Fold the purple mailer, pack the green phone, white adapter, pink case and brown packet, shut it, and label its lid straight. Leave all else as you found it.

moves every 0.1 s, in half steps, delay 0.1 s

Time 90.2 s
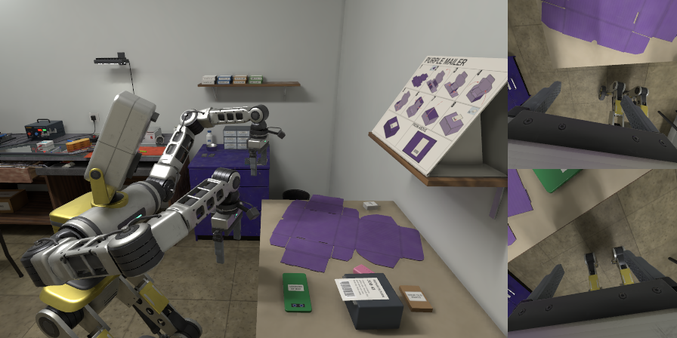C521 R477633442500600500465500406110e437590384 L502608535500600500465500406110e437565562

hold
R500496500 L500496500
R500488500e500488500 L500488500e500488500
R500476500e500476500 L500476500e500474500
R500466500e500464500 L500466500e500464500
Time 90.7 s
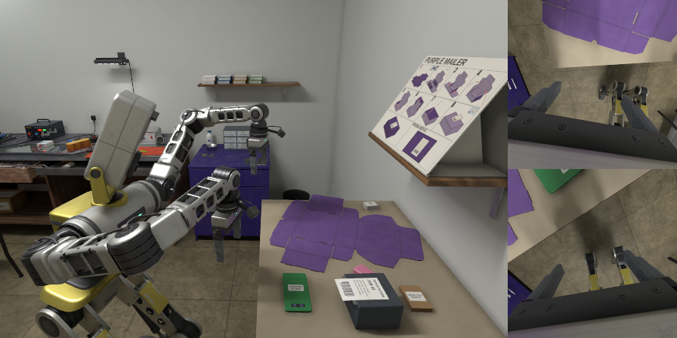C521 R477631442500600500465500406110e436589384 L502606535500600500465500406110e437564562

R500456500e500458500 L500456500e500460500
R500446500e500452503 L500446500e500454497
R500448500e500452503 L500448500e500454497
R500454500e500456500 L500454500e500456497
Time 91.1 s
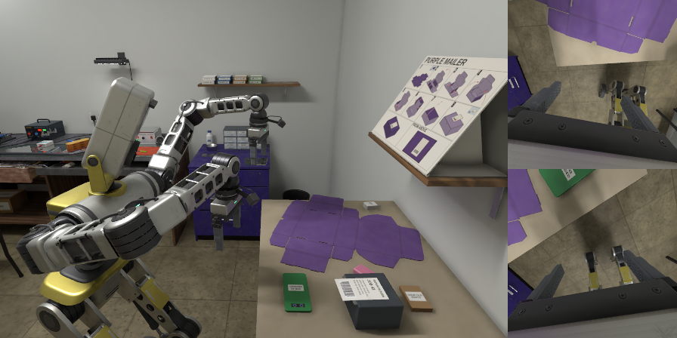C521 R477621442500600500465500406110e436580384 L502595535500600500465500406110e437556562

R500458500e500458500 L500458500e500458500
R500462500e500460500 L500462500e501458502
R500460500e500458500 L500462500e501458502
R500458500e500458500 L500458500e500458500
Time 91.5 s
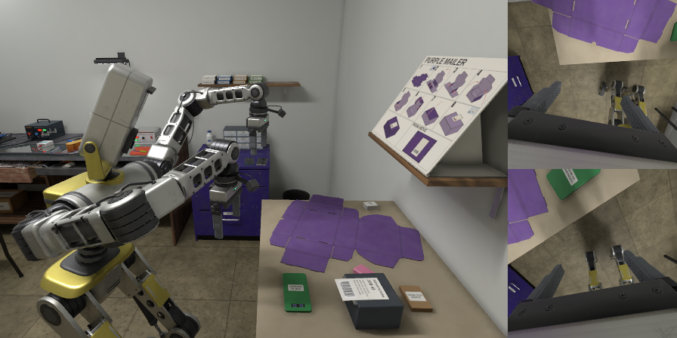C521 R477612442500600500465500406110e436571384 L502587535500600500465500406110e437546562

R500456500e500458500 L500456500e500458500
R500458500e500458500 L500456500e500458500
R500458500e500458500 L500458500e500458500
R500460500e500458500 L500460500e500458500
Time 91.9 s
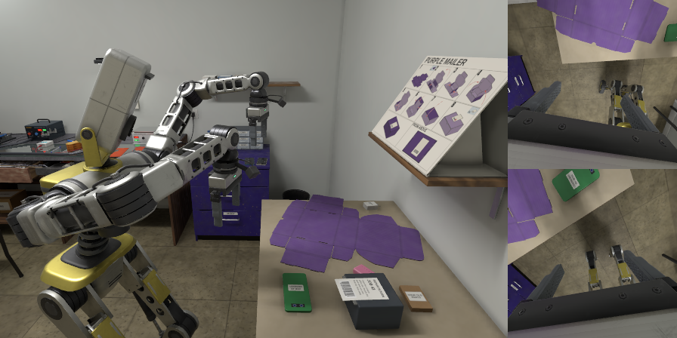C521 R477603442500600500465500406110e436562384 L502577535500600500465500406110e437537562

R500460500e500458500 L500460500e500458500
R500458500e500458500 L500458500e500458500
R500458500e500458500 L500458500e500458500
R500460500e500460500 L500460500e500458500
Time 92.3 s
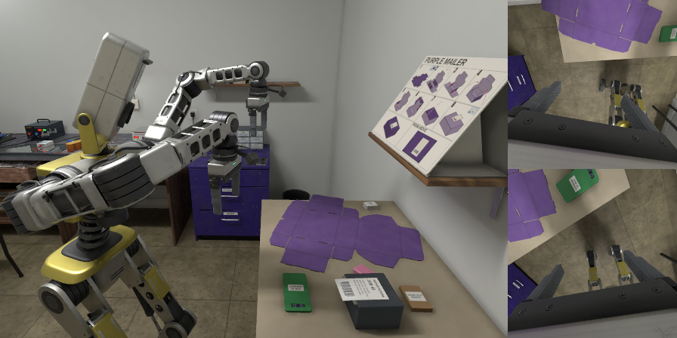C521 R477594442500600500465500406110e436553384 L503568535500600500465500406110e437528562

R500466500e502462499 L500466500e500460503
R500476500e500468497 L500476500e499468506
R500488500 L500488500e500482503
hold
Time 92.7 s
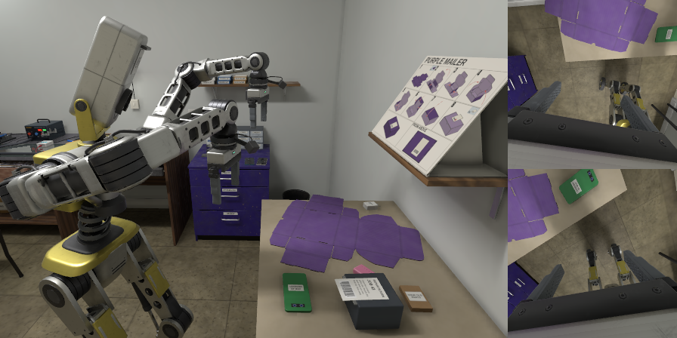C521 R477588442500600500465500406110e436544384 L502562535500600500465500406110e437520562

hold
hold
hold
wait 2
L503500500500502497500
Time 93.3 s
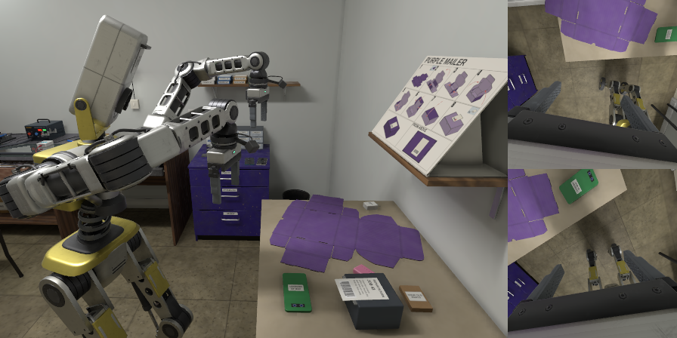C521 R477588442500600500465500406110e436544384 L502562535500600500465500406110e437519562

L506500501499504493500
L510500503498508491500
L512498503499512488500e489500506
L518496504499514483500e484496505
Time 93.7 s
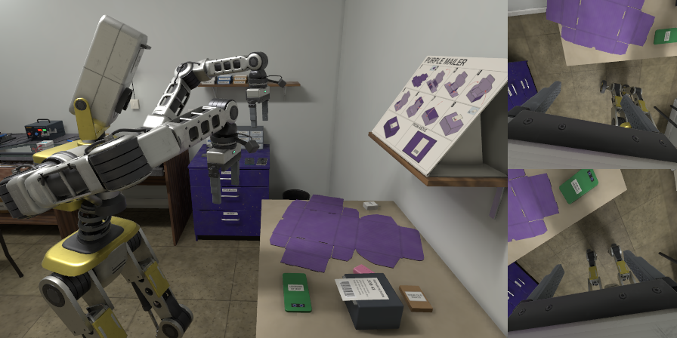C521 R477588442500600500465500406110e436544384 L504562535505600499461501408110e436520563

L520496502498518478500e480500510
L522494503499520476500e480504513
L527492502501524472500e478506514
L530488502503528468500e475506517
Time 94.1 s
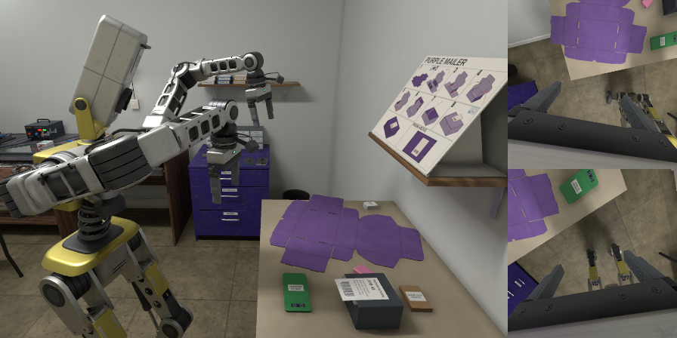C521 R477588442500600500465500406110e436544384 L509561536521598497450508414110e432520565

L531484501503530465500e473508518
L533480497505534461500e472510519
L534476494507536457500e469514519
L531468491510540454500e466516521
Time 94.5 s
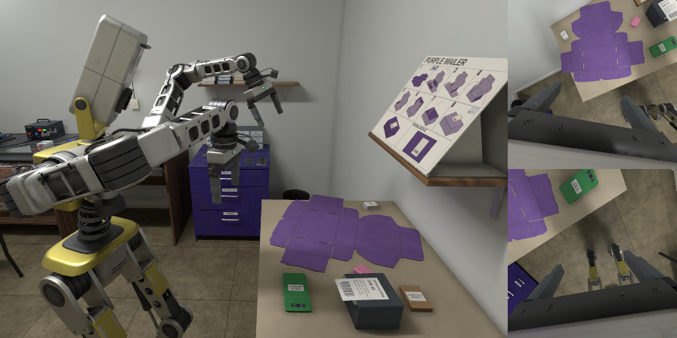C521 R477588442500600500465500406110e436544384 L515557536545589492435527428110e427522569

L529462485514542449500e467518523
L527460479518544445500e469518522
L526464475525548448500e472516516
L525474473535550450500e480512510
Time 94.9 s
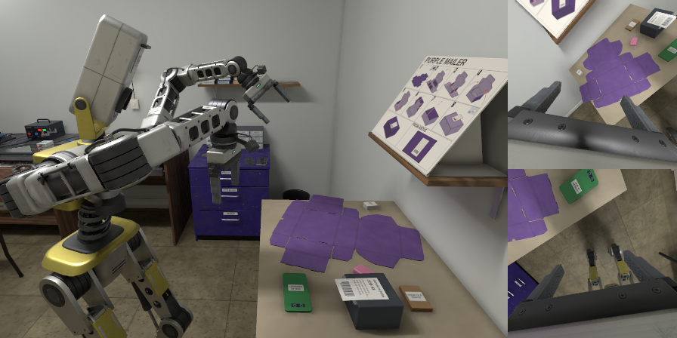C521 R477588442500600500465500406110e436544384 L522550532571568483433559455110e420525573

L522482470540550451500e485506507
L517486467545550450500e488502504
L511484466550548446500e488504504
L511478471551546438500e489516511
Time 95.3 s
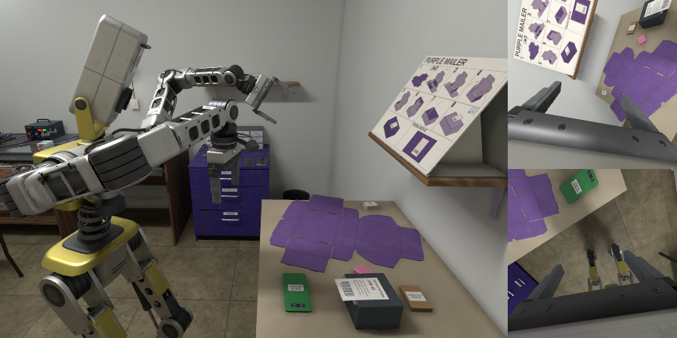C521 R477588442500600500465500406110e436544384 L526546526584546471452588501110e417527575

L509468483544540430500e493536523
L506464488536534432500e499552531
L495464481530532434500e505558532
L484468467530532434500e509560528
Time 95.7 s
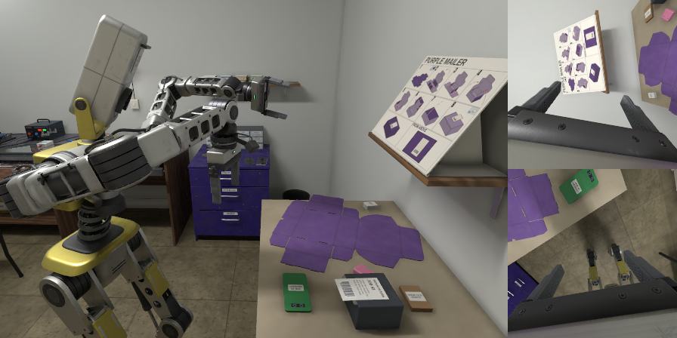C521 R477588442500600500465500406110e436544384 L527539522589515456503593538110e415534579

L469474451528536432500
L455484436528540432500
L438492424530542431500e528562516
L423502413532544430500e527558515
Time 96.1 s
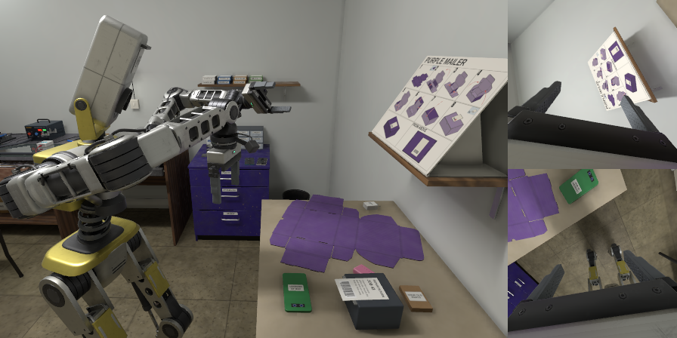C521 R477588442500600500465500406110e436544384 L520535510573485433557567547110e418546584

L406512408532548430500e532554508
L393526408530550428500e535550503
L383542411530554428500e540546499
L376556419530556428500e543544497
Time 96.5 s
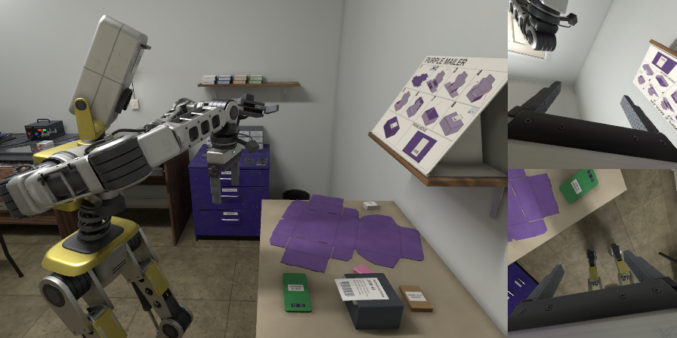C521 R477588442500600500465500406110e436544384 L499538491533475409594517530110e424558586

L371568428529558430500e545538493
L371582441529558430500e547530489
L378594458528560432500e546526484
L391600473529558437500
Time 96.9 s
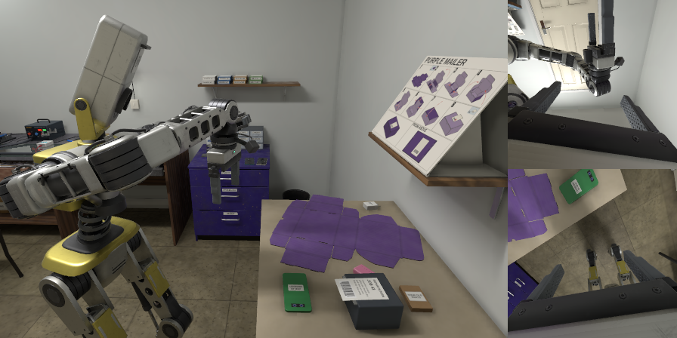C521 R477588442500600500465500406110e436544384 L472554476482492402592464487110e433566585

L412602485531552443500
Re500502500 L434600493532548447500e550512476
L453598501535544450500
L466602509538544448500
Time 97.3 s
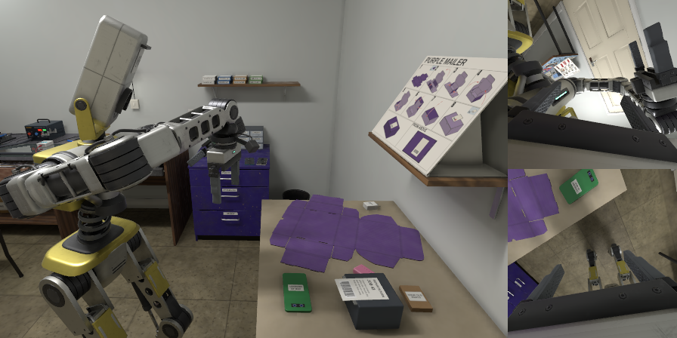C521 R477588442500600500465500406110e437544384 L455574473452525416560440448110e443570581

L481598515536538449500e549498472
Re500500500 L498586520534534453500e540490474
L510576525534530453500e536488475
L521568527533528454500e534486471
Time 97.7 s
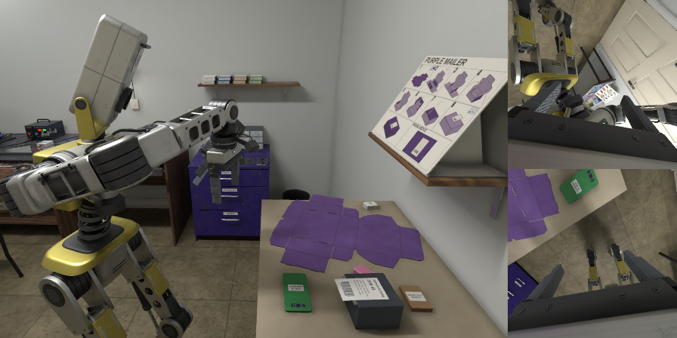C521 R477588442500600500465500406110e437544384 L452594477447563443519443420110e453570575

L528558526532526457500e533486474
L534548527529522460500e529486472
L538538526528518461500e524486476
L540530525527516464500e523482477
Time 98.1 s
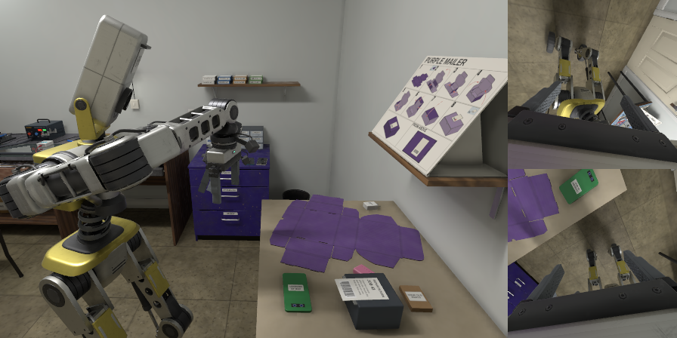C521 R477588442500600500465500406110e437544384 L458606482463588469488462408110e460567570

L540522522524514466500e520482477
L540516519522512470500e517482482
L536510517519510472500e513484485
L534506514517508477500e513488485
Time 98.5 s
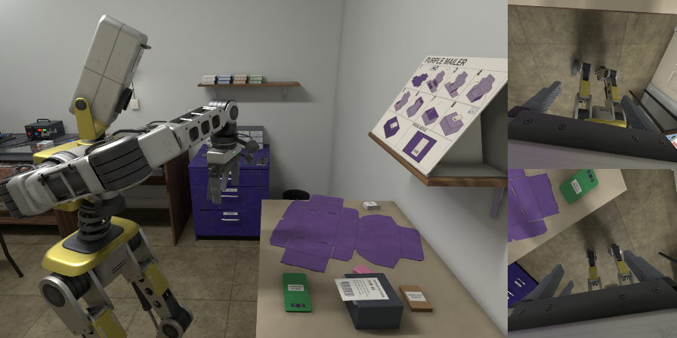C521 R477588442500600500465500406110e437544384 L466610487483598488472484405110e464563565

L529504511512508480500e509488488
L525502509511506484500
L519500508507504487500
L512500506505502491500
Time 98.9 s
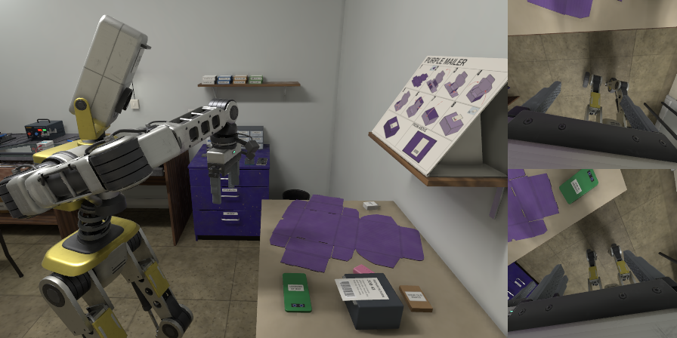C521 R477588442500600500465500406110e437544384 L472611489497600498466497406110e466561563

L505500504
L503498500502500499500
hold
L500500500
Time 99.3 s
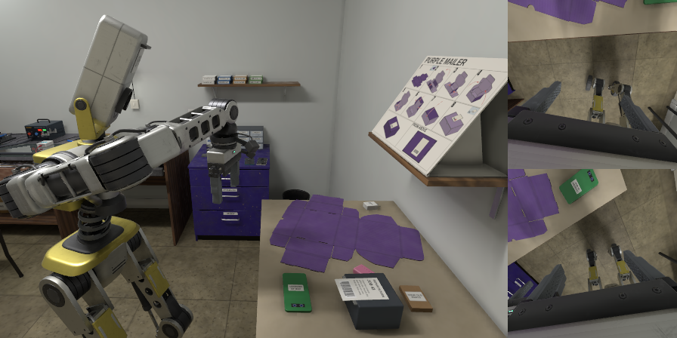C521 R477588442500600500465500406110e437544384 L474611490500600500465500406110e467560562

hold
B500500501
B500500506
B500500515
L500500500 B500500525
R500500503 B500500535
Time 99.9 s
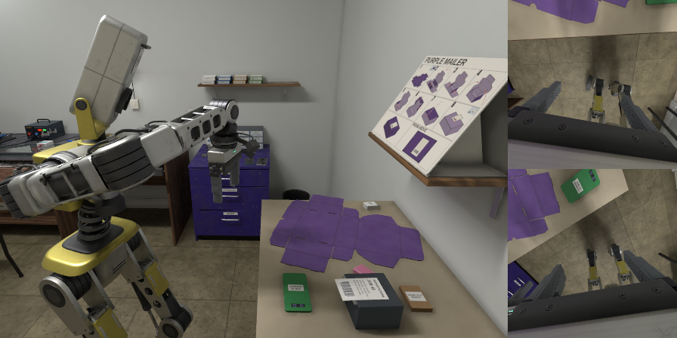C521 R478588444500600500467500406110e438544385 L473611492500600500467500406110e465560564

B500500545
L500500503 B500500553
B500500561
B500500567
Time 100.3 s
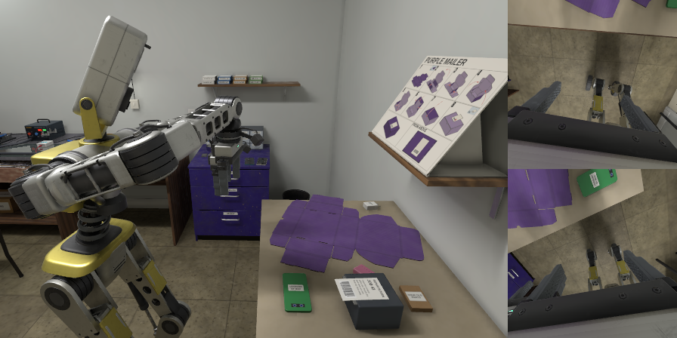C521 R480588457500600500479500402110e448544393 L469611504500600500479500402110e452560574

B500500573
R501500502 B500500577
B500500580
B500500582
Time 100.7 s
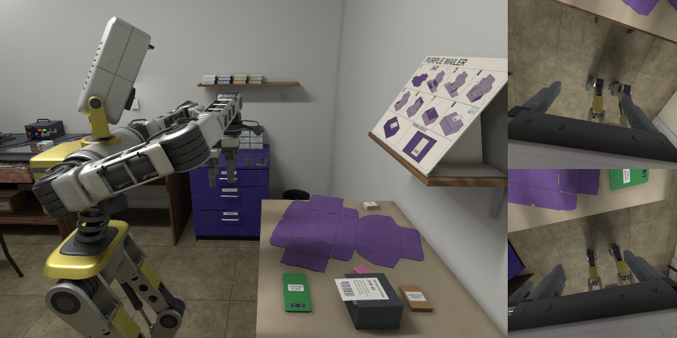C521 R480588478500600500500500400110e462544410 L459611522500600500500500400110e427560587

B500500582
B500500581
B500500579
B500500575
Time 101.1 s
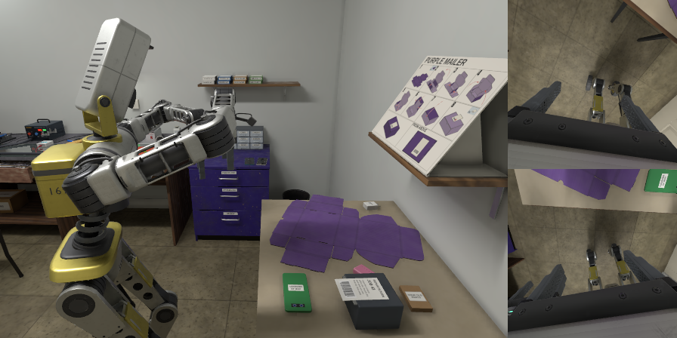C521 R474588502500600500524500403110e473544431 L443611539500600500525500403110e397560595

B500500570
B500500564
B500500558
B500500550
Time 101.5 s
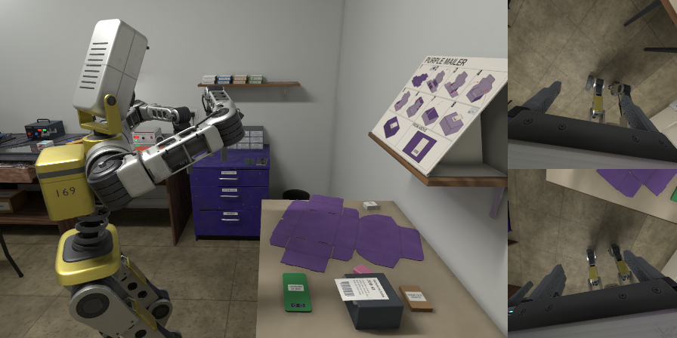C521 R464588521500600500544500410110e478544452 L427611551500600500544500410110e369560596

B500500541
R500500497 B500500531
L502500499 B500500521
B500500511
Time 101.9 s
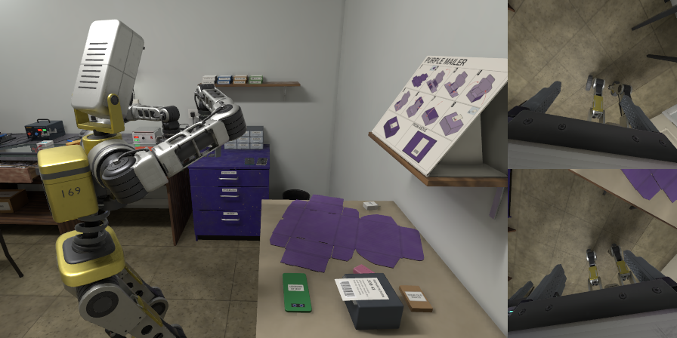C521 R456588531500600500555500417110e479544464 L415611557500600500555500417110e353560593

R502500499 L502500499 B503500506
B510500510
B521500520
R501502504 B532501531
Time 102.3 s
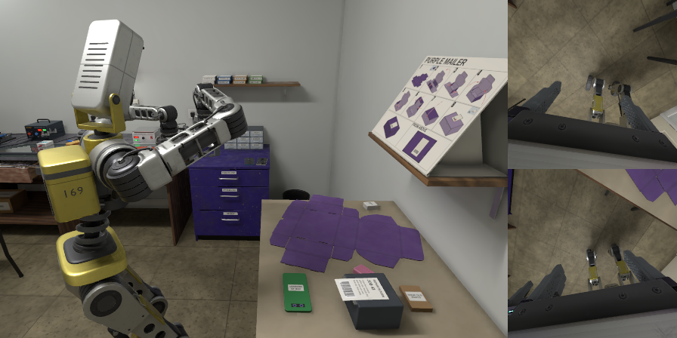C521 R456587534500600500558500418110e481544468 L414611558500600500558500418110e351560593

B542502541
B550502550
B557503557
B562503562
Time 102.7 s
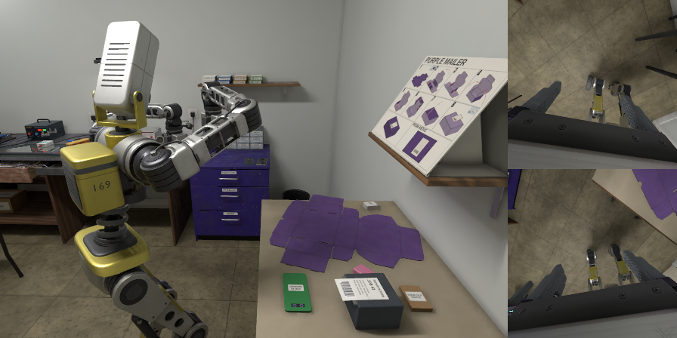C521 R460588553500600500567500425110e493544490 L416611572500600500567500426110e350560599

L498500501 B566504566
R498500501 B568504569
L498500501 B568505569
B567505568
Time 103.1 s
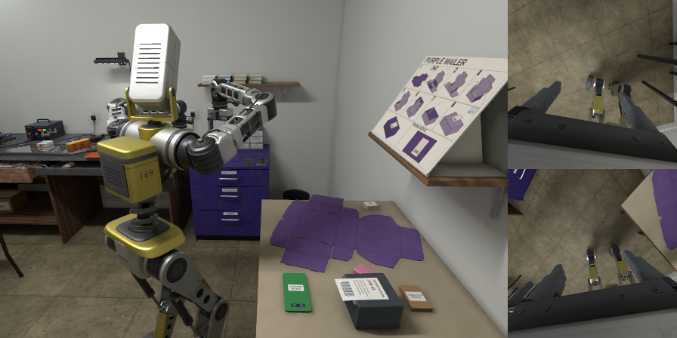C521 R464588585500600500580500440110e508544529 L417611595500600500580500440110e346560609

B564504565
B560503560
B554503554
B546502546
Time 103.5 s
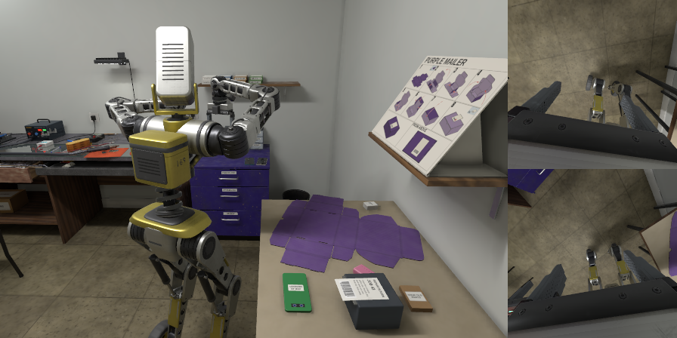C521 R460588617500600500590500456110e514544571 L412611618500600500590500456110e340560618

B537501538
B528501528
B518501518
R502500499 L502500499
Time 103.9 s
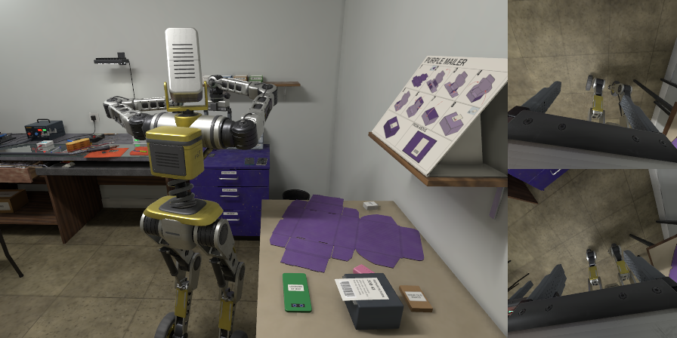C521 R455588636500600500594500467110e514544596 L407611631500600500594500467110e336560622

B501500498
B500499490
B502499484
B504500477
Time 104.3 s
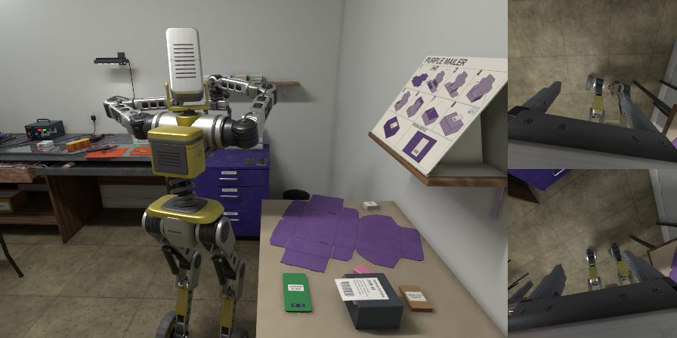C521 R456588637500600500594500467110e515544598 L408611632500600500595500467110e336560624

L501500502 B505500471
R502500499 B505500465
B506500459
B507500452
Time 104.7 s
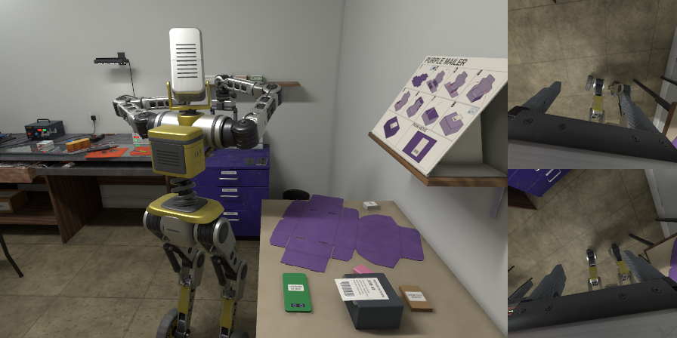C521 R465588637500600500591500460110e520544593 L417611636500600500592500460110e345560634

B507500446
L503500500 B508499442
B508499437
B509499432
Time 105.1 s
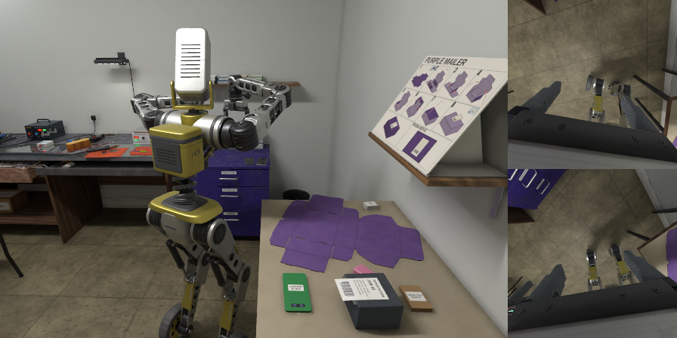C521 R481588633500600500584500446110e529544581 L433611640500600500584500446110e362560649

B510500428
B510500425
L500500500500502500500 B510499422
R502500499 B511499419
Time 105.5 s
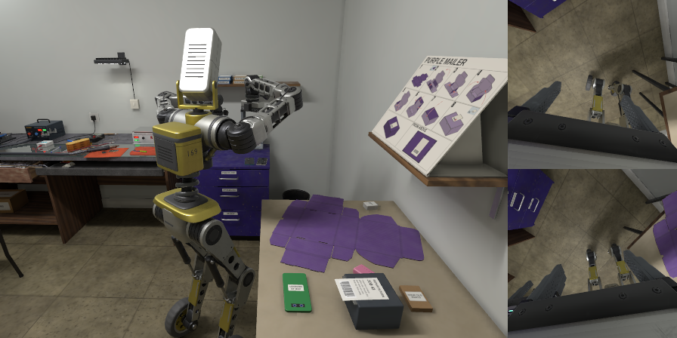C521 R501588625500600500571500429110e537544564 L456611642500600500571500430110e388560666

B511499417
B511499415
B512499414
B512499413
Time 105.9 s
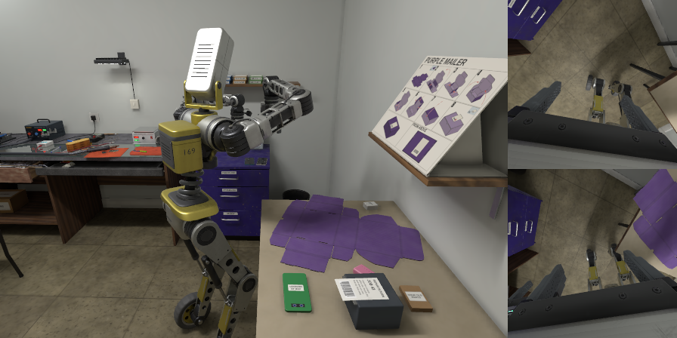C521 R522588610500600500552500414110e543544542 L483611637500600500551500414110e422560677

B512499413
B511499414
B511499415
B511499417
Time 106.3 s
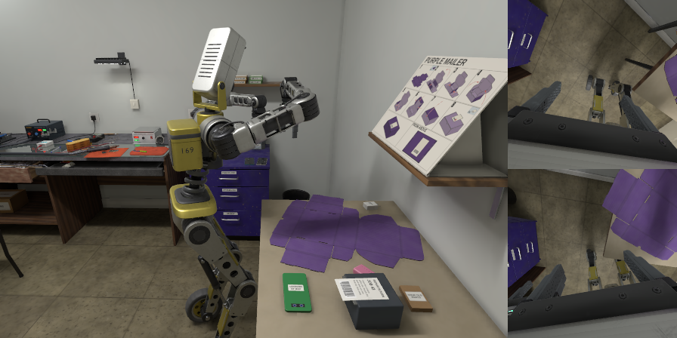C521 R540588590500600500528500404110e542544519 L509611626500600500527500404110e461560680

B511499419
B511500421
B510500424
B509499428
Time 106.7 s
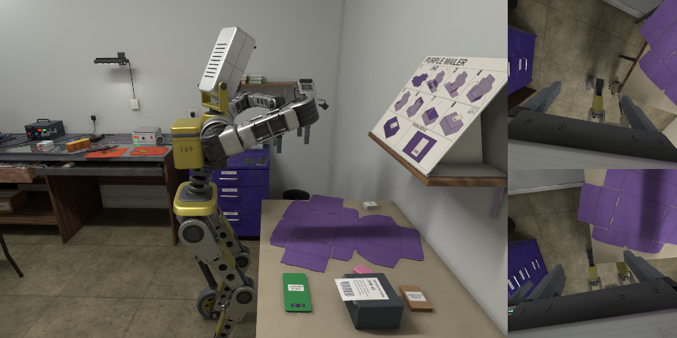C521 R551588567500600500504500400110e536544497 L529611610500600500503500400110e496560674

B509499432
B509499436
B508500441
B507500446
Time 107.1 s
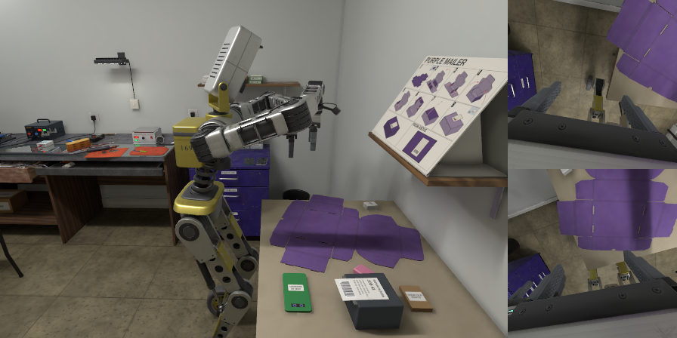C521 R556588546500600500483500401110e527544481 L543611592500600500483500401110e524560662

R498498501 B506500451
B506500457
B505500464
R501500502 L500500503 B504500470
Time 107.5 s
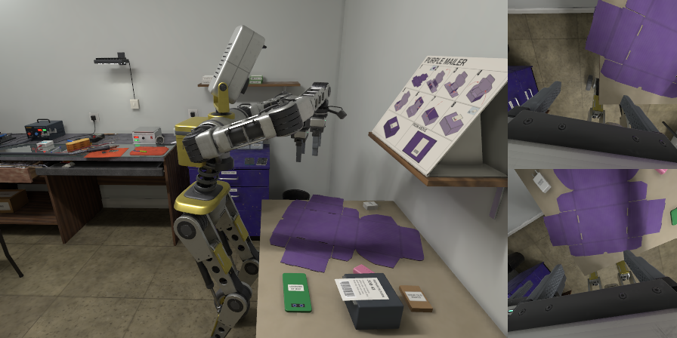C521 R557588531500600500469500405110e518544471 L551611578500600500468500405110e542560650

B503500476
B502500483
R500500503 L500500500500498500500 B502500490
R500500503
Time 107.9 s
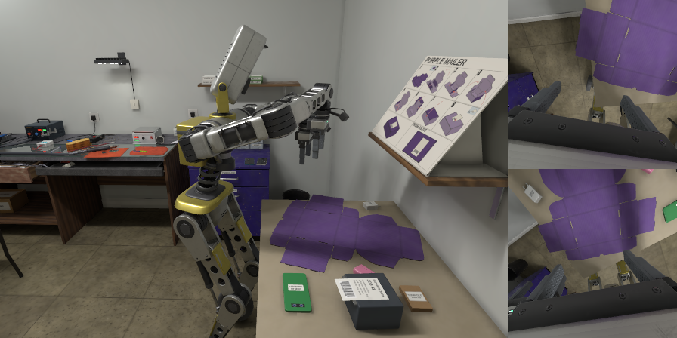C521 R556588523500600500462500407110e514544466 L554611571500600500461500408110e550560643

hold
hold
hold
hold
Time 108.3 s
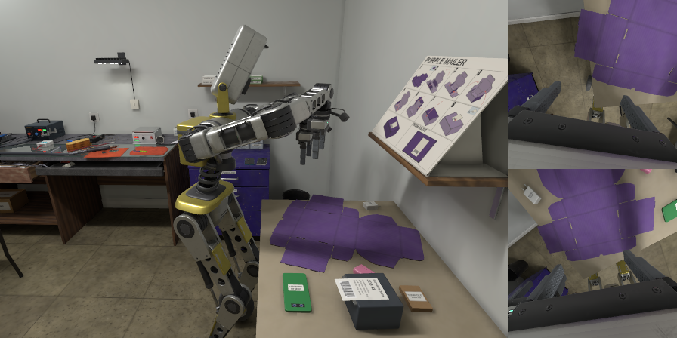C521 R556588523500600500461500408110e514544466 L555611570500600500462500408110e551560642

R478534474500500500484 L502520499500500500484
R455568449500500500469 L503542500500500500469
R446582433 L502552499
R447580435500500500482 L502550499500500500484
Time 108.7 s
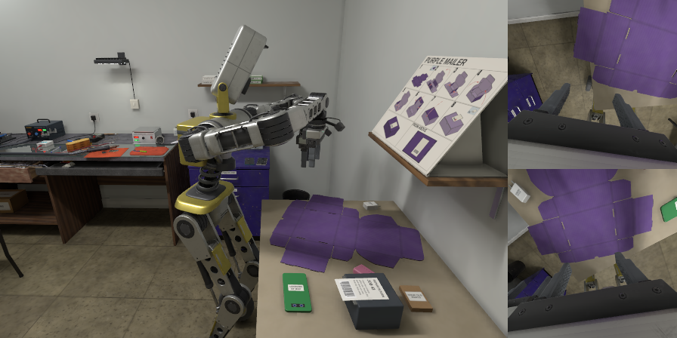C521 R551597516500600500462500408079e511548459 L555616570500600500462500408079e551562642

R445580436 L503550500
R445582436500500500485 L503550500500502500484
R445582436 L503550500
R447580438501502502484 L503550500500500500484
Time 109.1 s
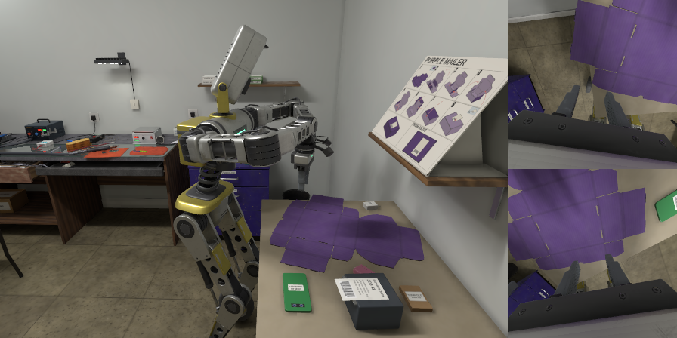C521 R539614502501600500462500408047e502557443 L556627570499600500461500408047e552566642

R447580438e438532449 L502550499
R445580436498500501484e436532453 L502550499499500498485e502512493
R445580436 L503548500
R445580436500500500485 L504548499500500500484
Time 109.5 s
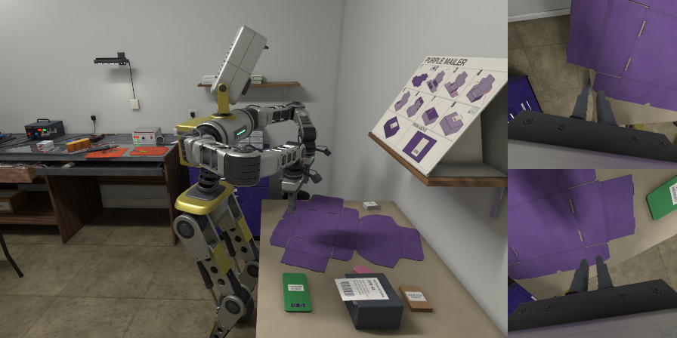C521 R528631488500600500461500408015e489565431 L556638570500600500461500408016e552570641

R447582438 L504550499
R450574442 L503546500
R467546465 L500528500
R487516487 L500510500
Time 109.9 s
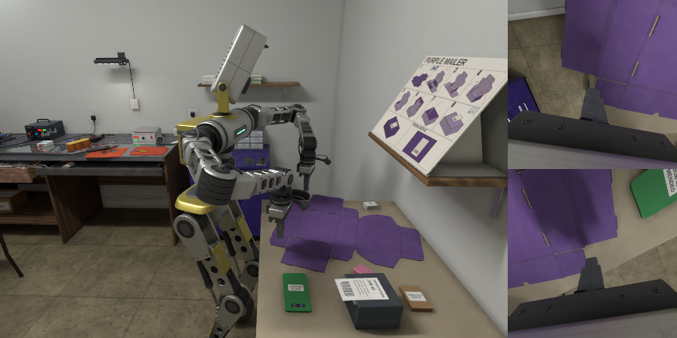C521 R517648476500600501461500408000e473573423 L557648570499600500461500408000e554573640

hold
R500500500
hold
L500500500
R501506502 L498506501
R500540513 L496540505
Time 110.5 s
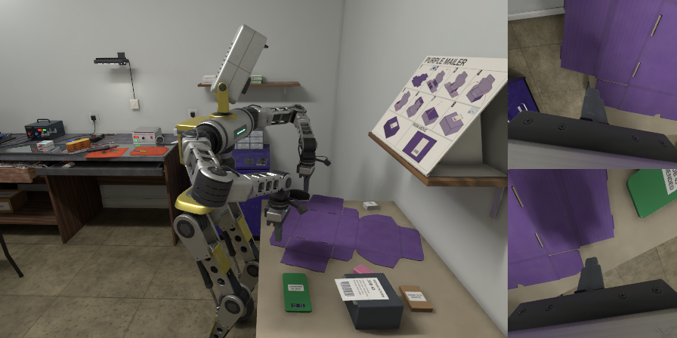C521 R516648475500600500461500408000e470574423 L557648570499600500461500408000e554574640

R500572523 L493570511
R500562520 L495564509
R501534507 L498536504
L500512500
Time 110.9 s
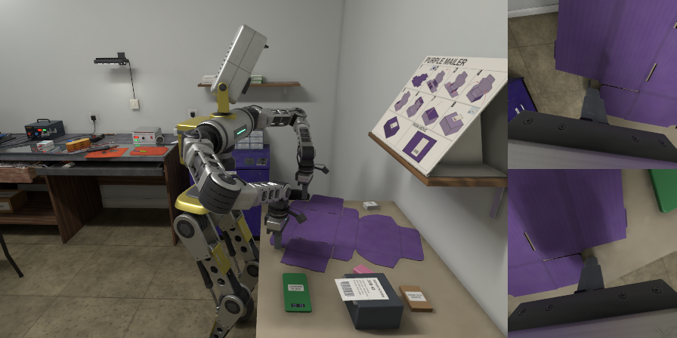C521 R516659479500600500461500408000e475580425 L556659572499600500461500408000e554578639

R500506500
L500506500500502500500
hold
hold
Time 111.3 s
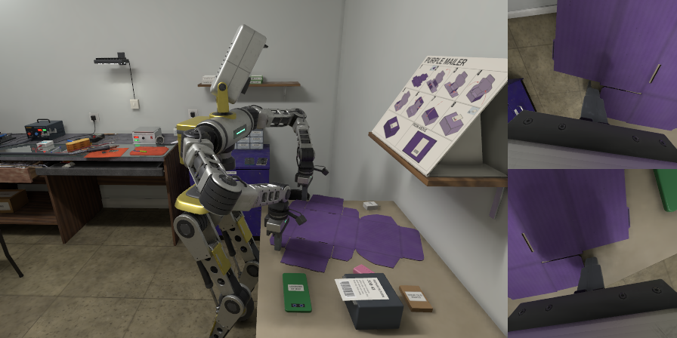C521 R516660479500600500461500408000e475580425 L556660572500600500461500408000e554579639

R500504500 L499504498
R501502504 L498502497
R502500506 L497500492
R504500512 L496500488
R505500509e515496506 L495500486
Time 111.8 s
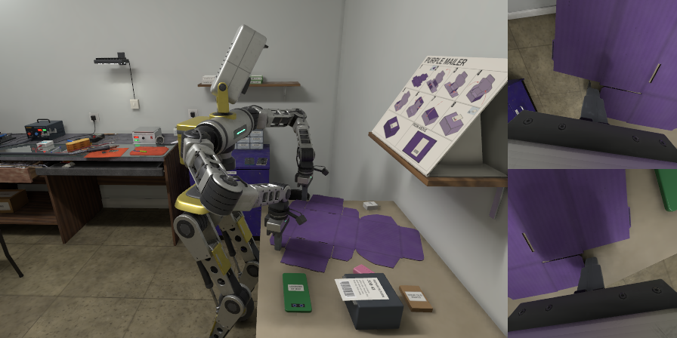C521 R516660479500600500461500408000e476580425 L556660571500600500460500408000e554579638

R505498509 L494498489
R505488509 L494486489
R506472511 L493472488498500501500e505484496
R508460517 L492462483
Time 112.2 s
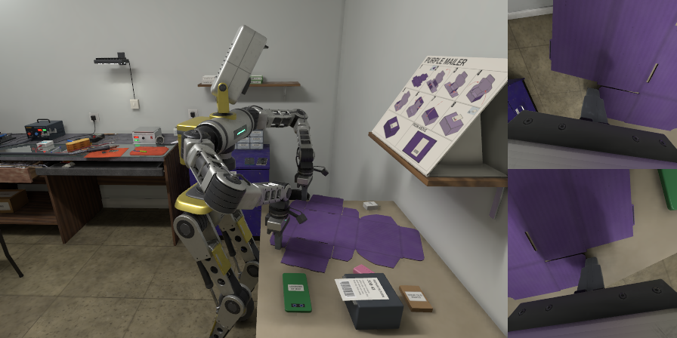C521 R517659480499600499461499408000e478579426 L555659570500600501461501408000e555579637

R510458523 L490460477
R512460529 L488460471
R511466527 L489466473
R499486498 L500484500
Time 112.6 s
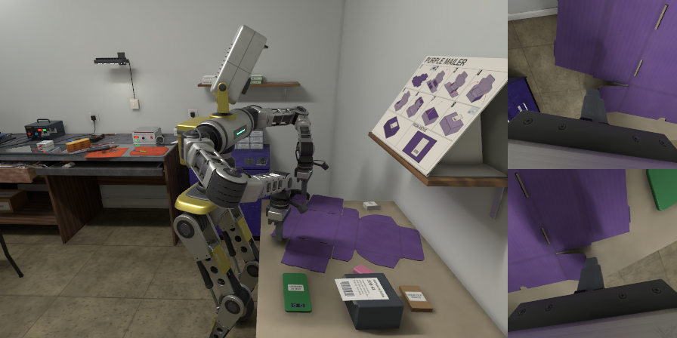C521 R518651482499600498461498408000e479576426 L554651568501600502461502408000e556575636

R487508470 L513508530
R487542467 L514542535
R493566485 L507566515
R501554502 L499554496
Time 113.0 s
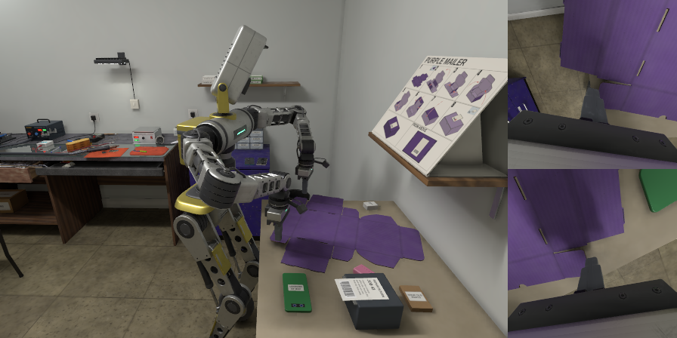C521 R516652479500600500461500408000e475577424 L556652571500600500461500408000e553576640

R506520511 L496520488
R505488514 L495488486
R505472514 L495472486
R509464518 L492462481
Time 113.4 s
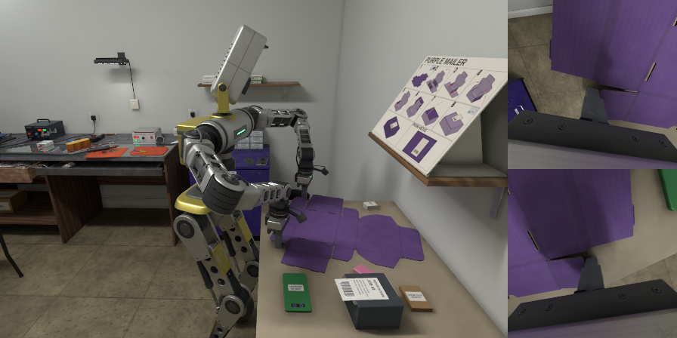C521 R517658481500600500461500408000e477580426 L555658570500600501461500408000e555579637

R511460524e525478509 L489462476
R515462532 L487464470
R515470536 L483470465
R517482538 L482482461e521488466
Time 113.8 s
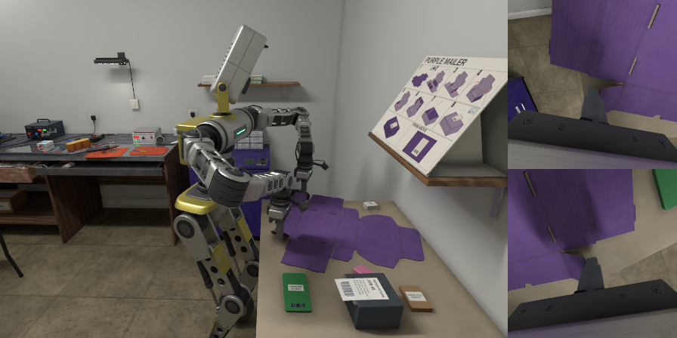C521 R519650485500600500461500408000e481576427 L553650566500600501461501408000e557576635

R519492541 L481492459e521498458
R519498541 L482498461e520502457
R516500541 L482500461
R517504538 L484504459
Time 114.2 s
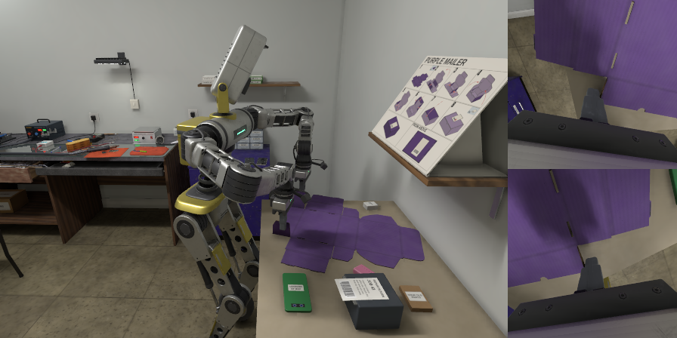C521 R522648493500600500461500408000e489576431 L550648557500600500461500408000e561575626

R517510538 L485510461
R515516536 L485516464
R514522535 L485522468
R512526529 L486526473
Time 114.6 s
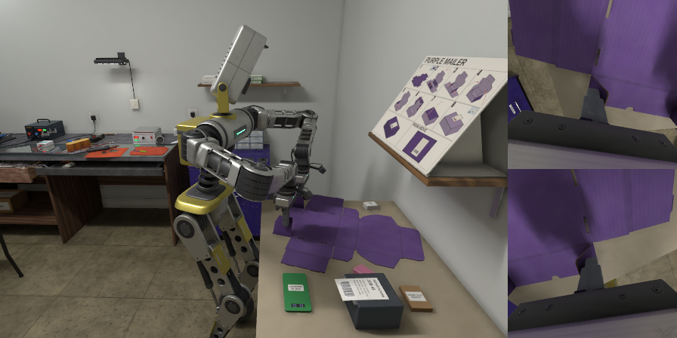C521 R526649501500600500461500408000e497578437 L546649549500600500461500408000e564577617

R510530523 L490530477
R507532515 L493532485
R505528509 L495528491
R502516506 L498518497
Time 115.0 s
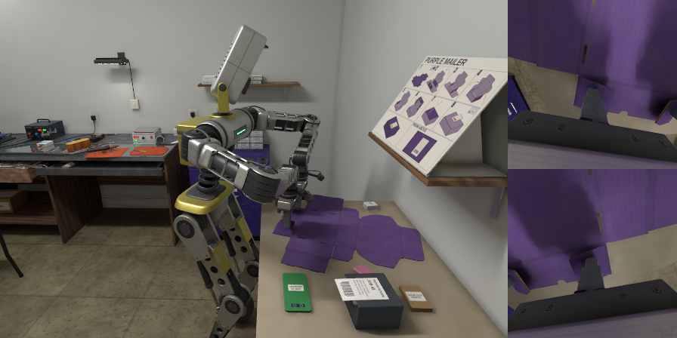C521 R528655506500600500461500408000e501582442 L544655544500600500461500408000e565581611

R500502500 L500502500
R495480491 L505478509
R491460479 L508460519
R488458469 L513458530
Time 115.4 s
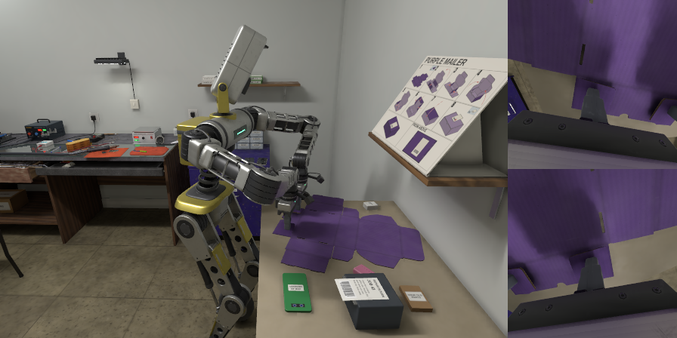C521 R528656506500600500461500408000e501582441 L544656544500600500461500408000e565582611

R484466457 L519466541
R476480427 L539480566
R474490398 L557492587
R492500385 L579500586
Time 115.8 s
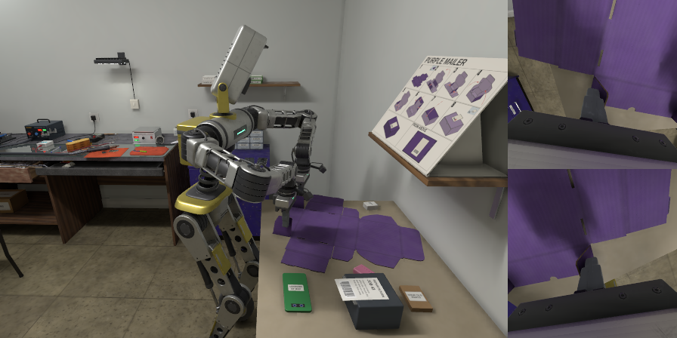C521 R524649496500600500461500408000e492577433 L549649554500600500461500408000e562577623

R515506382 L595506570
R526510381e439486474 L605510563e473488544
R526510381 L606510562e482488529
R526510381 L606508562
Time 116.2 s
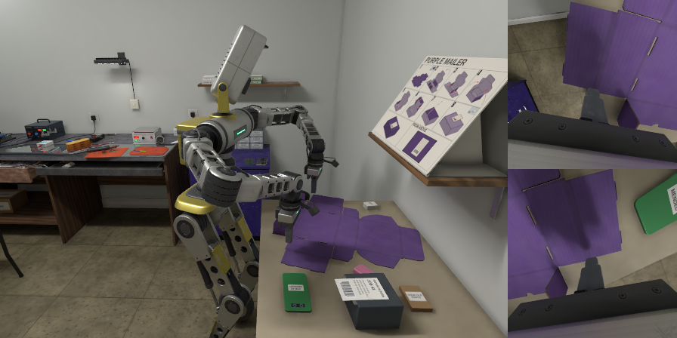C521 R526649471500600501461501408000e474574424 L568650570499600500461500408000e555574638

R524510388 L597508559
R516506429 L561506536
R505502474 L523502513
hold
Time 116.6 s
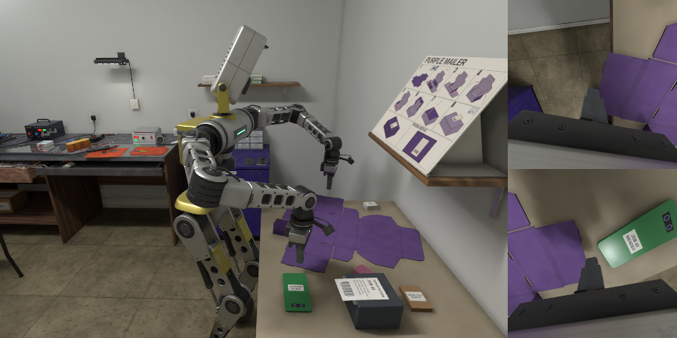C521 R530651449500600501461501408000e467574422 L587651582499600500461500408000e553574641

hold
hold
hold
hold
R502532506 L498536497
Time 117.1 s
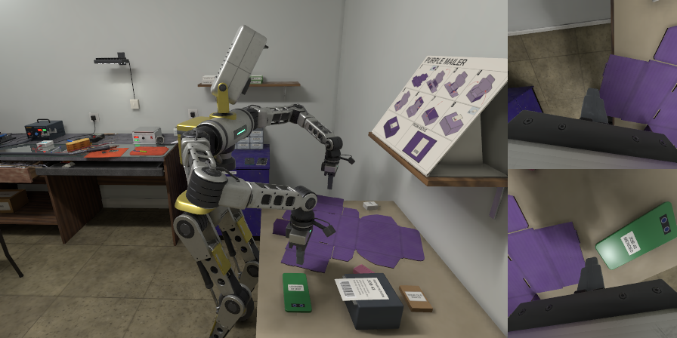C521 R530651449500600500461500408000e467574422 L587651582500600500461500408000e553574641

R505560509 L497568492
R503552508 L497558492
R504522505 L498524494
R501504504 L498504497
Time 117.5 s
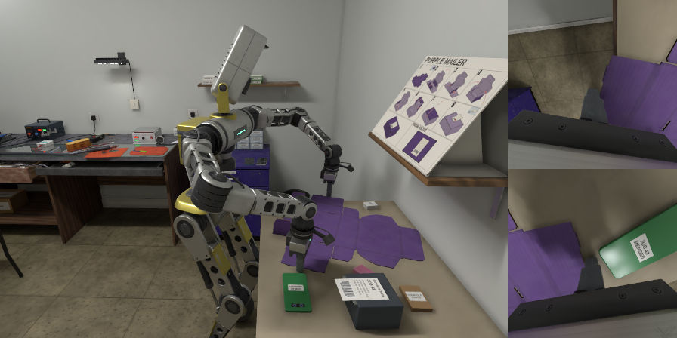C521 R531660450500600500461500408000e470577423 L587661580499600500461500408000e554577638

R501504507 L498500494
R503504510 L498500491
R503504513 L497500492
R503502510 L498498494
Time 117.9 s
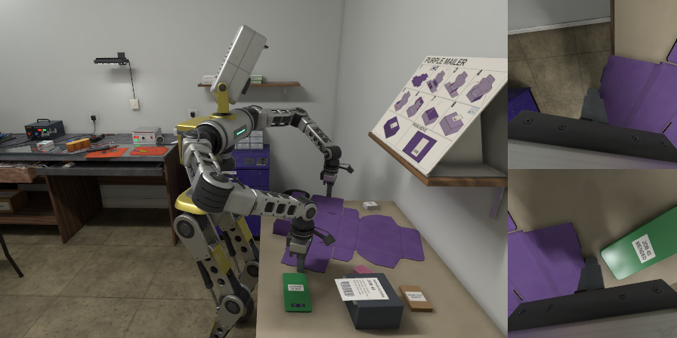C521 R531660451500600500461500408000e471578423 L586661579500600500461500408000e555578637

R503498510 L499496496
R503486510 L499484496
R503470510 L498468494
R505454514 L494452489
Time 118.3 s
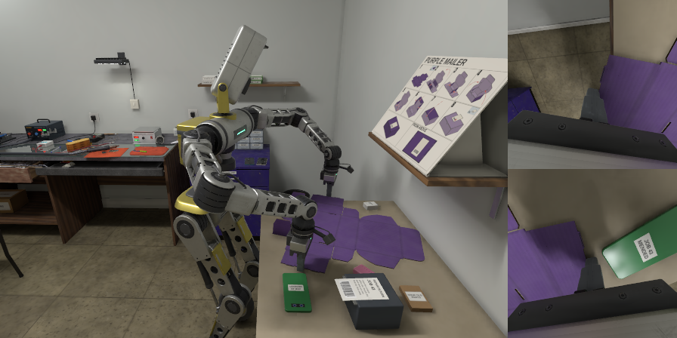C521 R531659451499600499461499408000e471577423 L586660579500600501461501408000e555577638

R508444517 L492444483
R510438523e504470499 L491440479
R512436526 L489440473e505474496
R514438535 L485440468
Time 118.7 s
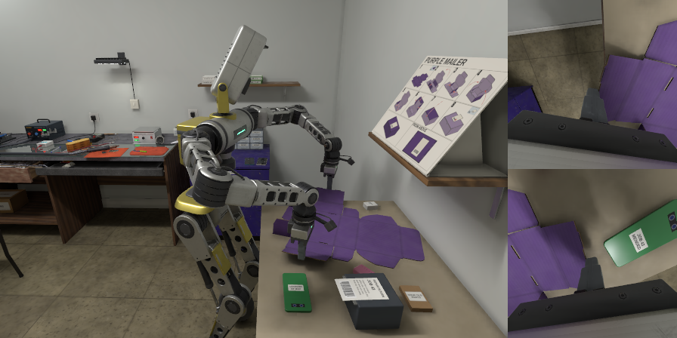C521 R532648454500600499461499408000e471573423 L585649577500600501461501408000e554574639

R518440539 L483440462
R519444544 L483446458
R519452544 L483454458
R513470533 L485470468
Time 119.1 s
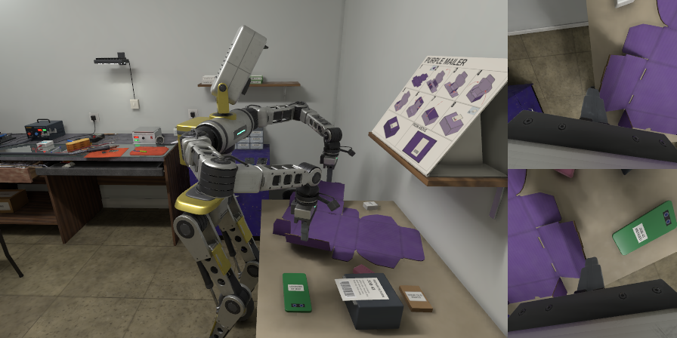C521 R536636461500600500461500408000e475568424 L582637570500600501461501408000e556569636

R505486514 L493486485
R497506492 L503506508
R490522475 L511522524
R485536468 L513536533
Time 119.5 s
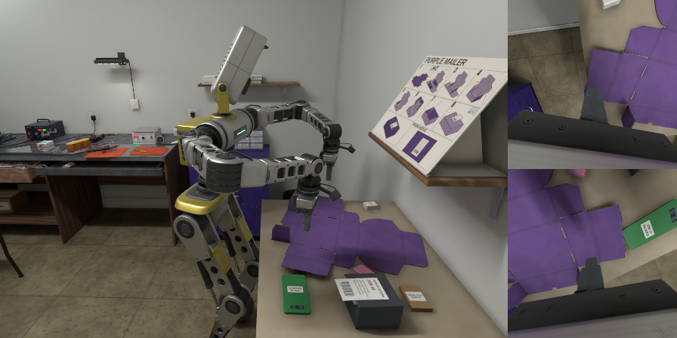C521 R537633464500600500461500408000e477567425 L581633566500600500461500408000e557568634

R485538468 L513540533
R488540471 L512540529
R489540473 L512540526
R491538479 L509536521
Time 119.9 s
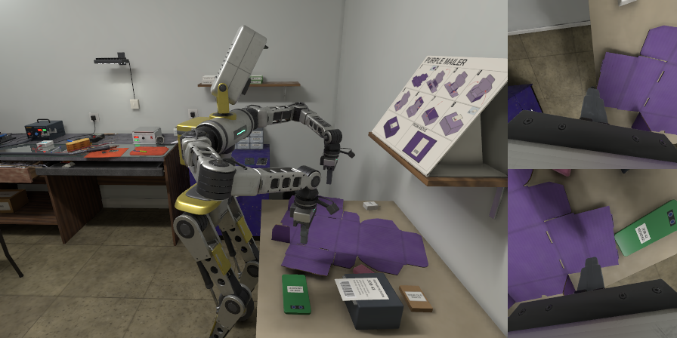C521 R534640458500600500461500408000e473570423 L583641573500600500461500408000e555571638

R492532483 L506532518
R495522486 L507522515
R495512486 L505512514
R493500488 L506500511
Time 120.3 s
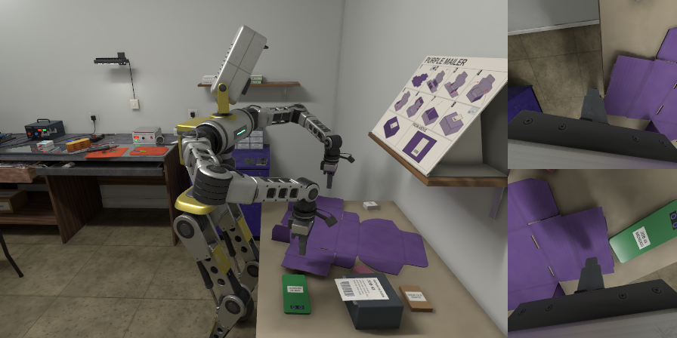C521 R533647454500600500461500408000e470573423 L585648577500600500461500408000e554573639

R501492492 L508490504
R540480502 L525478470
R579476514 L544472433e539486437
R610490524e603494541 L559486403
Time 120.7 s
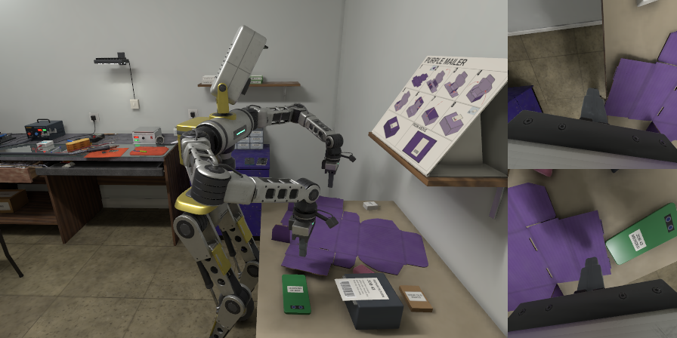C521 R535646453500600500461500408000e472573423 L587646576500600500461500408000e555573638

R620508528 L562506394
R604522520 L556524409
R577528511 L547528436
R541518504 L525518468
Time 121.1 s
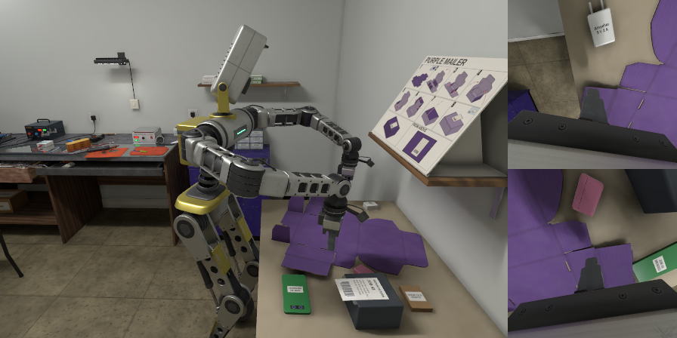C521 R558646457499600500461500408000e492573433 L600646556499600501461500408000e565573616

R516506501
L501502502
hold
hold
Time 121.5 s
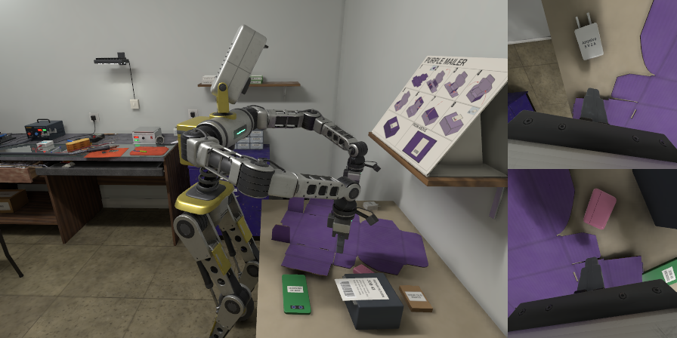C521 R563648458500600500461500408000e497575437 L603648552500600500461500408000e566575610

L500500500
R498500494 L498500494
R497500464500498500500 L491500469500498500500
R498500438500496500500 L483500445500496500500
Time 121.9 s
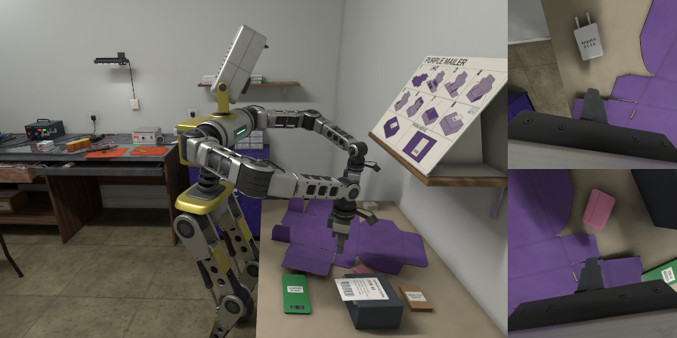C521 R563649457500600500461500408000e497575437 L603649551500600500461500408000e566575610

R498502451500496500500 L486498455500496500500
R498500481 L494500482
L500500500
hold
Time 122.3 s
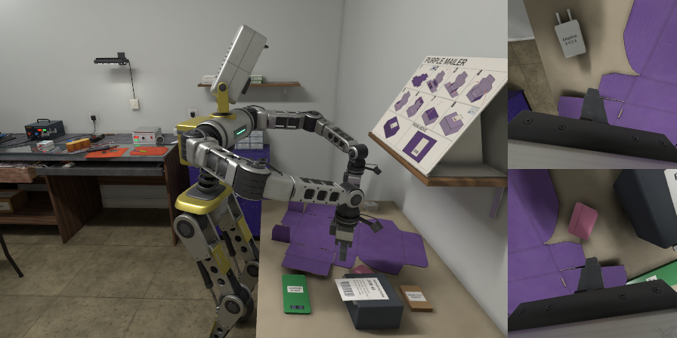C521 R563649449500600500463500407000e494576435 L601649544500600500463500407000e567576605

hold
hold
R501540502 L500540500
R501574502 L499574498
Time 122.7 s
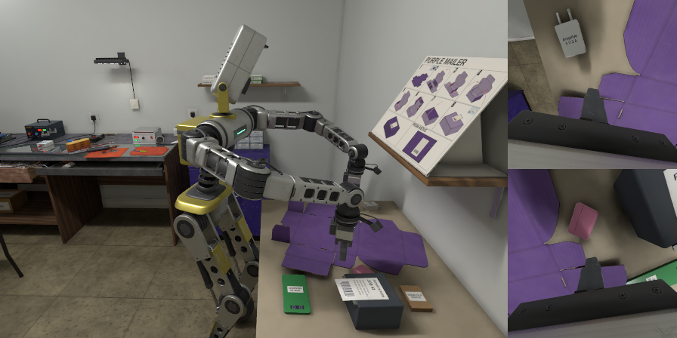C521 R563649449500600500463500407000e494576435 L601649544500600500463500407000e567576605

R501566504 L496564495
R503528508 L498528491
R503506510 L495506491
R505502509 L497502492
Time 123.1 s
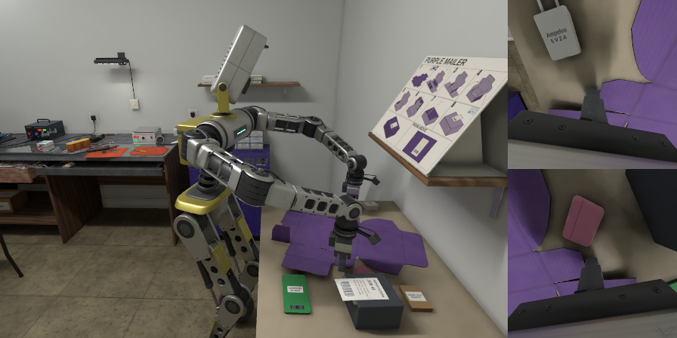C521 R563660450500600500463500407000e496581437 L600660543500600500463500407000e566581602

R505502509 L497500490
R505498509 L497498490
R505486509 L496486488
R504472512 L495472486
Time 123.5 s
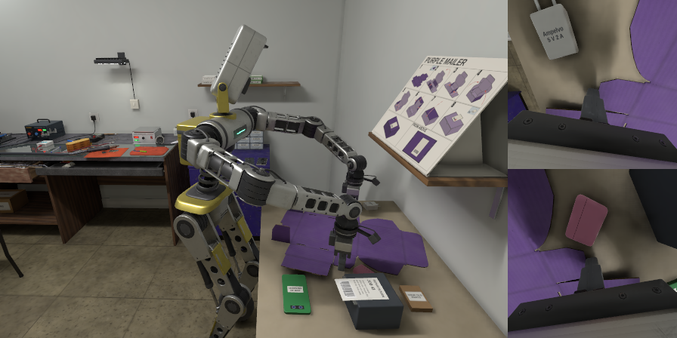C521 R564660451500600499463499407000e497581438 L600660542500600501463501407000e566581601

R506462518 L492462483495500496500
R508458524 L488458479494500492500
R512460529 L488460474493500491500
R511466527 L488466474494502492500
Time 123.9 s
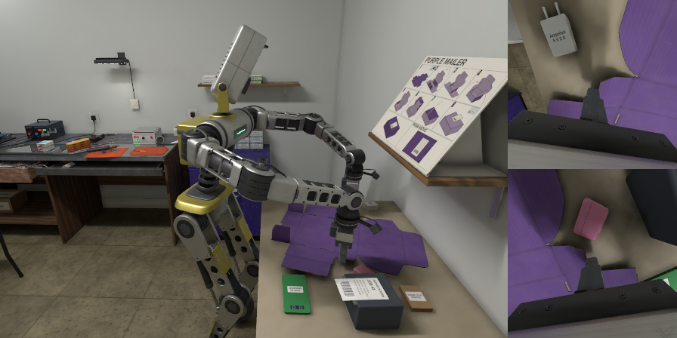C521 R565652453500600499463499407000e497578437 L599652540504600500464502407000e567578602

R499484498 L500486500
R487508467 L512508531497500502500
R486542465 L514542535502500509500
R493566485 L507564515505500514500
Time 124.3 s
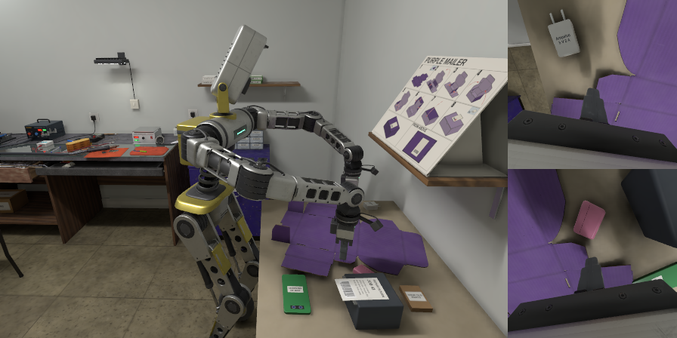C521 R564650450500600500463500407000e496577436 L600650542506600498463500407000e566576606

R502554503 L498554497
R506520511 L496522488501500504500
R504488515 L493490488
R505472514 L495472486
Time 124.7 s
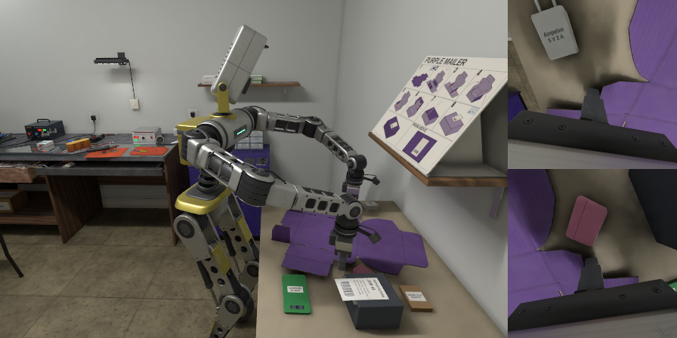C521 R564659451500600500463500407000e497581438 L600659542499600500463500407000e566581601

R509462518 L492462481498500494500
R511460524 L490460475495500491500
R512464531 L487464470494500489500
R513472536 L486470465495500491500
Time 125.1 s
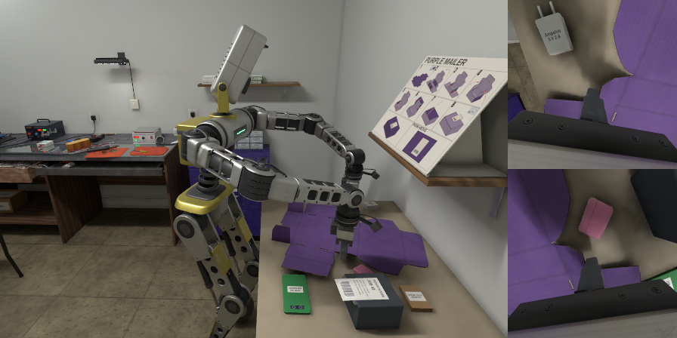C521 R565651455500600500463500407000e498578438 L598651538504600499463500407000e567578602

R515482539 L483480462498500494500
R516492541e522492518 L484492459498502497500
R517498542e524494522 L483498458e501496466
R516500541 L484500459500500500500
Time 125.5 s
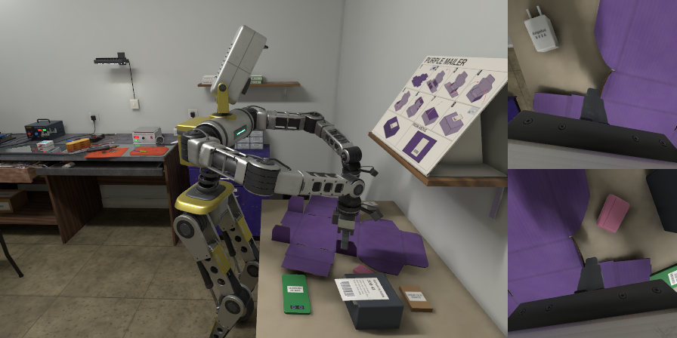C521 R568648463500600500463500407000e501576441 L595648530508600497463500407000e567576599

R516506541 L484504459501500502500
R515512539 L483514462501500504500
R515516536 L485518464502500506500
R513520533 L487520467502500506500
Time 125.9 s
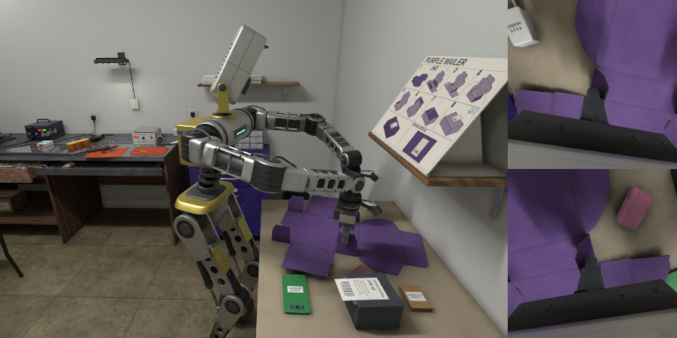C521 R572649471500600500463500407000e506576446 L592649522506600497463500407000e567576591

R511528527 L488526471503500508500
R510532523 L492530476505500509500
R507532515 L494532482
R506528511 L497528490500500503500
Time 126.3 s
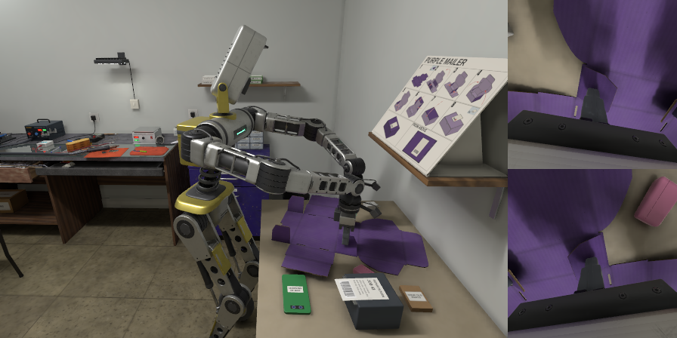C521 R574655477500600500463500407000e509580451 L590655516500600500463501407000e565580582

R502516506 L499516496
R500502500 L500502500
R495478491 L505480509499500496500
R491460479 L508460519497500492500
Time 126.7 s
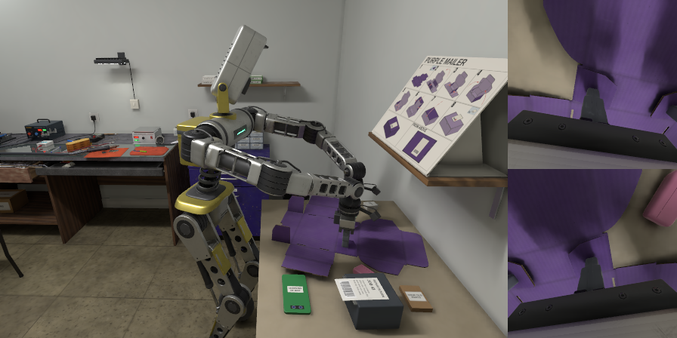C521 R574657477500600500463500407000e510582452 L589657515500600500463500407000e564582580

R488456469 L513458533495500491500
R481468462500500500510 L514460537496500488540
R462478461498500494507 L515442532492500481500
R440486468496500488507 L510424520490500475500
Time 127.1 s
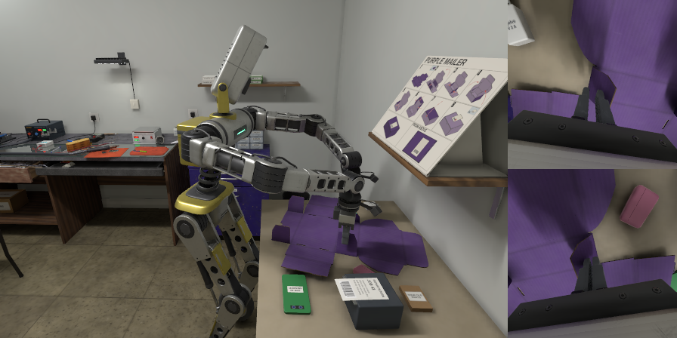C521 R571649471501600500463500407010e506577446 L592648522509600497463500407028e566577589

R422492497490500480500 L505442509492500481500
R414498529488500474514
R414500546488500469500 L501500502
R415500551486500465516
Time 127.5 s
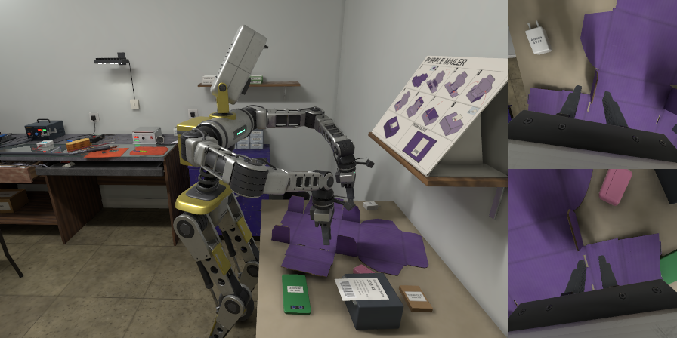C521 R554648472517598492463499407024e493573434 L593638524520598492463500407040e567570597

R414502552485500464500
R420502550486500463500
R452498532493500475500
R484498512
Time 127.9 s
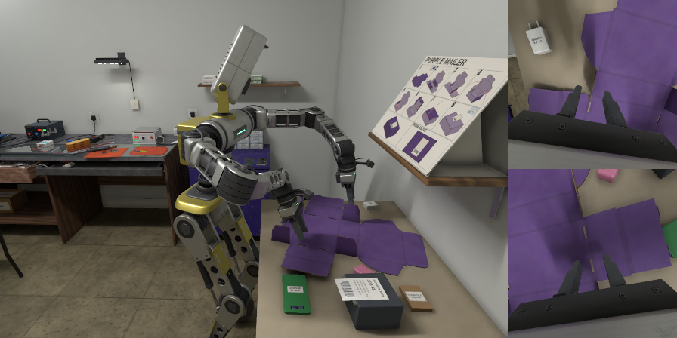C521 R537648482542589483463500407040e485576429 L593638524520598492463500407040e567570597

hold
hold
hold
R472510509501500492500 L501542494508500519500
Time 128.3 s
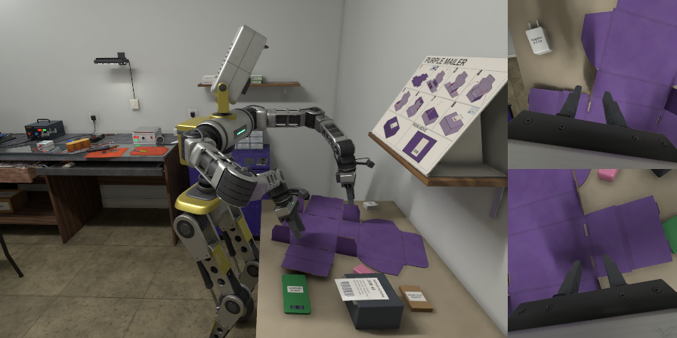C521 R537647482544588483463500407040e485577429 L593638524519598492463500407040e567570597

R448518518502500483500 L503578490515500539500
R451516515503500485500 L499568493514502537500
R472508509503502490500 L500532497504502525500
R481506508502502493500 L501516502500500520500
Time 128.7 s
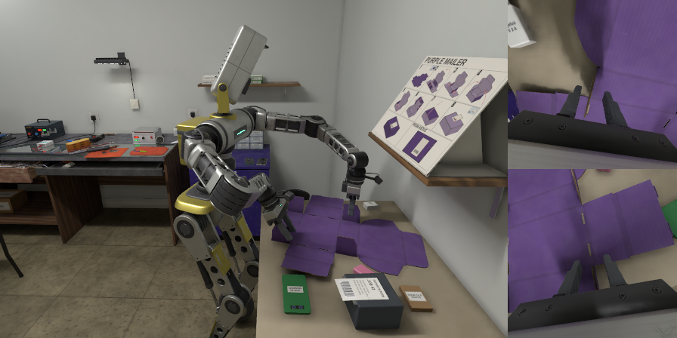C521 R528650485551584484463505407040e481582428 L593650522497600500462499407040e566578587

R482506506501500494500 L501516502500500520500
R484506505501500494500e497506500 L500516500502502519500
R486506528506498495500e542474515 L500514500502502519500
R487506538508496494500e606410545 L502514499502500519500
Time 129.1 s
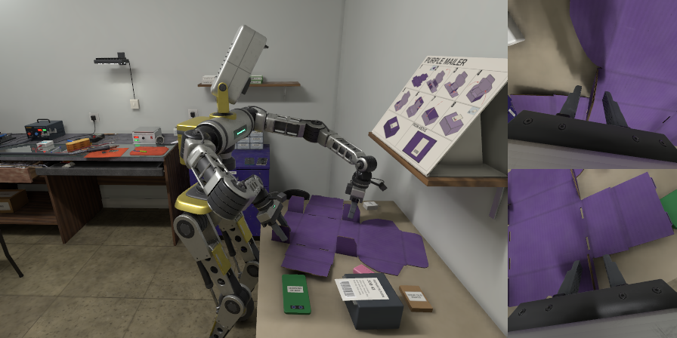C521 R525651487555582485463508408040e479584427 L593653523483599501462494408040e565582582

R484504505499500496475e629362575 L503514500501500517476
R489502476493504498500e586390565 L500510500500500513500
R495500481496504501469e534450534 L496502495501500504481
Re509490511
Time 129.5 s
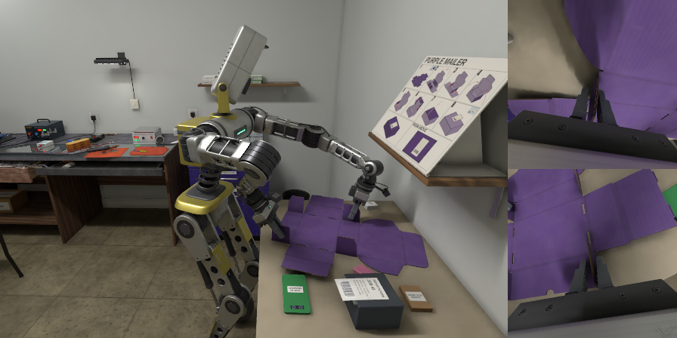C521 R522652488558580485463510407003e500564439 L593656523472596501463490408003e562585574

hold
hold
hold
R506498498505500514500e481478485
R509496495512500529500e461458472
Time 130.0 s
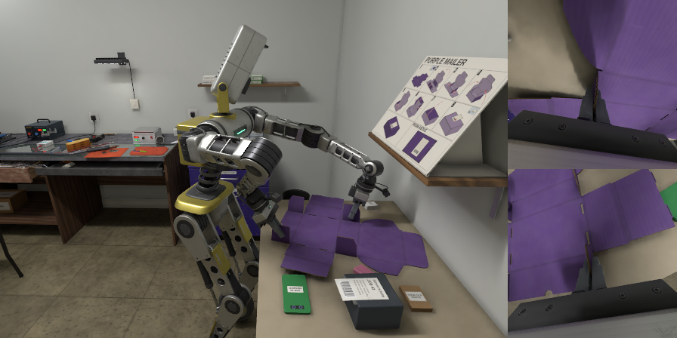C521 R522652488557581485463509408002e501562441 L593655522472596502463491408002e562585573

R512496493517500542500e450452468
R514496492521502550500e456458476
R515496493522502551500e471478485
R515498493521502550500e483504488
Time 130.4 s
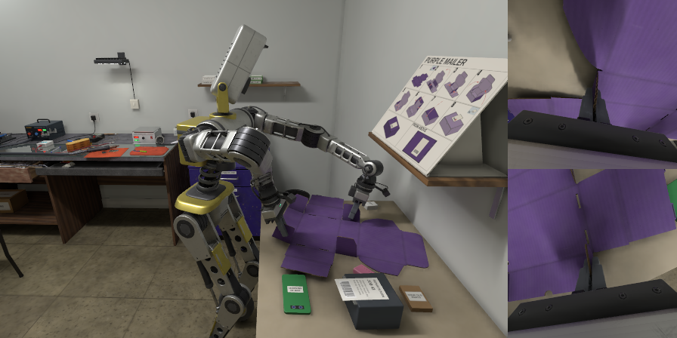C521 R525650486532594495461508408002e492553435 L593655522473596501463491408002e562585574

R518500494522502551500e493534488
R519502492524502557500e505558491
R521506491524502560500e528564506
R518508491525502562500
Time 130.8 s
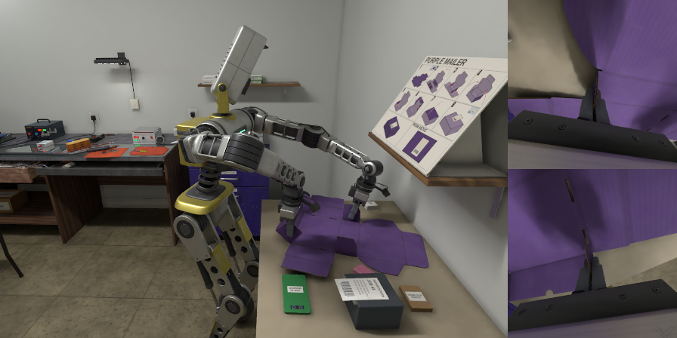C521 R528649485494599510457507410002e490558433 L593655522473596502463491408002e562585574

R517510492524502560500
R518512494523500558500
R514514495523500556500
R512514496521500550500
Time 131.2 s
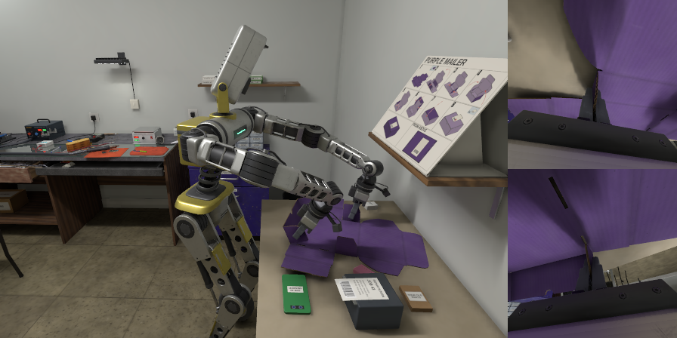C521 R533651483453584527454504411002e501571440 L593655522473596502463491408002e562585574

R507510499514500535528
R501506502506500518500
hold
R499502498
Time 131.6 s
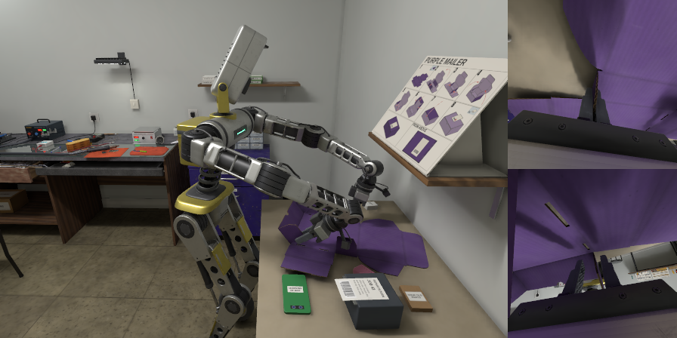C521 R535652483433565536454501411030e509582451 L593655522473596501463491408002e562585574

R511498494495496491506 L500500500497500492500
R529490488488492474500 L500496500491500479500
R542480483482490463504 L500492503487500470500
R558482477482490461500e499452493 L496492505485500464500
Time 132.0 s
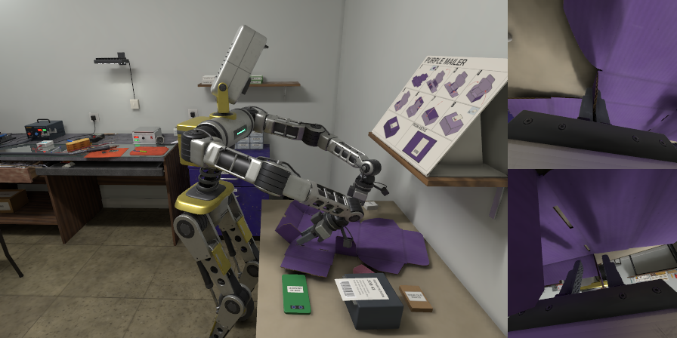C521 R537652482438572531456501410036e509579450 L593655522479598499462491408002e564584579

R577488468485488461500e509462508 L494490505481500456500
R591496460490486465500 L491490505479500450500
R598506457499488473500 L486490505478502446500
R580510466502492483476 L486492505478502446500
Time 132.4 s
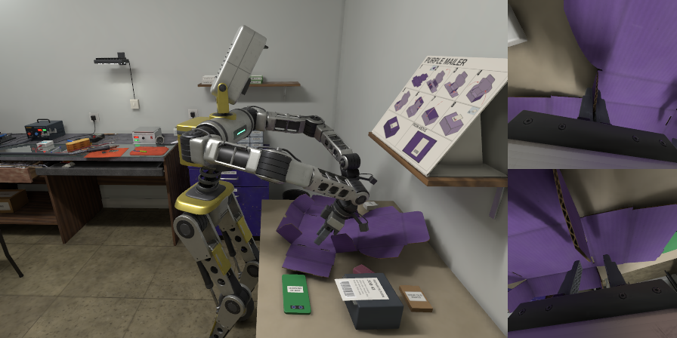C521 R553649475459589518465503406040e510572451 L592653523510599486460491409002e567579597

R541508484501496492500 L485494507478502449500
R512502499500498497475 L488496504484502459500
L493498501491500479500
hold
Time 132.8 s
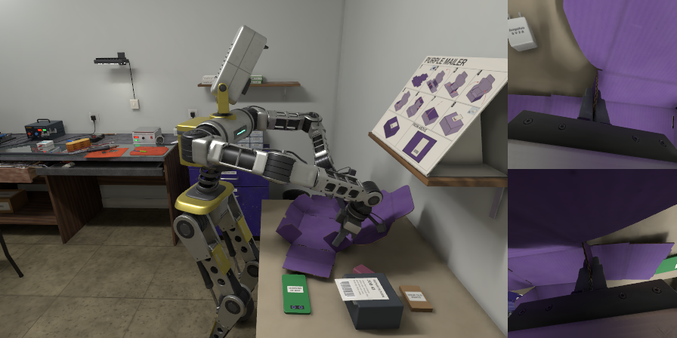C521 R563650471465592517469506405003e514576457 L589651524542587473457492410002e566578607

hold
hold
hold
L502500499499502493528
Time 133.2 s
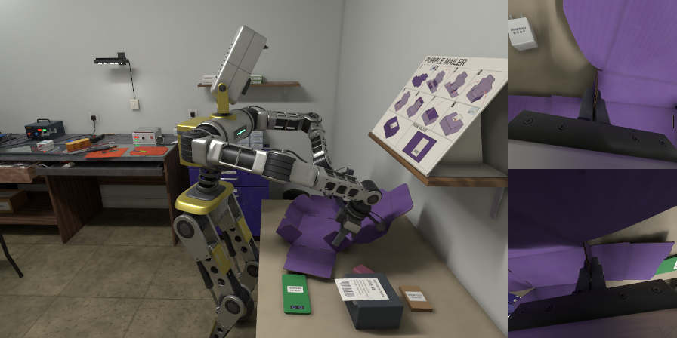C521 R563650471466593516470506405002e514576457 L588651524543586472457492410002e566578607

hold
R500502503
hold
L491480505501492504500
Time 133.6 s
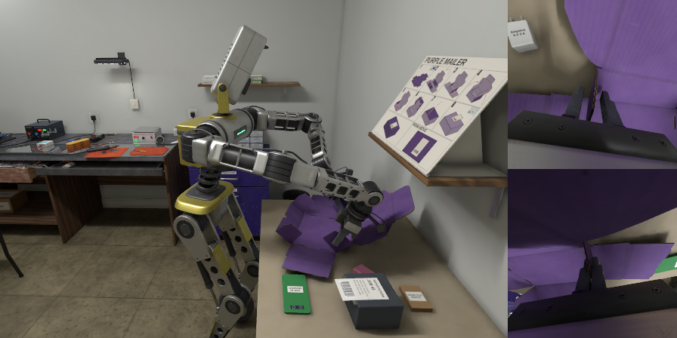C521 R563650471464592518469506405002e515576458 L588651524545585472456493410030e566578607

L469442516506476518500
L452418522508462527503
L442426527505450529500e504456492
R500502500498500491500 L446452525502444526505
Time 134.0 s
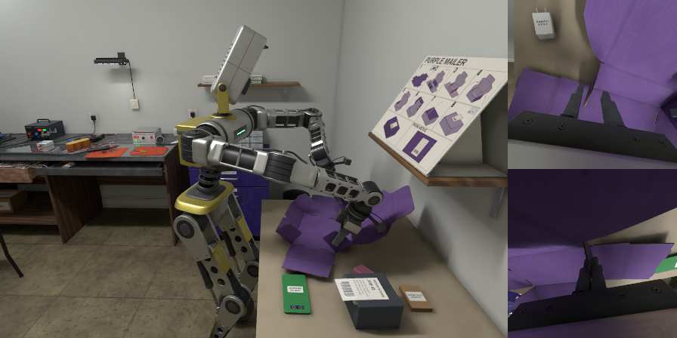C521 R563650471464592518469506405002e515576458 L581639527538591483476492403033e566573607

R496504501490500477500 L456476519499446521500
R491504502486500465500 L461492515496448518505
R488504501483500458500 L462498517496446518500
R487506503480500452500 L458498517496440518505
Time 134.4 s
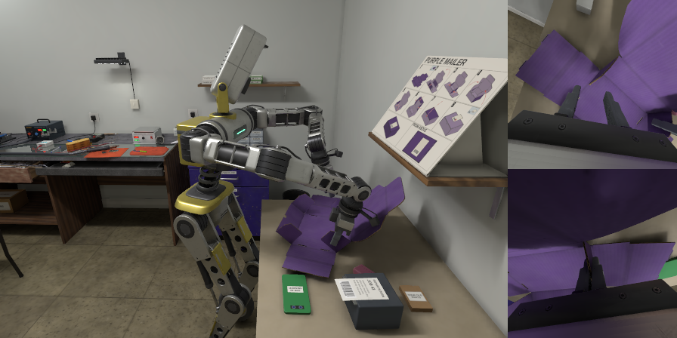C521 R562650472481597511470505405002e509570450 L572634532528596494517489402043e567570605

R484508505480500448500 L453498518495434519500
R482508506480500448500e456464463 L453498518495432519506
R485512507479500450500e461496467 L455498520495434519500
R489514509479500453500e472524474 L455498520495434519505
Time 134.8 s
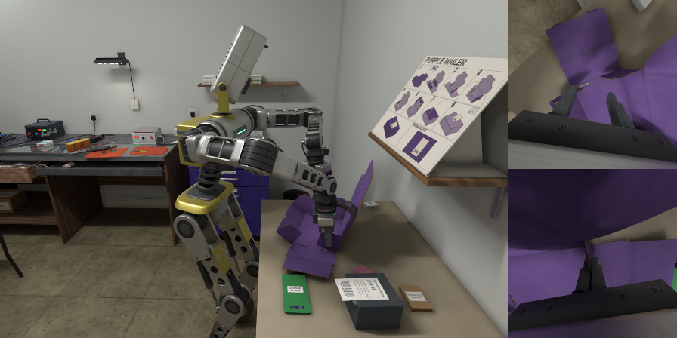C521 R558652473518598496471502404002e499561439 L562633535515599501561491421054e567572605

R495512506487500467500e481522482 L455498520493434518500
R500508503495498484500 L455498520493434518500e496506528
L468498515495452514500
R502504499
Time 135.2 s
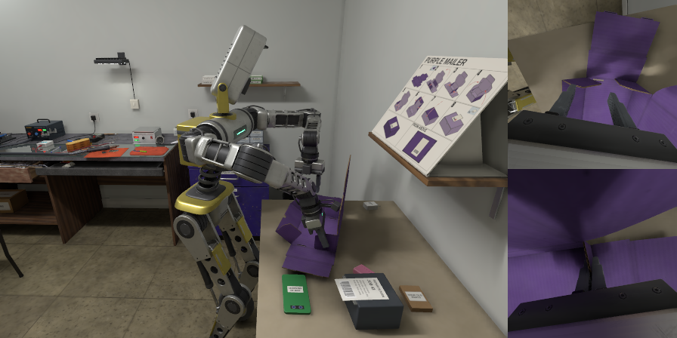C521 R557654474537592489472500404002e495564435 L553633540502600500591498459059e566574610

L497500500500496503500
hold
hold
L498526501
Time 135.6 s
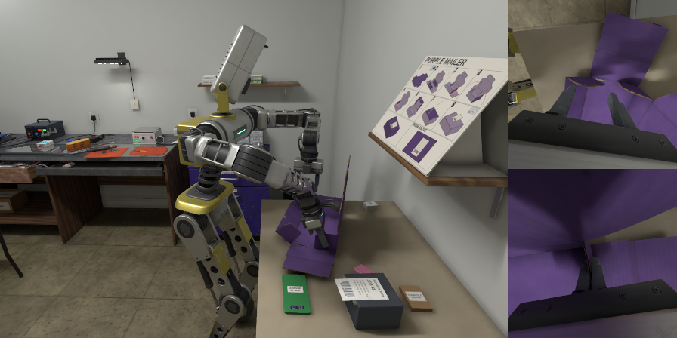C521 R557654474537592489472500404002e495564435 L552632540500600500593500463059e566574611

L497546502
L500542500
L506522498
L511508494
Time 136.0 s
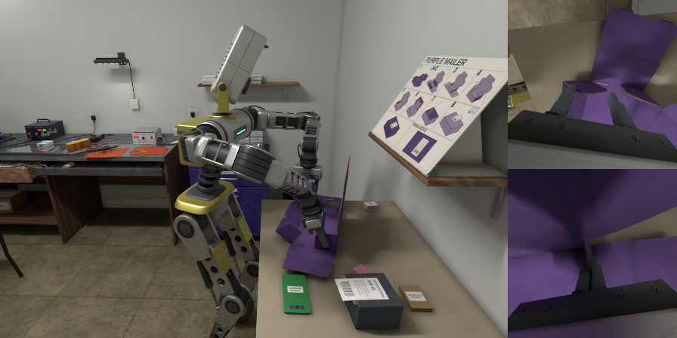C521 R557654474537592489472500404002e495564435 L552640540500600500593500463059e565578611

L518502494
L529500488
L536502485
L541506484
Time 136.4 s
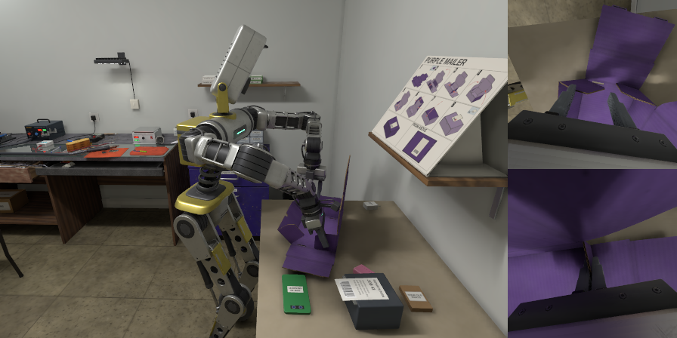C521 R557654474537592489472500404002e495565435 L556639538499600500593501463059e566578610

L541510484
L539514485
L537518486
L531520488
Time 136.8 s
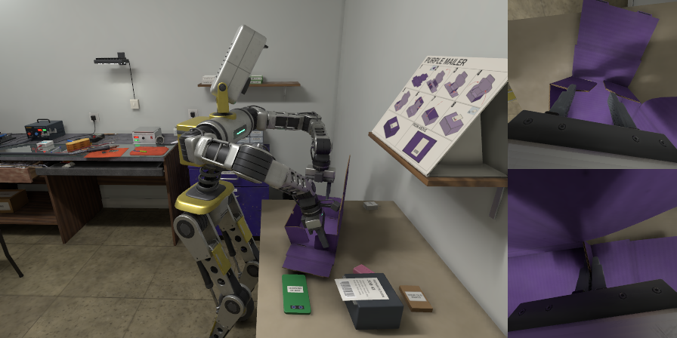C521 R557654474537592489472500404002e495565435 L564640535499600500593501463059e566578607

L523518490
L512516496
L504514499499500498494
L500514500
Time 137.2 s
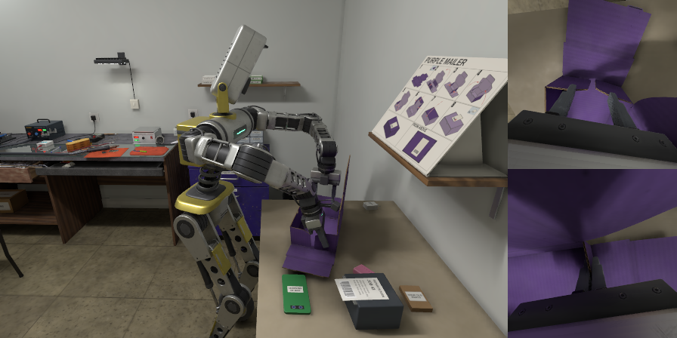C521 R557654474537592489472500404002e495565435 L568642533499600500593500463059e566579605

L500516500502500499488
hold
hold
hold
R502504499500502500528
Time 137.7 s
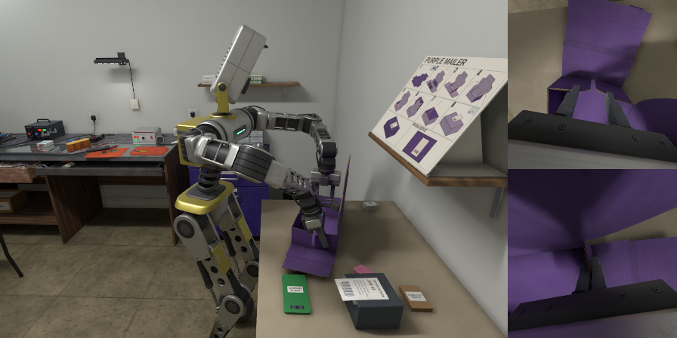C521 R557654474537592489472500404002e495565435 L568643533500600500593500463046e566579605

hold
R502502499500500500500
hold
R490474503501504504500
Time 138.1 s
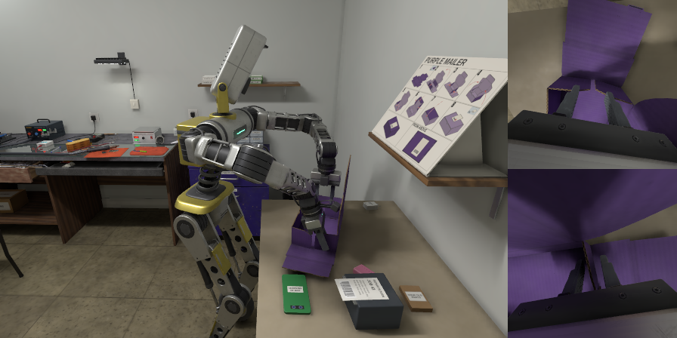C521 R557654474537592489471500404030e495565436 L568643533500600500593500463047e566579605

R470426510503512510500
R452410494507514515492 L498510501
R443436456510510520500
R440476420514506525490
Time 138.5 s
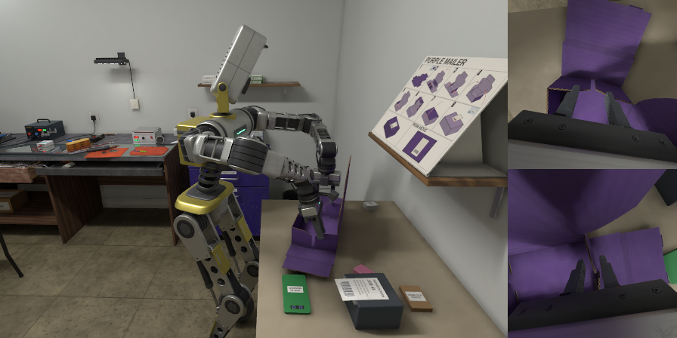C521 R551642474531595489465500406022e491558433 L568643533500600500593500463047e566579605

R440504397517502525500
R440520387517500525494
R440528384517500525500e421536470
R451550404513500520495
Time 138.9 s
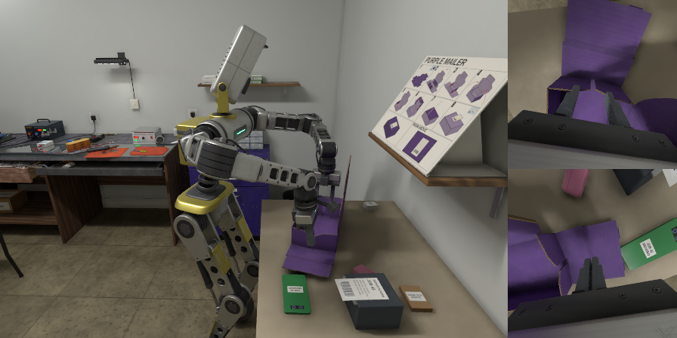C521 R539641454514599499463505407002e472559424 L568643533500600500593500463047e566579605

R467586435508498514500
R483588468503498508500
R495550494
R506514508
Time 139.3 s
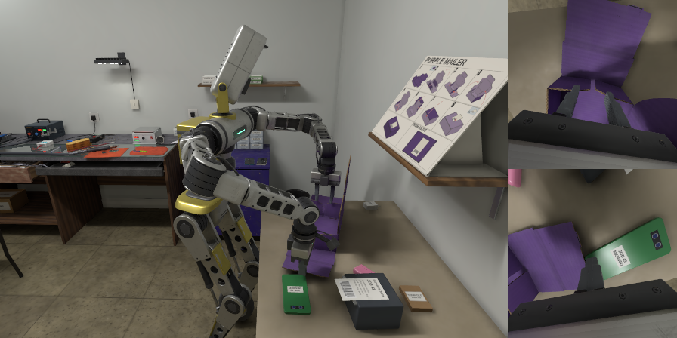C521 R531656439502600507463508407000e467567422 L568643533500600500593500463047e566579605

R508502514
R507492515508500497500
R505478514521500491500
R507464515533500487500
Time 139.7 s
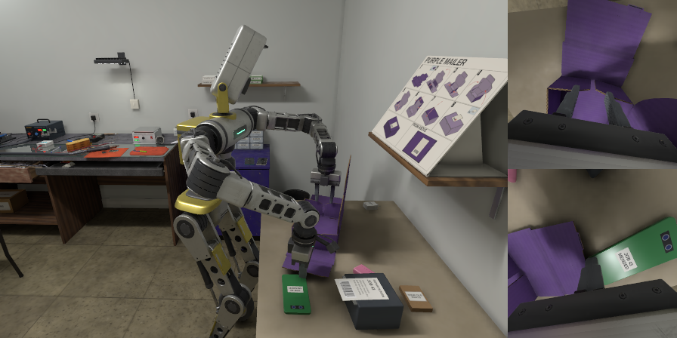C521 R532657441503600508463509408000e468568422 L568643533500600500593500463047e566579605

R508458519541500484500
R512456526542500483500
R515458532538500483500
R517460538529500488500
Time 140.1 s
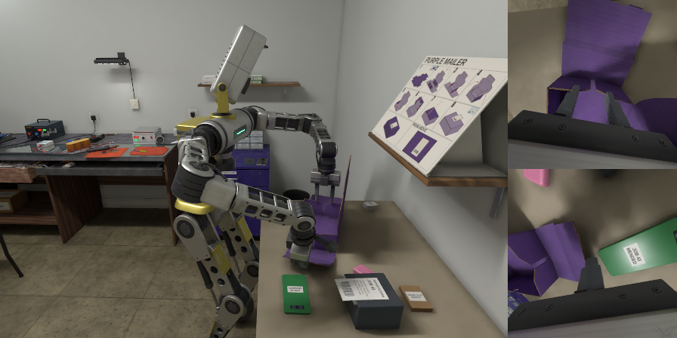C521 R533648445513593534465537414000e459570420 L568643533500600500593500463047e566579605

R519466541515500493500
R520466542506500498500e510486503
R520462545e514482502
R518462547502500499515e514484502
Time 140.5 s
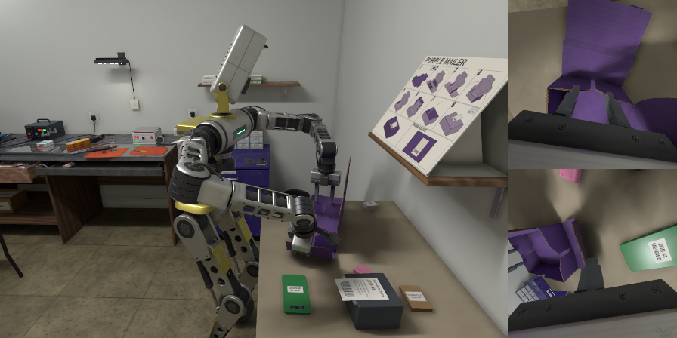C521 R536641452518587546467549419000e458569420 L568642533500600500593500463047e566579605

R520468548e521484504
R521476550500500500520e526486505
R521482550
R522488548500500500515
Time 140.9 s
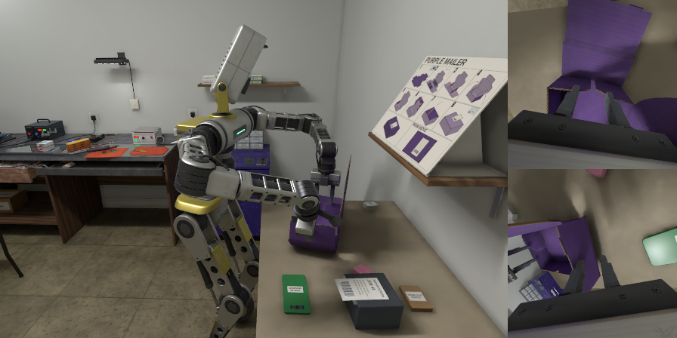C521 R540633462519587546468550420029e462566421 L568643533500600500593500463047e566579605

R521498547
R519508541501500502516
R515516536
R515522532500500500506
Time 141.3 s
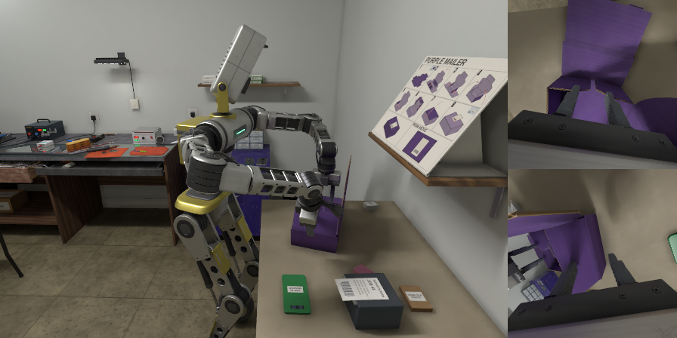C521 R544632472519587546468550420060e469565422 L568642533500600500593500463047e566579605

R513528530
R513532530500500500496
R511534527
R510532523500500500492e525506509
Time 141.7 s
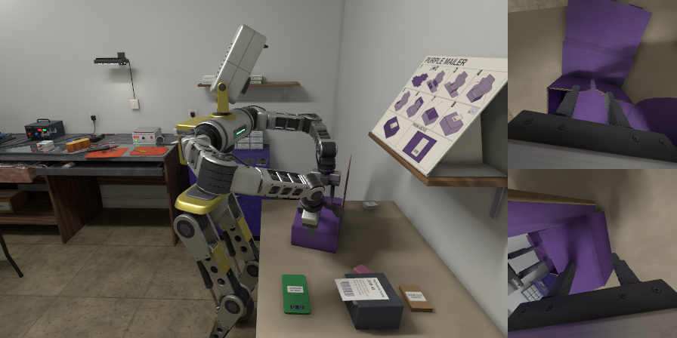C521 R547637479519586547468550420063e475567424 L568642533500600500593500463047e566579605

R509528518e522504508
R506526511490502500495
R505522504473504501500
R505522496459508496497
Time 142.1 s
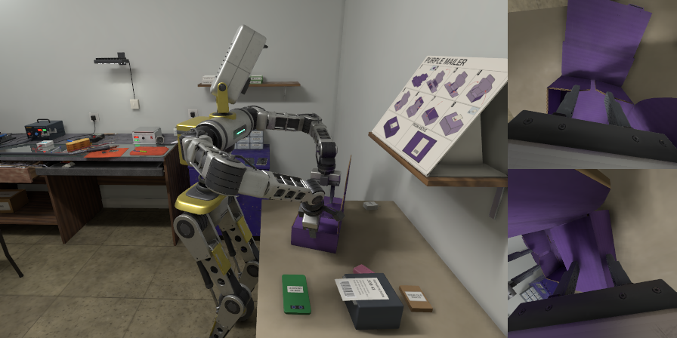C521 R548643483519587545467549419050e479568426 L568643533500600500593500463047e566579605

R506526495453510488500
R505532494451510482500e544478527
R507534492450510478500
R508536491450508475496
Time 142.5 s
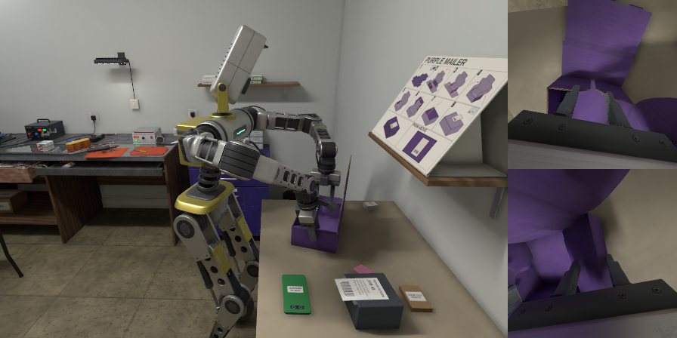C521 R549648482528595514464523410047e488560431 L568643533500600500593500463047e566579605

R508532491454506473500
R505524491467504477493
R501512489483502488500e507528502
R499504486495500496488
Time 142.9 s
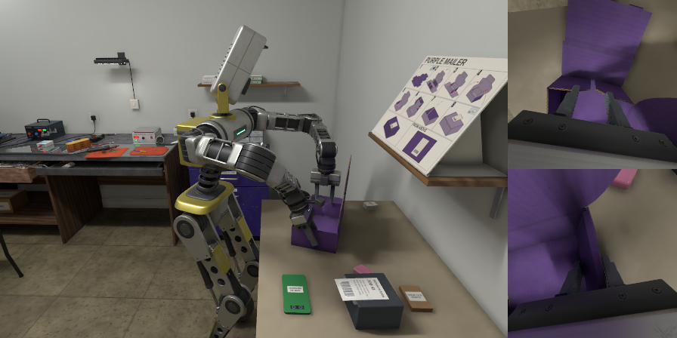C521 R550654480545588483463502407036e497565437 L568643533500600500593500463047e566579605

R496500485
R496500485498500501490
R497500487497502502490
R497502490497502502490
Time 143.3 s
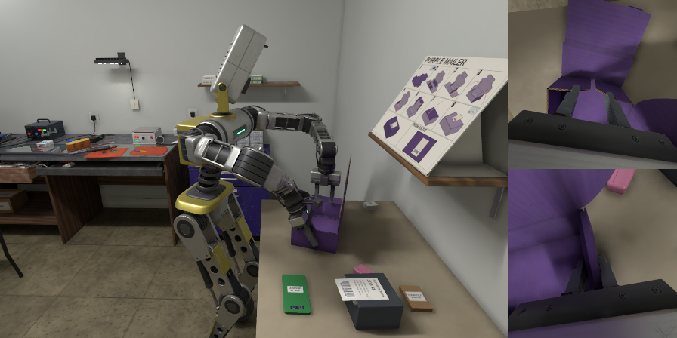C521 R550654479548586483463502407023e495567435 L568642533500600500593500463047e566579605

R499502493497502502490
R499502496497500502492
R500502497497500502493
R502504499498502504495
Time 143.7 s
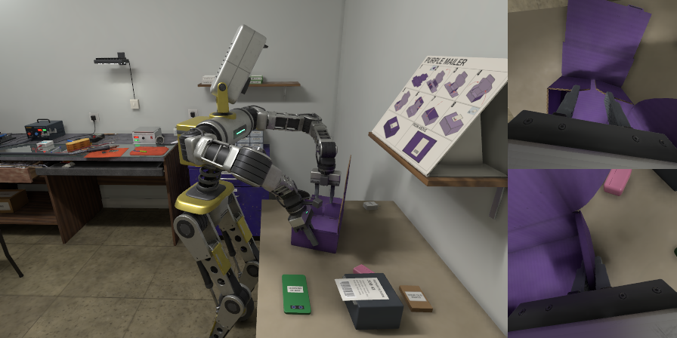C521 R549654477548586482463501407009e494566435 L568642533500600500593500463047e566579605

R502504499500502503495
hold
R502508499501502502509
R502516499
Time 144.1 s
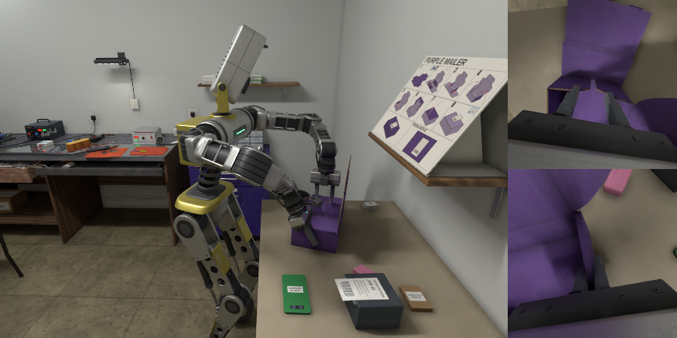C521 R549654477547586481463500407009e495566435 L568642533500600500593500463047e566579605

R503524500
R502528499501500502509
R500526500
R500520500
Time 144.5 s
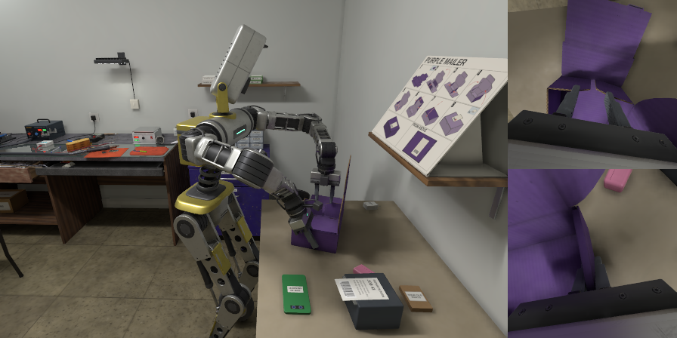C521 R549656477547587482463500407010e495568436 L568642533500600500593500463046e566579605

R500520500500502500500
hold
hold
hold
L509482515500516500496
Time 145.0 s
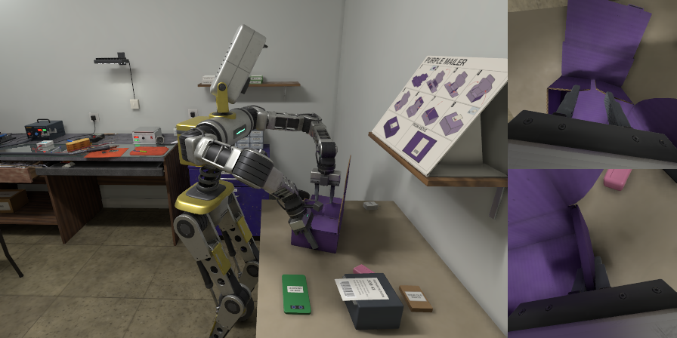C521 R549657477546587482463500407010e496568436 L568642533500600500593499463046e566579605

L520460532498532501487
L528466546497548500500
L527492558497562500491
L529506564497568500500
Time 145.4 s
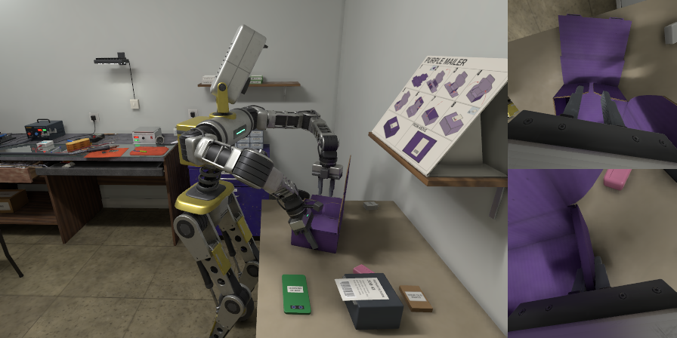C521 R549657478546587482463500407010e496568436 L571637539500600499583499444033e565576612

L527510565497568500492
L527510565497568500500
L527510565497568500492
L528510562497568500500
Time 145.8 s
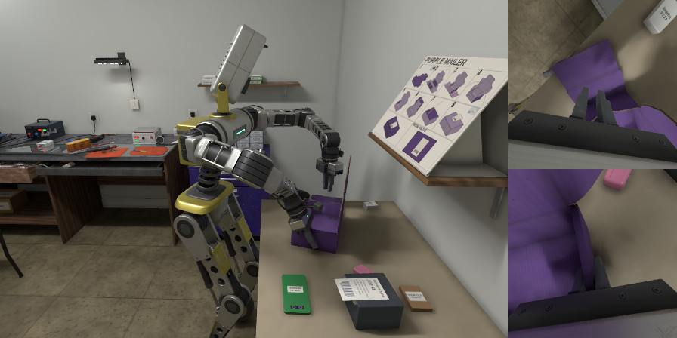C521 R549657478546587482463500407010e496568436 L577639553500600496546497411016e561576625

L528514562496570498493
L525528559496570498500e478498540
L522546551499568498500
L517576532499560498500
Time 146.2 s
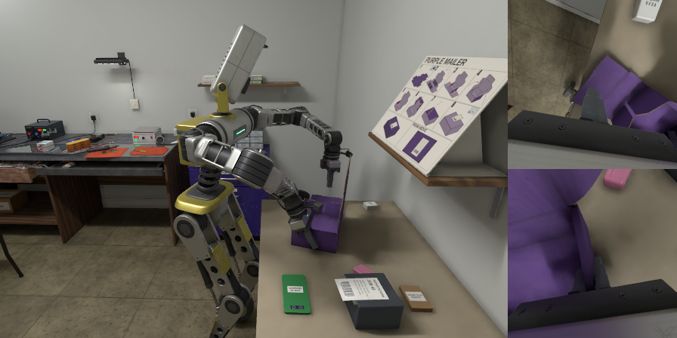C521 R549657478545587482463500407010e496568436 L582642567498600493497493400000e556576636

L509596518499550498500
L502570503499530498500
L499528493
L496504485
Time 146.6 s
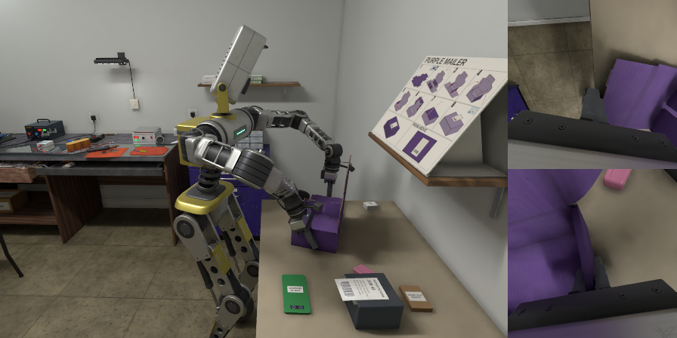C521 R549657478545587482463500407010e495568436 L584658571497600493463493407000e555581636

L495498484498500501500
L495486484486500505500
L496472485473500511500
L492460481461500515500
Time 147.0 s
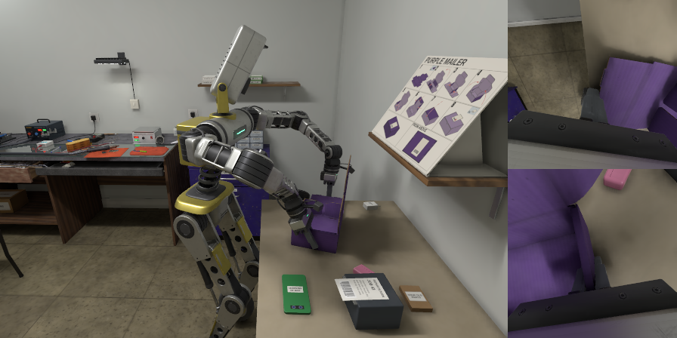C521 R549657478545587482463500407010e496568436 L583657569496599490462489408000e555581636

L490456475458500517500
L490452470461500518500
L487452467468500515500
L486458463479500509500
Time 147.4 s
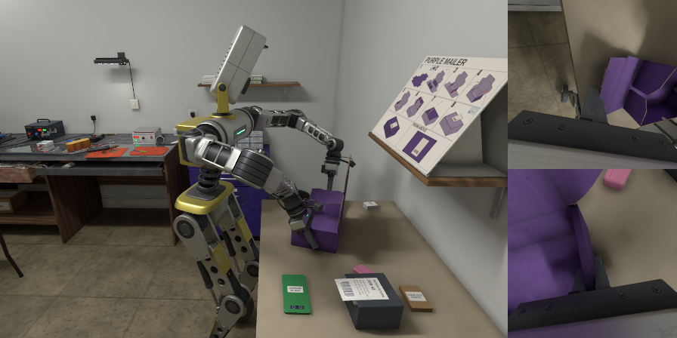C521 R549657478545587482463500407010e495568436 L582648565485592463466460415000e550580643

L484464459488500504500
L483464455
L483464455498500501515
L482466453e517488479
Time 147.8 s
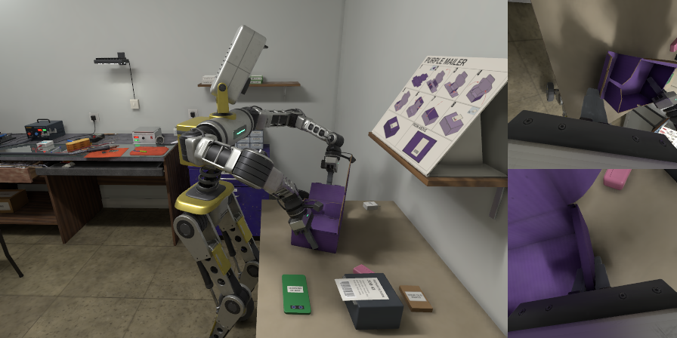C521 R549657478545587482463500407010e496568436 L578639557482587453468450420000e551580643

L480472452501500502517e519490475
L482480451e521492471
L482486451500502500515
L483494452
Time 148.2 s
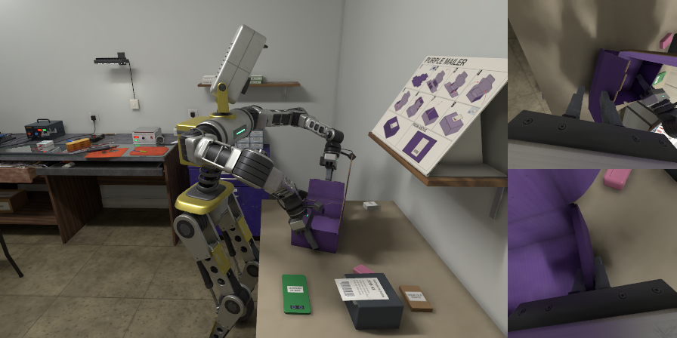C521 R549657478545587482463500407010e496568436 L574633547481587454468450420029e555578638

L483502455500500500516
L485512461
L487518464500500500506
L488526469
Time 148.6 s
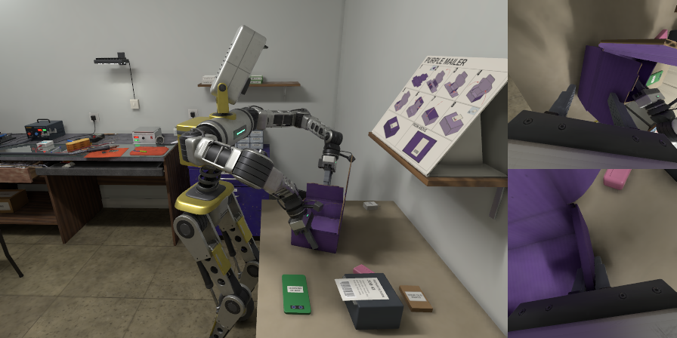C521 R549657478545587482463500407010e496568436 L570633538481587454467450420060e558578631

L488530469500500500496
L490534470
L490536475501500502493
L492532481
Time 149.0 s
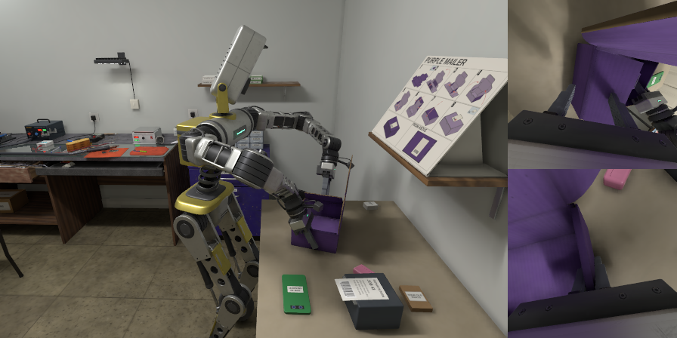C521 R549657478545587482463500407010e496568436 L568638531482586453467450420062e560581626

L496530485503500498494
L498524491513498487500
L503524498524494476497
L506526498526490465500
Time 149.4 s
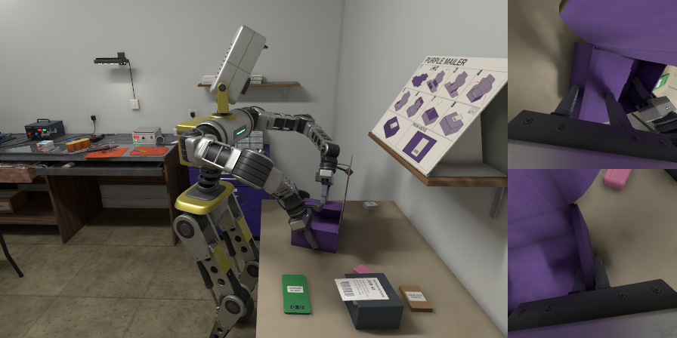C521 R549657478545587482463500407010e496568436 L567643528485589456466454418050e562583622

L509530498524488456500
L511534501522490450500
L513538500520492447496
L513536500515494448500
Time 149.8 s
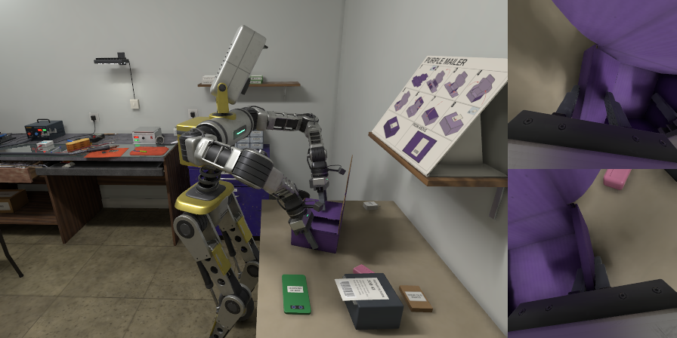C521 R549657478545587482463500407010e496568436 L568649528516595473463480409047e565581613

L512530503512496453494
L511518507507498469500
L507508509503500490487
L509502511502500499500
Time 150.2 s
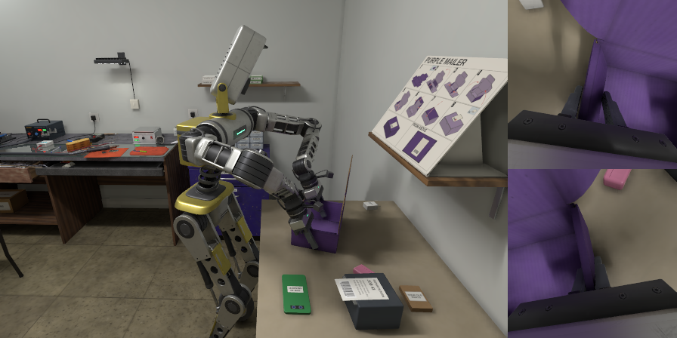C521 R549657478545587482463500407010e496568436 L570654528546587481463499407037e565584604

L509502511503500500490
R502516499 L509500511503500500490
L507500509504500499490
L506502508506500498490
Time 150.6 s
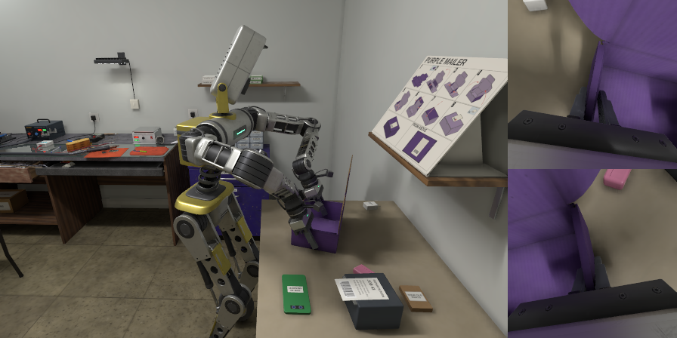C521 R549657478545587482463500407010e496568436 L570654530546587480463498407020e565584607

L505502504503502498492
L503504500502502499494
L502504499500502500495
L502504499500502500495
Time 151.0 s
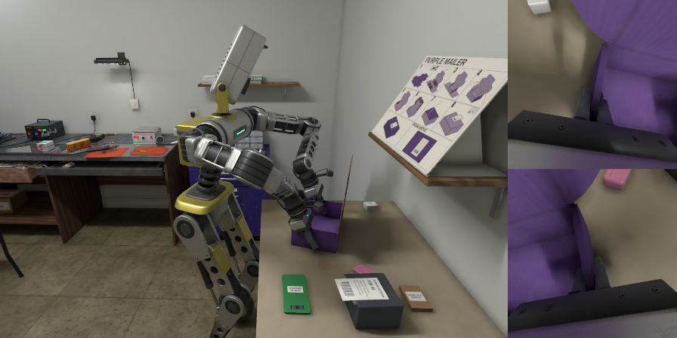C521 R549657478545587482463500407010e496568436 L571654531547587482463500407009e565584607

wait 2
L502512499500502500509
L502520499
L502528499
L502530499500502503509
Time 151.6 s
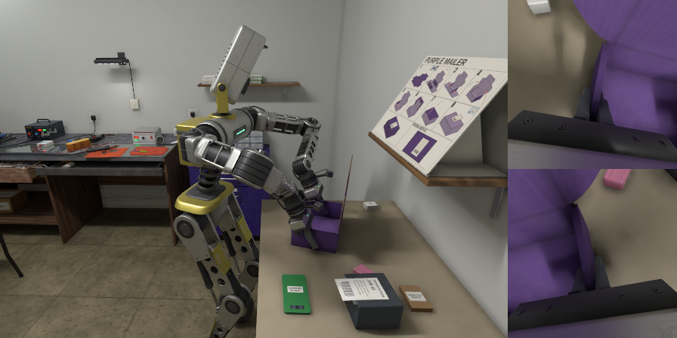C521 R549657478545587482463500407010e496568436 L571655531547586482463500407010e565584606

L502528499
L502520499
L502520499
hold
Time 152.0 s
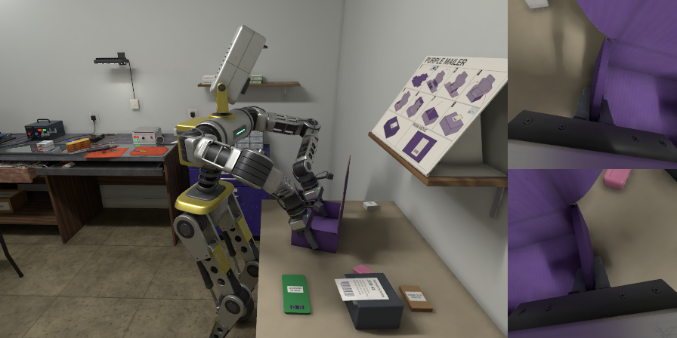C521 R549657478545587482463500407010e496568436 L571657531546587482463500407010e565585606

hold
R502516499498500497514 L502518499500502500514
hold
hold
L503518500500500497500
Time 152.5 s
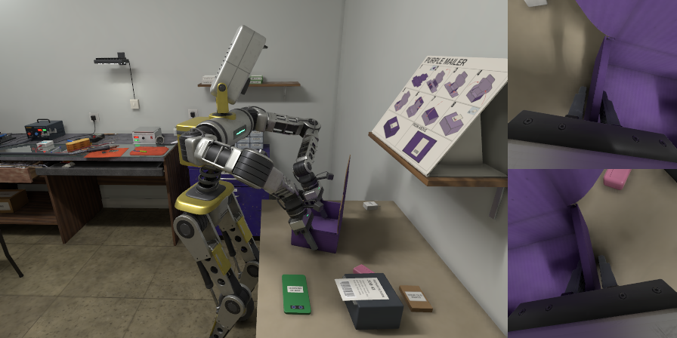C521 R549657478545587482463500407024e496568436 L571657531545587481462500407024e565585606

R502518499
hold
R502520499 L503520500
hold
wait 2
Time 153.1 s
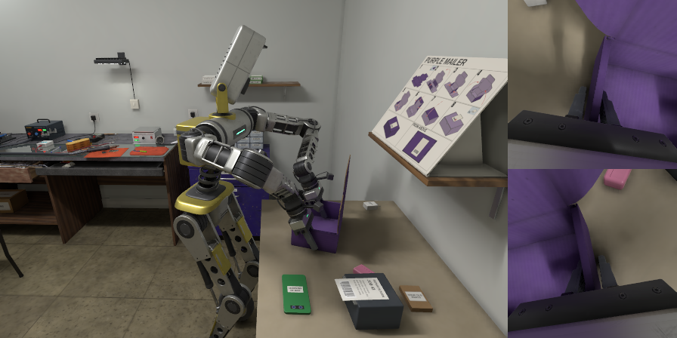C521 R549657478545587482463500407024e496568436 L571657531545587482462500407024e565585606

R502476499 L503476500e504482505
R502434499 L503434500e506460508
R504398499 L505398496e507444512
R497400492502504499540 L505400506497498500540e502446519
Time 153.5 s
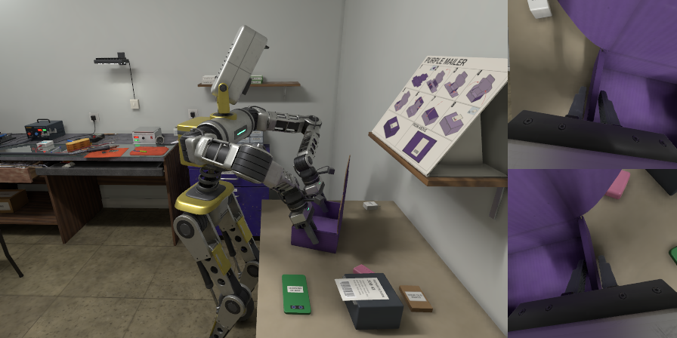C521 R549648477546587482463500407024e494564435 L571648531545587482462500407024e566581607

R483436462511526504540 L530436542492492509540e489460567
R465476429523552510540 L555476581488484520540
R454500412527564515540 L572506599487480523518
R450510407528566516537 L580522593490478526500
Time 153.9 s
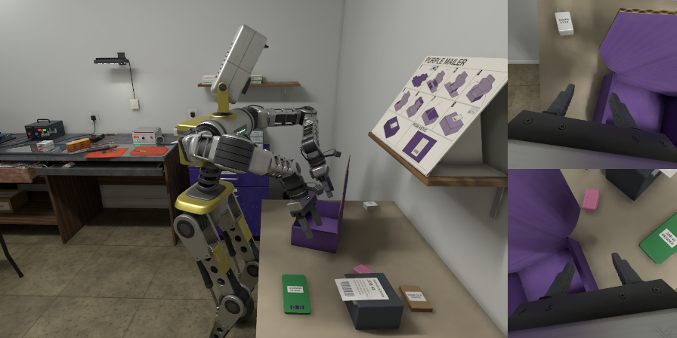C521 R544637467537591481441507420085e484556430 L579637542539590479470491405072e563573621

R452518406526566518500 L594534572495478529500
R453524407523566517500 L606534545500476533500
R457524415522560516500 L602532514506478531500
R460522425521552514500 L592526494512480529500
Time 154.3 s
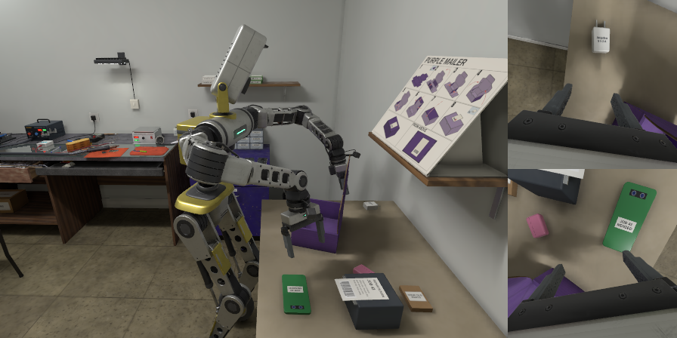C521 R534640448517598486409509459106e468559423 L599643555522596482490484402072e559574631

R465518436517546512500 L579520484514482525500
R474514447513536510500 L562518479512484519500
R478512456509530508500 L550516479511488511500
R479512460509526508500 L545514480513488510500
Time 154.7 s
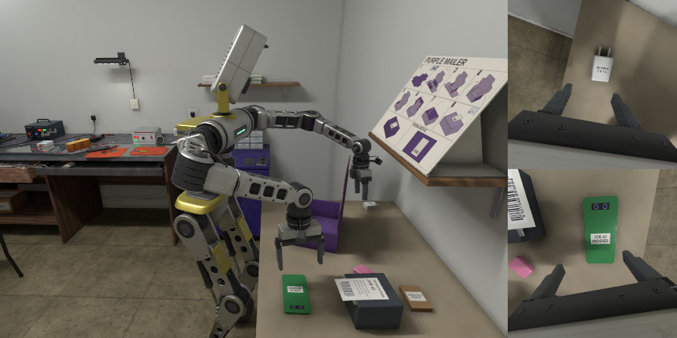C521 R528644435505600495401505489106e460563421 L615648552506599492504492400072e565577613

R479512463509526508500 L544512481513488510500
R484510469506522505500 L533510484509490508500
R492504483504512502500 L517506492
hold
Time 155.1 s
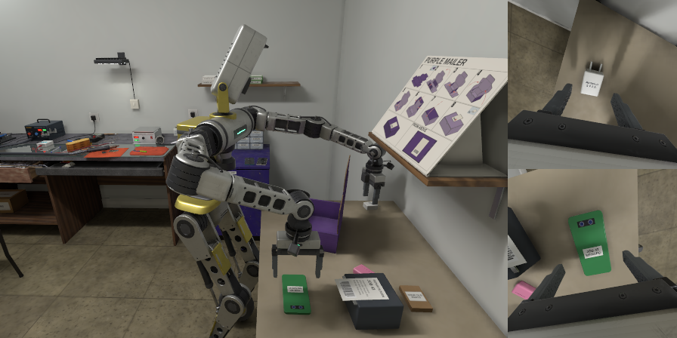C521 R524646428500600500400500507106e457564420 L622650548500600500511500401072e566580593

hold
hold
hold
R498548494500500500488
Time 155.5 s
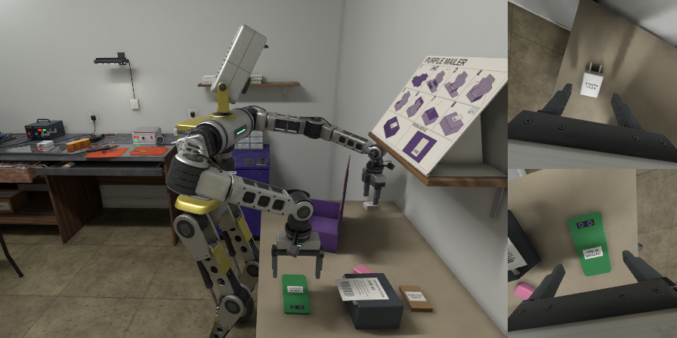C521 R524646428500600500400500507106e457565420 L622650548500600500511500401072e566580592

R497590487
R497576490
R499534496500500500465
hold
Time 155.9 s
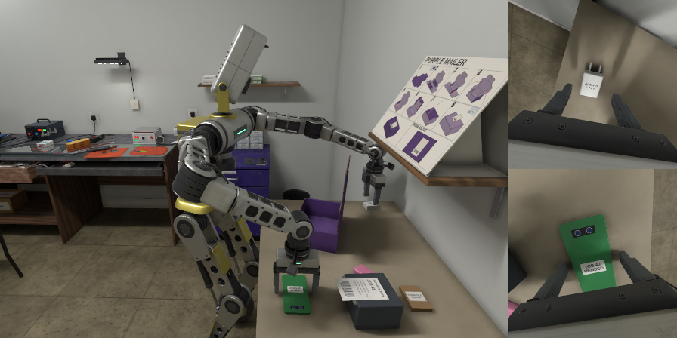C521 R524659426500600500400500507079e461569421 L623650548500600500511500401072e566580592

hold
hold
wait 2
R500482500
R502460506
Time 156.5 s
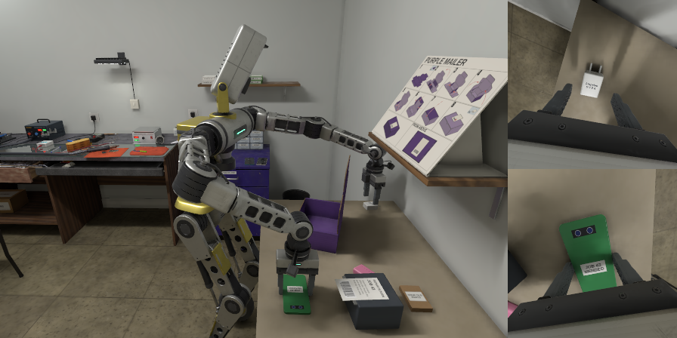C521 R524659426500600500400500507071e461569421 L623650549500600500511500401072e566580592

R516442541500504497500
R527440580502510496500
R536440601502512496500
R537444603503512498500e543472510
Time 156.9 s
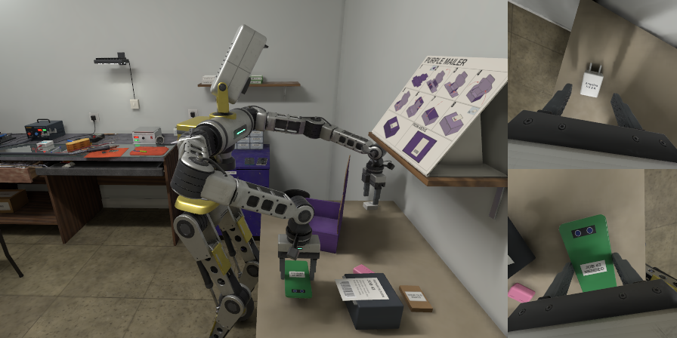C521 R526649434502600501401502511071e460566421 L622650549500600500511500401072e566580592

R538448605503512498500e554470514
R537454606503512498500e560474519
R537466610503512498500e575480528
R540476613502512499500e583482535
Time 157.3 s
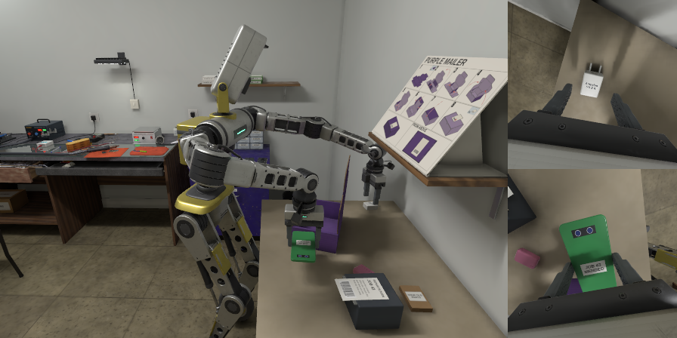C521 R534638457504600502402503520071e472560424 L623650549500600500511500401072e566580592

R543486614498512501500e594484546
R544494612498512501500e598490558
R546498611498512501500e594494566
R547500610498512501500e592502576
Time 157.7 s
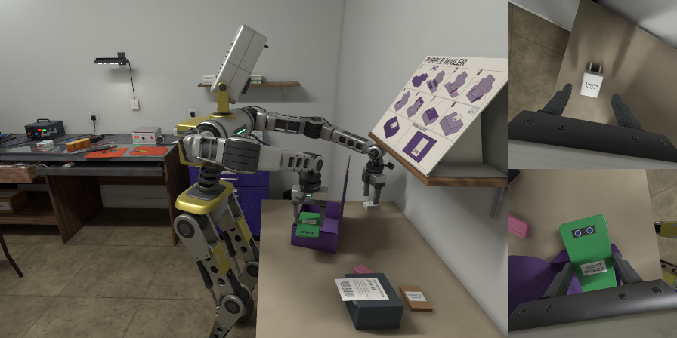C521 R543635481503600501404503528071e491557434 L623650549500600500511500401072e566580592

R552500609500512503500e586504585
R551502602501512504500
R533500563
R512498521
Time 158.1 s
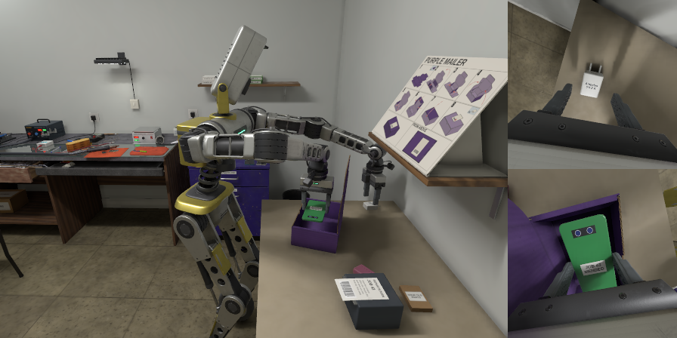C521 R553635504500600500407500537071e509558451 L623650549500600500511500401072e566580592

hold
hold
hold
R500542500
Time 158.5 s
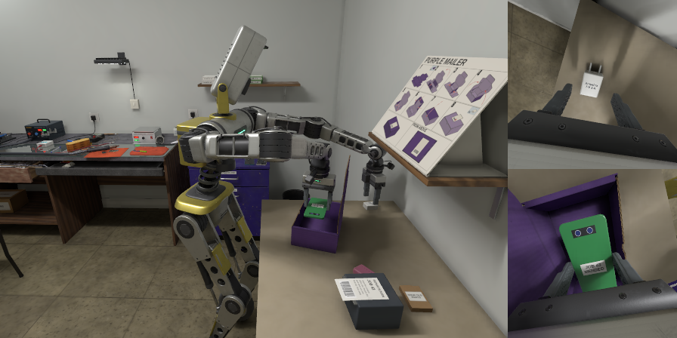C521 R555635506501600500407500538071e511558453 L623650548500600500511500401072e566580592

R500582500
R501602502
R503594500500500500500
R500566500
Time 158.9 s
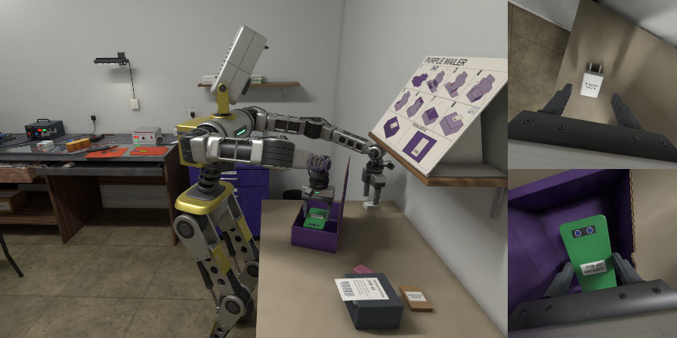C521 R555649506500600500407500537071e513566455 L623650549500600500511500401072e566580592

R500534500500500500510
R500510500500500500509
hold
hold
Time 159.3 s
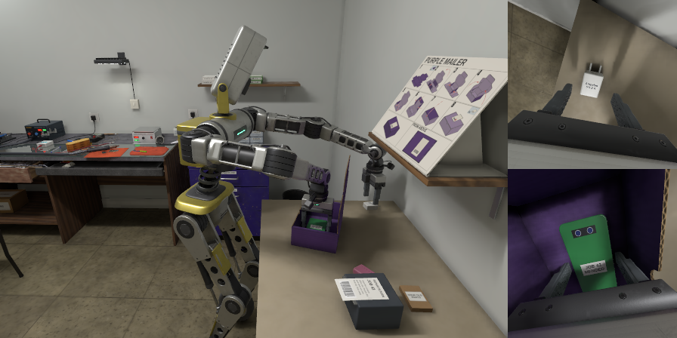C521 R555658507500600500407500537080e514572456 L623650549500600500511500401072e566580592

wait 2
R500460500 L501530502501502502488
R500418500 L501554502501504502500
R502400499 L500548500500504500500
R494406492500500500500e482440483 L501522502499502498466
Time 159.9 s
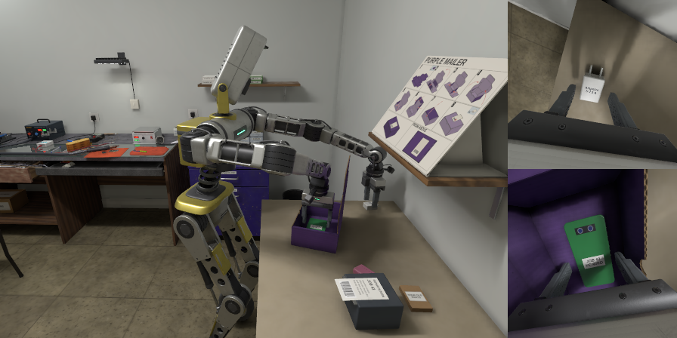C521 R555650507500600500407500537080e513567455 L623656549499600500510500401060e566584589

R474432457504498495500 L501508502
R452460418508494491496
R443480395513492490500
R448486391513490490500
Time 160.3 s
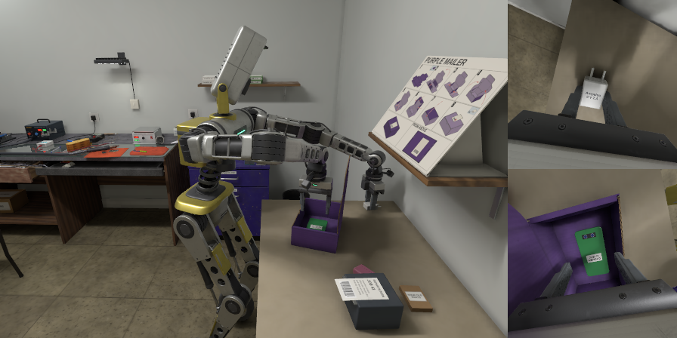C521 R550635498504600503407502536076e503558444 L623658549500600500509500400037e565585588

R456490388512488493500
R466492385514488495500e387512439
R484496381513484497500
R505498382512480499500
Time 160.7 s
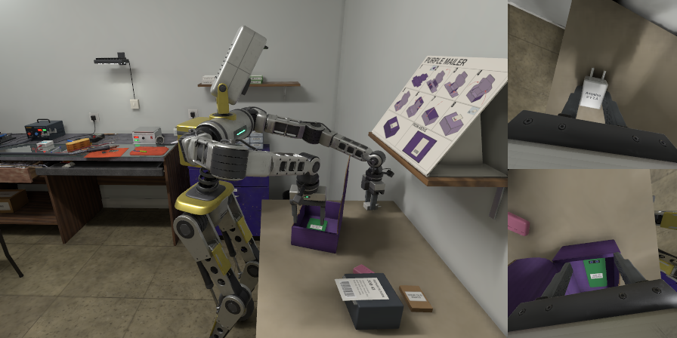C521 R541632474510599514404505528076e478560426 L623658549500600500509500400037e565585588

R539502394511474504500
R569506409508468507500
R585512434503466508500
R589516451499466506500
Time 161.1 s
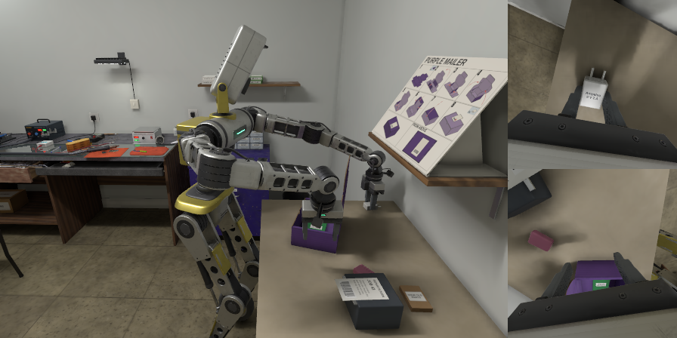C521 R547633451504597523401502511076e476564425 L623658549500600500509500400037e565585588

R589526469492460503500
R591542480484454499500
R587558488478448494500
R574568498470444488500
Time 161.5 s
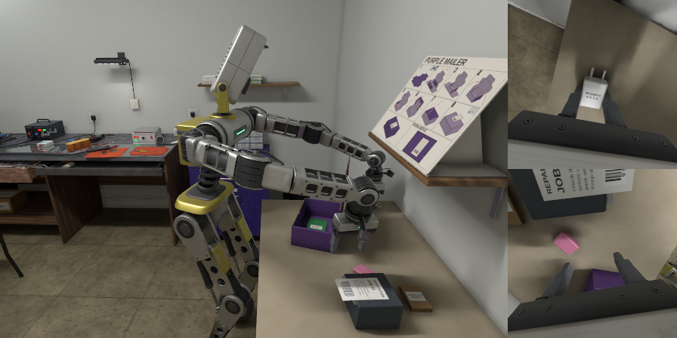C521 R566638443496598520402499483076e498570437 L623658549500600500509500400037e565585588

R556564504469448486500
R534538504480468490500
R515512503491488495500
hold
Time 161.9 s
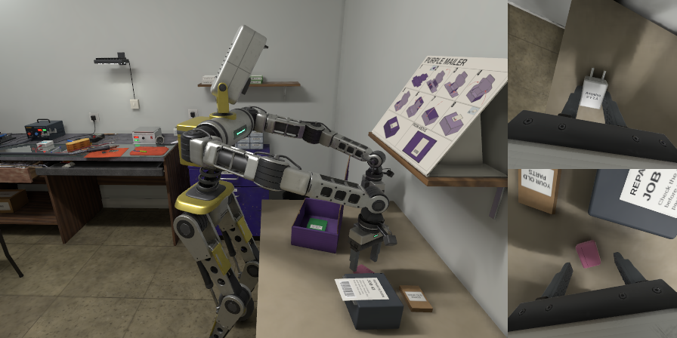C521 R577650443499600502413500451076e509577449 L623658549500600500509500400037e565585588

R501500502
hold
hold
L500482500
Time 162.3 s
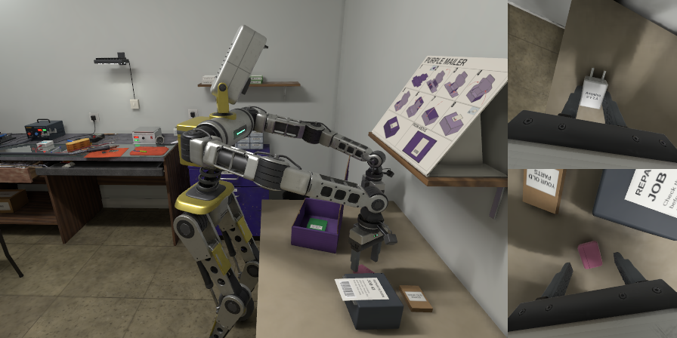C521 R578650443500600500413500450076e508576449 L623658549500600500509500400037e565585588

L497462502500498500500
L481460508492492499500
L458472515484486499500
L449480519482482499500
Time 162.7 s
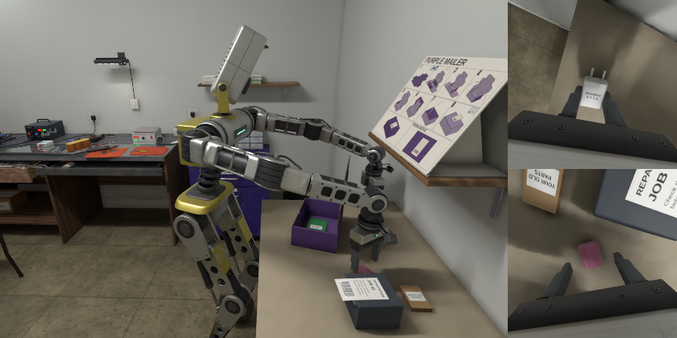C521 R578650443500600500413500450076e508576449 L621653549501600498512498401037e566581595

L443478519480480500500e490480599
L426474512478474502500
L406468510477466500500
L394464501479460499500
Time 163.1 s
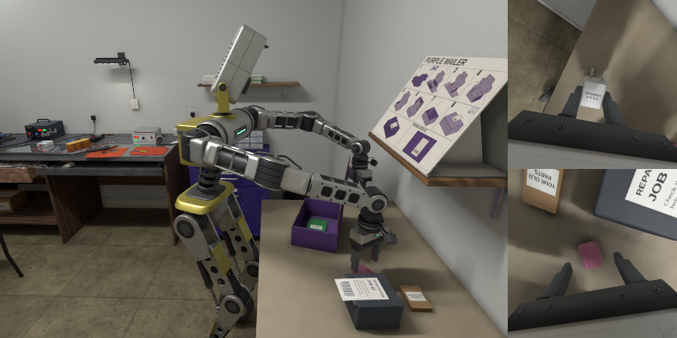C521 R578650443500600500413500450076e508576449 L609648553503599484527484405037e564577617

L390462489483458501500
L391462473490456503500
L396464457495456506500
L405468437502456509500
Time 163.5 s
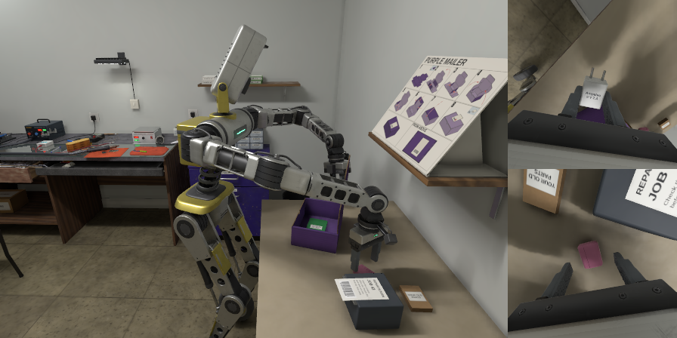C521 R578650443500600500413500450076e508576449 L586640551510596474553473420037e558574632

L417472420510456513500
L429480408515456516500e542486374
L438490401518458517500e534486357
L447498396522458516500
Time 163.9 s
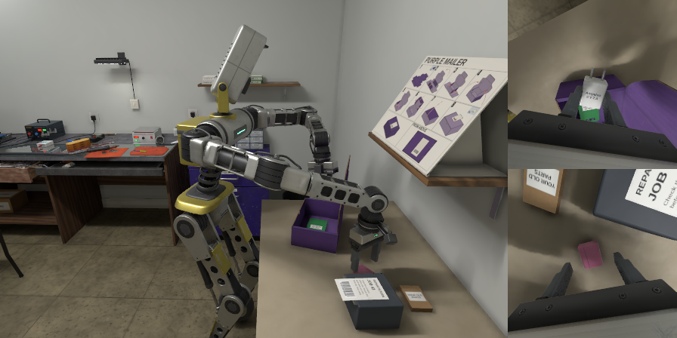C521 R578650443500600500413500450076e508576449 L568634535509598483578482440037e565572616

L455502396523460517500
L469500428517474512500
L485500471506490505500
L499500498
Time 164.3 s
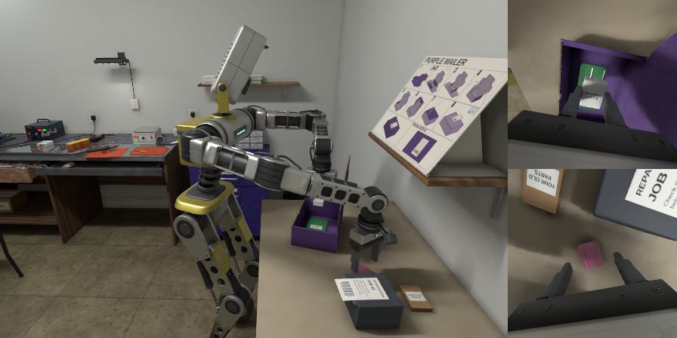C521 R578650443500600500413500450076e508576449 L559634515500600500592500461037e566572587

hold
hold
hold
L501538502
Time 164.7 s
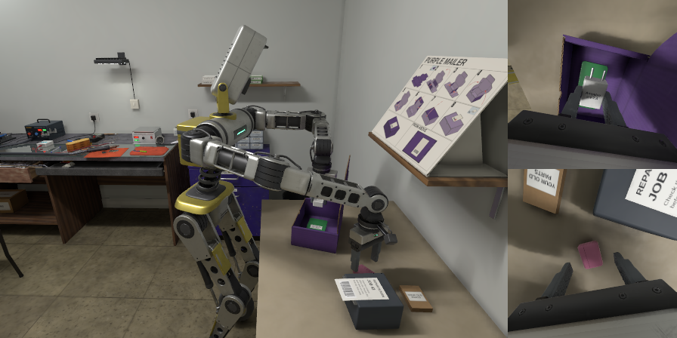C521 R578650443500600500413500450076e508576449 L558634515500600500593500462037e566572586

L502576503
L502592503
L502584503
L501560504
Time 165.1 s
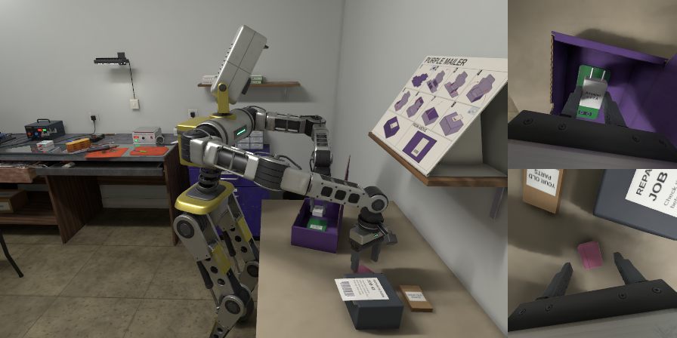C521 R578650443500600500413500450076e508576449 L559647515500600500592501462037e566578586

L500534503499498498510
L500512500500498500509
L500502500500500500500
hold
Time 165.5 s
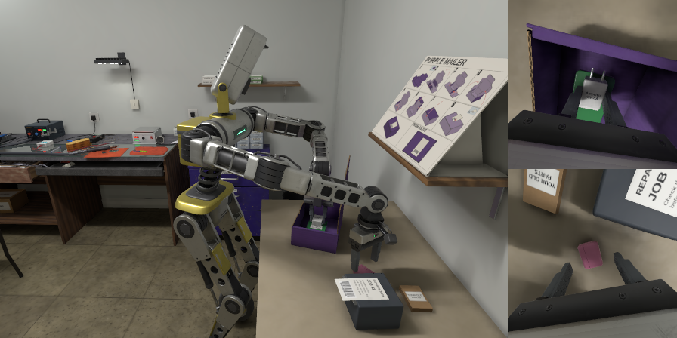C521 R578650443500600500413500450076e508576449 L559655516500600500593500463037e565583585

L500502500
hold
hold
hold
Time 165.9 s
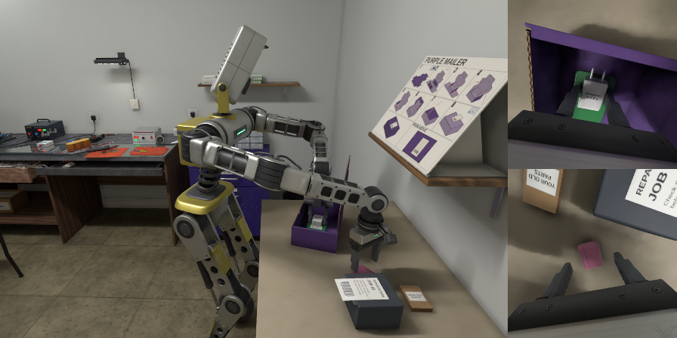C521 R578650443500600500413500450076e508576449 L559656516500600500593500462046e565583585

R504530502500496500488 L500464500
R505556504500494500500 L500428500
R504550505 L500412500
R503522500500498500466 L501418507500504500500
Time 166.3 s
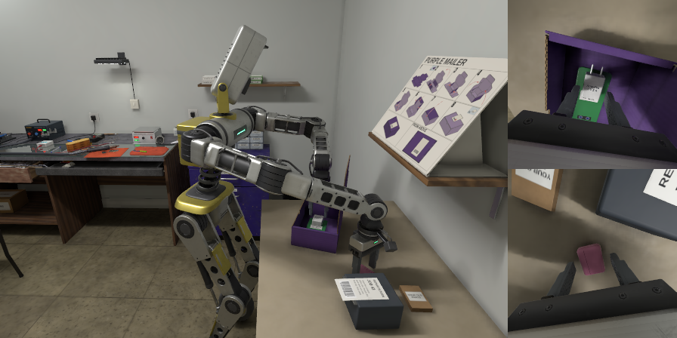C521 R579657443500600500414500448064e510580451 L559646516500600500593500462046e566579586

R500506500 L503442546500530500500
R500502500 L506468592500556500500
L507482613501568502500
L505486615501572502500
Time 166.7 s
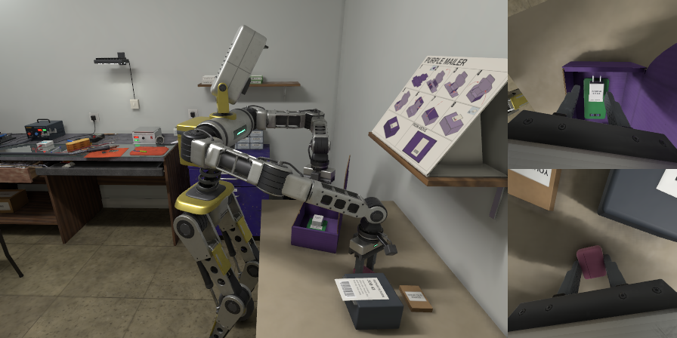C521 R579659443500600500415500448041e511582453 L560635528501600499579499439046e567572597

L505488615501572502500e481484616
L507490616500572500500e468486616
L507490616502572499500e459490613
L507490616503572500500e448494609
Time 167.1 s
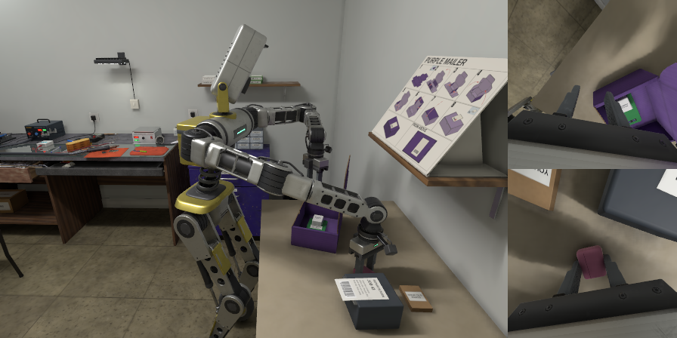C521 R579659443500600500415500448041e511582453 L561632553500600499538499407046e563569622

L505488615501572502500e437494605
L505488615501572502500
L505488615502572499500
L507490606502568499500
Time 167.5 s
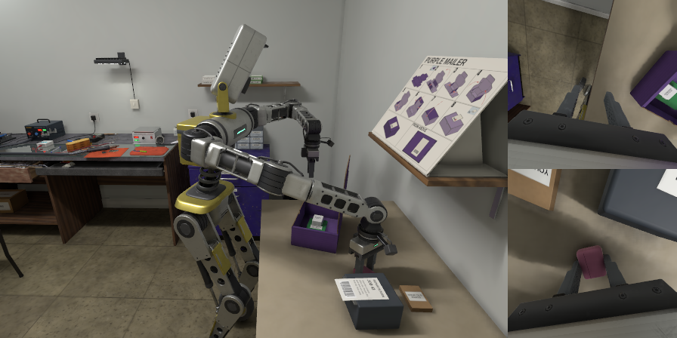C521 R579659443500600500415500448041e511582453 L562630577500600499486499401046e549568645

L504494568501542502500
L501498524501516502500
hold
L502500499
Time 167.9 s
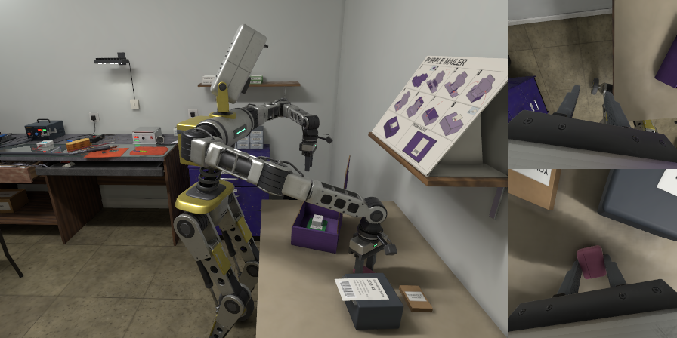C521 R579659443500600500415500448041e511582453 L562629589500600499461499408046e537569657

R500498500
R500482500
R496456498501504502500
R473422488512524509500
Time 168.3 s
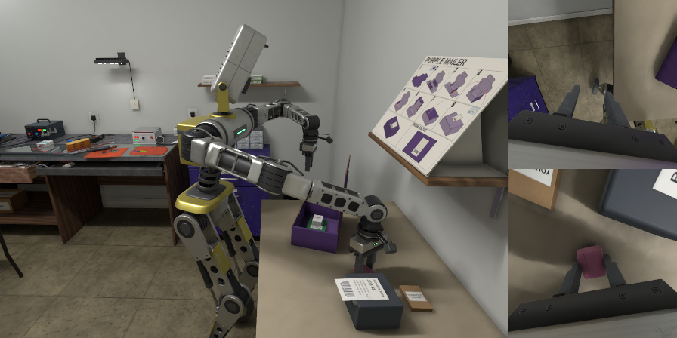C521 R579656444500600500415500448041e510581452 L562629589500600500461500408046e537569657

R449402484521544514500
R432408487521546511500e438440427
R424426500514540505500
R419440513507534499500
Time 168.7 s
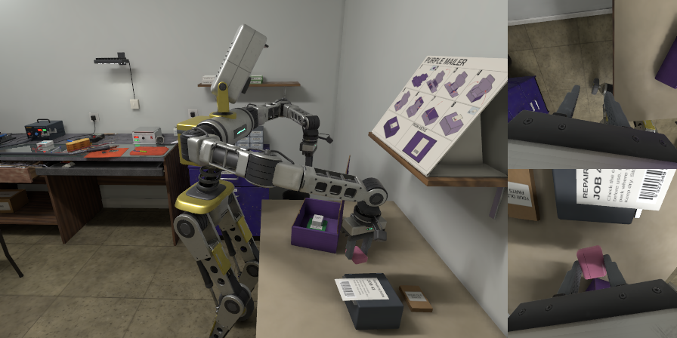C521 R568638441495599513404499473041e502571441 L562629589500600500461500408046e537569657

R418452525504530495500
R418462538500528490500
R427470566496530488500
R440478595493534488500e447470483
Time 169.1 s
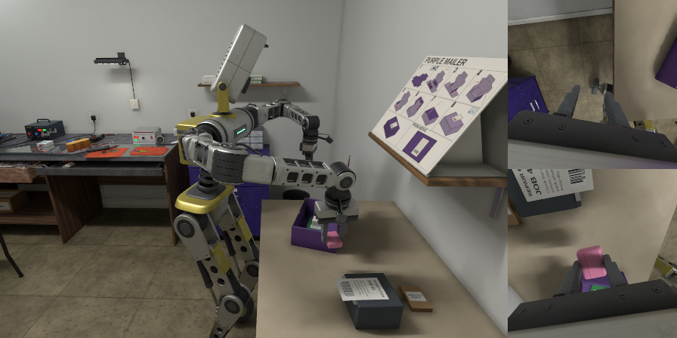C521 R551629447504599514400505495041e481562427 L562629589500600500461500408046e537569657

R461492616492534493500
R483506625493532498500
R505518628492530503500
R518526625493528508500
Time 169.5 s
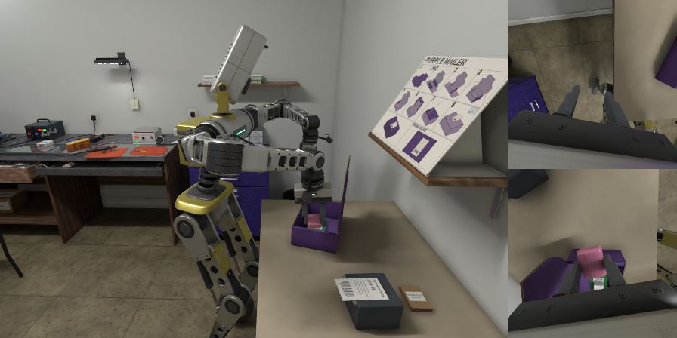C521 R544628472511599506402509518041e479557427 L562628589500600500461500408046e537569657

R532530622494526512500e614496579
R543532614495526516500e614506594
R532524577498518514500
R515510532
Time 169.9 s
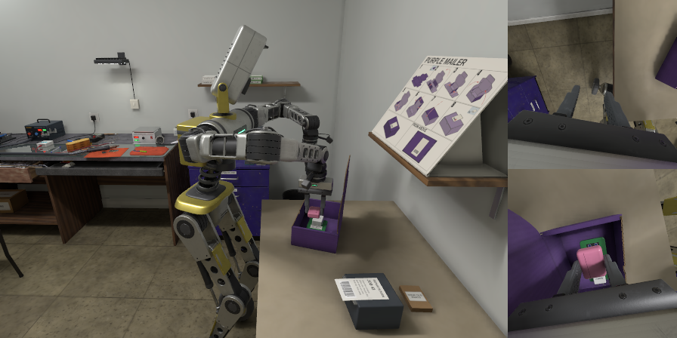C521 R551634496501600500407501536041e502556443 L562628589500600500461500408046e537570657

hold
hold
R500498500
hold
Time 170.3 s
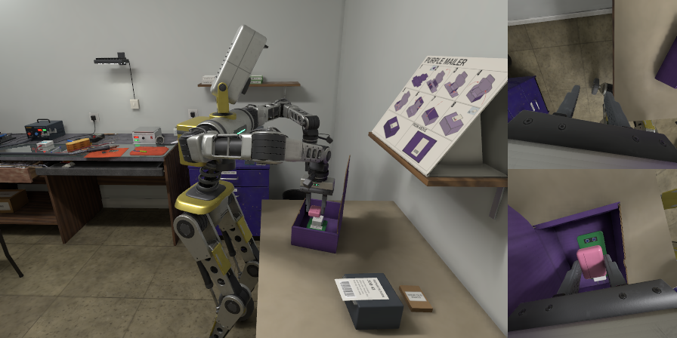C521 R552635498500600500407500537041e506557447 L562629589500600500461500408046e537569656

R500502500
R500530500
R500566500
R500588500
R502590499
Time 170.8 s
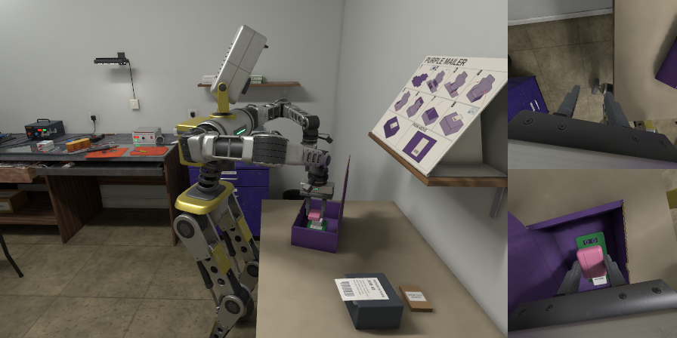C521 R552641498500600500407500537041e507561447 L562629589500600500461500408046e537569657

R500566500
R500536500499500498510
R500514500
hold
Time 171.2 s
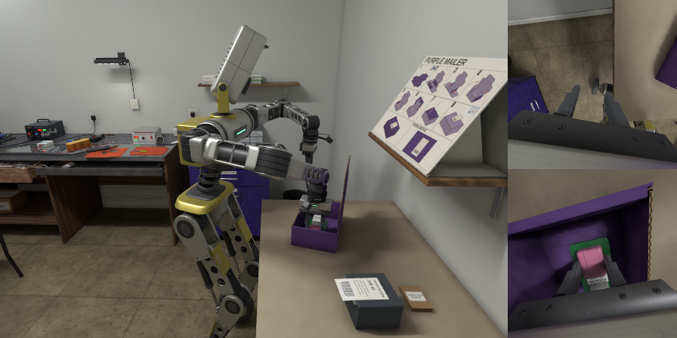C521 R552655498500600500407500537046e509569449 L562629589500600500461500408046e537569657

hold
R500500500
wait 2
R500464500
R500428500
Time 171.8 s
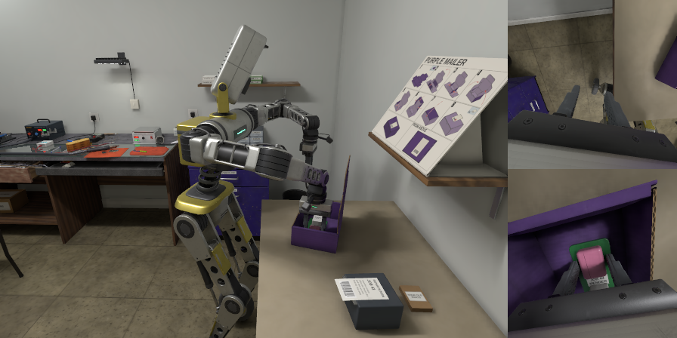C521 R552656498500600500407500537051e509569449 L562629589500600500461500408046e537569657

R500410500e487446490
R494416492502504499539e483450488
R477440457504522495500e449458454
R459466418506540488540
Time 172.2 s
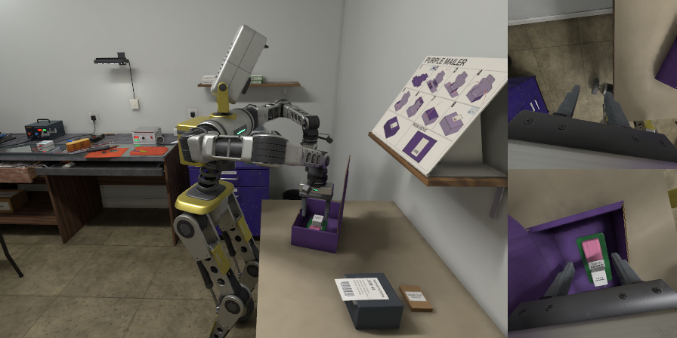C521 R551638497501600500408501540084e506560447 L562629589500600500461500408046e537569657

R453482394506548485520
R459488388506550485500
R477492386507548487500
R495496382506544488500
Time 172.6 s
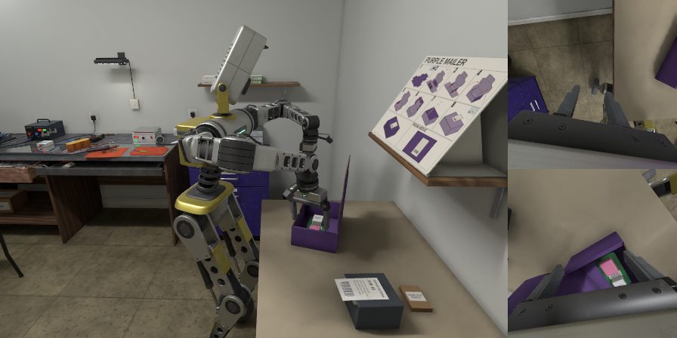C521 R542634474513599503428507569110e485557430 L562629589500600500461500408046e537570657

R514498381505542491500e434510473
R526498381504538492500e458508485
R533498383504536492500e473508491
R534500385505534494500
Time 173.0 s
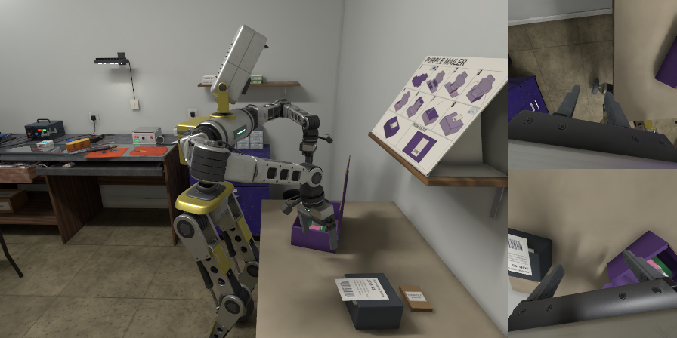C521 R546633449521598502453508588110e470559424 L562629589500600500461500408046e537569657

R538500382505534494500
R540498385504534492500
R540500385504534492500
R541500387504534492500
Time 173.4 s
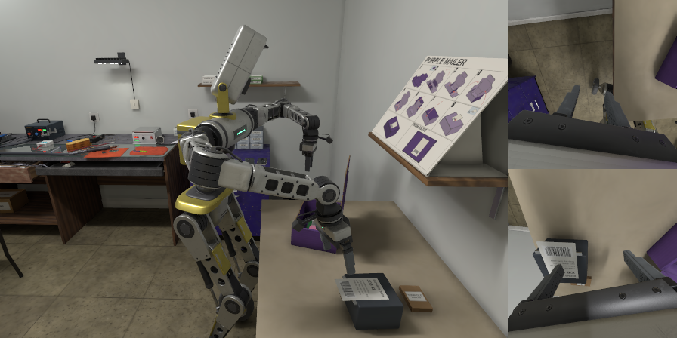C521 R554633425526597500477506597110e469562423 L562629589500600500461500408046e537569657

R541500387504534492500
R539498394504532492500
R524498433501520494500
R510500477
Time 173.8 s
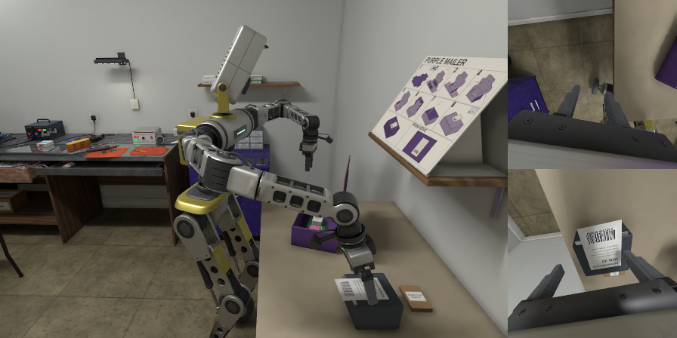C521 R562633401530595497501503600110e477566425 L562629589500600500461500408046e537569657

hold
hold
hold
hold
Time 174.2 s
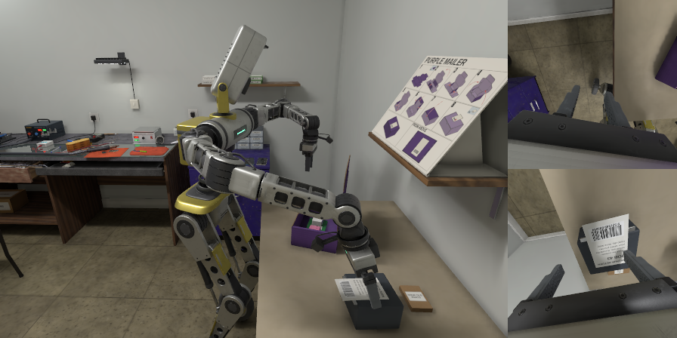C521 R562633401531595496501504600110e478567426 L562629589500600500461500408046e537569657

B501500505
B505500519
R502500503 B510500537
R505500504 L501502502 B514501551
L500502503 B515501556
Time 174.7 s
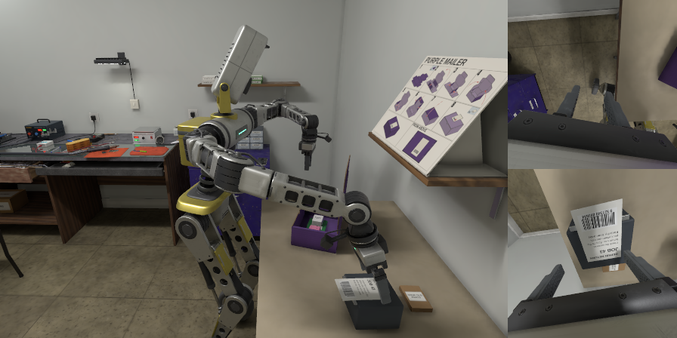C521 R572633406531595497496504600110e487567426 L562628593500600500466500406046e533569660

R501500502 B513501550
B509500536
R498500497 B504500517
L500498497
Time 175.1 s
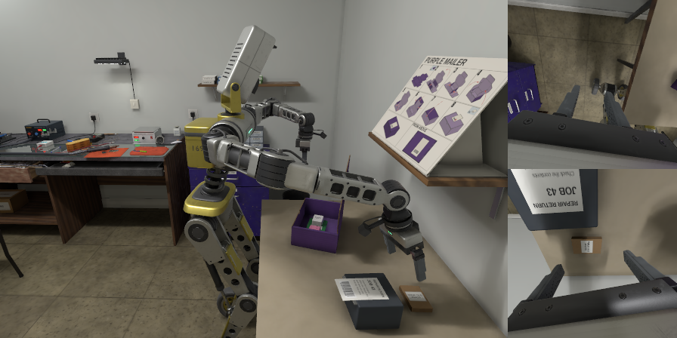C521 R597633422531595502482504598110e510567430 L560629606500600500480500402046e522570668

R495500496
hold
R500500500
hold
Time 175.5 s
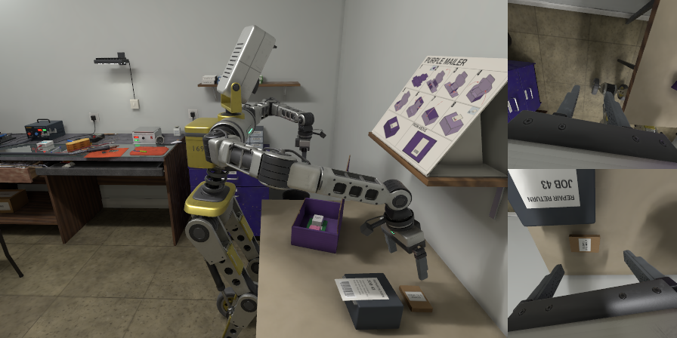C521 R597633422531595502481504598110e510567430 L560629607500600500481500402046e522569668

hold
hold
R513532490503512498500
R526566478505526494500
R530584474505530494500
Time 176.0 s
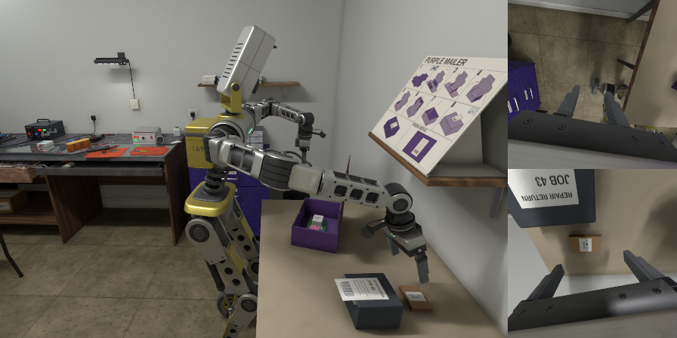C521 R599637421532595502487503599110e511568430 L560628607500600500481500402046e522569668

R529574475505528494500
R517546487504518495500
R506516495500508497500
hold
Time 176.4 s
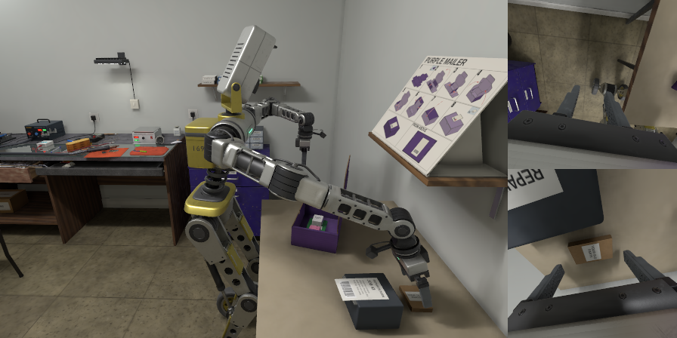C521 R604650417536593499504500600110e518577436 L560629607500600500481500402046e522569668

hold
hold
R503528500500504500496
R504552502500506500500
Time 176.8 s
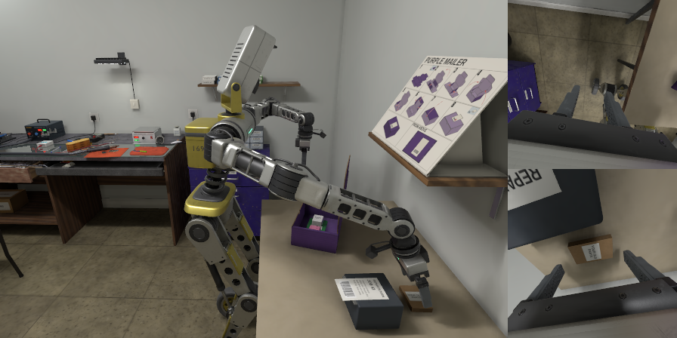C521 R604650417536593498504500600110e518577436 L560629607500600500481500402046e522569668

R504548505501504502500
R503522500500502500500
R500506500
hold
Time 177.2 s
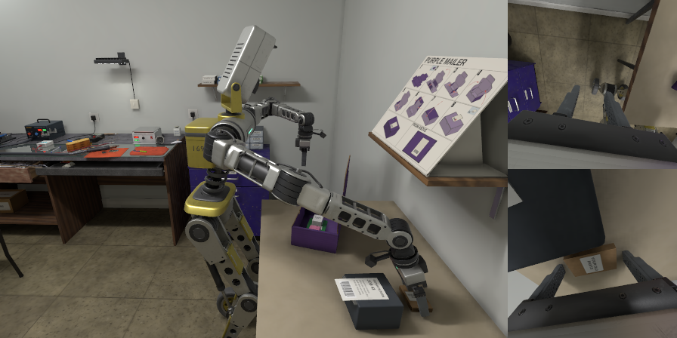C521 R605658417536593498507500600106e520583439 L560629607500600500481500402046e522569668

hold
R500500500500500500466
hold
hold
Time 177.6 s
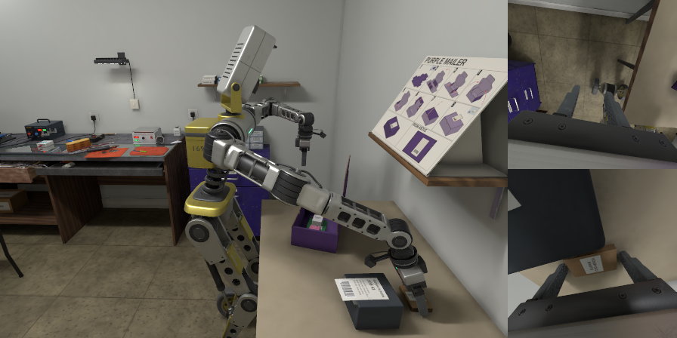C521 R605658417536593497507500600084e520583439 L560629607500600500481500402046e522569668

hold
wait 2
R500482500
R497462502500498500500
R479444516500486500500
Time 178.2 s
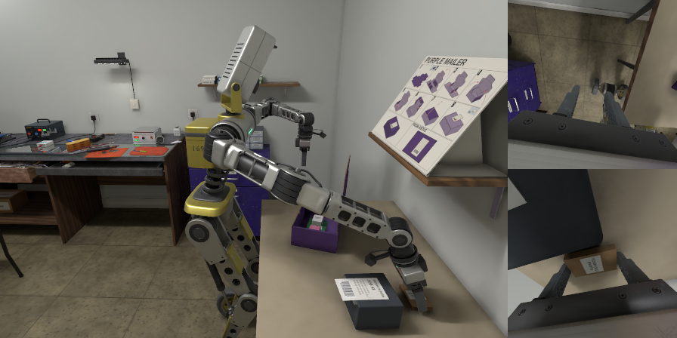C521 R605656417536593497507500600083e520582439 L560629607500600500481500402046e522569668

R458438530500474500500
R447434539500468500500
R445434540501466502500
R446436542501466502500
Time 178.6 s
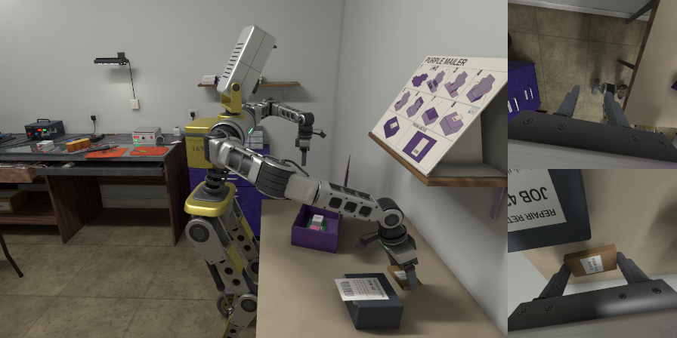C521 R596643424536593504489501599083e509572429 L560629607500600500481500402046e522569668

R449440539501468502500
R467462526501478502500
R487486510
hold
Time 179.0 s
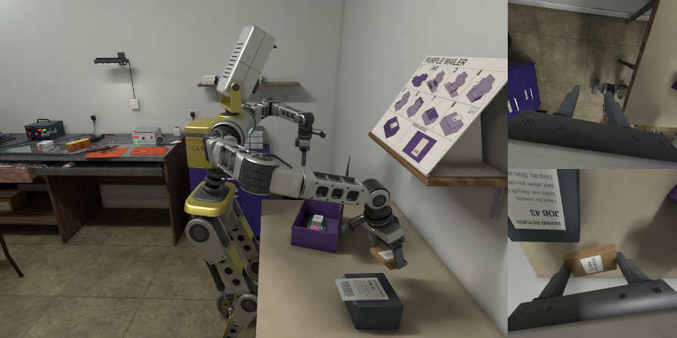C521 R587633430534593511470500596083e498567423 L560629607500600500481500402046e522569668

hold
B500500499
B499500489
B498500472
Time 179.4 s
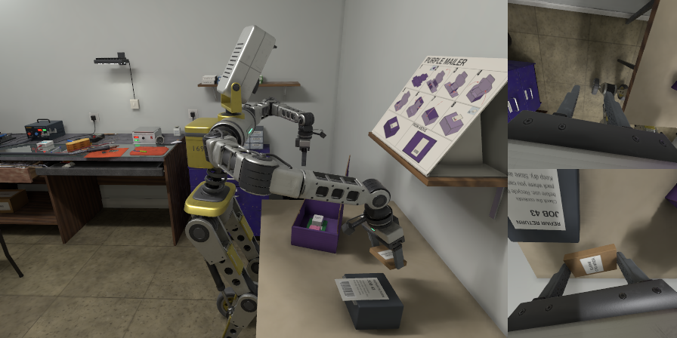C521 R587633430534593511471500596083e498567423 L560629606500600500481500402046e522569668

R498500497 B497500455
L500500497 B497500446
R499498498 B497500447
R500498500 B498500458
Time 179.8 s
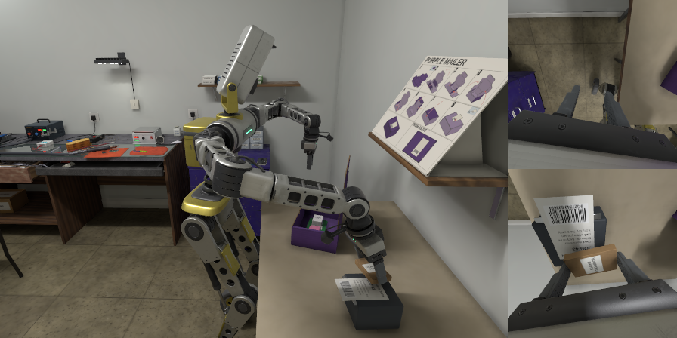C521 R569633415535593506484500599083e483567420 L566629593500600500468500405046e534569661

B499500477
R502500503 L500500503
hold
hold
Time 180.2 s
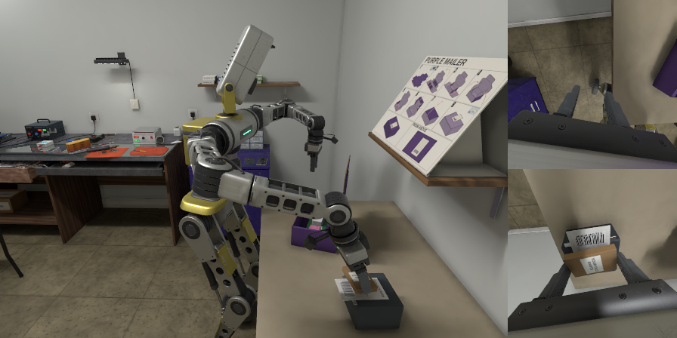C521 R561633409535593504489500599083e471567420 L568629588500600500462500407046e543569655

hold
R496500508500498500500 L500498497500494503500
R480500546500486500500 L505494486499466511500
R462500585500474500500 L508486474496434521500
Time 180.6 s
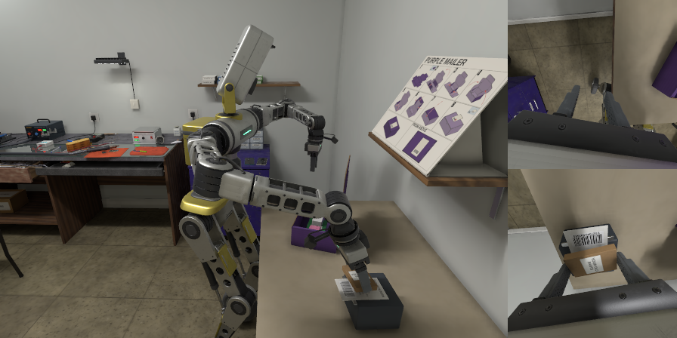C521 R560633411535593505488500599083e472567420 L568628588498600500466499406046e542569655

R451500606500470500500 L509482465494418525500
R450500612500468500500 L510482464492416526500
R453502612502466499500 L510484464494416528500
R456502613502466499500 L511482466494416528500
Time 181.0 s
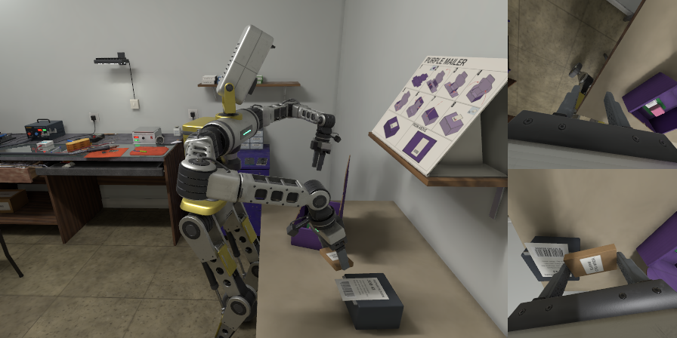C521 R550633433534593512466501594083e462567418 L570625580483598489525494403046e547569651

R457502614500466500500e490504500 L509482465495416529500e505494496
R464500617500464500500e508494501 L510480464495418529500
R481502619501462502500e535490503 L511480466496420534500
R499502620501462502500e563490507 L514478466496422541500
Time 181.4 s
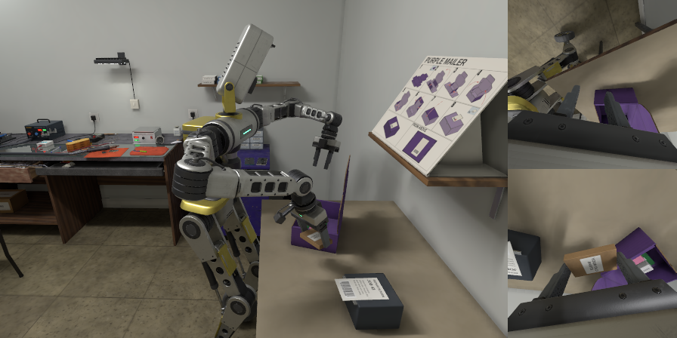C521 R542633458530593520443501582083e460567418 L572621573473592472576502436046e549568650

R515502617500462500500e585494515 L516476465496426546500
R527500616500460500500e598492522 L516472465495430552500
R534502615500460500500e606496532 L517472467493436559500
R541500615500460500500e609498542 L521468468489442564500
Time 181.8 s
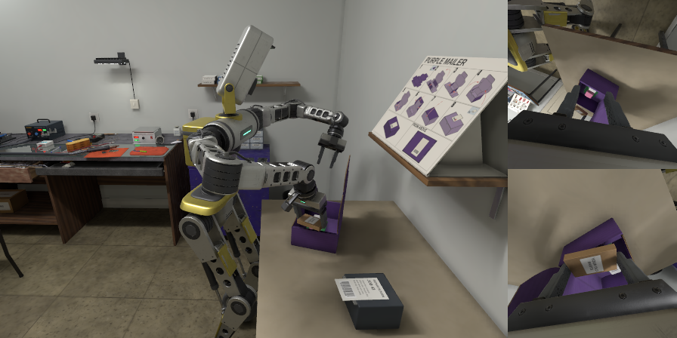C521 R546634483523593527422501562083e477565421 L575615565462579452593533482046e550569649

R546502611503460500500e609502555 L520468470487450571500
R544502602501464502500 L521466471482458575500
R530498565500478500500 L522466470482464578500
R510498523502492499500 L521466468486466579500
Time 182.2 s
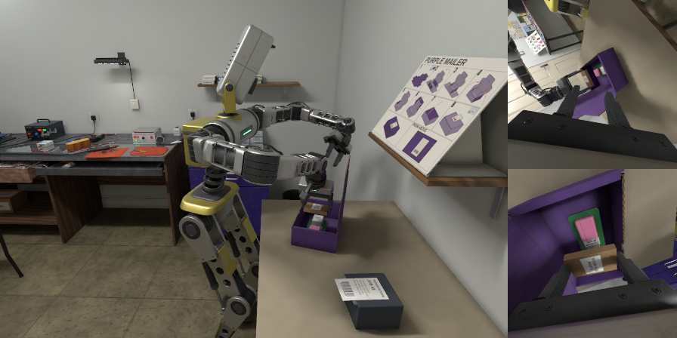C521 R554634505513594533408500539083e500565432 L580608559449548429565576506046e553572646

R500498500 L518468468494468581500
L517470467501472583497
R500500500 L517474467508474582500e512510483
L516478465514476583500e510504487
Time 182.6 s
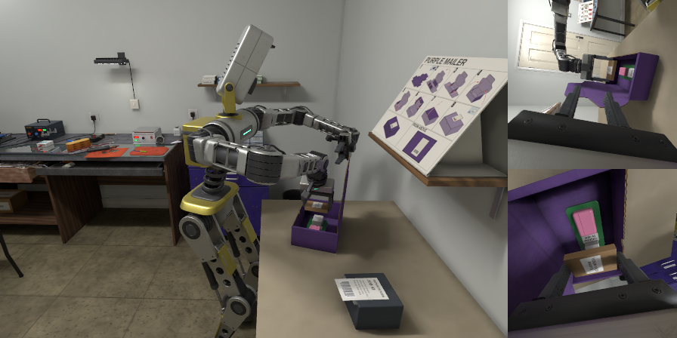C521 R555634506514593534407500537083e502566434 L584602552448514416508599512043e556576641

L513480462521480582500e510500487
L512484463527486580500e509496488
L510486470525490564500
L504492476521494550497
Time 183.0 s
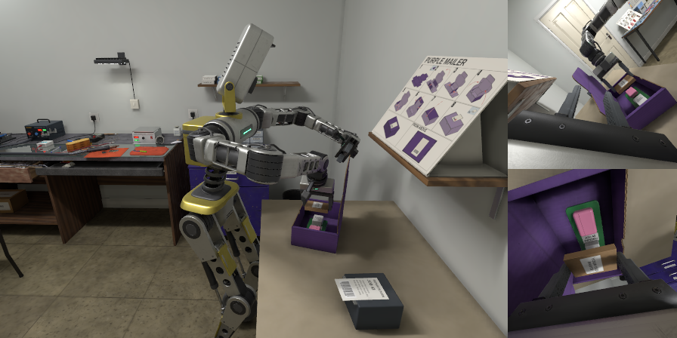C521 R555634506514593534407500538083e502565434 L587598545456500410450583524043e558576639

L504494482517496542500
L504494482518496539500
L505494481518498539500
L505496481518498539500
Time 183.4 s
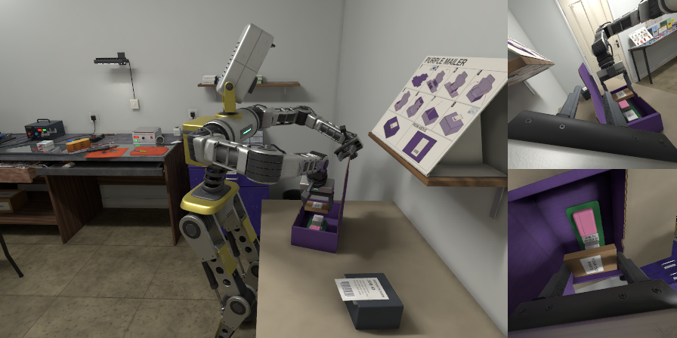C521 R555634506514593534407500538083e502565434 L588596540459498409426559532040e559575637

L504496482518498539500
L504494482518498539497
L502494480518498539500e510484487
L504496479518498539500
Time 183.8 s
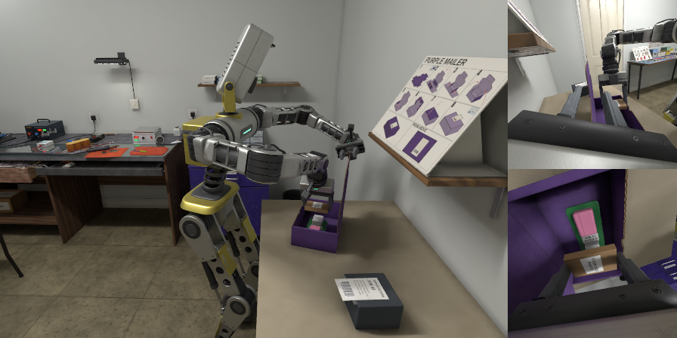C521 R555634506514593534407500538083e502565434 L589595536461499408412530537037e561574635

L505494481519498538500
L505494484518498537500
L503498490511498524500
hold
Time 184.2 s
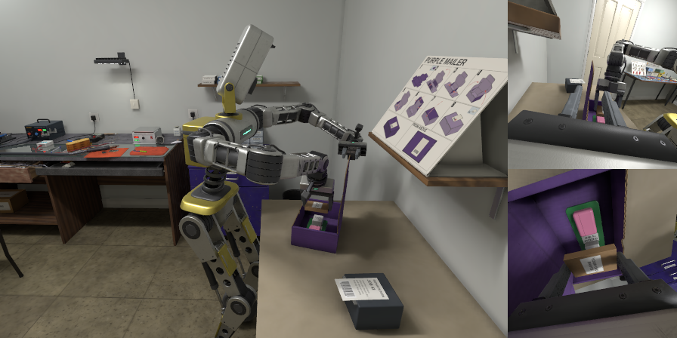C521 R555634506514593534407500538083e502566434 L590594532462500407407501538037e563571632

L500500500
hold
R500504500
R500526500
R502552499
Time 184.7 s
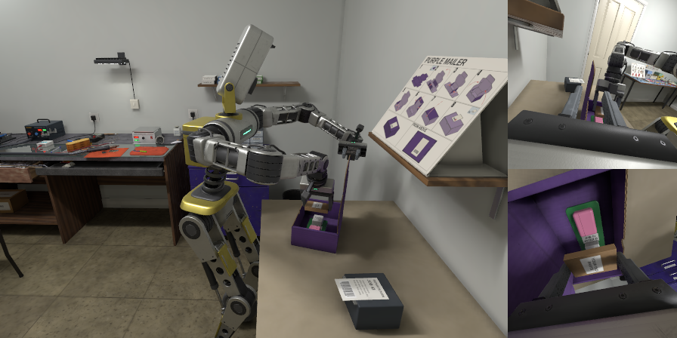C521 R555634506514593534407500538083e502566434 L590594532463500407407499537037e563571632

R500566497
R499562498
R498544501
R500528500500500500510
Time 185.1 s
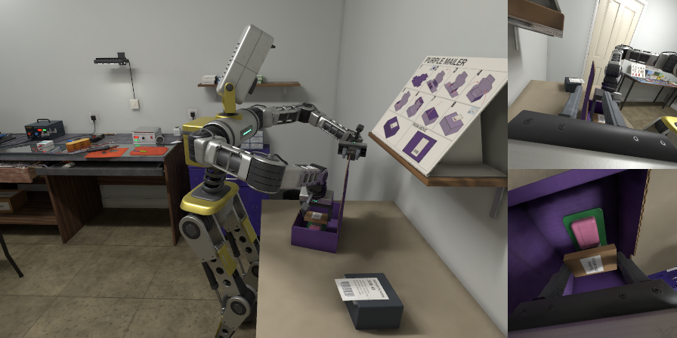C521 R555646506514593534407500538083e503572435 L590594532463500407407499537037e563571632

R500512500500500500509
hold
hold
hold
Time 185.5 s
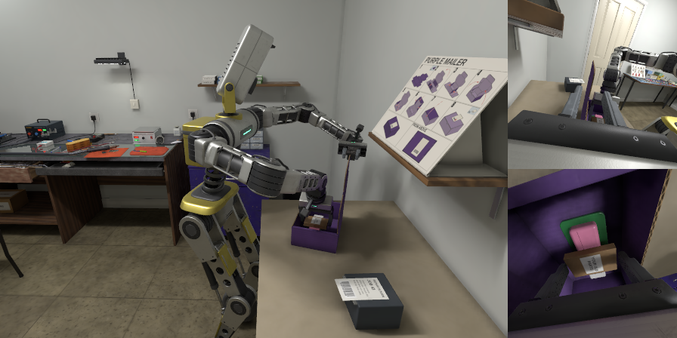C521 R555650506513593534407500538092e504574436 L590594532463500407407499537037e563571632

hold
R502446499
R497400492502500499483
R479408460509500495500e437458455
R458448423518500494483e393490434 L498500494
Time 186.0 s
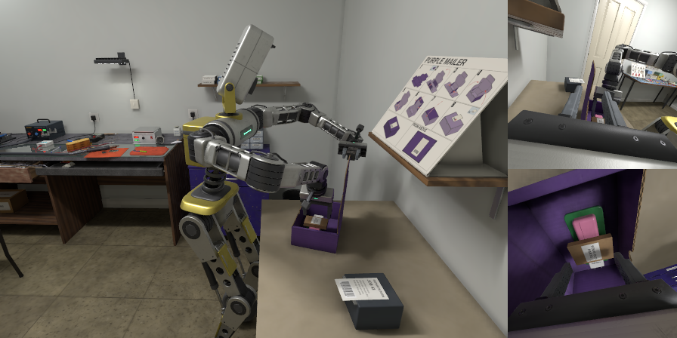C521 R555639505514593534407500538075e502569434 L590594532463500407407499537037e563571632

R448468404525500490500e364510433 L487498470
R444472402525500490483 L474498447
R447470402525498490500 L469500438
R450470402525498490482 L472502438500500500483
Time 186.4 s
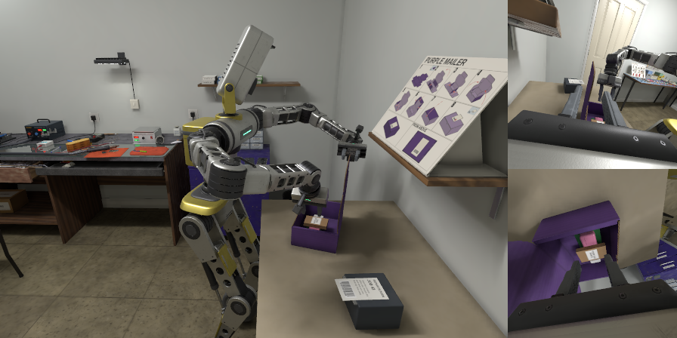C521 R545630487520585548407500538041e476569421 L587594527463500407407499537037e564571630

R458470401530500490500 L480500455
R476468400536500487487 L490500477500500500480
R514466408545498483500 L497500492
R553466416552498480491
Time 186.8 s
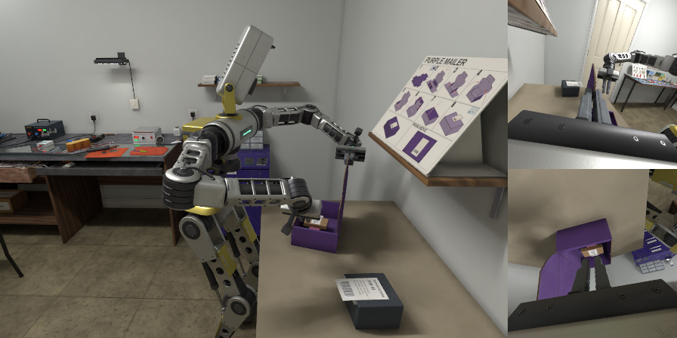C521 R536623466526571566407499538009e452572418 L583594517463500407407499537002e566572626

R579470429556500477500
R586472441553500477500e590534509
R560482463536500485500 L494502502495500486500
R527492486 L488502504487500467500
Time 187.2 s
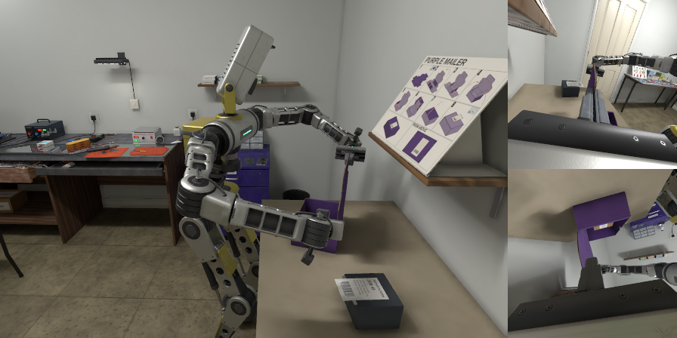C521 R550617450534536587407499537000e464579419 L583594517463500407407499537002e566572626

L483504508480500448500e492508516
L481508508474500437500e491514517
L485510507476500440500
L488510504479500450500
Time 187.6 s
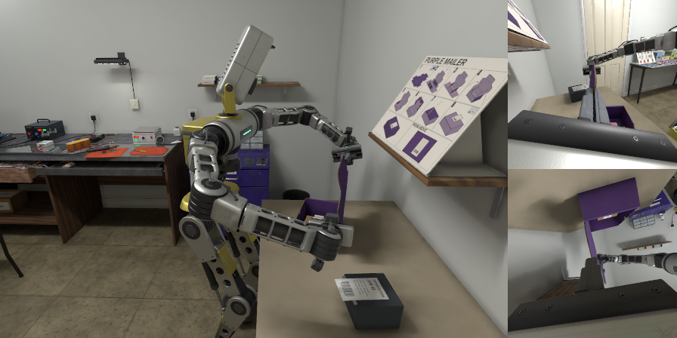C521 R554616448535529589407499537000e468580420 L579595518463500407413534535002e565574628

L491510505483500458500
L491510505484500459500
L492512503483500458500
L494512502483500458500
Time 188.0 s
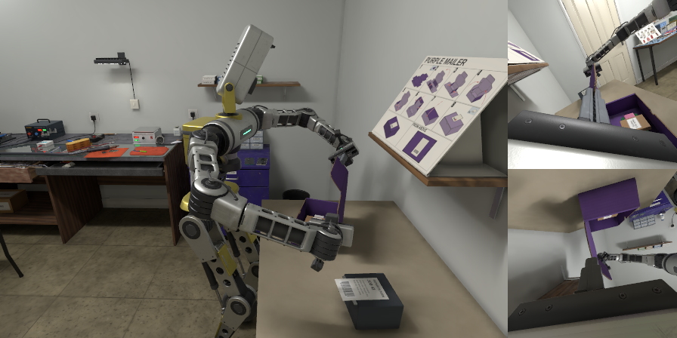C521 R554616448535529589407499537000e468580420 L577596519462500407429564529002e563577631

L494512502484500459500
L494514502484500459500
L494514502484498459500
L497514502484498459500
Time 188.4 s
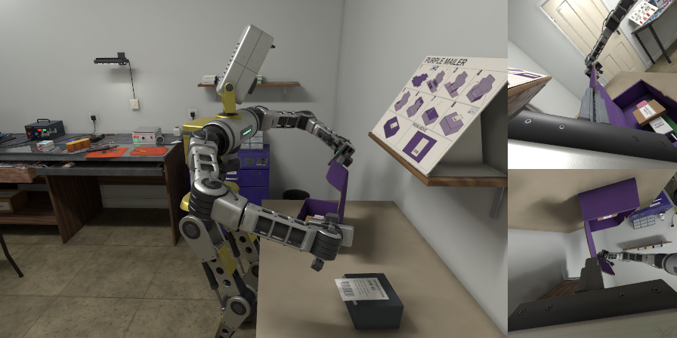C521 R554616448535530589407499537000e468580420 L575599520462500407451585520002e562581632

L498514501484500459500e497510502
L498514501484500459500e498506501
L498514501484500459500e495512504
L500514500484500459500e496518501
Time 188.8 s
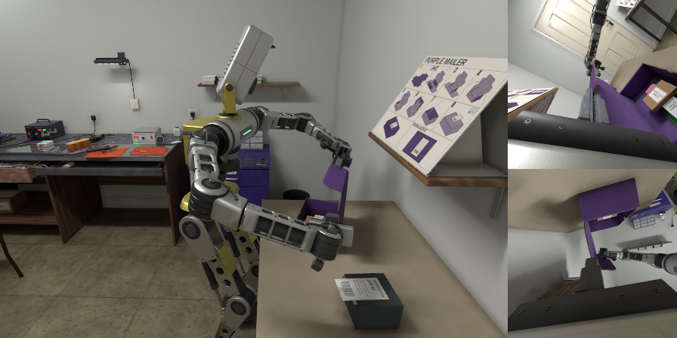C521 R554616448535530589407499537000e468580420 L574602520462500407478597509002e561583633

L502514499484500459500e496516501
L502514499484498459500
L502518499479498450500
L506520498475498438500
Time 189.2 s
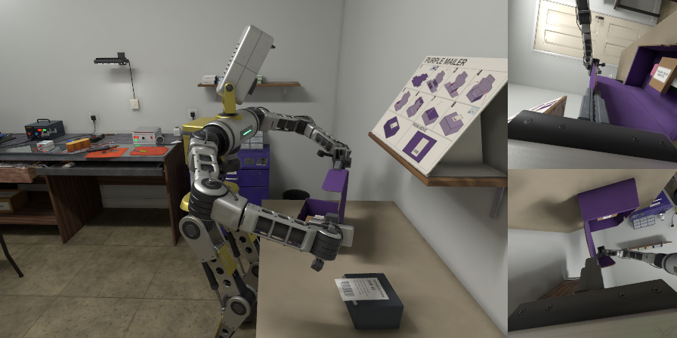C521 R554616448535530589407499537000e468580420 L574605520462500407507600497002e560587632

R500500500 L509522495473498432500
L511520494473500435500
L509514495478500446500
L508508497484498459500
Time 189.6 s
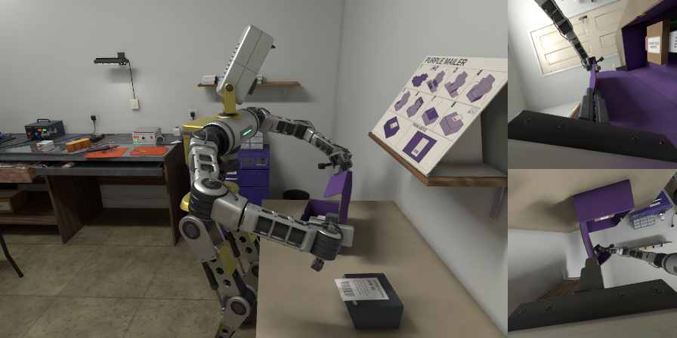C521 R554616448535530589407499537000e468580420 L575609520462500407550584480002e560593631

L504506499490498477500
hold
L497492502509500521500e504484505
L491482505522500551500e503472513
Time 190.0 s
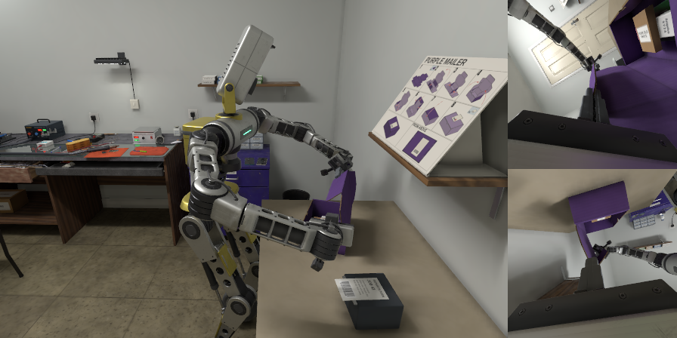C521 R554616448535530589407499537000e468580420 L576611519462500407564572474002e559595630

L489480506524500560500e505472509
L491482505522500554500
L494484502520500548500
L496484501520500548500
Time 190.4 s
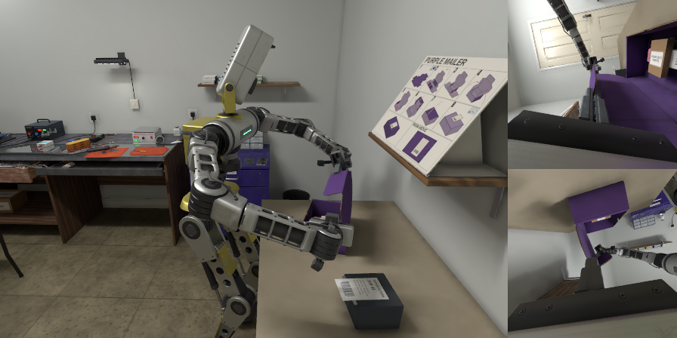C521 R554616448535530589407499537000e468580420 L575607520463500407531594487002e560589632

L497484500518500547500
L497484500519500544500
L500484500517500542500
L500484500516502541500
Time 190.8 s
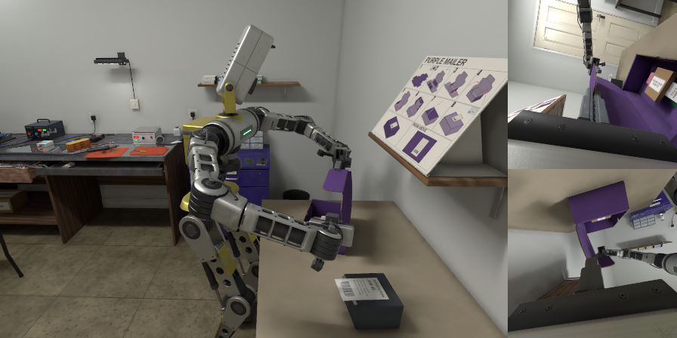C521 R554616448535530589407499537000e468580420 L574604520463500407497600501002e560586633

L500490500512502529500
hold
L500500500
hold
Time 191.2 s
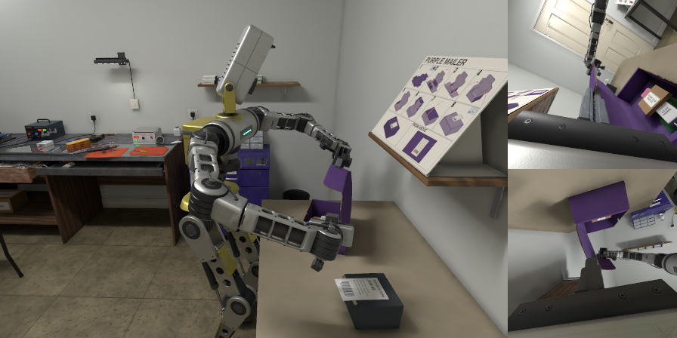C521 R554616448535530589407499537000e468580420 L574602520463500407477597509002e561584633

L500498500500500500524
R501500502 L500498500501500502500
R504500502 L500498503501502504522
R505500504 L514500535499504496500
R505500504500500497500 L532502574495504484517
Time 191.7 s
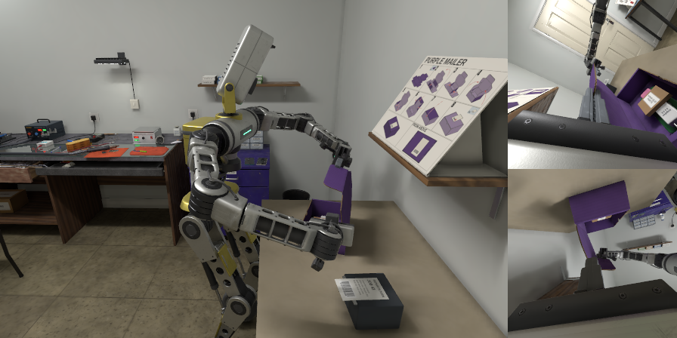C521 R554616448535530589407499537000e468580420 L574601520463500407475596510002e561583633

R505498504 L540506581487508464500
R505500504 L533512558484512447495e500496503
R506500501 L527512538481514436500
R504500502 L525512532478516433495
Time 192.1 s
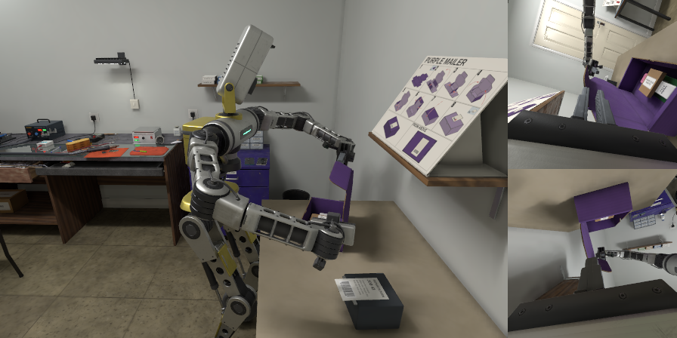C521 R555616449536529589407500537000e469580420 L581603535458503409499600503014e558582637

R505500504499500498500 L525512532480516435500
R505500504 L523514530480514435500
R505500504 L522514526478514436500
R505500504 L522514521478514436492
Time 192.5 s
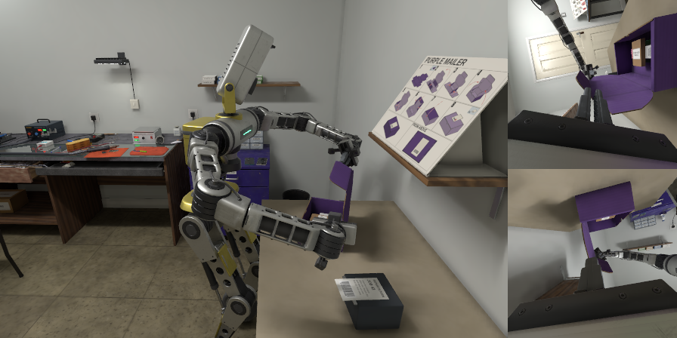C521 R556616450536529589407501537000e470581420 L586605541452512413546588487008e559583635

R507500502499500498500 L521516514480512435500
R504500502 L521520507478508433500e500498500
R504500502 L518524497478506433500
R505500504 L516526488478504433500
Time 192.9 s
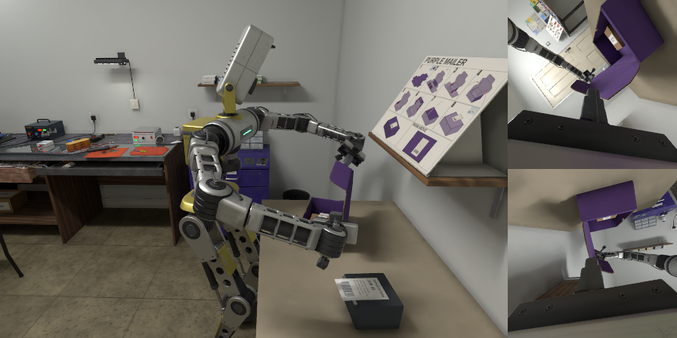C521 R557616450536529589407502537000e471581420 L591609545452521415579554470000e560584634

R505500504 L511528479478504433500
R505500504499500498500 L510528474478502436500
L508520481484500457500
L504508492494500482500
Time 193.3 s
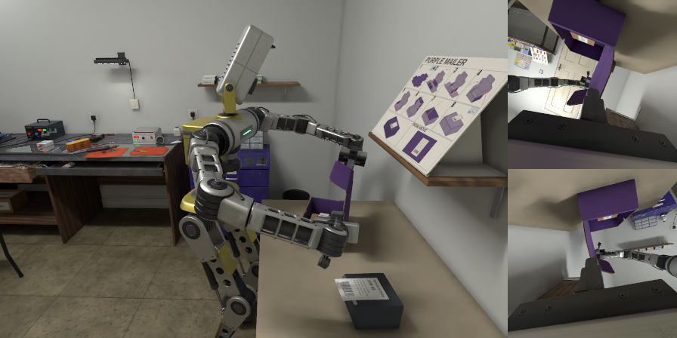C521 R558616451536529589407502537000e471581420 L594614541463529412593506463000e559587634

hold
L500500500
hold
hold
R512500526500500497500 L505502514499500498500
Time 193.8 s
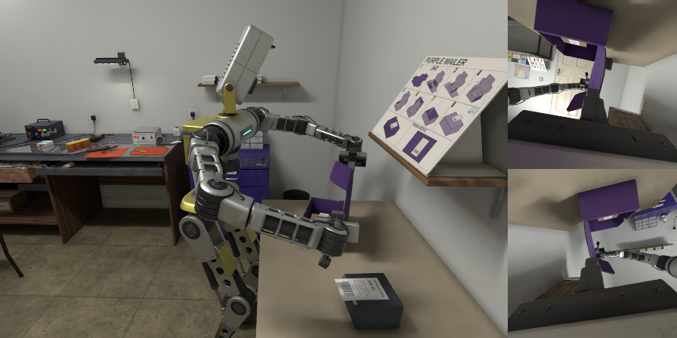C521 R559616451536530588407503537000e471581420 L594615540465529411593497463000e559588635

R525500549498500494500 L511502524498498494500
R526500543 L515500516
R519500518 L510500497499500498500
R513500507 L502498483
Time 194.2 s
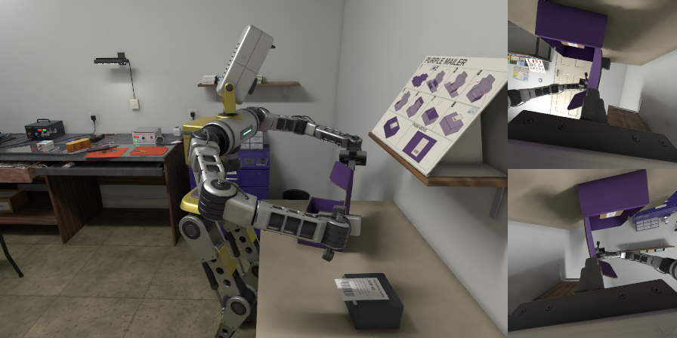C521 R563616459537530588407506537000e473582421 L596616543467529410593494463000e558588636

R507500512 L496500485
R497498515 L487500493
R487500515 L479502499
R479502519 L470502498
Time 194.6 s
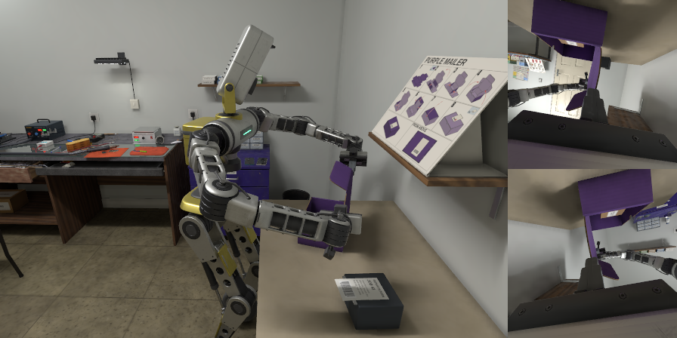C521 R563616460537530588407506537000e474582421 L595616541467529410593494464000e559588635

R474502525 L463502498
R472502532 L456504496
R472502539 L453504491e488490520
R476504547 L448504482
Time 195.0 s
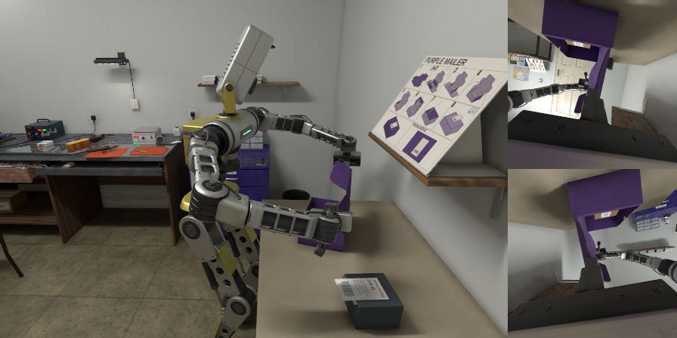C521 R558616465537530588407506537000e468581420 L588616542467529410593494464000e556587639

R481504550 L450504475
R492506549 L461506469
R502504544 L471506466
R508504537 L479504466
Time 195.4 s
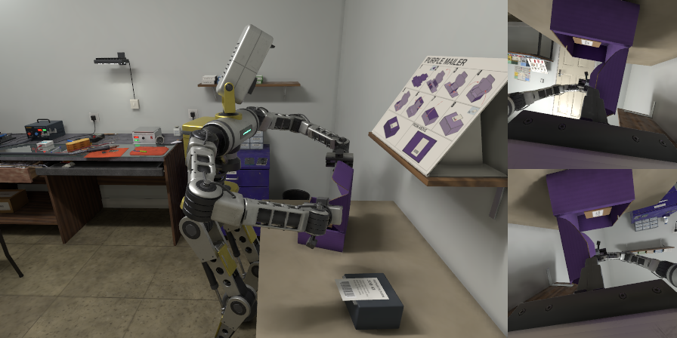C521 R555616474537529588407506537000e465581419 L579616537466529410593494463000e554586642

R510502525 L488502474
R499500493e502494499 L504502505
R490500457502500499500e488492497 L521500537
R485500435508500497500e483500498 L534500557492500503500
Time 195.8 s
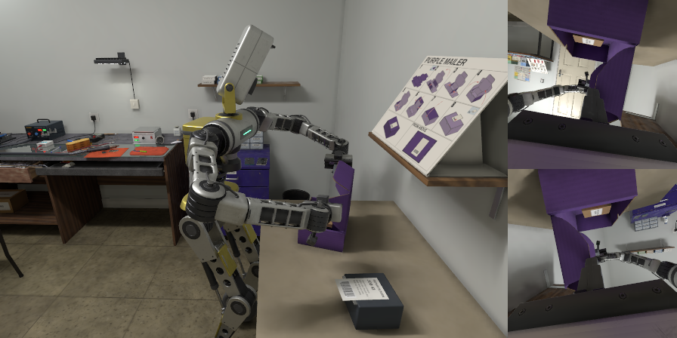C521 R555617476537529588407506537000e466581420 L578617535466529410593494463000e555587640

R493498432514500495525 L543498555486502505525
R521494446514500495500 L554494524486502505500
R550488466512498496540 L561486488488500504540
R567484478511498494525 L562484469488500504500
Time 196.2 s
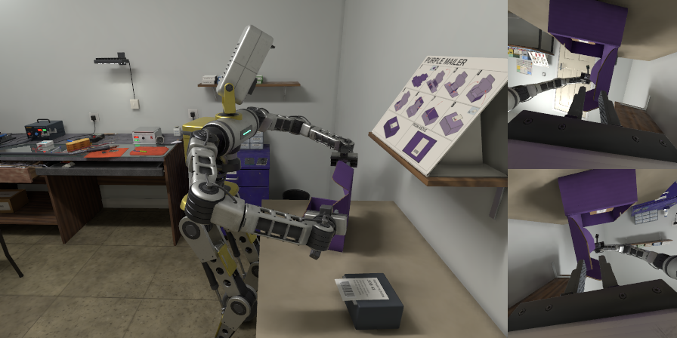C521 R557616464537520590407506537038e466583420 L588615543465520409593494463040e554589641

R570484486511500494500 L557486466488500504500
R571490523512500496500 L527490454488500504500
R567496560512500496500 L493496445489500506500e514514466
R542500554508500497500 L474500457492500503500e505510486
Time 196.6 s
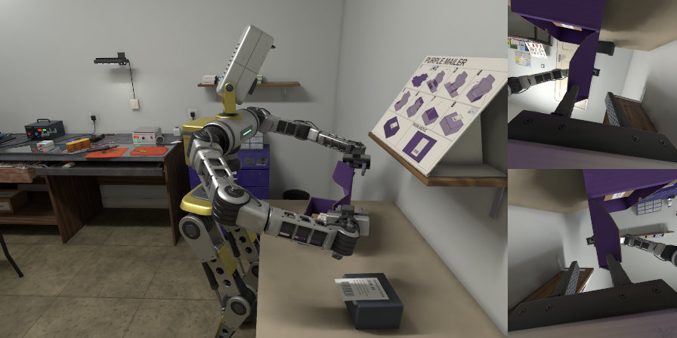C521 R572613465537511592407506536050e481587424 L597613534464511407593494463050e560593629

R512500526 L472502474e498504501
R497500512 L473502478
R496500511 L473502475
R499500508 L470502475
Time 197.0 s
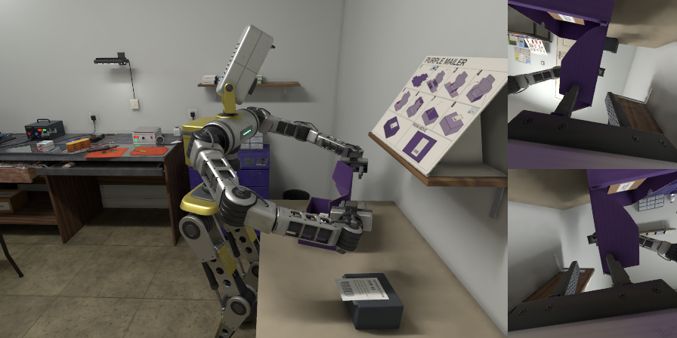C521 R574613471537509592407506537050e485589427 L591613528464509407593494463050e560594628

R501500507 L468502475500500500496
L474500472
R501500502 L485500471500500500490
R502500499 L495500471
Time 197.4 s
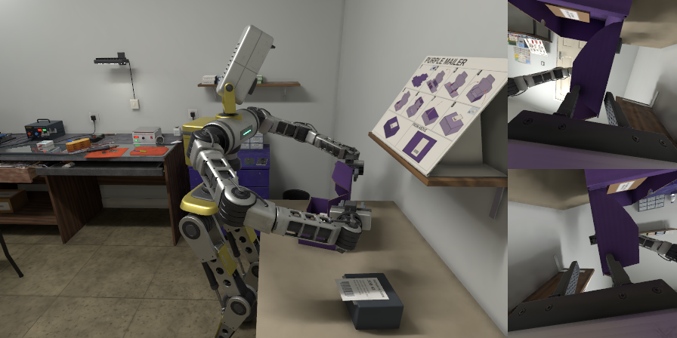C521 R574613472537509592407506537050e485589426 L586613522464509407593494463036e560595628

R500500497 L499500473500500500487
R501500494 L504500479
R499500493 L505500484500500500477
R491500489 L505500491
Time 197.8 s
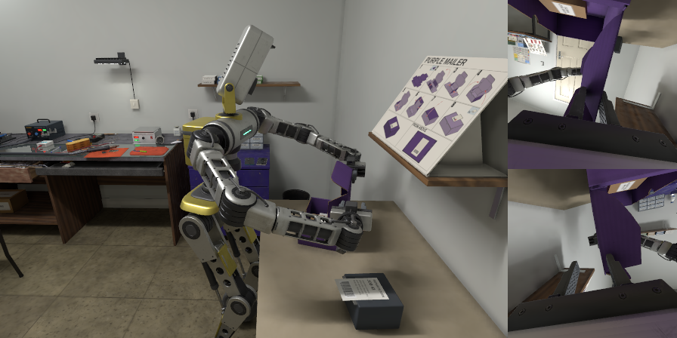C521 R575613471537509592407506537050e485589427 L586613518464509407593494463010e561596625

R481500485 L505500496
R475502487e479490489
R478502494
R485500509 L503500500
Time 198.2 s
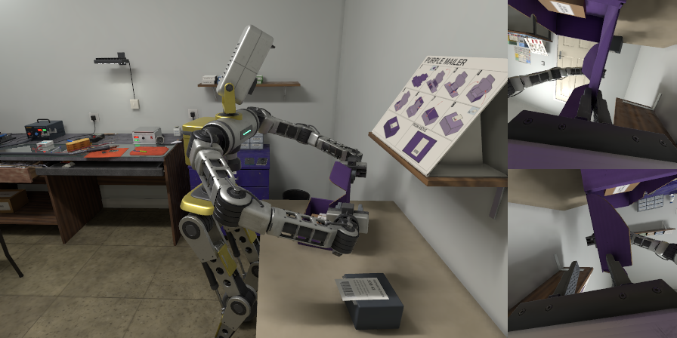C521 R571613468537509592407506537050e482588425 L586613517462509408592494462006e562596623

R490500523
R496502528
R500502533
R497502538
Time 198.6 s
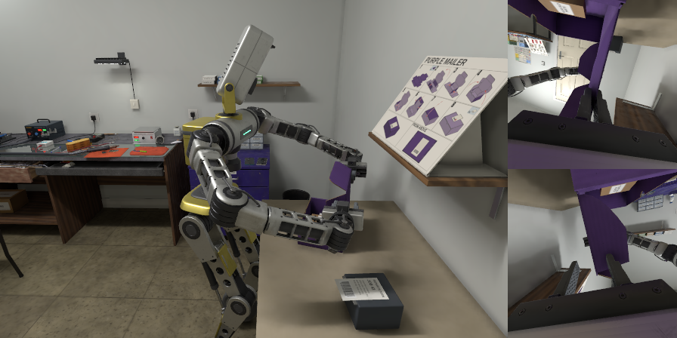C521 R569613472538509592407506537050e480588424 L586613517462508408592494462006e562596623

R493502543500500500496
R499502538
R512500531500500500490
R518500524
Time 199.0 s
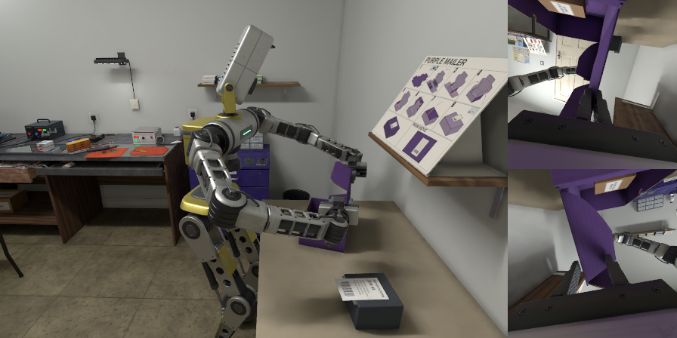C521 R569613480537509592407506537036e479589424 L587613517463508407593494463006e562596623

R519498521500500500487
R517498512
R515500509500500500477
R511500504
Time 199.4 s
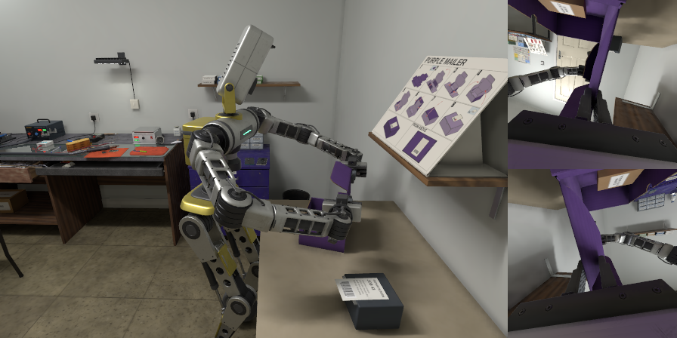C521 R572613483538509592407506537010e482589425 L586613517462508408592494462006e562596623

R505500504
hold
hold
hold
R492502506496502488500 L490502500496496488500
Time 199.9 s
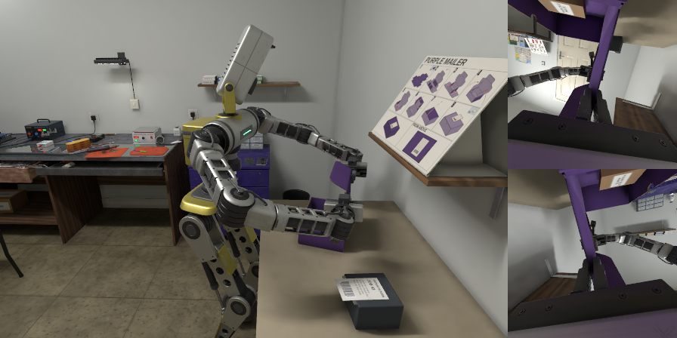C521 R573613483536509593407506536006e484589426 L586613517462508408592494462006e562596623

R480504513492502476500 L476504506492496476500
R466510519486504463500 L463508511486498463500
R456516522480504452500e450514488 L453514514480498452500
R452524522479502443500e447516490 L448522515477498444500
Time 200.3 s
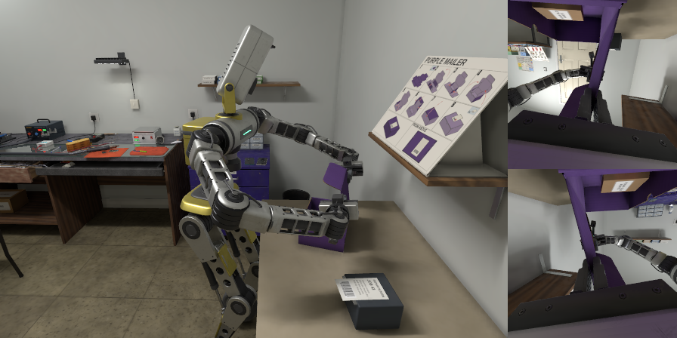C521 R569614485538509592409522535006e479591425 L582614519464509407590478463006e560597627

R452530522477502442500 L448530515476498443500
R456534522479502443500 L453534514477498444500
R462536519480502448500 L457536513478498449500e467524526
R469536516483502455500 L466534509481498456500
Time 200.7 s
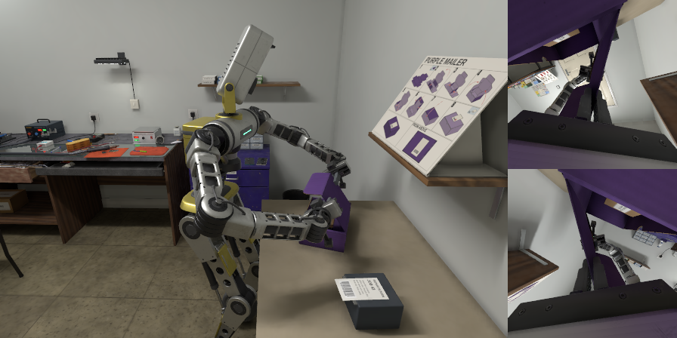C521 R559620489541507591427562528006e469595423 L572620523467507406572438470006e552603635

R476530511486502463514 L474530505485498464500
R481522502493502478500 L484518502490498480500
R484516489499502493516e478516504 L492506499495500494500
R485510481e477512503
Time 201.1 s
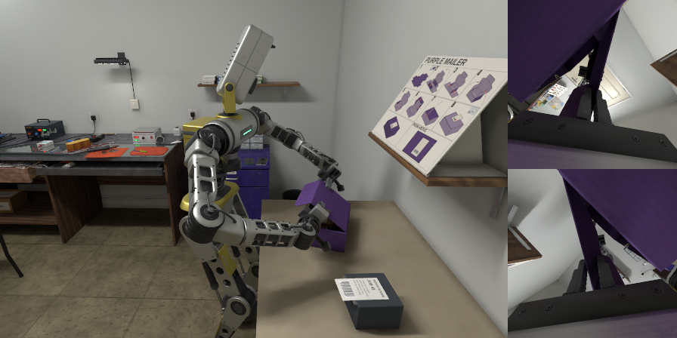C521 R553626491543506590446582520020e464599424 L567625525470506405554418478006e548606638

R484510477500500500497e478506502
R485504471e480502500
R483500465497500500492e478498497
R470488452483496501500
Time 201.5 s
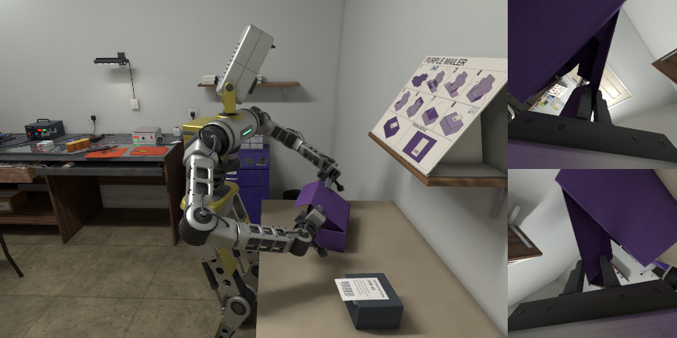C521 R550627486543505590447582521028e459601425 L567625525470506405553418478006e548606638

R457480445463492501489
R456464466446486499500 L502498503498498501500
R463458498434482500490 L501500502
R472458519429480500500
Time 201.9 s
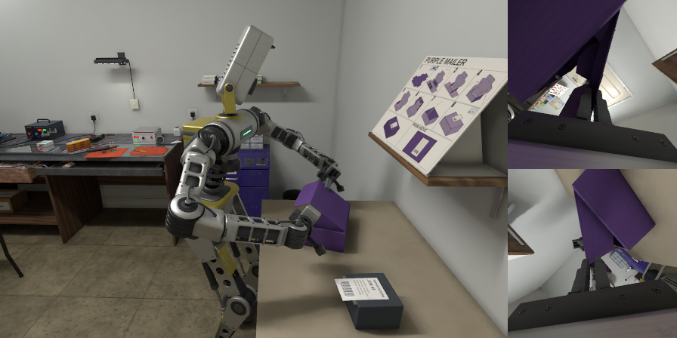C521 R542623477538527589447584498010e452590421 L567625525470506405553418478006e548607638

R478464530428480498500
R488478547428482498500
R499490564428484498500
R510498578428484498500
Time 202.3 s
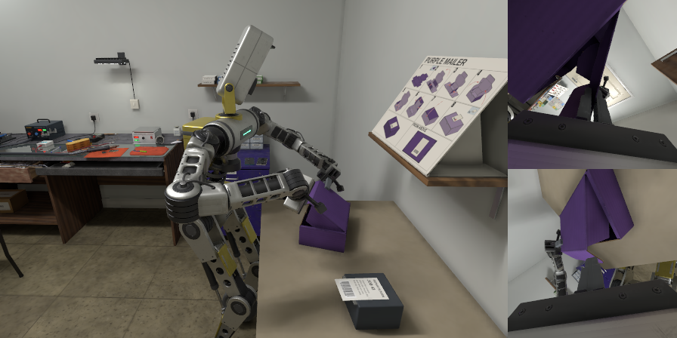C521 R537616484527568568452570448000e456581419 L567625525470506405553418478006e547607638

R515502585428484495500
R515508585428488492500
R513516581430492488500
R512528577434498483500
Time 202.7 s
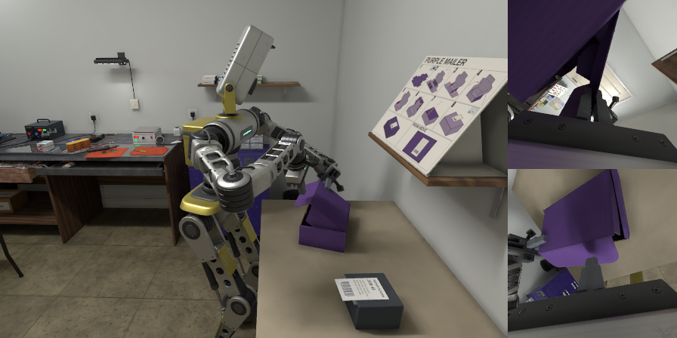C521 R540616501525593526461534414000e489577426 L567625525470506405553418478006e547607638

R510538571439504477500
R511540547458504479500
R513538517481502489500
R516532498
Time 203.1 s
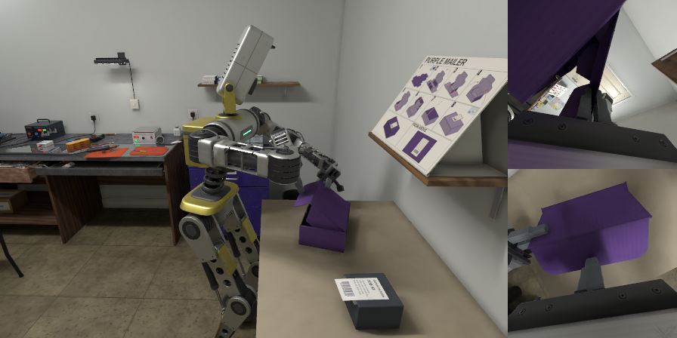C521 R542623515538591486463501407000e517572450 L567625525470506405553418478006e547607638

R517524492
R518518494
R519516492
R519512492
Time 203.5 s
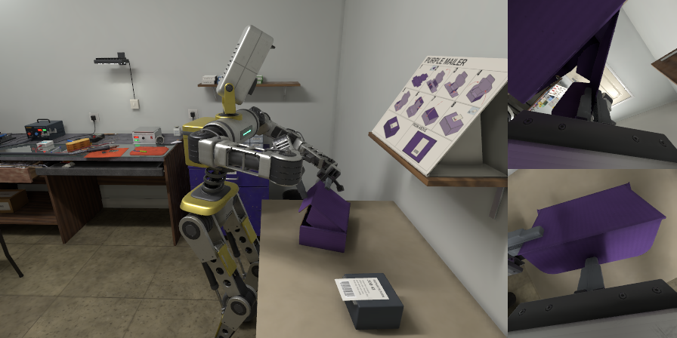C521 R545629514539591484463500407000e518574451 L567625525470506405553418478006e547606638

R518510494
R512512496 L497504502495502496500
R502518499 L492512503491502489500
R497522502 L490516503491502485500
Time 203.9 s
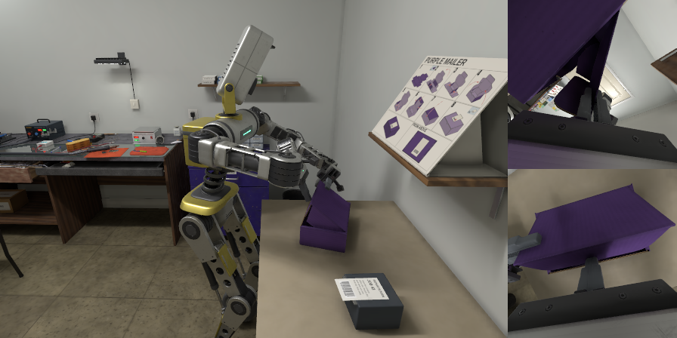C521 R549631513539591484463500407000e517575450 L567626525471506405552417479006e547607638

R497524502 L490516503491502485500e482524496
R497524502 L490516503491502485500e479528496
R496522501 L491516505491502485500e481526495
R497516502 L494512502493502491500e486520495
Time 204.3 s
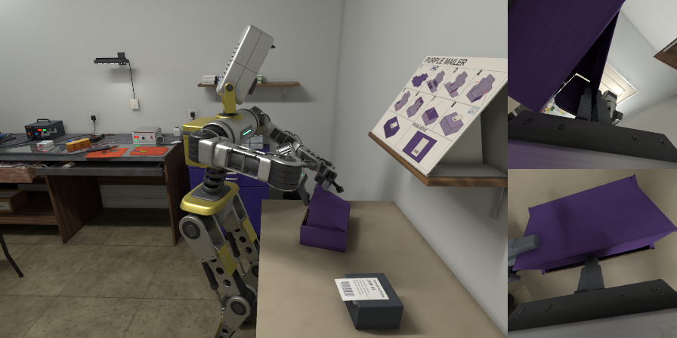C521 R548636513539591484463500407000e517578451 L565629525472505404541410483006e544611638

R498508501
hold
hold
R485464507
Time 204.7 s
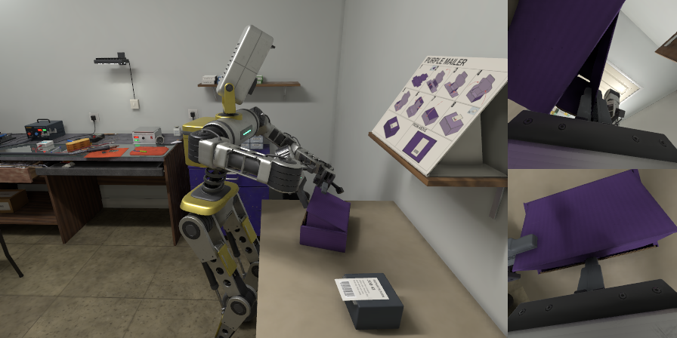C521 R547638513539591484463500407000e517579451 L564631526472504404536408485006e542613638

R477432510
R504424499 L498500501
R544442481 L498500501498502501500
R569486472
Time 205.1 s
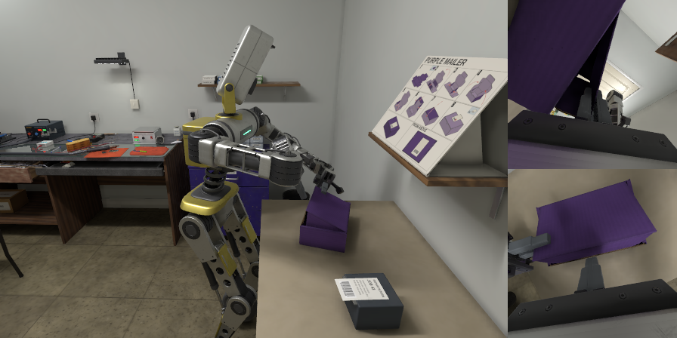C521 R545627514539591484463500407000e518573451 L564631526471504404536408485006e542613638

R568524473 L500500503498500501514
R544528481 L502504509
L503508518498500501511e488508504
L506508524e484510505
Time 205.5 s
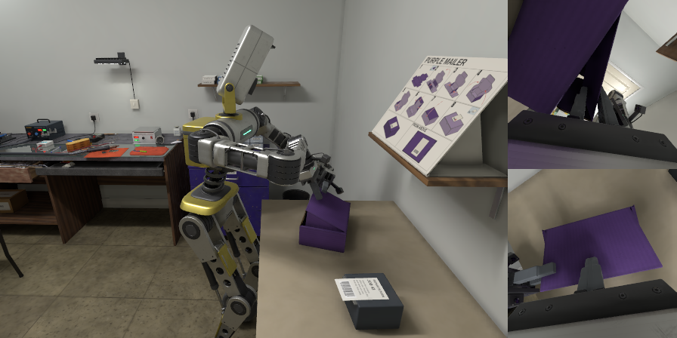C521 R558627509539591484463500407000e516573449 L564631526471504404536408485020e542613638

L507510525e483508508
L509506528e486506508
L514500535500500500497e485504509
L521498547e480504513
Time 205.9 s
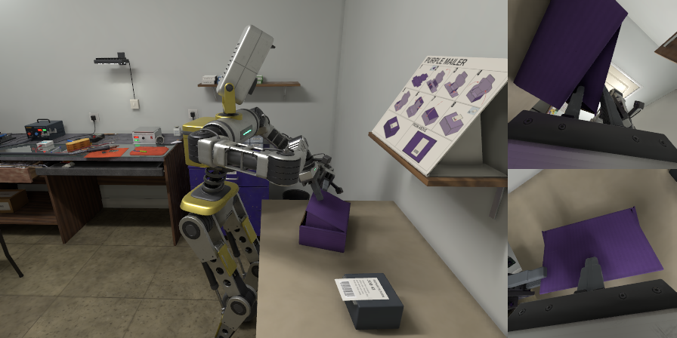C521 R558628509539591484463500407000e516573449 L566633532471504404536408485031e538614640

R497504502 L524498557e478504514
R494516505 L523494553503500510500
R489532506 L522488541508498519500
R488540504 L520486532510498523500
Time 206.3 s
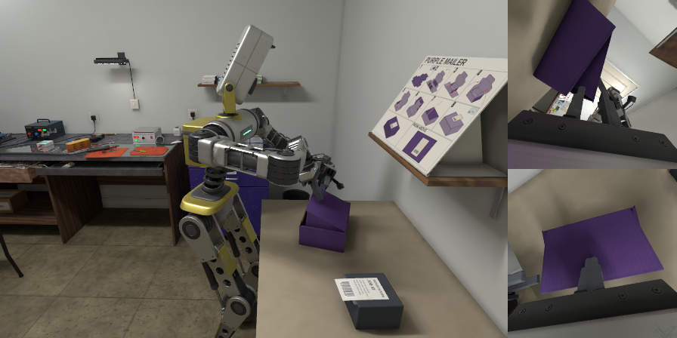C521 R558629509539591484463500407000e516573449 L570632543471504404539409484028e535614643

R491538502 L517484532512498521500
R494536502 L519484534511498524500
R496532501 L519484534511498524500
R498526501 L519486531510498523500
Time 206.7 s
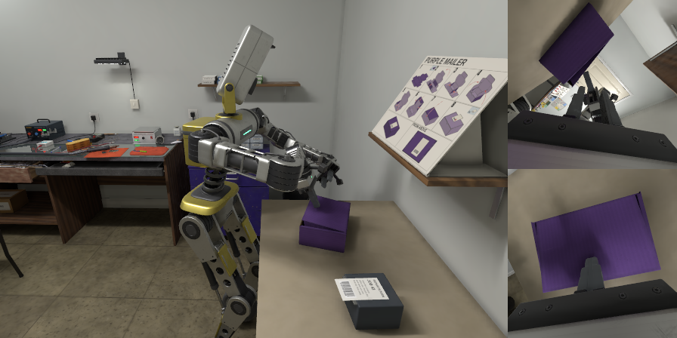C521 R556637510539591484463500407000e516578449 L574629550472507404554419478028e536608647

R500520500 L519486531512498521503
R500512500 L519486534510498523500
L517486532510498523500
L510492520
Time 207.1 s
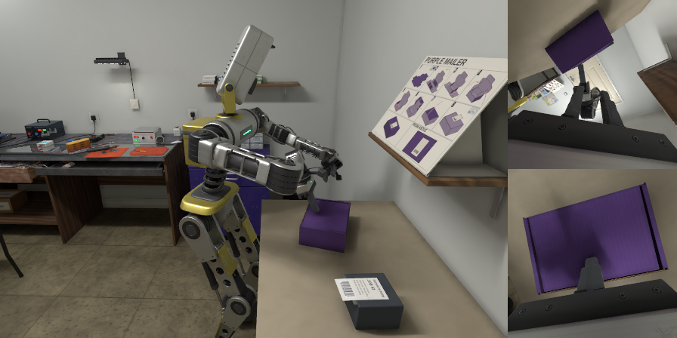C521 R556641510539591484463500407000e516580450 L578626557472510405567431473031e536603650

hold
L500500500500500500500
hold
R500500500 L500500497502502499496
R500488500 L503500490511508489500
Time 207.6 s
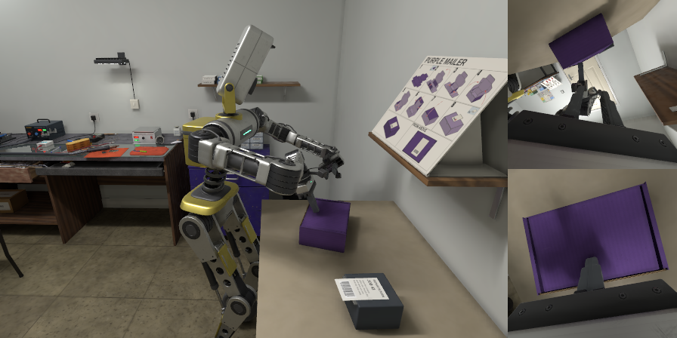C521 R556641510539591484463500407000e516580450 L580625560472511405571436472031e537601651

R499474493504502502510 L502502483521514478500
R492470458521520507500 L502502480526518475500
R486474420539540515520 L504502479526518475495
R484482401550550519500 L503502478528518474500
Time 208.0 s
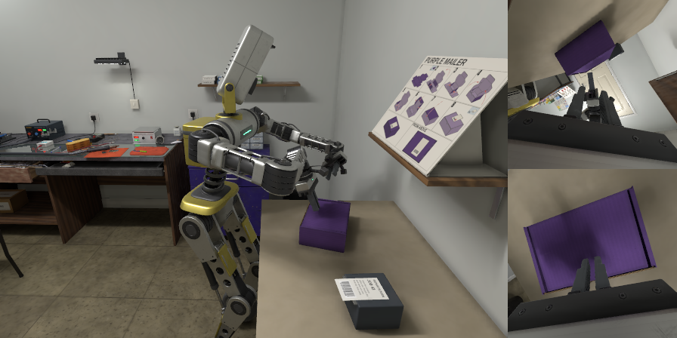C521 R555636504534593490454507412025e513578445 L580625556465529411557432455022e541600648

R484486398552550518500 L503502478528520474497
R484492401552550518500 L502502480526520475500
R484494401552550518500 L504502479526518475500
R484496401552550518500 L504502479528518474500
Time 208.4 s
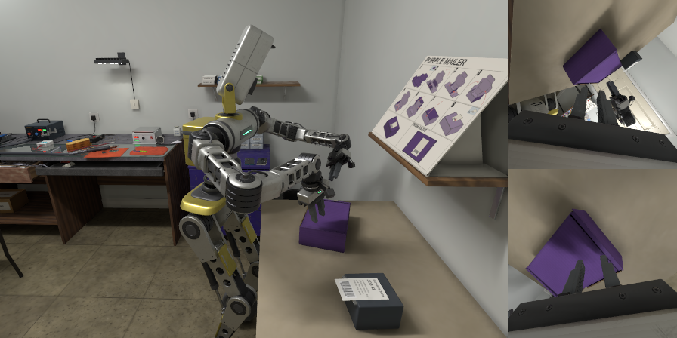C521 R551633483522596516423527442030e489580426 L581626552461553425537434435019e548598643

R484496401551550516500 L504502479528518474495
R484496401551550516500 L501502479526520475500
R484498401552550518500 L502502480526520475497
R484498401552550518500 L504502479528518474500
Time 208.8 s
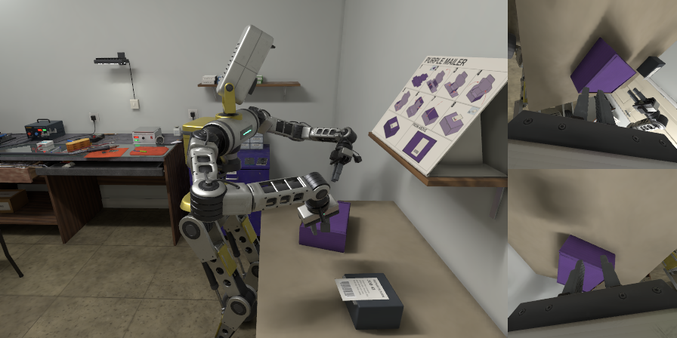C521 R548632462522587544406530486030e468581420 L581626547463573443514444419011e555596635

R484498401550550519500 L504502479528518474500
R482498402552550518500 L501502479526520475500
R484498404552550518500 L501502479526520475497
R484498404552550518500 L504502479526518475500
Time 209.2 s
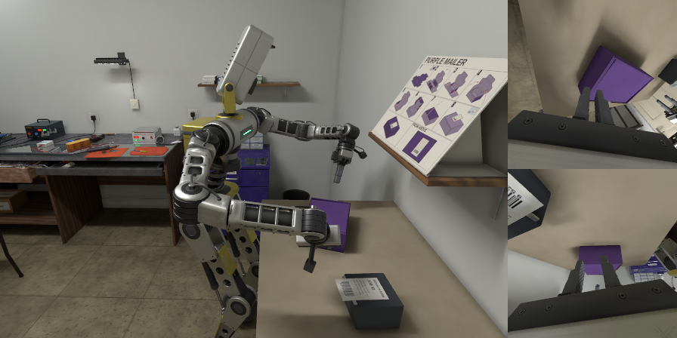C521 R544632440531570565406514531030e458582419 L582627543472589464493460409006e562593626

R485498403552550518500e498508501 L504502479526518475500
R485500403552550518500 L504502479528518474500
R485498403552550518500 L502502480526520472494
R484500404552550518500 L502502480525520473500
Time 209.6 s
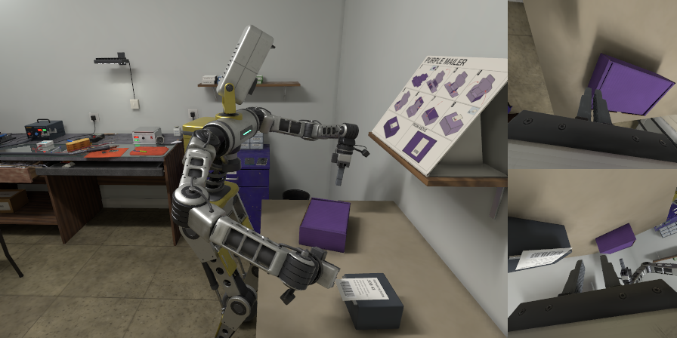C521 R541631420549548573424483563030e457585419 L583627538487598485474482405000e567590615

R484498408548546516500 L502502480524518476500
R490498442529530511500 L502500486516510485500
R497500480511512504500
hold
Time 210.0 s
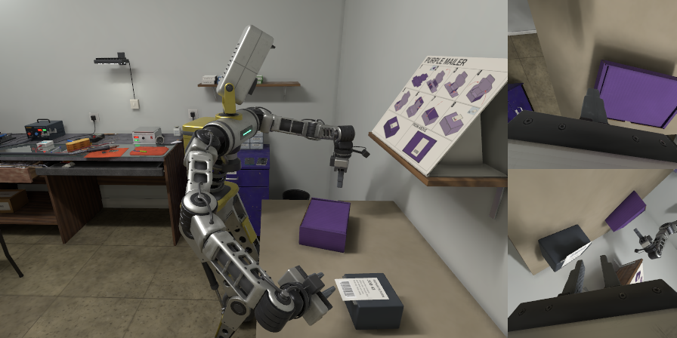C521 R539631404564534569445458572030e461589421 L583627535500600500463500407000e570587605

hold
hold
hold
R504508499524510512500
R509516498550522525500
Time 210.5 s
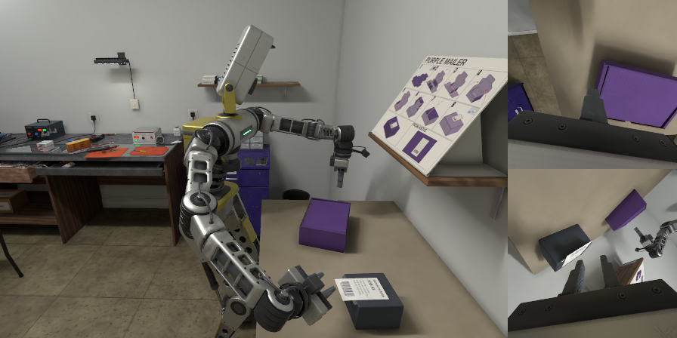C521 R539631404565534568445458572030e461590421 L583627535500600500463500407000e570587605

R510522497562526531500
R508518497562526531500
R509518498560526529500
R509518498560526529500
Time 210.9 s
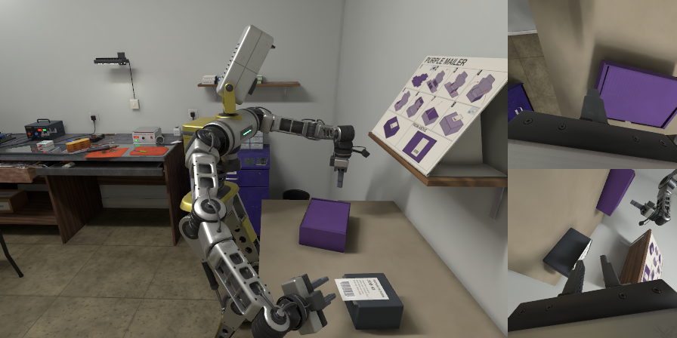C521 R540635404571520568469422555030e467596423 L583627535500600500463500407000e570587605

R512520499560526529500
R517520502559526527494
R539518518548520523500
R559516533533514517500
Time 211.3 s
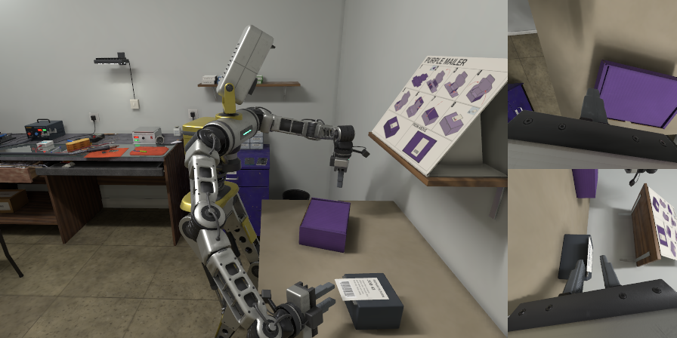C521 R543639404581507559495402519024e465600425 L583627535500600500463500407000e570587605

R549510530517508509500
R525504516505504504476
hold
hold
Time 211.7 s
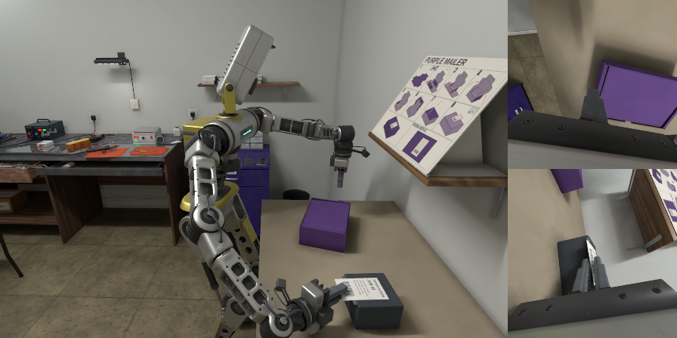C521 R552641409584505554505400502000e464602426 L583627535500600500463500407000e570587605

hold
R503502500
hold
hold
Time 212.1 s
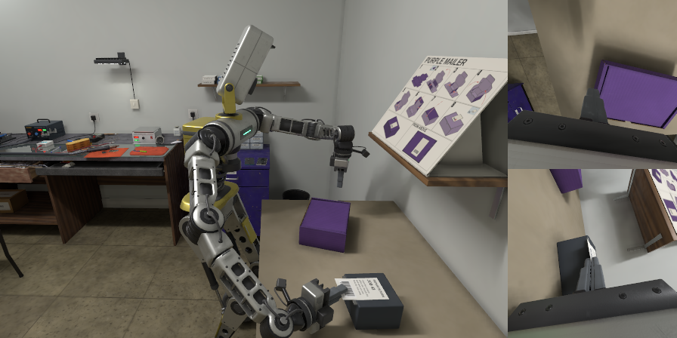C521 R552641409584505554504400502000e464602426 L583627535500600500463500407000e570587605

hold
hold
hold
Re498512507
hold
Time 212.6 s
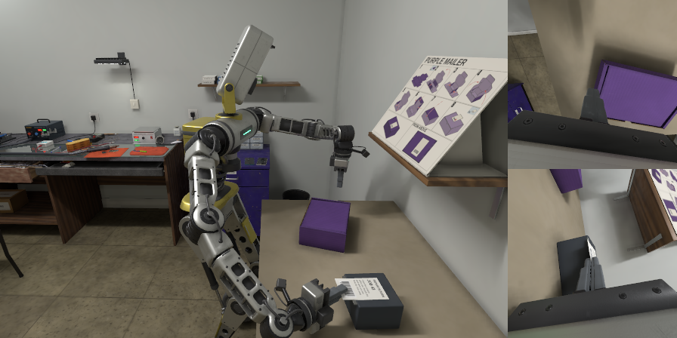C521 R552641409584505554504400502000e464602426 L583627535500600500463500407000e570587605

Re496518508
R500502500
R492488499500502503500e472506499
R476460498501506507500
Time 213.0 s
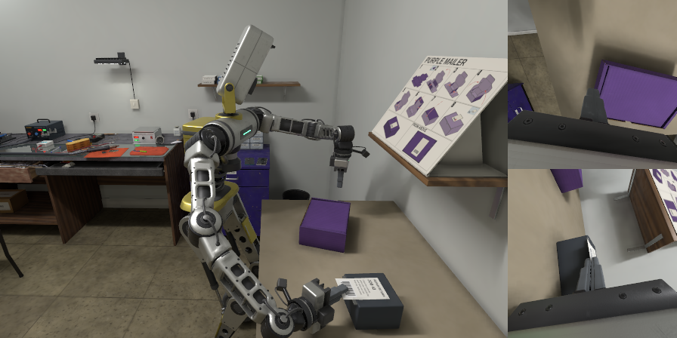C521 R553641409584505554504400503000e463605427 L583627535500600500463500407000e570587605

R462432497502508509500
R456424502503512513500
R459430516505518519500
R463438531504522522500
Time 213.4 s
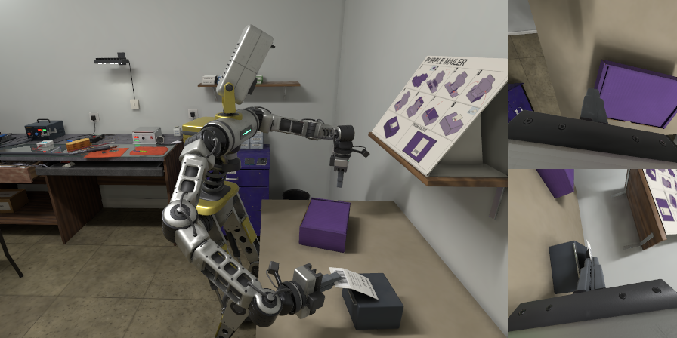C521 R546629409587510549511401501000e446596423 L583627535500600500463500407000e570587605

R484460568503516520500
R510484604503510513500
R523494621503508508500
R523496624502508509500
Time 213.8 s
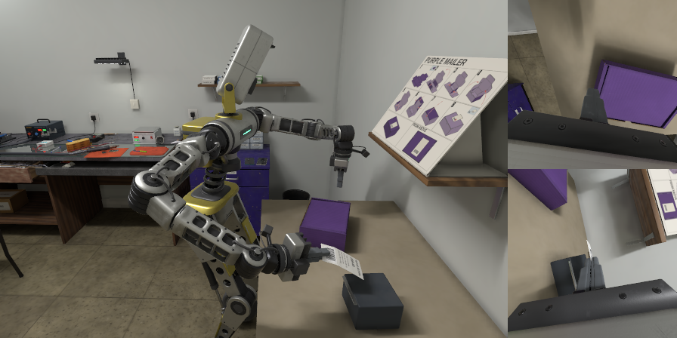C521 R543621422590522538525403497000e433575422 L583627535500600500463500407000e570587605

R522496622502508509500
R525494620502508509500
R523496611502506509500
R517498601501506507500e506582511
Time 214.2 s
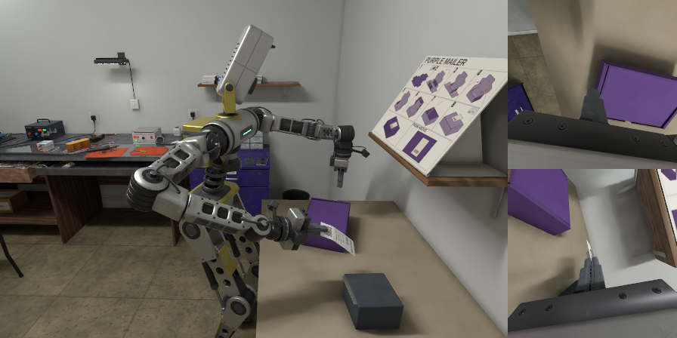C521 R548620448591527533531405493000e433576422 L583627535500600500463500407000e570587605

R515500595501506507500e507610522
R517502603502508509500e524638537
R524498613502508509500e552650554
R525500620502510509500e574648569
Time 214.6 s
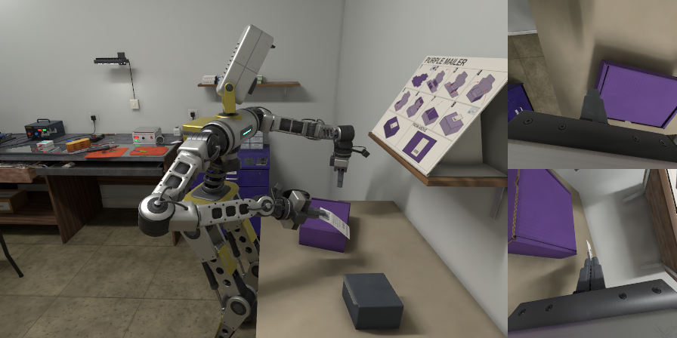C521 R551619470590532529536407491000e436598426 L583627535500600500463500407000e570587605

R525502620503510510500e590634587
R523506621503510513500e600618602
R521508608501506512500e589588598
R512506564502504506500e551544559
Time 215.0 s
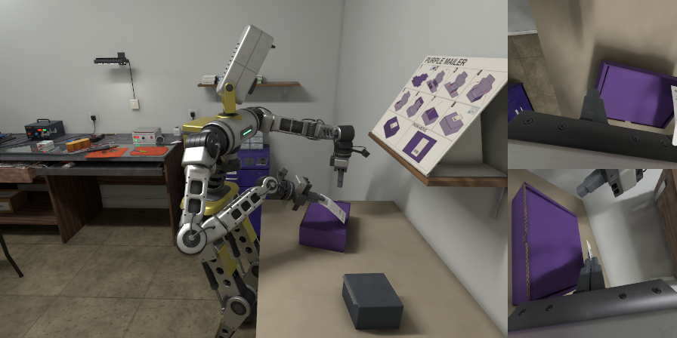C521 R557620496590538523542410487000e453627444 L583627535500600500463500407000e570587605

Re516512518
hold
hold
hold
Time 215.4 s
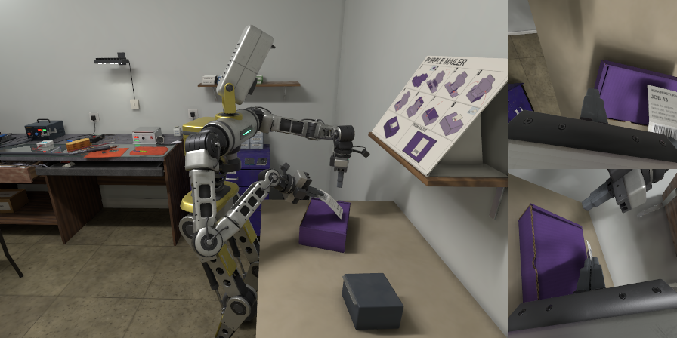C521 R558621504589540521544411485000e460633452 L583627535500600500463500407000e570587605

R499512496500498500500 L492504473
R497524492 L484506449
R497524492 L481508436
R496518498 L482508438
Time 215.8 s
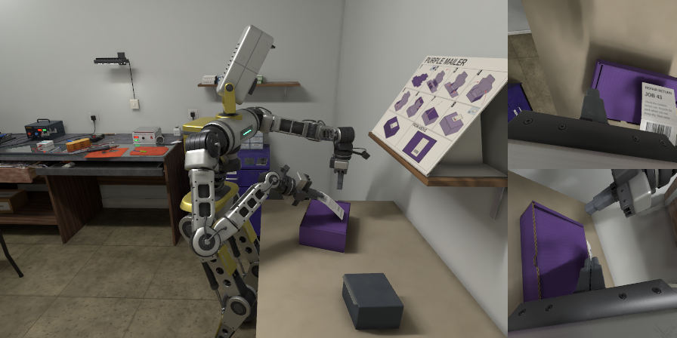C521 R558623503589540522544411486000e458632451 L582628530500600500463500407000e570587600

R492520503496500495500 L481508439
R486528505494500489500 L479508438
R484534505493500485500 L479506438
R484536505495500484500 L481508439
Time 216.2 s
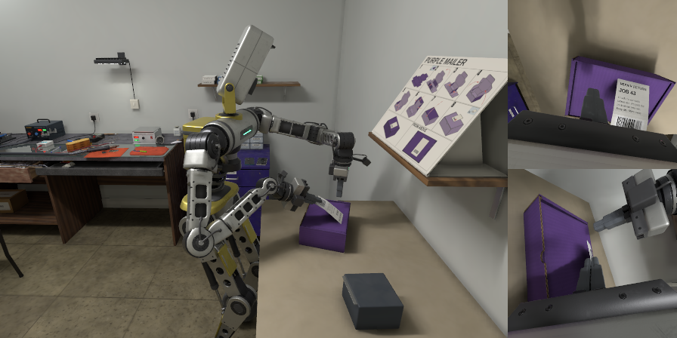C521 R556628503590537521541409488000e452633452 L578630517500600500463500407000e570587587

R485534507495500486500 L482512441
R488532504497500490500 L479520443
R492526503497500492500 L475528446
R494518502 L477534454
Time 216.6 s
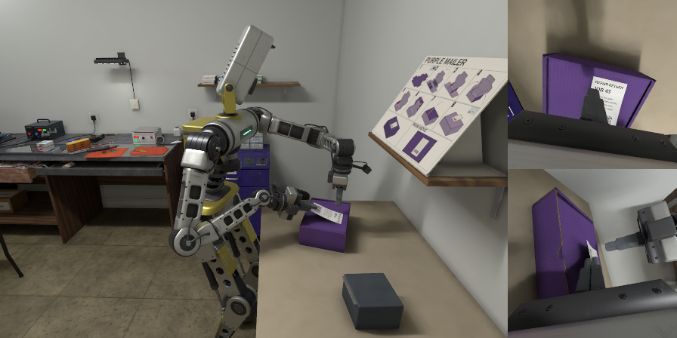C521 R553635504594529520531405491000e441634456 L574632504500600500463500407000e568587575

R497508502499500498500 L485534474
L495530491
L500524500
R500500500500500500510 L500516500
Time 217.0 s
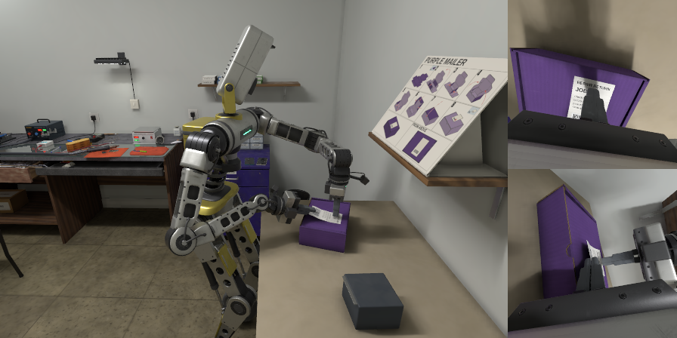C521 R552637505594527520529405492000e439634458 L570639498500600500463500407000e565590569

R500500500500500500509
hold
hold
hold
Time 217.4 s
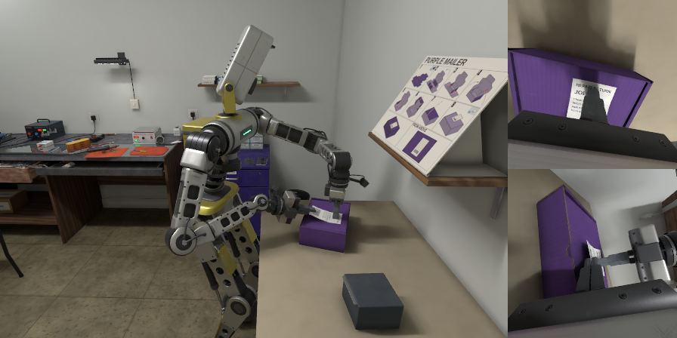C521 R552637505594527520529405492000e439634458 L570641498500600500463500407000e565591569

hold
hold
hold
R486496495
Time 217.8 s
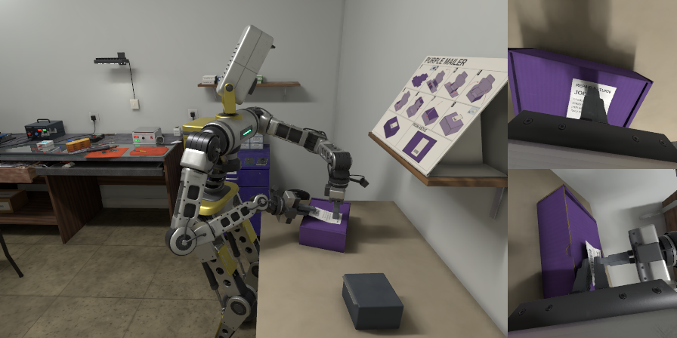C521 R552637505594527520529405492008e439634458 L570641498500600500463500407000e565591569

R473488488500500500507
R467468465501500502500
R475450438504500505513
R500440419505500509500
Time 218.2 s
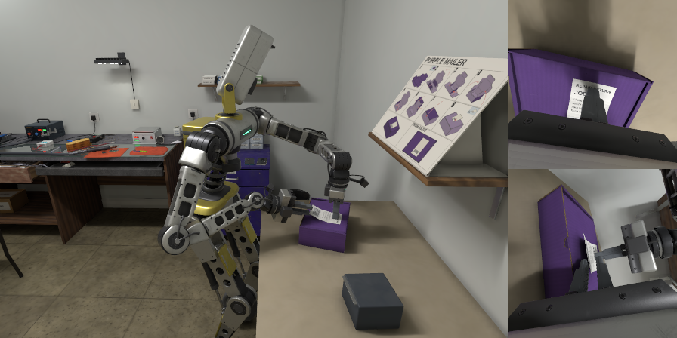C521 R547633500594528520530405491026e435630454 L570641498500600500463500407000e565591569

R526438409504498512510 L498500501
R537444401504498512500 L485490507
R535450395505496509509 L470482513
R528456400506494508500 L462488517
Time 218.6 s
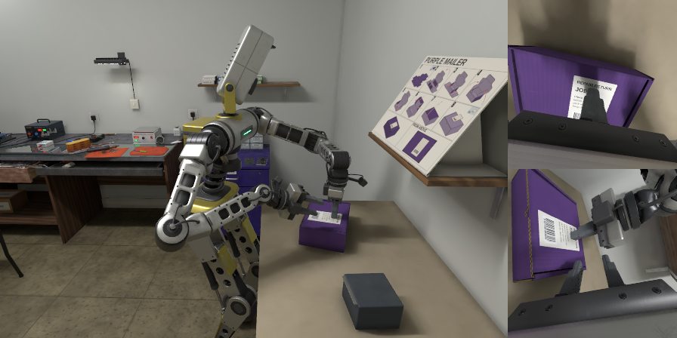C521 R552621480591535522538408489045e440612433 L568640499500600500463500407000e565591570

R525462405506494508500 L463502514
R518474428506496505500 L473512511
R509488465 L488516504
L496512501
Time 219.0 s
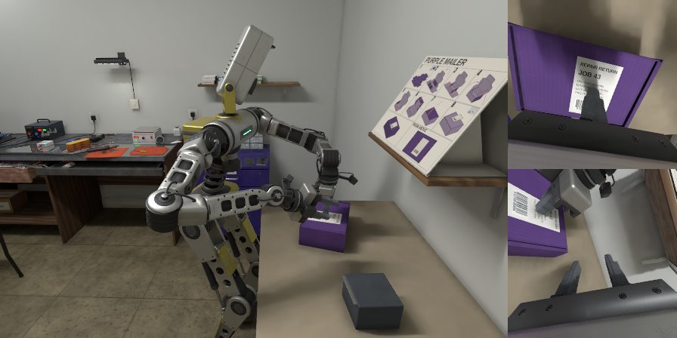C521 R557613462589538527542410487045e441589422 L562640501500600500463500407000e565592573

hold
R500500500 L488494504
L469482512
L458484517
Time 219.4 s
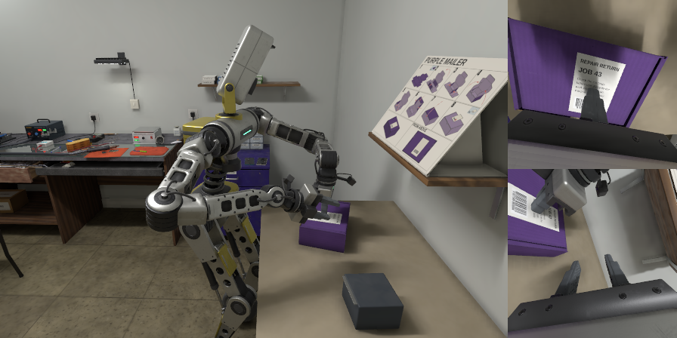C521 R557614462588538527542410486045e441588422 L560641502500600500463500407000e565593573

L456498519
L467512513
L484518505
L496516501
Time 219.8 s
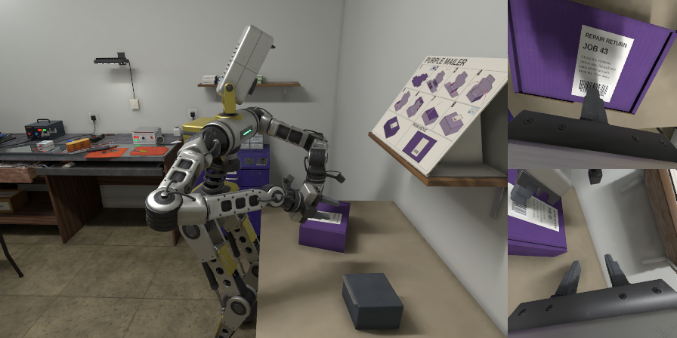C521 R557613462589538527542410486045e441588422 L552640505500600500463500407000e566594575

hold
hold
L502474499
L504450505500500500513
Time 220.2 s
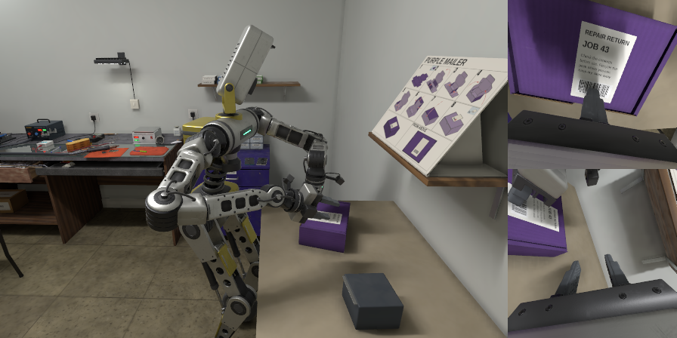C521 R557614463589538527542410486045e441588422 L551641505500600500463500407000e565595575

L517444538e521458534
L531458572500500500512e529454574
L540464591e524464590
L540466593501500502513
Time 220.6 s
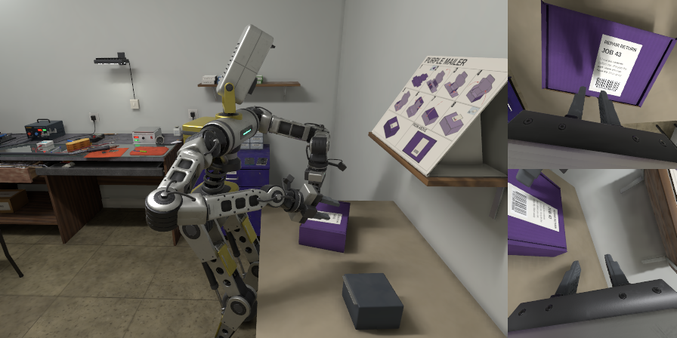C521 R557614463588538527542410486045e441588422 L556631515501600499463500407025e569587583

L538464592
L538464592501500502512e502470597
L538464592e495468595
L536468586e489474587
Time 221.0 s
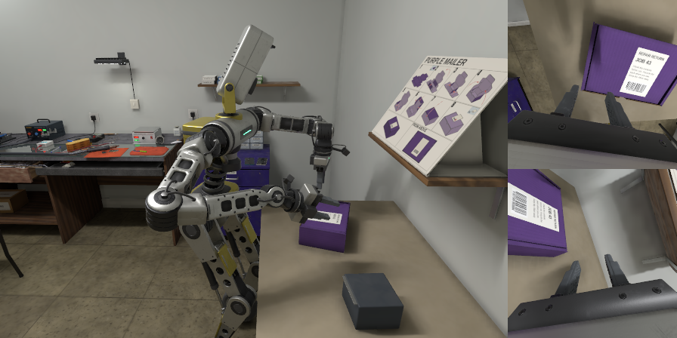C521 R557614463588538527542410486045e441588422 L564623535500600500463499407050e571582603

L523480553
L509494518
hold
hold
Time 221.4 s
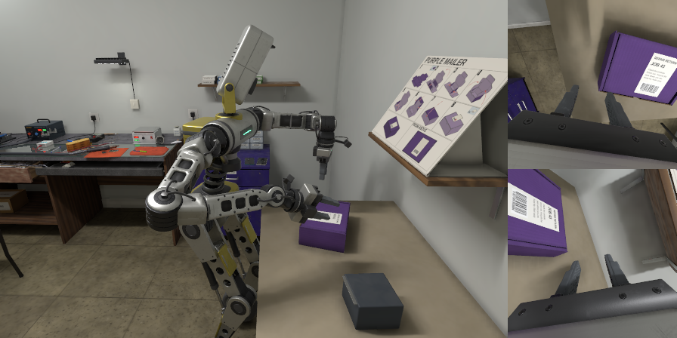C521 R557614462588538527542410486045e441588422 L568620544500600500463500407050e569579615

L500500500
hold
hold
L500500500
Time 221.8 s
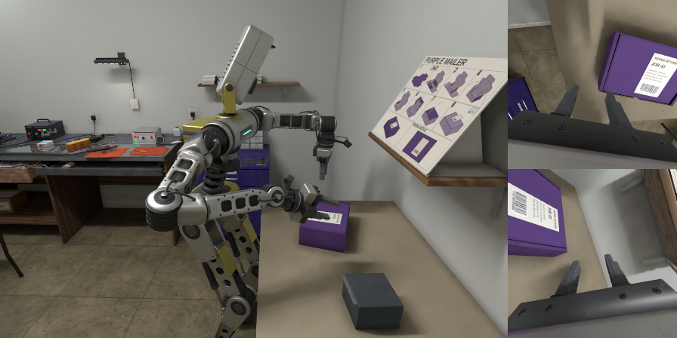C521 R557614462588538527542410486045e441588422 L568620544500600500463500407050e569579615

hold
hold
hold
hold
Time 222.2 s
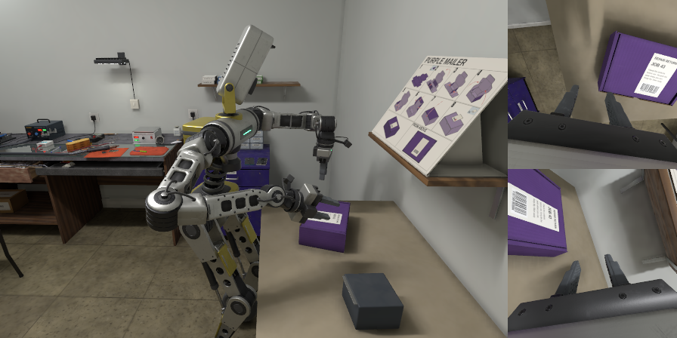C521 R557614463588538527542410486045e441588422 L568620544500600500463500407050e569579615

done
